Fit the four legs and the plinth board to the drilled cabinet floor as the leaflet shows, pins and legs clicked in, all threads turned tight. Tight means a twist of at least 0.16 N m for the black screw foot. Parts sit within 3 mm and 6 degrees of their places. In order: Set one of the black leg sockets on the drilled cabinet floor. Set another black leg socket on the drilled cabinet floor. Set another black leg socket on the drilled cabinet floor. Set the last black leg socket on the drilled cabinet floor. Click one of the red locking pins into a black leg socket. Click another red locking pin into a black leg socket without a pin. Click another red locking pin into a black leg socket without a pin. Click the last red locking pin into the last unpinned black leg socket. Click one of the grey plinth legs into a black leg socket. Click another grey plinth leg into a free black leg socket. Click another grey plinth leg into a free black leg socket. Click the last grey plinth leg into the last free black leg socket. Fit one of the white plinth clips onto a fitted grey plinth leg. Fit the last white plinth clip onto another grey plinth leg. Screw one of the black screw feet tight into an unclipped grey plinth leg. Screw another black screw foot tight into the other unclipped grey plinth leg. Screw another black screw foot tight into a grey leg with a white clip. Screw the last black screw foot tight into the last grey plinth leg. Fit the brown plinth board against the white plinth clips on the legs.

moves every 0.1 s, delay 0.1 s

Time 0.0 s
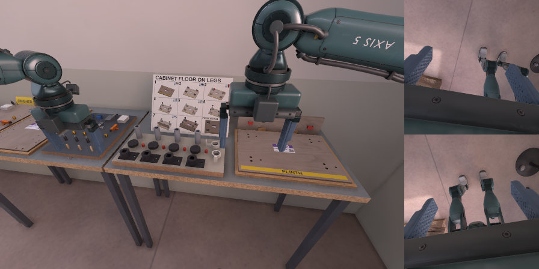C536 R525558321500600500600500492110e593514291 L416578343499600500600501491110e383508277 E505535

hold
L501500497
L501500493
L503500485
L505500476
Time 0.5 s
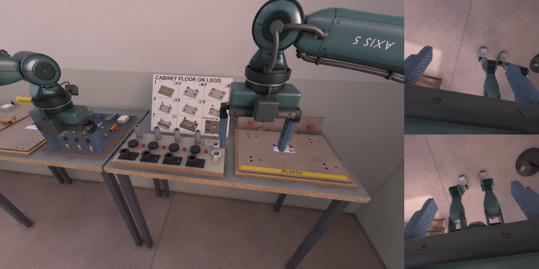C536 R525558321500600500600500492110e593514291 L416578341499600500600501491110e382508276 E505535

L507500467
L508501459
L509501455
L510500454
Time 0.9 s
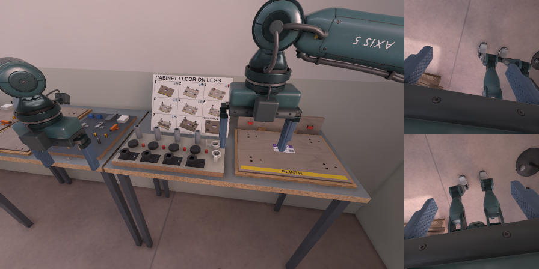C536 R525558321500600500600500492110e593514291 L420578323499600500600501491110e374513264 E505535

L510500456
L509501459
L507501464
L506500471
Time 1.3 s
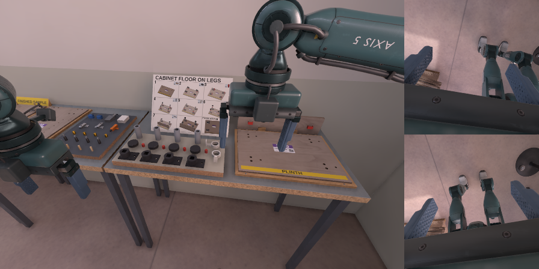C536 R525558321500600500600500492110e593514291 L424578305500600500600500491110e368524254 E505535

L504500479
L502500487
L501501493
hold
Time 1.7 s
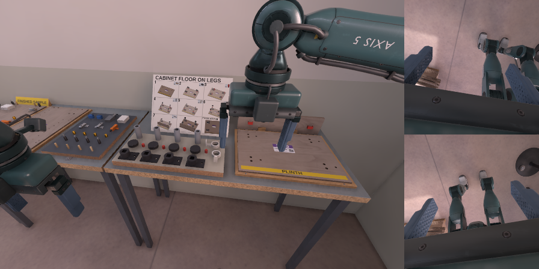C536 R525558321500600500600500492110e593514291 L425578298500600500600500491110e367531252 E505535

hold
hold
B503500502
B511502507
B522504515
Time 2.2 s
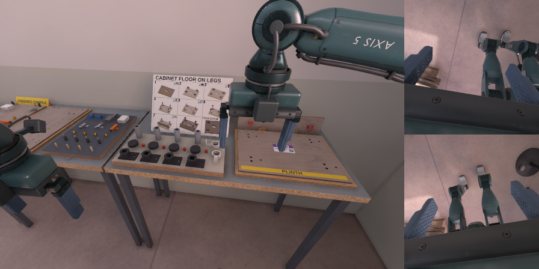C536 R525557321500600500600500492110e593514293 L425578298500600500600500491110e366531253 E505535

B533506522
B543508528
B551509534
B557510538
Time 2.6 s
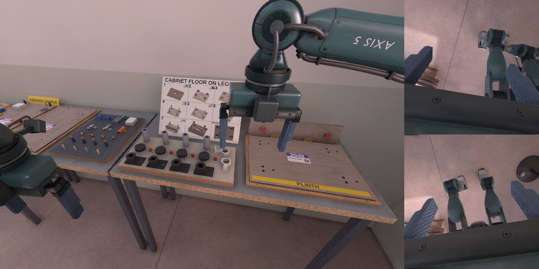C536 R525557321500600500600500492110e592514296 L425578298499600500600501491110e366531254 E505535

B560512540
B564513543
B564513544
B564512543
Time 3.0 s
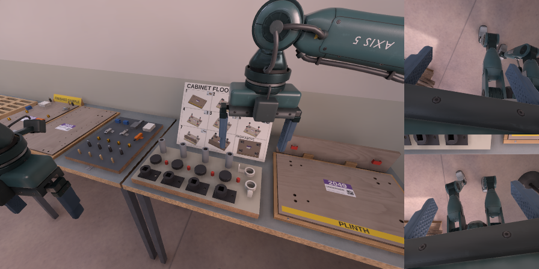C536 R525558321500600500600500492110e592514297 L425578298500600500600500491110e366531253 E505535

B560512540
B555511537
B548509533
B540507527
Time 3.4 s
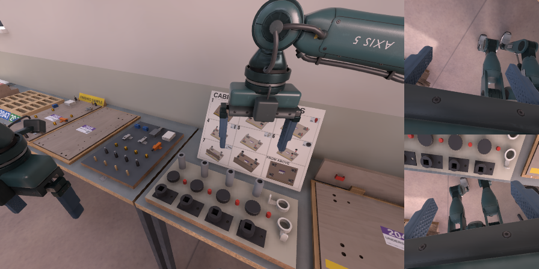C536 R525558321500600500600500492110e592514294 L425578298500600499600500491110e366531252 E505535

B530505521
B520503514
B510502507
hold
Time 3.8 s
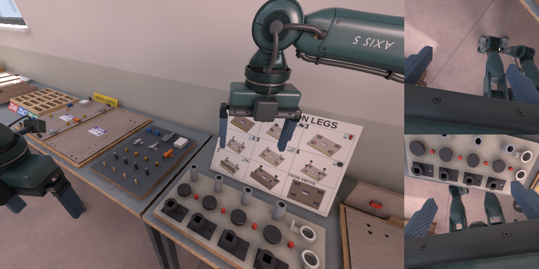C536 R525558321500600500600500492110e593514291 L425578298500600499600500491110e367531252 E505535

L500499499
hold
hold
hold
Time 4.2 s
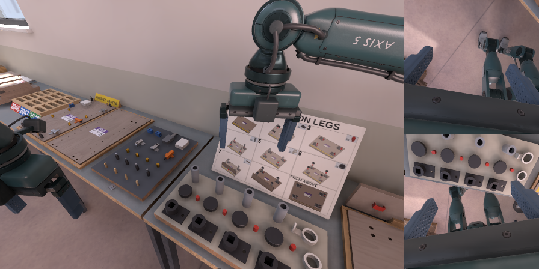C536 R525558321500600500600500492110e593514291 L425578298500600499600500491110e366531252 E505535

hold
hold
E489502
E463506
E430511
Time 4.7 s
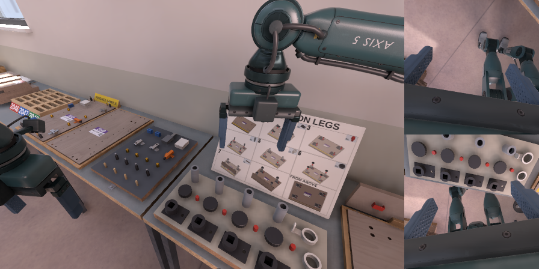C536 R523558322500600500600500494110e592514294 L423578297500600499600500494110e366531249 E504536

E398515
E377519
E372520
E382518
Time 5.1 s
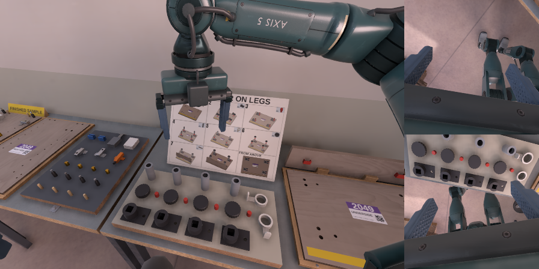C540 R482556324500600500593500536110e556512327 L402577260500600499593500536110e370529192 E479539

E409514
E444508
hold
hold
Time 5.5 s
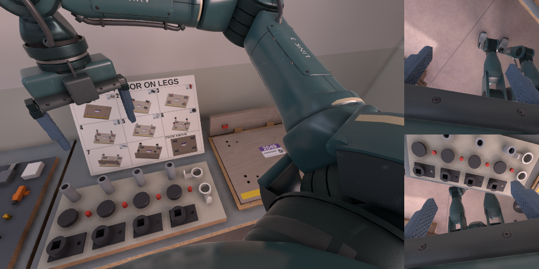C543 R448555311500600500573500568110e516511342 L398576222500600499573500568110e393528148 E457543

hold
hold
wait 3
R500501500500501500500
R502502499500503500500
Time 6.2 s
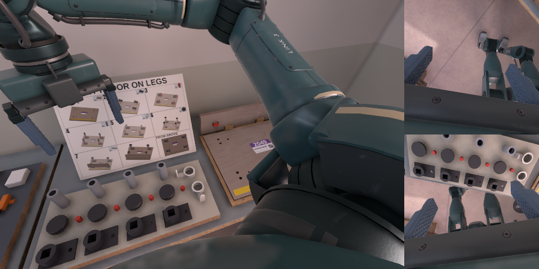C543 R446555310500600500572500570110e514511342 L398575220500600499572500569110e394528146 E456543

R504505499500506499500e501505502
R505507498500508499500e500508503
R506509497499511499500e501512505
R508511497499515499500e502513505
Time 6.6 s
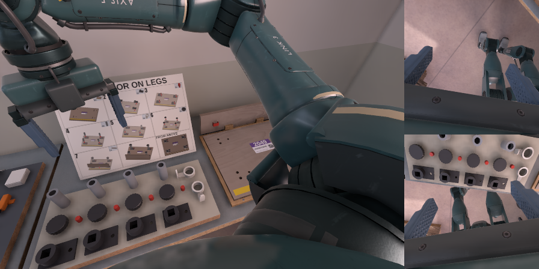C543 R448557309501600500578499562110e514514344 L398575220500600499572500569110e394528145 E456543

R510513496500518498500e503516506
R512514496500520498500e503518506
R513515495500522498500e504520506
R514516495500524499500e506520506
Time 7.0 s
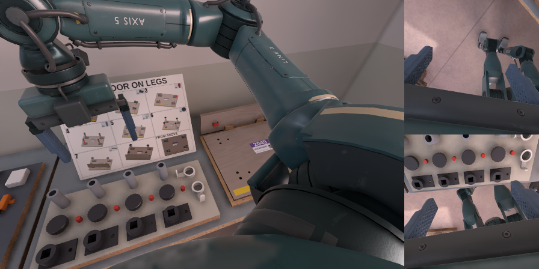C543 R453563308503600499593497537110e515522346 L398576220500600499572500569110e394528146 E456543

R515515495501526499500e506523506
R516515495501527499500e506523505
R516516495500528499500e507523504
R516516495501530499500e508523504
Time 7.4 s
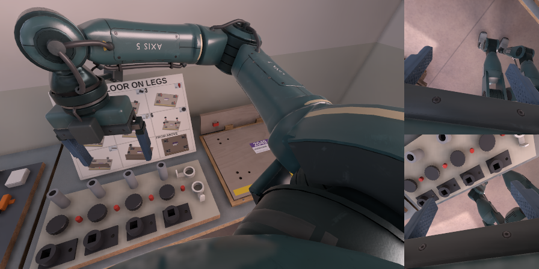C543 R459570306504600498600496499110e519532349 L398575220500600499572500569110e394528145 E456543

R517515495501530499500e508523503
R516514496501530500500e510523502
R517513496501530500500e510522501
R516512496501529500500e509520500
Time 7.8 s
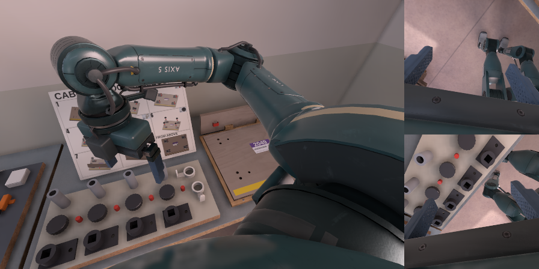C543 R467577304503600498589496454110e523542350 L398576220500600499572500569110e394528145 E456543

R515511497502528500500e509520500
R514510497501526500500e510518500
R513509497501524501500e509515499
R512508498501522501500e508514498
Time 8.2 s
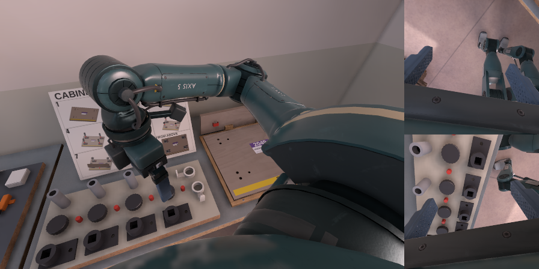C543 R473581302502600499563498422110e527550349 L398575220500600499572500569110e394528146 E456543

R510506498501519500500e507512499
R508505498501517500500e505508499
R507504499501513501500e506508499
R505503499500509501500
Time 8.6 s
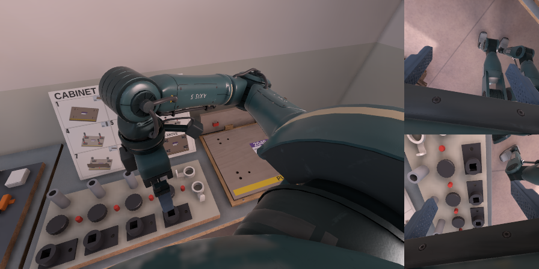C543 R477584301500600500539500408110e530554349 L398575220500600499572500569110e394528145 E456543

R503502499500506500500
hold
hold
R500500500
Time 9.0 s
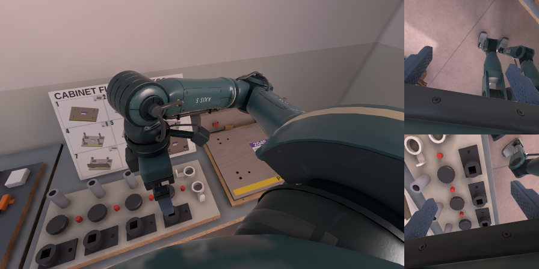C543 R478584301500600500532500405110e531555349 L398576220500600499572500569110e394528146 E456543

hold
R500500500500500500460
R500503500500500500460
R501508500500500500460e504500500
R501515500500500500461e506499500
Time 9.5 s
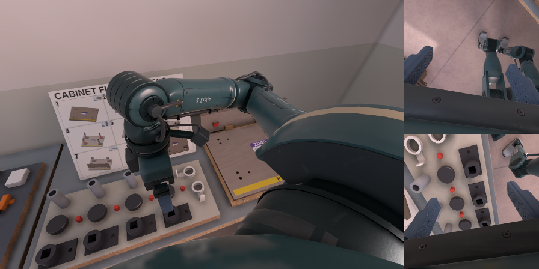C543 R479585301500600500532500405091e532555349 L398576220500600499572500569110e394528146 E456543

R500522500e509498501
R500527500e509498501
R500529500e508503500
R501529500
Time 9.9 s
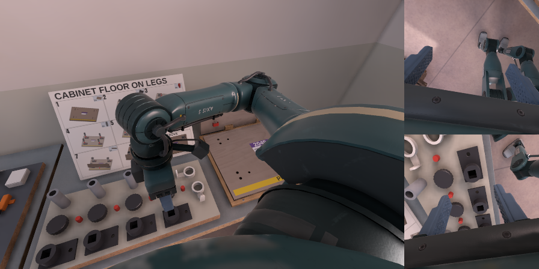C543 R479595301500600500532500405057e535555349 L398575220500600499572500569110e394528146 E456543

R501529500
R500528500
R500526500
R501521499
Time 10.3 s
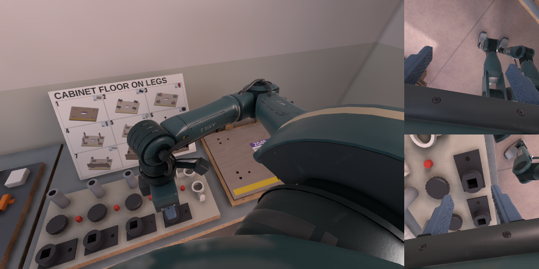C543 R479608301500600500532500405057e537561348 L398575220500600499572500569110e394528146 E456543

R501515499
R500508500
hold
hold
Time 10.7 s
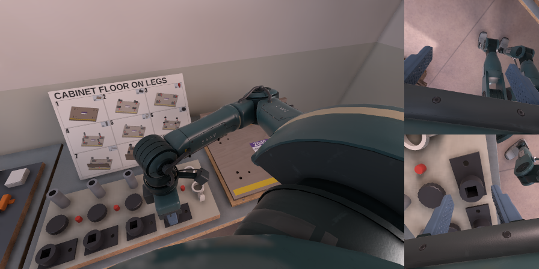C543 R479613301500600500532500405057e538563347 L398575220500600499572500569110e394528146 E456543

R500500500
R499504500
R499510500500499500500
R499515499
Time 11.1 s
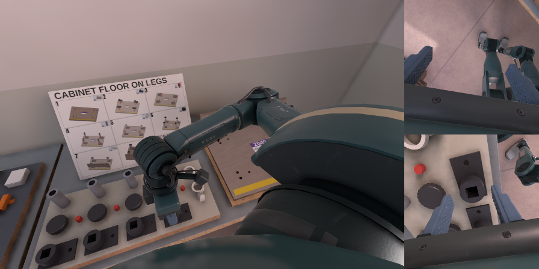C543 R479615301500600500532500405057e538563347 L398575220500600499572500569110e394528146 E456543

R500519499
R500515500
R500510500
R500505500
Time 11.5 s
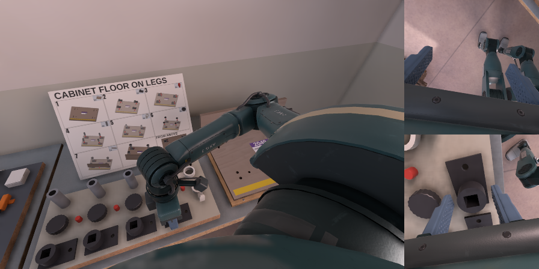C543 R478622300500600499533500405057e539566345 L398575220500600499572500569110e394528146 E456543

hold
hold
R500500500500500500472
hold
hold
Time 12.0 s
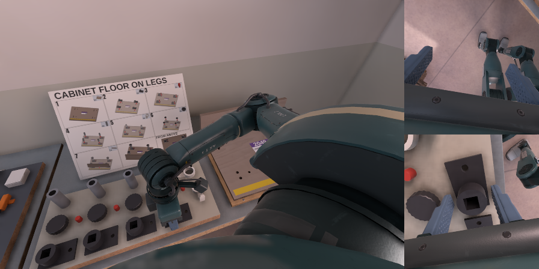C543 R478622300500600500533500405048e539567345 L398575220500600499572500569110e394528146 E456543

hold
hold
hold
R500499500
R500494500
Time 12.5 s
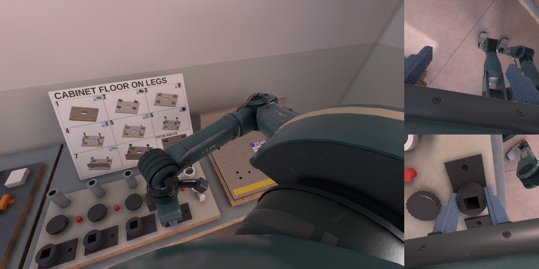C543 R478622300500600500533500405037e539566345 L398575220500600499572500569110e394528146 E456543

R500487500
R500479500
R500473501
R503472504
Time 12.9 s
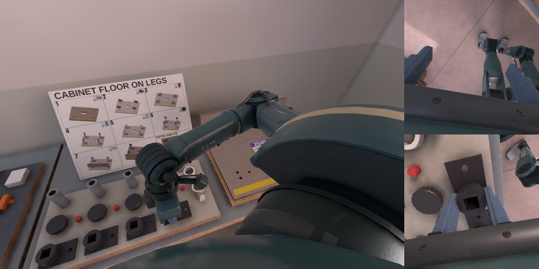C543 R478615300500600500533500406037e538563347 L398575220500600499572500569110e394528146 E456543

R507475509
R514484520
R520494529
R527498537
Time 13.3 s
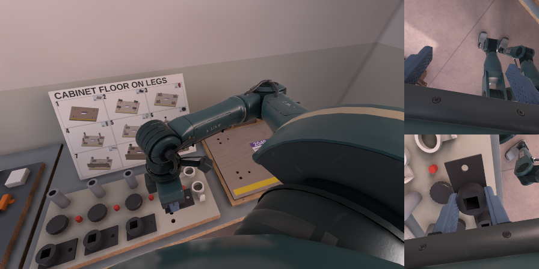C543 R483606307500600500533500406037e549557348 L398575220500600499572500569110e394528146 E456543

R531499541
R533499542
R534500542
R535500542
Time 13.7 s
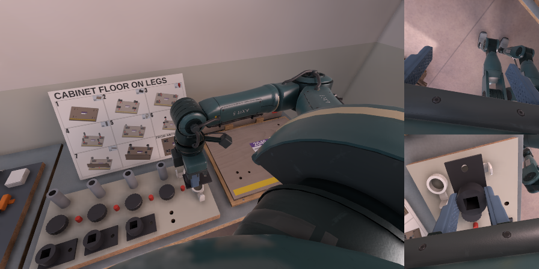C543 R496606324500600500533500406037e572548342 L398575220500600499572500569110e394528145 E456543

R535499540
R536499540
R536499539
R537499539
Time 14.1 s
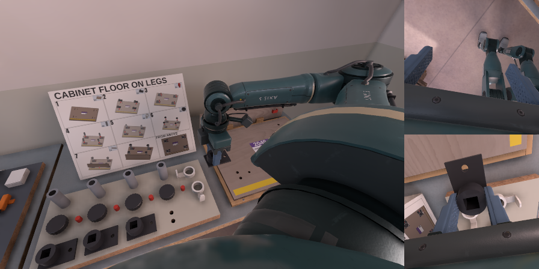C543 R512606342500600500533500406037e587540332 L398575220500600499572500569110e394528146 E456543

R538499538
R539500537
R539500536
R540499535
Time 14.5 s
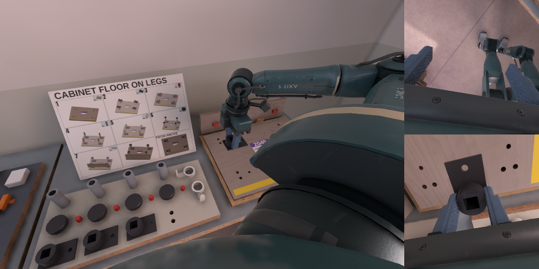C543 R529606359500600500533500406037e595535325 L398575220500600499572500569110e394528146 E456543

R540499534e508495491
R542499534500500500500e506499493
R541499533
R543500533
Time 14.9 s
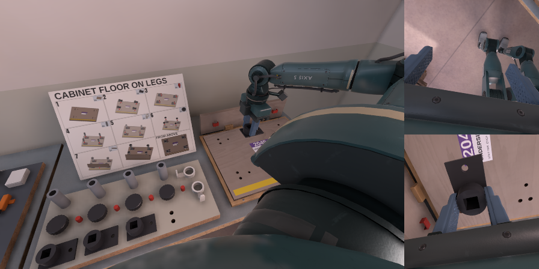C543 R546606374500600499533499405037e598533321 L398575220500600499572500569110e394528145 E456543

R543500532
R544499531
R544499530
R544499529
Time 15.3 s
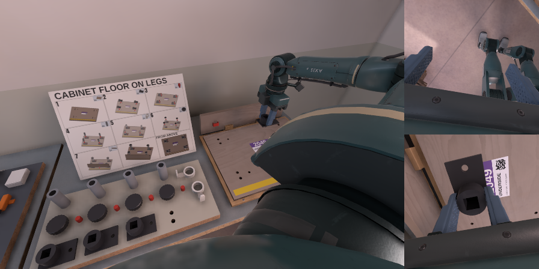C543 R566605388499600499533499405037e597534323 L398575220500600499572500569110e394528145 E456543

R541499527
R536499523
R529500518
R519500511
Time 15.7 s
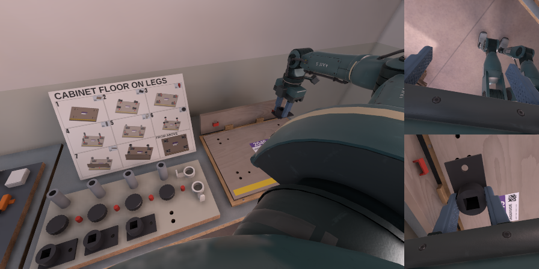C543 R582605399499600499533500406037e593536327 L398575220500600499572500569110e394528145 E456543

R512499507
hold
R501500501
hold
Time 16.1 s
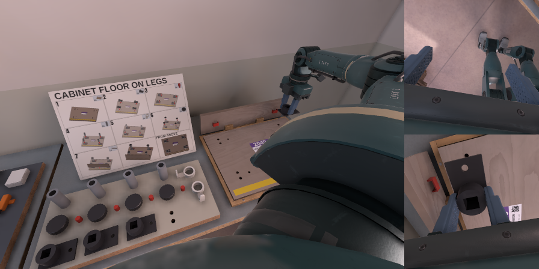C543 R587605402500600499533500406037e592537328 L398575220500600499572500569110e394528145 E456543

hold
R501505500
R501512500
R501522500
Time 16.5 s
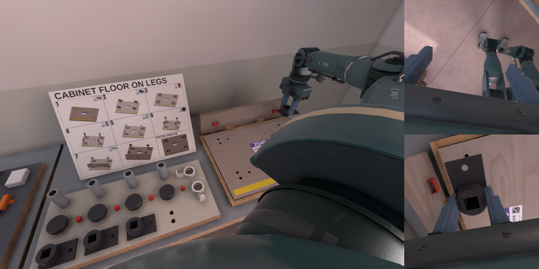C543 R587608402500600500533500406037e591538329 L398575220500600499572500569110e394528146 E456543

R501529501
R500527501
R500522500
R500515500
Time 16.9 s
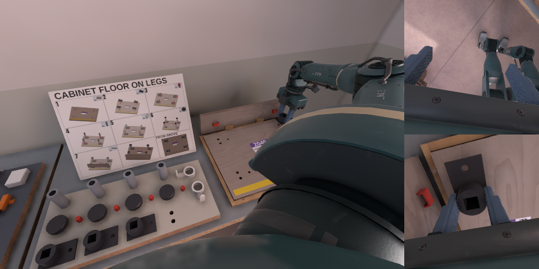C543 R587618402499600499533499405037e589540330 L398575220500600499572500569110e394528145 E456543

R500509500
R500506500
R500507500
R500508500
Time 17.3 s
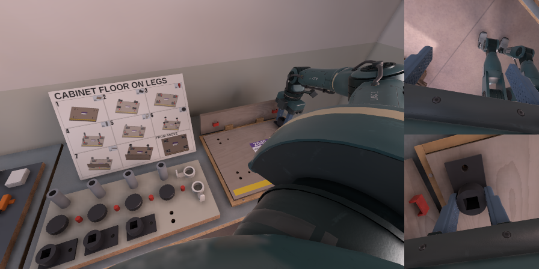C543 R587623402499600499533500405037e588542332 L398575220500600499572500569110e394528146 E456543

R500508500
hold
R500501500
hold
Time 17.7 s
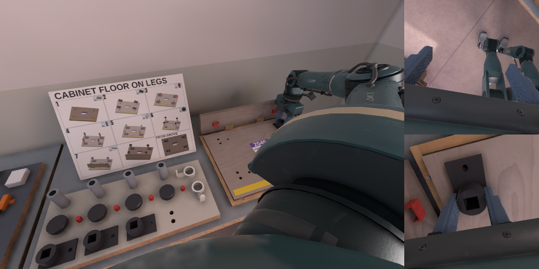C543 R587625402500600499533500405037e587543332 L398575220500600499572500569110e394528146 E456543

hold
R500500500500500500518
hold
hold
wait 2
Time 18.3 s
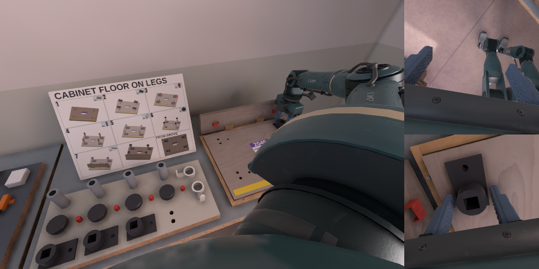C543 R587625402500600499533500405055e587543332 L398575220500600499572500569110e394528146 E456543

hold
R500497500
R500492500
R500485500
R499477499
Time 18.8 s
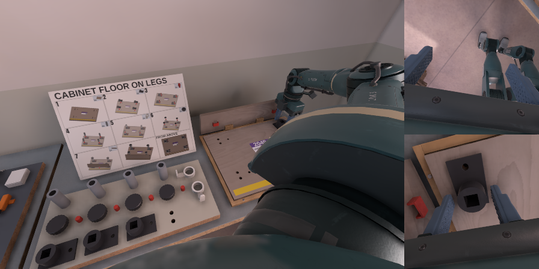C543 R587622402500600500533500406055e588541331 L398575220500600499572500569110e394528145 E456543

R494476495
R488481489
R478489482
R470496476
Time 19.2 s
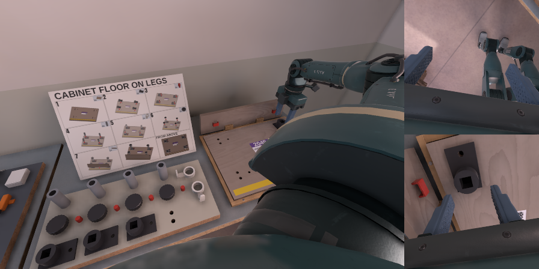C543 R582613397500600500533500406055e593536326 L398575220500600499572500569110e394528146 E456543

R464499471e514492485
R461499468
R460499467
R460500466
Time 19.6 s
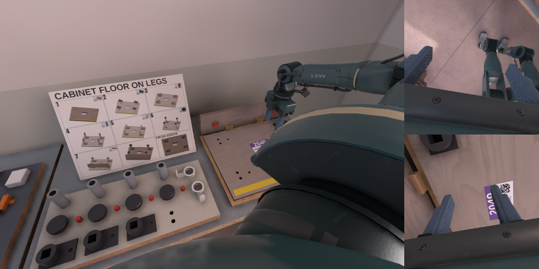C543 R565613384500600500533500405055e598533321 L398576220500600499572500569110e394528146 E456543

R460500467
R460499468
R460499467
R459499467
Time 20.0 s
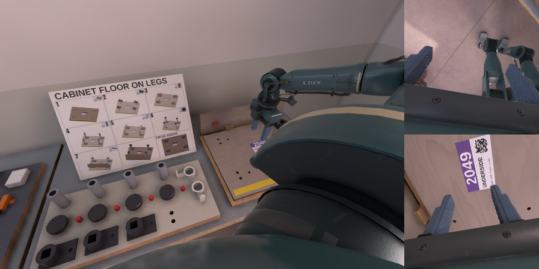C543 R548612369500600500533500406055e599532320 L398576220500600499572500569110e394528146 E456543

R459499467
R460500467
R460500467
R460499467
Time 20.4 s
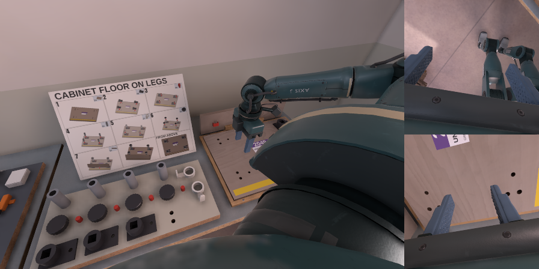C543 R531612354500600500533500406055e595534324 L398576220500600499572500569110e394528146 E456543

R460499468
R460500467
R460500468
R460500468
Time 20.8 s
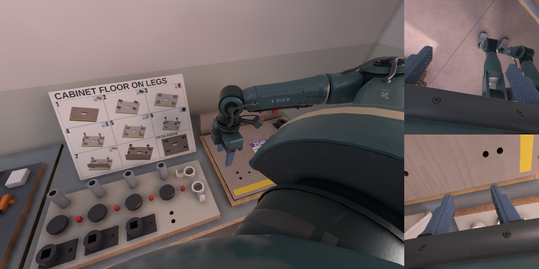C543 R513612340500600500533500406055e586542333 L398576220500600499572500569110e394528146 E456543

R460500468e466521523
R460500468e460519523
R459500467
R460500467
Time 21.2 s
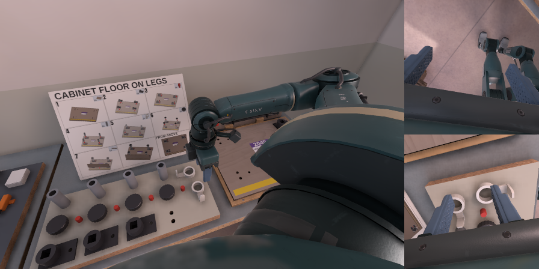C543 R496611326500600500533500406055e569551343 L398575220500600499572500569110e394528146 E456543

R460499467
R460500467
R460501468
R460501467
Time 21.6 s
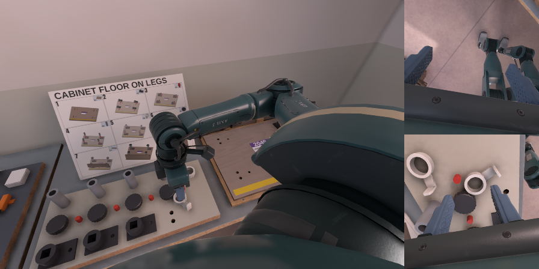C543 R478611312500600500533500405055e544560347 L398575220500600499572500569110e394528146 E456543

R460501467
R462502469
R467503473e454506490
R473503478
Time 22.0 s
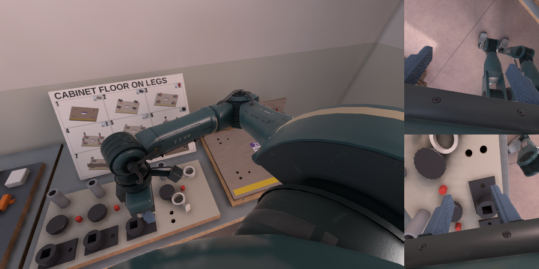C543 R462612298500600500533500405055e521565344 L398575220500600499572500569110e394528146 E456543

R479502483500500501500
R487501489
R494500495
R498500498
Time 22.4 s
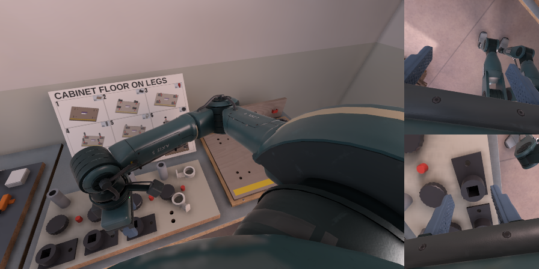C543 R455613293500600500533500405055e513566342 L398575220500600499572500569110e394528146 E456543

hold
hold
R500505500
R500511500
R501517500
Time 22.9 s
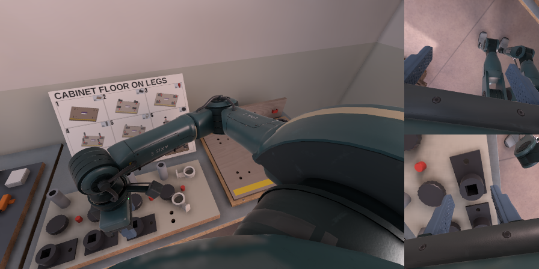C543 R455614293500600499533500405055e513567341 L398575220500600499572500569110e394528146 E456543

R501519500
R500516500
R500511500
R500506500
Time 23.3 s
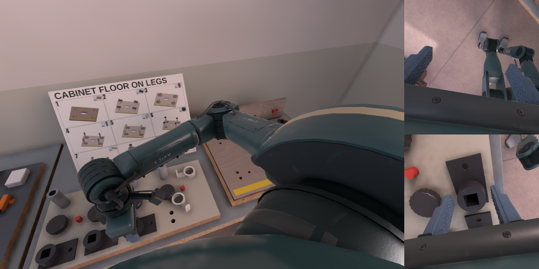C543 R455621293500600499532500405055e514570340 L398575220500600499572500569110e394528146 E456543

hold
hold
R500500500500500500473
hold
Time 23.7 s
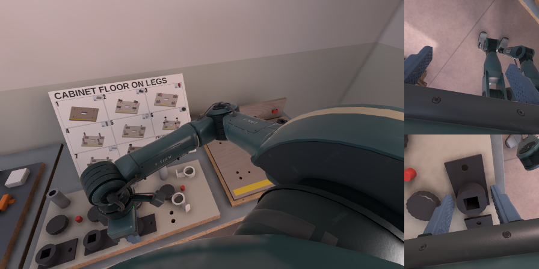C543 R455622293499600499533500405055e514570340 L398575220500600499572500569110e394528146 E456543

hold
hold
hold
hold
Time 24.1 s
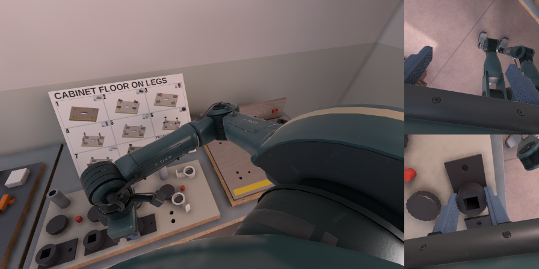C543 R455622293499600499533500405037e514570340 L398575220500600499572500569110e394528146 E456543

R500499500
R500495500
R500489500
R501481502
R504476506
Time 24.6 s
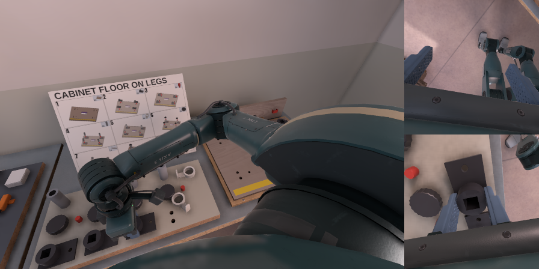C543 R456617293499600500532500405037e514568341 L398575220500600499572500569110e394528146 E456543

R510478514
R517484523
R523487532
R528488538
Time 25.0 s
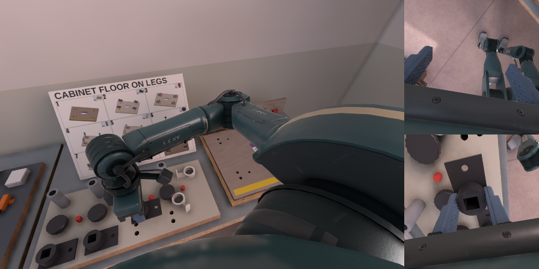C543 R462610303499600500533500405037e524563346 L398575220500600499572500569110e394528145 E456543

R529490540
R529493540
R529496540
R530498541
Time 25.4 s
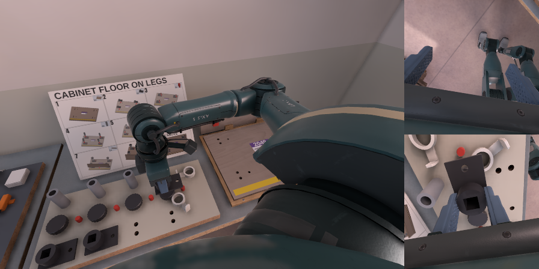C543 R475606320499600500533500406037e546556348 L398575220500600499572500569110e394528145 E456543

R530499541
R530499541
R530499541
R531499542
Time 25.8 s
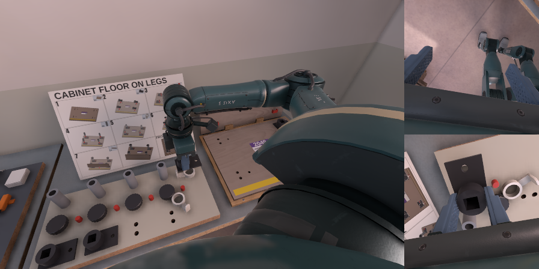C543 R488606338499600500533500406037e564551345 L398575220500600499572500569110e394528145 E456543

R530498541
R530498541
R529499541
R530499541
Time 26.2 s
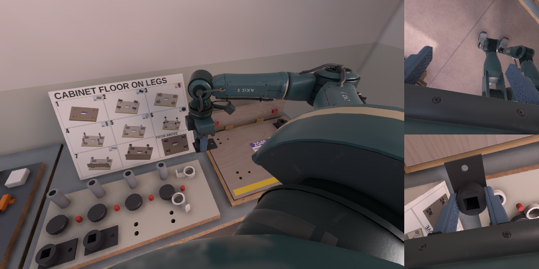C543 R502605357499600500533500405037e575546340 L398575220500600499572500569110e394528146 E456543

R529499539
R527499537
R523499532
R517499525
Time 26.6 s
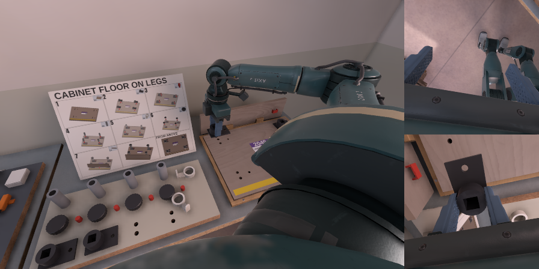C543 R513605372499600499533500406037e580544338 L398575220500600499572500569110e394528145 E456543

R512499517
R507500509
R503500504
hold
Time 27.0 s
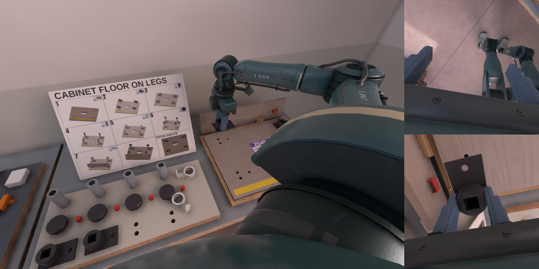C543 R517605378500600500533500405037e580544337 L398575220500600499572500569110e394528145 E456543

hold
hold
R500506500
R500513500
R500522500
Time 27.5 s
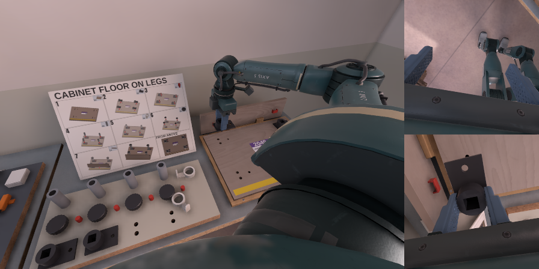C543 R517607378500600500533500405037e580544337 L398575220500600499572500569110e394528146 E456543

R500528500
R500527500
R500522500
R500515500
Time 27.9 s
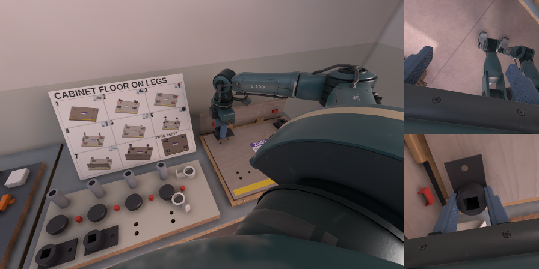C543 R517618378500600500533500405037e579547338 L398575220500600499572500569110e394528145 E456543

R500509500e497500502
R500507500e499497501
R500506500e498501501
R500507500e498502501
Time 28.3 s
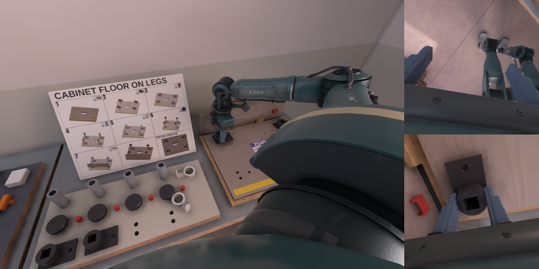C543 R516622378499600500533500405037e578547339 L398575220500600499572500569110e394528146 E456543

R500509500
R500505500
hold
R500501500
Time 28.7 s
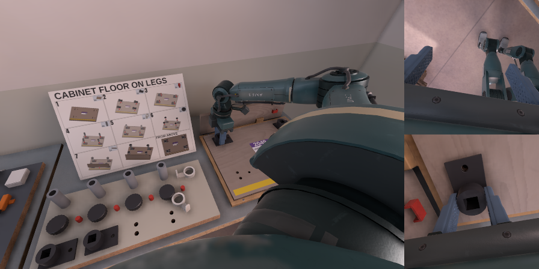C543 R517625378499600500533500405037e577548339 L398575220500600499572500569110e394528146 E456543

hold
R500501500500500500518
hold
hold
hold
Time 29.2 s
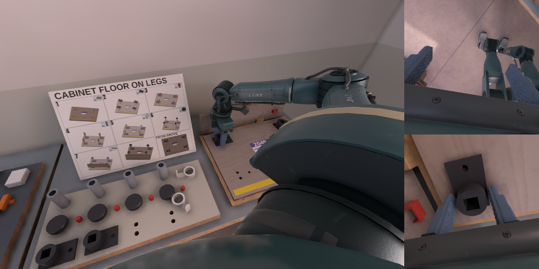C543 R517625378499600500533500405055e577548339 L398575220500600499572500569110e394528145 E456543

R500499500
R500494500
R500488500
R499480500
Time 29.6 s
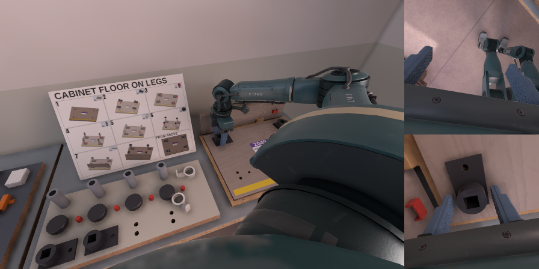C543 R517622378499600500533500405055e578547338 L398575220500600499572500569110e394528145 E456543

R497473498
R493469493
R488469486
R480470478
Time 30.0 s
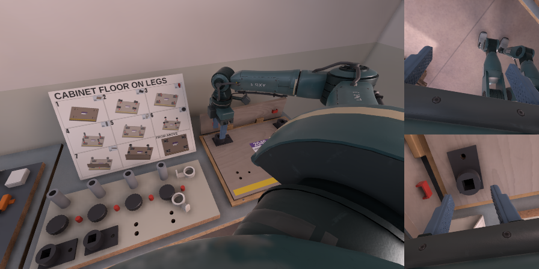C543 R514610374499600500533500405055e579545338 L398575220500600499572500569110e394528146 E456543

R473473470
R468483466
R467494464
R465500463
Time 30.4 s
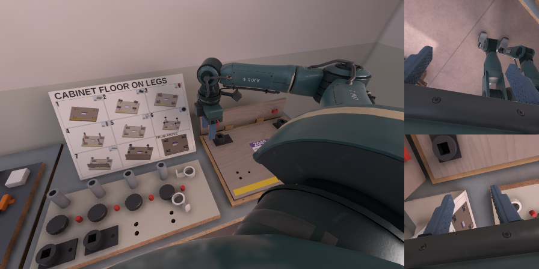C543 R501602360500600500533500405055e574546341 L398575220500600499572500569110e394528146 E456543

R464502462
R464503461
R464503460e465510511
R464503460e461509510
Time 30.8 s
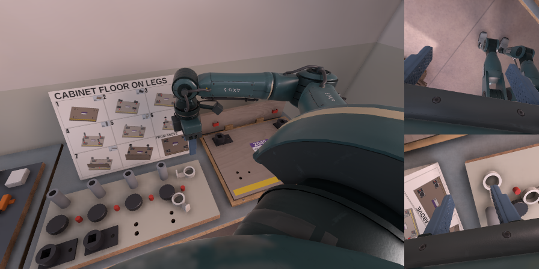C543 R485603343500600500533500405055e560551346 L398575220500600499572501569110e394528145 E456543

R465502462500500500500e458510508
R465503462e456510506
R464503461
R464503461
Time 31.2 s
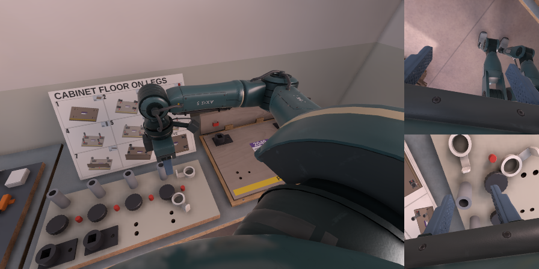C543 R470604326500600500533500405055e541555349 L398575220500600499572500569110e394528146 E456543

R465504461
R465506462
R465507462
R465509461
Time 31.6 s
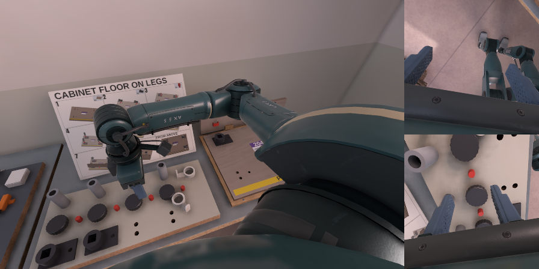C543 R454606309500600500533500405055e519560346 L398575220500600499572501569110e394528146 E456543

R465510462
R466511463
R468510465
R472508470
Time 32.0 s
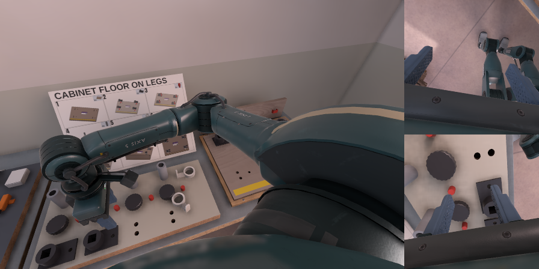C543 R439611293500600500532500405055e500563337 L398575220500600499572501569110e394528146 E456543

R479506476
R485504484
R491503491
R496502496
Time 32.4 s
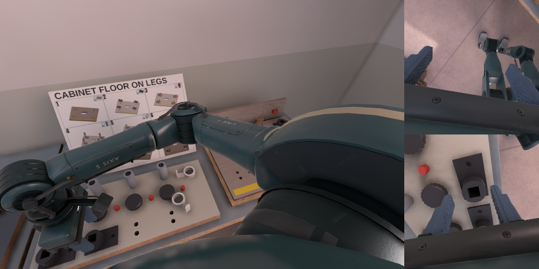C543 R432613285500600500532500405055e492564331 L398575220500600499572500569110e394528146 E456543

hold
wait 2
R500504500
R501510500
R501516500
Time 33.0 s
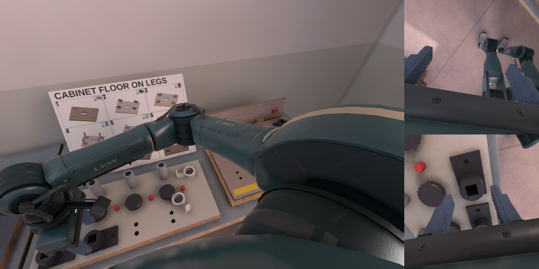C543 R432614285500600500533500405055e492565330 L398575220500600499572500569110e394528146 E456543

R500519500
R500516500
R500511500
R500506500
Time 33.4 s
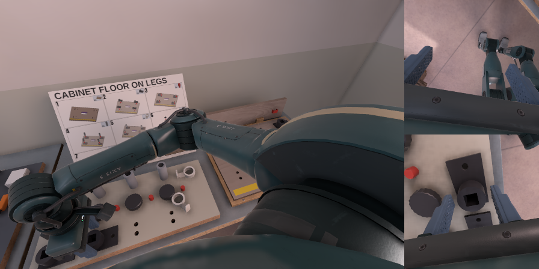C543 R432621285500600500533500405055e493568330 L398575220500600499572500569110e394528146 E456543

hold
hold
R500499500500500500473
hold
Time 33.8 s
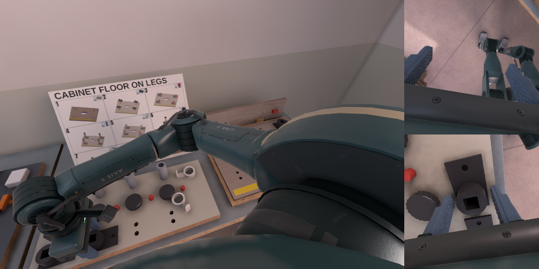C543 R432622285500600500532500405055e493568330 L398575220500600499572500569110e394528146 E456543

hold
hold
hold
hold
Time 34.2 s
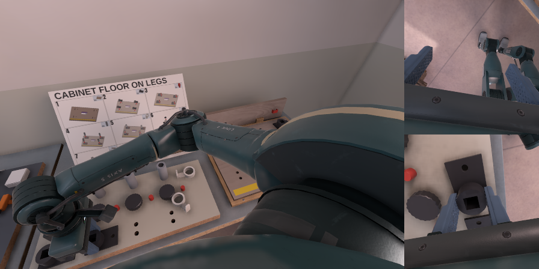C543 R432622285500600500532500405037e493568330 L398575220500600499572500569110e394528146 E456543

hold
R500495500
R500489500
R502480502
R506475505
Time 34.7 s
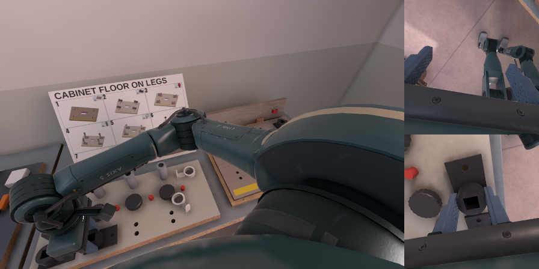C543 R432619285500600500533500405037e493566331 L398575220500600499572500569110e394528146 E456543

R515478511
R524485518
R532489524
R538489528
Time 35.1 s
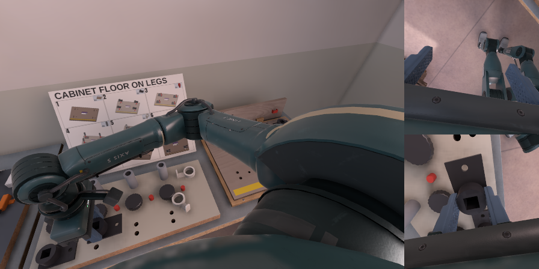C543 R440610291499600500533500405037e502563338 L398575220500600499572500569110e394528145 E456543

R542491529
R543493529
R544496528
R544498527
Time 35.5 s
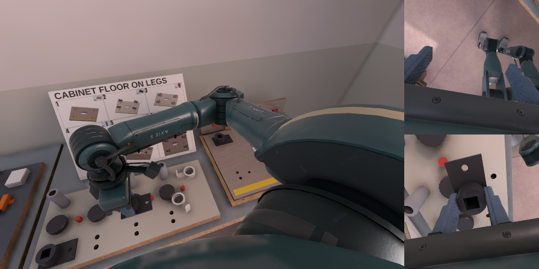C543 R459606304499600500533500405037e524560347 L398575220500600499572500569110e394528145 E456543

R544499527
R544499527
R545499526
R546500526
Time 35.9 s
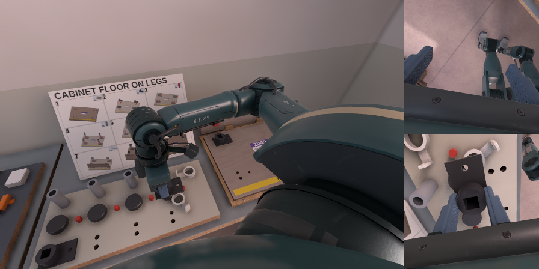C543 R478606315499600500533500405037e549556348 L398575220500600499572500569110e394528145 E456543

R545500525
R546499524
R547499523
R547500523
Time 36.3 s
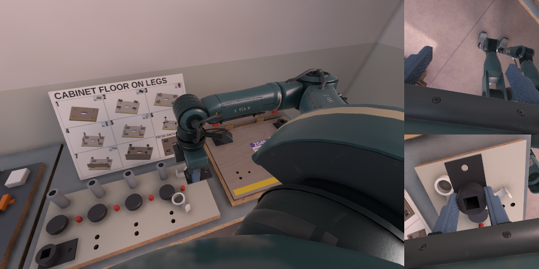C543 R498606326500600500533500405037e575547340 L398575220500600499572500569110e394528145 E456543

R547499522
R547499521
R547499521
R548500520
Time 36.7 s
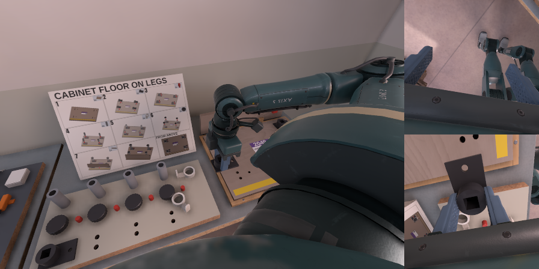C543 R519606335500600500533500405037e594535325 L398575220500600499572500569110e394528145 E456543

R549500519
R549499519e524480463
R549499518
R549499517
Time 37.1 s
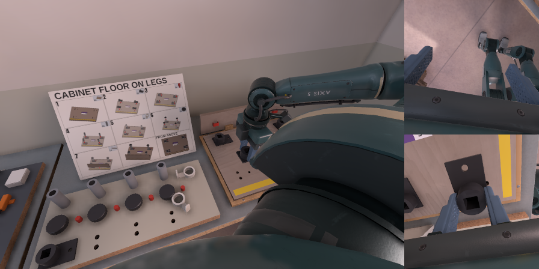C543 R540606344499600500532500405037e604526310 L398575220500600499572500569110e394528146 E456543

R550500516
R549499515
R550499515e507493478
R551499515e506497481
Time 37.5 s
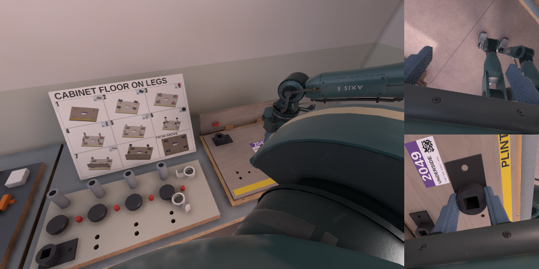C543 R561605351500600500532500405037e608520298 L398576220500600499572500569110e394528145 E456543

R551500514e504499486
R549500512
R549499511
R546499510
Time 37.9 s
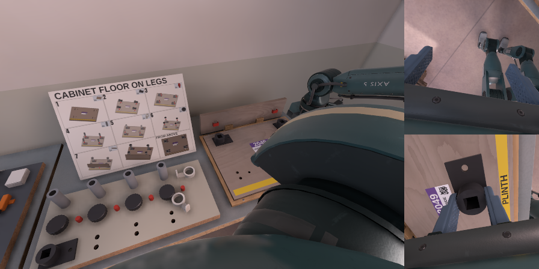C543 R583605357499600500532500405037e610520293 L398575220500600499572500569110e394528145 E456543

R539499509
R530500507
R521500504
R512500502
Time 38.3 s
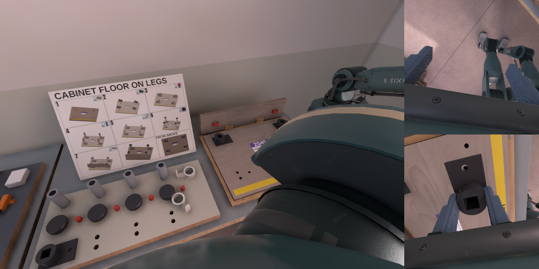C543 R599605360499600500533500405037e610520292 L398575220500600499572500569110e394528145 E456543

R506499501
hold
hold
hold
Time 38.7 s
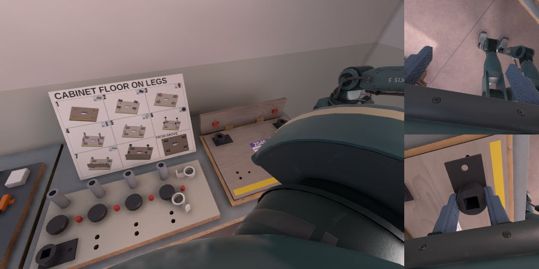C543 R601605361500600500533500405037e610520292 L398575220500600499572500569110e394528145 E456543

R500506500
R500513500e501508503
R500522500
R500528500
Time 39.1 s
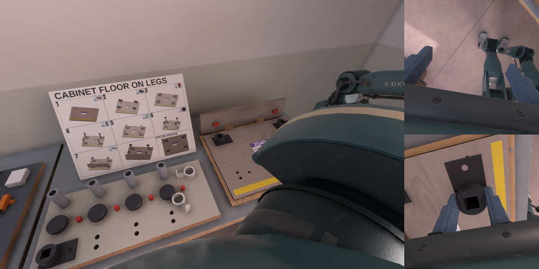C543 R601611361500600500533500405037e610523294 L398575220500600499572500569110e394528146 E456543

R500527500
R500522500
R500514500
R500509500
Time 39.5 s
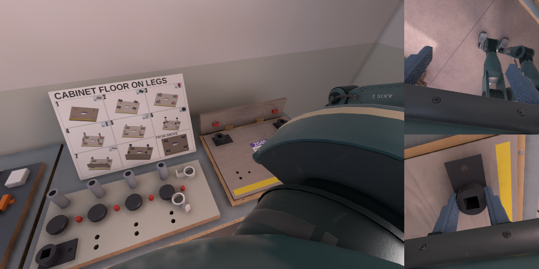C543 R601620361500600500532500405037e609525298 L398575220500600499572500569110e394528145 E456543

R500507499
R500507500
R500507500
R500508500
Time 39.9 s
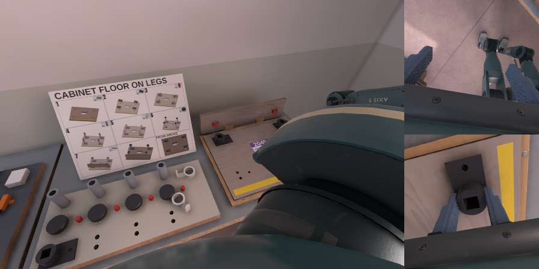C543 R601624361500600500532500405037e609526299 L398575220500600499572500569110e394528146 E456543

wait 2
R500501500
hold
R500501500500500500518
hold
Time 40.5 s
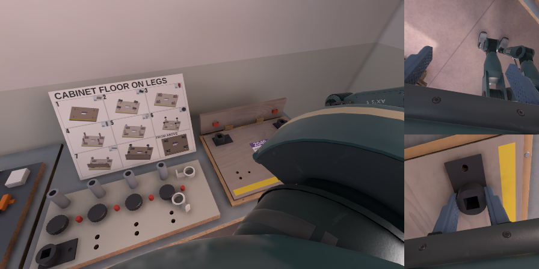C543 R601625361500600500532500405038e609526300 L398575220500600499572500569110e394528146 E456543

hold
hold
R500499500
R500494500
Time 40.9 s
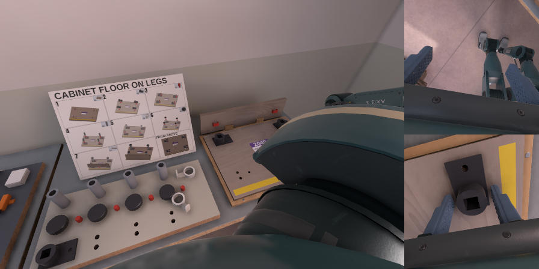C543 R601625361499600500532500405055e609526300 L398575220500600499572500569110e394528146 E456543

R500488500
R498480500
R496475499e503494488
R488478497
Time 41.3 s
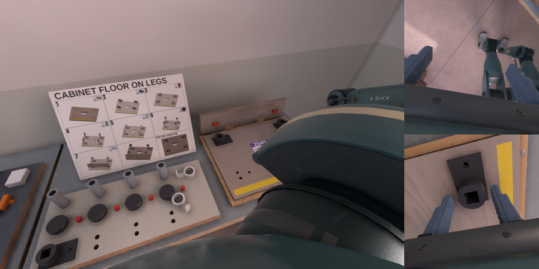C543 R601618361500600500532500405055e610524296 L398575220500600499572500569110e394528145 E456543

R478486495
R465494492
R456498489
R450499487e498498505
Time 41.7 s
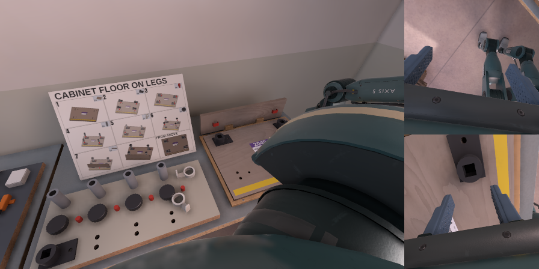C543 R589613358500600500533500405055e609521295 L398576220500600499572500569110e394528145 E456543

R450499487e498503508
R449499487
R448499486
R449500484
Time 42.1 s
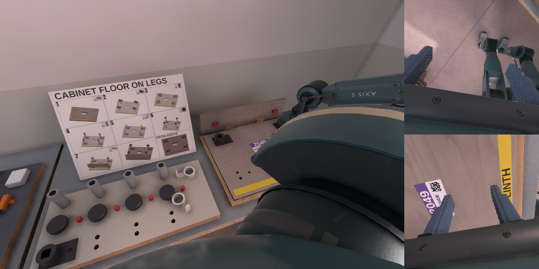C543 R567612352500600500533500405055e608522301 L398576220500600499572501569110e394528146 E456543

R450500484
R450499484e490515525
R449499484
R450499483
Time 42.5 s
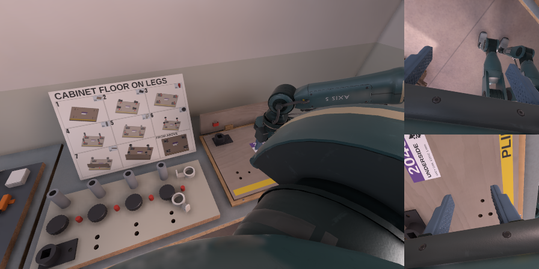C543 R545612344500600500533500405055e604527312 L398575220500600499572500569110e394528146 E456543

R451500482
R451500482
R450499482
R451499481
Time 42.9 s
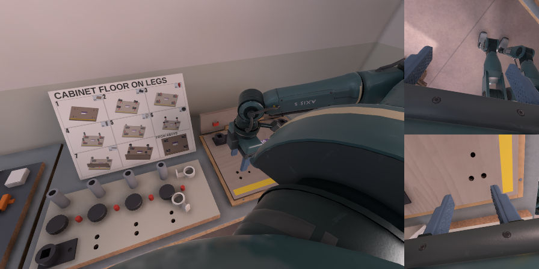C543 R523611336500600500533500405055e593537327 L398575220500600499572500569110e394528146 E456543

R451500481
R451500480e454524532
R452500479e449520529
R452500479e446520524
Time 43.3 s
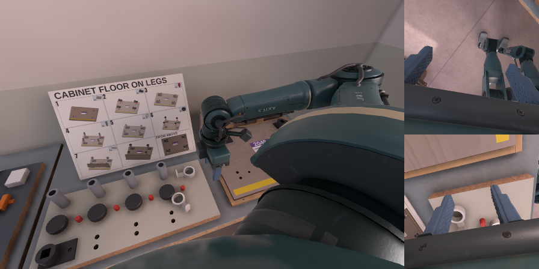C543 R502611328500600500533500405055e572548342 L398575220500600499572501569110e394528145 E456543

R452500479
R452500478
R452500477
R453500476
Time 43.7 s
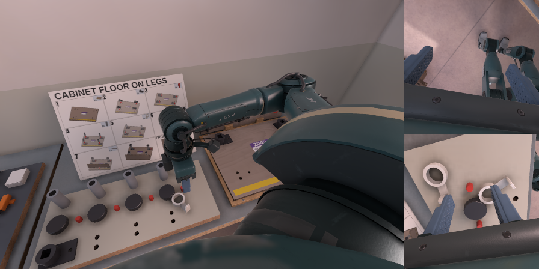C543 R480611318500600500532500405055e546557348 L398576220500600499572500569110e394528145 E456543

R454500476
R454500476
R454500476
R453501475
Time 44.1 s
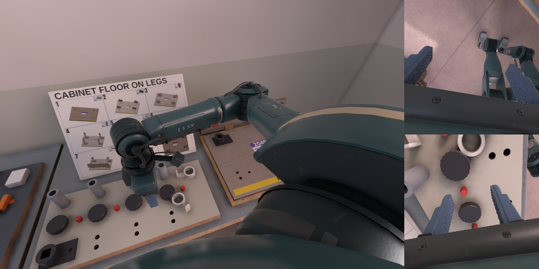C543 R460611308500600500532500405055e521561346 L398576220500600499572501569110e394528145 E456543

R454501474
R454501473
R454501474
R455501473
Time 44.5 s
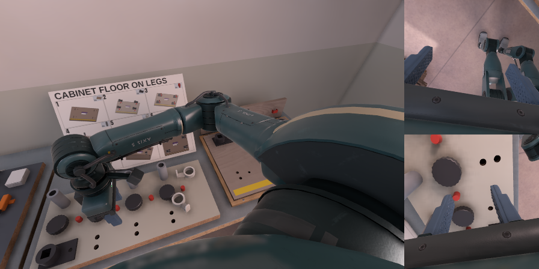C543 R440612296500600500532500405055e499563337 L398576220500600499572501569110e394528146 E456543

R456502473
R457502473
R459501474
R465501478
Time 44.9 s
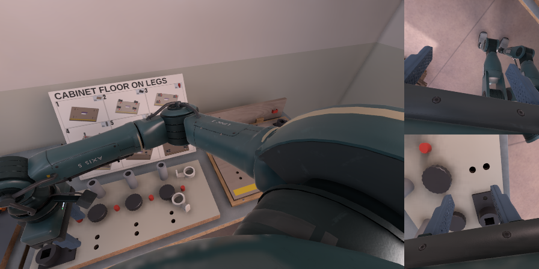C543 R420612284501600500532499405055e482561323 L398576220500600499572501569110e394528146 E456543

R472501482
R481501488
R488500493
hold
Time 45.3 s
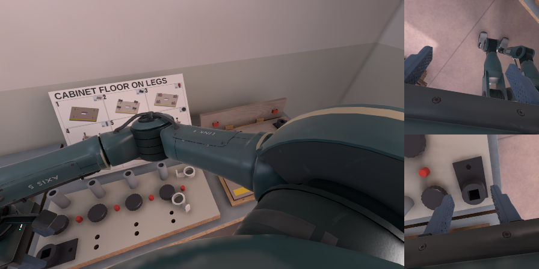C543 R410613277500600500532499405055e475560314 L398576220500600499572500569110e394528146 E456543

hold
R500500500
hold
R500501500
R500505500
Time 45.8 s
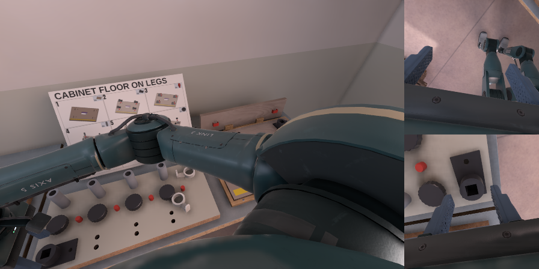C543 R409613277500600500532500405055e474560314 L398576220500600499572500569110e394528146 E456543

R500510500
R500516500
R500520500
R500517500
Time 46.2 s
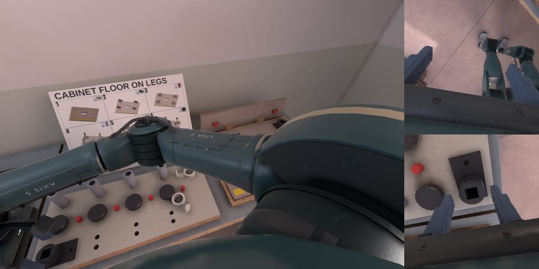C543 R409618277500600500532500405055e475563313 L398576220500600499572500569110e394528145 E456543

R500511500
R500505500
R500502500
hold
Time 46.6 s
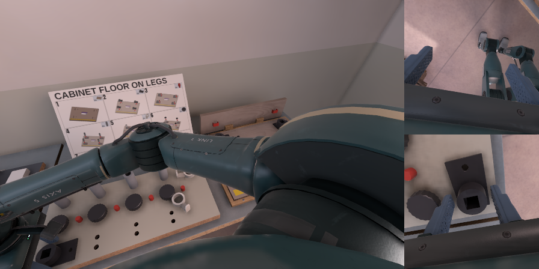C543 R409622277500600499533500405055e475564313 L398576220500600499572500569110e394528145 E456543

R500500500500500500473
hold
hold
hold
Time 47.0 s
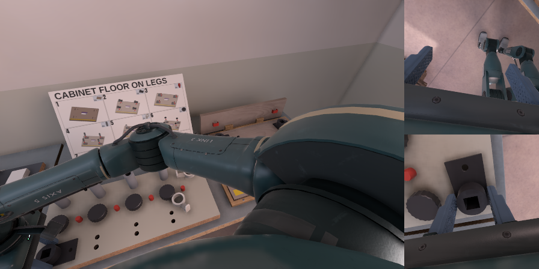C543 R409622277500600499533499405038e475564313 L398576220500600499572500569110e394528146 E456543

hold
hold
R500497500
R500491500
R502483501
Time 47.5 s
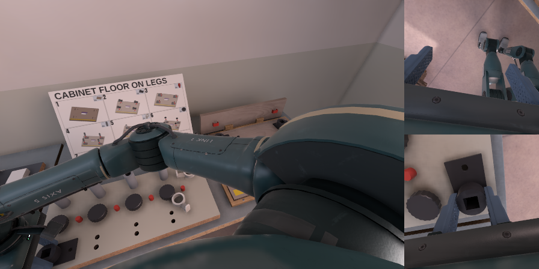C543 R409621277500600499533500405037e475563313 L398576220500600499572500569110e394528145 E456543

R505477503
R511478509
R521485517
R530491524
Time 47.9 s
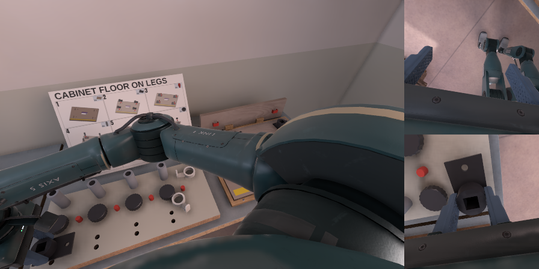C543 R412613280500600500533500405037e479560320 L398576220500600499572500569110e394528146 E456543

R537493530
R543494532
R544495531
R545495531
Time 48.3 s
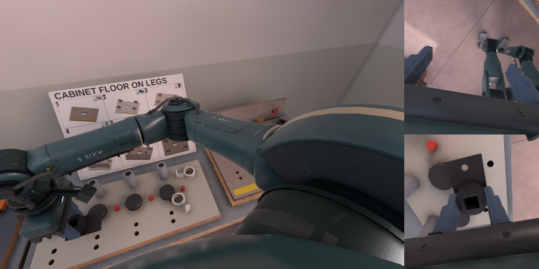C543 R429610292499600500533500405037e495560335 L398576220500600499572500569110e394528145 E456543

R546495529
R546495528
R547495528
R548497527
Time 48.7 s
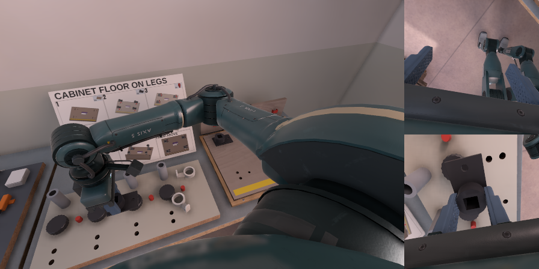C543 R449607305499600500533500405037e517558345 L398576220500600499572500569110e394528145 E456543

R549498525
R548498524
R548498523
R549499523
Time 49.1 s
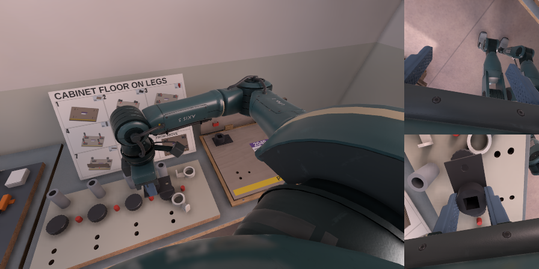C543 R470606316499600500533500405037e542555349 L398576220500600499572500569110e394528145 E456543

R549499521
R550499520
R551499519
R551499518
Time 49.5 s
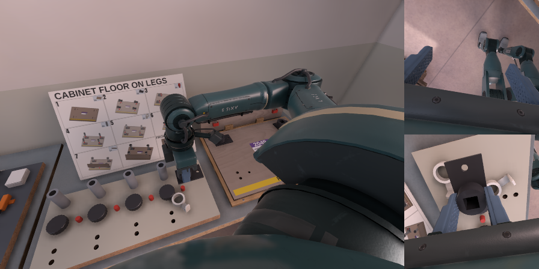C543 R492606325500600500533500406037e568549343 L398576220500600499572500569110e394528145 E456543

R552499517
R552499515
R550499514
R546499512
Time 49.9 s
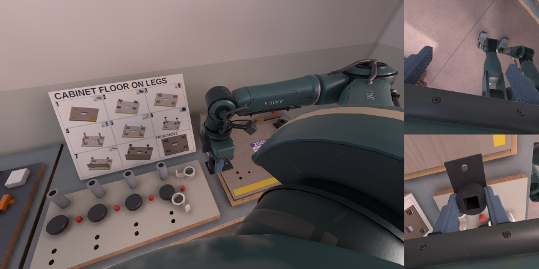C543 R514605332500600500533500406037e591538328 L398576220500600499572500569110e394528145 E456543

R538499509
R528499507
R518499504
R510500502
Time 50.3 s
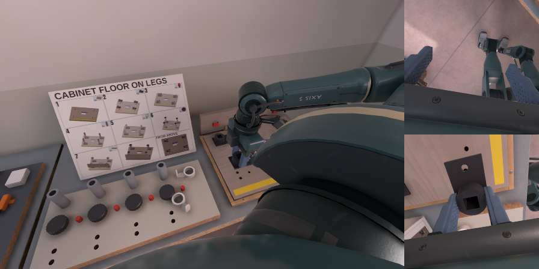C543 R528605336500600500533500406037e599531319 L398576220500600499572500569110e394528146 E456543

hold
hold
hold
R500505500
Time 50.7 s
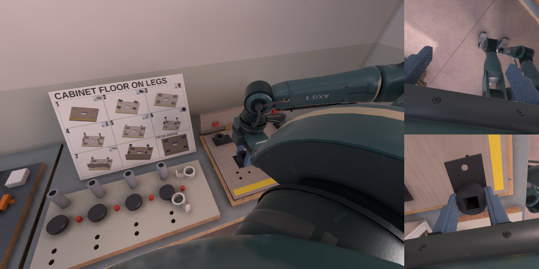C543 R531605336500600500533500405037e601530317 L398576220500600499572500569110e394528145 E456543

R500512500
R499522500
R499528500
R500527500
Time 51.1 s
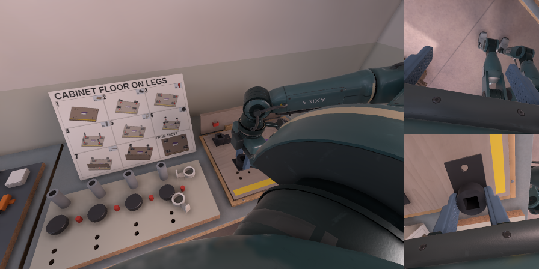C543 R531612336500600500533500405037e599531320 L398576220500600499572500569110e394528146 E456543

R500522500
R500515500
R500509500
R500507500
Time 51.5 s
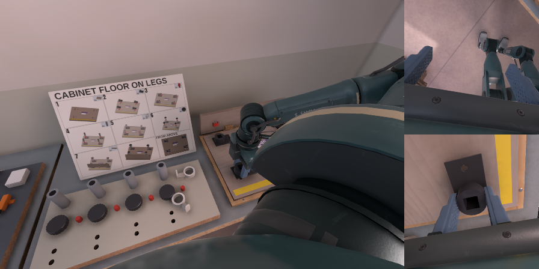C543 R530621336500600500533500405037e597533322 L398576220500600499572500569110e394528145 E456543

R500507500
R500507500
R500508500
hold
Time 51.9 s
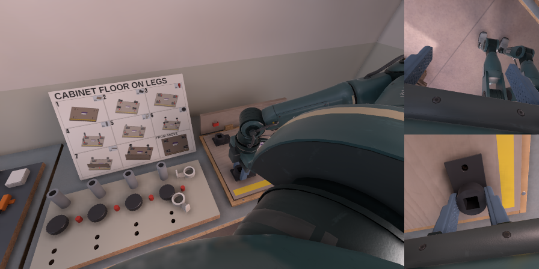C543 R530624336500600500532500405037e596534324 L398576220500600499572500569110e394528145 E456543

hold
R500501500500500500518
hold
hold
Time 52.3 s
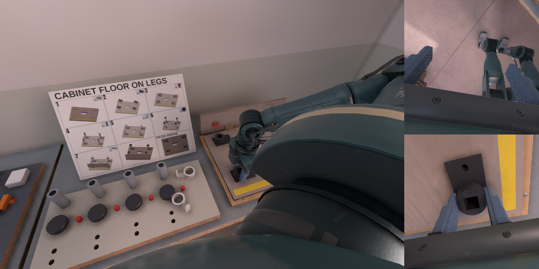C543 R530625336500600500533500405044e596534324 L398576220500600499572500569110e394528146 E456543

hold
R500499500
R500494500
R500487500
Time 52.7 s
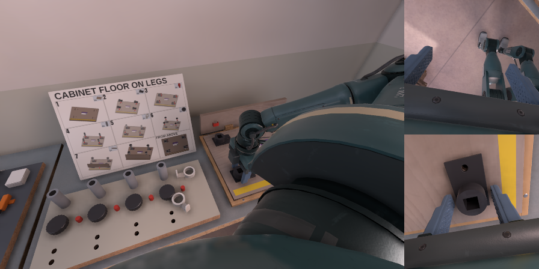C543 R530624336500600500533500405055e596534323 L398576220500600499572500569110e394528145 E456543

R499479500
R496474499500499500475e505500493
R486478497500496500500e498505502
R476484495500492500500
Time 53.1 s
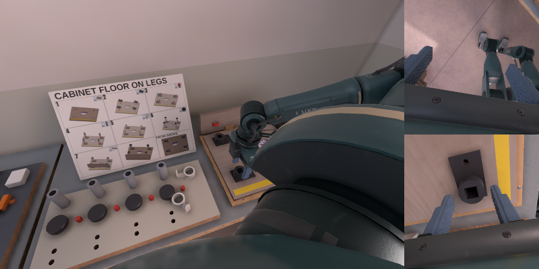C543 R529615336500600500534500406051e597533322 L398575220500600499572500569110e394528146 E456543

R464492491499488500500
R454496489499486500500
R449498486500485500500
R449499485500484500500e451527533
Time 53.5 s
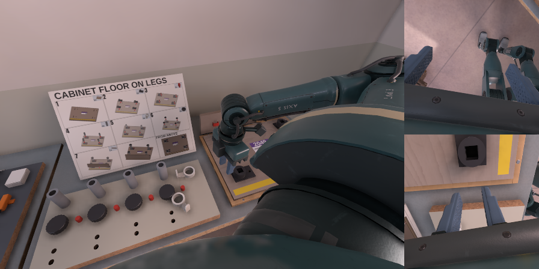C543 R512611331500600499551499414030e584543335 L398575220500600499572500569110e394528145 E456543

R450500484500484500500e448523529
R453501483500485500500e447520523
R459502484500487501500e454516516
R469503488500490501500
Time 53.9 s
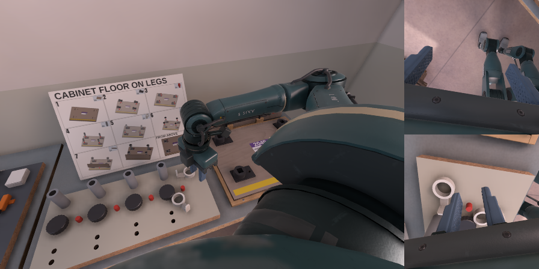C543 R491612324500600499569499428030e562553345 L398576220500600499572500569110e394528145 E456543

R481505493500493500500
R491506496500497500500
R497504499
R499502500
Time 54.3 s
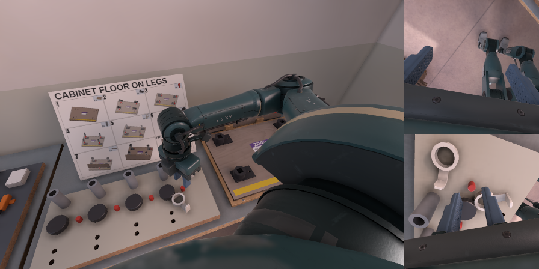C543 R484614322500600499575500434030e555555347 L398576220500600499572500569110e394528145 E456543

hold
hold
R500505499
R501510499500499500500
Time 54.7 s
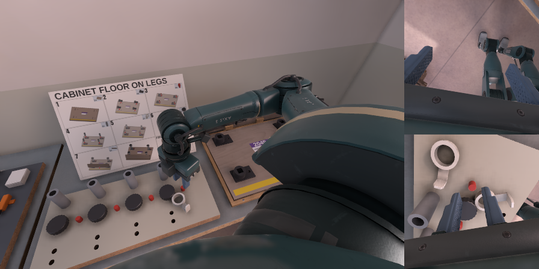C543 R484614322500600500575500434030e555556347 L398576220500600499572500569110e394528145 E456543

R501516500
R500520500
R500517500
R500511500
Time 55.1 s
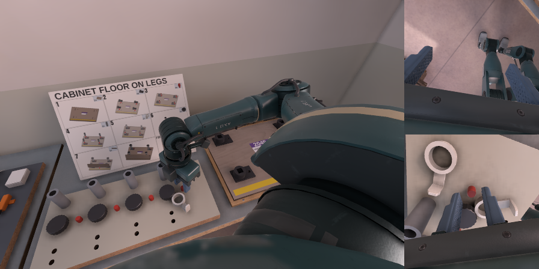C543 R484622321500600499576500434030e555559346 L398576220500600499572500569110e394528145 E456543

R500505500
R500502500
hold
R500500500500500500470
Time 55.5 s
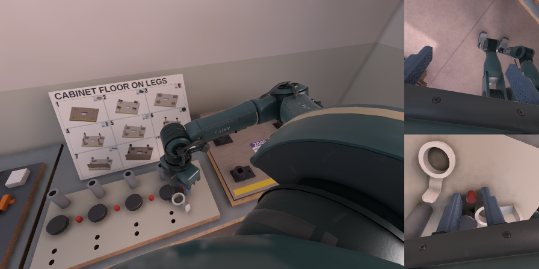C543 R484624321500600499576500434030e555559346 L398576220500600499572500569110e394528145 E456543

hold
hold
hold
hold
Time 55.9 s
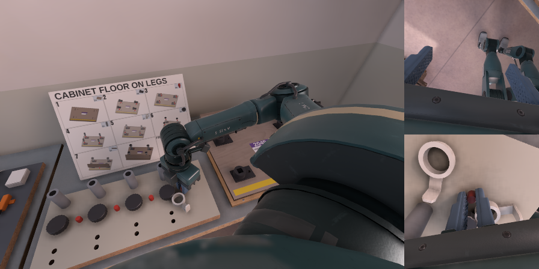C543 R484624321500600499576500435013e555559346 L398576220500600499572500569110e394528145 E456543

hold
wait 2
R500495500
R500488500
R500480500
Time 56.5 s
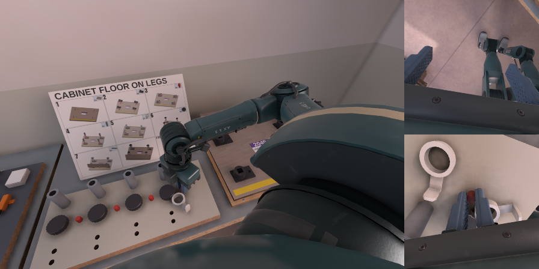C543 R484621321500600499576500435012e555558346 L398576220500600499572500569110e394528145 E456543

R500473500
R502471502500501500500
R506473504
R513482510500502500500
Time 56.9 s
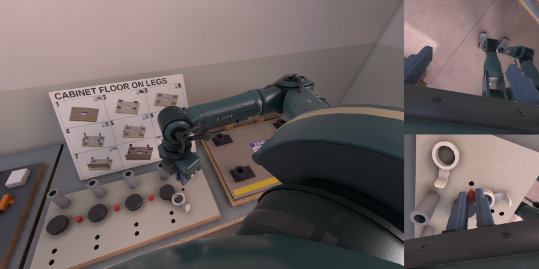C543 R485609322499600500575500434012e557553347 L398576220500600499572500569110e394528145 E456543

R522491516500503500500
R531496523500504500500
R538499527500505499500
R541501530500505500500
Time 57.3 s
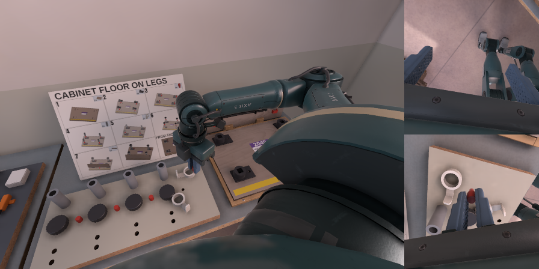C543 R498607332500600500571500430012e573547342 L398576220500600499572500569110e394528145 E456543

R541501531500505500500
R542500531500506500500
R542500531500506500500
R541501530500505499500
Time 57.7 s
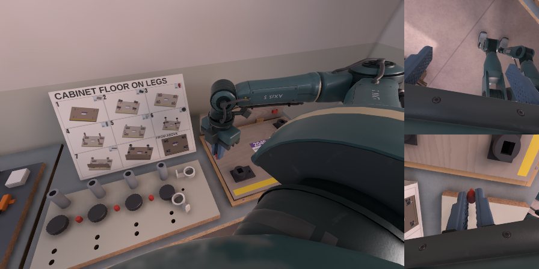C543 R516607345499600499565500424012e589539331 L398576220500600499572500569110e394528145 E456543

R542502530500505499500
R542502531501506500500
R542502531501506500500e516492482
R542503531500505500500
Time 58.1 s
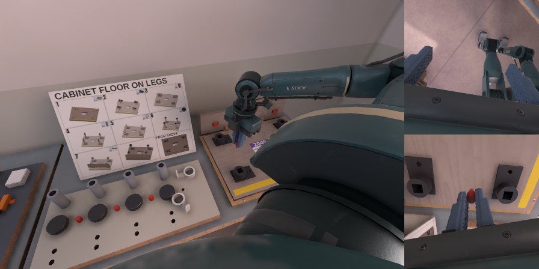C543 R534608359500600500558500419012e597534322 L398576220500600499572500569110e394528146 E456543

R541502531500505500500
R542502530500506500500
R541502530500506499500
R541502531500505499500
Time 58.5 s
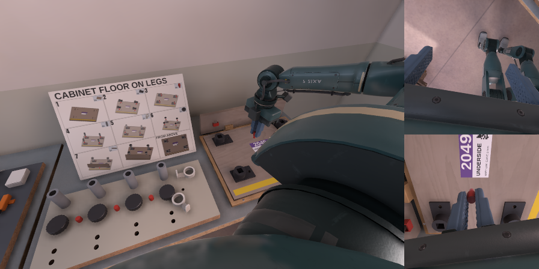C543 R552609372499600499551499414012e600532318 L398576220500600499572500569110e394528146 E456543

R541502531501505500500
R541503530501506500500
R542503530500506500500
R542502531500505500500
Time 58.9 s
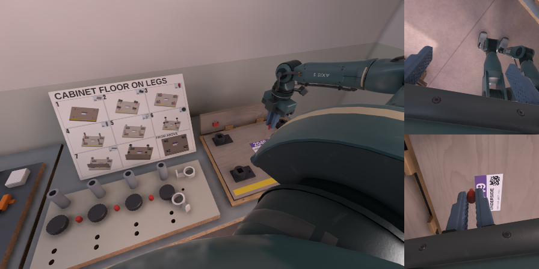C543 R571610386499600499544500410012e599532320 L398576220500600499572500569110e394528146 E456543

R541502530501505499500
R539502529501505499500
R538502528500505499500
R532501524500504500500
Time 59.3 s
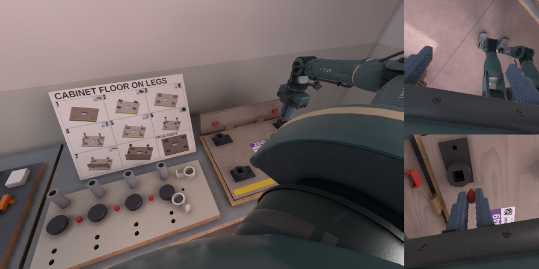C543 R588611399499600499537500407012e593537327 L398576220500600499572500569110e394528146 E456543

R525501519501504500500
R517501513
R510500508500501499500
R505500504
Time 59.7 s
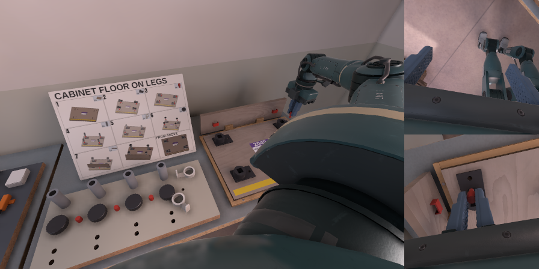C543 R596612405499600500533500406012e587541332 L398576220500600499572500569110e394528145 E456543

hold
hold
hold
R500505500
R500511500
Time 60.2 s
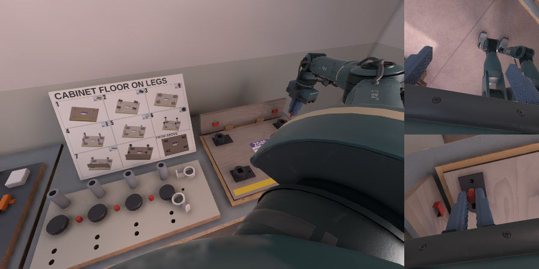C543 R597612405499600500533500406012e587542333 L398576220500600499572500569110e394528146 E456543

R499516500
R499518501
R500515500
R500510500
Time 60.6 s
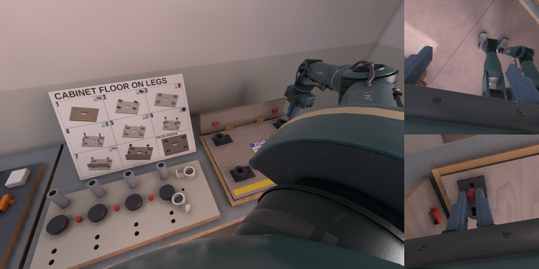C543 R596619405499600499533500406012e584544334 L398576220500600499572500569110e394528145 E456543

R500507500
R500506500
R500506500
R500506500
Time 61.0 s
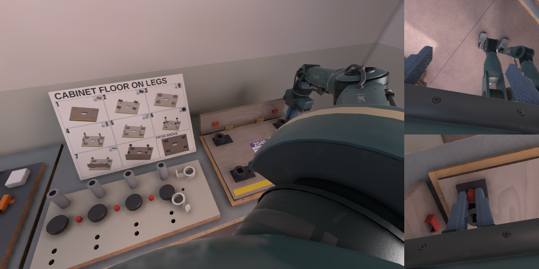C543 R597622405499600499533500406012e583546335 L398576220500600499572500569110e394528145 E456543

R500504500
hold
hold
R500508500
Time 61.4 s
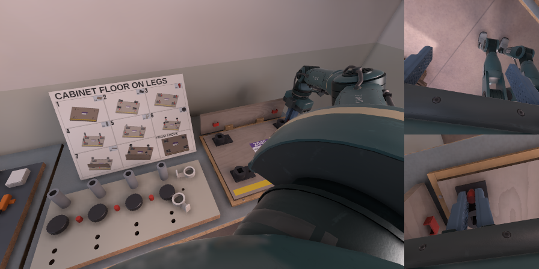C543 R597623406499600500533500406012e583546335 L398576220500600499572500569110e394528146 E456543

R500513500
R499514501
R499515501
R499516501
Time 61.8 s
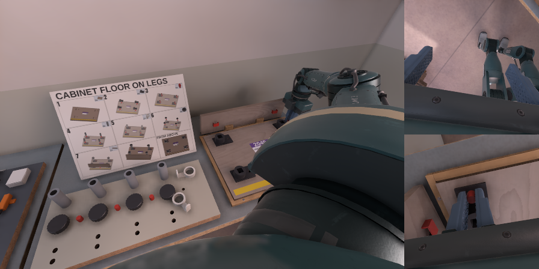C543 R597625406499600500533500405012e582548337 L398576220500600500572500569110e395528146 E456543

hold
hold
R499507501
R499504501
R499501501
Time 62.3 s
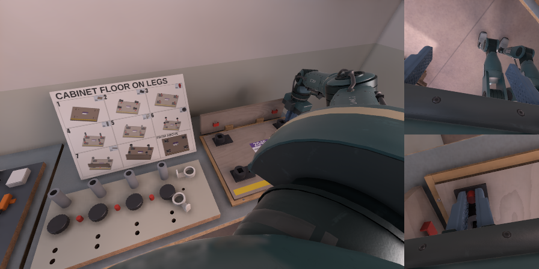C543 R597625406499600500533500406012e582547336 L398576220500600499572500569110e395528146 E456543

R499498501
hold
hold
hold
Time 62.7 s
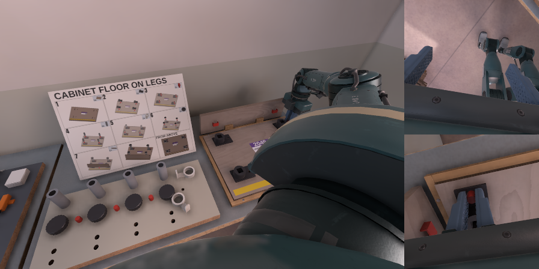C543 R596625405499600499533499406012e582547336 L398575220500600499572500569110e394528145 E456543

R499498501501500500516
hold
R500498500
hold
R501497500
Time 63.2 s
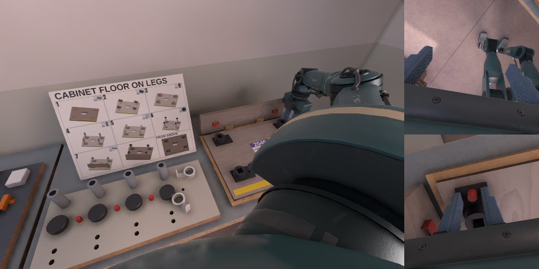C543 R596625405499600500533500406028e583546335 L398576220500600499572500569110e394528146 E456543

R500493500
R498485499
R495478497
R490479493
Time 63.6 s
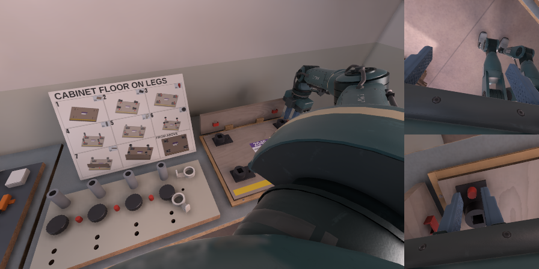C543 R596620405500600500533500406028e586543333 L398576220500600499572500569110e394528145 E456543

R481487486
R471494480
R463498475e518488483
R457499472e516491484
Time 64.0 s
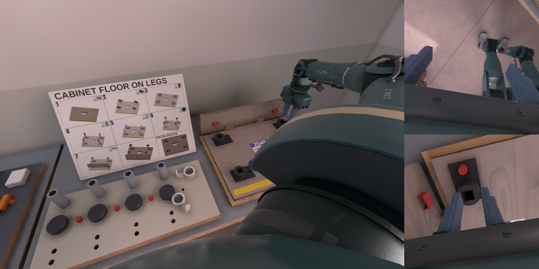C543 R586614398500600500533500406028e594536326 L398575220500600499572500569110e394528146 E456543

R456499471
R456498471499500501500
R456499470
R456499471
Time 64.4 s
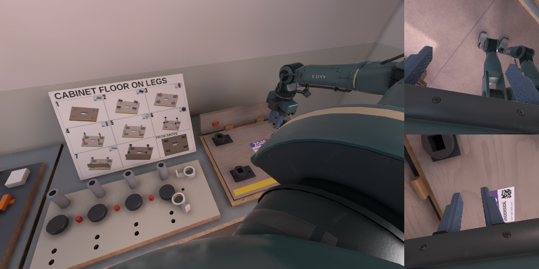C543 R567614385500600500533500406028e598533321 L398575220500600499572500569110e394528146 E456543

R456499471
R457498472
R456499471
R457499471
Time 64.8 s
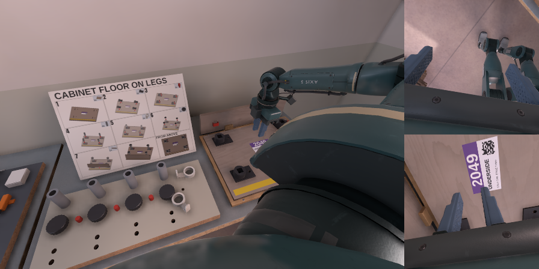C543 R548613373500600500533500406028e597533322 L398575220500600499572500569110e394528146 E456543

R457499471
R456498471
R457498471
R457499472
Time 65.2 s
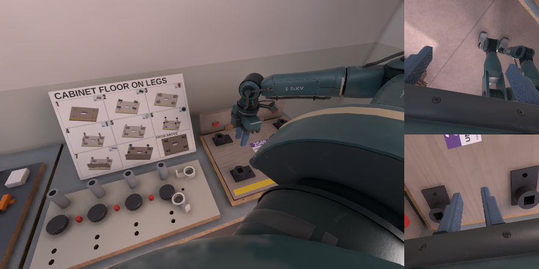C543 R529612360500600500533500406028e593537327 L398575220500600499572500569110e394528146 E456543

R458499472
R457499472
R456499471500501500500e470515523
R457499471
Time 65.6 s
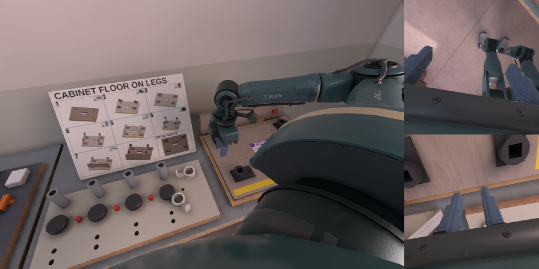C543 R510611347500600500533500406028e582544336 L398575220500600499572500569110e394528146 E456543

R457498472
R458499471
R457499472
R457499472
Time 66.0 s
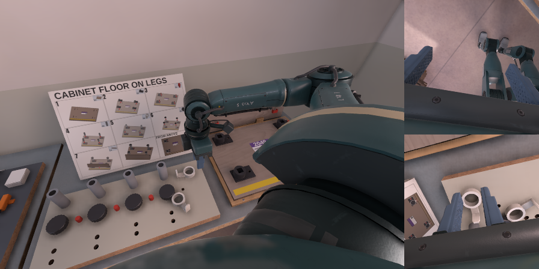C543 R492611334500600500532500405028e564551345 L398575220500600499572500569110e394528145 E456543

R456500471
R457500472
R459501473
R464502475
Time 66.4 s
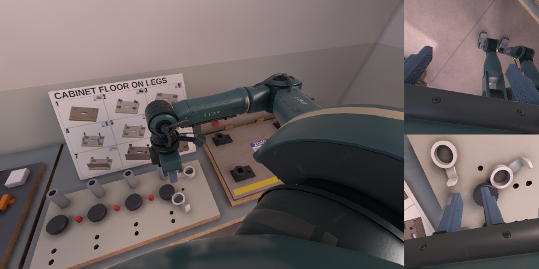C543 R473610322500600500532500405028e541557348 L398575220500600499572500569110e394528146 E456543

R470504479
R479506487
R489507493
R496506497
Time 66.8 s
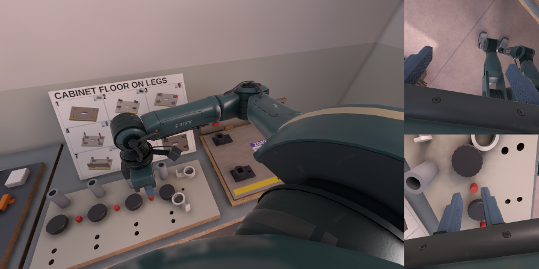C543 R461612314500600500532500405028e529561347 L398575220500600499572500569110e394528146 E456543

R499503499
hold
hold
R500505500
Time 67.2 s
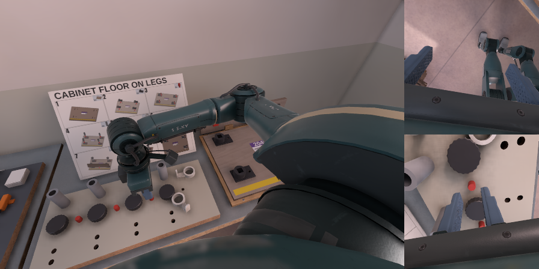C543 R461614314500600500532500405028e529561347 L398575220500600499572500569110e394528146 E456543

R500511500
R500517500
R500520500e501505498
R501517500
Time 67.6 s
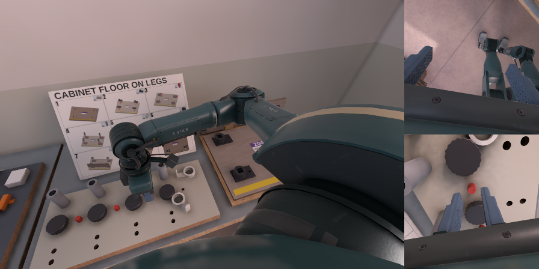C543 R461619314500600499532499405028e529563346 L398575220500600499572500569110e394528145 E456543

R501511500
R500505500
hold
hold
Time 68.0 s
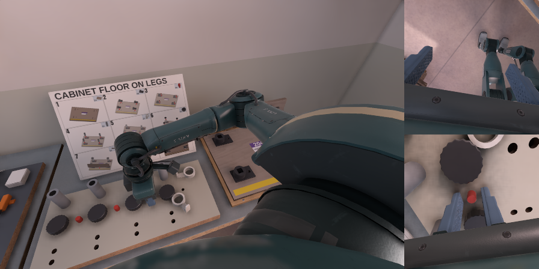C543 R461624314500600499532500405028e529565346 L398576220500600499572500569110e394528145 E456543

R500500500500500500472
hold
hold
hold
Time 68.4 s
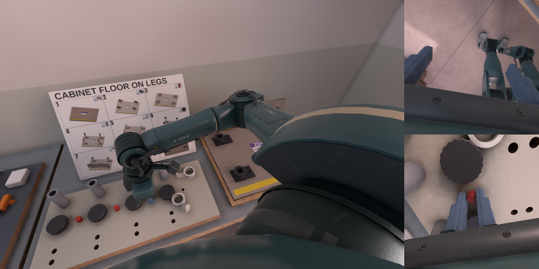C543 R461624314500600499532500405013e529565346 L398576220500600499572500569110e394528145 E456543

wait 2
R500499500
R500495500
R500489500
R500480500
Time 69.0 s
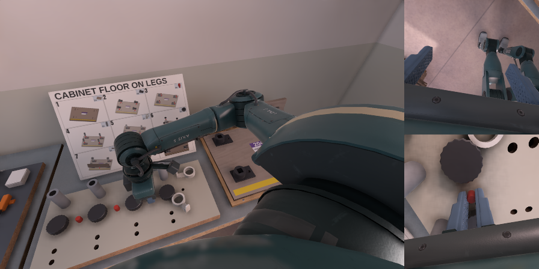C543 R461622314500600499532500405012e529564346 L398576220500600499572500569110e394528145 E456543

R500473500
R502471502
R504472504
R510478511
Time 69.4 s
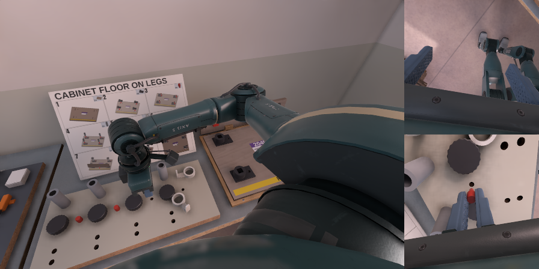C543 R461611314499600500532500405012e530558348 L398576220500600499572500569110e394528146 E456543

R518486519
R527493527
R532496533
R535498536
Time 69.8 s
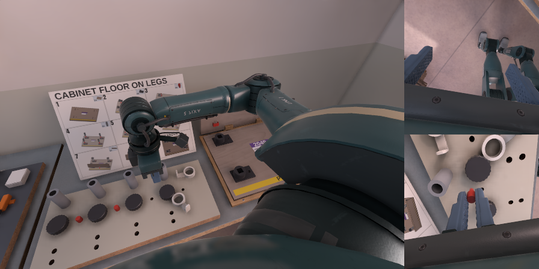C543 R471605324499600500532500405012e545554349 L398576220500600499572500569110e394528145 E456543

R536500536
R536502536
R536503537
R536503537
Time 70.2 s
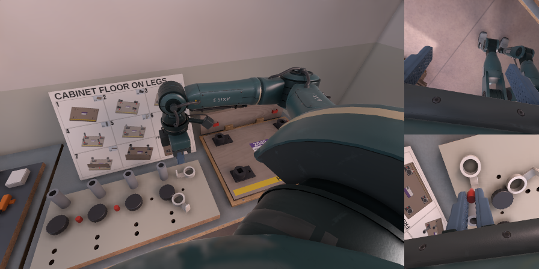C543 R486605340500600499532500405012e564550345 L398576220500600499572500569110e394528145 E456543

R536503537
R535503537
R536504536
R536505536
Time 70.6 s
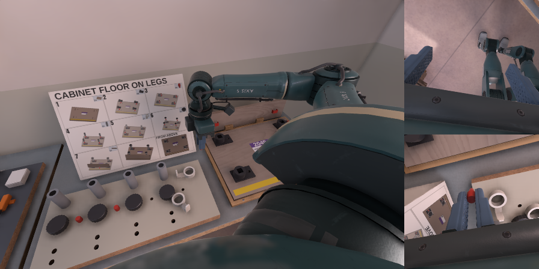C543 R502607356499600499532500405012e577545339 L398576220500600499572500569110e394528145 E456543

R535505537
R534506535
R532506533
R527505528
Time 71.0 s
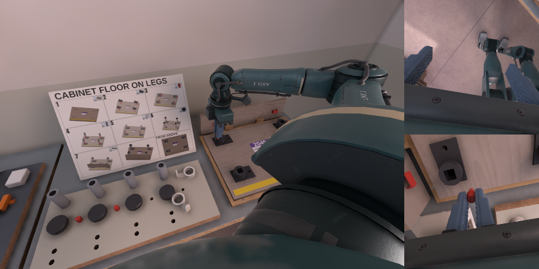C543 R517609372500600499532499405012e583543336 L398576220500600499572500569110e394528145 E456543

R521505522
R515503515
R509502509
R504501504
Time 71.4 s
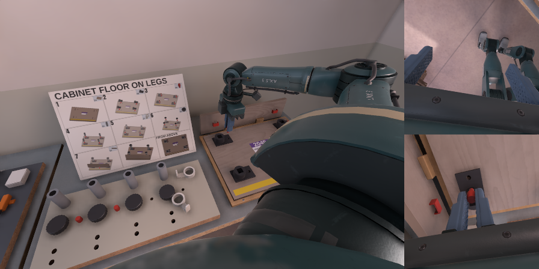C543 R525611380500600499532500405012e584542335 L398576220500600499572500569110e394528145 E456543

hold
hold
R500505500
R500510500
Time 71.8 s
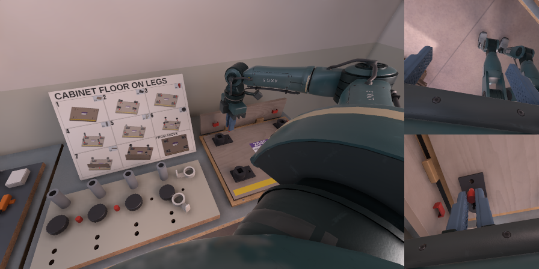C543 R526612381500600500532500405012e584543335 L398576220500600499572500569110e394528145 E456543

R499516500
R499518500
R500515500
R500510500
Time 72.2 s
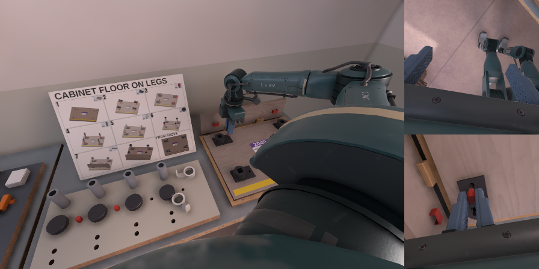C543 R526618381500600499532500405012e583544336 L398576220500600499572500569110e394528145 E456543

R500507500
R500506500
R500506500
R500506500
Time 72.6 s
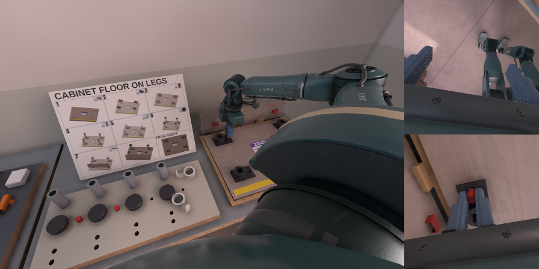C543 R526622381500600500532500405012e582545336 L398576220500600499572500569110e394528145 E456543

R500504500
hold
R500503500
hold
R500503500
R500507500
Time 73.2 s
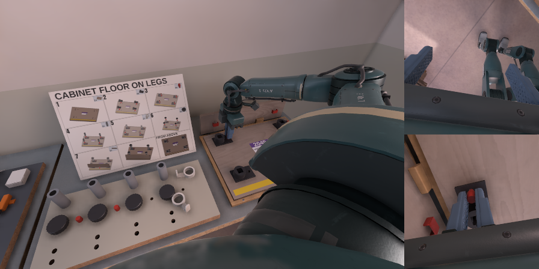C543 R526622381500600499532500405012e582545336 L398576220500600499572500569110e394528146 E456543

R500512500
R500514500
R500515500
R500515500
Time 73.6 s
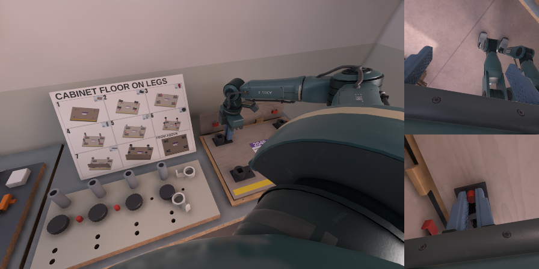C543 R526625381499600500532500405012e582546337 L398576220500600500572500569110e394528146 E456543

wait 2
R500508500
R500504500
R500501500
R500498500
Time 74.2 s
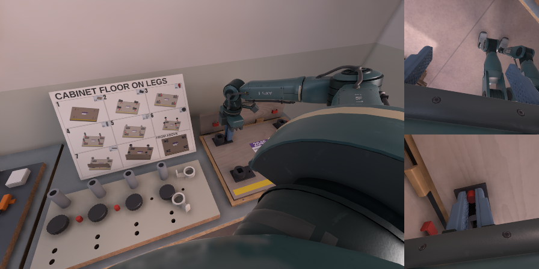C543 R526625381499600500532500405012e582546336 L398576220500600499572500569110e394528146 E456543

hold
hold
hold
R500497501500500500516
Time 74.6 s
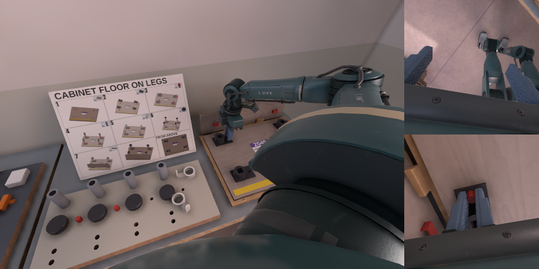C543 R526625381500600500532500405012e582546336 L398576220500600499572500569110e394528145 E456543

hold
hold
R500501499
R500498499
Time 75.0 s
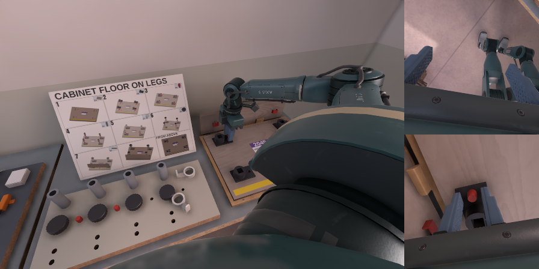C543 R526624381499600500532500405028e582546336 L398576220500600499572500569110e394528145 E456543

R500493500
R498485499
R496477497
R490476491
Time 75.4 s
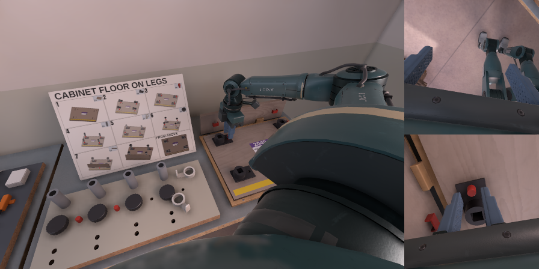C543 R525618380499600500532500405028e583544335 L398576220500600499572500569110e394528145 E456543

R481482483
R472488477
R465490471e489502508
R461491468e485502510
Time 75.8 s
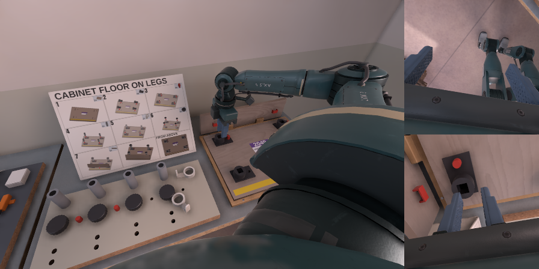C543 R514611371500600500532500405028e580544337 L398576220500600499572500569110e394528145 E456543

R460492466
R461493466
R460494467
R459494467
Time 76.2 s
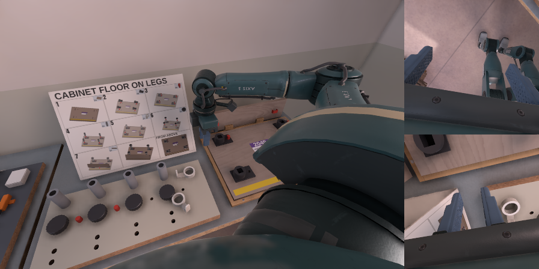C543 R496608356500600500532500405028e571547343 L398576220500600499572500569110e394528146 E456543

R460494467
R461495466
R461496466e460507510
R460497467e457504509
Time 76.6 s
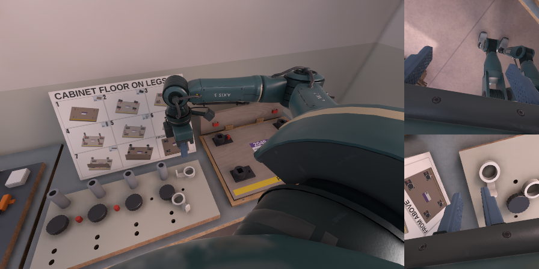C543 R479605341500600500532500405028e554551348 L398576220500600499572500569110e394528145 E456543

R459498466e454506506
R460499466
R460500467
R461501467
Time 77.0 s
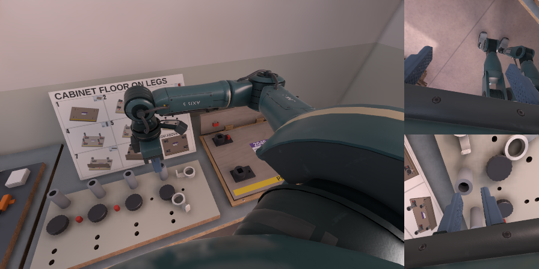C543 R462605326500600500532500405028e533555349 L398576220500600499572501569110e394528146 E456543

R461502467
R463507469
R466516472
R471522476
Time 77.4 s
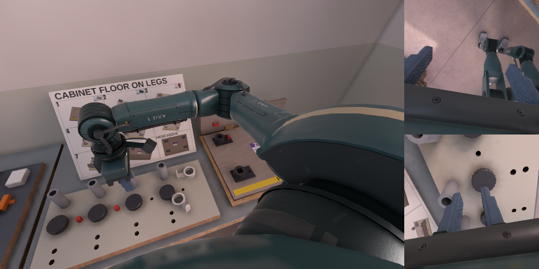C543 R445608313500600500532500405028e514558344 L398576220500600499572500569110e394528146 E456543

R478522481
R485518487
R491511492
R495506496
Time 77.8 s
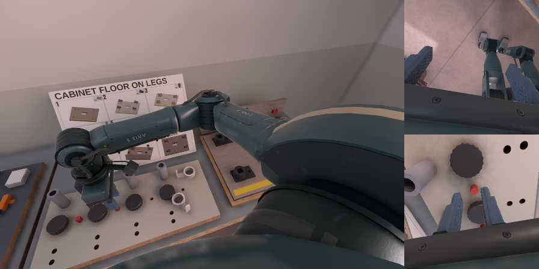C543 R438616306500600500532500405028e506562340 L398576220500600499572500569110e394528146 E456543

hold
hold
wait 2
R500503500
R500508499
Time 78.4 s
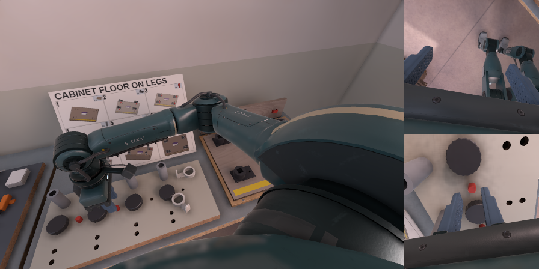C543 R437616306500600499532500405028e505563340 L398576220500600499572500569110e394528145 E456543

R501513499
R501515500
R500513500
R500508500
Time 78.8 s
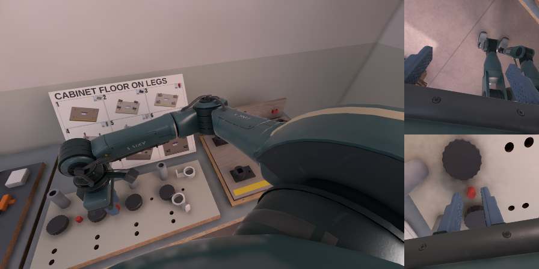C543 R438622306500600499532499405028e506565339 L398576220500600499572500569110e394528145 E456543

R500504500
hold
hold
R500500500500500500472
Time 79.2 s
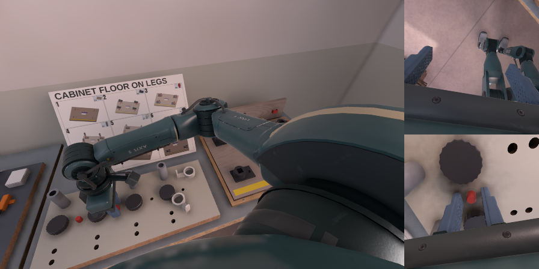C543 R438624306500600499532500405028e506566339 L398576220500600499572500569110e394528145 E456543

hold
hold
hold
hold
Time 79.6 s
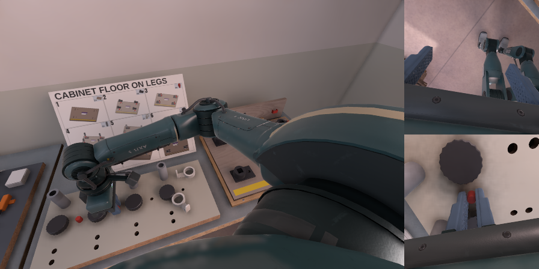C543 R438624306500600499532500405012e506566339 L398576220500600499572500569110e394528145 E456543

hold
R500499500
R500494500
R500487501
R501479501
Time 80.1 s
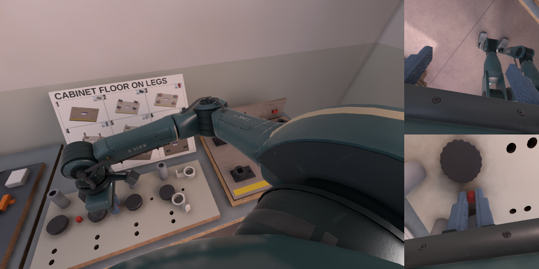C543 R438621306499600499532500405012e506565339 L398576220500600499572500569110e394528145 E456543

R504473501
R513474504
R525479509
R537485514
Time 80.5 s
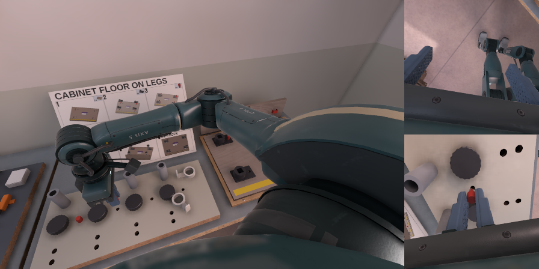C543 R444610308499600500532500405012e511560343 L398576220500600499572500569110e394528146 E456543

R546489516
R550493518
R551496518
R552499518
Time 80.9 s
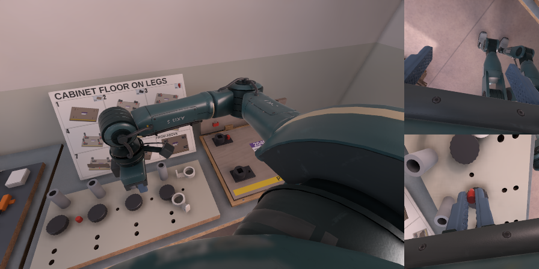C543 R465607316499600500532500405012e533557348 L398576220500600499572500569110e394528145 E456543

R551501517
R551501517
R552500518
R552500518
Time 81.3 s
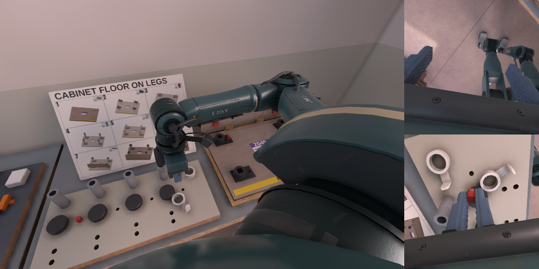C543 R487607323499600500532500405012e560552346 L398576220500600499572500569110e394528145 E456543

R551500518
R551500518
R551500518
R552501517
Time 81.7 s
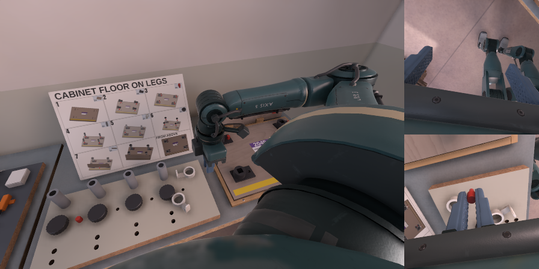C543 R510607331499600500533500405012e585542334 L398576220500600499572500569110e394528145 E456543

R552501517
R551502517e536475460
R552502518e530478459
R552502517e523479461
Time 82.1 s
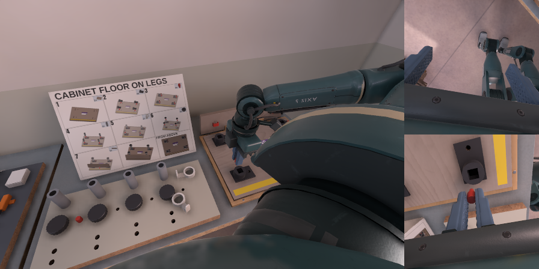C543 R532608338499600500532500405012e601531317 L398576220500600499572500569110e394528146 E456543

R553502517e519480463
R552502517e514484467
R552502517e511487471
R551503516e508490476
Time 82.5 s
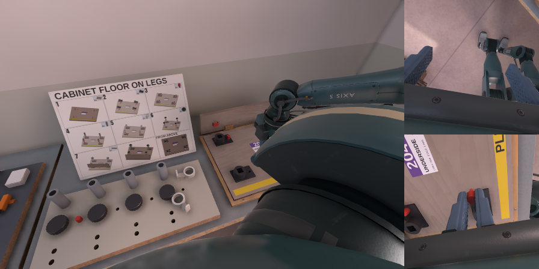C543 R555609346499600499532500405012e608523302 L398576220500600499572500569110e394528146 E456543

R552502517e506491479
R552502517e504495484
R551502516e503499489
R551503516e503500491
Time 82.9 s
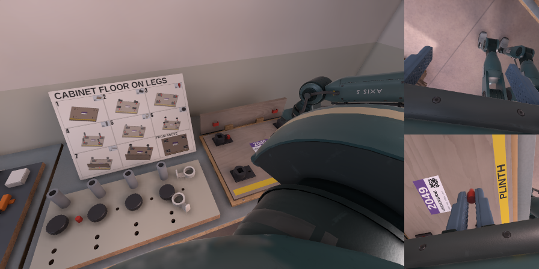C543 R577610353499600499532500405012e610521294 L398575220500600499572500569110e394528146 E456543

R551502516e502503495
R551502516e501505500
R549502515e501506501
R541502513
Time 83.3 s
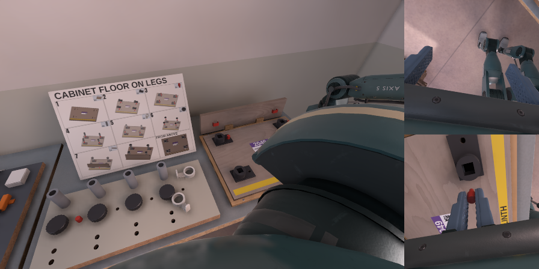C543 R600611360499600499532500405012e610523293 L398575220500600499572500569110e394528145 E456543

R532502510
R522501507
R514500504
R506500502
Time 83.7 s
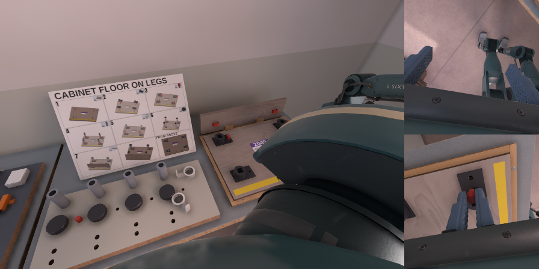C543 R610611364499600500532500405012e610525295 L398575220500600499572500569110e394528145 E456543

hold
hold
R499505500
R500511500
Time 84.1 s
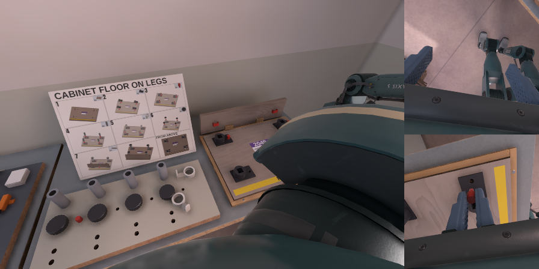C543 R610612364500600500532500405012e610525296 L398575220500600499572500569110e394528146 E456543

R500516500
R500518500
R500515500
R500510500
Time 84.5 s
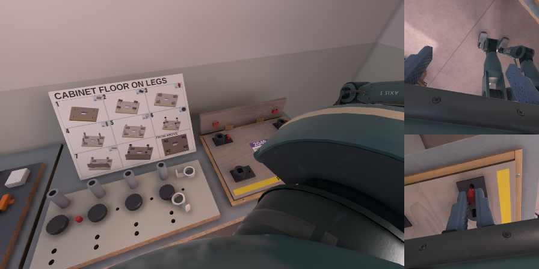C543 R610619364499600500532500405012e609527298 L398575220500600499572500569110e394528145 E456543

R500507500
R500506500
R499506501
R499506501
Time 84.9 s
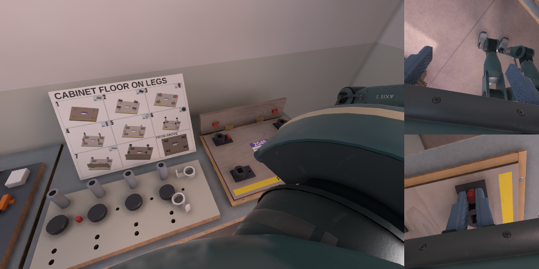C543 R610622364499600500532500405012e609528300 L398575220500600499572500569110e394528146 E456543

R500504500
hold
hold
hold
R499506500
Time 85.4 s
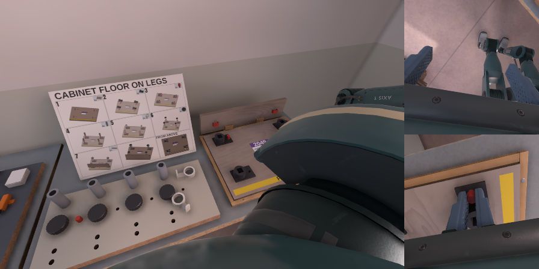C543 R611623364500600500532500405012e609528300 L398576220500600499572500569110e394528146 E456543

R499510500
R500512500
R500514500
R500512500e500507502
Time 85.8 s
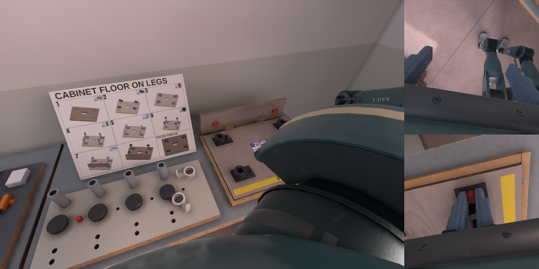C543 R611625364499600500532500405012e609529302 L398576220500600500572500569110e395528146 E456543

hold
hold
R499508500
R499504500
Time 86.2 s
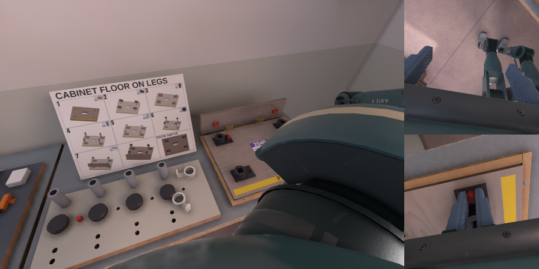C543 R611625364500600500532500405012e609530301 L398576220500600500572500569110e395528146 E456543

R499501500
R500499500
R500498500
hold
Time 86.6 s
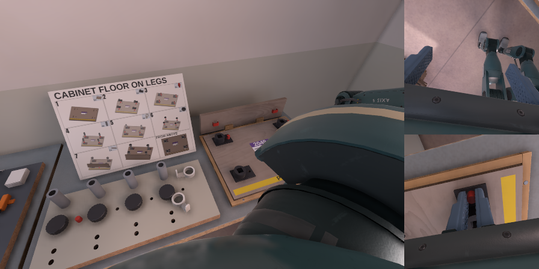C543 R610625364499600500532500405012e609529300 L398575220500600499572500569110e394528145 E456543

hold
R499498500500500501516
hold
R500498500500500500500
hold
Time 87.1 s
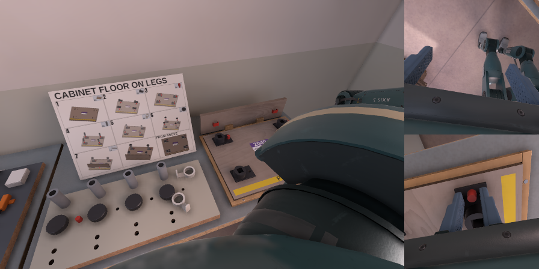C543 R610624364499600500532500405028e609529300 L398575220500600499572500569110e394528146 E456543

R500498500
R500492500
R498485499
R495478498
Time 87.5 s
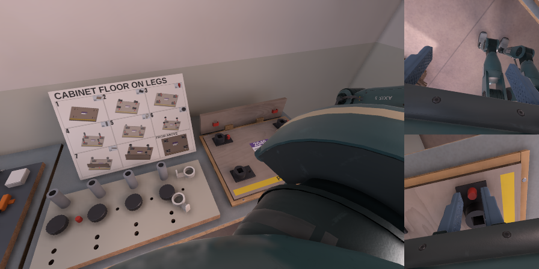C543 R610621364499600500532500405028e609528299 L398575220500600499572500569110e394528145 E456543

R486479495
R476487492
R464495489e501494493
R455498487e501495494
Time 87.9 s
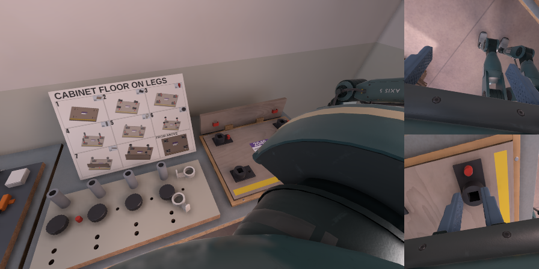C543 R600614360499600500532500405028e610524295 L398575220500600499572500569110e394528146 E456543

R450498485e499494499
R449498484e498494503
R448499484e498498506
R449499484e497500509
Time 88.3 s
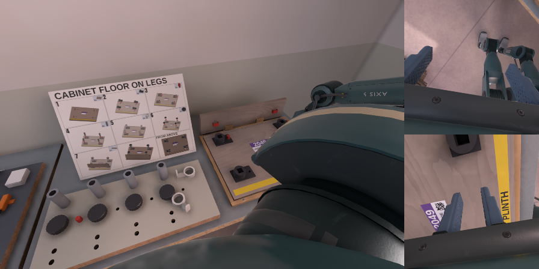C543 R578614353500600500532500405028e609522296 L398576220500600499572500569110e394528146 E456543

R449499484e496503513
R448499483e495506517
R449498484e493508521
R449498484e492511524
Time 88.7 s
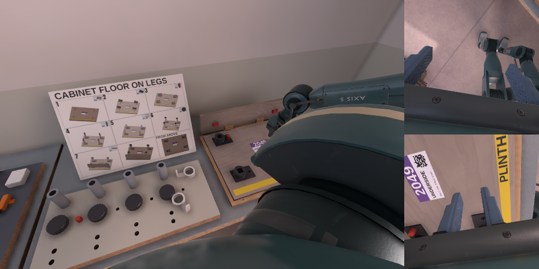C543 R556613346500600500532500405028e607524303 L398575220500600499572500569110e394528146 E456543

R448499483
R449499484
R449499483
R449498483
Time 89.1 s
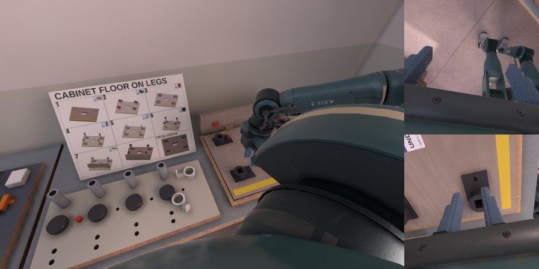C543 R536612340500600500533500405028e603529313 L398576220500600499572500569110e394528146 E456543

R449499483
R449499484
R449499483500500500500
R449500483
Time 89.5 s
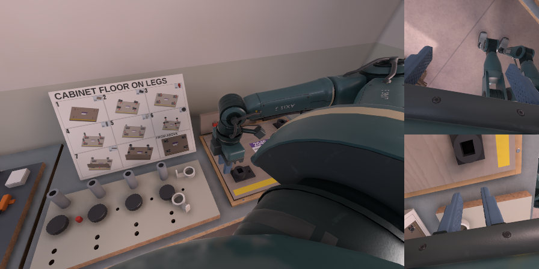C543 R511611331500600500533500405028e585542334 L398576220500600499572500569110e394528145 E456543

R448500483
R449500483e444520526
R450500483
R449500483
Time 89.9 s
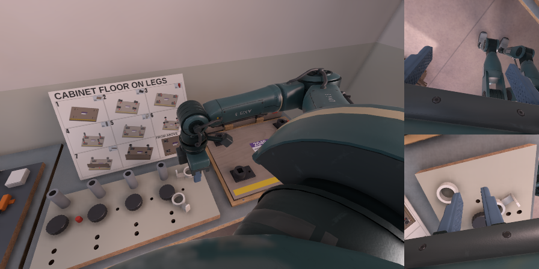C543 R489611324500600500532500405028e561552346 L398575220500600499572500569110e394528145 E456543

R448500482
R449500482
R450501483
R450501483
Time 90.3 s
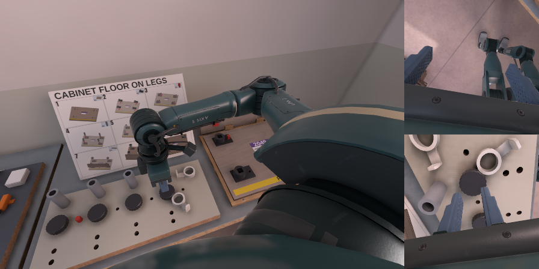C543 R466611316500600500532500405028e535558348 L398575220500600499572500569110e394528146 E456543

R448501482
R448502482
R450504482
R450506482
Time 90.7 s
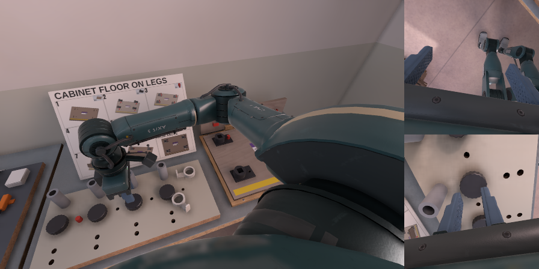C543 R444612308500600500532500405028e511561343 L398575220500600499572501569110e394528146 E456543

R451506483
R451506483
R455506485
R463505487
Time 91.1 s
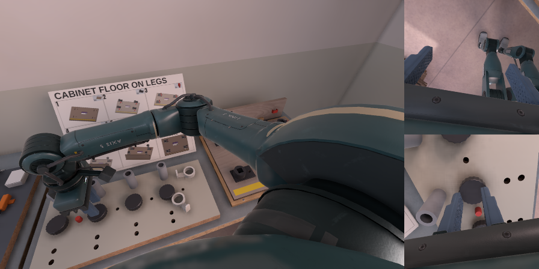C543 R423615301500600500532499405028e491561332 L398575220500600499572501569110e394528146 E456543

R474504491
R484503495
R491501498
hold
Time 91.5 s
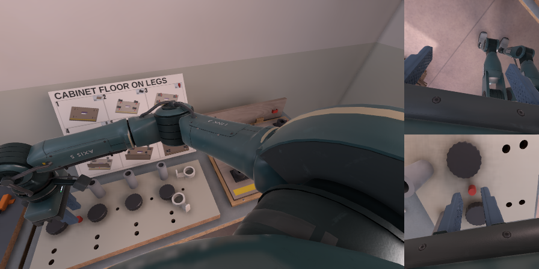C543 R414616298500600500532500405028e484560326 L398575220500600499572500569110e394528146 E456543

hold
hold
R500504500
R501508500
R501513500
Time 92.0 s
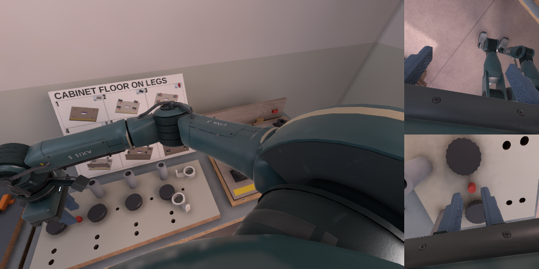C543 R414617298500600500532500405028e485561326 L398575220500600499572500569110e394528146 E456543

R500515500
R500513500
R500508500
R500505500
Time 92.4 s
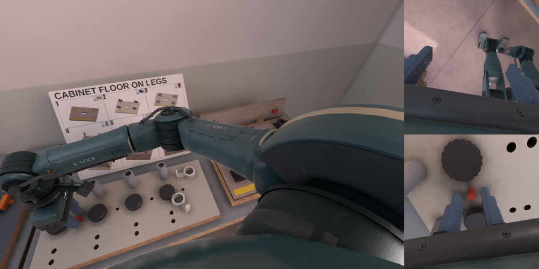C543 R414623298500600499532500405028e485564325 L398575220500600499572500569110e394528146 E456543

hold
R500500500
R500499500500500500472
hold
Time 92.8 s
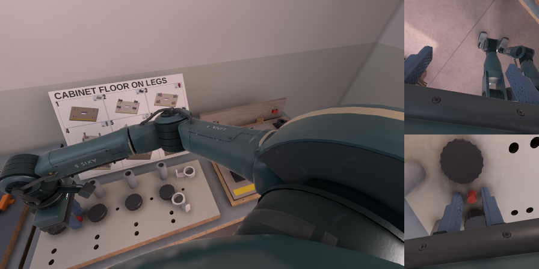C543 R414623298500600499532500405028e485564325 L398575220500600499572500569110e394528146 E456543

hold
hold
hold
hold
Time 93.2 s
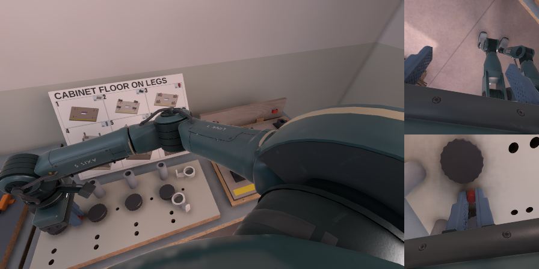C543 R414623298500600500532500405012e485564325 L398575220500600499572500569110e394528146 E456543

hold
R500495500
R501488500
R502479501
R504473502
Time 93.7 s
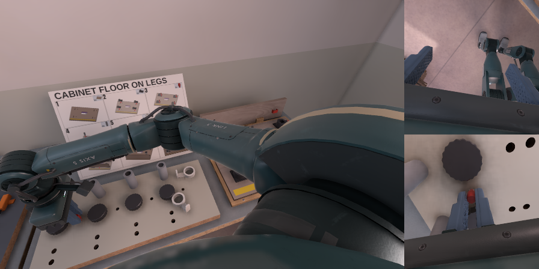C543 R415618298500600500532500405012e485561326 L398575220500600499572500569110e394528146 E456543

R512476505
R523484509
R535490515
R543493517
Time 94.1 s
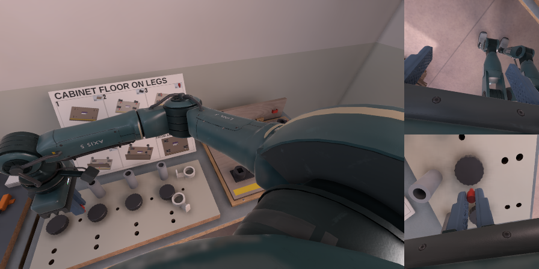C543 R424610302499600500532500405012e493558334 L398575220500600499572500569110e394528146 E456543

R548494518
R550494519
R551495519
R551496519
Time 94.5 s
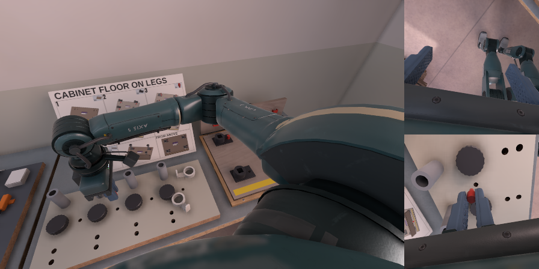C543 R446608310499600500532500405012e513558344 L398575220500600499572500569110e394528145 E456543

R551497518
R551498518
R551499518
R550500517
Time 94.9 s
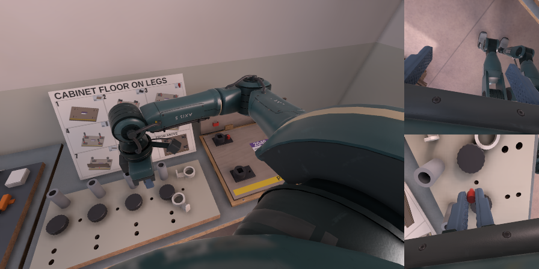C543 R468606318499600500532500405012e537556349 L398575220500600499572500569110e394528145 E456543

R551501517
R552501517
R551500516
R550500516
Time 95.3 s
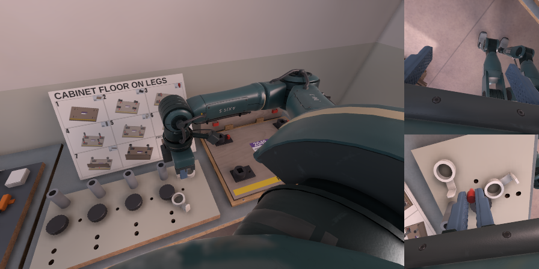C543 R491607325499600500533500405012e564550345 L398575220500600499572500569110e394528145 E456543

R551500516
R552501515
R553502515
R553503515
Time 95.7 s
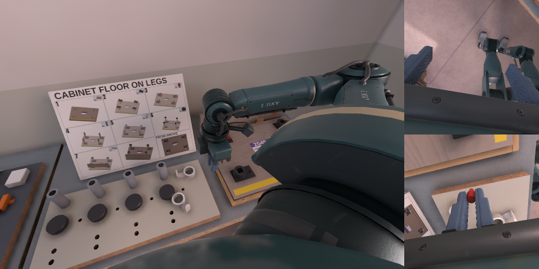C543 R513607332499600500533500405012e588540332 L398575220500600499572500569110e394528145 E456543

R551505514
R548507513
R541507511e523483468
R532506509
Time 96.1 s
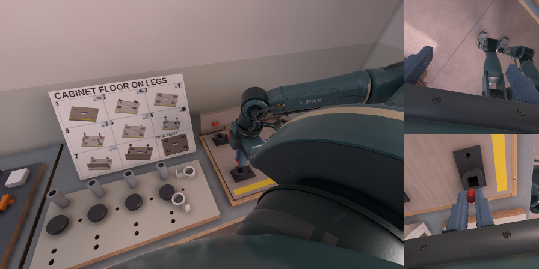C543 R534610338499600500533500405012e601530316 L398575220500600499572500569110e394528146 E456543

R521504506
R514502504
R506500502
R502500500
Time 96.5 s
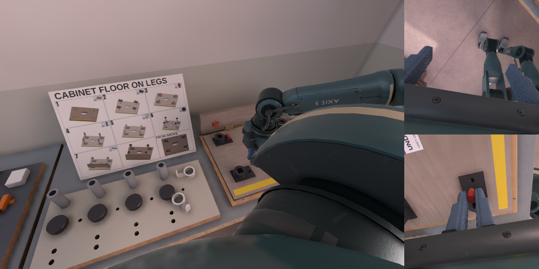C543 R540611339500600500532500405012e604527311 L398576220500600499572500569110e394528146 E456543

hold
hold
R499505500
R499511500
R499516500
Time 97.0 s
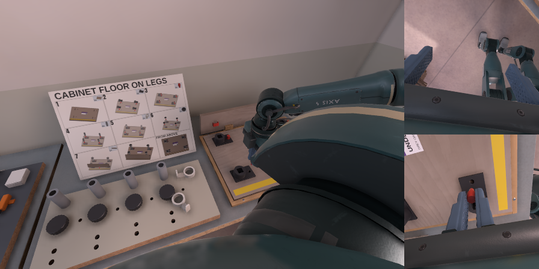C543 R540612339500600500533500405012e604527312 L398576220500600499572500569110e394528146 E456543

R500518500
R499514500
R500510500
R500507500
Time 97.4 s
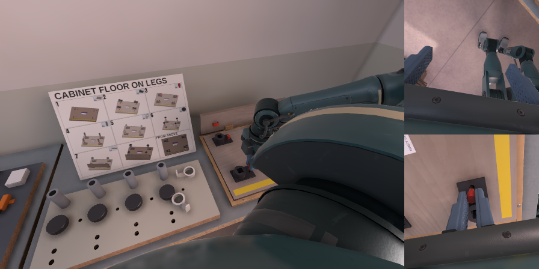C543 R540619339500600500532500405012e602529315 L398575220500600499572500569110e394528145 E456543

R500506500
R500506500
R500506500
R500504500
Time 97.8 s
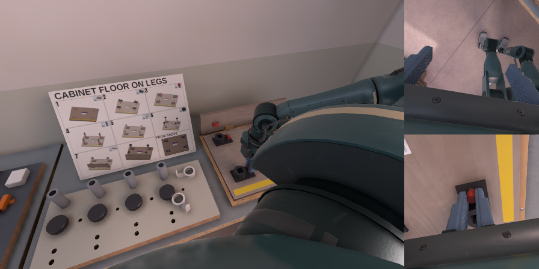C543 R540622339500600500532500405012e601530316 L398576220500600499572500569110e394528146 E456543

hold
hold
R499507500
R499511500
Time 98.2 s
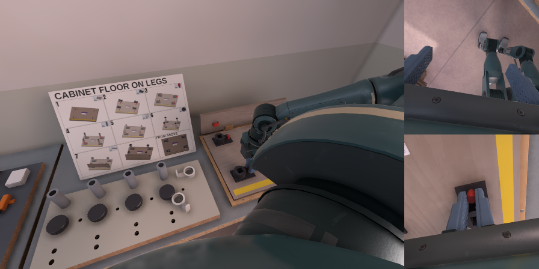C543 R540623339500600500532500405012e601530317 L398576220500600499572500569110e394528146 E456543

R500513500
R500515500
R499513500
hold
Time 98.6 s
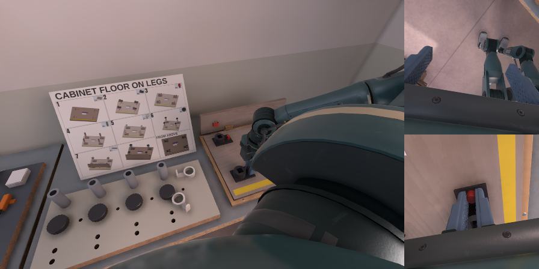C543 R540625340500600500532500405012e600530318 L398576220500600500572500569110e394528146 E456543

hold
R500508500
R500504500
R499501500
R499499500
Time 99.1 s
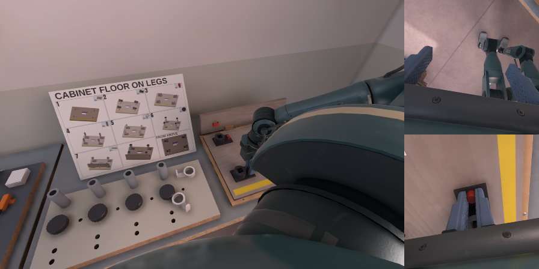C543 R540624339500600500532500405012e600530317 L398576220500600499572500569110e394528146 E456543

R499498500
hold
hold
R499498500500500500516
hold
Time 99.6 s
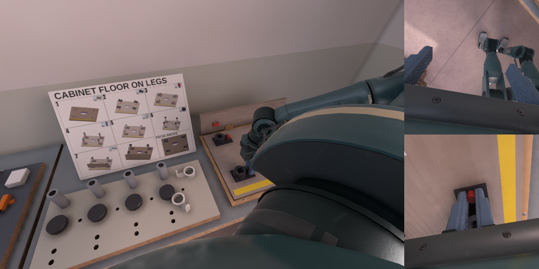C543 R540624339500600500532500405014e600530317 L398575220500600499572500569110e394528145 E456543

hold
hold
hold
hold
R500497500
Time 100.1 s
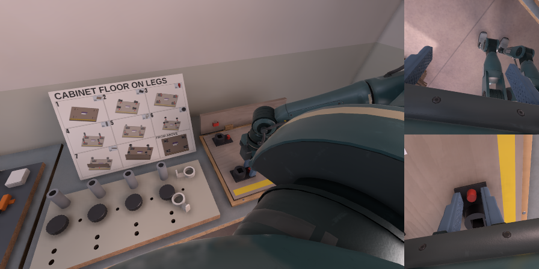C543 R539624339500600500532500405028e600530317 L398575220500600499572500569110e394528145 E456543

R500492500
R499485500500500501517
R496478499
R487478499
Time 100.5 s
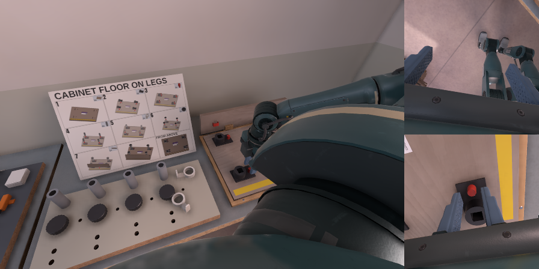C543 R539618339499600500532500405038e602528315 L398575220500600499572500569110e394528146 E456543

R476484498
R465490497
R455492496
R450492496
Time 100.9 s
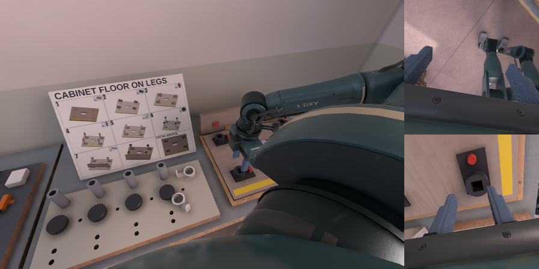C543 R524612338499600500532500405045e595535324 L398575220500600499572500569110e394528146 E456543

R449492496
R449492496
R449492496e453521531
R449492496500500500500e449514528
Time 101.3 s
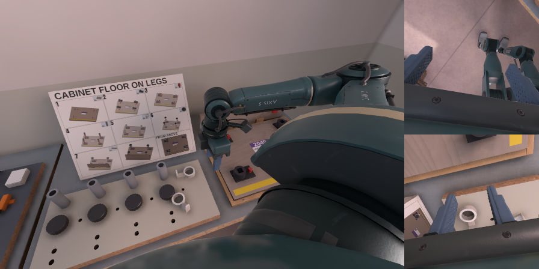C543 R502608336499600500532500405045e577546339 L398575220500600499572500569110e394528145 E456543

R449492495e448512524
R450492495e449513518
R451493496e450510514
R456495497e454507509
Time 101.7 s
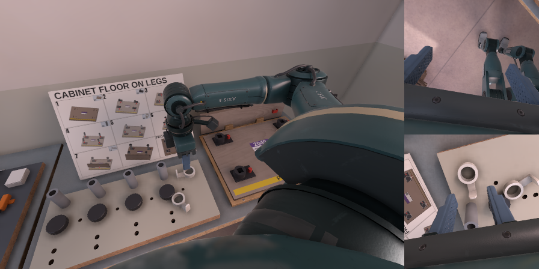C543 R480605334500600500532500405045e554550348 L398575220500600499572501569110e394528146 E456543

R463497497
R473498497
R483499498
R491499500
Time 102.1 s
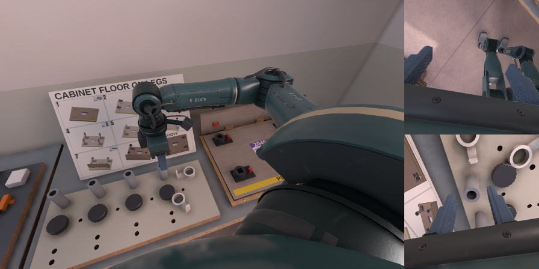C543 R468604333500600500532500405045e542552349 L398576220500600499572500569110e394528146 E456543

hold
R500500500
hold
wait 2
R501504500
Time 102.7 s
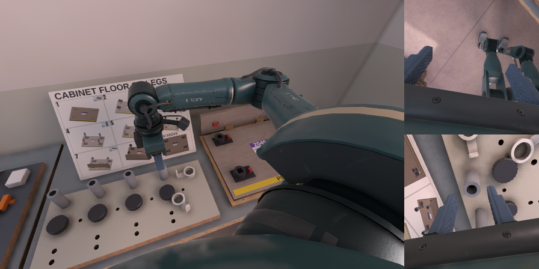C543 R467604333499600500532500405045e541553349 L398576220500600499572500569110e394528145 E456543

R501509500
R500514500
R500518500
R500520500
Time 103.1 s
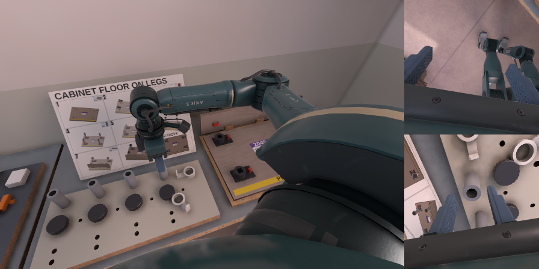C543 R467608333499600500532500405045e541555349 L398576220500600499572500569110e394528145 E456543

R500519500
R500514500
R500508500
R500504500
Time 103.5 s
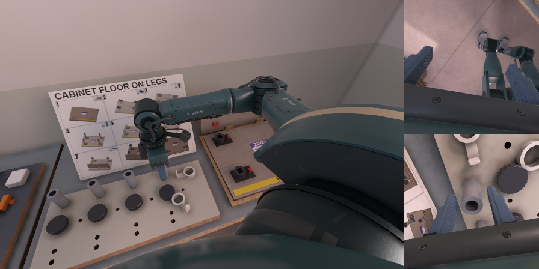C543 R467615333499600500532500405045e541557348 L398576220500600499572500569110e394528145 E456543

hold
hold
R500500500500500500471
hold
hold
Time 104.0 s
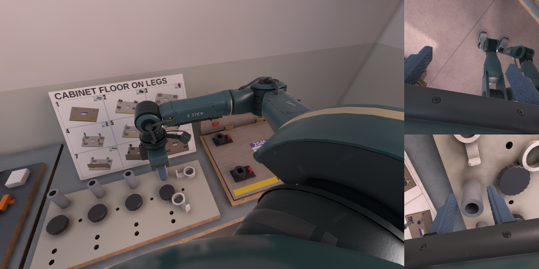C543 R467616333499600500532500405040e541557348 L398576220500600499572500569110e394528145 E456543

hold
hold
hold
R500497500
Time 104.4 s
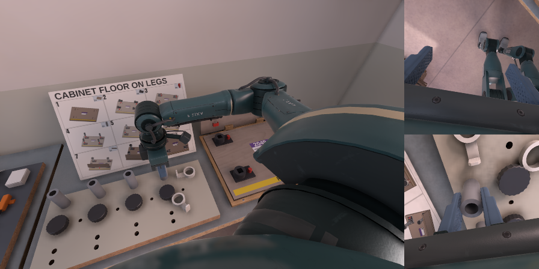C543 R467616333499600500532500405027e541557348 L398576220500600499572500569110e394528145 E456543

R500492499
R500484500
R500477500
R500471501
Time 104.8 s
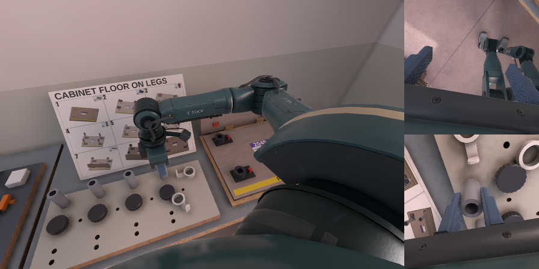C543 R467611333499600500532500405027e541555349 L398576220500600499572500569110e394528145 E456543

R502470501
R507475504
R515483509
R525491514
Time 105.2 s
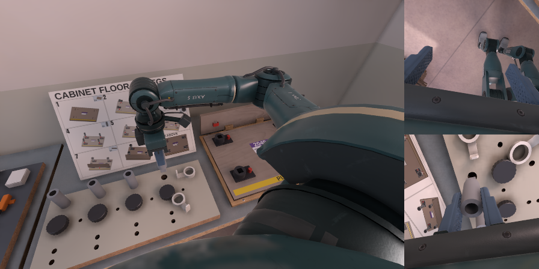C543 R469600334499600500532501405027e545551350 L398576220500600499572500569110e394528146 E456543

R536496520
R542499523
R544500525
R545500526
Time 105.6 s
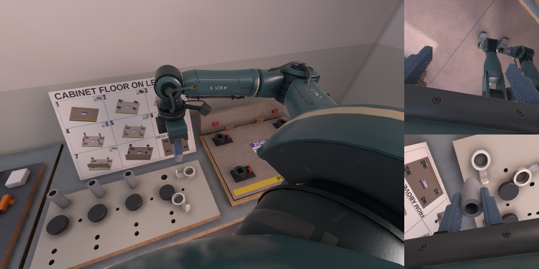C543 R485598343499600500532500405027e564547346 L398576220500600499572500569110e394528145 E456543

R544500525
R545500525
R545500526
R545500526
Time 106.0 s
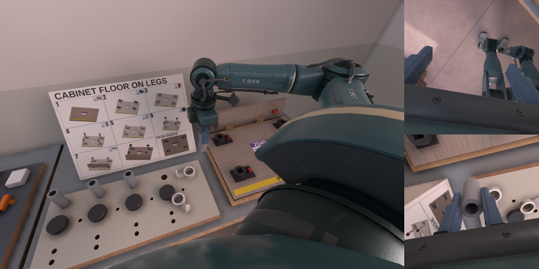C543 R505598355499600500533500405027e581542337 L398576220500600499572500569110e394528145 E456543

R545499526
R545499525
R545500526
R545500526
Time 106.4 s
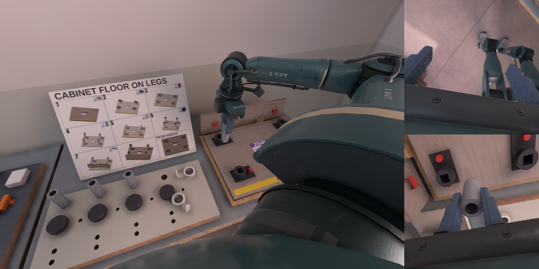C543 R525598366499600500533500405027e592537328 L398576220500600499572500569110e394528145 E456543

R545500526
R544500525e511497489
R544499525e508500491
R545499526
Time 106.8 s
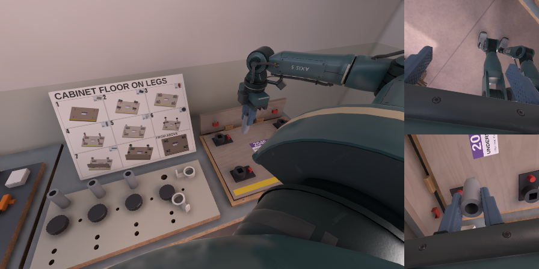C543 R544598377499600500533500405027e597535323 L398575220500600499572500569110e394528146 E456543

R546500526
R544500525
R545499526
R544500525
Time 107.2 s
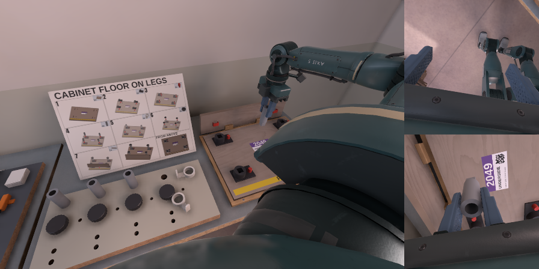C543 R564597389499600500532500405027e597534322 L398575220500600499572500569110e394528145 E456543

R542500524500500499500
R538500522
R531500518
R522500513
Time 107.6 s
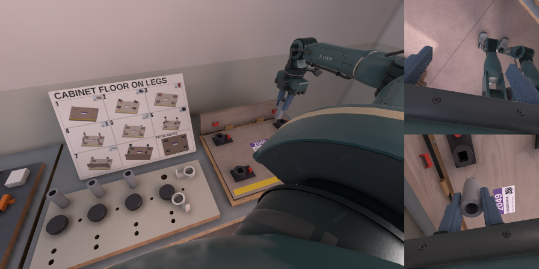C543 R582598399499600499532500405027e594536326 L398575220500600499572500569110e394528145 E456543

R514500508
R508500504
hold
hold
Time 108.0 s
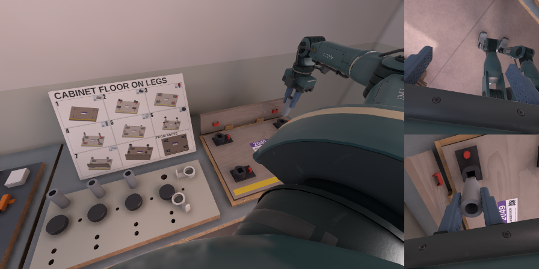C543 R587598402500600500532500405027e593537327 L398575220500600499572500569110e394528145 E456543

hold
R500505501
R500510501
R499514500
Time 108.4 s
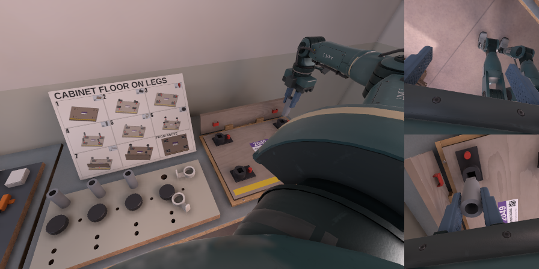C543 R587599402500600500532500405027e592537328 L398575220500600499572500569110e394528146 E456543

R499516500
R500513500
R500509500
R500506500
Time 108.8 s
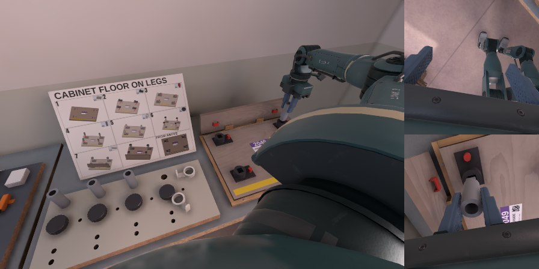C543 R587605402500600500532500405027e592538328 L398575220500600499572500569110e394528145 E456543

R500506500
R500506500
R500506500
R500504501
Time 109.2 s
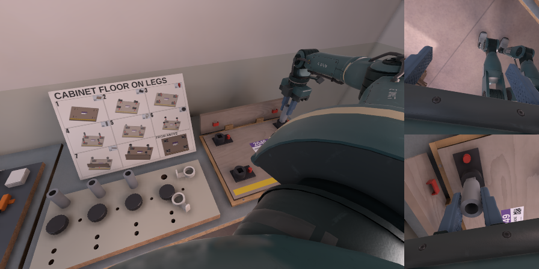C543 R587608402500600500532500405027e591538329 L398575220500600499572500569110e394528146 E456543

R500502501
hold
hold
hold
R500503500
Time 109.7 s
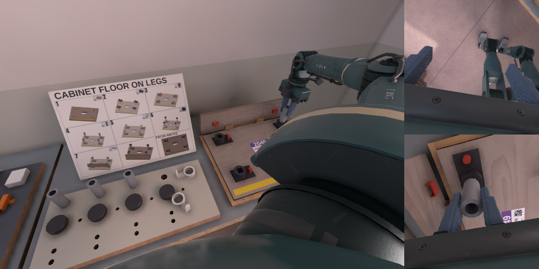C543 R587609402500600499532499405027e591538329 L398575220500600499572500569110e394528146 E456543

R500508500
R500511500
R500513501
R500514501
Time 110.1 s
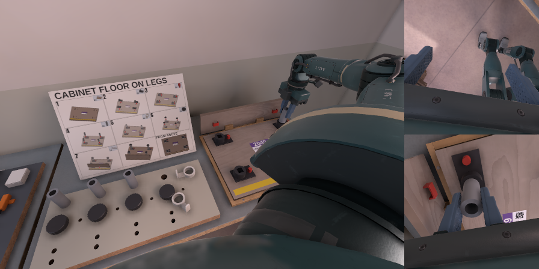C543 R587611403499600500532500405027e591539330 L398576220500600500572500569110e395528146 E456543

R500517501
R500517501
hold
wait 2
R500511501
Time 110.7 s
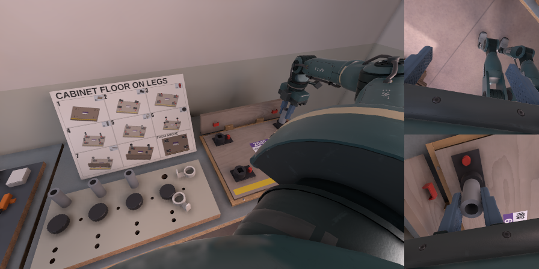C543 R588612403499600500532501405027e591539331 L398576220500600500572500569110e395528147 E456543

R500507501
R500502501
R500499501
R500498501
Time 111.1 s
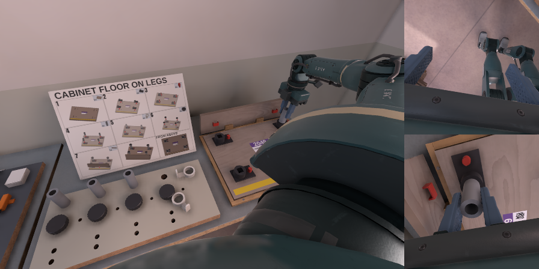C543 R587611402500600500532500405027e591539329 L398575220500600499572500569110e394528146 E456543

hold
hold
R500498501500500500516
hold
hold
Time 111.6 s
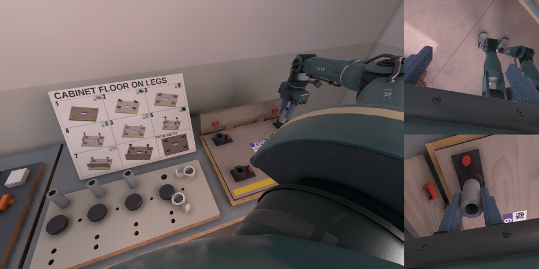C543 R587611402499600499532500405032e590539330 L398575220500600499572500569110e394528145 E456543

R500500500
hold
hold
R500497499
R500492499
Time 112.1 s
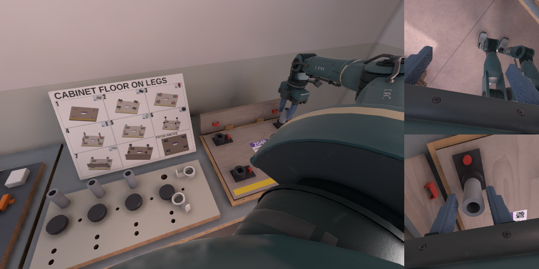C543 R587610402499600499532500405043e591539329 L398575220500600499572500569110e394528145 E456543

R500484500
R500476500
R497473498500500500503
R492475495
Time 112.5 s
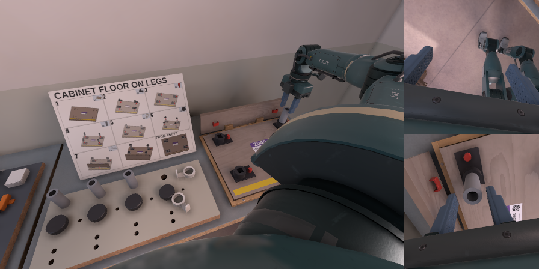C543 R587601402499600500532500405046e592537328 L398575220500600499572500569110e394528145 E456543

R482483491
R471493485
R462501480e510497490
R456503476e507499492
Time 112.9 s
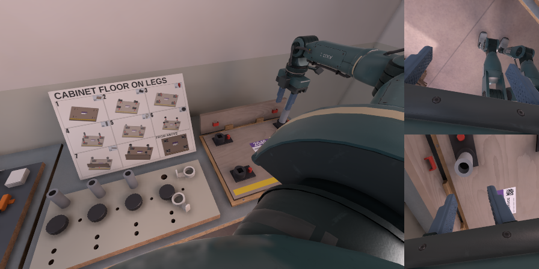C543 R575597396500600500532500405046e596535324 L398575220500600499572500569110e394528146 E456543

R453503475
R453503475
R452503475
R453503475
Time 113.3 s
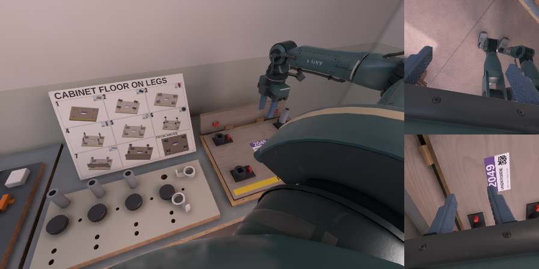C543 R554598385500600500532500405046e597534323 L398575220500600499572500569110e394528146 E456543

R453503475
R452503474
R453503475
R453502475
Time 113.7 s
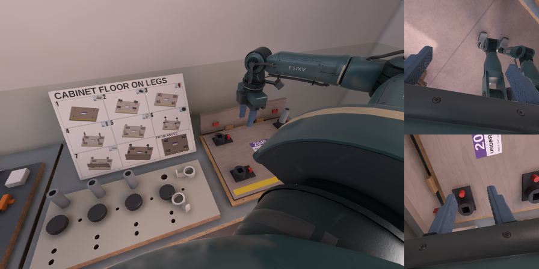C543 R534599373500600500532500405046e593536327 L398575220500600499572500569110e394528146 E456543

R452502475
R452503475
R452503475
R454503475e471508521
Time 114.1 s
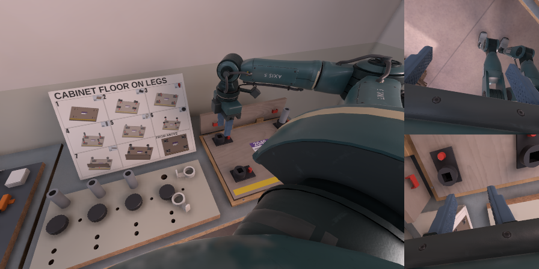C543 R513600362500600500532500405046e583542335 L398575220500600499572500569110e394528146 E456543

R454503475e468508520
R452502475
R452503475
R452502475
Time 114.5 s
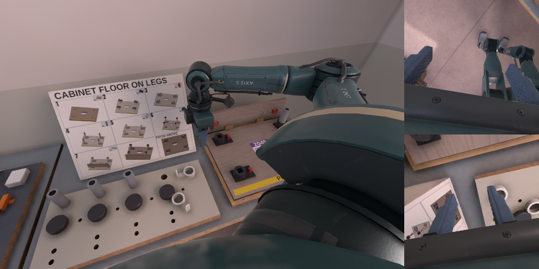C543 R492601351500600500532500405046e567546344 L398575220500600499572500569110e394528146 E456543

R453502476
R453502475
R453503475
R452503475
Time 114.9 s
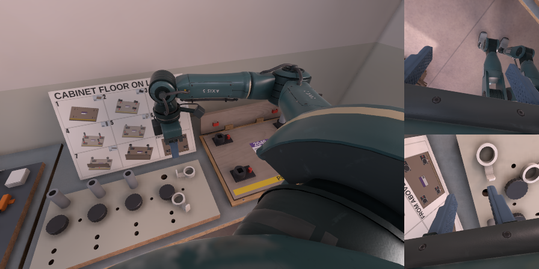C543 R471602340500600500532500405046e546551349 L398575220500600499572500569110e394528146 E456543

R453502475e449504501
R454502476
R460502479
R466502482
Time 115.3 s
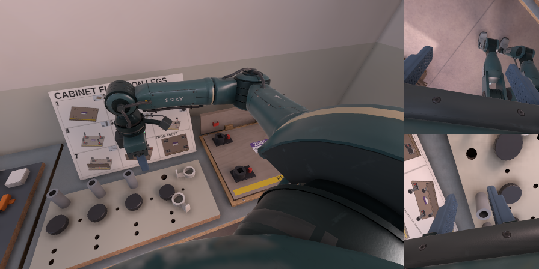C543 R452603330500600499532499405046e525553349 L398575220500600499572500569110e394528146 E456543

R475502486
R484501492
R492500496
R497500498
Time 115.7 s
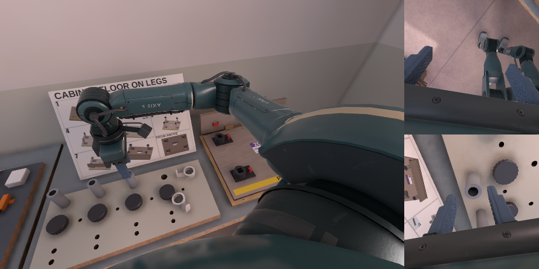C543 R444603326500600499532500405046e516554347 L398575220500600499572500569110e394528146 E456543

hold
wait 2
R501504500
R501509500
R501514500
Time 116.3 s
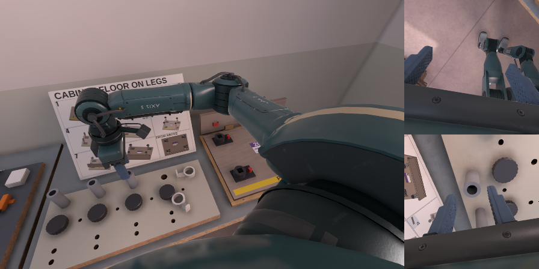C543 R444605325500600499532500405046e517555346 L398575220500600499572500569110e394528146 E456543

R500518500
R500520500
R500519499
R500514500
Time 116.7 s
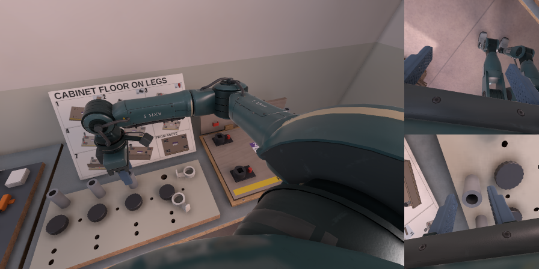C543 R444613325500600499532499405046e517558346 L398575220500600499572500569110e394528146 E456543

R500509500
R500504500
hold
hold
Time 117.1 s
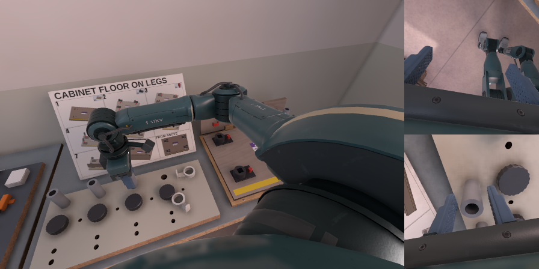C543 R444616325500600499532499405046e517559345 L398575220500600499572500569110e394528146 E456543

R500500500500500500471
hold
hold
hold
hold
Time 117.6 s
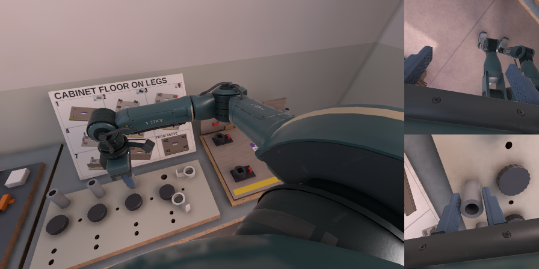C543 R444616325500600499532499405028e517559345 L398575220500600499572500569110e394528146 E456543

hold
R500499500
R500494500
R500488500
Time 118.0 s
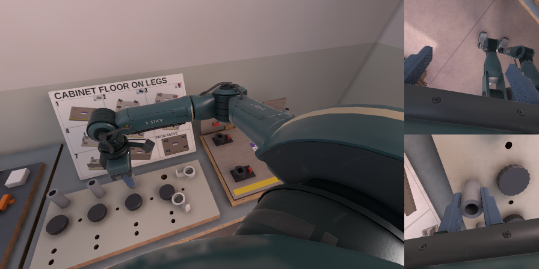C543 R444615325500600499532499405027e517559345 L398575220500600499572500569110e394528145 E456543

R501480501
R502475502
R508475506
R516479512
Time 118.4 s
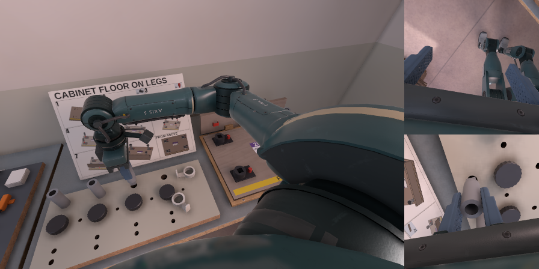C543 R446605326499600500532500405027e519555347 L398575220500600499572500569110e394528146 E456543

R527482519
R535486524
R539489528
R540492529
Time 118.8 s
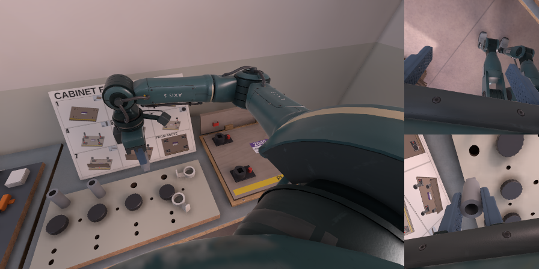C543 R460599337499600500532500405027e534551350 L398575220500600499572500569110e394528145 E456543

R541494529
R541495529
R541496530
R541497530
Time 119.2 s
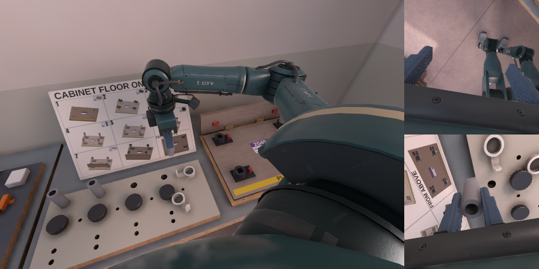C543 R478597349499600499532500405027e553548349 L398575220500600499572500569110e394528145 E456543

R542497530
R541497529
R541498530
R540499530
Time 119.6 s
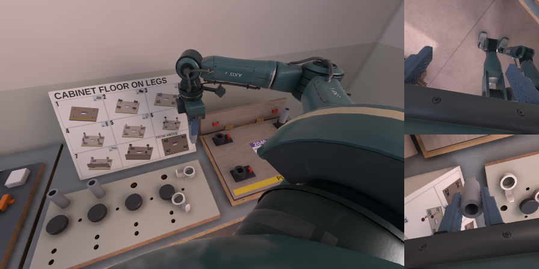C543 R496595363499600500532500405027e569545344 L398575220500600499572500569110e394528146 E456543

R539500529
R537502526
R532504522
R525504517
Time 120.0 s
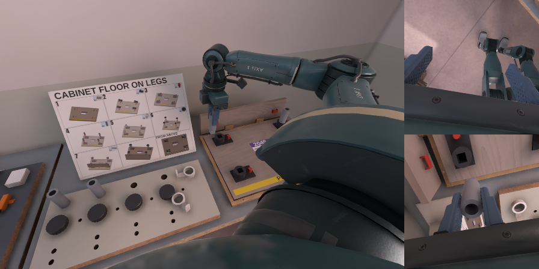C543 R512596374499600499532500405027e578542339 L398575220500600499572500569110e394528145 E456543

R517503513
R509502508
R504501503
hold
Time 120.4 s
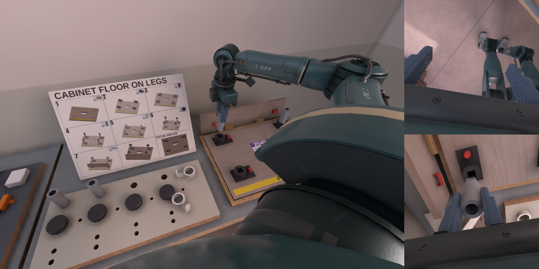C543 R517597378500600500532500405027e580542337 L398575220500600499572500569110e394528145 E456543

hold
hold
R499505500
R499511500
R500515500
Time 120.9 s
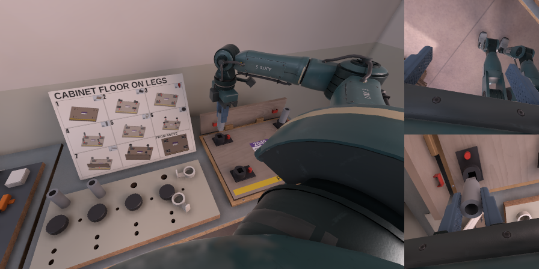C543 R517599378500600500532500405027e580542338 L398575220500600499572500569110e394528146 E456543

R500516500501499500500
R500513499
R500509499500500500500
R500506500
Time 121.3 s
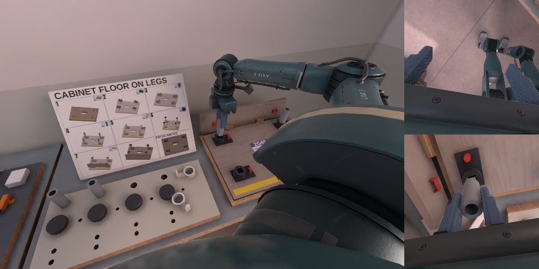C543 R517605378500600500533500406027e580543337 L398575220500600499572500569110e394528145 E456543

R500506500
R500507500
R500507500
hold
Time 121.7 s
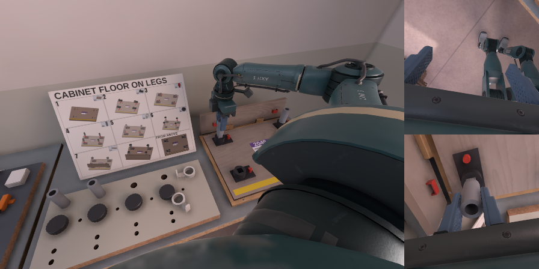C543 R517608378500600500533500405027e580544338 L398575220500600499572500569110e394528146 E456543

hold
hold
hold
R500504500
R500508500
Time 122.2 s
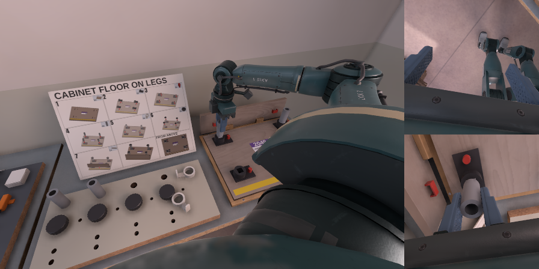C543 R517609378500600500533500405027e580544338 L398575220500600499572500569110e394528146 E456543

R500511500
R500513500
R500514500
R500517500
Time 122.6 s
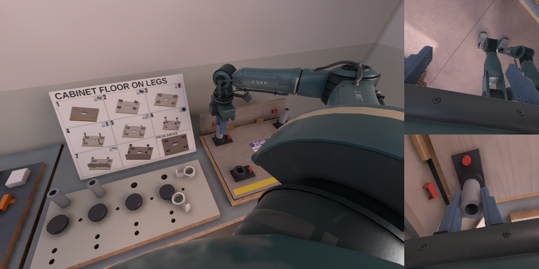C543 R516611378500600500532501405027e579545339 L398576220500600500572500569110e394528146 E456543

hold
hold
R500512500
R500507500
R500503500
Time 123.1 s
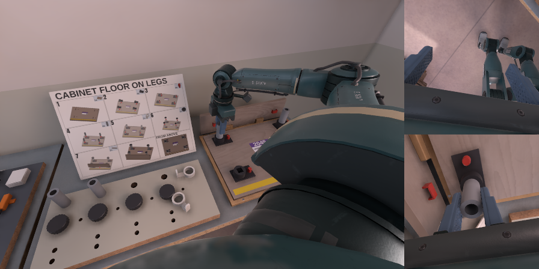C543 R516611378499600500532500405027e579545338 L398576220500600500572500569110e394528146 E456543

R500499500
hold
R500498500
hold
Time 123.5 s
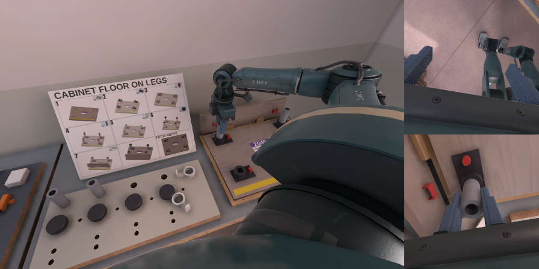C543 R517611378499600500532500405027e580544338 L398575220500600499572500569110e394528145 E456543

hold
R500498500500500499516
hold
R500499500
hold
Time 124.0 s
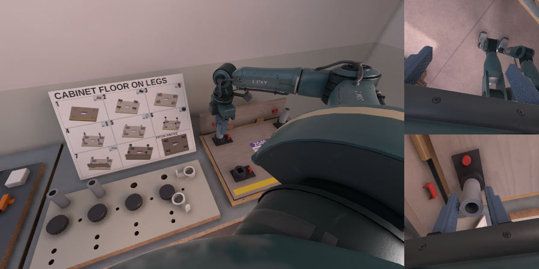C543 R516611378500600500532500405043e580545338 L398575220500600499572500569110e394528146 E456543

R500498500
R500492500
R500484500
R500476500e503493499
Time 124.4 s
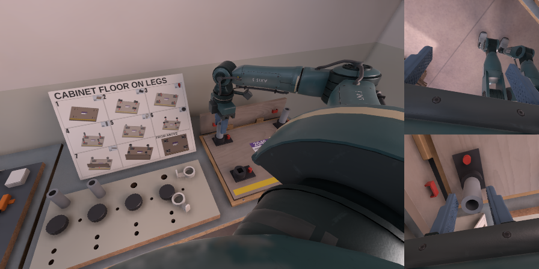C543 R517607378500600500532500405043e580544338 L398575220500600499572500569110e394528146 E456543

R497473498500500500503e501492500
R493476495
R484483490
R473493484
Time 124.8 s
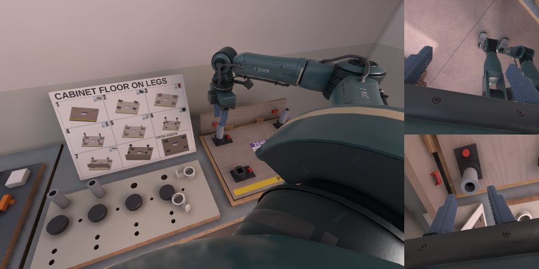C543 R513597375500600500533500405046e579542339 L398576220500600499572500569110e394528146 E456543

R465501478
R458504474
R456504472
R455504472e469507513
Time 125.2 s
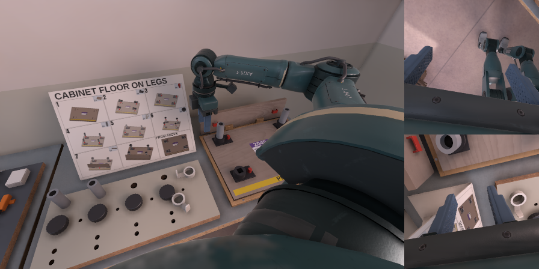C543 R496598365500600500532500405046e568546344 L398576220500600499572500569110e394528146 E456543

R455504472e466506512
R455503472500500501500e462505511
R455503472e460507509
R455503473
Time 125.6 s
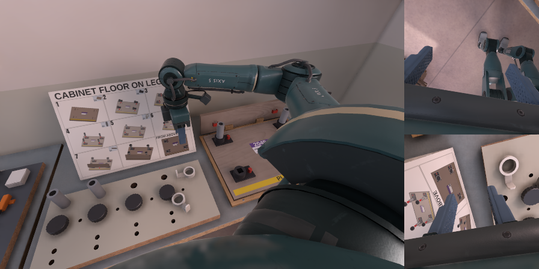C543 R479599354500600500532500405046e556547348 L398575220500600499572500569110e394528146 E456543

R455504472
R455504471
R455503472
R456503472
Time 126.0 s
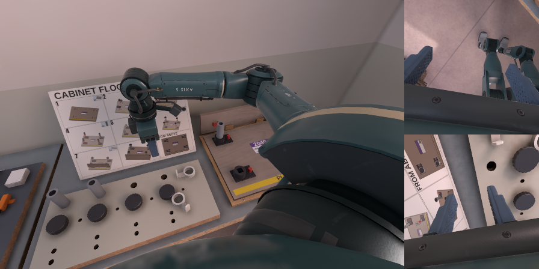C543 R457601340500600500532500405046e531551350 L398575220500600499572500569110e394528146 E456543

R455504472
R455504473
R456503473
R457503473
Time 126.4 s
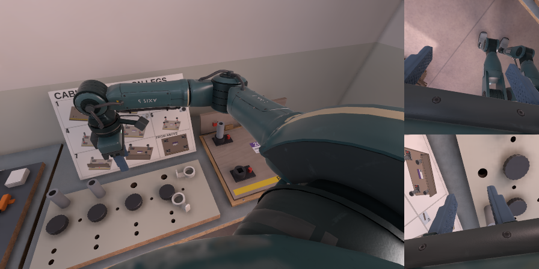C543 R437602328500600500532500405046e510553345 L398575220500600499572501569110e394528146 E456543

R461503476
R468502480
R477502485
R486501491
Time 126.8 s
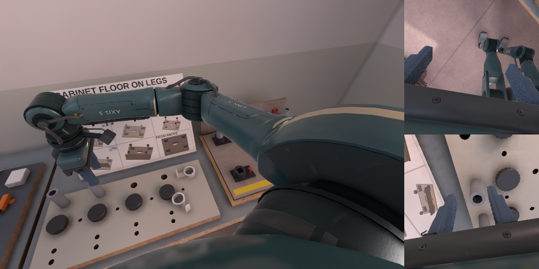C543 R423603319500600500532500405046e496553337 L398575220500600499572500569110e394528146 E456543

R492500495
hold
hold
hold
R500504500
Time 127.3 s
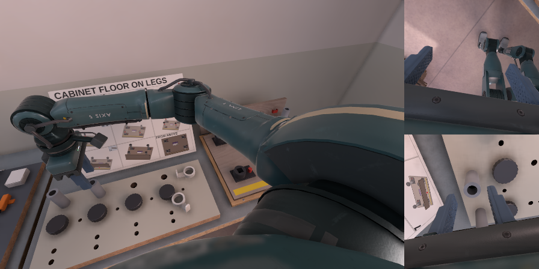C543 R421603318500600500532500405046e494553336 L398575220500600499572500569110e394528146 E456543

R500509500
R500515500
R500518500
R500520500
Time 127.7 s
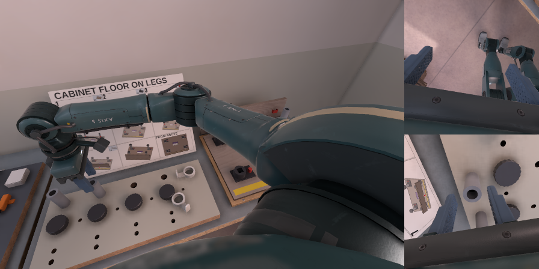C543 R421609318500600500532500405046e494556336 L398575220500600499572500569110e394528146 E456543

R501519500
R501515500
R500509500
hold
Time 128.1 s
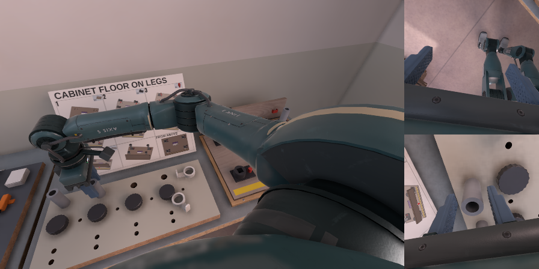C543 R421615318500600500532500405046e494558335 L398575220500600499572500569110e394528145 E456543

hold
R500500500500500500471
hold
hold
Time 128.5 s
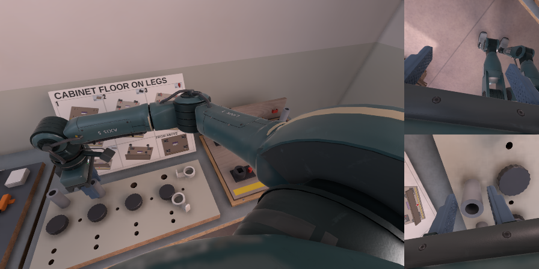C543 R421616317500600500532500405036e494559335 L398575220500600499572500569110e394528146 E456543

hold
hold
hold
R500499500
R500495500
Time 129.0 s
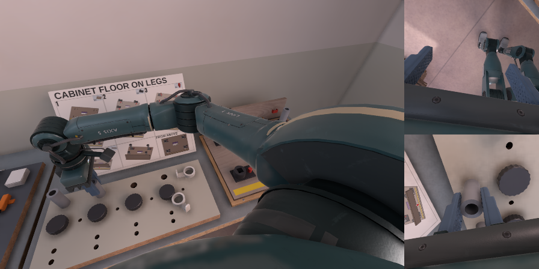C543 R421616317500600500532500405027e494559335 L398575220500600499572500569110e394528146 E456543

R500488500
R501479500
R503474501
R511476503
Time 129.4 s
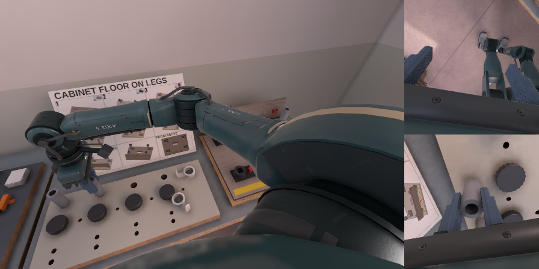C543 R421609317499600500532500405027e495555336 L398575220500600499572500569110e394528146 E456543

R521481505
R534487508
R544491510
R549493512
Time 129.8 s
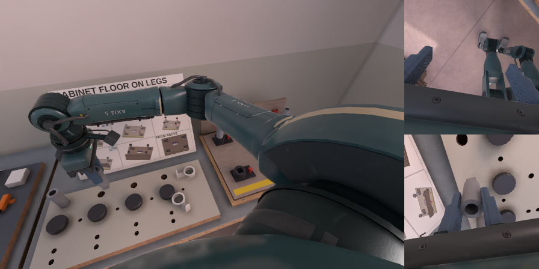C543 R433602320499600500532501405027e507553344 L398575220500600499572500569110e394528146 E456543

R551493512
R551493512
R550494512
R551496512
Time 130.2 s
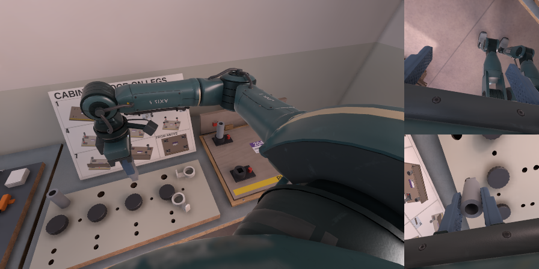C543 R455599326499600500532501405027e529552349 L398575220500600499572500569110e394528145 E456543

R551498512
R551499512
R551500512
R551500512
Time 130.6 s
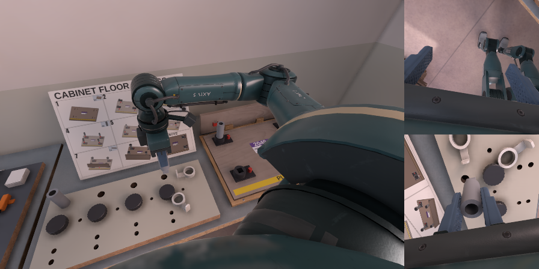C543 R477598331499600500532501405027e553549348 L398575220500600499572500569110e394528145 E456543

R552500512
R551500512
R551500512
R551499513
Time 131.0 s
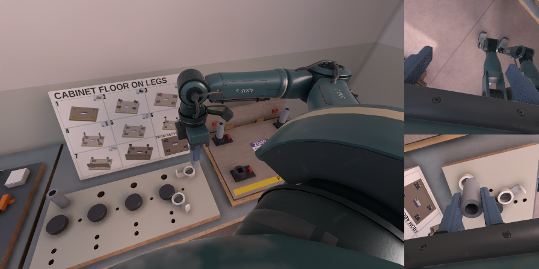C543 R499598336499600500533500405027e578543339 L398575220500600499572500569110e394528145 E456543

R552499513
R551500512
R551500512
R551499513
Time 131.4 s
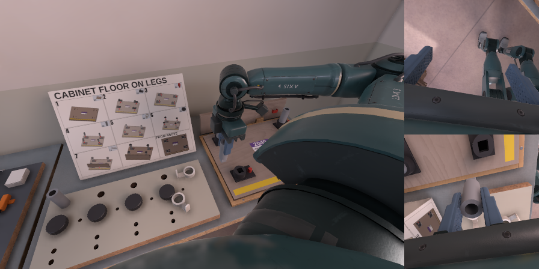C543 R522598341499600500533500405027e597534322 L398575220500600499572500569110e394528145 E456543

R551499512e527484459
R552500512e522486460
R550500512e517489464
R550500512
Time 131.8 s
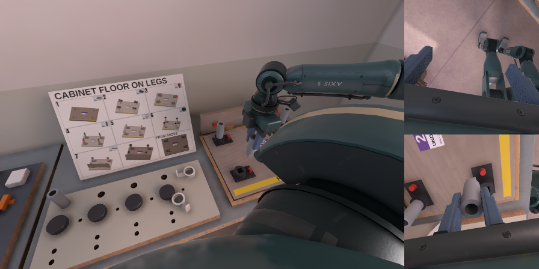C543 R544598347500600500532500405027e607527305 L398575220500600499572500569110e394528146 E456543

R551500512
R552500512
R552499513
R551499512e504499483
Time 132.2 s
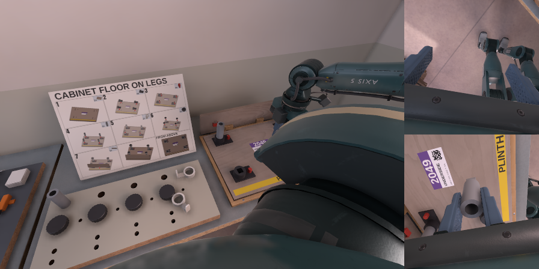C543 R566598352499600500532500405027e611523293 L398576220500600499572500569110e394528146 E456543

R550499512e504502485
R550500512e502501491
R548500511e501501495
R540500509e501502497
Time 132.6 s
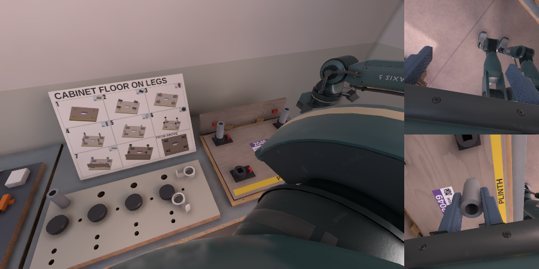C543 R588598358499600500532500405027e612524288 L398575220500600499572500569110e394528146 E456543

R531499508
R521500505
R512500503
R505500502
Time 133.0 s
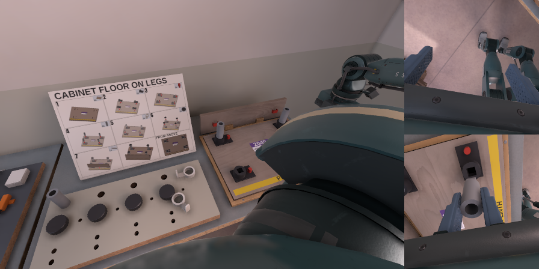C543 R600598360499600500532500405027e612524288 L398575220500600499572500569110e394528145 E456543

hold
hold
hold
R500505500
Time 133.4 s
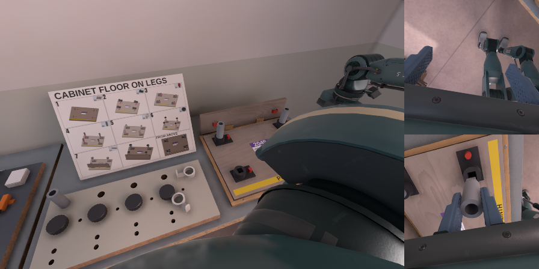C543 R601598361500600500533500405027e612524288 L398575220500600499572500569110e394528146 E456543

R500510500
R500514500
R500516500
R500513500
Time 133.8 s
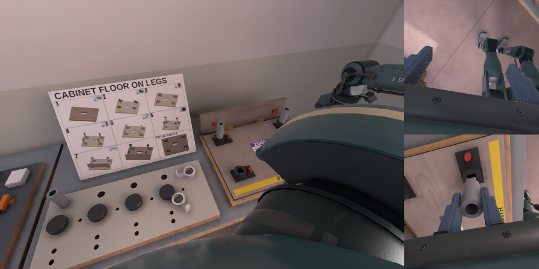C543 R601603361500600500532500405027e612525290 L398575220500600499572500569110e394528146 E456543

R500508500
R500506500
R500506500
R500507500
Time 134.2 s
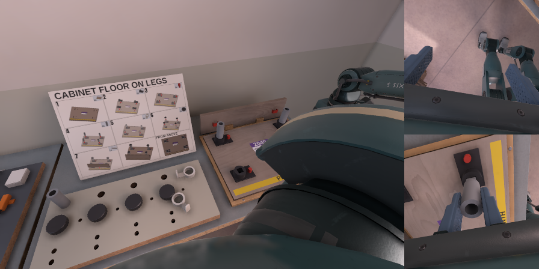C543 R601607361500600500532500405027e612526291 L398575220500600499572500569110e394528145 E456543

R500507500
R500504500
hold
hold
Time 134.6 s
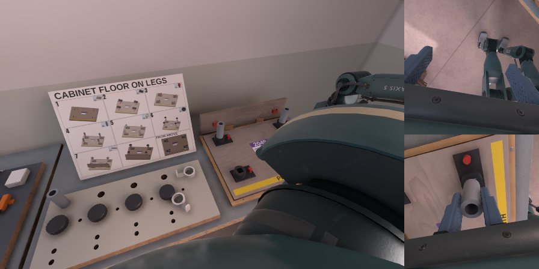C543 R601609361500600500532500405027e611526291 L398575220500600499572500569110e394528146 E456543

R500504500
R500508500
R500511500e500505503
R500512500e500506503
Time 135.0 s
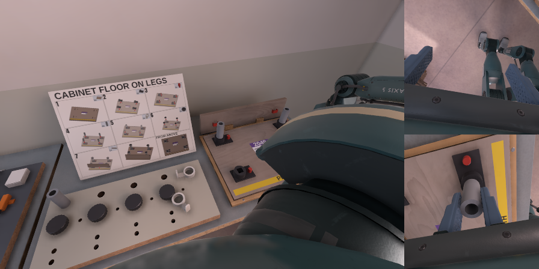C543 R601611361499600500532500405027e612527292 L398575220500600499572500569110e394528146 E456543

R500513500e500505503
R500516500
R500517500
hold
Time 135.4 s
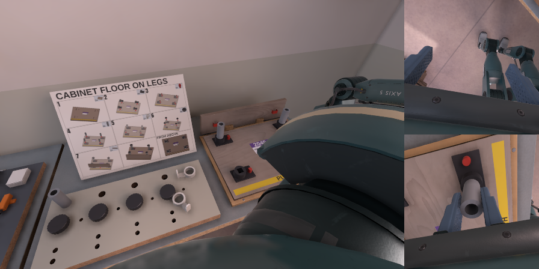C543 R602612362500600501532501405028e612528293 L398576220500600500572500569110e395528146 E456543

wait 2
R500510500
R500506500
R500502500
R500499500
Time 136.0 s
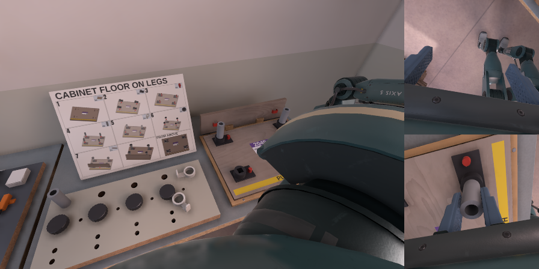C543 R601612361500600500532500405027e612528292 L398576220500600499572500569110e394528146 E456543

R500498500
hold
hold
R499498500500500500516
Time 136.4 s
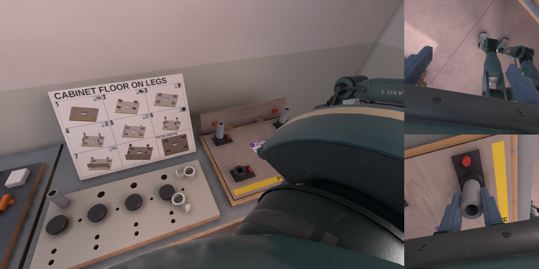C543 R601612361499600500532500405027e611528292 L398575220500600499572500569110e394528145 E456543

hold
hold
hold
R501500500
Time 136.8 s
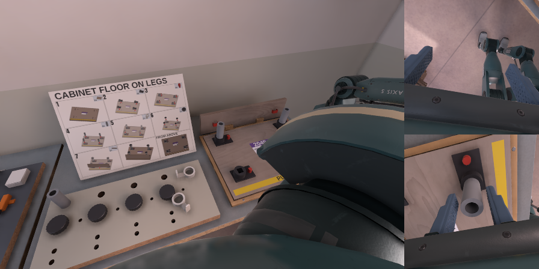C543 R601611361499600500532500405043e612527292 L398576220500600499572500569110e394528146 E456543

R501495500
R500488500
R499480500
R499474500500500500503
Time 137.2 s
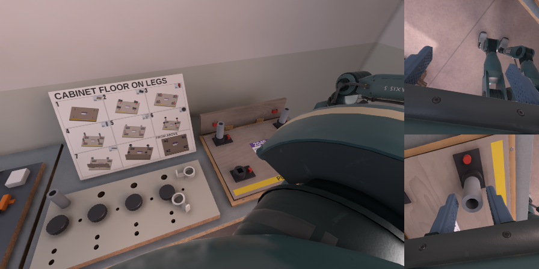C543 R601606361500600500532500405043e612526290 L398576220500600499572500569110e394528145 E456543

R494474499e501496493
R486478496e501498493
R474488493
R463497491
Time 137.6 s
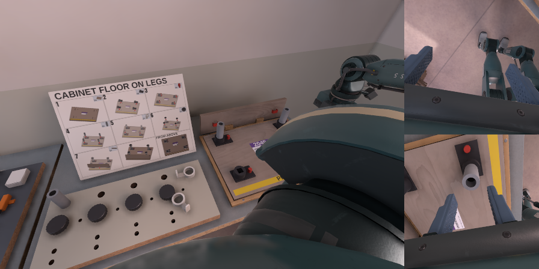C543 R595597359500600500533501405046e612524288 L398575220500600499572500569110e394528146 E456543

R455501489
R450502488e498499508
R447503487e498504512
R448502488
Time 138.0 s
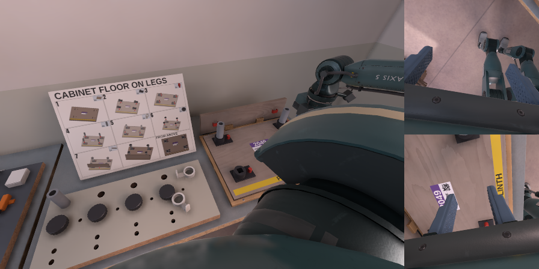C543 R574597354500600500533500405046e611524291 L398575220500600499572500569110e394528146 E456543

R448502487
R448502487499500500500
R448502487
R448502487
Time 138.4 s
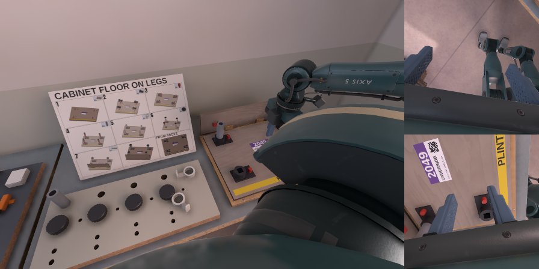C543 R551598348500600500533500405046e608525302 L398575220500600499572500569110e394528146 E456543

R448502487
R448502487
R447503487
R448503488
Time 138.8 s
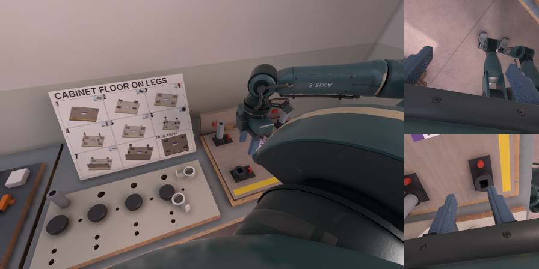C543 R528599342500600500533500405046e599532319 L398575220500600499572500569110e394528146 E456543

R447502487
R447501487
R448502487
R448502488e451519532
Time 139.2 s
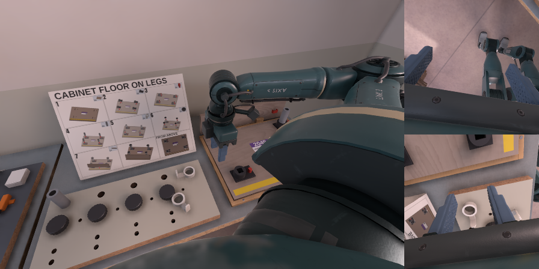C543 R506600336500600500532500405046e581543337 L398575220500600499572500569110e394528145 E456543

R448502487e446514528
R448502487e444513523
R448502487e442515517
R448502487
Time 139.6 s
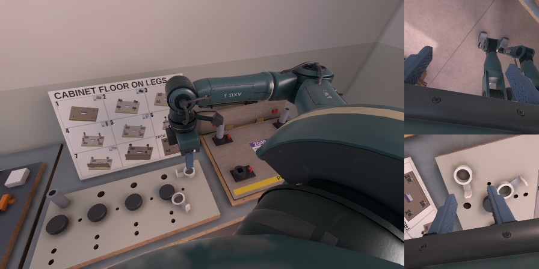C543 R483600331500600500532500405046e556549348 L398575220500600499572500569110e394528145 E456543

R448502487
R448502487
R448502487
R448502487
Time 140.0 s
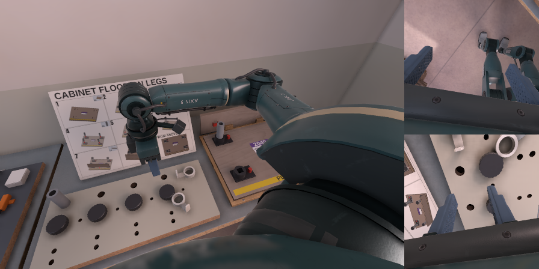C543 R460601325500600499532499405046e531554349 L398575220500600499572500569110e394528146 E456543

R447502487
R447502487
R448501487
R448501488
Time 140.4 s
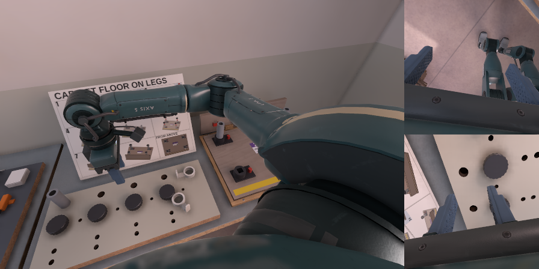C543 R437602319501600499532499405046e508554343 L398575220500600499572501569110e394528146 E456543

R447502488
R448502488
R449502488
R451502488
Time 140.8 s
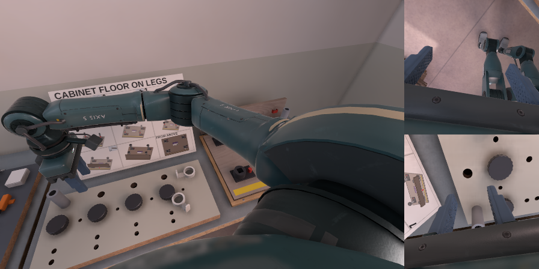C543 R414603314501600499532499405046e487552331 L398575220500600499572501569110e394528146 E456543

R458501490
R466501493
R478501496
R486500498
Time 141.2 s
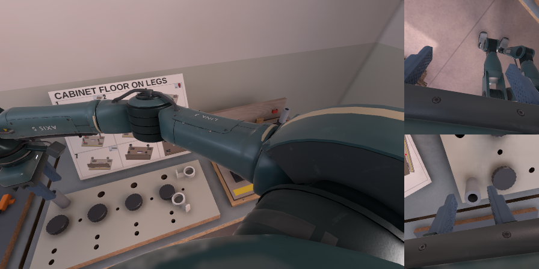C543 R399604310501600499532499405046e474550317 L398575220500600499572500569110e394528146 E456543

hold
hold
R500500501
hold
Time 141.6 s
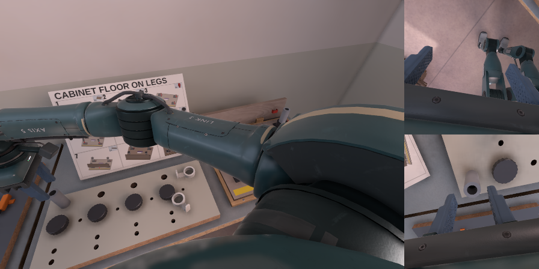C543 R397604310500600499532499405046e472549315 L398575220500600499572500569110e394528145 E456543

R500501500
R500504500
R500509500
R500514499
R500518499
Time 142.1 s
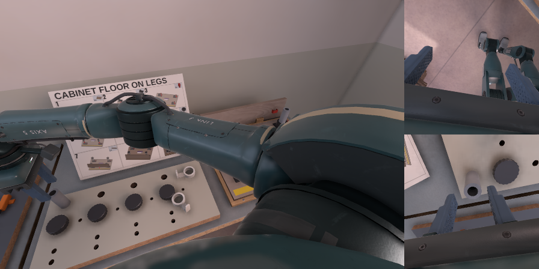C543 R397606310500600499532499405046e472551315 L398575220500600499572500569110e394528146 E456543

R501520500
R501519500
R500514500
R500510500
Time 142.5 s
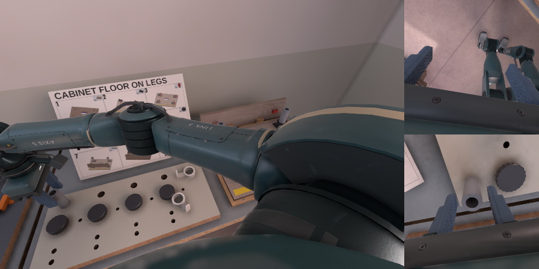C543 R398614309500600499533499405046e472554313 L398575220500600499572500569110e394528145 E456543

hold
hold
R500500500500500500471
hold
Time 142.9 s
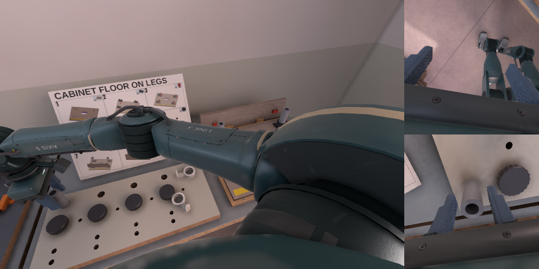C543 R397616309500600499532499405046e472555313 L398575220500600499572500569110e394528146 E456543

hold
hold
hold
hold
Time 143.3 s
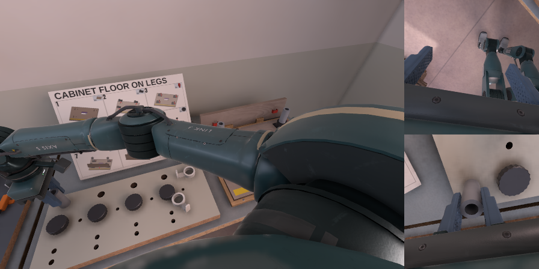C543 R397616310500600499532499405027e472555313 L398575220500600499572500569110e394528146 E456543

R500499500
R500494500
R500488500
R500480501
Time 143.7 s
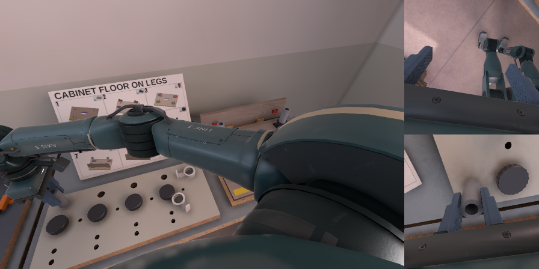C543 R398614309500600499533499405027e473554314 L398575220500600499572500569110e394528145 E456543

R503475501
R511477502
R519482504
R532489507
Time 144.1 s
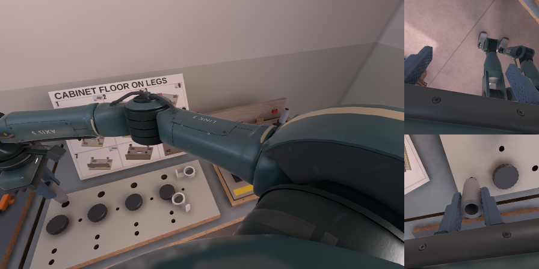C543 R402604311500600499533500405027e477550321 L398575220500600499572500569110e394528146 E456543

R542493508
R548495509
R550495510
R550496510
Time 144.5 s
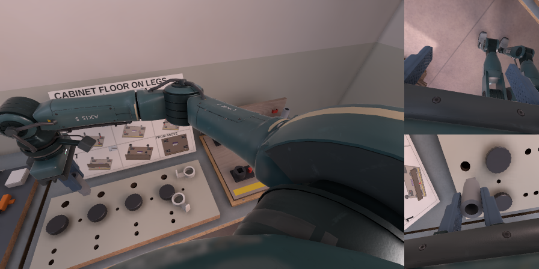C543 R422601315499600500533500405027e494552337 L398575220500600499572500569110e394528145 E456543

R551496510
R551495510
R551495510
R550496510
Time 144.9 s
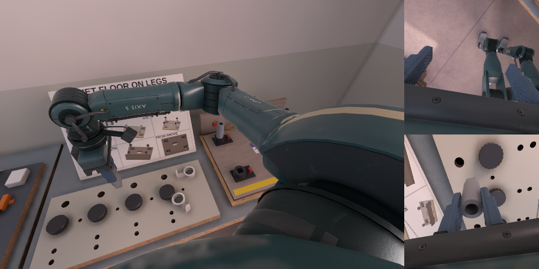C543 R444599319499600500532500405027e515552346 L398575220500600499572500569110e394528145 E456543

R550497510
R551498510
R551499510
R551500510
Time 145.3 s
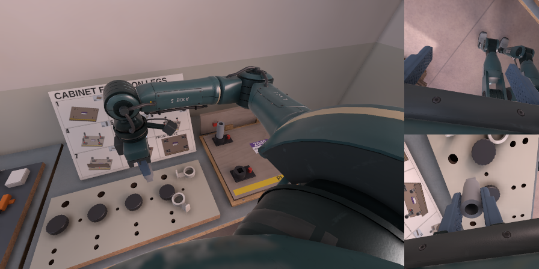C543 R466598323499600500532500405027e537551350 L398575220500600499572500569110e394528145 E456543

R551500510
R550500510
R551500510
R550499510
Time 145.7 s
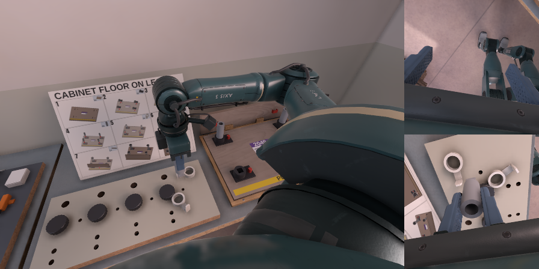C543 R489598328500600500533500405027e562548346 L398575220500600499572500569110e394528145 E456543

R550499510
R550499510
R550500510
R549500510
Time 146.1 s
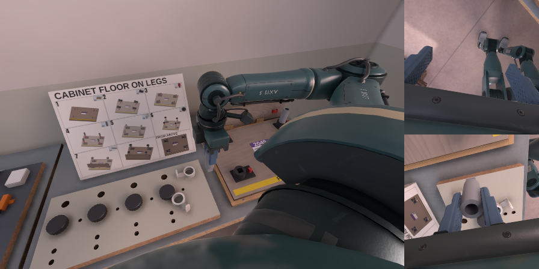C543 R510598332500600500533500405027e586540333 L398575220500600499572500569110e394528145 E456543

R546499510
R539499508
R530500506
R521500504
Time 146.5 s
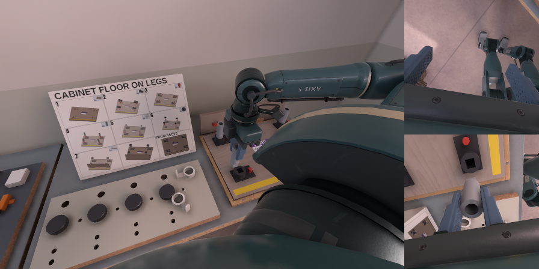C543 R527598335500600500533500405027e600531318 L398575220500600499572500569110e394528146 E456543

R512500503
R506500502
hold
hold
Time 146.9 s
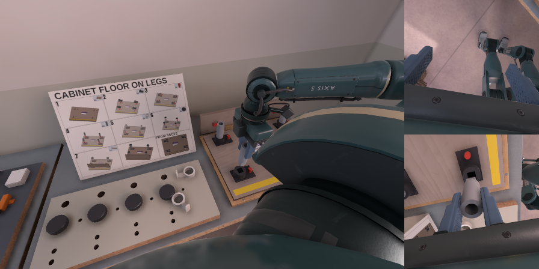C543 R531598336500600499533499405027e602530315 L398575220500600499572500569110e394528146 E456543

hold
R499505500
R499510500
R499514500
R500516500
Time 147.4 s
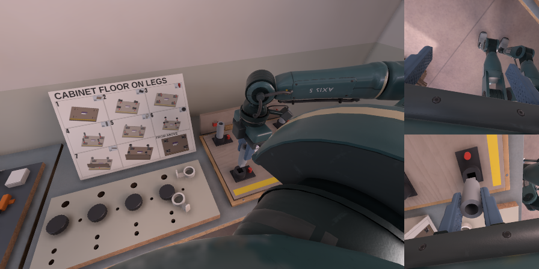C543 R531600336500600499533499405027e601530316 L398575220500600499572500569110e394528146 E456543

R500513500500501500500
R500509500
R500507499
R500506500
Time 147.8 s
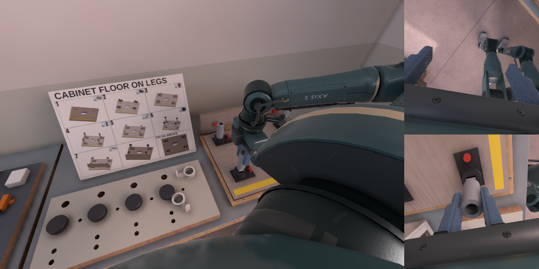C543 R531606336500600499532499405027e600530317 L398575220500600499572500569110e394528146 E456543

R500506500
R500506500
R500504500
hold
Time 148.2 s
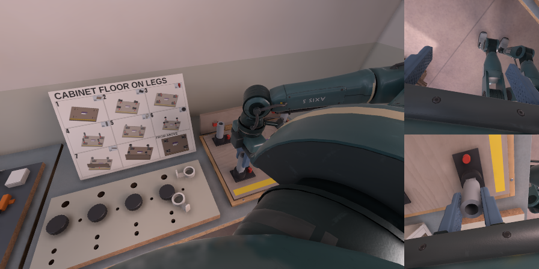C543 R531608336500600499532499405027e600531318 L398575220500600499572500569110e394528145 E456543

R500500500
hold
R500501500
R500504500
R500507500
R500510500
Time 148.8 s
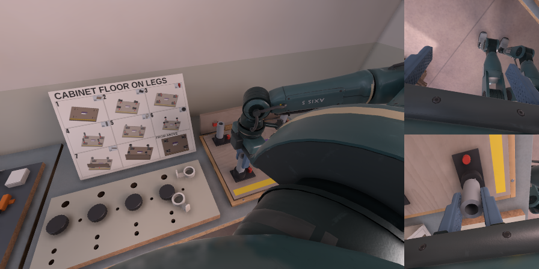C543 R531610336500600499532499405027e600531319 L398575220500600499572500569110e394528146 E456543

R500512500
R500513500
R500516500500500500500
R500516500
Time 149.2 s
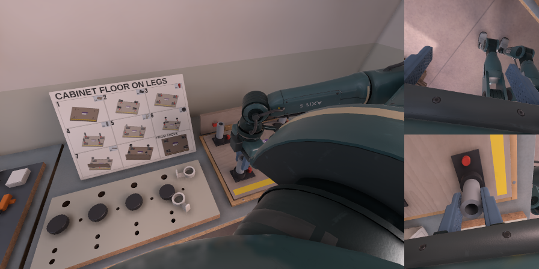C543 R531612337500600500532500405027e599531320 L398576220500600500572500569110e394528146 E456543

hold
hold
R500508500
R500505500
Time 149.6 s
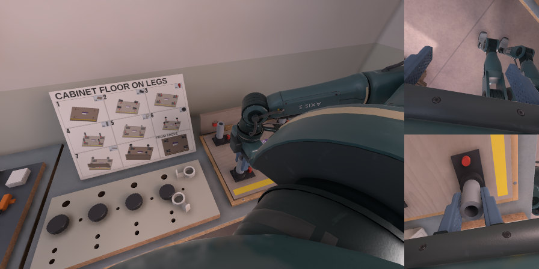C543 R531612337500600500532500405027e599531320 L398576220500600500572500569110e394528146 E456543

R500501500
R500499500
R500498500
hold
hold
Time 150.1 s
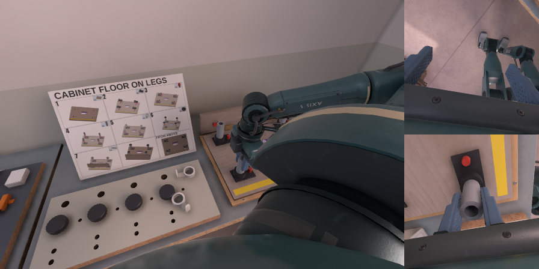C543 R531612336500600500532500405027e599531319 L398575220500600499572500569110e394528145 E456543

R500498500500500500516
hold
hold
hold
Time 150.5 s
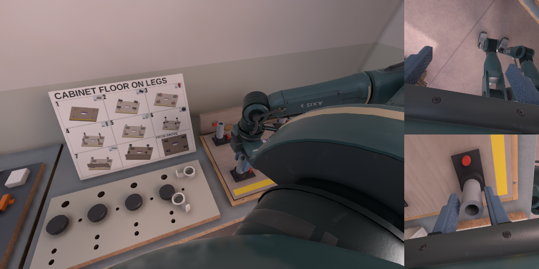C543 R531612336500600500532500405043e599531319 L398575220500600499572500569110e394528146 E456543

hold
hold
R500498500
R500492500e502503497
R499484500
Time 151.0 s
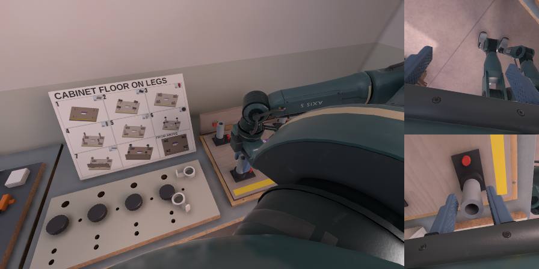C543 R531610336500600500532500405043e600531318 L398575220500600499572500569110e394528145 E456543

R500475500
R497474499500501500513
R490478497500503500500
R479487495500507500500
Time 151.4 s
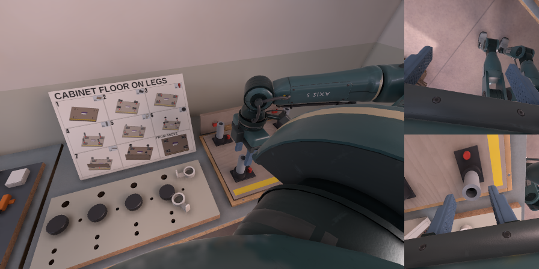C543 R529600336500600500530500404056e600531317 L398575220500600499572500569110e394528146 E456543

R468500492499511500500
R459509488499515500500
R454513484500517500500
R452514481501518500500
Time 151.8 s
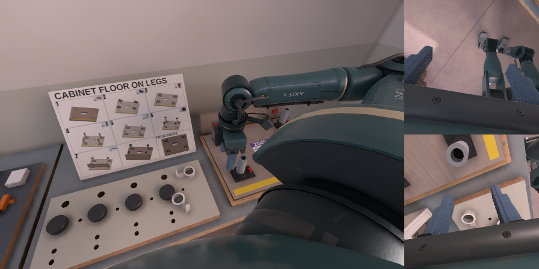C543 R512602330500600500509500400056e587540332 L398575220500600499572500569110e394528145 E456543

R453513479500519500500
R455514476500519500500e445526527
R458514473500518500500e446523521
R463512475500516501500
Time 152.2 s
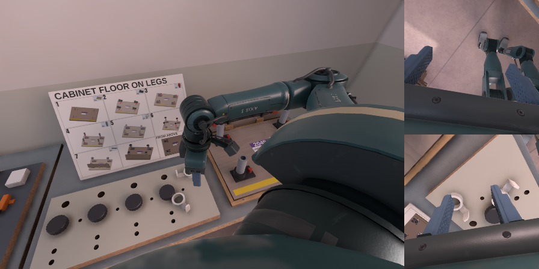C543 R493608320500600500482500402056e564552345 L398576220500600499572501569110e394528145 E456543

R469511478500513501500
R478508484500510500500
R486505489500506500500
R493503494500503501500
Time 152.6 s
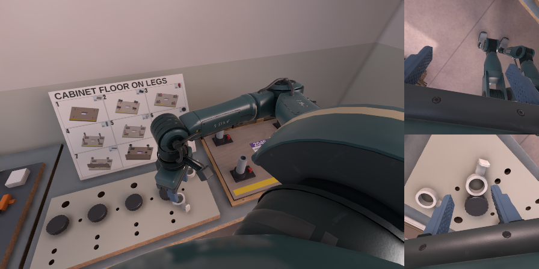C543 R482611313500600500467500406056e549558347 L398576220500600499572500569110e394528145 E456543

hold
R499500499500500500500
hold
R500500500
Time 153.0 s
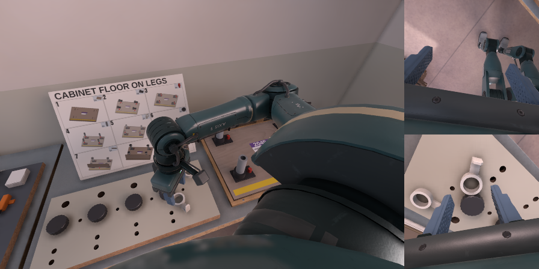C543 R481612312500600500466500406056e548559347 L398576220500600499572500569110e394528145 E456543

R501502501
R501506500
R500511500
R500516500
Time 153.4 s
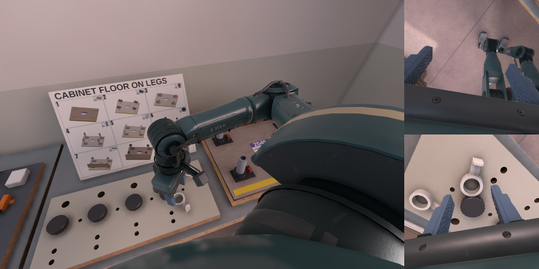C543 R481614312500600500466500406056e549560347 L398576220500600499572500569110e394528145 E456543

R500518500
R500518500500501500500
R500516500
R500511500
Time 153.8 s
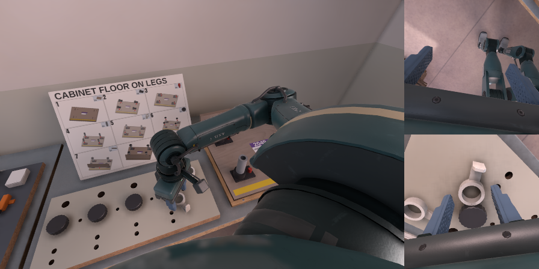C543 R481622312500600500465500406056e549563346 L398576220500600499572500569110e394528145 E456543

R500506500
hold
hold
R500500500500500500472
hold
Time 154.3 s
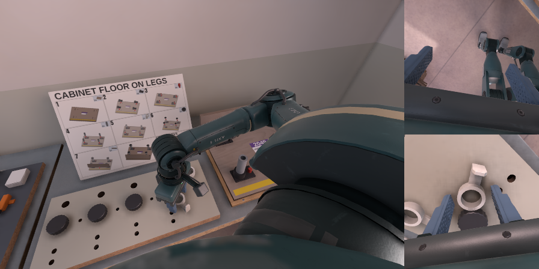C543 R481624312500600500465500406056e549564345 L398576220500600499572500569110e394528145 E456543

hold
hold
hold
hold
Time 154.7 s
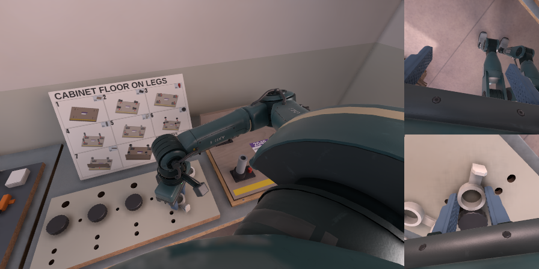C543 R481624312500600500465500406038e549564345 L398576220500600499572500569110e394528145 E456543

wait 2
R500494500
R500487500
R501479501
R502473502
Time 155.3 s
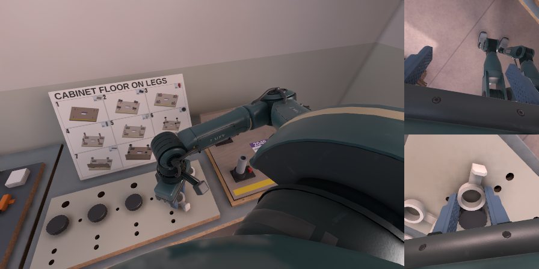C543 R482620312500600500465500406038e549562346 L398576220500600499572500569110e394528145 E456543

R509473506500501500500
R517477512500502500500
R528481520500503500500
R537484525500504500500
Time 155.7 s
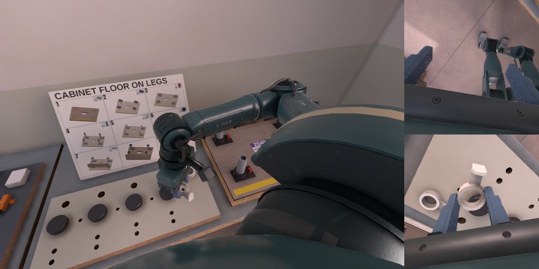C543 R487609316499600500463500407038e559554346 L398576220500600499572500569110e394528145 E456543

R542486527500505500500
R544486527500505500500
R545486526500505499500
R545487526500506499500
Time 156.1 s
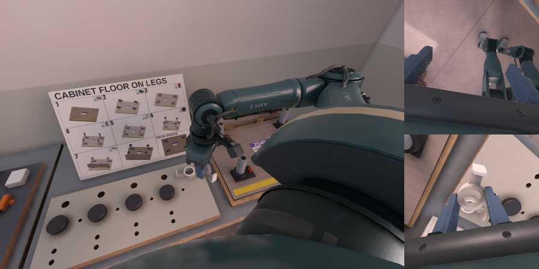C543 R506602328499600500457500410038e583542335 L398576220500600499572500569110e394528145 E456543

R546491526500506500500
R548495524500505500500e538476460
R549497523500505499500e531479461
R549498522500506499500e526482462
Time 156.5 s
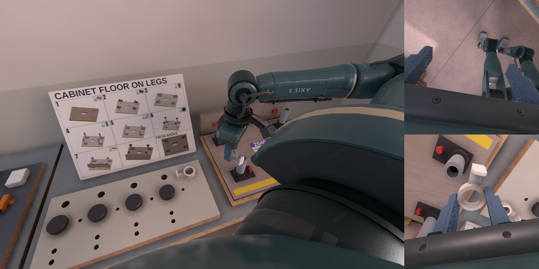C543 R526599339500600500449499414038e600531318 L398575220500600499572500569110e394528146 E456543

R550499520500506500500e520482463
R550499520500505500500e518487465
R551499518500505499500e513488469
R551499517500505499500e510488472
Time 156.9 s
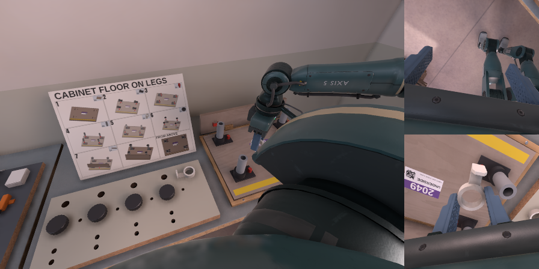C543 R548598348500600499442499418038e607525303 L398576220500600499572500569110e394528146 E456543

R551499516500505500500e508492475
R552499515500506500500e507495478
R552499513501506500500e505497481
R552499512501505499500
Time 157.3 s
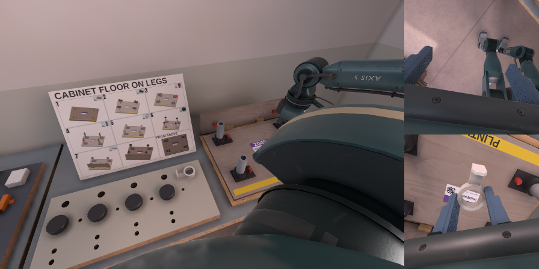C543 R570598355499600499435499424038e610522293 L398576220500600499572500569110e394528145 E456543

R551499510500505499500
R549499509500505500500
R542499507500504500500
R534499505500503499500
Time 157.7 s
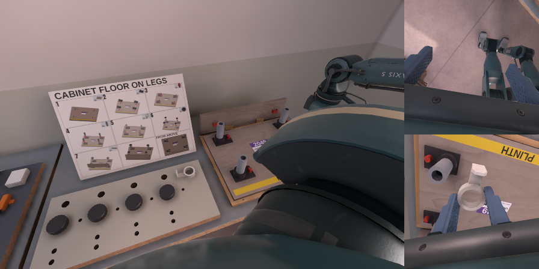C543 R590598359499600500430499428038e611521290 L398575220500600499572500569110e394528145 E456543

R523500503500502499500e501504499
R514500502
R506500501500501500500
hold
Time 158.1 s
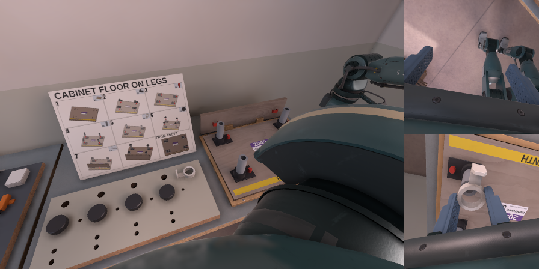C543 R601597360500600500428499431038e611522289 L398575220500600499572500569110e394528145 E456543

hold
R500505501
R500509501
R500510501
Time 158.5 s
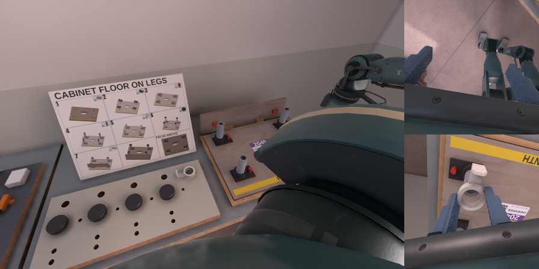C543 R601599361500600499428499431038e611523289 L398575220500600499572500569110e394528146 E456543

R500508501
R500507500
R499507500
R499507500
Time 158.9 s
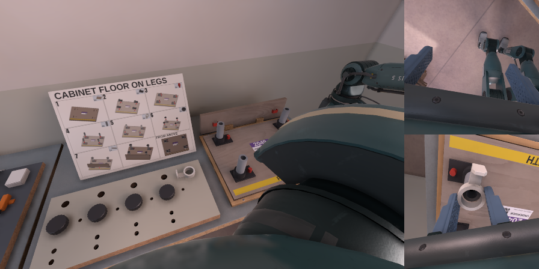C543 R601602361500600499428499431038e611523290 L398575220500600499572500569110e394528146 E456543

R500507500
hold
R500504500
hold
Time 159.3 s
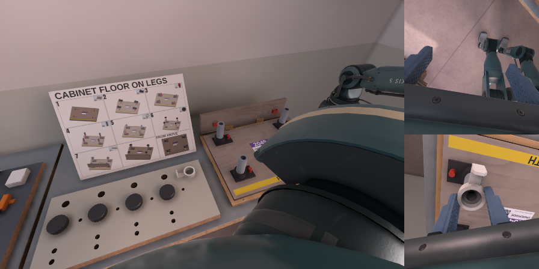C543 R601604361500600500428500431038e611524291 L398576220500600499572500569110e394528146 E456543

hold
R500508500
R500513500
R500519500
R500525500
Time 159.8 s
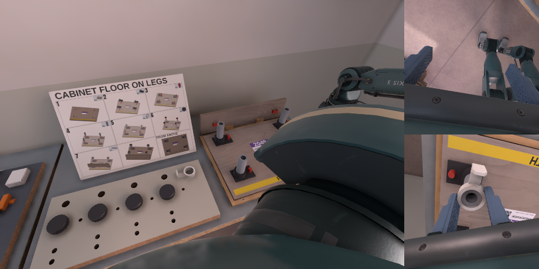C543 R601607361500600500428500431038e611524292 L398576220500600499572500569110e395528146 E456543

R500527500
R500526500e499508508
R500524500e499508508
R500522500e499507507
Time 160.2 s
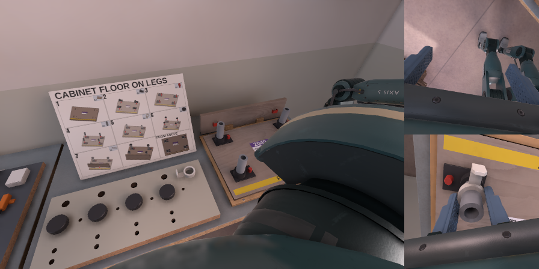C543 R601615361499600500427499431038e611527295 L398576220500600499572500569110e395528146 E456543

R500518500
R500514500
R500510500
hold
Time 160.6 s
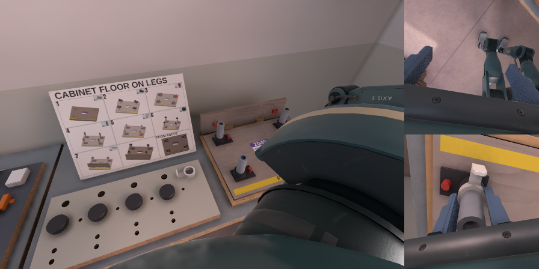C543 R601619361499600500427499431038e611528296 L398575220500600500572500569110e395528146 E456543

hold
R500504500
R500500500500501500517
hold
R500499500500500500500
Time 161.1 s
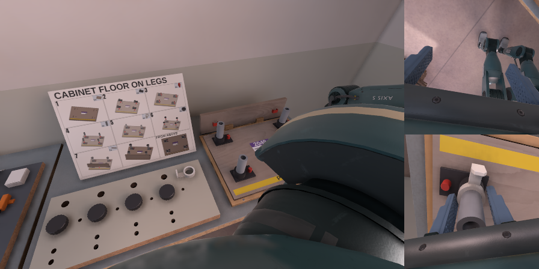C543 R601619361499600500427499432053e610527295 L398575220500600499572500569110e394528145 E456543

hold
R500499500
R501495500
R501489500
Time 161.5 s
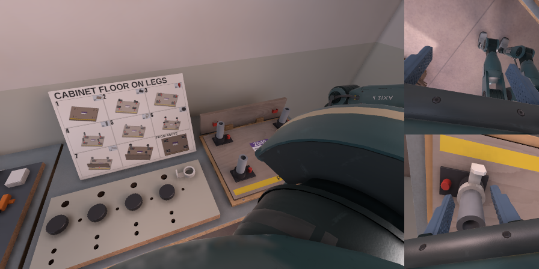C543 R601618361499600500427499432055e610527295 L398575220500600499572500569110e394528145 E456543

R500480500
R499474500
R500471500e502495490
R500470500e502496490
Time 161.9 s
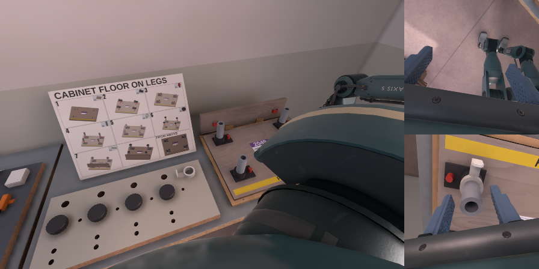C543 R601607361500600500427500431055e611524292 L398575220500600499572500569110e394528146 E456543

R497472499e501495492
R492475498500498500500
R482484497500496500500
R472493494500495500500
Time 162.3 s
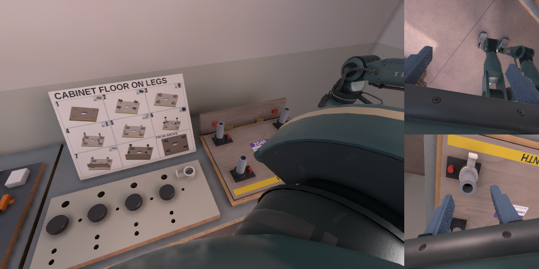C543 R597597360500600500429500429055e611522289 L398575220500600499572500569110e394528146 E456543

R461499492500493500500
R453502491500492500500e499501506
R450503490500491500500e498504511
R449503490499491500500e497503515
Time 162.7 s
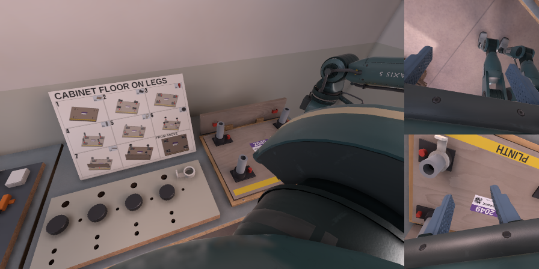C543 R578597356500600500438500422055e611522291 L398575220500600499572500569110e394528146 E456543

R449503489499491501500e496504518
R450502489500491501500e494506521
R449502490500491500500e493507525
R450503490500491500500e490509529
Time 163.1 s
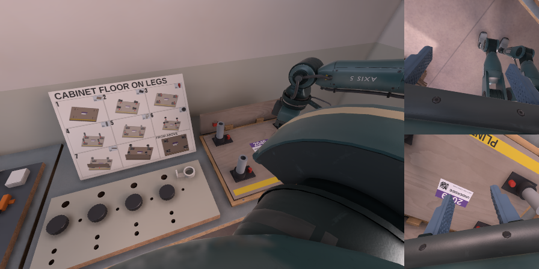C543 R556598351500600500449500414055e608524301 L398575220500600499572500569110e394528146 E456543

R450503490500491501500e487513532
R450502490500491501500
R449502489500491500500
R449504489500490500500
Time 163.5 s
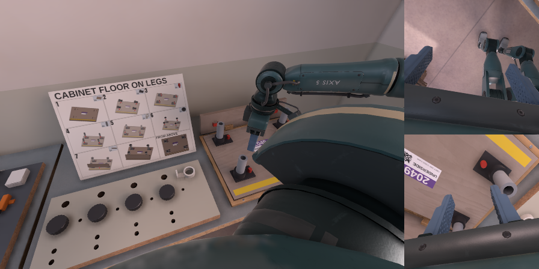C543 R534599346500600500462500408055e601530316 L398575220500600499572500569110e394528146 E456543

R450506490500491500500
R451508489499491500500
R452511490500491500500
R452515490500491501500
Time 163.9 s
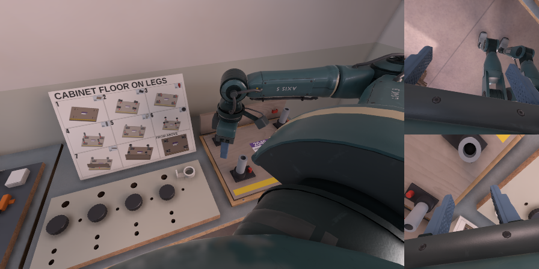C543 R512602342501600500475500403055e586540333 L398575220500600499572500569110e394528146 E456543

R454517491500492501500
R457517491500492500500
R464515492500493500500e463516517
R472512494500495500500
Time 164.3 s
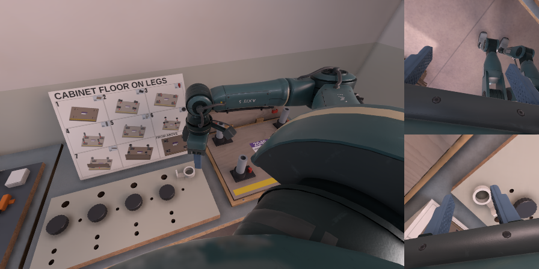C543 R494610338500600500487500401055e569550343 L398575220500600499572500569110e394528145 E456543

R481508496500497501500
R489505497500498501500
R495502499
hold
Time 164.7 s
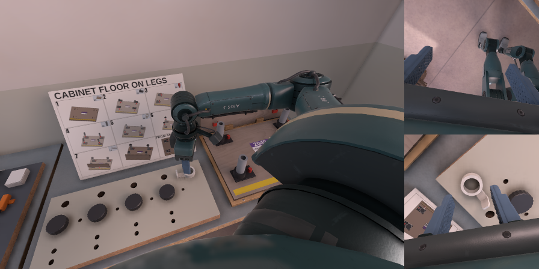C543 R488612337500600500490500400055e563552345 L398575220500600499572500569110e394528146 E456543

hold
R500503500
R500508500500501500500
R500514500
R501518501500501500500
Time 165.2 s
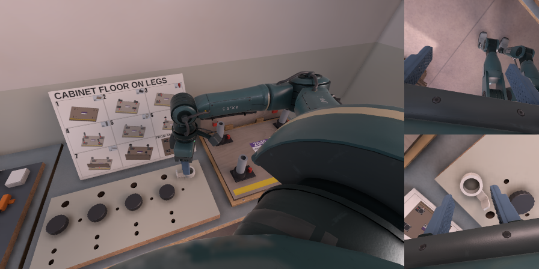C543 R488614337500600500489500401055e563553345 L398575220500600499572500569110e394528146 E456543

R501519501500501500500
R500517500
R499513500
R500508499
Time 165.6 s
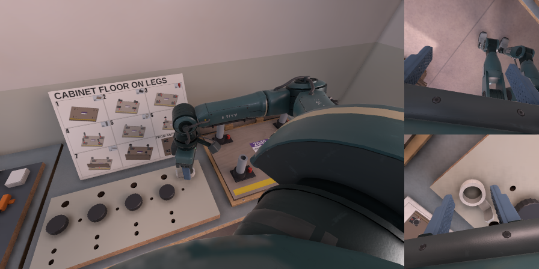C543 R488622337500600500488500401055e562556344 L398575220500600499572500569110e394528146 E456543

R501504500
hold
R500500500
R500500500500500500473
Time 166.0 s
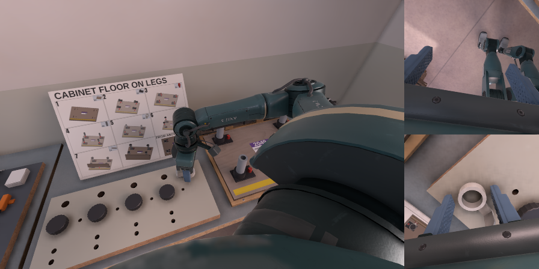C543 R488623337500600500488500401055e562556344 L398575220500600499572500569110e394528146 E456543

hold
R500500500
hold
hold
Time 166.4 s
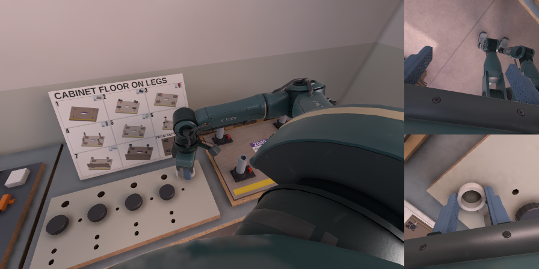C543 R488623337500600500488500401038e562556344 L398575220500600499572500569110e394528146 E456543

hold
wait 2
R500495500
R501488500500499500500
R506480500500494500500
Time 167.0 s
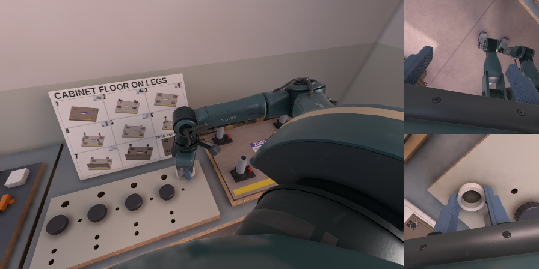C543 R488621337500600500489500401038e563555344 L398575220500600499572500569110e394528145 E456543

R512474500500487500500
R520474500500479500500
R526476500500473500500
R528479500499470500500
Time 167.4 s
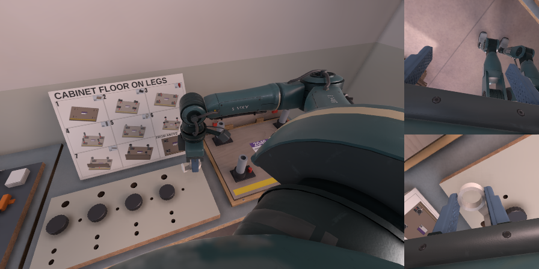C543 R497610337499600500519500402038e572549342 L398575220500600499572500569110e394528145 E456543

R528481499499469499500
R529482500500469499500
R529484500500469500500
R529486500500469500500
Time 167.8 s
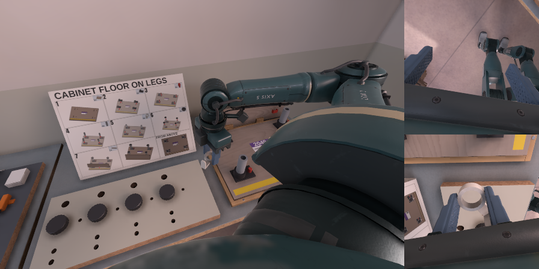C543 R509602337500600500561500421038e584541335 L398575220500600499572500569110e394528146 E456543

R529488499500469500500
R529492499500469500500
R529494500500469499500
R528495500500470499500
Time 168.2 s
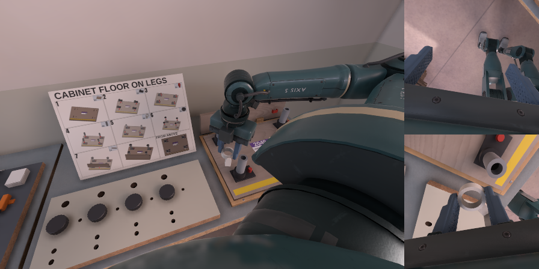C543 R522598336500600500590500456038e596534324 L398575220500600499572500569110e394528146 E456543

R526496500499472500500e519489475
R520498499499479500500
R512499500500486500500
R506500500500493499500
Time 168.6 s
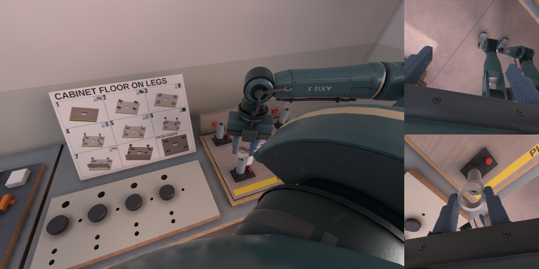C543 R530598336500600500599500488038e602531315 L398576220500600499572500569110e394528146 E456543

hold
hold
hold
R500505500
R500510500500501500500
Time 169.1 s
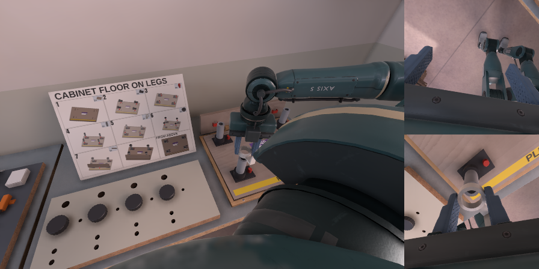C543 R531597336500600499599500489038e602531315 L398576220500600499572500569110e394528145 E456543

R499510500
R499508500
R500507500
R500507500
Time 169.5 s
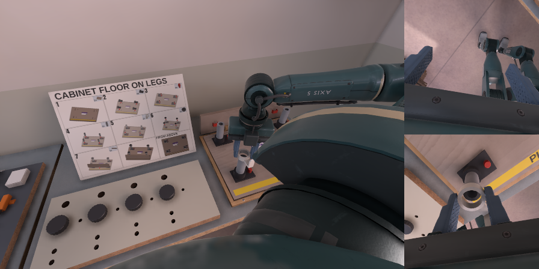C543 R531602336500600499599499488038e601531316 L398576220500600499572500569110e394528145 E456543

R500507500
R500507500
hold
hold
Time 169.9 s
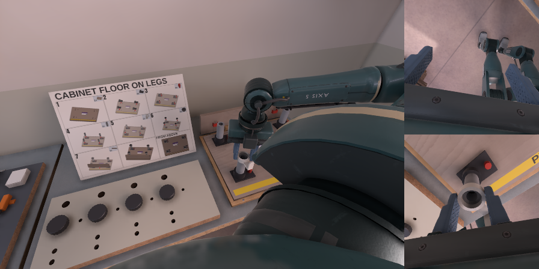C543 R531604336500600500599500488038e601531317 L398576220500600499572500569110e394528146 E456543

hold
R500508500
R500514500
R500520500
R500525500
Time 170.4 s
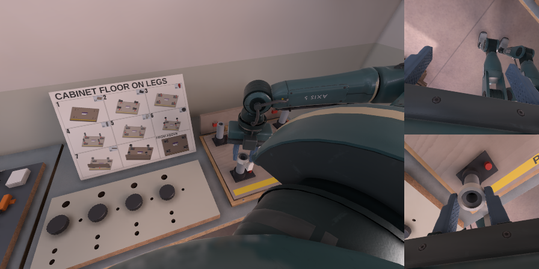C543 R531606337500600500599500488038e600531318 L398576220500600500572500569110e394528146 E456543

R500527501
R500527500
R500525500
R500523501
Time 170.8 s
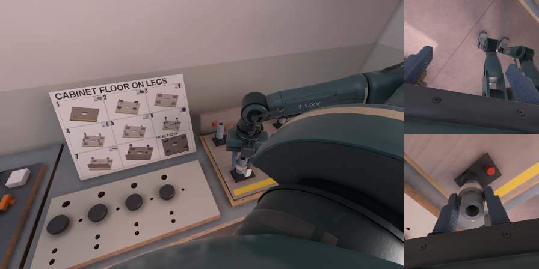C543 R530614337500600500599500488038e598532321 L398576220500600500572500569110e394528146 E456543

R500519501
R500515500
R500511500
hold
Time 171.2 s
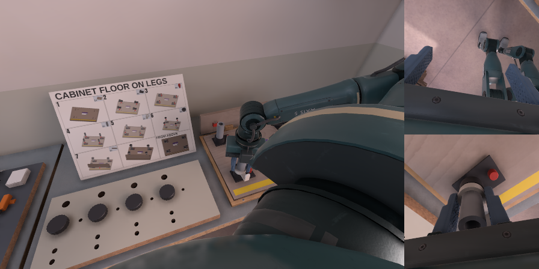C543 R530619336500600500599500488038e597533322 L398576220500600499572500569110e394528146 E456543

hold
R500504500
R500501500500500500516
R500500500
hold
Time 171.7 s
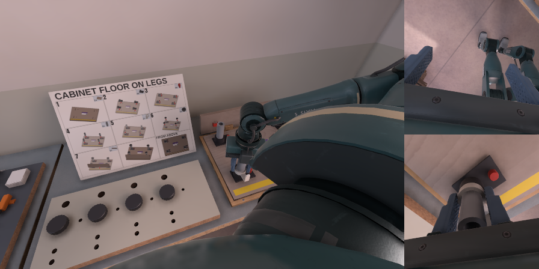C543 R530619336500600500599500488047e597533321 L398576220500600499572500569110e394528145 E456543

hold
R500499500
R500495501
R500488500
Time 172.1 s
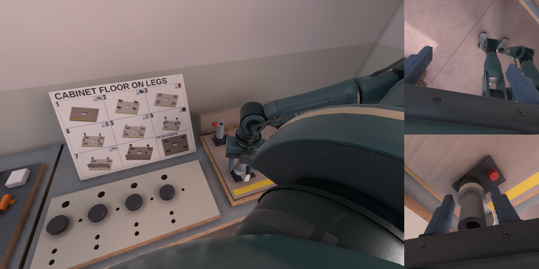C543 R530619336500600500599500488054e598533321 L398576220500600499572500569110e394528145 E456543

R500479500
R500473500
R500470500
R499470500500501500510e507500491
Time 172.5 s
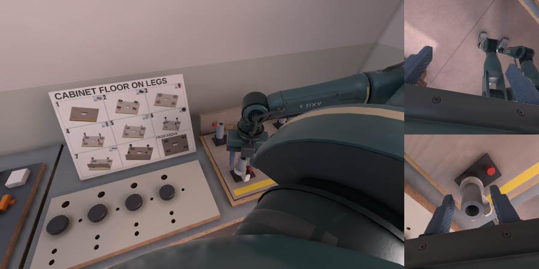C543 R531610336500600500599500488054e600531319 L398576220500600499572500569110e394528146 E456543

R496473499500503500500
R491477498499505500500
R480487495499510500500
R470499493500516500500
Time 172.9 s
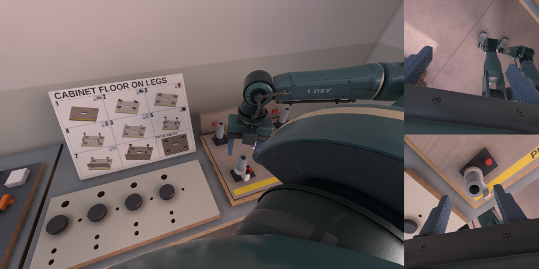C543 R528597336500600500598500482064e599532320 L398575220500600499572500569110e394528146 E456543

R461507490500521500500
R453511488500525500500
R451514486500527500500
R451517485500527500500
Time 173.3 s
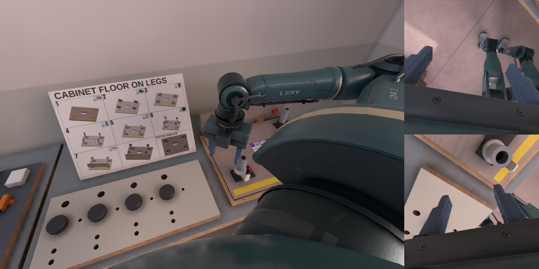C543 R510600331500600500587500451064e582543336 L398575220500600499572500569110e394528146 E456543

R453518485501527500500e447523528
R453519484501527501500e446523521
R454518484500526501500e447525514
R457518484500524501500e451523509
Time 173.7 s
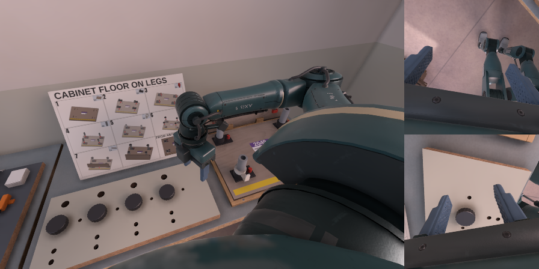C543 R489608324500600500561500421064e559554346 L398575220500600499572501569110e394528146 E456543

R463516486500521501500
R471512489500517500500
R481508492500511500500
R488505495500506501500
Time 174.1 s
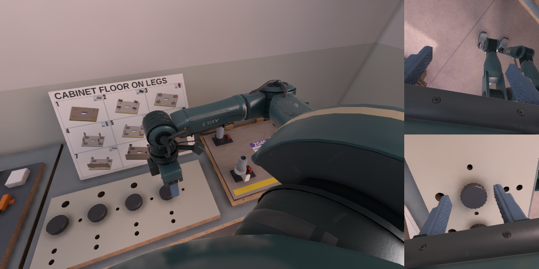C543 R474614319500600500536500407064e543561347 L398576220500600499572500569110e394528146 E456543

R495502498500503501500
hold
R500500500
hold
hold
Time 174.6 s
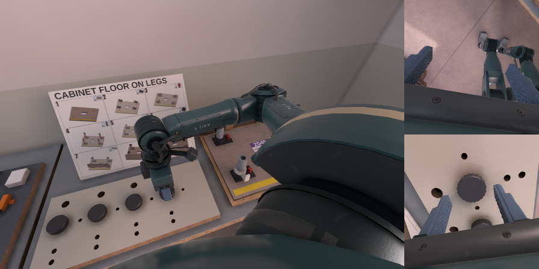C543 R472615318499600500532500405064e542561347 L398575220500600499572500569110e394528146 E456543

R500504500
R500508500
R500513500
R500517500
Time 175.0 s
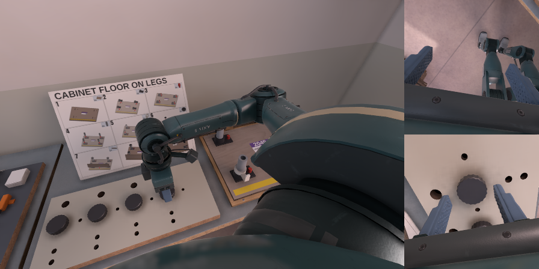C543 R472619318499600500532500405064e542563347 L398575220500600499572500569110e394528145 E456543

R500514500
R500509500
hold
hold
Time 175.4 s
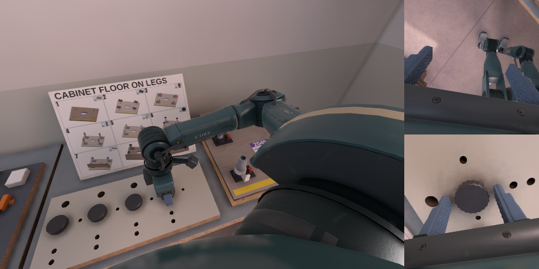C543 R472623318499600499532500405064e542564346 L398575220500600499572500569110e394528145 E456543

R500500500500500500472
hold
hold
hold
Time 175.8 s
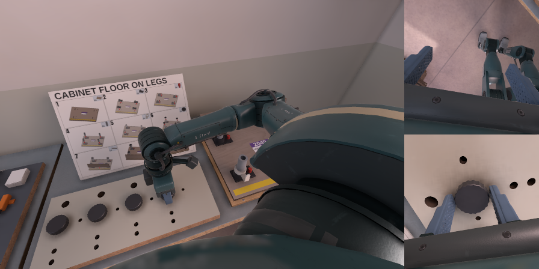C543 R472623318499600499532500405047e542564346 L398575220500600499572500569110e394528145 E456543

hold
hold
R500499500
R500494500
R500488500
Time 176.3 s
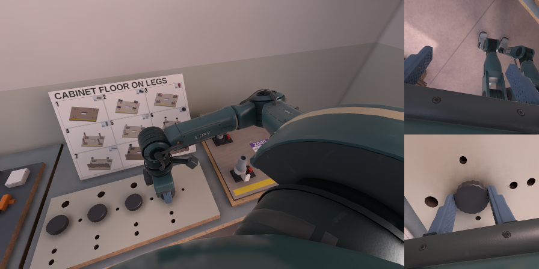C543 R472622318499600499532500405046e542564346 L398575220500600499572500569110e394528145 E456543

R502480501
R505475503500499500500
R512478510500497500500
R522485516500495499500
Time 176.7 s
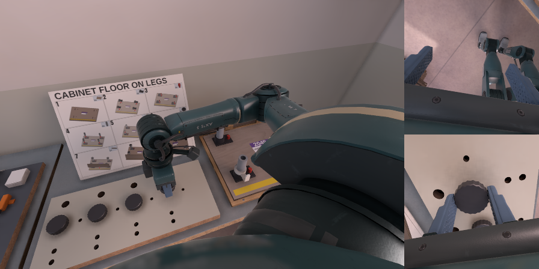C543 R475613320499600500534500406046e546560347 L398576220500600499572500569110e394528146 E456543

R532489523500494499500
R539492528500492500500
R541493530500491500500
R542493531500491500500
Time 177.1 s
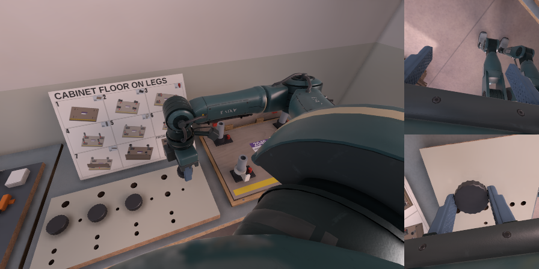C543 R491609331500600500545500411046e565552344 L398575220500600499572500569110e394528145 E456543

R542492531500491500500
R544492531500491499500
R543493531500491499500
R543493531500490500500
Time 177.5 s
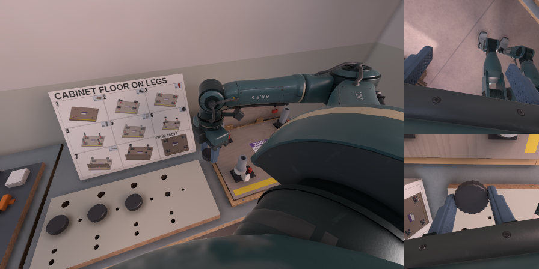C543 R509606345500600500557500418046e584543335 L398575220500600499572500569110e394528145 E456543

R543493531500490500500
R542492531500491500500
R542492531500491500500
R542493531500490500500
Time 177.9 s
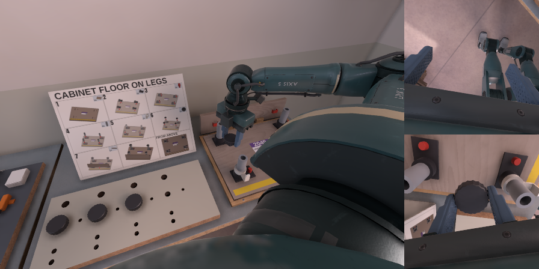C543 R528602358499600499568500426046e594535325 L398576220500600499572500569110e394528145 E456543

R543493531500490499500e513493485
R542493531501491499500e510495487
R542493531501491500500e507497491
R542493530500490500500
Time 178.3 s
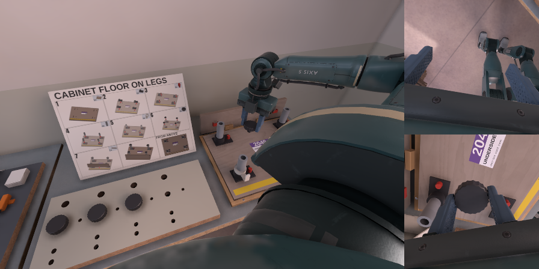C543 R546600372500600500577500437046e599532319 L398575220500600499572500569110e394528146 E456543

R543492531500490500500
R542493531500491499500
R542493531500491499500
R541493530501490500500
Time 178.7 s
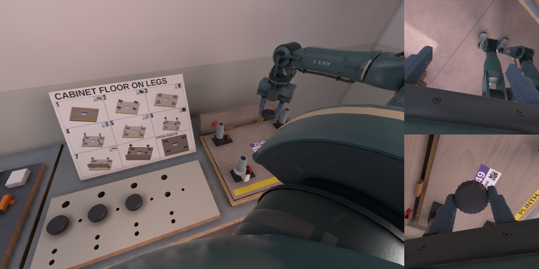C543 R565597386500600499585500448046e599532320 L398576220500600499572500569110e394528145 E456543

R542492530501490500500
R539493529500491499500
R533494525500493499500
R526496520500494499500
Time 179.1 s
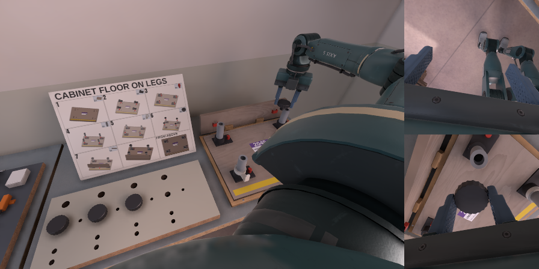C543 R582594398499600499591500459046e595535324 L398576220500600499572500569110e394528145 E456543

R517497513501496500500
R510498508501497500500
R505499504
hold
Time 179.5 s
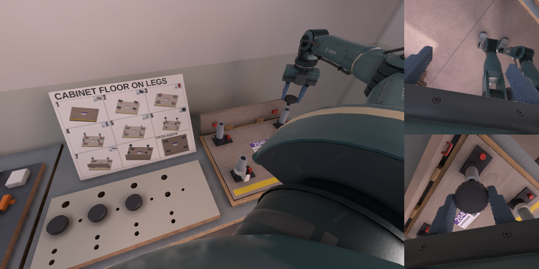C543 R587593402499600500593501464046e593536327 L398576220500600499572500569110e394528145 E456543

hold
hold
R500504500
R500509500
R499511500
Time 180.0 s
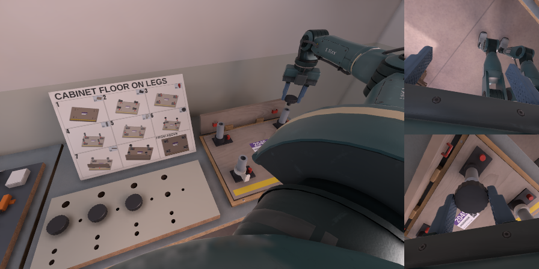C543 R587594402500600500593500464046e593536327 L398576220500600499572500569110e394528146 E456543

R499509500
R500507500
R500507500
R500506500
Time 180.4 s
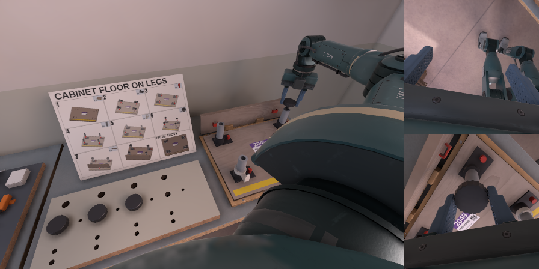C543 R587598402500600500593500464046e592536327 L398576220500600499572500569110e394528145 E456543

R500505500
R500503500
hold
hold
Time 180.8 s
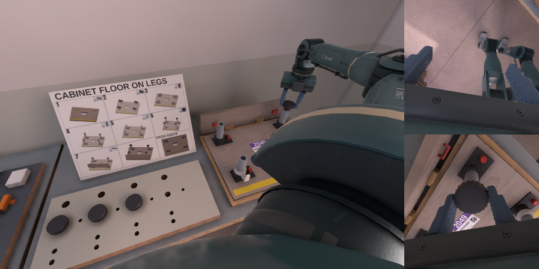C543 R587599402500600500593500464046e592537328 L398576220500600499572500569110e394528146 E456543

R500501501500524500505
R500501501500549500500
R500501500500557500500
R500501500500559500500
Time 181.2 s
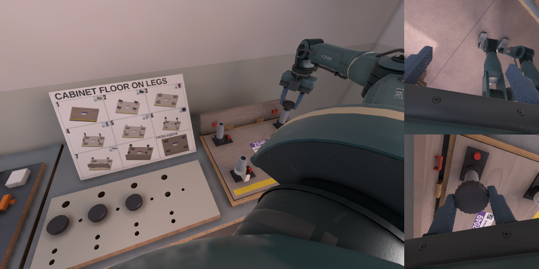C543 R587599402500600500558500419047e592537328 L398576220500600499572500569110e394528146 E456543

R500501500500558500500
R500501500500558500500
R500501500500558500500
R500501500500559500500
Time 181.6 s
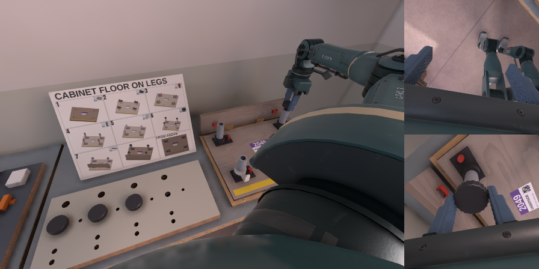C543 R587600402500600500475500403047e592536328 L398576220500600499572500569110e394528146 E456543

R500501500500559500500
R500501500500559500500
R500501500500558500500
R500501500500558500500
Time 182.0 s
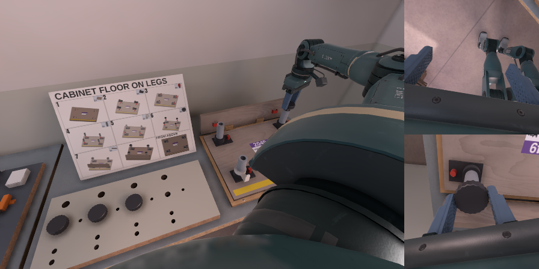C543 R587600402500600500409499458047e592536328 L398576220500600499572500569110e394528146 E456543

R500501500500559500500
R500501500500559500500
R499501500500559500500e500503501
R499501500500559500500
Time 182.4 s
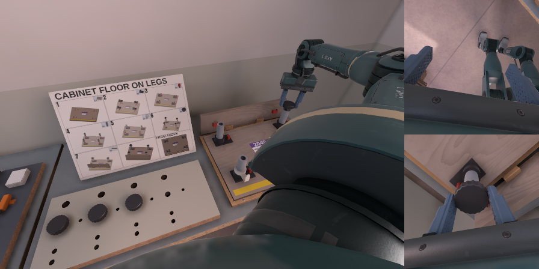C543 R587599402500600500410500544047e592536328 L398575220500600499572500569110e394528146 E456543

R499501500500558500500
R500501500500558500500
R499501500500558500500
R499501500500558500500
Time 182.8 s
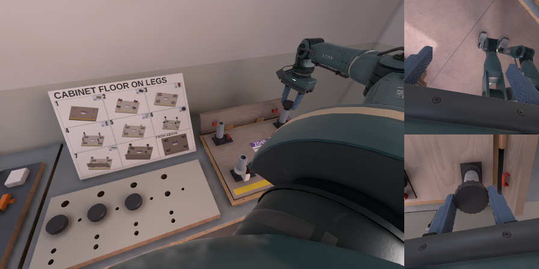C543 R587599402500600500475500597047e592536328 L398575220500600499572500569110e394528146 E456543

R499500500500559500500
R499500500500558500500
R499500500500559500500
R500500500500554500510
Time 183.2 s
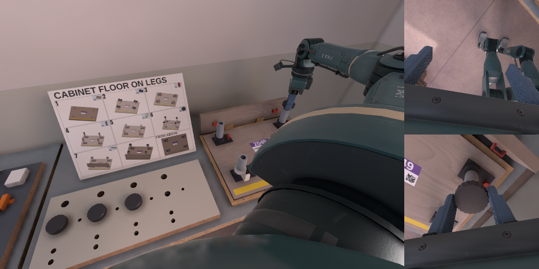C543 R587599402500600500560500580047e592536328 L398575220500600499572500569110e394528146 E456543

R500500500500534500500
hold
R500500500
R500500500500496500500
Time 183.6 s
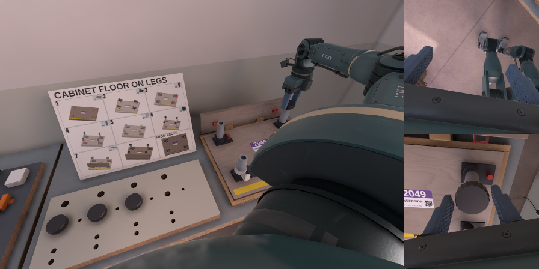C543 R587599402500600500581500559057e592536328 L398575220500600499572500569110e394528146 E456543

R500500500500475500500
R500500500500453500500
R500499500500443500500
R500499500500441500500
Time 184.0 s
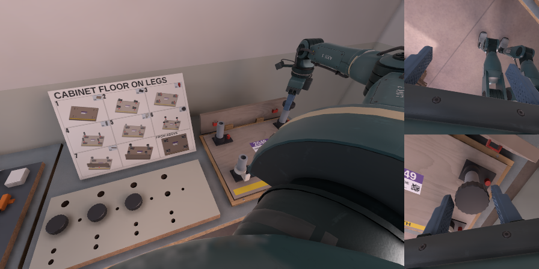C543 R587599402500600500535500594057e592535328 L398575220500600499572500569110e394528146 E456543

R500500500500441500500
R501500500500441500500
R501500500500440500500
R500500500500440500500
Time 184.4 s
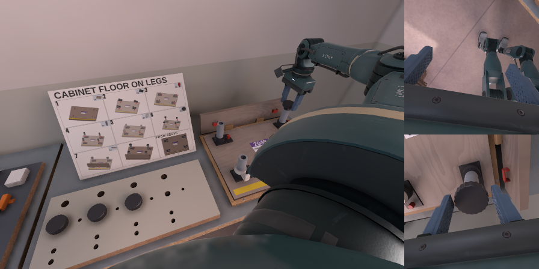C543 R587599402500600500449500586057e592535328 L398575220500600499572500569110e394528146 E456543

R500500500500441500500
R500500500500440500500
R500500500500441500500
R500500500500441500500e500504500 Le499500500
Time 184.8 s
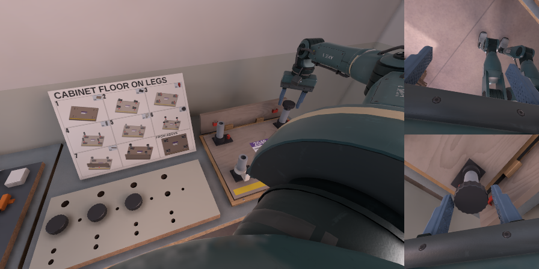C543 R587599402499600500401499515057e592535328 L398575220500600499572500569110e394528146 E456543

R500500500500440500500
R500500501500442500500
R500501500500442499500
R500500500500441500500
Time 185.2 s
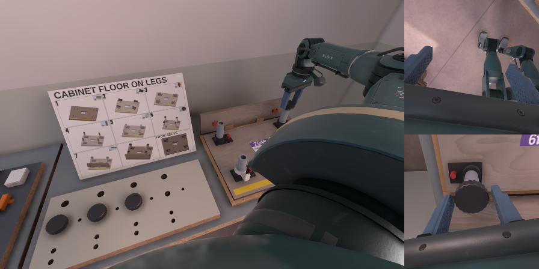C543 R587599402500600500426500433057e592536328 L398575220500600499572500569110e394528146 E456543

R500500500500440500500
R500500500500441500500
R500500500500441500500
R500500500500442500500
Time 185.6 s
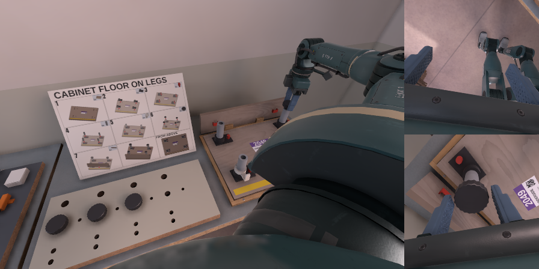C543 R587599402500600500507500400057e592536327 L398575220500600499572500569110e394528146 E456543

R500500500499442500500
R500500500499441500500
R500500500500443500500
R500500500500450500485
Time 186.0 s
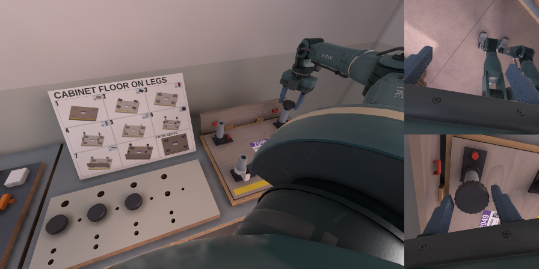C543 R587599402500600500581500441057e592536328 L398575220500600499572500569110e394528145 E456543

R500500500500470500500
hold
hold
R500500500500504500500
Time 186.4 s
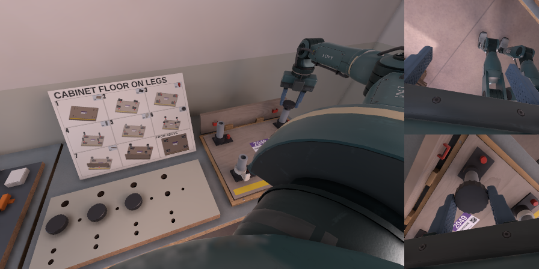C543 R587599402500600500593500464047e592536328 L398575220500600499572500569110e394528146 E456543

R500500500500524500500
R500501500500546500500
R500501500500556500500
R499501500500559500500
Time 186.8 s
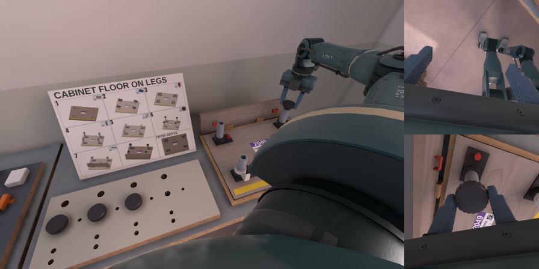C543 R587599402500600500559500420047e592536328 L398575220500600499572500569110e394528146 E456543

R500501500500560500500
R500501500500558500500
R500501500500558500500
R500501500500559500500
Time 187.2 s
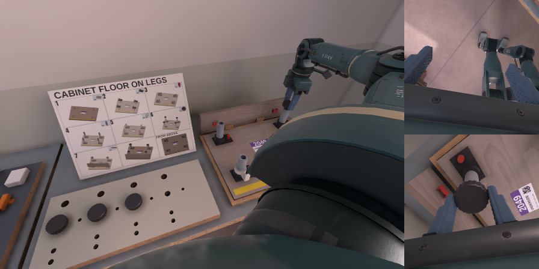C543 R587599402500600500474500403047e592535328 L398575220500600499572500569110e394528146 E456543

R500501500500558500500
R500501500500559500500
R499501500500558500500
R499501500500558500500
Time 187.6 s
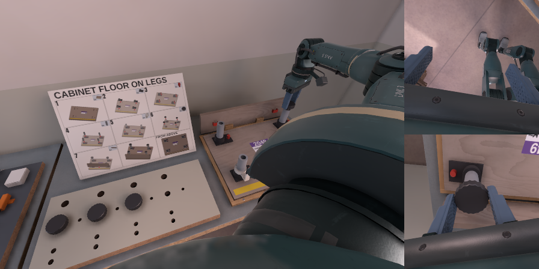C543 R587599402500600500409500458047e592535328 L398575220500600499572500569110e394528146 E456543

R500501500500558500500e501503499 Le499500500
R500501500500558500500
R500501500500559500500
R500501500500558500500
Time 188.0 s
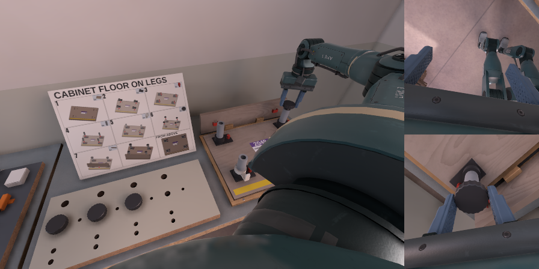C543 R587599402500600500410500543047e592536328 L398575220500600499572500569110e394528146 E456543

R500501500500558500500
R500501500500558500500
R500501500500558500500
R500501500500559500500
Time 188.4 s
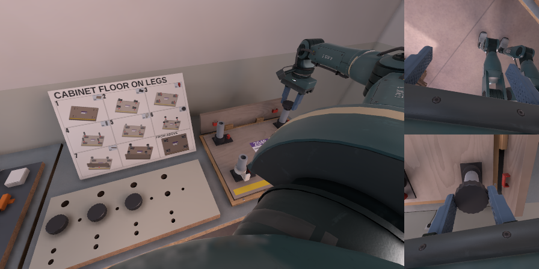C543 R587599402500600500475500597047e592536328 L398575220500600499572500569110e394528146 E456543

R500501500500559500500
R500501500500559500500
R500501500500558500500
R500501500500555500500
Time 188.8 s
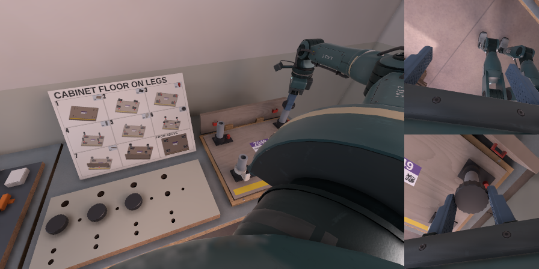C543 R587600402500600500559500580047e592535328 L398575220500600499572500569110e394528146 E456543

R500501500500534500500
R500501500500512500500
hold
hold
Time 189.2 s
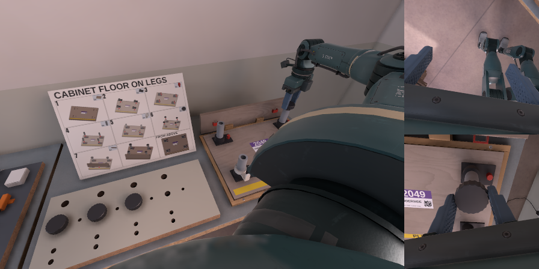C543 R587600402500600500581500559047e592535328 L398575220500600499572500569110e394528146 E456543

R500501501500500500510
hold
hold
R500500500
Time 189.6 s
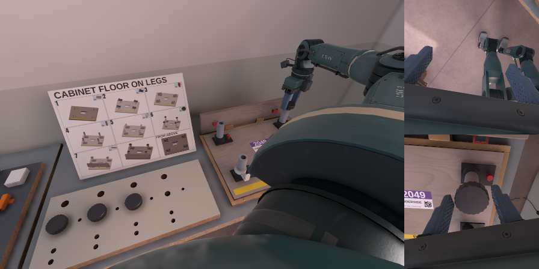C543 R587600402500600500581500559057e592535328 L398575220500600499572500569110e394528146 E456543

R500500500500496500500
R500500500500475500500
R500500500500453500500
R500499500500443500500
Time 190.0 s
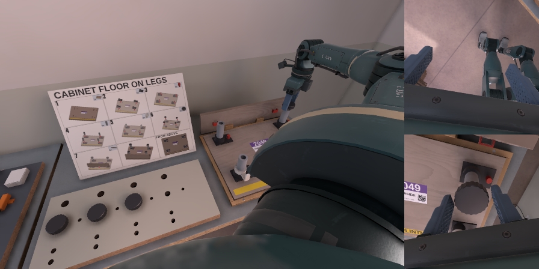C543 R587600402499600500554500584057e592535328 L398575220500600499572500569110e394528146 E456543

R500500499500441500500
R500500499500441499500
R500500500500441499500
R500500501500442500500
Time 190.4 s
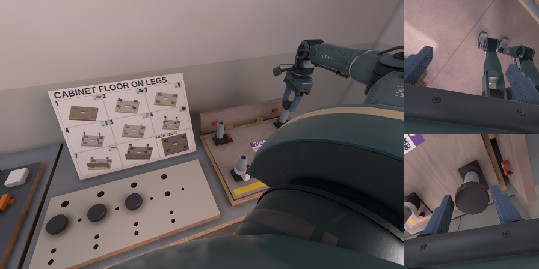C543 R587600402500600500470500595057e592535327 L398575220500600499572500569110e394528146 E456543

R500500500499441500500
R500500500500441500500
R500500500500441500500
R500500500500441500500
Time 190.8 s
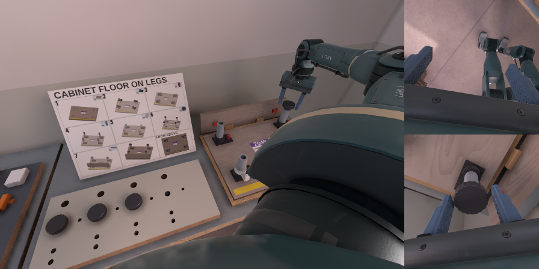C543 R587600402500600500407500536057e592535328 L398575220500600499572500569110e394528146 E456543

R500500500500441500500
R500500500500440500500
R500500500500441500500
R500500500500442500500
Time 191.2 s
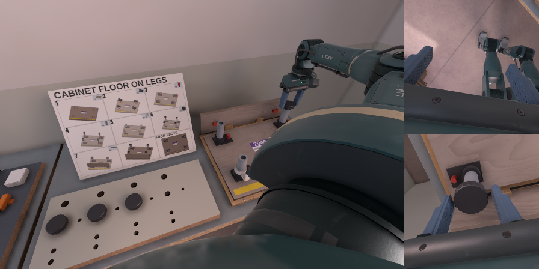C543 R587600402500600500413500450057e592535328 L398575220500600499572500569110e394528146 E456543

R500500500500441500500
R500500500500441500500
R500500500500440500500
R500500500500441500500
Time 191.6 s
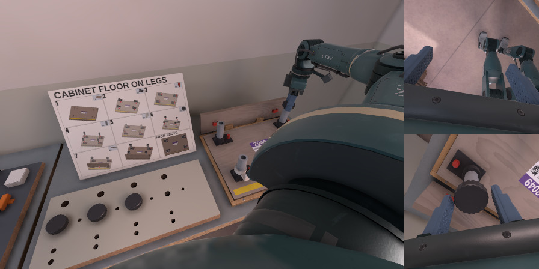C543 R587600402500600500485500401057e592535328 L398575220500600499572500569110e394528146 E456543

R500500500500441500500
R500500500499441500500
R501500500499442500500
R500500500500444500500
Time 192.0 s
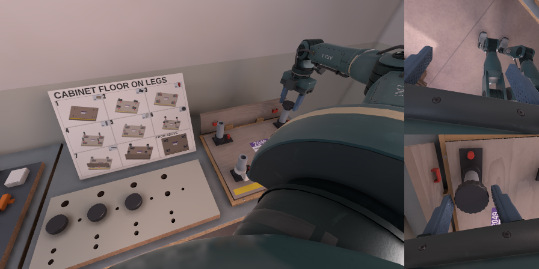C543 R587600402500600499567500426057e592535328 L398575220500600499572500569110e394528146 E456543

R500500500500451500485
R500500500500470500500
R500500500500490500500
R500500500500498500500
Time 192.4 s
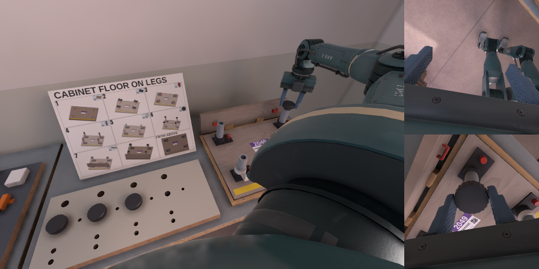C543 R587600402500600500593500464046e592535328 L398575220500600499572500569110e394528146 E456543

R500500500500504500500
R500501500500525500500
R500501500500546500500
R500501500500557500500
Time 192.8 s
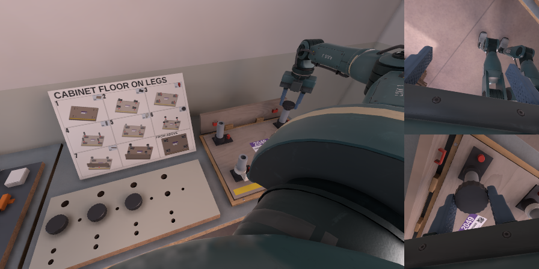C543 R587600402500600500575500434046e592535328 L398575220500600499572500569110e394528146 E456543

R500501500500558500500
R500501500500558500500e501503500
R500501500500558500500
R499501500500559500500
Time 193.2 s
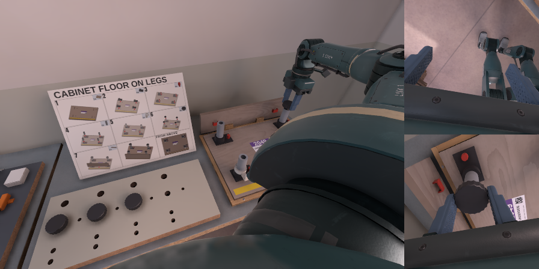C543 R587599402500600500497500400046e592535328 L398574220500600499572500569110e394528146 E456543

R500501500500559500500
R500501500500558500500
R500501500500559500500
R500501500500559500500
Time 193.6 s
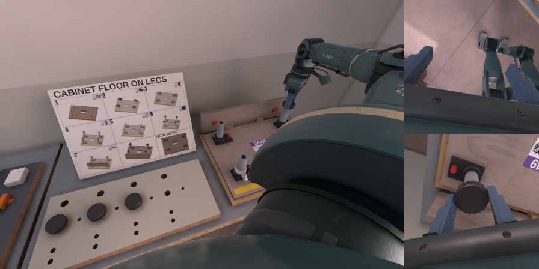C543 R587599402500600500421500439046e592535328 L398574220500600499572500569110e394528146 E456543

R500501500500559500500
R500501500500558500500
R500501500500558500500
R500501500500559500500
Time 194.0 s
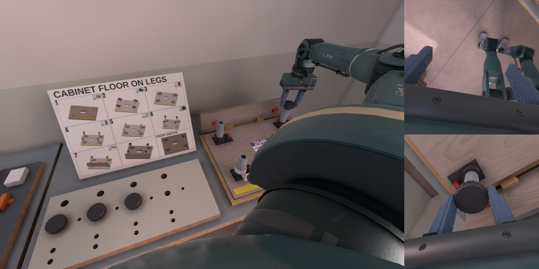C543 R587599402500600500403500522046e592534328 L398574220500600499572500569110e394528146 E456543

R500501500500558500500
R500501500500559500500
R500501500500559500500
R500501500500558500500
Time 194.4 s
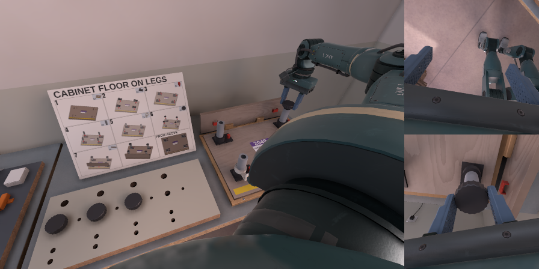C543 R587600402500600500456500590046e592534328 L398574220500600499572500569110e394528146 E456543

R500501500500558500500
R500501500500558500500
R500502500500558500500
R500502500500558500500
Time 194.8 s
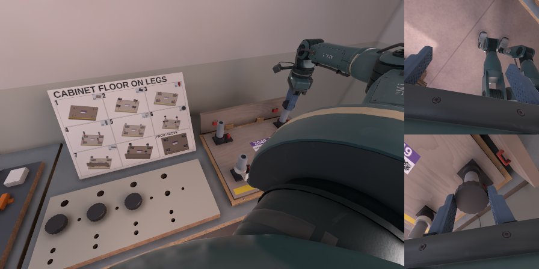C543 R587600402500600500540500592046e592534328 L398574220500600499572500569110e394528146 E456543

R500502500500555500510
R500502500500534500500
R500501500500512500500
R500499500500502500500
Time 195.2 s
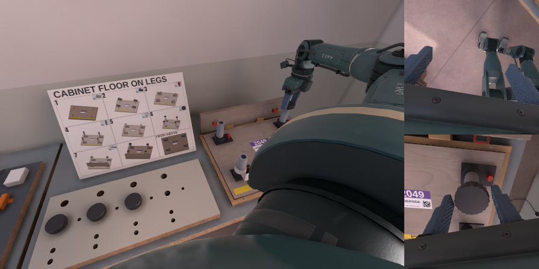C543 R587600402500600500581500559056e592534328 L398574220500600499572500569110e394528146 E456543

R500499500500496500500
R500500500500475500500e500505500 Le499500500
R500500500500453500500
R499499501500443500500
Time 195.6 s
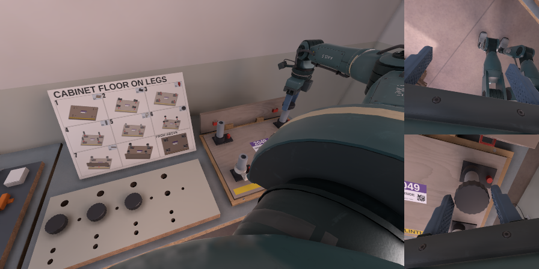C543 R587600402499600500555500584056e592535328 L398574220500600499572500569110e394528146 E456543

R500500500500441500500
R500500500500441500500
R501500500500441500500
R500500500500441500500
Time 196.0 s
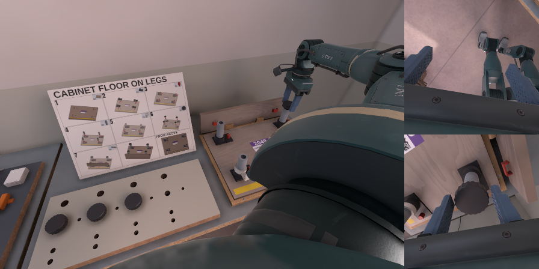C543 R587600402499600500470500595056e592535328 L398574220500600499572500569110e394528146 E456543

R500500500500440500500
R499500500500440500500
R500500500500442500500
R500500500500441500500
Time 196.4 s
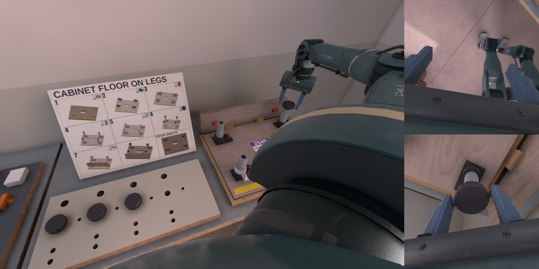C543 R587600402499600500407500536056e592535328 L398574220500600499572500569110e394528146 E456543

R500500500500441500500
R500500500500441500500
R500500500500441500500
R500500500500441500500
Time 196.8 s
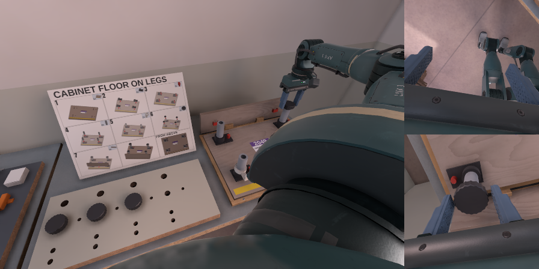C543 R587600402500600500413499450056e592535328 L398574220500600499572500569110e394528146 E456543

R500500500500441500500
R500500500500442500500
R500500500500441500500
R500500501500440500500
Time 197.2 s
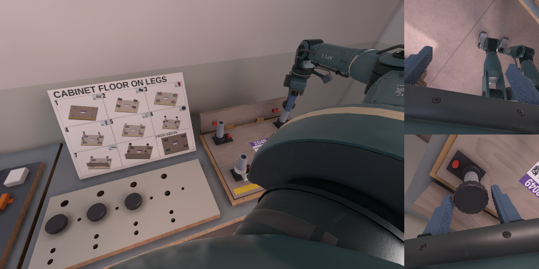C543 R587600402500600500485500401056e592535328 L398574220500600499572500569110e394528146 E456543

R500500501500441500500
R500500500500441500500
R500500499500442500500
R500500500500445500500
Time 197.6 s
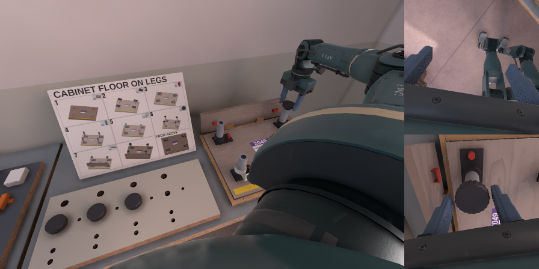C543 R587600402500600500566500425056e592534328 L398574220500600499572500569110e394528146 E456543

R501500500499450500486
R501500500499470500500
R500500500500489500500
hold
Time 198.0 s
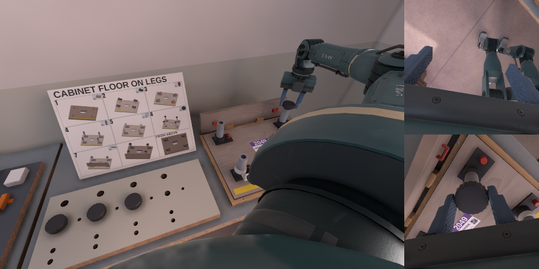C543 R587600402499600500593500464046e592535328 L398574220500600499572500569110e394528146 E456543

hold
R499500500500500500495
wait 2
R500501500500525500500
R500501500500549500500
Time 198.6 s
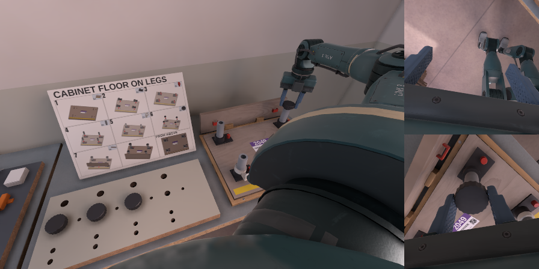C543 R587600402500600500592500460046e592535328 L398574220500600499572500569110e394528146 E456543

R500501500500558500500
R500501500500558500500
R500501500500558500500
R500501500500558500500
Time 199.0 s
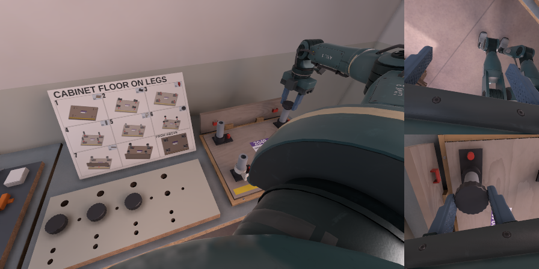C543 R587600402500600499530500405046e592535328 L398574220500600499572500569110e394528146 E456543

R500501500500559500500
R500501500500558500500
R499501500500558500500
R499501500500559500500
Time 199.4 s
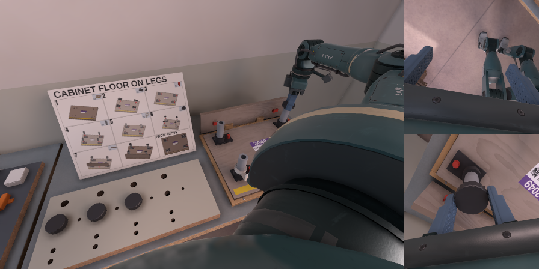C543 R587600402499600500445499417046e592534328 L398574220500600499572500569110e394528146 E456543

R500501500500558500500
R500501500500558500500
R500501500500558500500
R500501500500559500500
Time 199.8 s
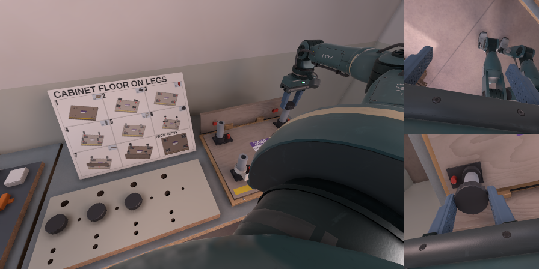C543 R587600402499600500401499489046e592534328 L398574220500600499572500569110e394528146 E456543

R500501501500559500500
R500502501500558500500
R500502500500559500500
R500502500500558500500
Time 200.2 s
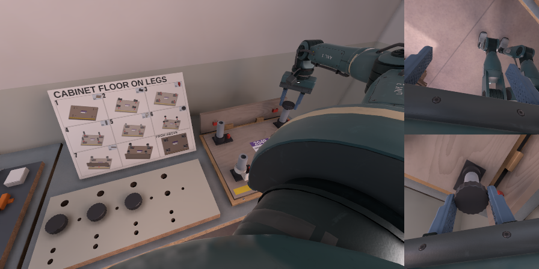C543 R587600402500600500429500570046e592534328 L398574220500600499572500569110e394528146 E456543

R500502500500559500500
R500502500500559500500
R500502500500559500500
R500502500500558500500
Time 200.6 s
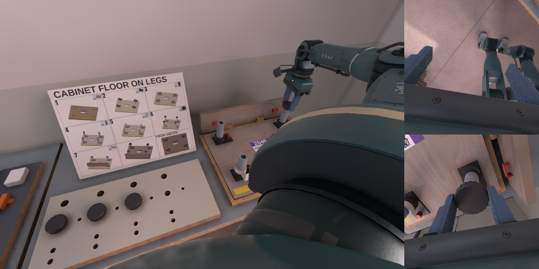C543 R587601402500600500509500600046e592533328 L398574220500600499572500569110e394528146 E456543

R500502500500558500500
R500502500500554500510
R500502500500534500500
R500502500500512500500
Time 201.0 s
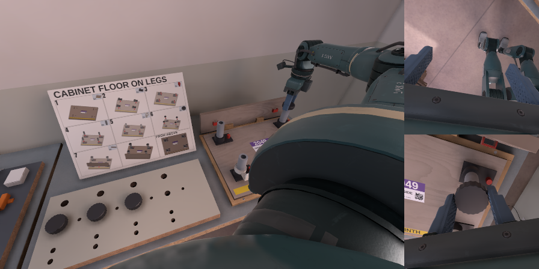C543 R587601402500600500578500562046e592533328 L398574220500600499572500569110e394528146 E456543

hold
hold
hold
R500500500500496500500
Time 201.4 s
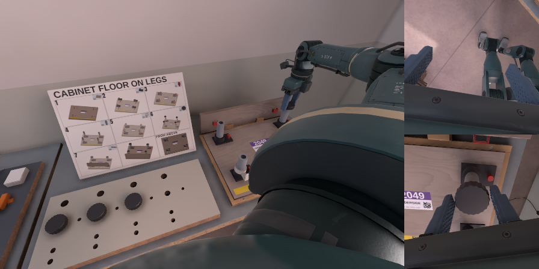C543 R587601402500600500581500559056e592533328 L398574220500600499572500569110e394528146 E456543

R500499500500475500500
R500499500500453500500e502503500
R501499500500444500500
R500500500500441500500
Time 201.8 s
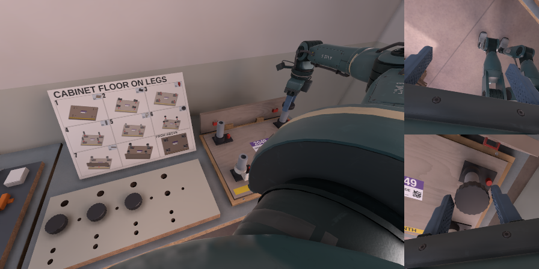C543 R587601402500600500545500589056e592534328 L398574220500600499572500569110e394528146 E456543

R500500500499441500500
R500499500500441500500
R500500500500441500500
R500500500500440500500
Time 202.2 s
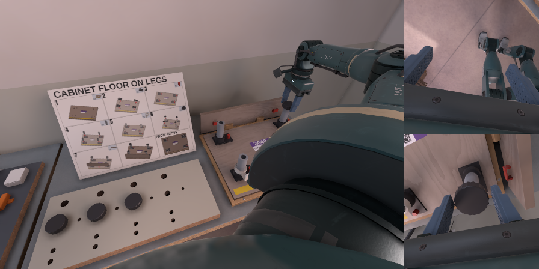C543 R587601402500600500459500591056e592534328 L398574220500600499572500569110e394528146 E456543

R500500500500441500500
R500500500500442500500
R500500500500440500500
R500500500500440500500
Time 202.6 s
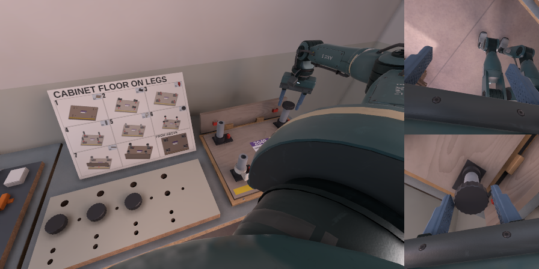C543 R587601402499600500403500526056e592534328 L398574220500600499572500569110e394528146 E456543

R500500500500440500500
R500500500500440500500
R500500500500441500500
R500500500500442500500
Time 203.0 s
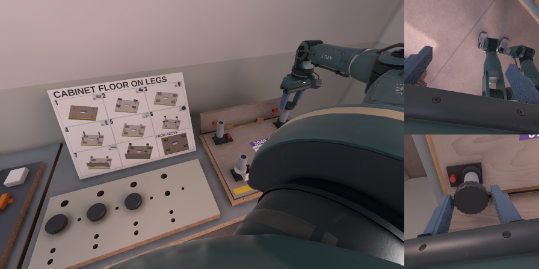C543 R587601402500600500420499440056e592534328 L398574220500600499572500569110e394528146 E456543

R500500500500441500500
R500500500500440500500
R500500500500441500500
R500500500500441500500
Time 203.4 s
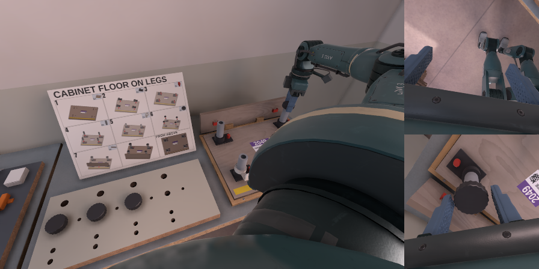C543 R587601402500600500496500400056e592534328 L398574220500600499572500569110e394528146 E456543

R500500500500441500500
R500500501500441500500
R500500501500444500500
R500500500500450500483
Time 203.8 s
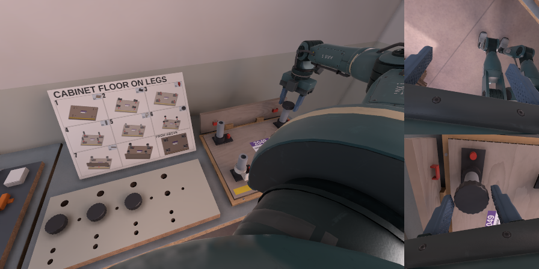C543 R587601402499600500574500433056e592534328 L398574220500600499572500569110e394528146 E456543

R500500499500470500500
R500500499500490499500
R500500500
R500500500499504500500
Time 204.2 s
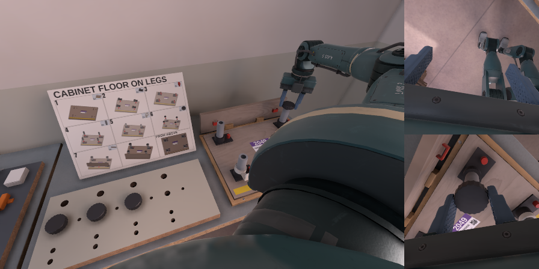C543 R587601402500600500593500464046e592533328 L398574220500600499572500569110e394528146 E456543

R500500500499525500500
R500501500500547500504
R500501500500556500500
R500501500500558500500
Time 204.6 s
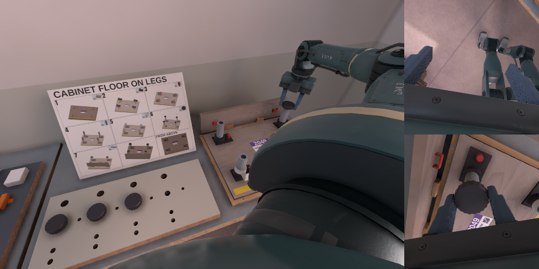C543 R587601402499600500567500426047e592534328 L398574220500600499572500569110e394528146 E456543

R500501500500559500500
R500501500500559500500
R500500500500560500500
R500500500500560501500e502504501
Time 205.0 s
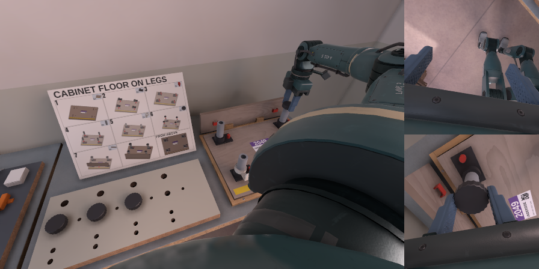C543 R587601402500600500484500401047e592534328 L398574220500600499572500569110e394528146 E456543

R500500500500559501500
R500501500500560500500
R500501499500559500500
R500501500500559500500
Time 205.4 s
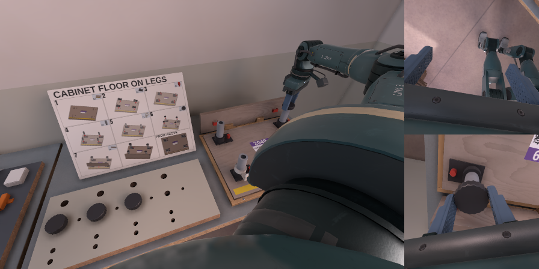C543 R587601402500600500413500450047e592535328 L398574220500600499572500569110e394528146 E456543

R500500500500559501500
R499500500500560500500
R499500500501559500500
R500500500501559500500
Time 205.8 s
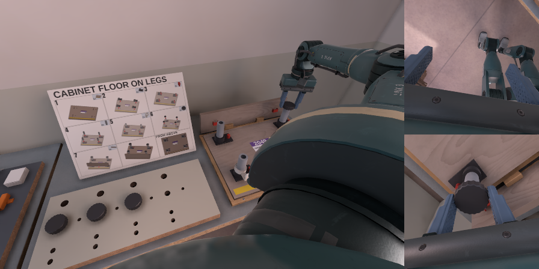C543 R587601402500600499407500536047e592534328 L398574220500600499572500569110e394528146 E456543

R500500500501559500500
R499500500500560500500
R499500500500559500500
R499500500501558500500
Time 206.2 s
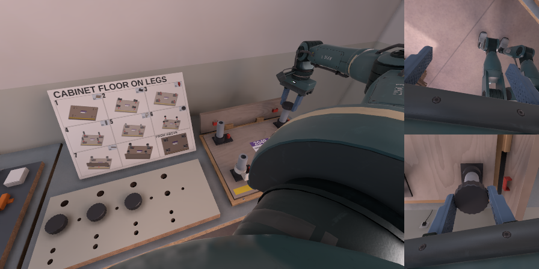C543 R587601402500600499470501595047e592534328 L398574220500600499572500569110e394528146 E456543

R500500500501560500500
R500500501500560500500
R501500500500557500500
R501500500500553500500
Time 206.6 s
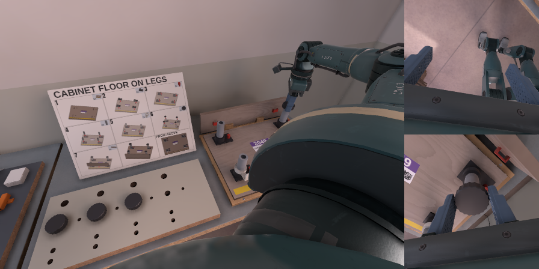C543 R587601402499600500552501586047e592534328 L398574220500600499572500569110e394528146 E456543

R500500500500534500500
R500500500
hold
hold
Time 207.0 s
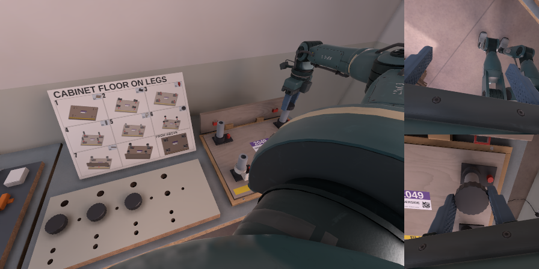C543 R587601402500600500580500560046e592534328 L398574220500600499572500569110e394528146 E456543

R500500500500501500516
hold
hold
R500500500500501500500
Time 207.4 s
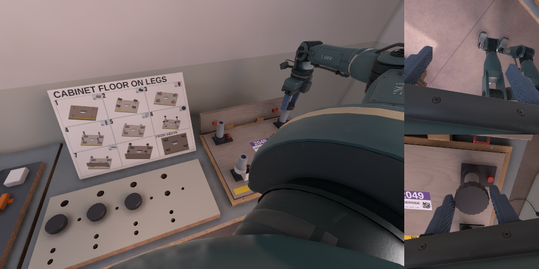C543 R587601402500600500580500560061e592534328 L398574220500600499572500569110e394528146 E456543

hold
hold
R500497500
R500492500
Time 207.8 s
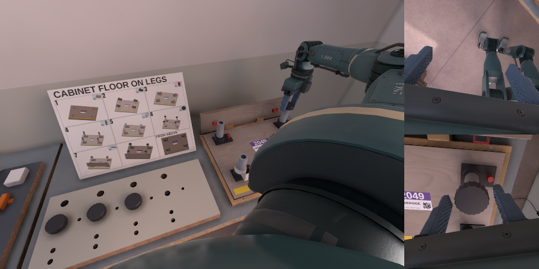C543 R587601402500600500581500559062e592534328 L398574220500600499572500569110e394528146 E456543

R499485499500499500500
R497478497500497500500
R490479494500491500500e505493495
R481488488499483500500e507492490
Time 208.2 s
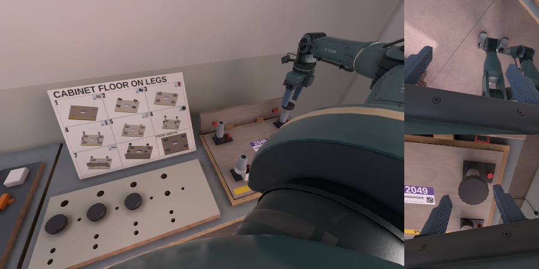C543 R585593401500600500577500564062e593531326 L398574220500600499572500569110e394528146 E456543

R472499481499475500500
R464505475500467500500
R458507472500462501500
R456507471499460500500
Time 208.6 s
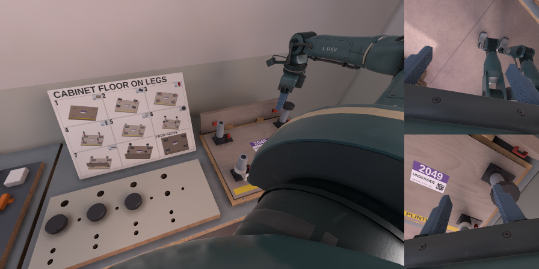C543 R570594391500600500539500592062e596525321 L398574220500600499572500569110e394528146 E456543

R457508471499460500500
R456508471500460501500
R457508471500461501500
R456507471499460500500
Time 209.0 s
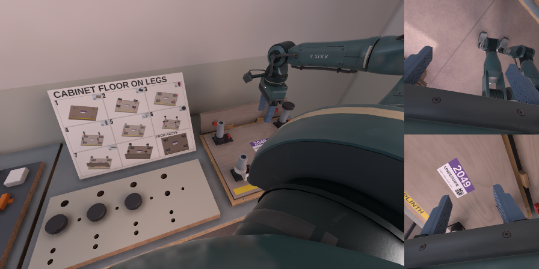C543 R551597378500600500479500598062e597524321 L398574220500600499572500569110e394528146 E456543

R456508471499460500500
R456508471500460501500
R457507471500461501500
R456507471500460500500
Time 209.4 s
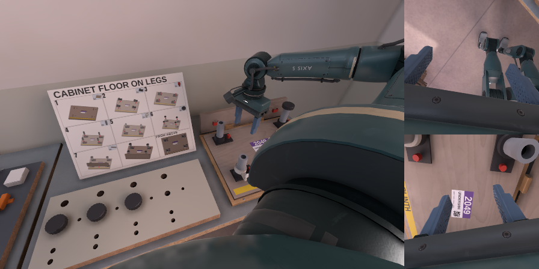C543 R532600364500600500427500568062e594529325 L398574220500600499572500569110e394528146 E456543

R456508472500460500500
R456508472499461500500
R456507471499460500500
R456507471500460501500e471534519
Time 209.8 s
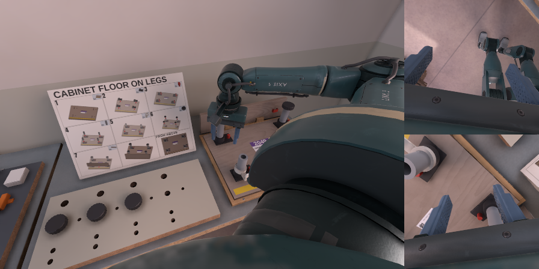C543 R513603352500600499401500513062e586545333 L398574220500600499572500569110e394528146 E456543

R457508472500461501500e466532518
R456507472500460500500e461535517
R457508471500460500500
R456508470500460501500
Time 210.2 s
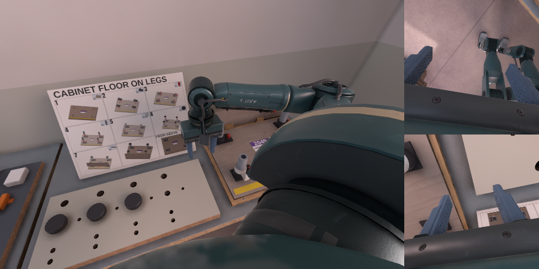C543 R494606339500600500411500453062e569559341 L398574220500600499572500569110e394528146 E456543

R457508471500461500500
R456507471500460500500
R456507472500460500500
R456507472500461501500
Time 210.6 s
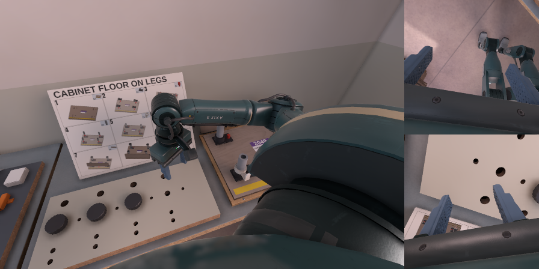C543 R475610327500600500454500411062e547569344 L398574220500600499572500569110e394528146 E456543

R457507471500461501500
R459507472500462500500
R462507475500465500500
R468505479499471501500
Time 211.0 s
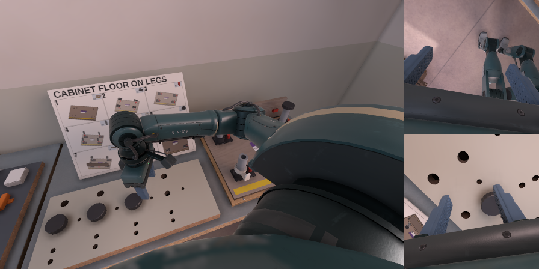C543 R457613315500600500509500400062e525572342 L398574220500600499572500569110e394528146 E456543

R477504485499479501500
R486503491500487500500
R492501495500493500500
hold
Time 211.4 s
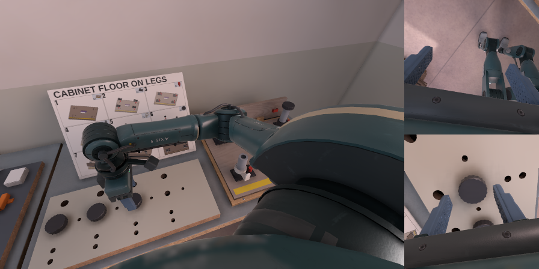C543 R449614310500600500532500405062e517572340 L398574220500600499572500569110e394528146 E456543

hold
hold
hold
R500504500
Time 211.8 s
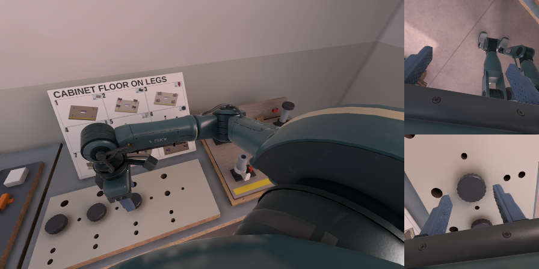C543 R449614310500600499532500405062e517572340 L398574220500600499572500569110e394528146 E456543

R500509499
R500514499
R500516500
R500514500
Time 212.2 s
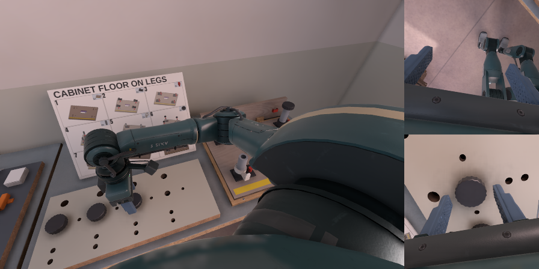C543 R449619310499600499532500405062e518574339 L398574220500600499572500569110e394528146 E456543

R501509500500499500473
R500504500
hold
R500500500
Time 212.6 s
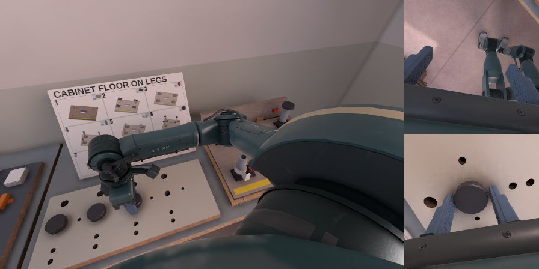C543 R449622310500600499533500405047e518575339 L398574220500600499572500569110e394528146 E456543

hold
hold
R500499500
R500494500
R500488500
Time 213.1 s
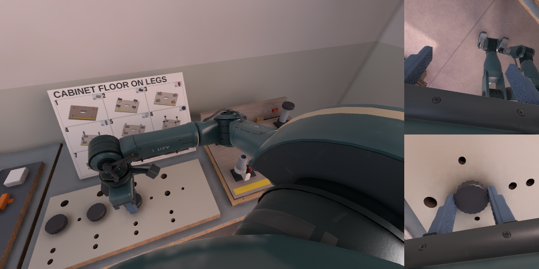C543 R449621310500600499533499405046e518575339 L398574220500600499572500569110e394528146 E456543

R501480502500499500500
R504474504500497500500
R511477511500492500500
R519483519500486500500
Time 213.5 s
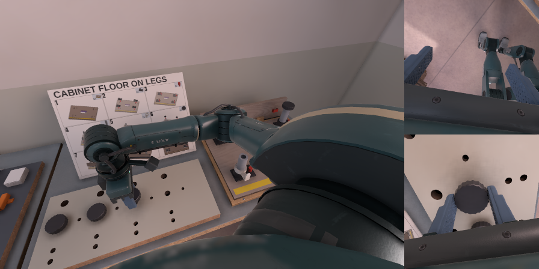C543 R451612311499600500536500407046e520570342 L398574220500600499572500569110e394528146 E456543

R527487528500480500500
R533488533500475500500
R536489536500472500500
R537489537500471499500
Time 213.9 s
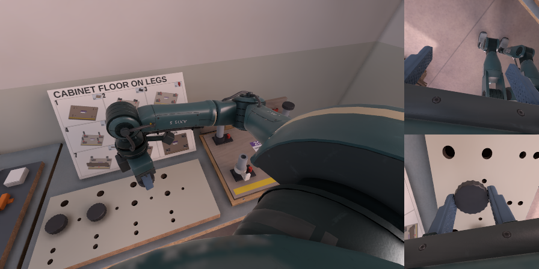C543 R463607324499600500564501423046e537563347 L398574220500600499572500569110e394528146 E456543

R537489537500471499500
R536489537500472500500
R537489537500472500500
R537489537500471500500
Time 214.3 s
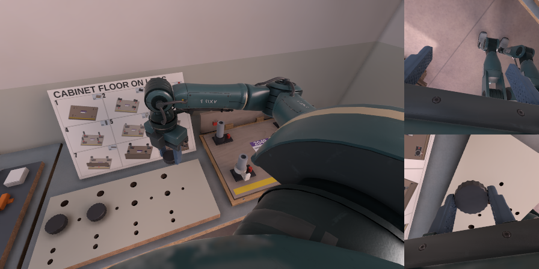C543 R479602340499600500590501457046e557555346 L398574220500600499572500569110e394528146 E456543

R536489537500471499500
R536488537500471500500
R537488537500471500500
R537489537501471500500
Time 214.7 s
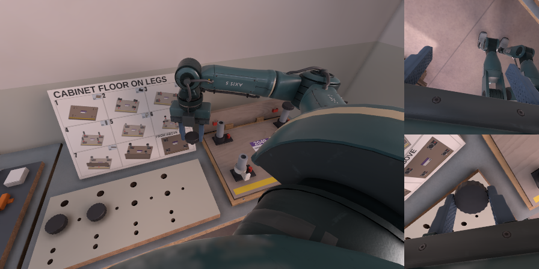C543 R495597356499600499600501499046e571548342 L398574220500600499572500569110e394528146 E456543

R536490536501472500500
R534491534500473499500
R529493529500477499500
R523494524500481500500
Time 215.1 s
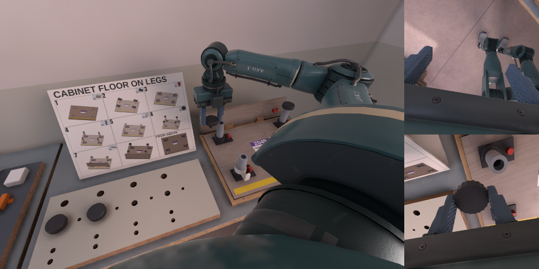C543 R510593371500600499592501539046e578544339 L398574220500600499572500569110e394528146 E456543

R516496516501487500500
R510498509501493500500
R505499504500497500500
hold
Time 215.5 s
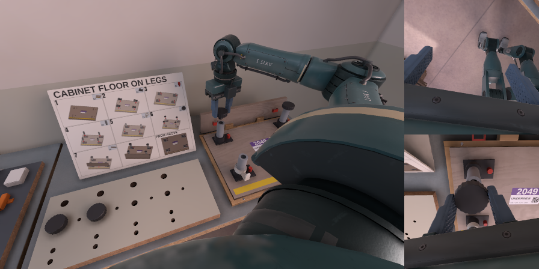C543 R517591378499600500585501553046e580543337 L398574220500600499572500569110e394528146 E456543

hold
R499505500
R500509500
R500510500
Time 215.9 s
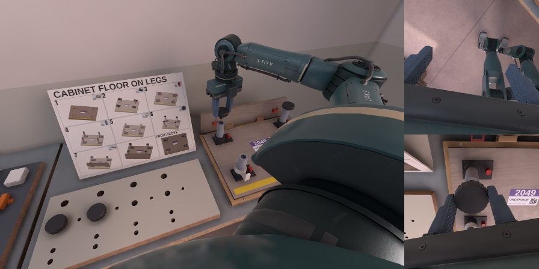C543 R517593378499600500584501554046e580543337 L398574220500600499572500569110e394528146 E456543

R500509500
R500508500
R500507500
R500506500
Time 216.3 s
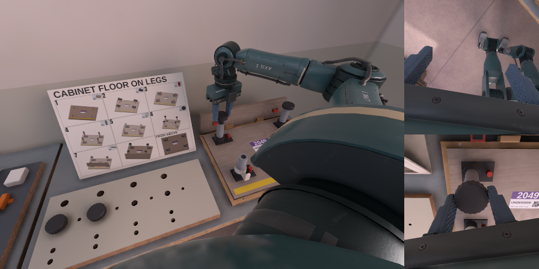C543 R517596378499600500584501553046e580544337 L398574220500600499572500569110e394528146 E456543

R500505500
hold
R500502500500500500500
hold
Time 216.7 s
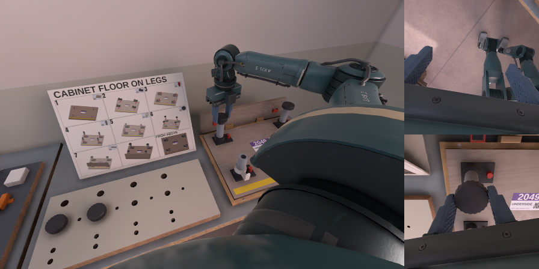C543 R517598378500600500584500553046e580544337 L398574220500600499572500569110e394528146 E456543

R500502500
R500502500500504500505
R500502500500524500500
R500502500500546500500
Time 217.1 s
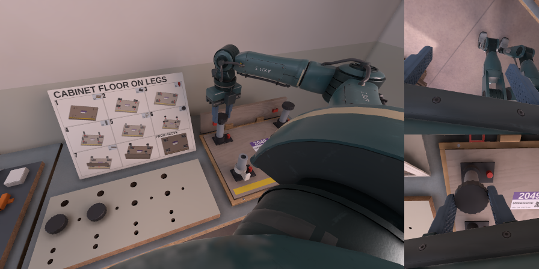C543 R517598378500600500592500540046e580544337 L398574220500600499572500569110e394528146 E456543

R500502500500556500500
R500502500500559500500
R500502500500559500500
R500502500500559500500
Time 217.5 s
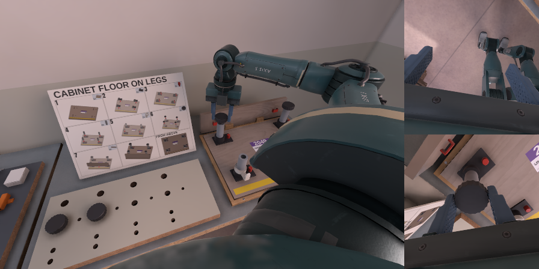C543 R517598378500600500591500458047e580544337 L398574220500600499572500569110e394528146 E456543

R500502500500560500500
R500502500500559500500
R500502500500558500500
R500502500500559500500e501497500
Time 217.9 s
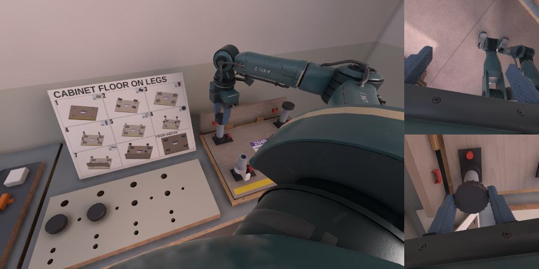C543 R517598378500600500524500403047e580545337 L398574220500600499572500569110e394528146 E456543

R500502500500559500500
R500502500500559500500
R500502500500558500500
R500502500500559500500
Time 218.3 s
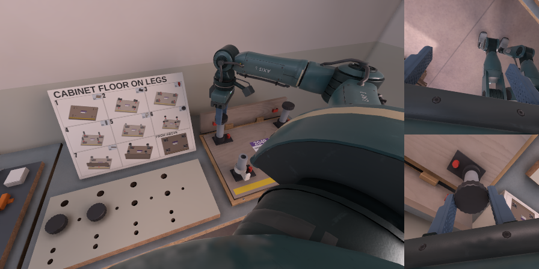C543 R516598378500600500441500419047e580544338 L398574220500600499572500569110e394528146 E456543

R500502500500560500500
R500502500500559500500
R500502500500559500500
R500501499500558500500
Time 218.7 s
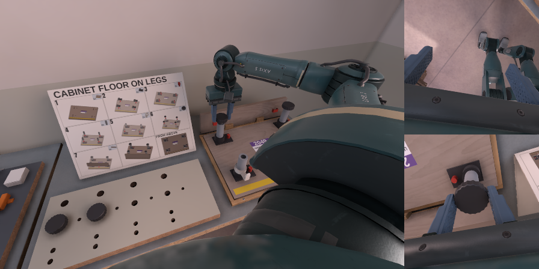C543 R517598378499600500400499494047e580545337 L398574220500600499572500569110e394528146 E456543

R500501499500559500500
R500501500500558500500
R500501500499559500500
R500501500499559500500
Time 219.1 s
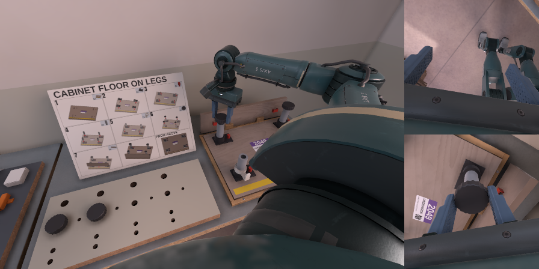C543 R517598378499600500433500574047e580545337 L398574220500600499572500569110e394528146 E456543

R499501499500558500500
R499501499500554500510e499498501
R500501500499534500500
hold
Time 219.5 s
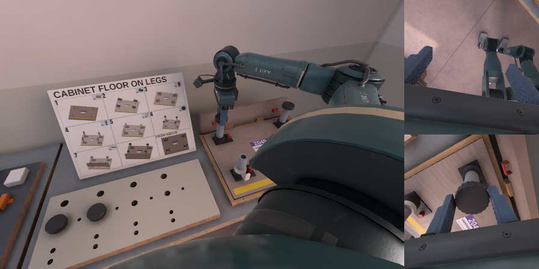C543 R517599378500600500499500600057e580545337 L398574220500600499572500569110e394528146 E456543

R500500500
R500500500500496500500
R500499500500475500500
R500499500500453500500
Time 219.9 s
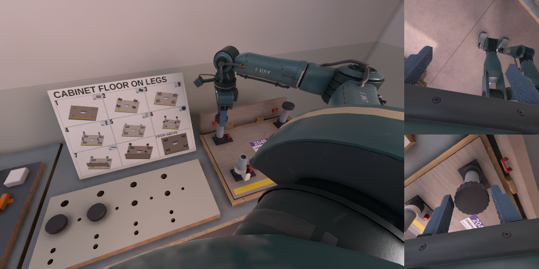C543 R517599378500600499485500599057e580545337 L398574220500600499572500569110e394528146 E456543

R500500500500443500500
R500500500500442500500
R500500500500440500500
R500500500500440500500
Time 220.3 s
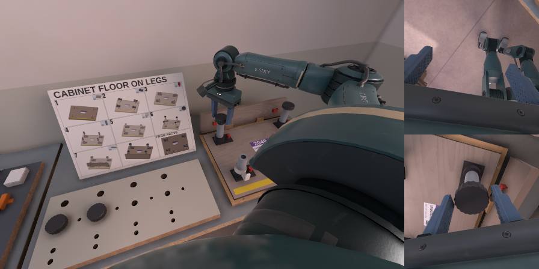C543 R517599378500600500414500552057e580545337 L398574220500600499572500569110e394528146 E456543

R500500500500441501500
R500500500500441501500
R500500500500440500500
R500500500500440500500
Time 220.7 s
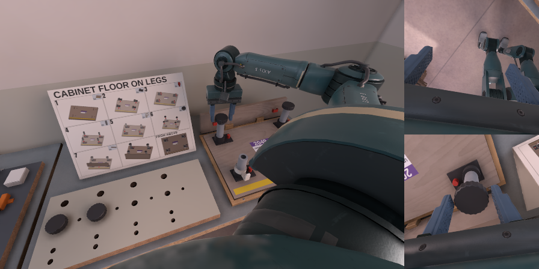C543 R517598378500600500406500465057e580545337 L398574220500600499572500569110e394528146 E456543

R500500500500441500500
R500500500500441500500e501497500
R500500500500441500500
R500500500500441500500
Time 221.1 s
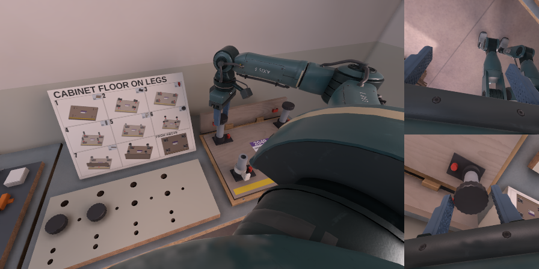C543 R517598378500600500468500405057e580544337 L398574220500600499572500569110e394528146 E456543

R500500500500441500500
R500500500500441501500
R500500500500441500500
R500500500500441500500
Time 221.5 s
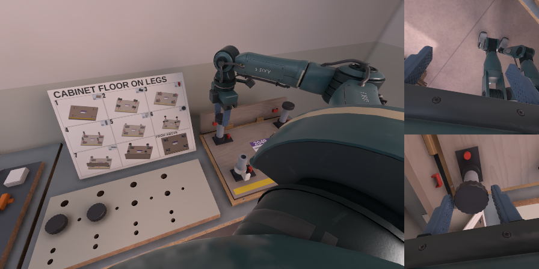C543 R517598378500600500553500415057e580544337 L398574220500600499572500569110e394528146 E456543

R500500500500441500500
R500500500500441500500
R500500500500440500500
R500500500500441500500
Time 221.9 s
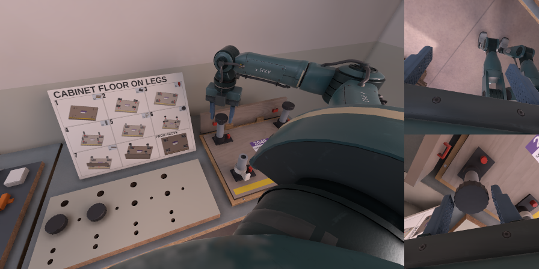C543 R517598378500600500599500488057e580544337 L398574220500600499572500569110e394528146 E456543

R500500500500444500500
R500500500500451500485
R500500500500470500500
R500500500500490500500
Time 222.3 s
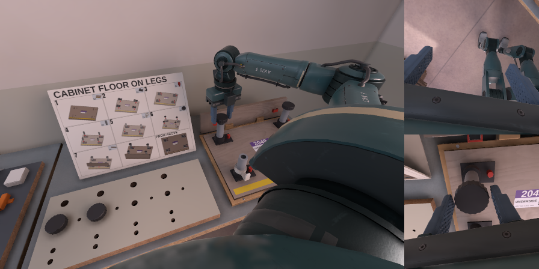C543 R517598378499600500584500553048e580545337 L398574220500600499572500569110e394528146 E456543

hold
R500500500500504500500
R500500500500525500500e498497502
R500500500500547500500
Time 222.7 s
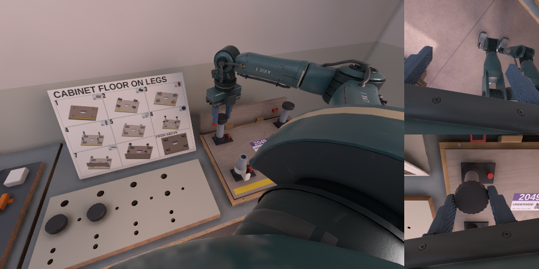C543 R517598378499600500591500541047e580544337 L398574220500600499572500569110e394528146 E456543

R500500500500557500500
R500500500500557500500
R500500500500558500500
R500501500500559500500
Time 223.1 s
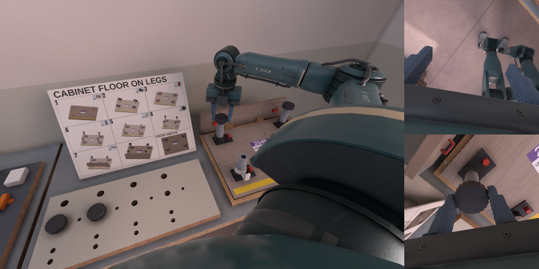C543 R517598378499600500590501457047e581544337 L398574220500600499572500569110e394528146 E456543

R500501500499559500500
R500501500499559500500
R500501500500558500500
R500501500500557500500
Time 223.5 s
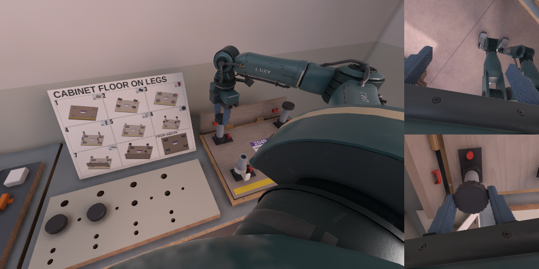C543 R517599378500600500525500403047e580545337 L398574220500600499572500569110e394528146 E456543

R500501500500559500500
R500501500499559500500
R500501500500559500500
R500501499500559500500e501497500
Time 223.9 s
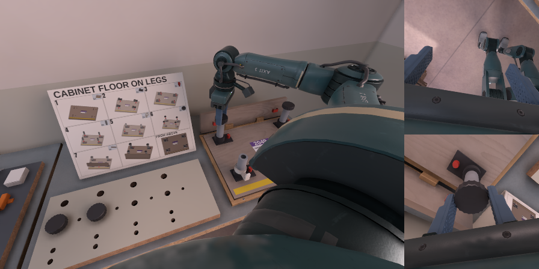C543 R517599378500600500441500419047e580545337 L398574220500600499572500569110e394528146 E456543

R500501499500559500500
R500501500500559500500
R500501500500557500500
R500501500500558500500
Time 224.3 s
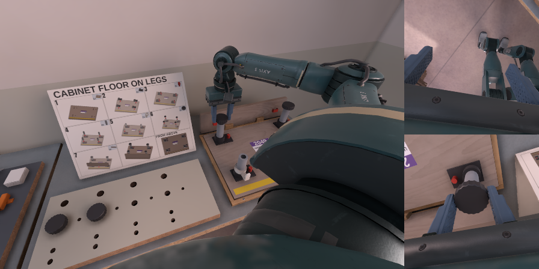C543 R517599378500600500400500494047e580544337 L398574220500600499572500569110e394528146 E456543

R500501500500559500500
R500501500500558500500
R500501500500558500500
R500501500500559500500
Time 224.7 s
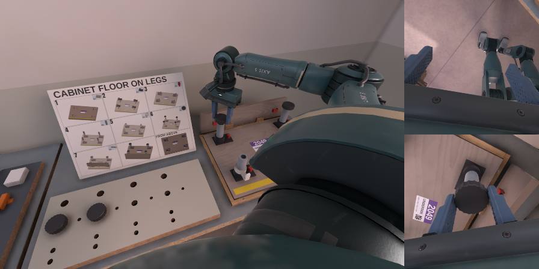C543 R517599378500600500432500573047e580545337 L398574220500600499572500569110e394528146 E456543

R499501500500559500500
R499501500500555500500
R500501500500534500500
R500501500500512500500
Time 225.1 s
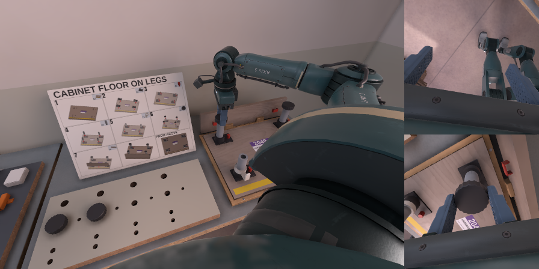C543 R517599378500600500498500600047e580545337 L398574220500600499572500569110e394528146 E456543

hold
hold
R499501500500500500510
hold
hold
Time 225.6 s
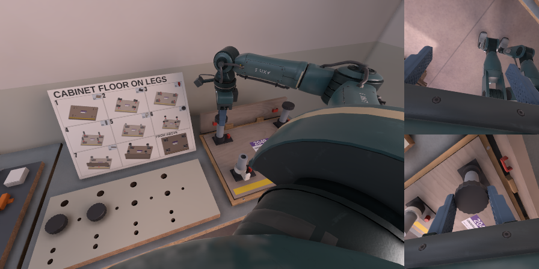C543 R516599378500600500501500600054e580545337 L398574220500600499572500569110e394528146 E456543

hold
R501499500500486500500
R500499500500463500500
R500499500500447500500e501496500
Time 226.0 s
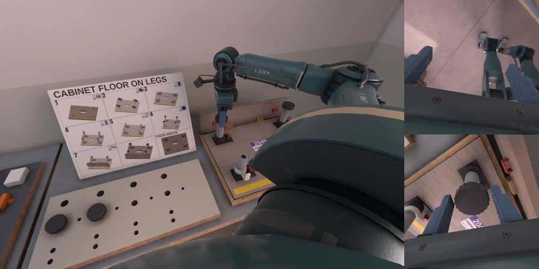C543 R517599378500600500484500599057e580545337 L398574220500600499572500569110e394528146 E456543

R500500500500442500500
R500500500500440500500
R500500500500441500500
R500500500500441501500
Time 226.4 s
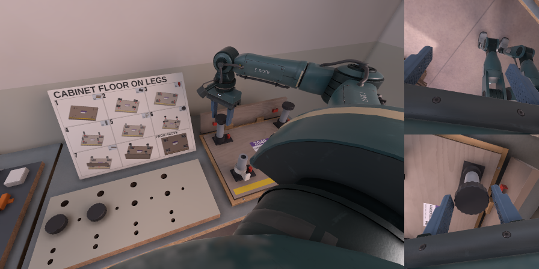C543 R516599378500600500414500552057e580545337 L398574220500600499572500569110e394528146 E456543

R500500500500441501500
R500500500500442500500
R500500500500441500500
R500500500500440500500
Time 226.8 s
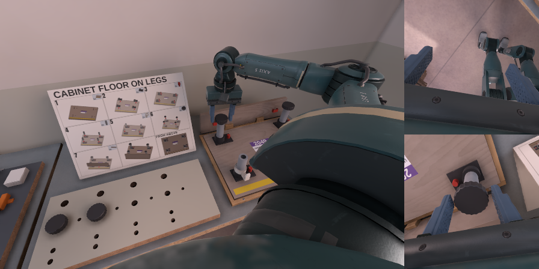C543 R516599378500600500406500466057e580545337 L398574220500600499572500569110e394528146 E456543

R500500501500441500500
R500500500500440500500
R500500500500441500500
R500500500500441500500
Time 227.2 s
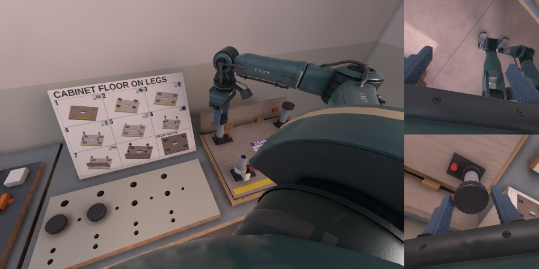C543 R516599378500600500468500405057e580545337 L398574220500600499572500569110e394528146 E456543

R500500500500441500500
R500500500500441500500
R500500500500441500500
R500500500499441500500e501497500
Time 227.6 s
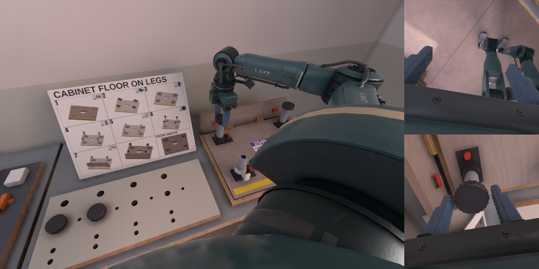C543 R516599378500600500554500416057e580545337 L398574220500600499572500569110e394528146 E456543

R500500500499441500500
R500500500500442500500
R501501500500441500500
R501500500500443500500
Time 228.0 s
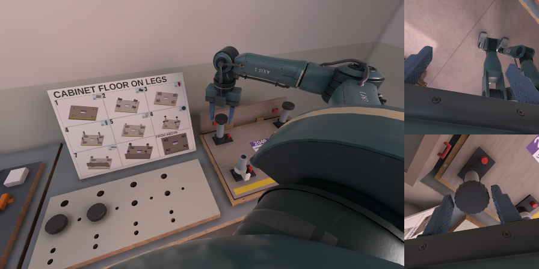C543 R516599378500600500599500489057e580544337 L398574220500600499572500569110e394528146 E456543

R500500500500446500500
R499500500500460500485
R499500500500480500500
hold
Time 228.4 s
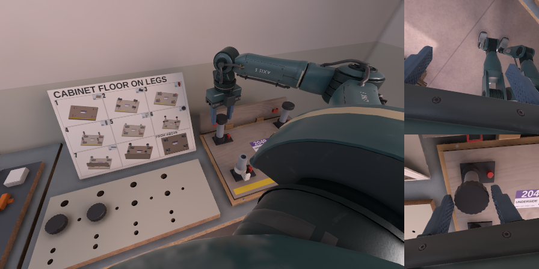C543 R516599378500600500584500554051e580544337 L398574220500600499572500569110e394528146 E456543

R500500500
hold
hold
R500500500500514500500
R500500500500537500500
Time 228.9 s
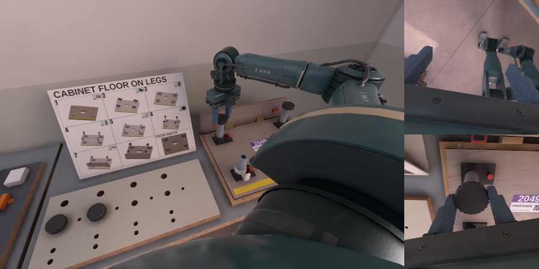C543 R517599378500600500588500548046e580544337 L398574220500600499572500569110e394528146 E456543

R500500500500553500500
R500500500500557500500
R500500500500559500500
R500500500500559500500
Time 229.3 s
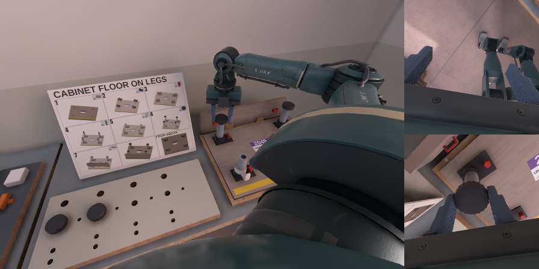C543 R517599378500600500594500467046e580545337 L398574220500600499572500569110e394528146 E456543

R500500500500558500500
R500500500500559500500e501497500
R500500500500559500500
R500500500500559500500
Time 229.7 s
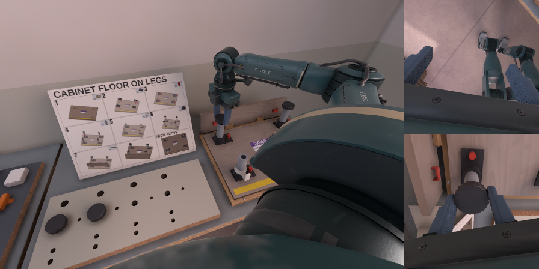C543 R517599378500600500534500406046e580544337 L398574220500600499572500569110e394528146 E456543

R500500500500558500500
R500501500500559500500
R500501500500559500500
R500501500500558500500
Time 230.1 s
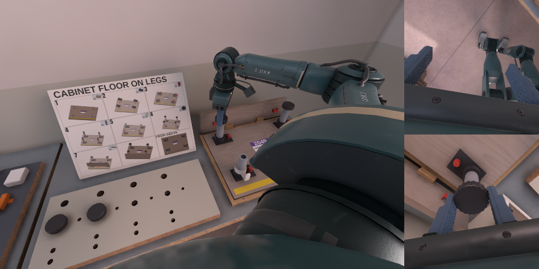C543 R517599378500600500450500413046e580545337 L398574220500600499572500569110e394528146 E456543

R500501500500558500500
R500501500500558500500
R500501500500559500500
R500501500500559500500
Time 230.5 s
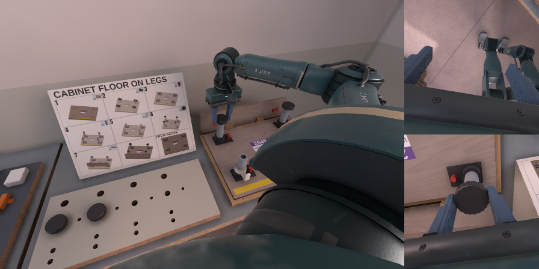C543 R517600378500600500401500483046e580545337 L398574220500600499572500569110e394528146 E456543

R500501500500559500500
R500501500500559500500
R500501500500559500500e501497500
R500501500500558500500
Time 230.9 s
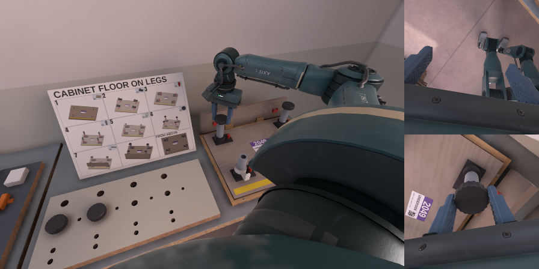C543 R517600378500600500418500557046e580545337 L398574220500600499572500569110e394528146 E456543

R500501500500559500500
R500501500500559500500
R500501500500546500510
R500501500500522500500
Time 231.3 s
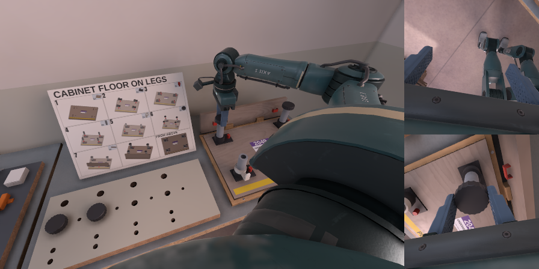C543 R517600378500600500495500600048e580545337 L398574220500600499572500569110e394528146 E456543

hold
hold
R500499500500486500500
R500499500500463500500
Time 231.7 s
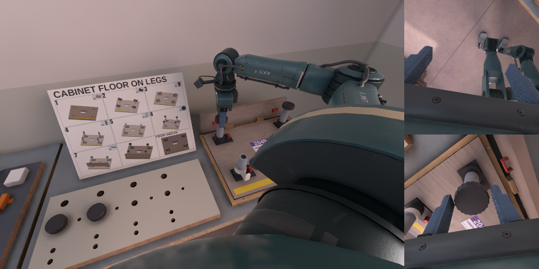C543 R517600378500600500492500600056e580545337 L398574220500600499572500569110e394528146 E456543

R500499500500447500500
R500500500500441500500
R500500500500440500500
R500500500500441500500
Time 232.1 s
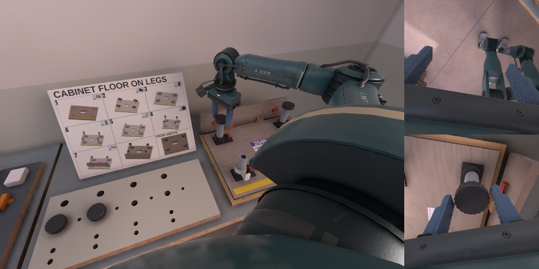C543 R517600378500600500421500561056e580545337 L398574220500600499572500569110e394528146 E456543

R500500500500441500500
R499500500500442500500
R500500500500441500500
R500500500500441500500
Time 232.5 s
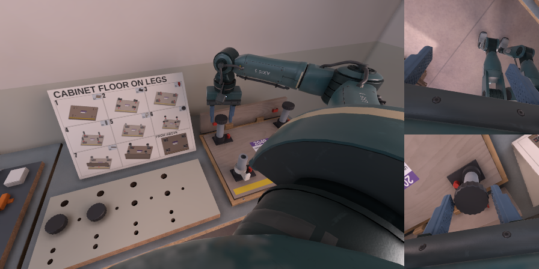C543 R517600378500600500403500477056e580545337 L398574220500600499572500569110e394528146 E456543

R500500500500440500500e500495501
R500500500500441500500
R500499500500441500500
R500500500500441500500
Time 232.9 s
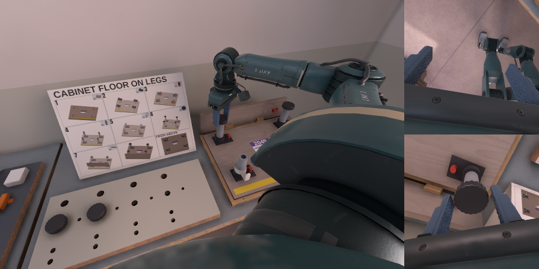C543 R517600378500600500457500410056e580544337 L398574220500600499572500569110e394528146 E456543

R500500500500441500500
R500501500500441500500
R500500500500440500500
R500500500499441500500
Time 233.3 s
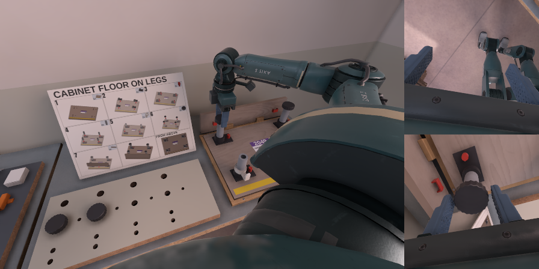C543 R516600378500600500543500410056e580544337 L398574220500600499572500569110e394528146 E456543

R500500500499441500500
R500500500500441500500
R500500500500440500500
R500500500500441500500
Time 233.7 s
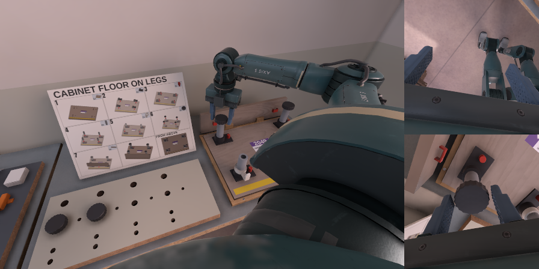C543 R516600378500600500598500478056e580544337 L398574220500600499572500569110e394528146 E456543

R500500500500443500500
R500500500500446500500
R501500500500460500486
R500500500500481500500
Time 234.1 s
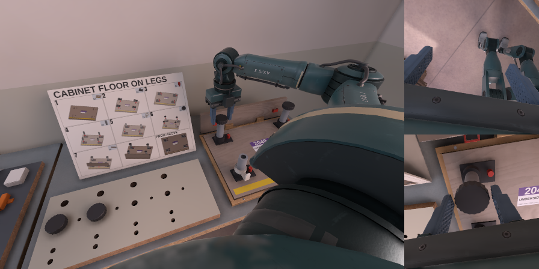C543 R517600378500600500586500551056e580545337 L398574220500600499572500569110e394528146 E456543

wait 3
R500500500500500500495
hold
hold
R500500500500525500500
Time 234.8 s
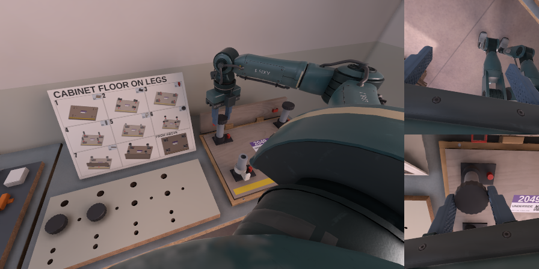C543 R517600378500600500584500555047e580545337 L398574220500600499572500569110e394528146 E456543

R500500500500549500500
R500500500500558500500
R500501500500558500500
R500501500500558500500
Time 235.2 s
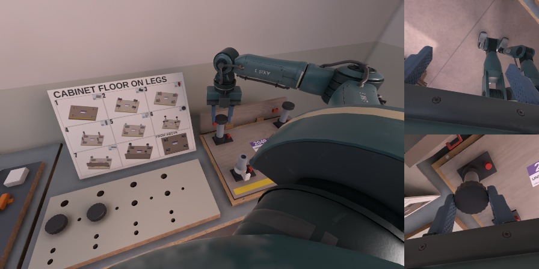C543 R517600378500600500598500478047e580545337 L398574220500600499572500569110e394528146 E456543

R500501500500558500500e501497500
R500501500500559500500
R500501500500559500500
R500501500500559500500
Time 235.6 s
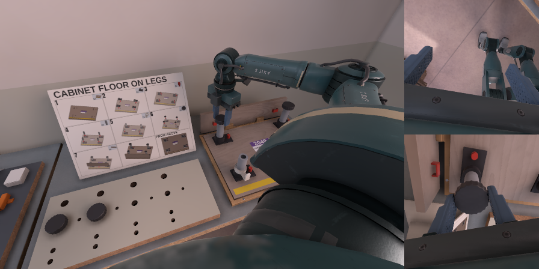C543 R517600378499600500546500411047e580544337 L398574220500600499572500569110e394528146 E456543

R500501500500559500500
R500501500500559500500
R500501500500559500500
R500501500500559500500
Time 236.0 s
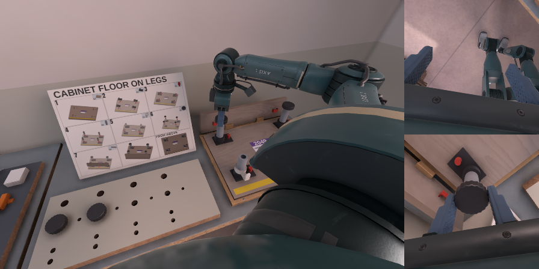C543 R517600378499600500460500409047e580545337 L398574220500600499572500569110e394528146 E456543

R500501500500558500500
R500501500500558500500
R500501500499559500500
R500501499499558500500
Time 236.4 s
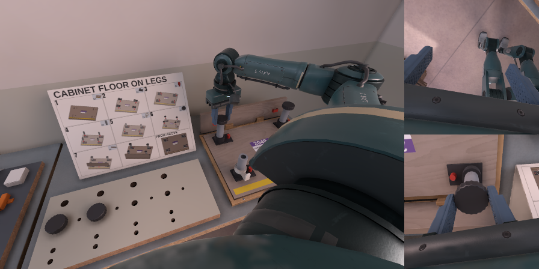C543 R517600378500600500404500473047e580545337 L398574220500600499572500569110e394528146 E456543

R500501499500558500500
R500501499500559500500
R500501500499558500500e498497502
R500501500499559500500
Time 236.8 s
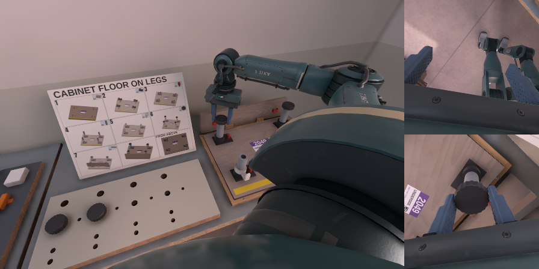C543 R517600378500600500417500557047e580545337 L398574220500600499572500569110e394528146 E456543

R500501500500559500500
R500501500500559500500
R500501500500555500510
R499501500500534500500
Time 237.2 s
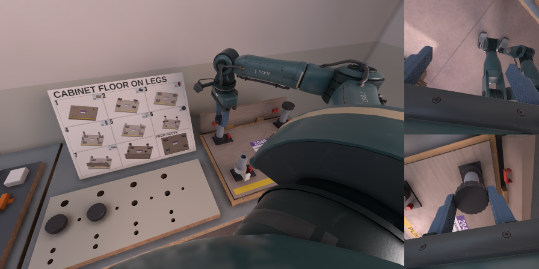C543 R517600378500600500490500599051e580545337 L398574220500600499572500569110e394528146 E456543

R499501500500512500500
R500500500
R501499500500496500500
R500499500500475500500
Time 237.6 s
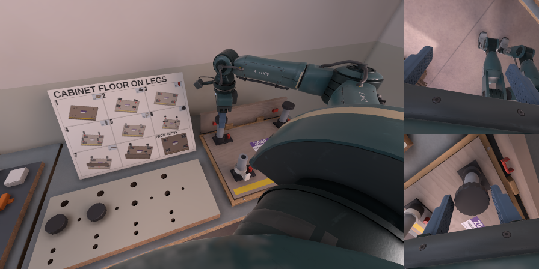C543 R517601378500600500498500600057e580545337 L398574220500600499572500569110e394528146 E456543

R500499500500453500500
R500500500500442500500
R500500500500441500500
R500500500500441500500
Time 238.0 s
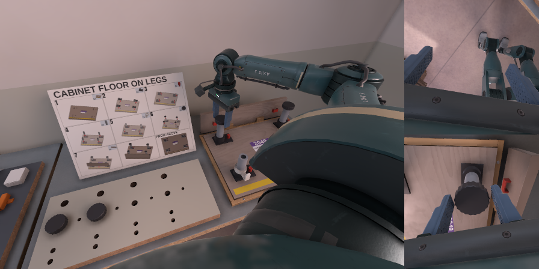C543 R517600378500600500428500569057e580545337 L398574220500600499572500569110e394528146 E456543

R500500500500441500500
R500500500500441500500
R500500500500441500500
R500500500499440500500
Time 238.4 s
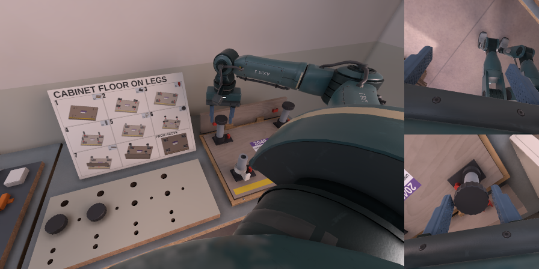C543 R517600378500600500401500487057e580545337 L398574220500600499572500569110e394528146 E456543

R500500500499441500500
R500500500500442500500
R500500500500441501500
R500500500500440501500e501496500
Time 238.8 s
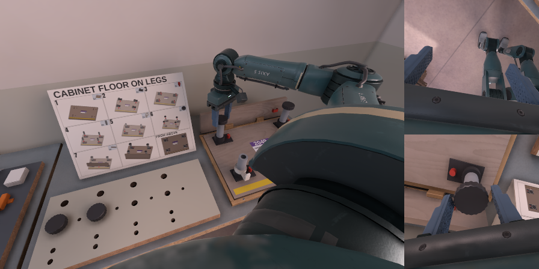C543 R517600378500600500447499415057e580545337 L398574220500600499572500569110e394528146 E456543

R500500501500441500500
R500500500500440500500
R500500500500440500500
R500500500500441500500
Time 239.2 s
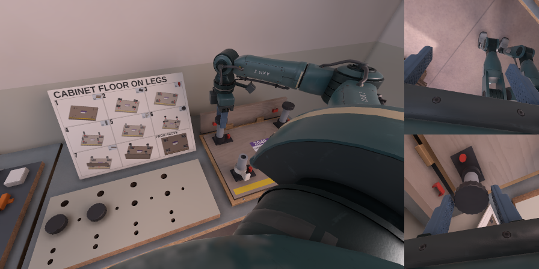C543 R516600378500600500533500406057e580545337 L398574220500600499572500569110e394528146 E456543

R500500500500440500500
R500500500500441500500
R500500500500442500500
R500500500500440500500
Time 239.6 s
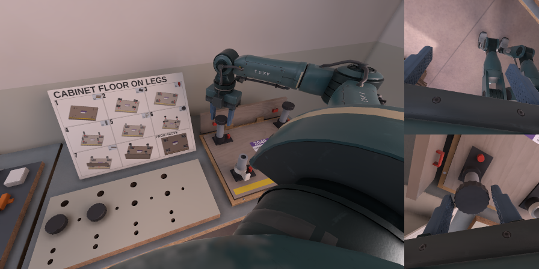C543 R517601378500600500594500467057e580545337 L398574220500600499572500569110e394528146 E456543

R500500500500441500500
R500500500500445500500
R500500500500451500483
R500500500500470500500
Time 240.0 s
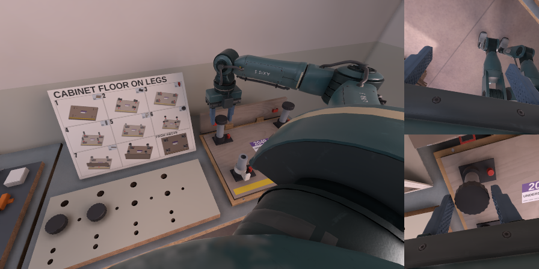C543 R516601378500600500589500546053e580545337 L398574220500600499572500569110e394528146 E456543

hold
hold
R500500500500504500500
R500500500500525500500
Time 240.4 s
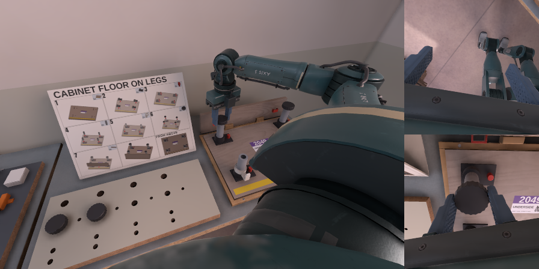C543 R517601378500600500585500553046e580545337 L398574220500600499572500569110e394528146 E456543

R500500500500547500500
R500500500500556500500e498497502
R500500500500559500500
R500500500500559500500
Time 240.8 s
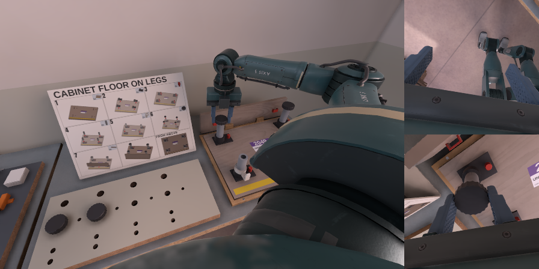C543 R517601378500600500598500478046e580544337 L398574220500600499572500569110e394528146 E456543

R500500500500560500500
R500500500500560500500
R500500500500560500500
R500500500500559500500
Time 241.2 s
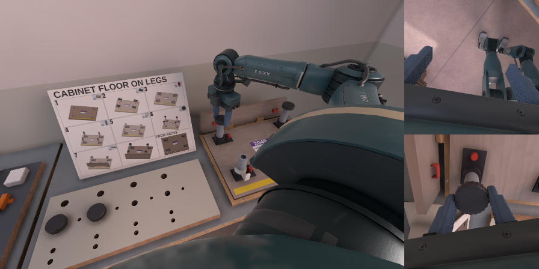C543 R517601378500600500544500410046e580545337 L398574220500600499572500569110e394528146 E456543

R500500500500559500500
R500500500500560500500
R500500500500560500500
R500500500500560500500
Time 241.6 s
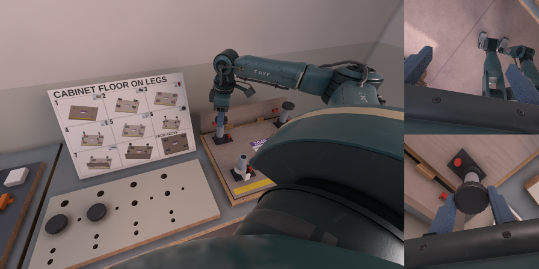C543 R517601378500600500457500410046e580545337 L398574220500600499572500569110e394528146 E456543

R500500499500558500500
R500500499500559500500
R500500500500560500500
R500500500500559500500
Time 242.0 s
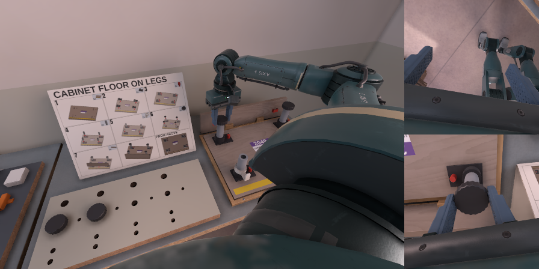C543 R517601378500600500403500476046e580545337 L398574220500600499572500569110e394528146 E456543

R500500500500559500500e501497500
R500500500500559500500
R500500500500559500500
R500500500500560500500
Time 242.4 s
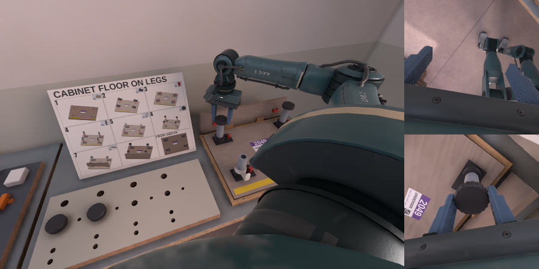C543 R517601378500600500420500561046e580545337 L398574220500600499572500569110e394528146 E456543

R500500500500559500500
R500500500500557500500
R500500500500553499500
R500500500500534499500
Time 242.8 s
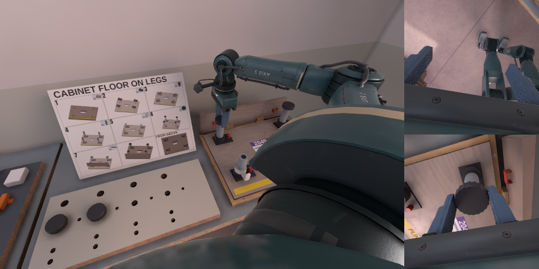C543 R516601378500600500488500599048e580545337 L398574220500600499572500569110e394528146 E456543

R501500500500514500500
hold
R501500500500502500504
R500500500500502500516
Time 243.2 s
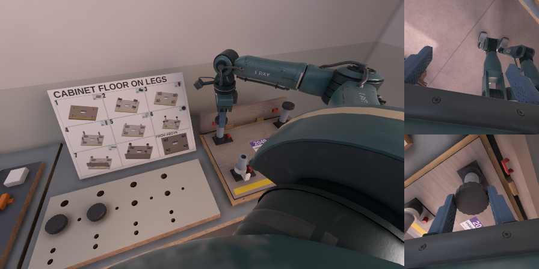C543 R516601378500600500499500600046e580545337 L398574220500600499572500569110e394528146 E456543

hold
hold
hold
hold
R500495500
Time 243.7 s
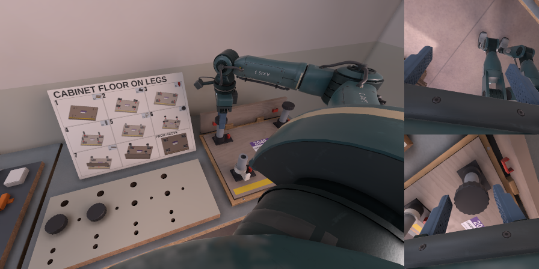C543 R517601378500600500500500600062e580545337 L398574220500600499572500569110e394528146 E456543

R500488500500499500500
R498481498500497500503
R495478495500494500500
R487484490500487500500
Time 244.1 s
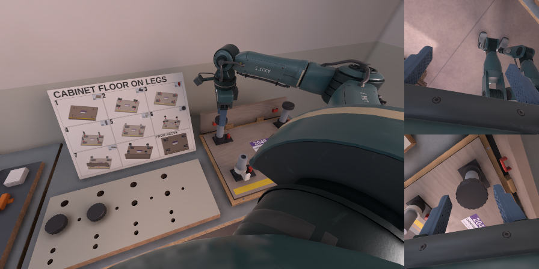C543 R516595377500600500497500600065e580544338 L398574220500600499572500569110e394528146 E456543

R479495483500478500500
R470504476500468500500
R464508470500460500500e481507510
R461510467500457500500
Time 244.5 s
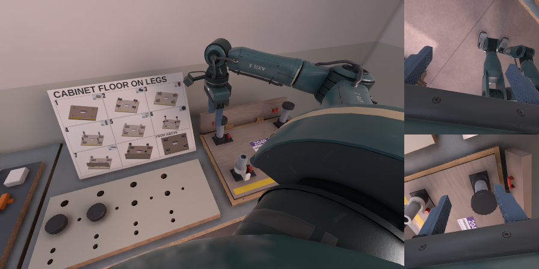C543 R506593369500600500459500591065e574547341 L398574220500600499572500569110e394528146 E456543

R460510467500457500500
R460511467499456500500
R460511467499456500500
R460511466500456500500
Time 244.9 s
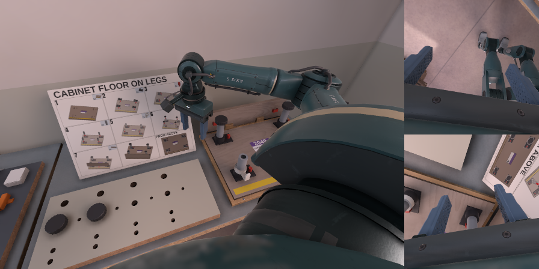C543 R488598354500600500412500547065e561553346 L398574220500600499572500569110e394528146 E456543

R460510467500456500500
R461510468500457500500
R460511467500456501500e458508503
R460511467500456501500
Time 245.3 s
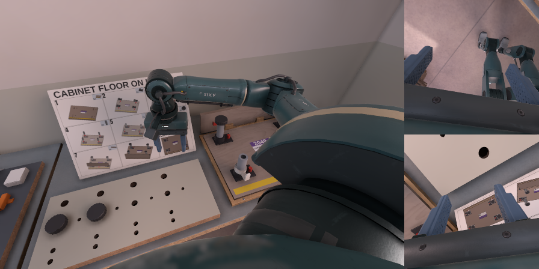C543 R471602339500600500402500482065e543558348 L398574220500600499572500569110e394528146 E456543

R460510467500457500500
R460510466500456500500
R460510467500456501500
R460510467499456501500
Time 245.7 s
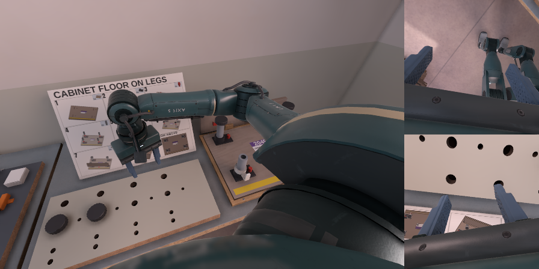C543 R454607325500600500434500425065e523561346 L398574220500600499572500569110e394528146 E456543

R460511466499456500500
R461510468500457500500
R463509470500460501500
R468508474500465501500
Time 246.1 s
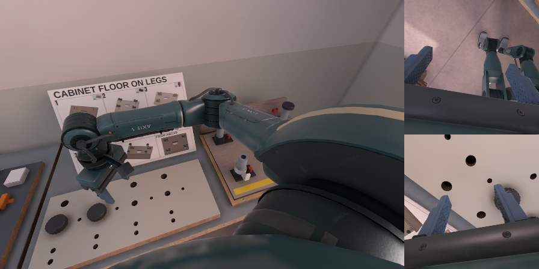C543 R436612311500600500494500400065e503561339 L398574220500600499572500569110e394528146 E456543

R476506480500473501500
R484504486500481501500
R490502492500489500500
R495501497500495500500
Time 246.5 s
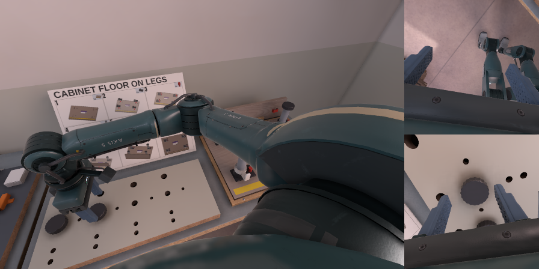C543 R427614302500600500530500405065e495561334 L398574220500600499572500569110e394528146 E456543

hold
hold
hold
hold
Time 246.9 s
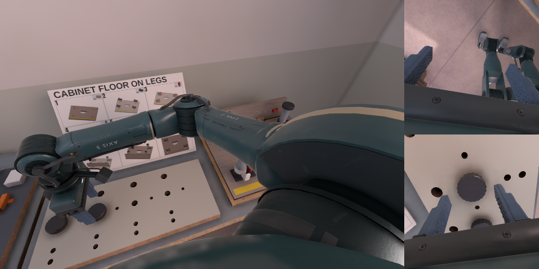C543 R426614302500600500533500405065e494561334 L398574220500600499572500569110e394528146 E456543

R501504500
R501509500
R500514500
R500517500
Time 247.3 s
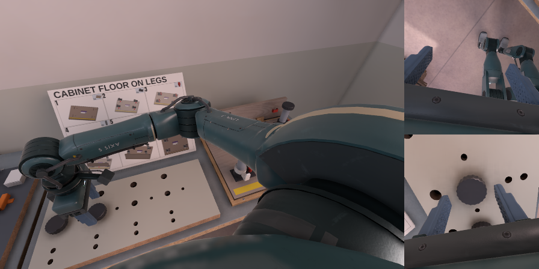C543 R426618302500600500532500405065e495563334 L398574220500600499572500569110e394528146 E456543

R500514499
R500509499500500500470
R500504500
hold
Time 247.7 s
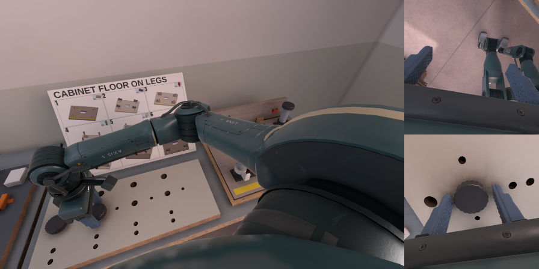C543 R426622302500600500532500405051e495565333 L398574220500600499572500569110e394528146 E456543

hold
hold
hold
R500499500
R500494500
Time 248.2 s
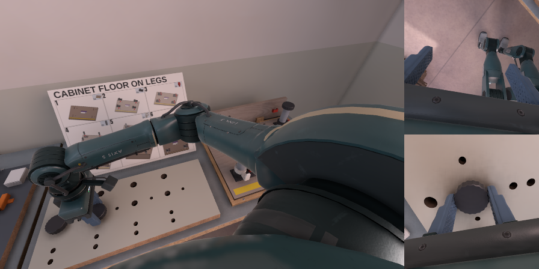C543 R426622302500600500532500405046e495564333 L398574220500600499572500569110e394528146 E456543

R500488500
R502479501500499500500
R506474503500496500500
R515477507500491500500
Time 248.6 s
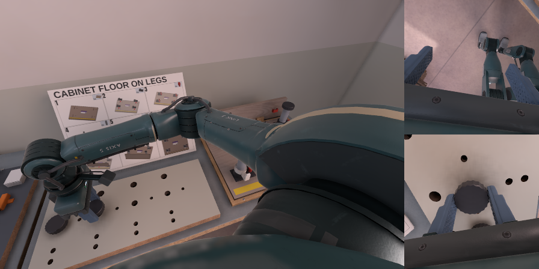C543 R427614303499600500535500406046e496561335 L398574220500600499572500569110e394528146 E456543

R526484510500485500500
R537488515500478500500
R546490519499474499500
R549491520499472499500
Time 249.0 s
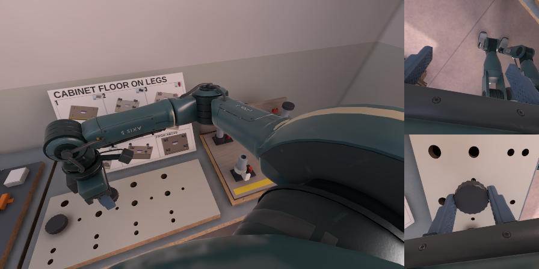C543 R440608308499600500557501418046e505558341 L398574220500600499572500569110e394528146 E456543

R550490519500471499500
R551490518500470499500
R551490518500471499500
R550490518500471500500
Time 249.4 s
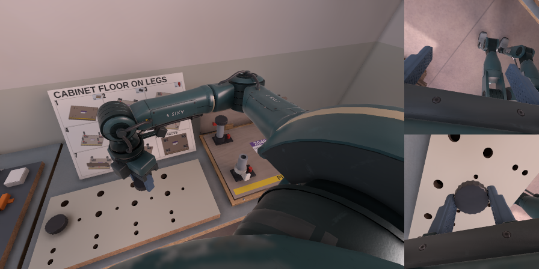C543 R465604317499600500589500455046e533552349 L398574220500600499572500569110e394528146 E456543

R550491518500471500500
R551491517500471499500
R551490516500471499500
R551490516500471499500
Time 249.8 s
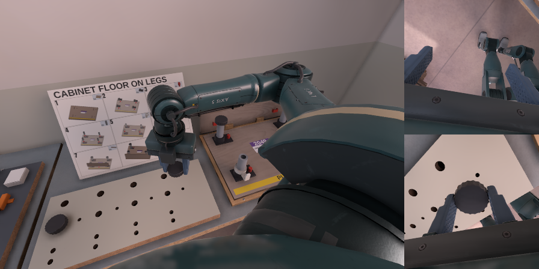C543 R487599324499600500600501498046e559547347 L398574220500600499572500569110e394528146 E456543

R551491515500471499500
R551491515500471500500
R551490515500471500500
R551491514500471499500
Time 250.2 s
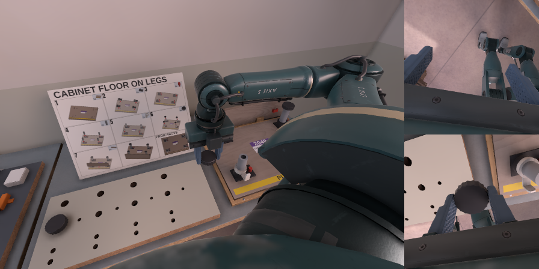C543 R509595331499600500591501540046e585540334 L398574220500600499572500569110e394528146 E456543

R548492512500472499500
R541492510500476499500
R533494508500481500500e523494469
R522497506500487500500
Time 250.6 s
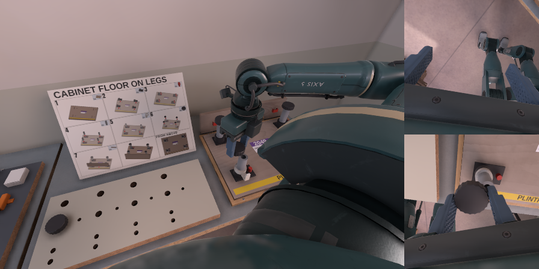C543 R527592335500600500571500570046e600534318 L398574220500600499572500569110e394528146 E456543

R513498504500492500500
R506499502
hold
R500500500
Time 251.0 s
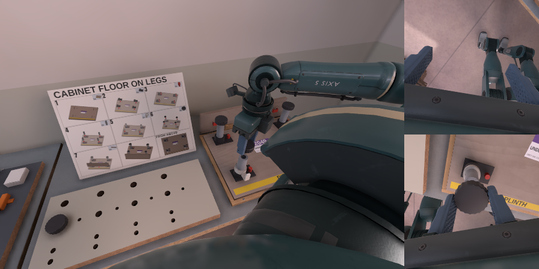C543 R531592336500600500566500575046e603534314 L398574220500600499572500569110e394528146 E456543

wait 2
R500504500
R500509500
R500510500
R500509500
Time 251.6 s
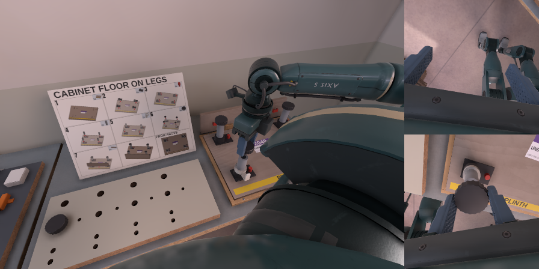C543 R531594336500600500566500575046e603533314 L398574220500600499572500569110e394528146 E456543

R500508500
R500507500
R500506500
R500505500
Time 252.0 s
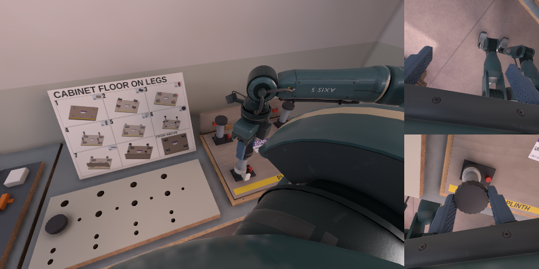C543 R531597336500600500566500575046e602533314 L398574220500600499572500569110e394528146 E456543

hold
hold
hold
R500502500500524500505
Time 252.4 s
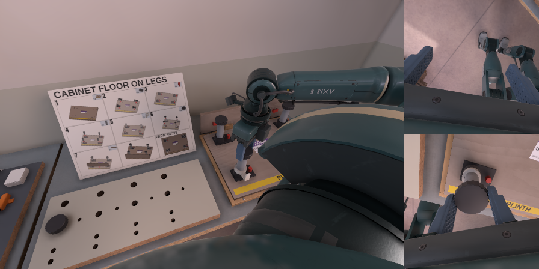C543 R531598336500600500566500575046e602533315 L398574220500600499572500569110e394528146 E456543

R500502500500549500500
R500502500500558500500
R500502500500558500500e500501500
R500502500500560500500
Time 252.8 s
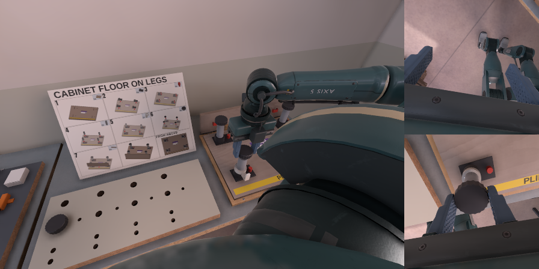C543 R531598336500600500600500506047e602533315 L398574220500600499572500569110e394528146 E456543

R500502500500559500500
R500502500500559500500e501502500
R501502500500559500500
R501502500500560500500
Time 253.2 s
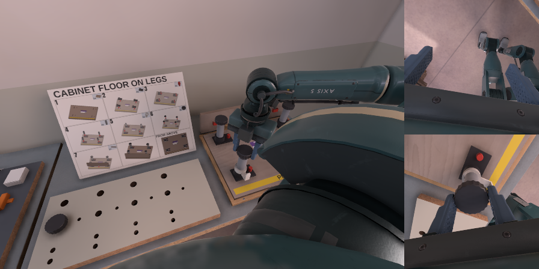C543 R531598336500600500568500426047e602533315 L398574220500600499572500569110e394528146 E456543

R501502500500559500500
R500502500500559500500
R500502500500559500500e500503501
R501502500500558500500
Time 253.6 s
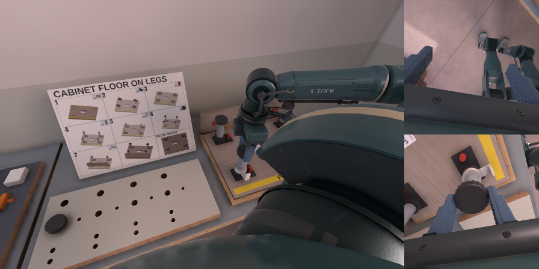C543 R531598336500600500486500401047e602533315 L398574220500600499572500569110e394528146 E456543

R501502500500559500500
R501502500500559500500
R500502500500559500500
R500502500500559500500e501502500
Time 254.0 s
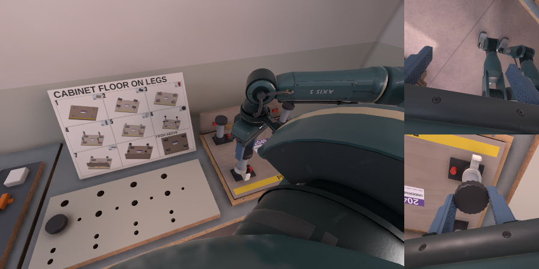C543 R531598336500600500415500448047e602533315 L398574220500600499572500569110e394528146 E456543

R500502500500559500500
R500501500500560500500
R500501500500559500500
R500501499500559500500e502503499
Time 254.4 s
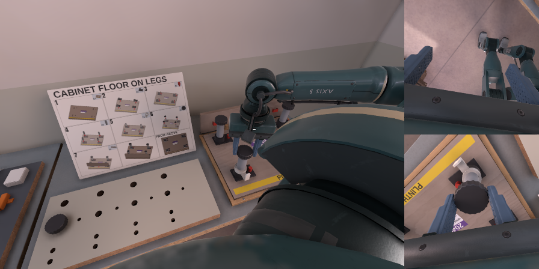C543 R531598336500600500405500532047e602533315 L398574220500600499572500569110e394528146 E456543

R500501499500559500500
R500501500500558500500
R500501500500555500510
R500501500500534500500
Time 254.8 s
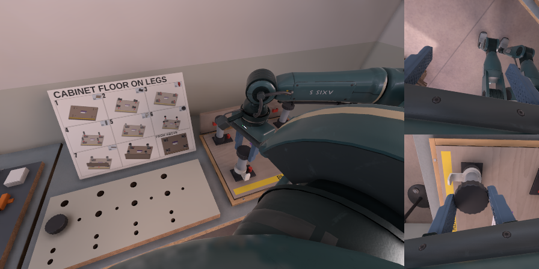C543 R531599336500600500463500593052e602534315 L398574220500600499572500569110e394528146 E456543

R500501500500512500500
hold
R500500500500496500500
R500499500500475500500
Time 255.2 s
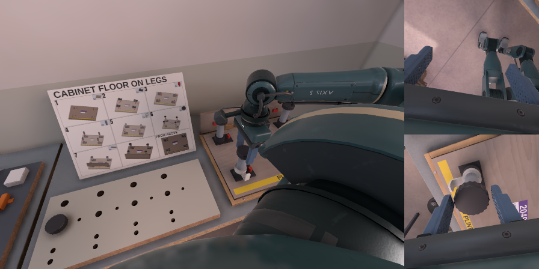C543 R531599336500600500471500596057e602533315 L398574220500600499572500569110e394528146 E456543

R500499500500453500500e500502500
R500500500500443500500
R500500500500440500500
R500500500500441500500
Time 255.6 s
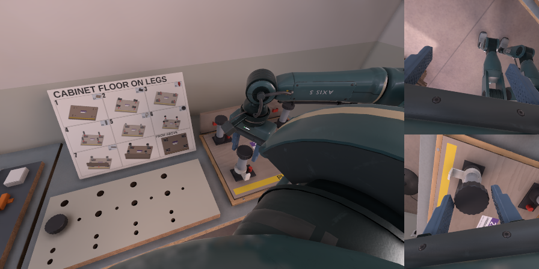C543 R531598336500600500412500547057e602533315 L398574220500600499572500569110e394528146 E456543

R500500500500441500500
R500500500500441500500e502501499
R500500500500442500500
R500500500500441500500
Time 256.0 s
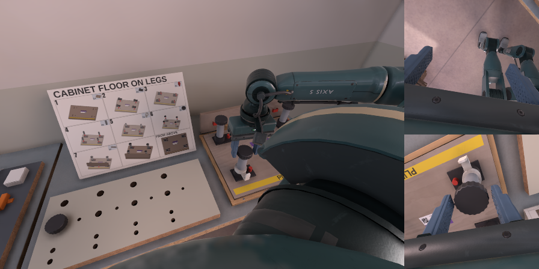C543 R531598336500600500408500461057e602533315 L398574220500600499572500569110e394528146 E456543

R500500500500440500500
R500500500500441500500e502501499
R500500500500441500500
R500500500500441500500
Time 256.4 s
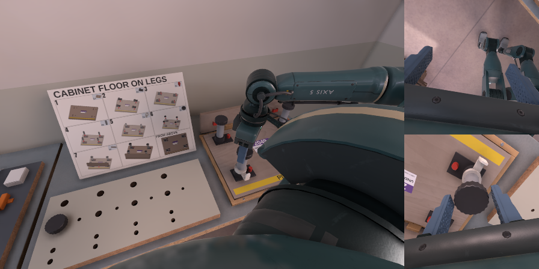C543 R531599336500600500472500404057e602533315 L398574220500600499572500569110e394528146 E456543

R500500500499440500500
R500500500499440500500e501503500
R500500500500440500500
R500500500500441500500
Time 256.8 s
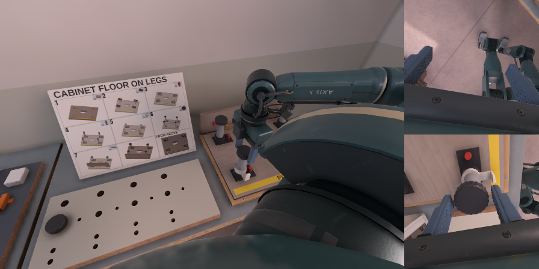C543 R531599336500600500558500419057e602534315 L398574220500600499572500569110e394528146 E456543

R500500500500442500500
R500500500500441500500
R500500500500441500500e500502500
R500500500500441500500
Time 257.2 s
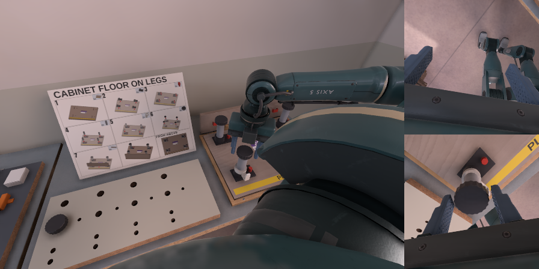C543 R531599336500600500600500493057e602533315 L398574220500600499572500569110e394528146 E456543

R500500500500441500500
R500500500499445500500
R500500500500451500485
R500500500500470500500
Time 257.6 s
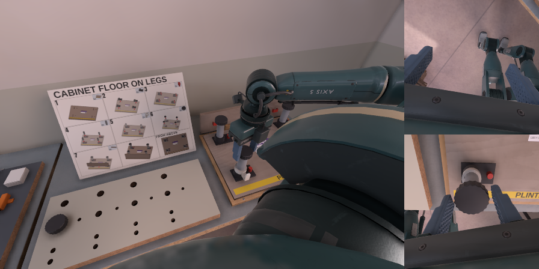C543 R531599336500600500573500569051e602532315 L398574220500600499572500569110e394528146 E456543

hold
R500500500500499500500
R500500500500504500500
R500500500500525500500e500504500
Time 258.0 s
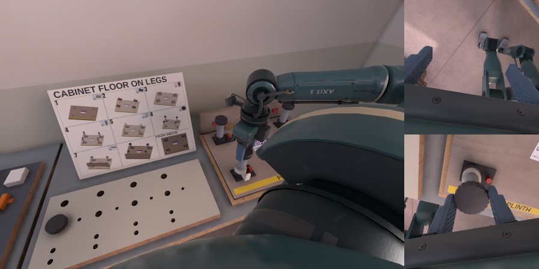C543 R531599336500600500568500574047e602532315 L398574220500600499572500569110e394528146 E456543

R500500500500547500500
R500500500500556500500
R500500500500558500500
R500500500500559500500
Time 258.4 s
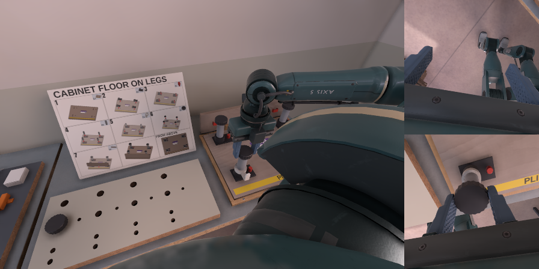C543 R531599336500600500600500504047e602533315 L398574220500600499572500569110e394528146 E456543

R500500500500558500500e500502500
R500500500500559500500
R500500500500559500500
R500501500500558500500
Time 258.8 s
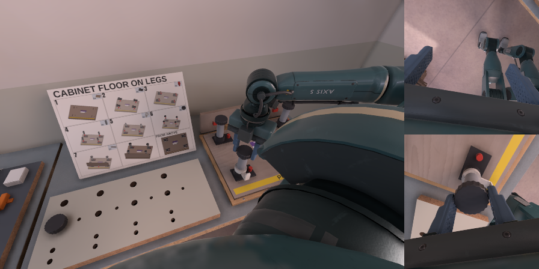C543 R531598336500600500567500426047e602533315 L398574220500600499572500569110e394528146 E456543

R500501500500558500500e499502501
R500501500500558500500
R500501500500559500500
R501501500500559500500
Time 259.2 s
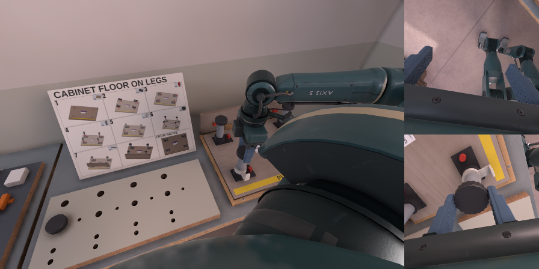C543 R531599336500600500486500401047e602533315 L398574220500600499572500569110e394528146 E456543

R501501500500559500500e499503500
R500501500500558500500
R500501500500558500500
R500501500500559500500
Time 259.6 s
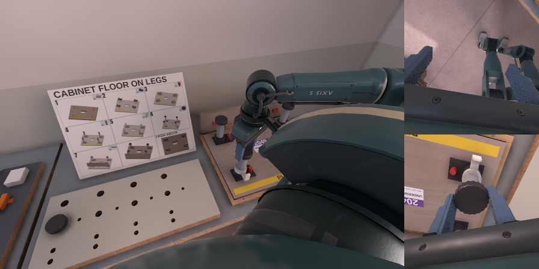C543 R531599336500600500415500448047e602533315 L398574220500600499572500569110e394528146 E456543

R500501500500559500500
R500501500500559500500e501504500
R500501500500559500500
R500501500500558500500
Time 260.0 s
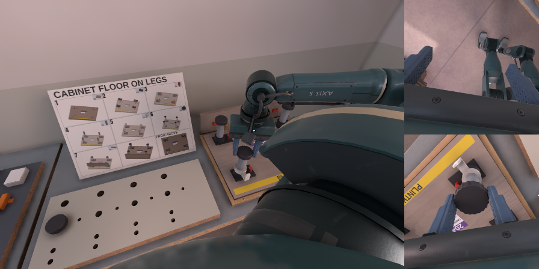C543 R531599336500600500405500532047e602534315 L398574220500600499572500569110e394528146 E456543

R500501500500559500500
R500501500500559500500
R500501500500554500500
R500501500500535500500
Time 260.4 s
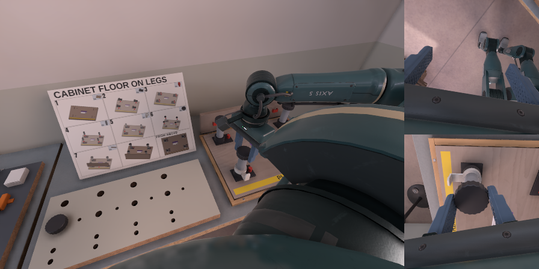C543 R531599336500600500463500593047e602533315 L398574220500600499572500569110e394528146 E456543

hold
hold
hold
R500501500500500500510
hold
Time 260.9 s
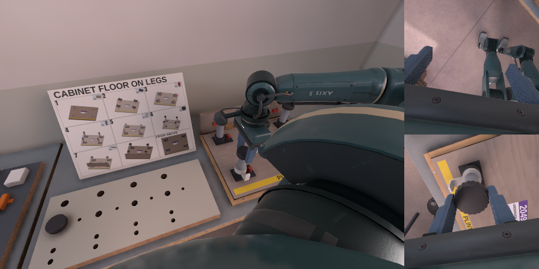C543 R531599336500600500473500596047e602533315 L398574220500600499572500569110e394528146 E456543

hold
hold
R500499500500486500500
R500499500500463500500e500503500
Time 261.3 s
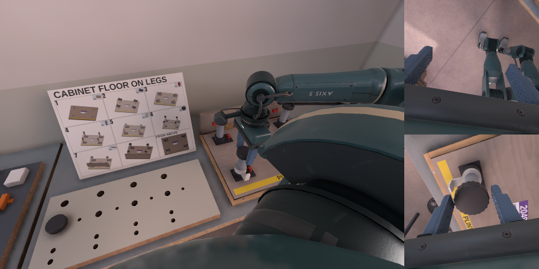C543 R531600336500600500471500596057e602533315 L398574220500600499572500569110e394528146 E456543

R500500500500447500500
R500500500500441500500
R500500500500440500500
R500500500500441500500e500503500
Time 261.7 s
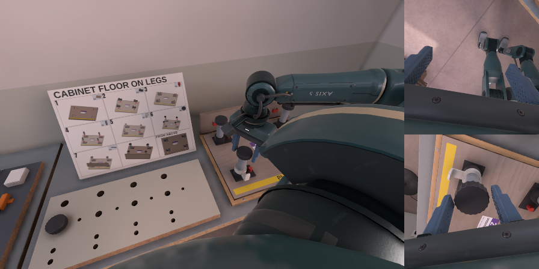C543 R531599336500600500412500547057e602533315 L398574220500600499572500569110e394528146 E456543

R500500500500442500500
R500500500500441500500
R500500500500441500500
R500500500500440500500
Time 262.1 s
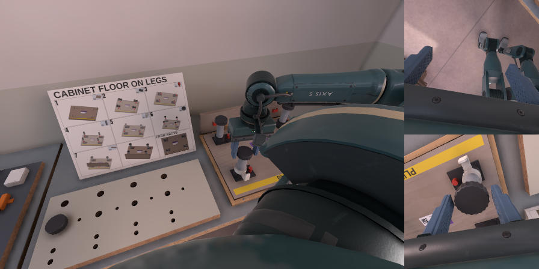C543 R531599336500600500408500461057e602534315 L398574220500600499572500569110e394528146 E456543

R500500500500441500500
R500500500500441500500e500503500
R500500500499441500500
R500500500500440500500
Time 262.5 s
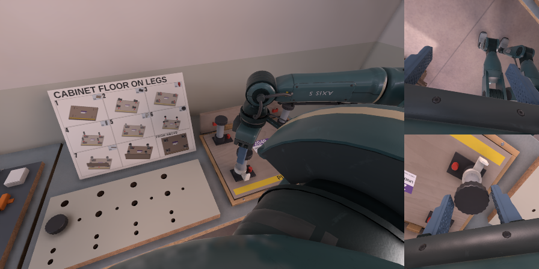C543 R531600336500600500472500404057e602534315 L398574220500600499572500569110e394528146 E456543

R500500500500440500500
R500500500500441500500
R500500500500441500500e500502500
R500500500500441500500
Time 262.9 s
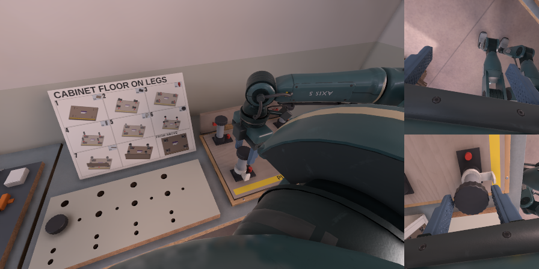C543 R531600336500600500558500418057e602534315 L398575220500600499572500569110e394528146 E456543

R500500500500441500500
R500500500500441500500
R500500500499442500500
R500500500500440500500e499502500
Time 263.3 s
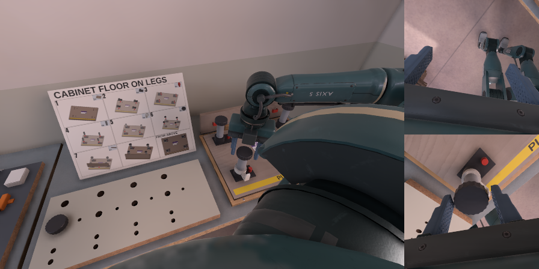C543 R531600336500600500600500493057e602533315 L398575220500600499572500569110e394528146 E456543

R500500500500443500500
R500499500500446500500
R500500500500460500485
R500500500500482500500
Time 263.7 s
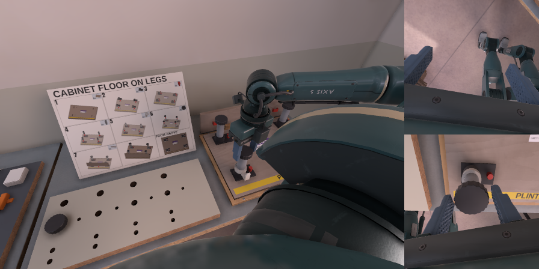C543 R531599336500600500572500569056e602532315 L398574220500600499572500569110e394528146 E456543

hold
hold
R500500500500513500500
R500500500500536500500
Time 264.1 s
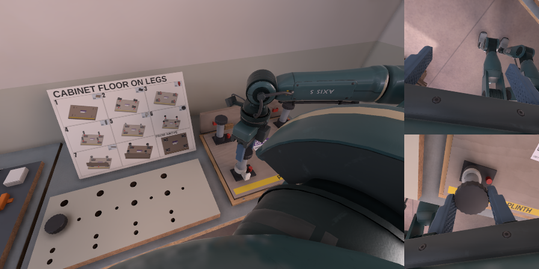C543 R531599336500600500568501573046e602532315 L398574220500600499572500569110e394528146 E456543

R500500500500553499500e501503501
R500500500500558499500
R500500500500558500500
R500500500500559500500
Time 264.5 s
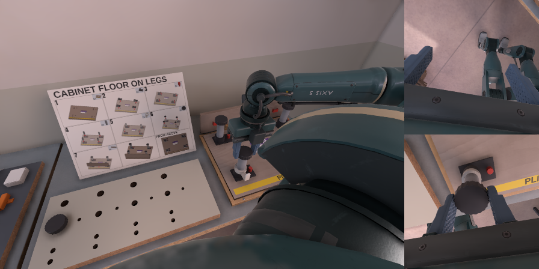C543 R531599336500600500600500505046e602533315 L398574220500600499572500569110e394528146 E456543

R500501500500559499500
R500501500500559500500e500503500
R501501500500558500500
R501501500500558500500
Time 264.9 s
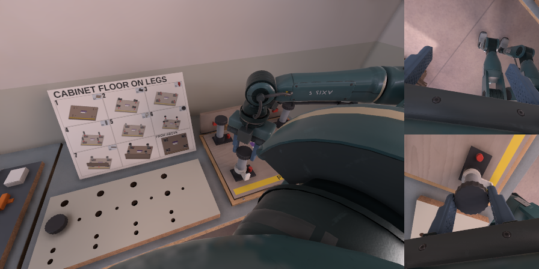C543 R531599336500600500567500426046e602533315 L398574220500600499572500569110e394528146 E456543

R500501500500559500500
R500501500500558500500
R500501500500558500500e500504501
R500501500500559500500
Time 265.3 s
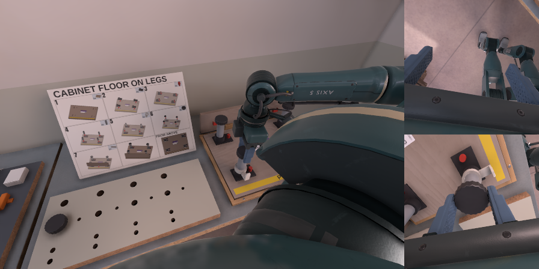C543 R531599336500600500486500401046e602533315 L398574220500600499572500569110e394528146 E456543

R500501500500558500500
R500501500500558500500
R500501500500559500500
R500501500500558500500
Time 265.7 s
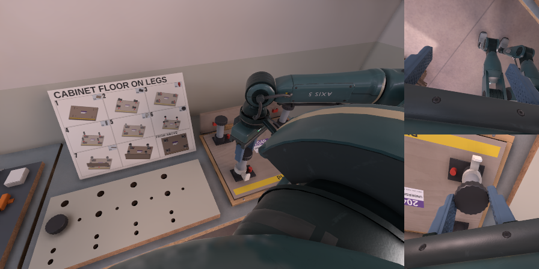C543 R531600336500600500415500447046e602533315 L398575220500600499572500569110e394528146 E456543

R500501500500559500500e501504500
R500501500500559500500
R500501500500559500500
R500501500500558500500
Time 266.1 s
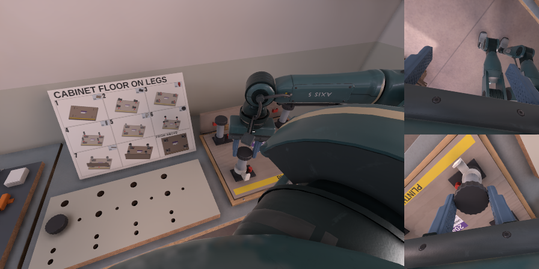C543 R531600336500600500406500533046e602534315 L398574220500600499572500569110e394528146 E456543

R500501500500558500500
R500501500500559500500
R500501500500545500510e502504499
R500501500500522500500
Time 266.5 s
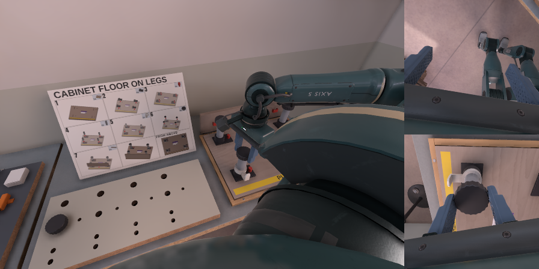C543 R531600336500600499463501593047e602534315 L398574220500600499572500569110e394528146 E456543

hold
hold
R500500500500487500500
R500499500500463500500
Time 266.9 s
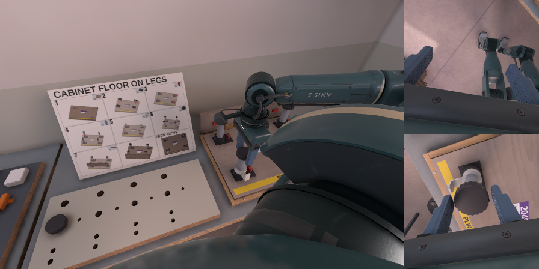C543 R531600336500600499471501596056e602534315 L398574220500600499572500569110e394528146 E456543

R500499500500446500500
R500500500500442500500
R500500500500441500500
R500500500500441500500
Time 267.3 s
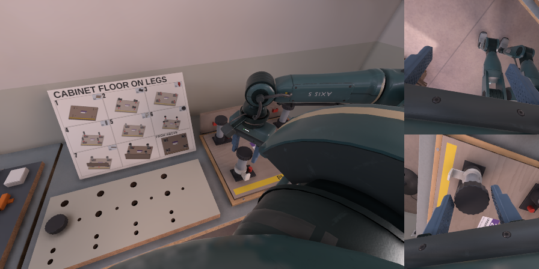C543 R531600336500600500412500547056e602533315 L398574220500600499572500569110e394528146 E456543

R500500500500441501500e500503499
R500500500500442501500
R500500500500440500500
R500500500500441500500
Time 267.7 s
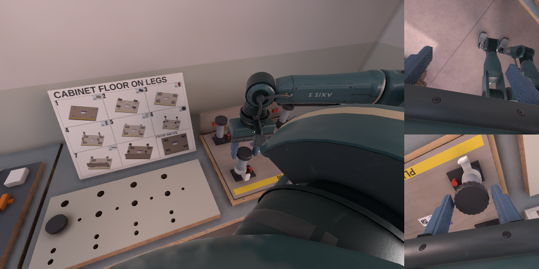C543 R531600336500600500408500462056e602534315 L398575220500600499572500569110e394528146 E456543

R500500500500440500500
R500500500500441500500e500501500
R500500500500441500500
R500500500500440500500
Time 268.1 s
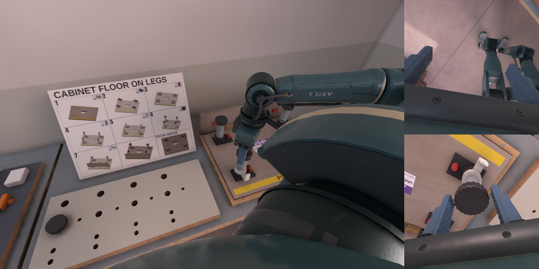C543 R531600336500600500472500404056e602533315 L398574220500600499572500569110e394528146 E456543

R500500500500440500500
R500500500500440500500e500502500
R500500500500441500500
R500500500500441500500
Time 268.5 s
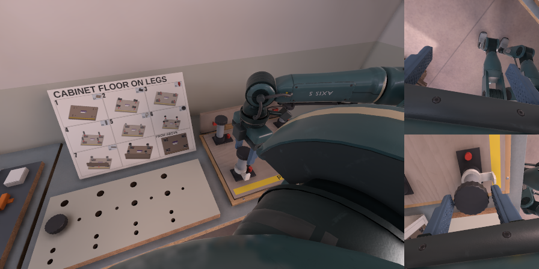C543 R531600336500600500557500418056e602533315 L398574220500600499572500569110e394528146 E456543

R500500500500441500500
R500500500500441500500
R500500500500440499500e500502501
R500500500500440499500
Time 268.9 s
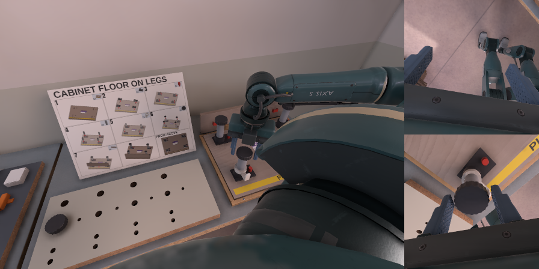C543 R531600336500600500600500493056e602533315 L398574220500600499572500569110e394528146 E456543

R500500500499443500500
R500500500499446500500
R500500500500460500485
R500500500500481500500
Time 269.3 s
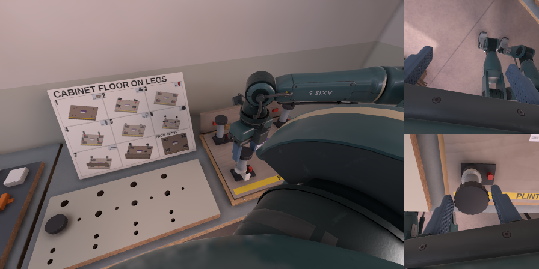C543 R531600336500600500573500568056e602532315 L398574220500600499572500569110e394528146 E456543

R500500500500495500500
hold
hold
R500500500500500500500
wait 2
R500500500500524500500e502503499
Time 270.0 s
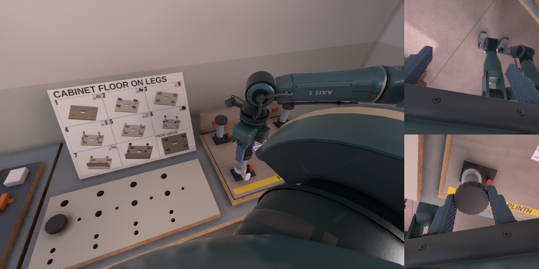C543 R531600336500600500566500575046e602532315 L398574220500600499572500569110e394528146 E456543

R500500500500549500500
R500500500500558500500
R500500500500559500500
R500500500500558500500
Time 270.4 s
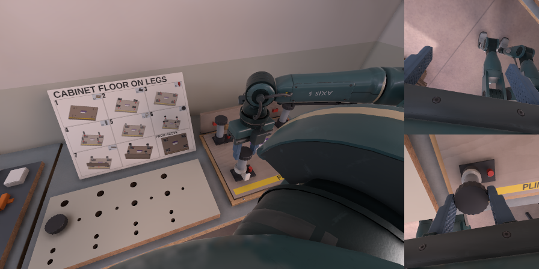C543 R531600336500600500599500516046e602533315 L398574220500600499572500569110e394528146 E456543

R500500500500558500500e500503500
R500501500500558500500
R500501500500558500500
R500501500500559500500
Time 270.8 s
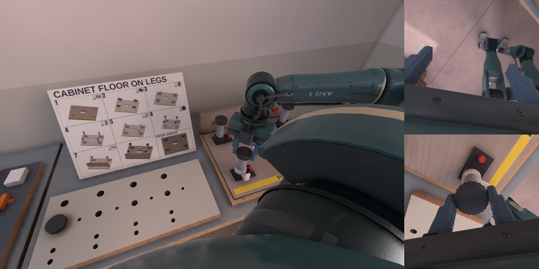C543 R531600336500600500575500434046e602533315 L398574220500600499572500569110e394528146 E456543

R500501500500559500500
R500501500500558500500e500503500
R500501500500558500500
R500501500500559500500
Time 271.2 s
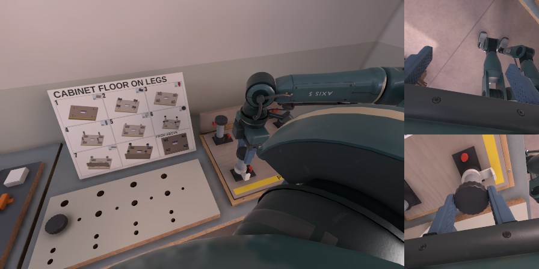C543 R531600336500600500497500400046e602533315 L398574220500600499572500569110e394528146 E456543

R500501500500559500500
R500501500500559500500e499502501
R500501500500559500500
R500501500500559500500
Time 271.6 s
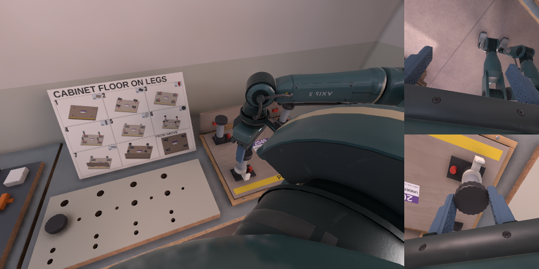C543 R531600336500600500421500439046e602534315 L398574220500600499572500569110e394528146 E456543

R500501500500558500500
R500501500500558500500e501504500
R500501500500559500500
R500501500500559500500
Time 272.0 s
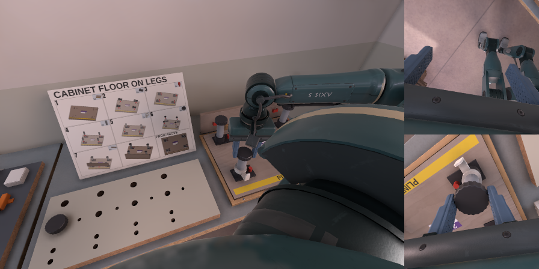C543 R531601336500600500402500522046e602534315 L398574220500600499572500569110e394528146 E456543

R500501500500559500500
R500501500500559500500
R500501500500554500510
R500501500500534500500
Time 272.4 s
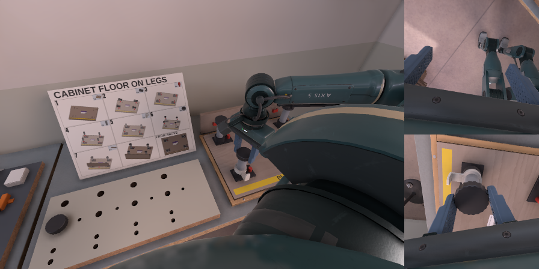C543 R531601336500600500454500589046e602534315 L398575220500600499572500569110e394528146 E456543

hold
R500500500500502500500
R500500500500496500500
R500500500500475500500e502504499
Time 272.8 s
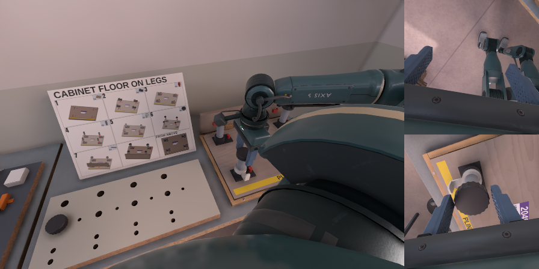C543 R531601336500600500473500596056e602534315 L398575220500600499572500569110e394528146 E456543

R500499500500453500500
R500499500500443500500
R500500500500441500500
R500500500500441500500
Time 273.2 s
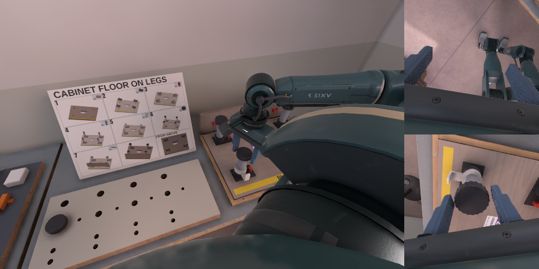C543 R531601336500600500417500556056e602534315 L398574220500600499572500569110e394528146 E456543

R500500500500441500500
R500500500500441500500e500502500
R500500500500442500500
R500500500500441500500
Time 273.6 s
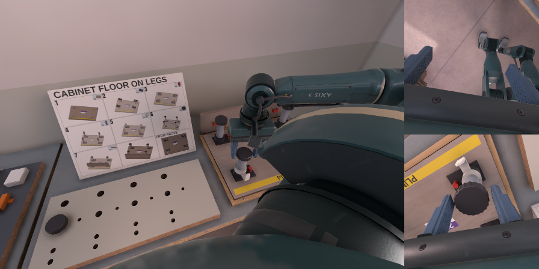C543 R531601336500600500404500471056e602534315 L398574220500600499572500569110e394528146 E456543

R500500500500442500500
R500500500500441500500
R500500500500440500500e499502500
R500500500500440500500
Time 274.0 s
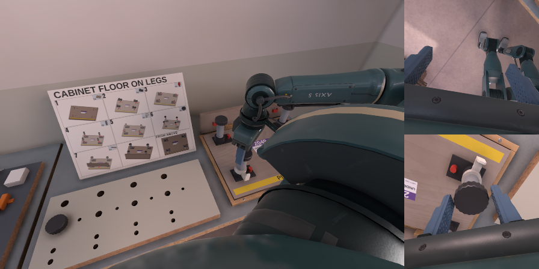C543 R531601336500600500462500407056e602533315 L398574220500600499572500569110e394528146 E456543

R500500500500442500500
R500500500499442500500
R500500500499441500500e501502500
R500500500500440500500
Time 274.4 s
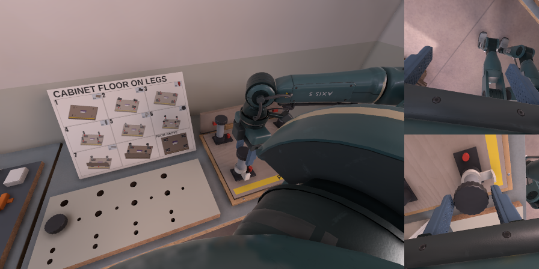C543 R531600336500600500548500412056e602533315 L398574220500600499572500569110e394528146 E456543

R500500500500440500500
R500500500500440500500
R500500500500441500500
R500500500500442500500e501501500
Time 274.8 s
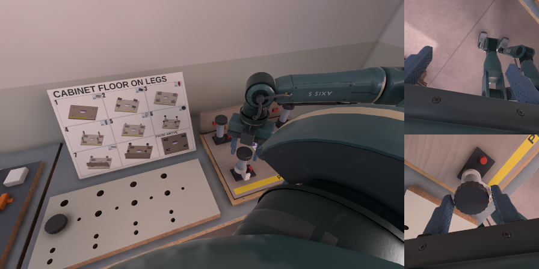C543 R531600336500600500598500483056e602532315 L398574220500600499572500569110e394528146 E456543

R500500500500442500500
R500500501500444500500
R500500500500450500483
R500500500500470500500
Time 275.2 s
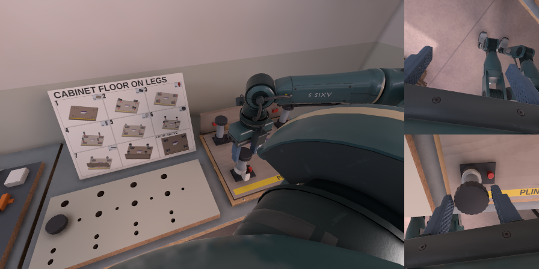C543 R531601336500600500578500562055e602533315 L398575220500600499572500569110e394528146 E456543

hold
hold
R500500500500504500500
R500500500500525500500e500503500
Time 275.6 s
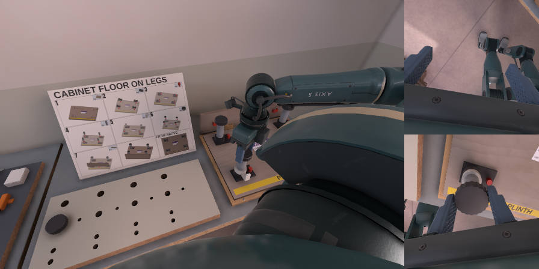C543 R531601336500600500567500575046e602532315 L398575220500600499572500569110e394528146 E456543

R500501500500547500504
R500501500500557500500
R500501500500559500500
R500501500500559500500e500503500
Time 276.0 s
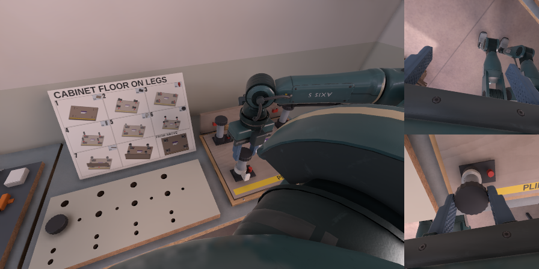C543 R531601336500600500599500516046e602533315 L398575220500600499572500569110e394528146 E456543

R500501500500560500500
R500501500500559500500
R500501500500559500500
R500501500500559500500
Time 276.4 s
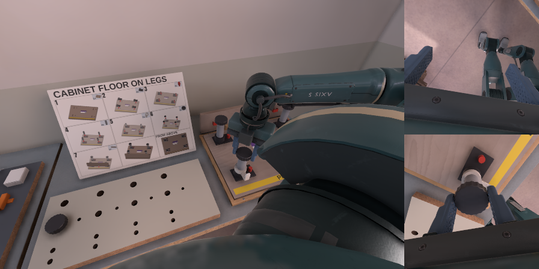C543 R531601336500600500574500433046e602533315 L398574220500600499572500569110e394528146 E456543

R500501500500560500500e501503500
R500501500500559500500
R500501500500559500500
R500501500500559500500
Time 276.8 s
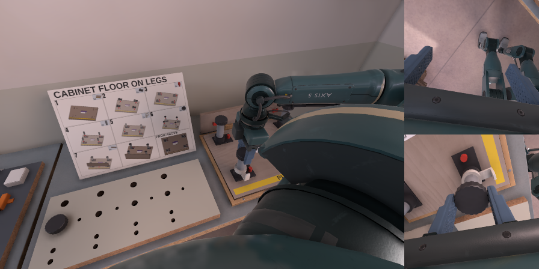C543 R531601336500600500494500400046e602533315 L398574220500600499572500569110e394528146 E456543

R500501500500559500500
R500501500500559500500e500501500
R500501500500559500500
R500501500500560500500
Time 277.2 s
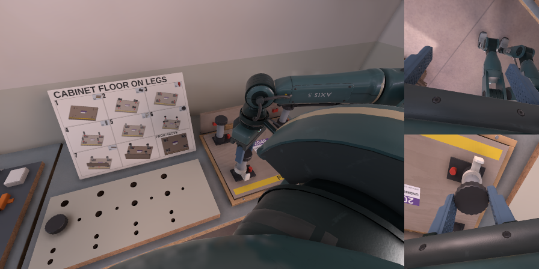C543 R531601336500600500419500441046e602533315 L398574220500600499572500569110e394528146 E456543

R500501500500560500500e501502500
R500501500500559500500
R500501500500559500500
R500501500500559500500
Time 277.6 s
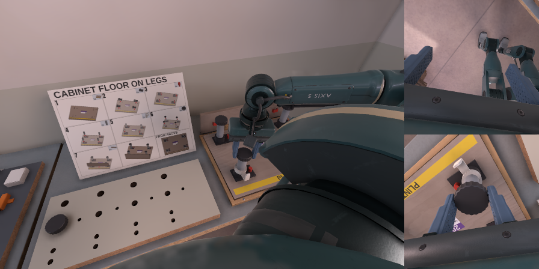C543 R531601336500600500404500527046e602534315 L398574220500600499572500569110e394528146 E456543

R500501500500559500500e500502500
R500500500500557500500
R501500500500553500500
R501500500500534500500
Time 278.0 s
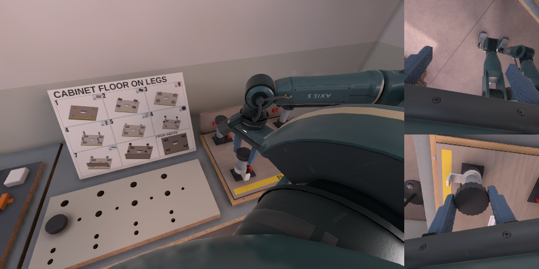C543 R531601336500600500454500589048e602534315 L398574220500600499572500569110e394528146 E456543

hold
hold
hold
R500500500500502500516
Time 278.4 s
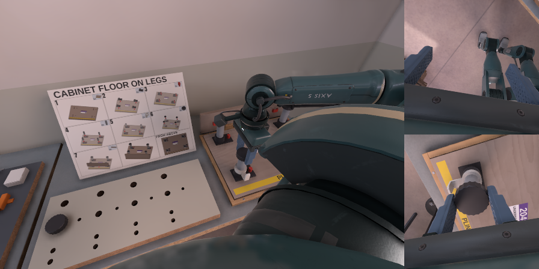C543 R531601336500600500471500596046e602534315 L398574220500600499572500569110e394528146 E456543

hold
hold
R500500500
R500497500
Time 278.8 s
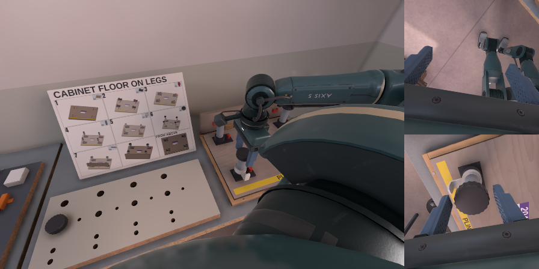C543 R531601336500600500473500596062e602534315 L398574220500600499572500569110e394528146 E456543

R500492500
R499484500500499500500
R496478499500497500503
R487480497500491500500
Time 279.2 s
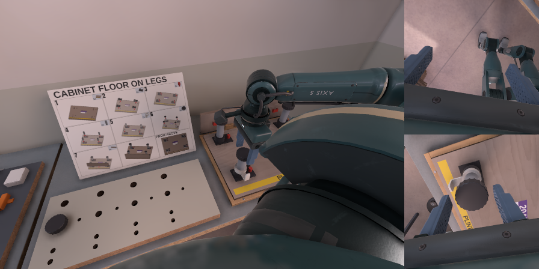C543 R531596336500600500472500596062e602534315 L398574220500600499572500569110e394528146 E456543

R477491495500484500500
R466501493500477500500
R456506490500470499500
R450509488500465500500
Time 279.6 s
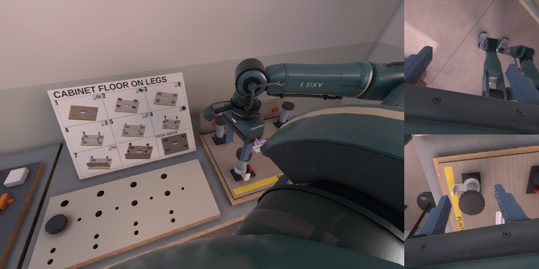C543 R519593333500600500447500585065e591537329 L398574220500600499572500569110e394528146 E456543

R448510487500464500500
R447510486500463500500e444512537
R448509486500464500500
R448508486500464501500
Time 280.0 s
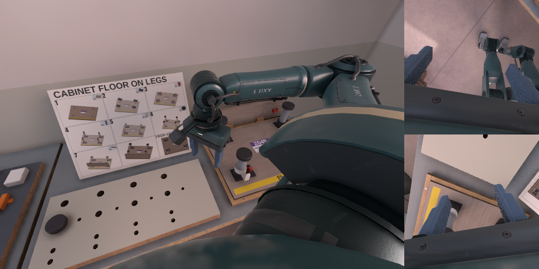C543 R496597328501600500410500544065e566543345 L398574220500600499572500569110e394528146 E456543

R448510485499463501500
R449510484499463500500
R449509484500464500500
R448509484500464501500e442504501
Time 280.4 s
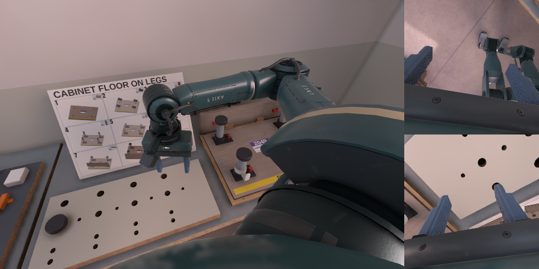C543 R474601321501600499401501489065e540548350 L398574220500600499572501569110e394528146 E456543

R449509483500464501500
R450509483500464501500
R449510482500463501500
R450509482500463501500
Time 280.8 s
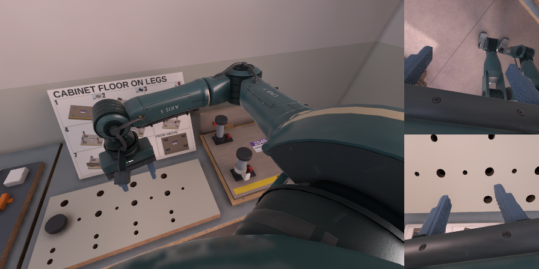C543 R451605314501600500421500438065e515550347 L398574220500600499572501569110e394528146 E456543

R450509481500463501500
R449509481500463501500
R450509481500464501500
R451509480500464501500
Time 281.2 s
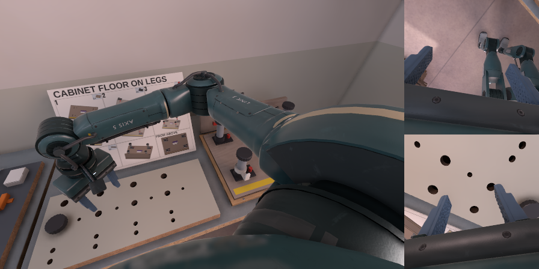C543 R429609305500600500466500406065e494551337 L398574220500600499572501569110e394528146 E456543

R451509480500464501500
R456508482500468501500
R464507485500474501500
R474505489500480501500
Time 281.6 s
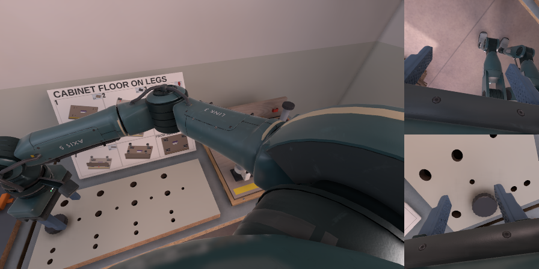C543 R410613297500600500516500401065e478551322 L398574220500600499572500569110e394528146 E456543

R483503493500487500500
R491502497500494500500
hold
hold
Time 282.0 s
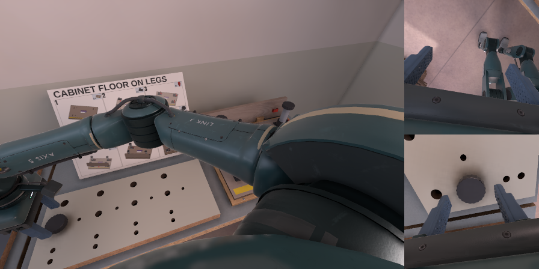C543 R403614294501600500532499405065e474551317 L398574220500600499572500569110e394528146 E456543

hold
hold
R500504501
R500508501
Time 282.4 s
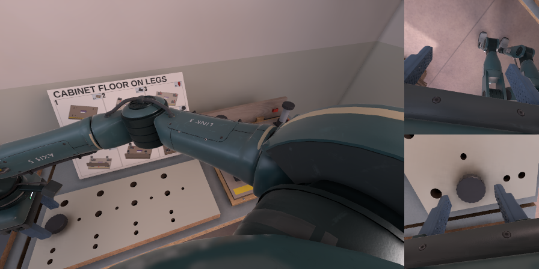C543 R403615294500600500532500405065e474552317 L398574220500600499572500569110e394528146 E456543

R500513500
R500516500
R500514500
R500509500
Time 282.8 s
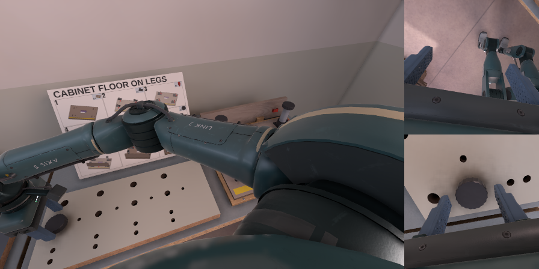C543 R403620294500600500532500405065e474555316 L398574220500600499572500569110e394528146 E456543

R500505500
hold
hold
R500499500500500500470
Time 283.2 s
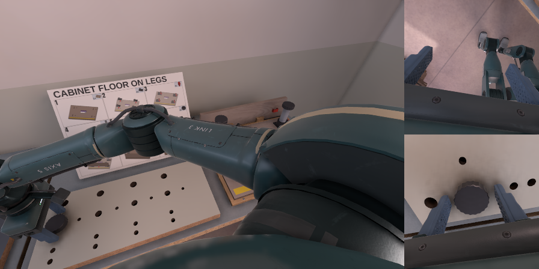C543 R403622294500600500532500405065e474555315 L398574220500600499572500569110e394528146 E456543

hold
hold
hold
hold
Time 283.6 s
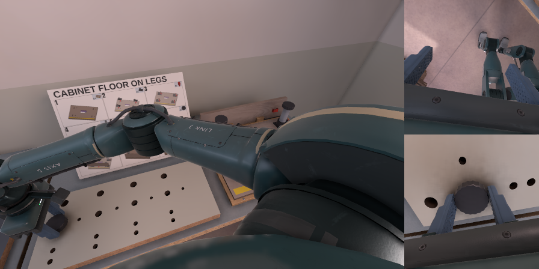C543 R403622294500600500532499405046e474555316 L398574220500600499572500569110e394528146 E456543

hold
hold
R500495500
R500488500
R501480501500499500500
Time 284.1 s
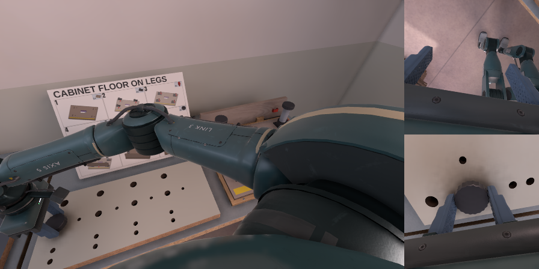C543 R403620294500600500532500405046e474554316 L398574220500600499572500569110e394528146 E456543

R505475502
R514477505499498500500
R524483508499497500500
R535487513500495500500
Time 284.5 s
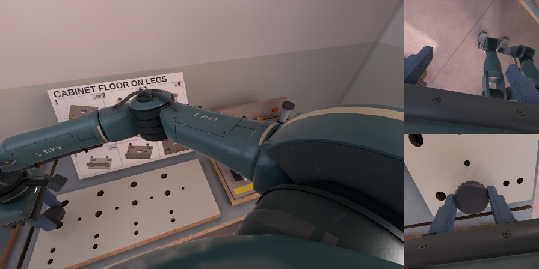C543 R409610296500600499535499406046e479549324 L398574220500600499572500569110e394528146 E456543

R544489516500494500500
R548491517500494499500
R549490517500493499500
R549490517500493499500
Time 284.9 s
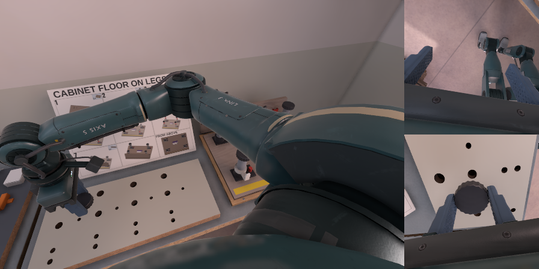C543 R429606303499600500544500410046e496547339 L398574220500600499572500569110e394528146 E456543

R549491517499493499500
R550491517499493499500
R550490518500493499500
R549490517500493499500
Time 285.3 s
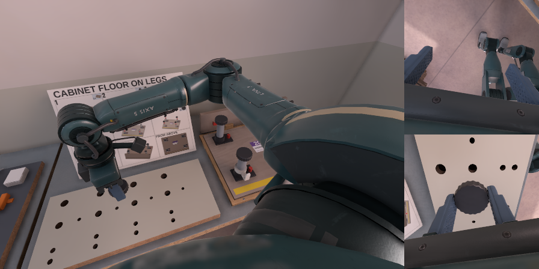C543 R451601311499600500553500415046e517544348 L398574220500600499572500569110e394528146 E456543

R549491517500493499500
R549491517500493500500
R549490517500493500500
R549490517500493499500
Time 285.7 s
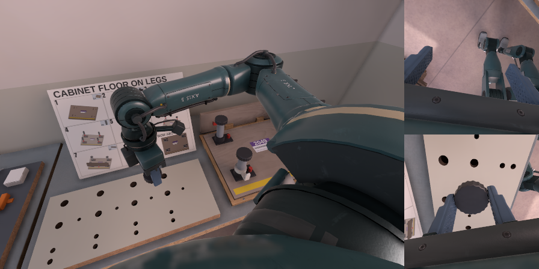C543 R469598317499600500561501421046e534543351 L398574220500600499572500569110e394528146 E456543

R549490517500493499500
R549490517500493499500
R549490516500493499500
R549491516500493499500
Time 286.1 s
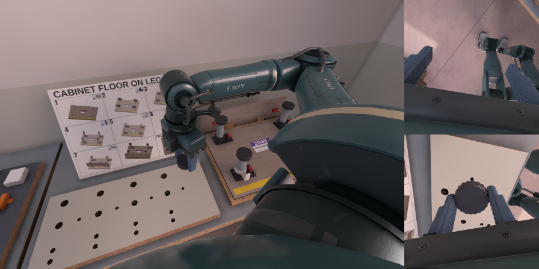C543 R494593326500600500570500429046e567540345 L398574220500600499572500569110e394528146 E456543

R548491517500494500500
R549492517500494500500
R550494516500493499500
R550496516500493499500
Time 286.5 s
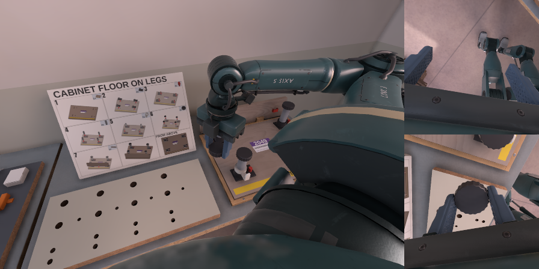C543 R515589333500600500577500436046e590537329 L398574220500600499572500569110e394528146 E456543

R550498517500493499500e540499454 Le500499500
R550499516500493500500e533501455
R549500516500493500500e527501456
R550501517500493499500e522500459
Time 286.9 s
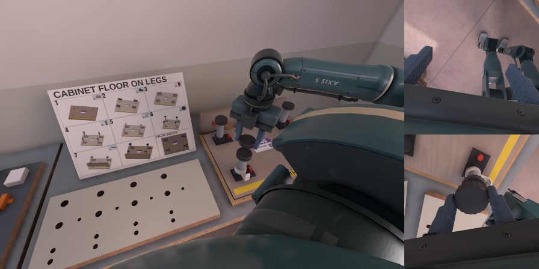C543 R537589340499600500583501444046e606538309 L398574220500600499572500569110e394528146 E456543

R551501516500493499500e517500462
R550501516500493500500e513500466
R550502516500493500500e510500470
R549502516500492499500e507500476
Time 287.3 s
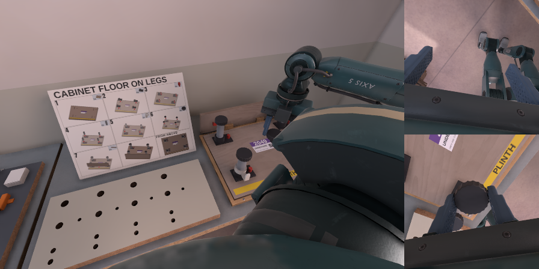C543 R559590347499600499588500453046e612538294 L398574220500600499572500569110e394528146 E456543

R550502516500492499500e505500480
R550502516500493500500e504500484
R549502516501493500500e502500489
R548502515501493499500e501500494
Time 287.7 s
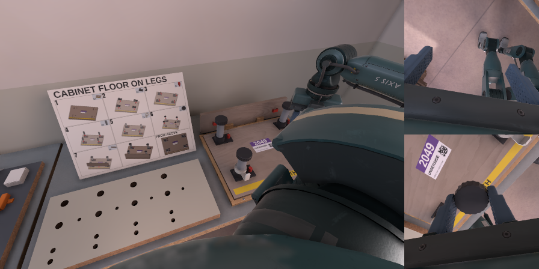C543 R580590354499600500593501463046e613538286 L398574220500600499572500569110e394528146 E456543

R547503514500494499500e501500496
R538502512500495499500e500500501
R530501510500495499500e500500502
R521501507
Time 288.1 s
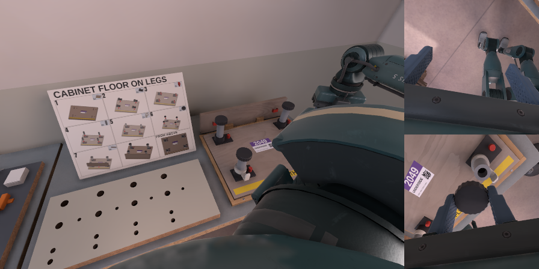C543 R598591360500600499596500471046e613538286 L398574220500600499572500569110e394528146 E456543

R512500504500498500500
R505500502
hold
hold
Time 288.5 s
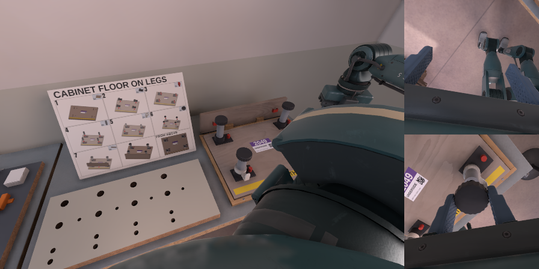C543 R601592361500600499596500473046e613538287 L398574220500600499572500569110e394528146 E456543

hold
R500504500
R500508500501500500500
R500509500
R500509500
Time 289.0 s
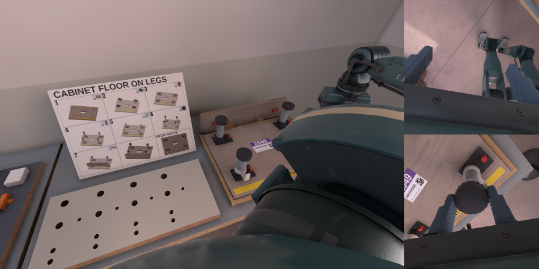C543 R601594361500600500596500473046e613538286 L398574220500600499572500569110e394528146 E456543

R500508500
R500507500
R500505500
R500504500
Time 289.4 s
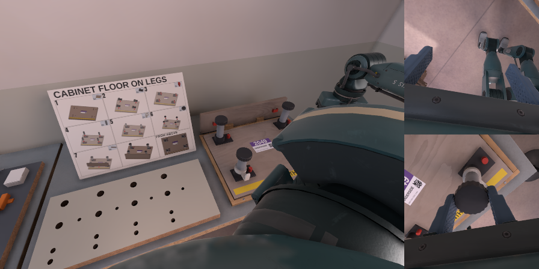C543 R601597361500600500596500473046e613538286 L398574220500600499572500569110e394528146 E456543

R500503500
hold
hold
R500502500500524500505e500502500
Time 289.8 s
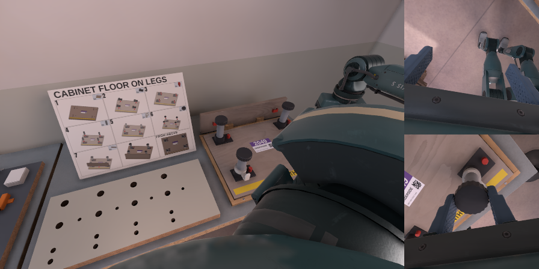C543 R601598361500600500596500473046e613538286 L398574220500600499572500569110e394528146 E456543

R500502500500549500500e500502500
R500502500500557500500e500502500
R500502500500559500500
R500502500500559500500e500501500
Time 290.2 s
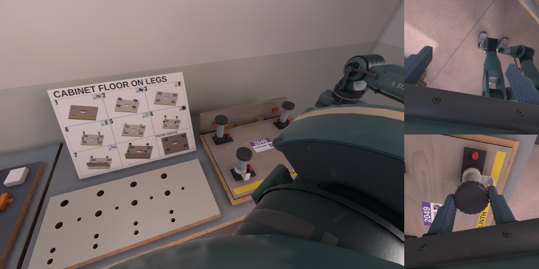C543 R601597361500600500549500413047e613538286 L398574220500600499572500569110e394528146 E456543

R500502500500560501500
R500502500500559501500e499502501
R500502500500559500500e500502500
R499502500500559500500e500502500
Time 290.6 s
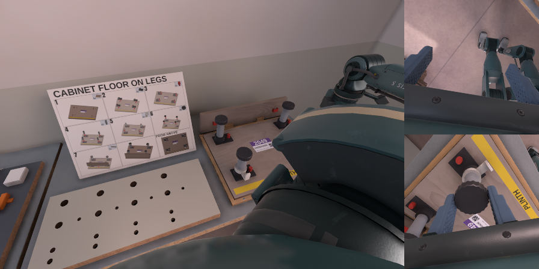C543 R601598361500600500463500407047e613539287 L398574220500600499572500569110e394528146 E456543

R500502500500559500500
R500502501500559501500e500502499
R500502500500559500500
R499502500500558500500e500502499
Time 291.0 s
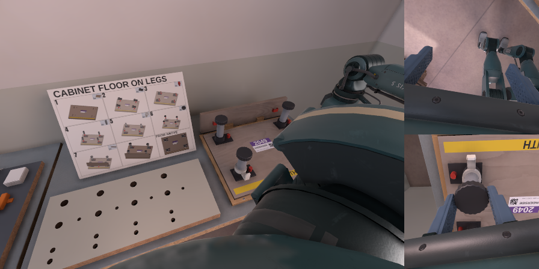C543 R601597361500600500405500469047e613539287 L398574220500600499572500569110e394528146 E456543

R500502500500560500500e500503499
R500502500500559500500
R500502500500558500500e500501499
R499501500500559500500e500505499
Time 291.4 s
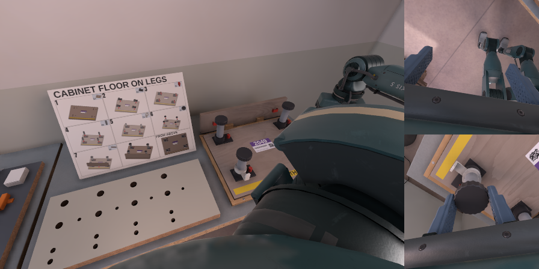C543 R601598361500600500416500554047e613540287 L398574220500600499572500569110e394528146 E456543

R499501500500558500500
R500501500500559500500e500503499
R500501500500559500500
R500501500500559500500e500501500
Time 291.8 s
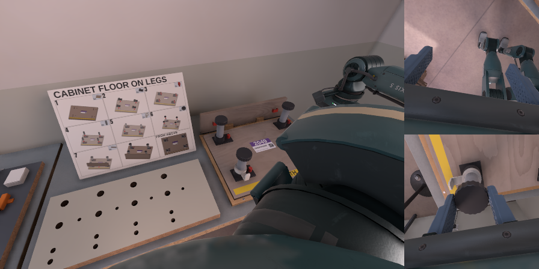C543 R601598361500600500489500599047e613541286 L398574220500600499572500569110e394528146 E456543

R499501500500558500500
R499501500500559500500e500503499
R500501500500554500510
R500501500500534500500
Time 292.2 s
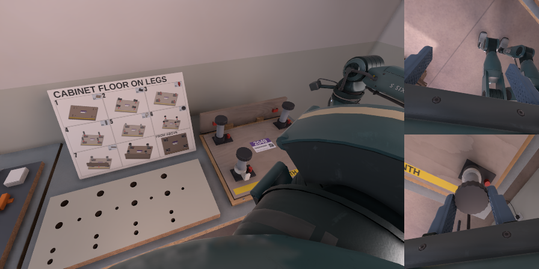C543 R601598361500600500567500574048e613541286 L398574220500600499572500569110e394528146 E456543

R500501501500512500500
hold
R500500500500496500500
R500499500500475500500e500500500
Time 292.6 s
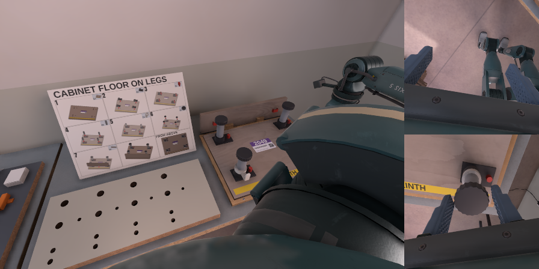C543 R601599361500600500573500568057e613541286 L398574220500600499572500569110e394528146 E456543

R500499500500453500500e500500500
R500500500500443500500
R500500500500441500500e500501499
R500500500500440500500
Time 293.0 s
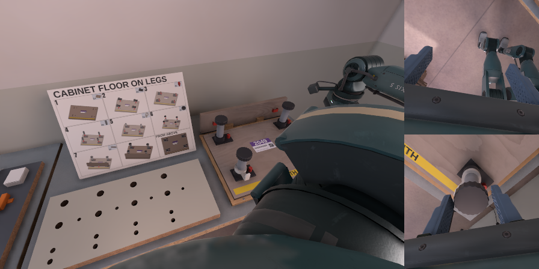C543 R601598361500600500505500600057e613541286 L398574220500600499572500569110e394528146 E456543

R500500500500440500500e500499500
R500500500500440500500
R499500500500442500500e500501499
R500500500500442500500
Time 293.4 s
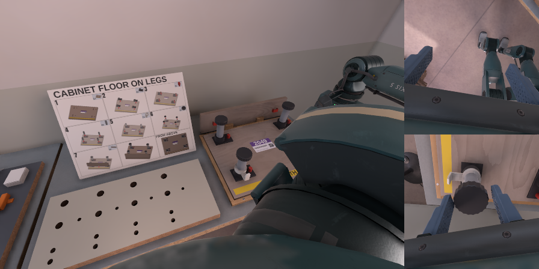C543 R601598361500600500425500566057e613540287 L398574220500600499572500569110e394528146 E456543

R500500500500440500500e500500500
R500500500500441500500
R500500500500441500500e500501499
R500500500500440500500
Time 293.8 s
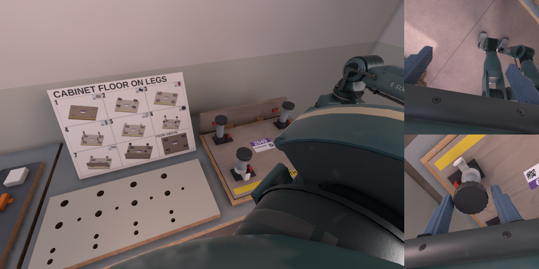C543 R601598361500600500402500482057e613540287 L398574220500600499572500569110e394528146 E456543

R500500500500441500500e500499500
R500500500500440500500
R500500500500441500500e500499500
R500500500500442500500
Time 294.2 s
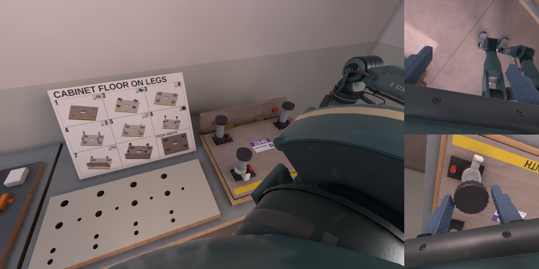C543 R601598361500600500452500412057e613539287 L398574220500600499572500569110e394528146 E456543

R500500500500441500500e500500499
R501500500500441500500e500502500
R501500500499441500500
R500500500500442500500e500499500
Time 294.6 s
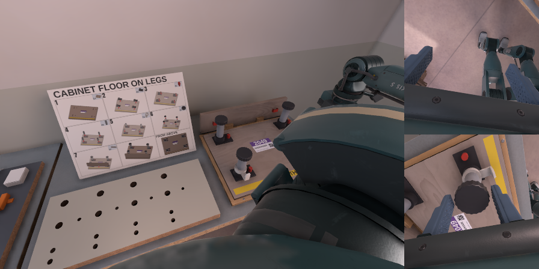C543 R601598361500600500538500408057e613538287 L398574220500600499572500569110e394528146 E456543

R499500500500442500500e500501499
R500500500500445500500
R500500500500451500485e499500502
R500500500500470500500
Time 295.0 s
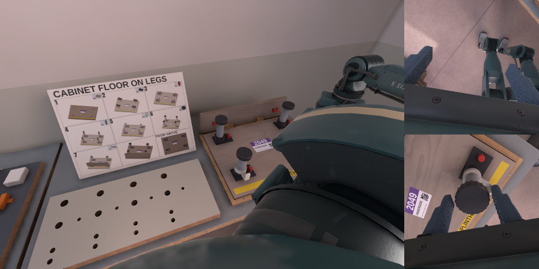C543 R601598361500600500593500464054e613539287 L398574220500600499572500569110e394528146 E456543

R500500500500489500500
hold
R500500500500504500500
R500501500500525500500
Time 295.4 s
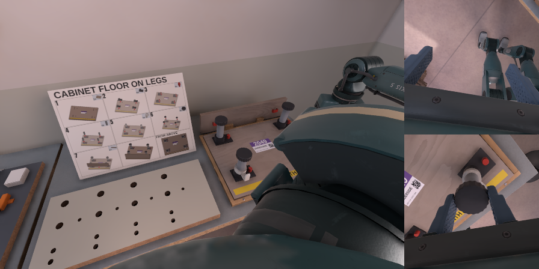C543 R601599361500600500596500472047e613539286 L398575220500600499572500569110e394528146 E456543

R500501500500547500500e500501500
R500501500500556500500
R500501500500558500500e500502500
R500501500500558500500
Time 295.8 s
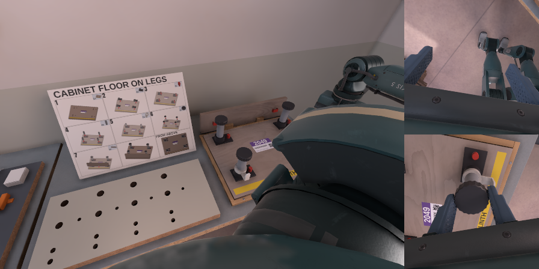C543 R601598361500600500548500412047e613538286 L398574220500600499572500569110e394528146 E456543

R500501500500558500500e499503502
R500501500500558501500
R500501500500558501500e500502500
R499501500500559500500
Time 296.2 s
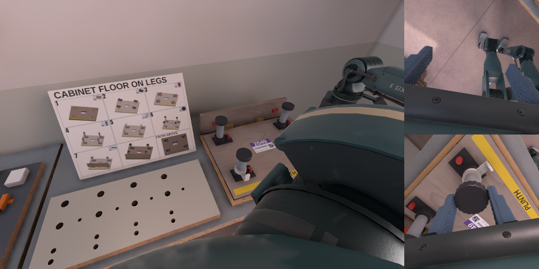C543 R601599361500600500464500407047e613540287 L398575220500600499572500569110e394528146 E456543

R499501500500560500500e500503499
R499501500500558501500
R500501500500558501500e500502500
R499501500500558501500
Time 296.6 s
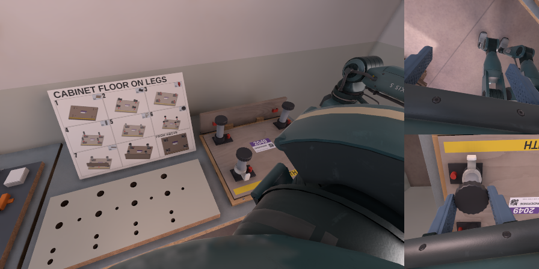C543 R601598361500600500405500469047e613540287 L398574220500600499572500569110e394528146 E456543

R499501500500558500500e500502499
R499501500500559500500
R500501501500559501500e500502499
R500502500500558501500
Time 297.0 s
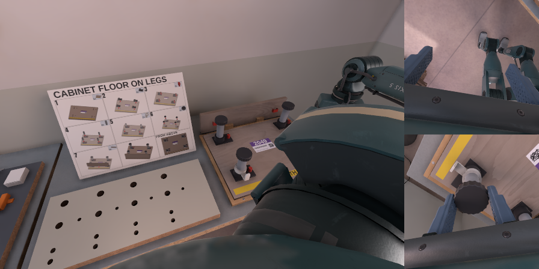C543 R601599361500600500416500554047e613540287 L398574220500600499572500569110e394528146 E456543

R499502500500558500500e500503499
R499502500500559500500
R500502500500559500500e500501500
R500502500500559500500e500503499
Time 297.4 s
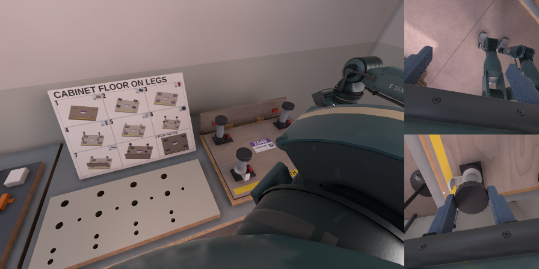C543 R601599361500600500488500599047e613540287 L398574220500600499572500569110e394528146 E456543

R500502500500559500500
R500502500500558500500e500501500
R500502500500554500500
R500502500500534500500e500503499
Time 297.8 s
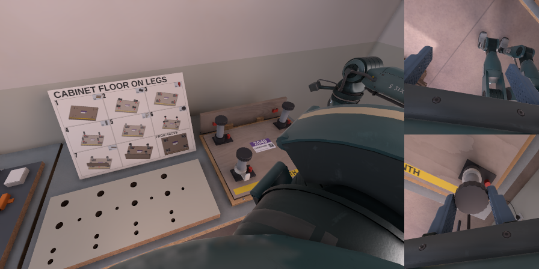C543 R601599361500600500567500574047e613541287 L398574220500600499572500569110e394528146 E456543

R500502500500513500500
hold
hold
R500502500500499500510
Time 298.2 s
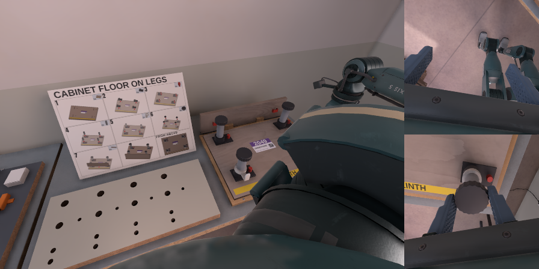C543 R601599361500600500575500566047e613542287 L398574220500600499572500569110e394528146 E456543

hold
hold
hold
R500499500500496500500
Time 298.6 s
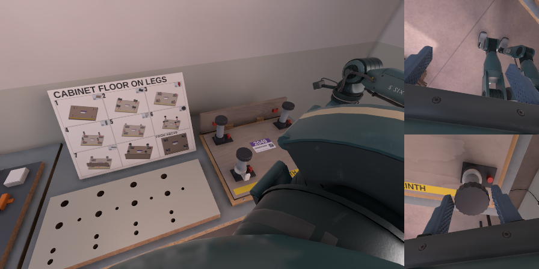C543 R601599361500600500575500566057e613542286 L398574220500600499572500569110e394528146 E456543

R500499500500475500500
R500499500500453500500e500500500
R500499500500443500500
R500500501500442500500e500499500
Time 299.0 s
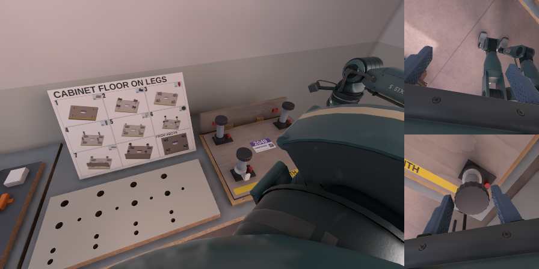C543 R601599361500600500526500597057e613541286 L398574220500600499572500569110e394528146 E456543

R500500500500441500500
R500500500500440500500e500501499
R500500500500440500500
R500500500500441500500e500499500
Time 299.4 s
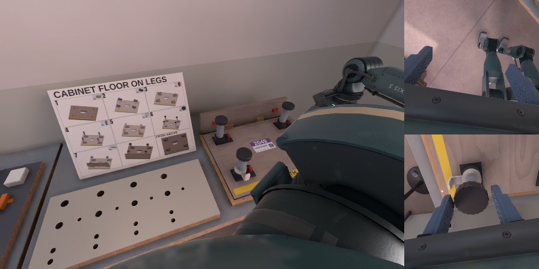C543 R601599361500600500441500581057e613541287 L398574220500600499572500569110e394528146 E456543

R500500500500441500500
R500500500500441500500e500499500
R500500500500441500500
R500500500500440501500e500501499
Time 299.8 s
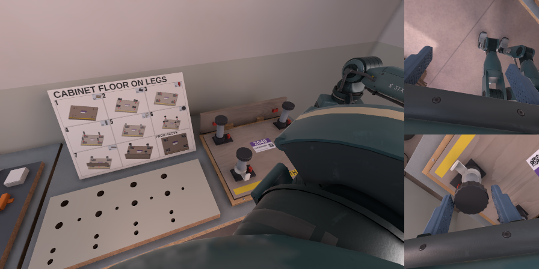C543 R601599361500600500400500505057e613539287 L398574220500600499572500569110e394528146 E456543

R500500500500441501500
R500500500500441500500e500500500
R500500500500441500500
R500500501500440500500e500501499
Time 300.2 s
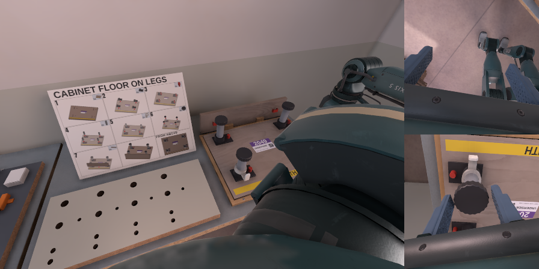C543 R601599361500600500433500425057e613539287 L398574220500600499572500569110e394528146 E456543

R500500500500441500500
R500500500500441500500e500499500
R500500500500441500500
R500500500500441500500e500500499
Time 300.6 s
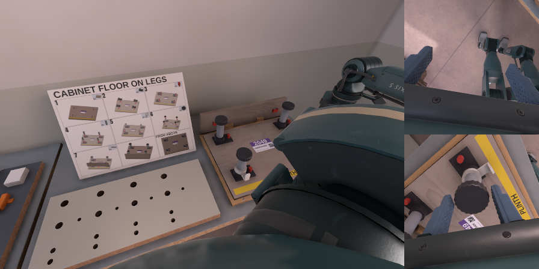C543 R601599361500600500516500401057e613539287 L398574220500600499572500569110e394528146 E456543

R500500500500441500500
R501500500500442500500e500500499
R501500500500444500500
R500500500499451500485e500501500
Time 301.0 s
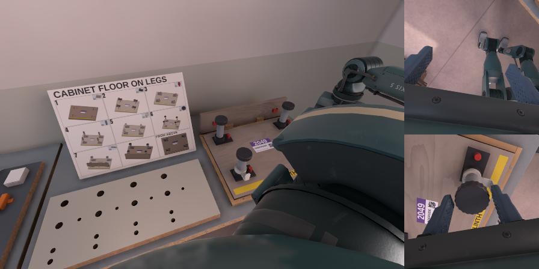C543 R601599361500600501586500449057e613538286 L398574220500600499572500569110e394528146 E456543

R500500500499470500500
R500500500500490500500
R500500500
R500500500500504500500
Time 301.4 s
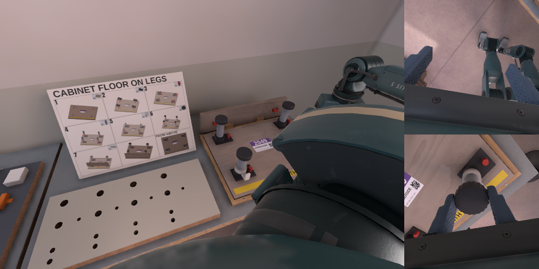C543 R601598361500600500596500474046e613538287 L398574220500600499572500569110e394527146 E456543

R500500500500525500500
R500500500500546500500e499501500
R500500500500557500500
R500500500500559500500e500503499
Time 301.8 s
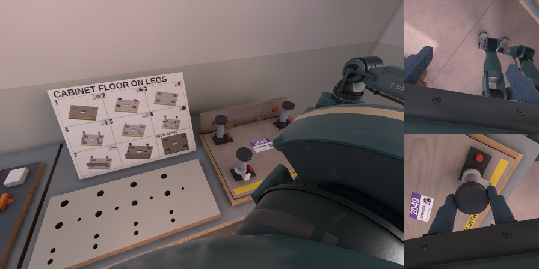C543 R601599361500600500567500425046e613539287 L398574220500600499572500569110e394528146 E456543

R499500500500559500500
R499501500500558500500e500502499
R499501500500559500500
R500501500500558500500e500503499
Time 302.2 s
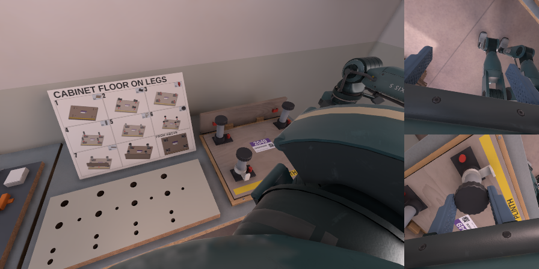C543 R601599361500600500484500401046e613539287 L398574220500600499572500569110e394528146 E456543

R500501500500558500500
R500501500500558500500e500501500
R499501500500558500500
R499501500500559500500e500502499
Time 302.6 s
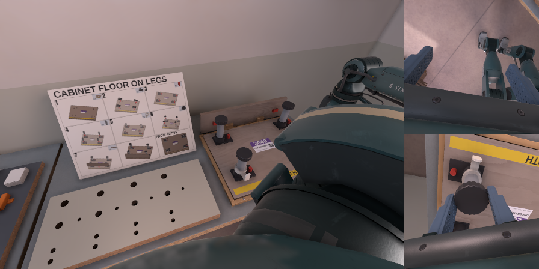C543 R601599361500600500414500450046e613539287 L398574220500600499572500569110e394528146 E456543

R500501500500558500500
R500501501500559500500e500502499
R500501501500559500500
R500501500500558500500e500502499
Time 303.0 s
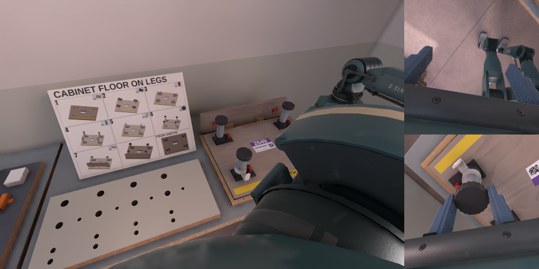C543 R601599361500600500406500535046e613540287 L398574220500600499572500569110e394528146 E456543

R500501500501558500500
R500501500501559500500e500502500
R500501501500559500500
R500501501500558500500e500503499
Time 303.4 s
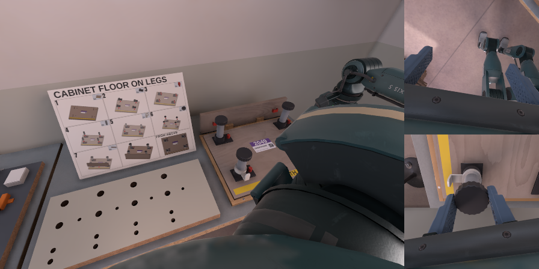C543 R601599361500600500467500595046e613540287 L398574220500600499572500569110e394528146 E456543

R500501500500558500500
R500501500500558500500e500503499
R500501500500558500500
R500501500500554500510e500503499
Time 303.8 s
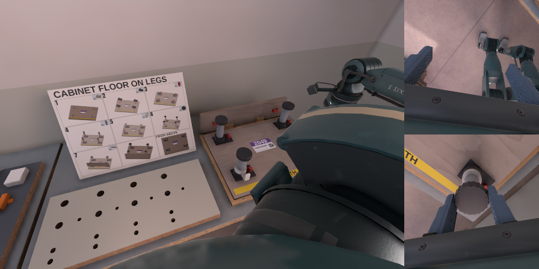C543 R601600361500600500552500585046e613541287 L398574220500600499572500569110e394528146 E456543

R500501500500533500500
R500501500500512500500
hold
R500500500500496500500
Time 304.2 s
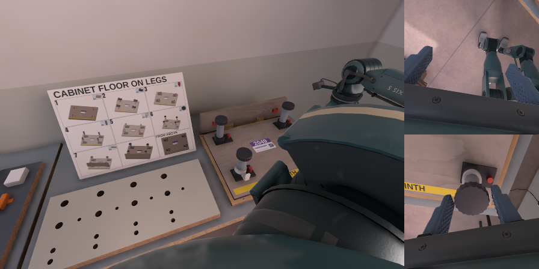C543 R601600361500600500575500566056e613542286 L398574220500600499572500569110e394528146 E456543

R500499500500475500500
R500499501500453500500e500499500
R500499500500443500500
R500500500500442500500e500500500
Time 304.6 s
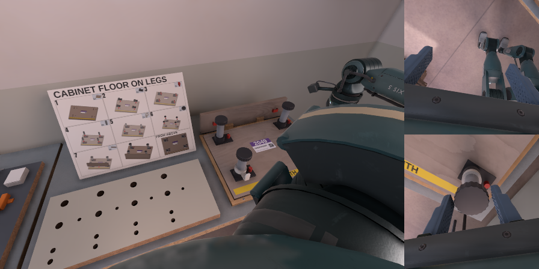C543 R601600361500600500526500596056e613541287 L398574220500600499572500569110e394528146 E456543

R500500500500440500500
R500500500500440500500e500499500
R500500500500440500500
R500500500500441500500e500499500
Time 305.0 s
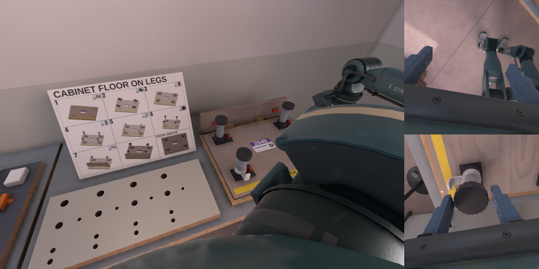C543 R601600361500600500441500581056e613540287 L398574220500600499572500569110e394528146 E456543

R500500500500441500500e500500500
R500500500500441500500e500500500
R500500500500440500500
R500500500500441500500e500501499
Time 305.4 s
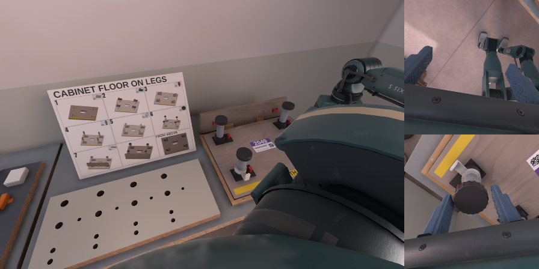C543 R601600361500600500400500505056e613539287 L398574220500600499572500569110e394528146 E456543

R500500500500441500500
R500500500500442500500e500500500
R500500500500441500500
R500500500500440500500e500501499
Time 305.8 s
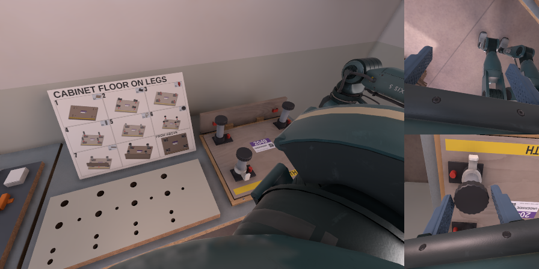C543 R601599361500600500433500425056e613539287 L398574220500600499572500569110e394528146 E456543

R500500500499441500500
R500500500499442500500e500499500
R500500500500441500500
R500500500500440500500e500502498
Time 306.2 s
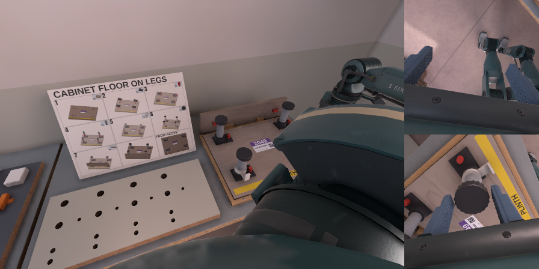C543 R601599361500600500517500401056e613539287 L398574220500600499572500569110e394528146 E456543

R500500500500442500500
R500500500500442500500e500500500
R500500500500444500500
R500500500500450500486e500499500
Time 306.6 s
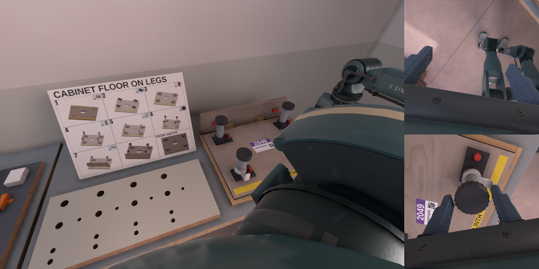C543 R601600361500600500586500448056e613539286 L398574220500600499572500569110e394528146 E456543

R500500500500469500500
hold
hold
hold
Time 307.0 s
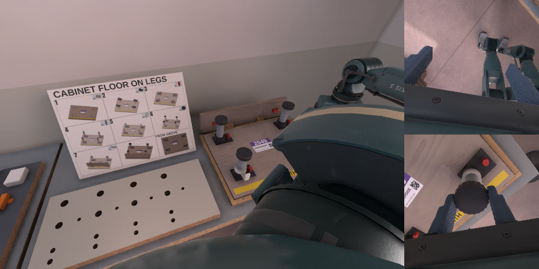C543 R601599361500600500596500474046e613539286 L398574220500600499572500569110e394528146 E456543

R500500501500500500495
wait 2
R500500500500524500500e500502499
R500500500500549500500
R500501500500558500500e500501499
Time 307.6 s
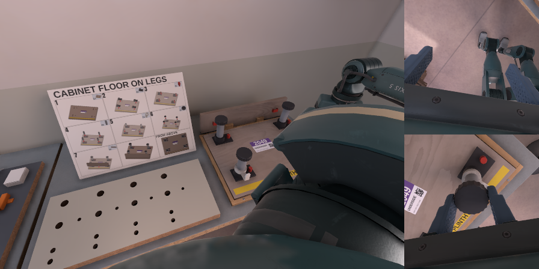C543 R601600361500600500581500441046e613539287 L398574220500600499572500569110e394528146 E456543

R500501500500558500500
R500501500500559500500e500502499
R500501500500558500500
R500501500500559501500e500503499
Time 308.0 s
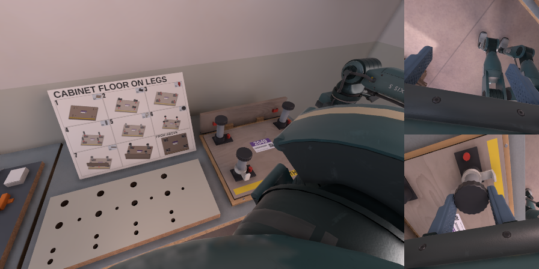C543 R601600361500600500507500400046e613539287 L398574220500600499572500569110e394528146 E456543

R500501500500559501500
R500501500500558500500e500502499
R500501500500559500500
R500501500500558500500e500503499
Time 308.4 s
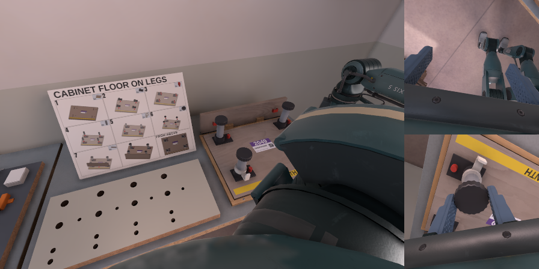C543 R601600361500600500428500431046e613540287 L398574220500600499572500569110e394528146 E456543

R500501500500559500500
R500501500500559501500e500501500
R500501500500559501500
R499501500500559500500e500502499
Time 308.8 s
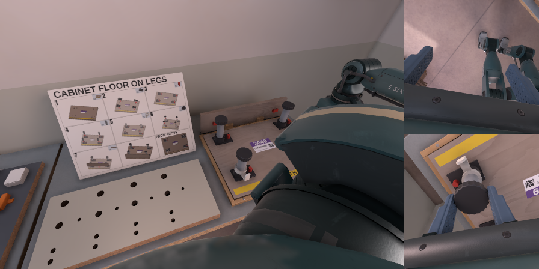C543 R601600361500600500401500513046e613540287 L398574220500600499572500569110e394528146 E456543

R499501500500558500500
R499501500500558500500e500503499
R499501500500558500500
R499501500500559500500e500503499
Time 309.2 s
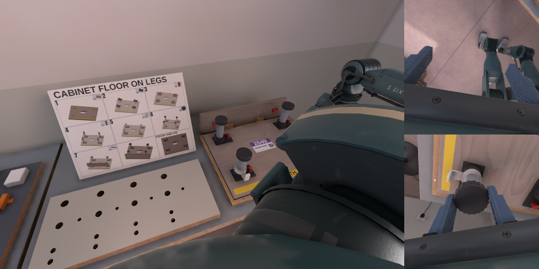C543 R601600361500600500447500585046e613541287 L398574220500600499572500569110e394528146 E456543

R499501500501559500500
R499501500501558500500e500504499
R499501500500558500500
R499502501500559500500e500503499
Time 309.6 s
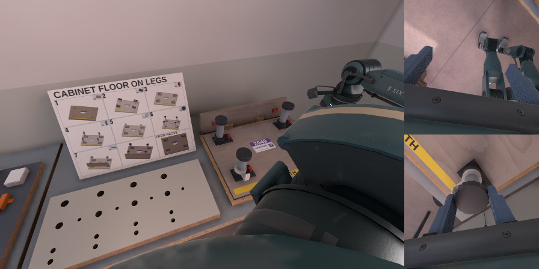C543 R601600361500600500531500595046e613542287 L398574220500600499572500569110e394528146 E456543

R499502501500555500510
R499501501500533500500
R500501501500512500500
R500500500
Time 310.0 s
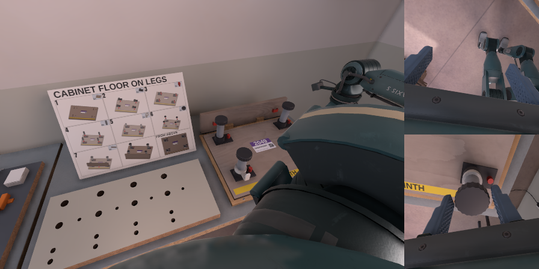C543 R601601361500600500575500566056e613542287 L398574220500600499572500569110e394528146 E456543

R500500500500496500500
R500500500500475500500e500502499
R500499500500453500500
R500499500500443500500e500498500
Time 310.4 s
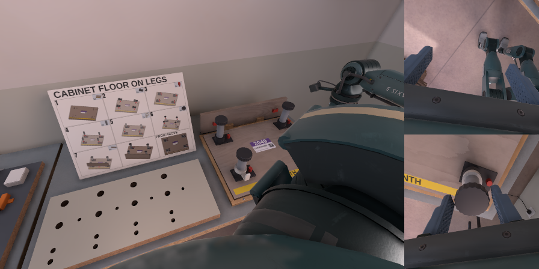C543 R601601361500600500547500588056e613542287 L398574220500600499572500569110e394528146 E456543

R500499500500441500500
R500500500500441500500e500500500
R500500500500440500500
R500500500500441500500e500500500
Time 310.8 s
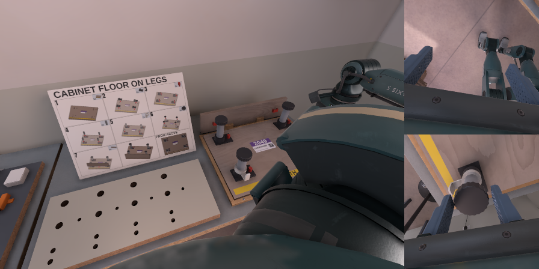C543 R601600361500600500460500591056e613541287 L398574220500600499572500569110e394528146 E456543

R500500500500442500500
R500500500500441501500e500499500
R500500500500441501500
R500501500500442500500e500501499
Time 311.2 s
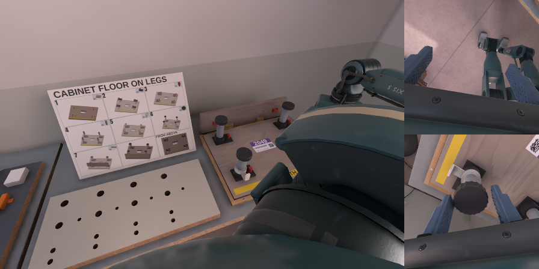C543 R601600361500600500407500537056e613540287 L398574220500600499572500569110e394528146 E456543

R500500500500441500500
R500500500500441500500e500500500
R500500500500441500500
R500500500500441500500e500499500
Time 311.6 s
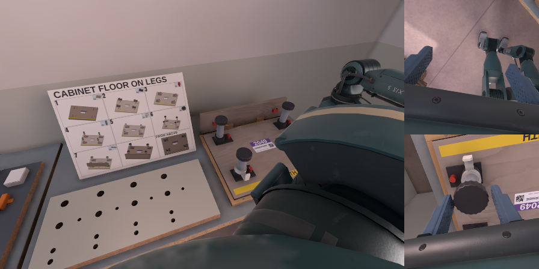C543 R601600361500600500419500442056e613540287 L398574220500600499572500569110e394528146 E456543

R500500500500441500500
R500500500500441500500e500501499
R500500500500441500500
R500500500500441500500e500502499
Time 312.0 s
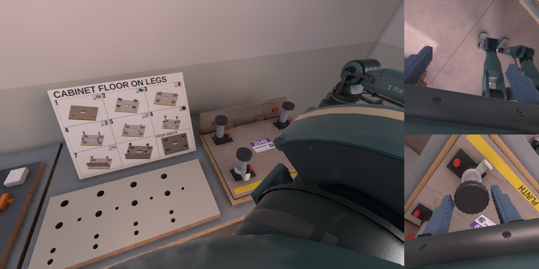C543 R601600361500600500494500400056e613539287 L398574220500600499572500569110e394528146 E456543

R500500500500441500500
R500500500500441500500e500499500
R501500500499442500500
R500500500499444500500e500499500
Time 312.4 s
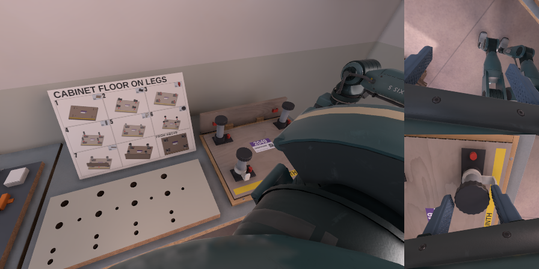C543 R601600361500600500574500432056e613539287 L398574220500600499572500569110e394528146 E456543

R500500500500450500483
R500500500500470500500
hold
hold
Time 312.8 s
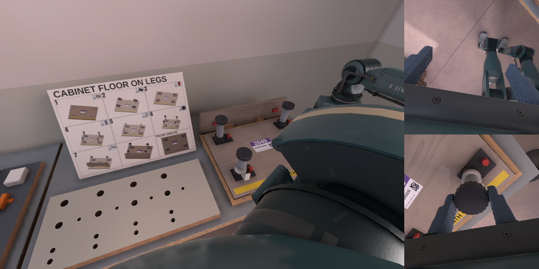C543 R601600361500600500596500474046e613538287 L398574220500600499572500569110e394528146 E456543

R500500500500504500500
R500500500500525500500e500503499
R500500500500547500500
R500500500500557500500e500503500 Le500499500
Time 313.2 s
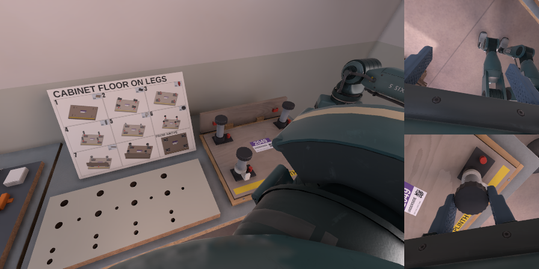C543 R601600361500600500580500441046e613538287 L398574220500600499572500569110e394527146 E456543

R500500500500558500500
R500500500500558500500e500501499
R500500500500560500500
R500500500500559500500e500502499
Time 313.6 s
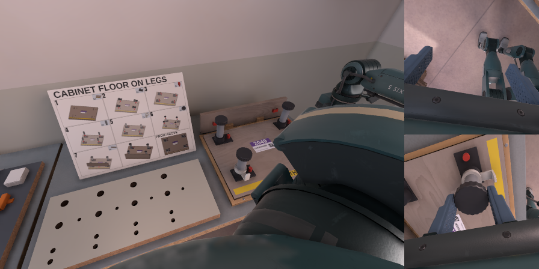C543 R601601361500600500504500400046e613539287 L398574220500600499572500569110e394528146 E456543

R500500500500558500500
R499500500500559500500e500502499
R499500500500559500500
R500500500500560500500e500501500
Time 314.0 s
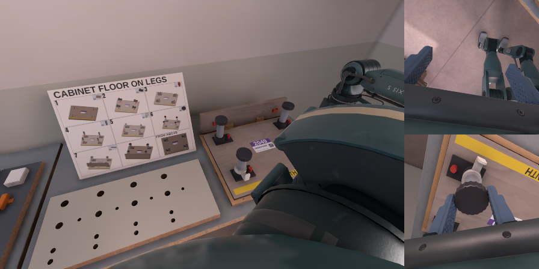C543 R601601361500600500426500433046e613540287 L398574220500600499572500569110e394528146 E456543

R500500500500560500500e500504499
R500500500500560500500
R500500500501558500500e500501500
R499500500501558500500
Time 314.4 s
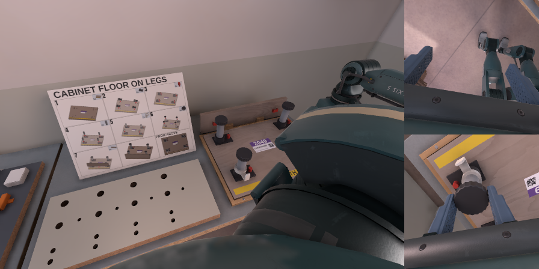C543 R601601361500600500401500516046e613540287 L398574220500600499572500569110e394528146 E456543

R499500500500559500500e500503499
R500500500500559500500
R500500500500559500500e500503499
R500500500500559500500
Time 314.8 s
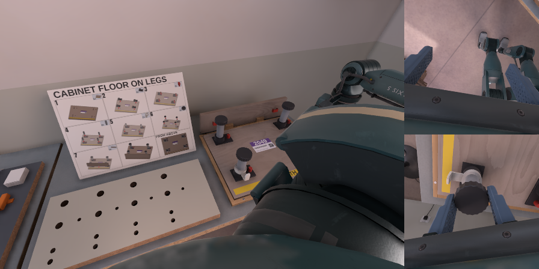C543 R601601361500600500451500587046e613541287 L398574220500600499572500569110e394528146 E456543

R500500500500559500500e500503499
R500500500500560500500
R500500500500559500500e500501500
R500500500500556500504
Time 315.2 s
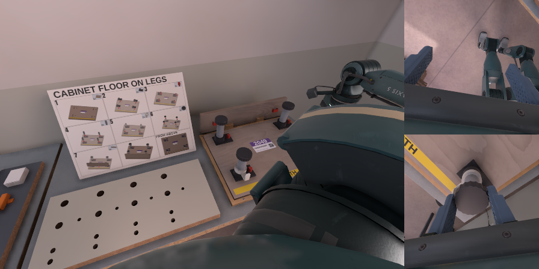C543 R601601361500600500534500594048e613541287 L398574220500600499572500569110e394528146 E456543

R500500500500552500500e500502499
R500500500500534500500
hold
hold
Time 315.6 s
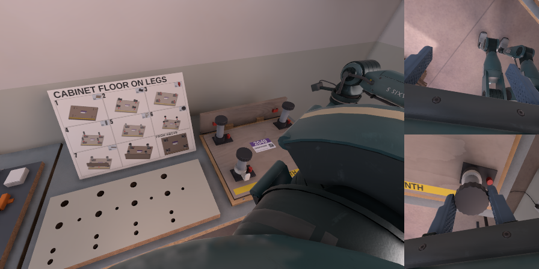C543 R601601361500600500574500568046e613542287 L398574220500600499572500569110e394528146 E456543

R500500500500502500500
hold
hold
R500500500500501500516
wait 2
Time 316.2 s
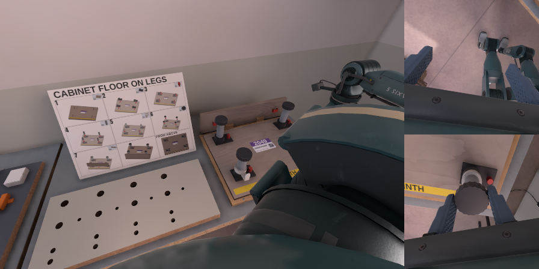C543 R601601361500600500574500567053e613542287 L398574220500600499572500569110e394528146 E456543

hold
R500497500
R500492500
R499485501
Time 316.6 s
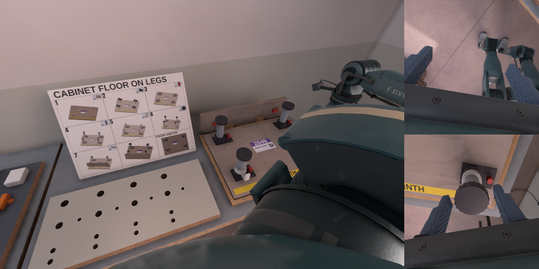C543 R601600361500600500575500567062e613542286 L398574220500600499572500569110e394528146 E456543

R497478502500498500500
R491478508500495500500
R483485515500490500500e496499519
R475493523500485500500e493502528
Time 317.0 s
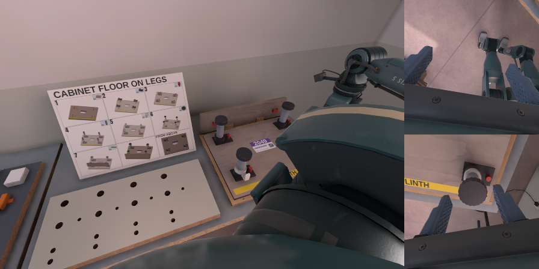C543 R598591363500600500571500570062e612540291 L398574220500600499572500569110e394528146 E456543

R468497530500480500500e490499534
R463498533500477500500e486497540
R461499535500476500500e482498542
R461499535500476500500e479498542
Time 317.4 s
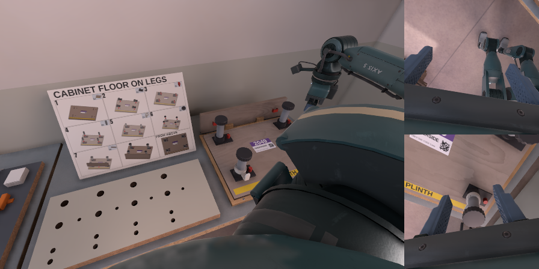C543 R584590376500600500546500589062e607539308 L398574220500600499572500569110e394528146 E456543

R461499535500476500500e476497540
R461499535500476500500
R461498535501476500500
R462499535501477500500
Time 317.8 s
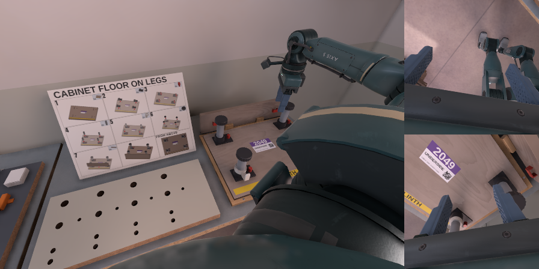C543 R567590392500600499511501599062e595538325 L398574220500600499572500569110e394528146 E456543

R462499535501477500500
R466499531501479500500
R472498525501483500500
R480499518500488500500
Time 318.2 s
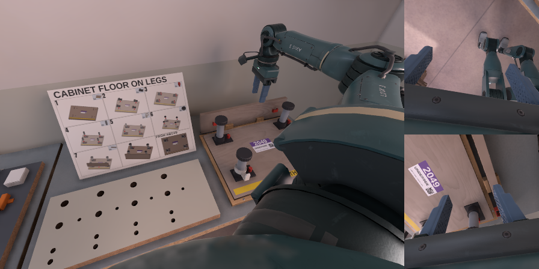C543 R551589406500600500478500597062e580537338 L398574220500600499572500569110e394528146 E456543

R488500511500492500500
R493500506501496500500
hold
R500499501500500500500
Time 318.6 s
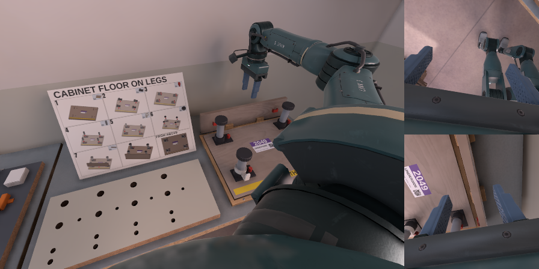C543 R546589410500600500468500595062e575537341 L398574220500600499572500569110e394528146 E456543

hold
hold
R500505500500500500474
R500510499
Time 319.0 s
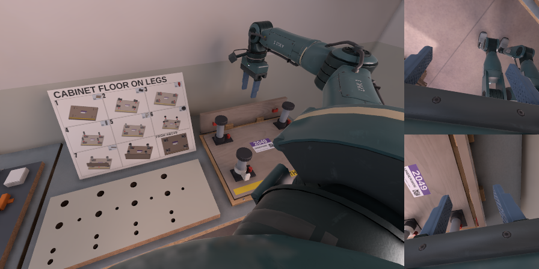C543 R546589411500600500468500595062e575537341 L398574220500600499572500569110e394528146 E456543

R500517499
R501522500
R501523500
R500522500
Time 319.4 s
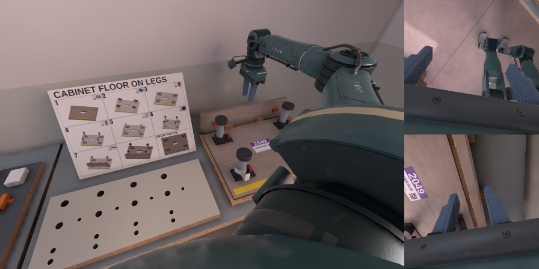C543 R546597410500600500468500595036e575539341 L398574220500600499572500569110e394528146 E456543

R500522500
R500522500
R500521500
R500520500
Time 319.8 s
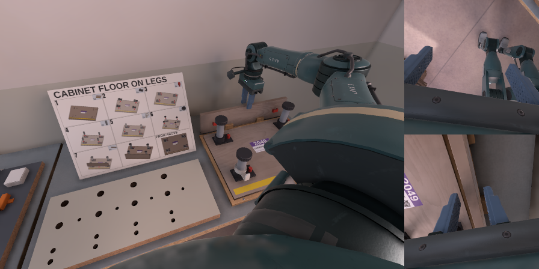C543 R546607410500600499468500595036e574542341 L398574220500600499572500569110e394528146 E456543

R500515500
R500510500
hold
hold
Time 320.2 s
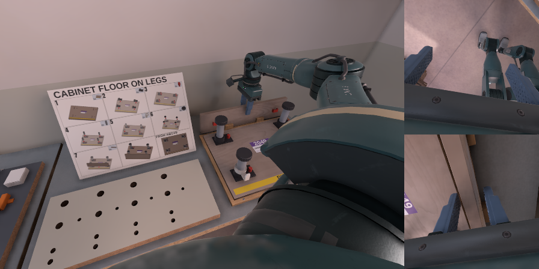C543 R546613410500600499468500595036e573543342 L398574220500600499572500569110e394528146 E456543

R500500500500500500471
hold
hold
hold
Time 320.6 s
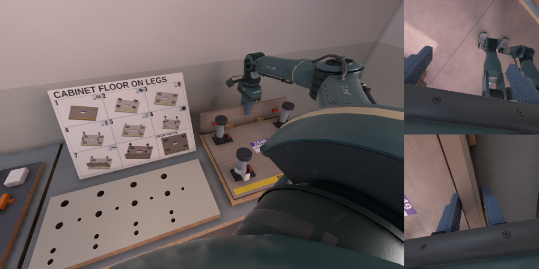C543 R546613410500600499468500595022e573543342 L398574220500600499572500569110e394528146 E456543

hold
hold
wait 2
R500494500
R500487500
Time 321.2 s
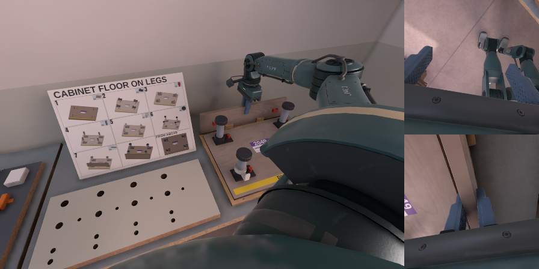C543 R546613410500600499468501595016e573543342 L398574220500600499572500569110e394528146 E456543

R499476500
R499465500
R500461500
R500462499
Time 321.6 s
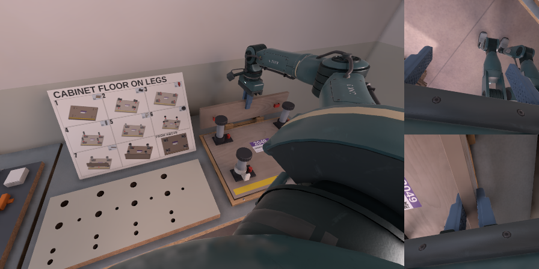C543 R546602410500600500468500595016e575540341 L398574220500600499572500569110e394528145 E456543

R500463500e502489499 Le500501500
R500463500500499500500
R500464497500496500500
R502467492500491500500
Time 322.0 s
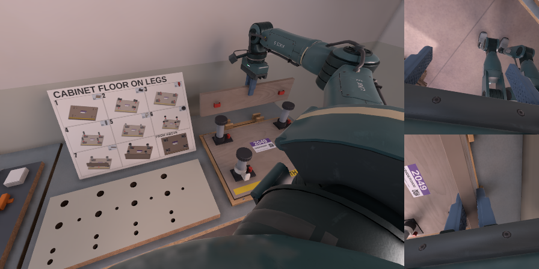C543 R547586410500600500466500594016e575536341 L398574220500600499572500569110e394528145 E456543

R505476485500483501500
R507486479500475501500
R508493476500472500500
R508497476500472500500
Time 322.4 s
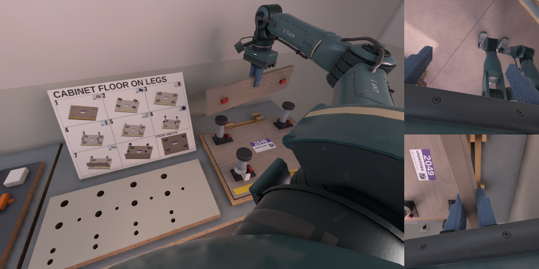C543 R549577403500600500440500580016e583536335 L398574220500600499572500569110e394528146 E456543

R508499476500472500500
R508499476500472500500
R507499476499472500500
R507499475499472500500
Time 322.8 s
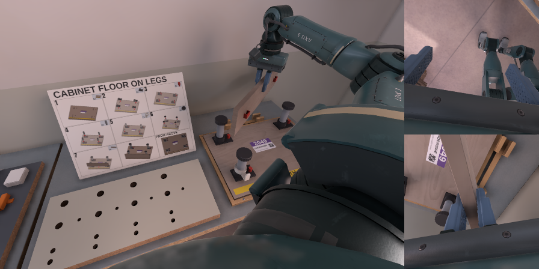C543 R553577392500600501411500546016e592537328 L398574220500600499572500569110e394528145 E456543

R508498475500471500500
R508498476500471500500
R508499476499472500500e514506483
R508499476499472500500e513507482
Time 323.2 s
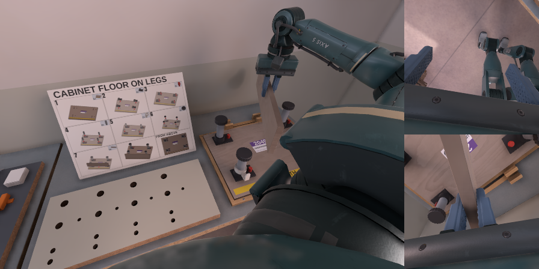C543 R556577382500600500400500503016e599539320 L398574220500600499572500569110e394528146 E456543

R508498475500471500500e513506481
R508498476500471500500e512506480
R508499476499472500500e511504482
R507499476499472501500e513499478
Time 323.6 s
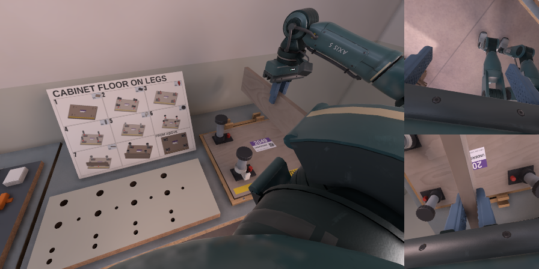C543 R560577371500600501409501459016e604541312 L398574220500600499572501569110e394528146 E456543

R508499476500472500500e513492477
R508498476500472500500e511491478
R508498476500471500500e511492476
R508498476500471500500e509491475 Le500499501
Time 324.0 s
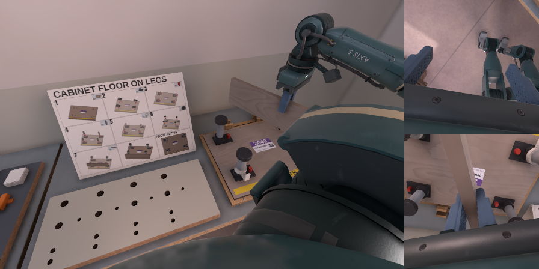C543 R563577360500600500435500424016e609538301 L398574220500600499572500569110e394528146 E456543

R509498476500471500500e509493474
R509498476500472500500e507490474
R508498476500472500500
R508499475500471499500
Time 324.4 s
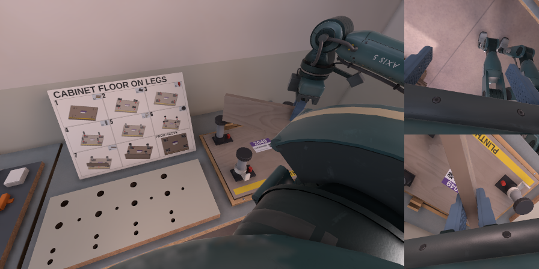C543 R567577350500600501475500403016e613534289 L398574220500600499572500569110e394528146 E456543

R508499476500471499500
R508501476499472500500
R507508479499476500500
R505515483500480500500e502508479
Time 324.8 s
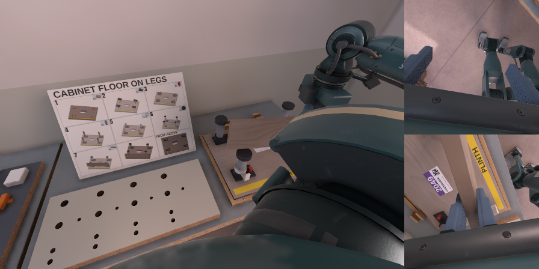C543 R570578339500600500518500402016e614535278 L398574220500600499572500569110e394528146 E456543

R503520490500489500500e501508487
R501522497500496500500
R500518500
R500511499
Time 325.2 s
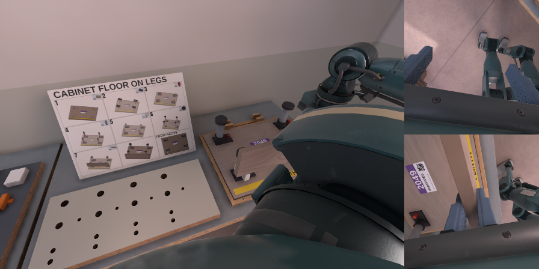C543 R571587336500600500533500406016e614538274 L398574220500600499572500569110e394528145 E456543

R500504499
hold
hold
R500504500
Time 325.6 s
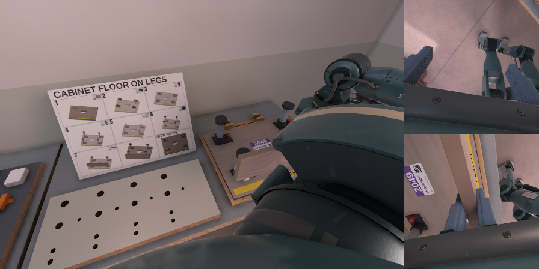C543 R571590336500600500533500405016e614537274 L398574220500600499572500569110e394528146 E456543

R500510500
R500517500
R500521500e500504502
R500520500e500504502
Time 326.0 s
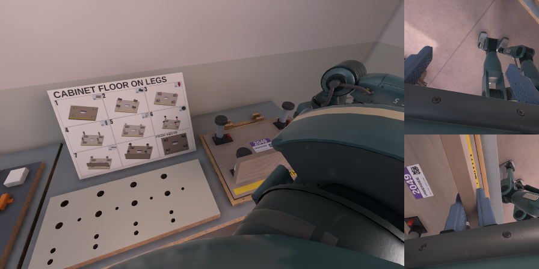C543 R571596336500600500533500405016e614538274 L398574220500600499572500569110e394528146 E456543

R500516501e500504502 Le500499500
R500511500
R500508500
R500506499
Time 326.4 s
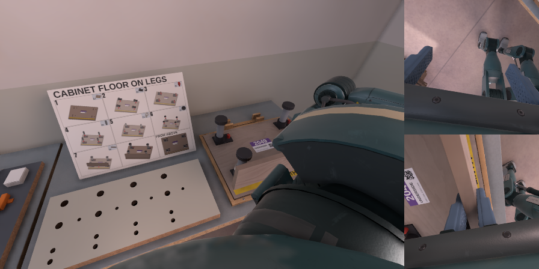C543 R571603336500600500533500405016e614539275 L398574220500600499572500569110e394528145 E456543

R500505500
R500507500
R500509499
R500509499
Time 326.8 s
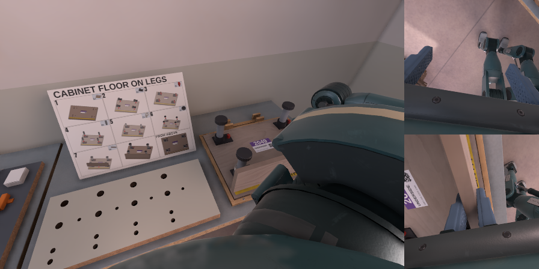C543 R571607336500600500533500405016e614539275 L398574220500600499572500569110e394528145 E456543

R500507500
R499503500
hold
hold
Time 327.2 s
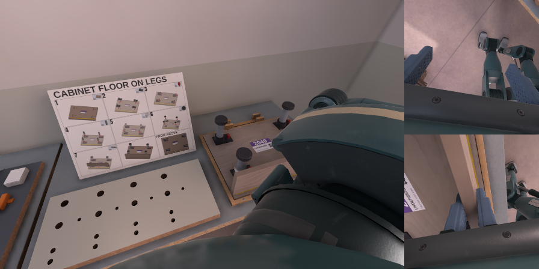C543 R571609336500600500533500405016e614539276 L398574220500600499572500569110e394528146 E456543

R500502500500500500515
hold
hold
R500500500
R500497500
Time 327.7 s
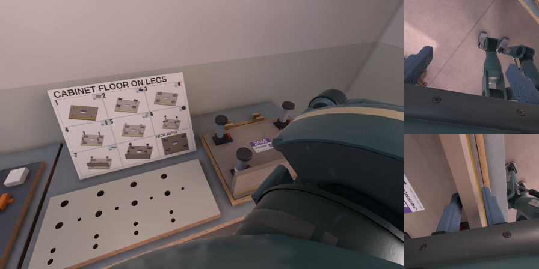C543 R571610336500600500533500405031e614539276 L398574220500600499572500569110e394528146 E456543

R500493500
R500486500e500501497
R500478500e501500495
R499473500500500500540e500498498
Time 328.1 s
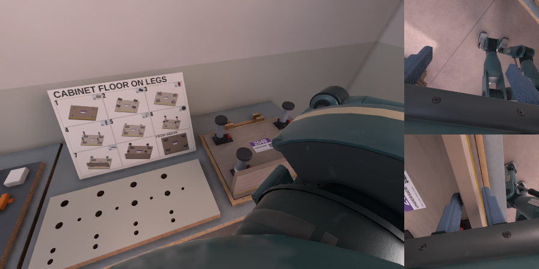C543 R571605336500600500533500405031e614539275 L398574220500600499572500569110e394528146 E456543

R497470502500500500540e500498502
R492470506500500500540e500498510
R486471511500500500540e499498522
R481472515500500500540e497499531
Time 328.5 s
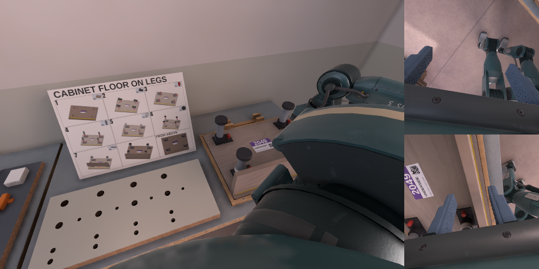C543 R569592338500600501533500405057e614538279 L398574220500600499572500569110e394528146 E456543

R479474517500500500540
R480476516500500500540
R483480513
R487485509
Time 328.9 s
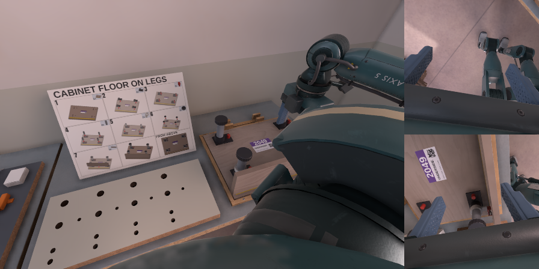C543 R561581345500600500533500405093e612537292 L398574220500600499572500569110e394528146 E456543

R492490506
R496496503
hold
hold
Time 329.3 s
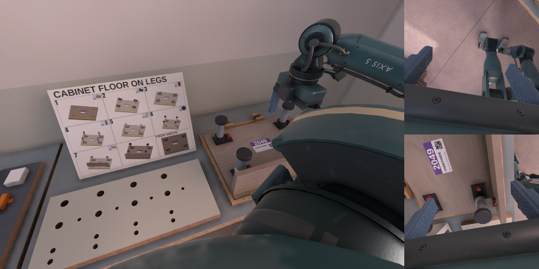C543 R557577347500600500533500405110e611536296 L398574220500600499572500569110e394528146 E456543

R500500500
hold
hold
hold
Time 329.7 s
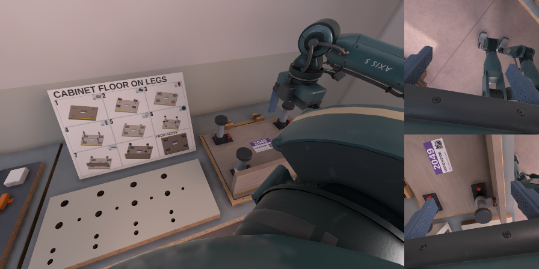C543 R557577347500600500533500405110e611536296 L398574220500600499572500569110e394528146 E456543

hold
hold
hold
hold
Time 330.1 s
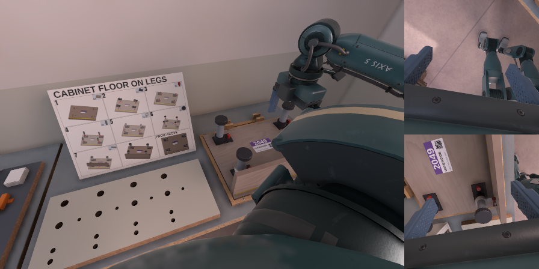C543 R557577347500600501533500405110e611536296 L398574220500600499572500569110e394528146 E456543

done
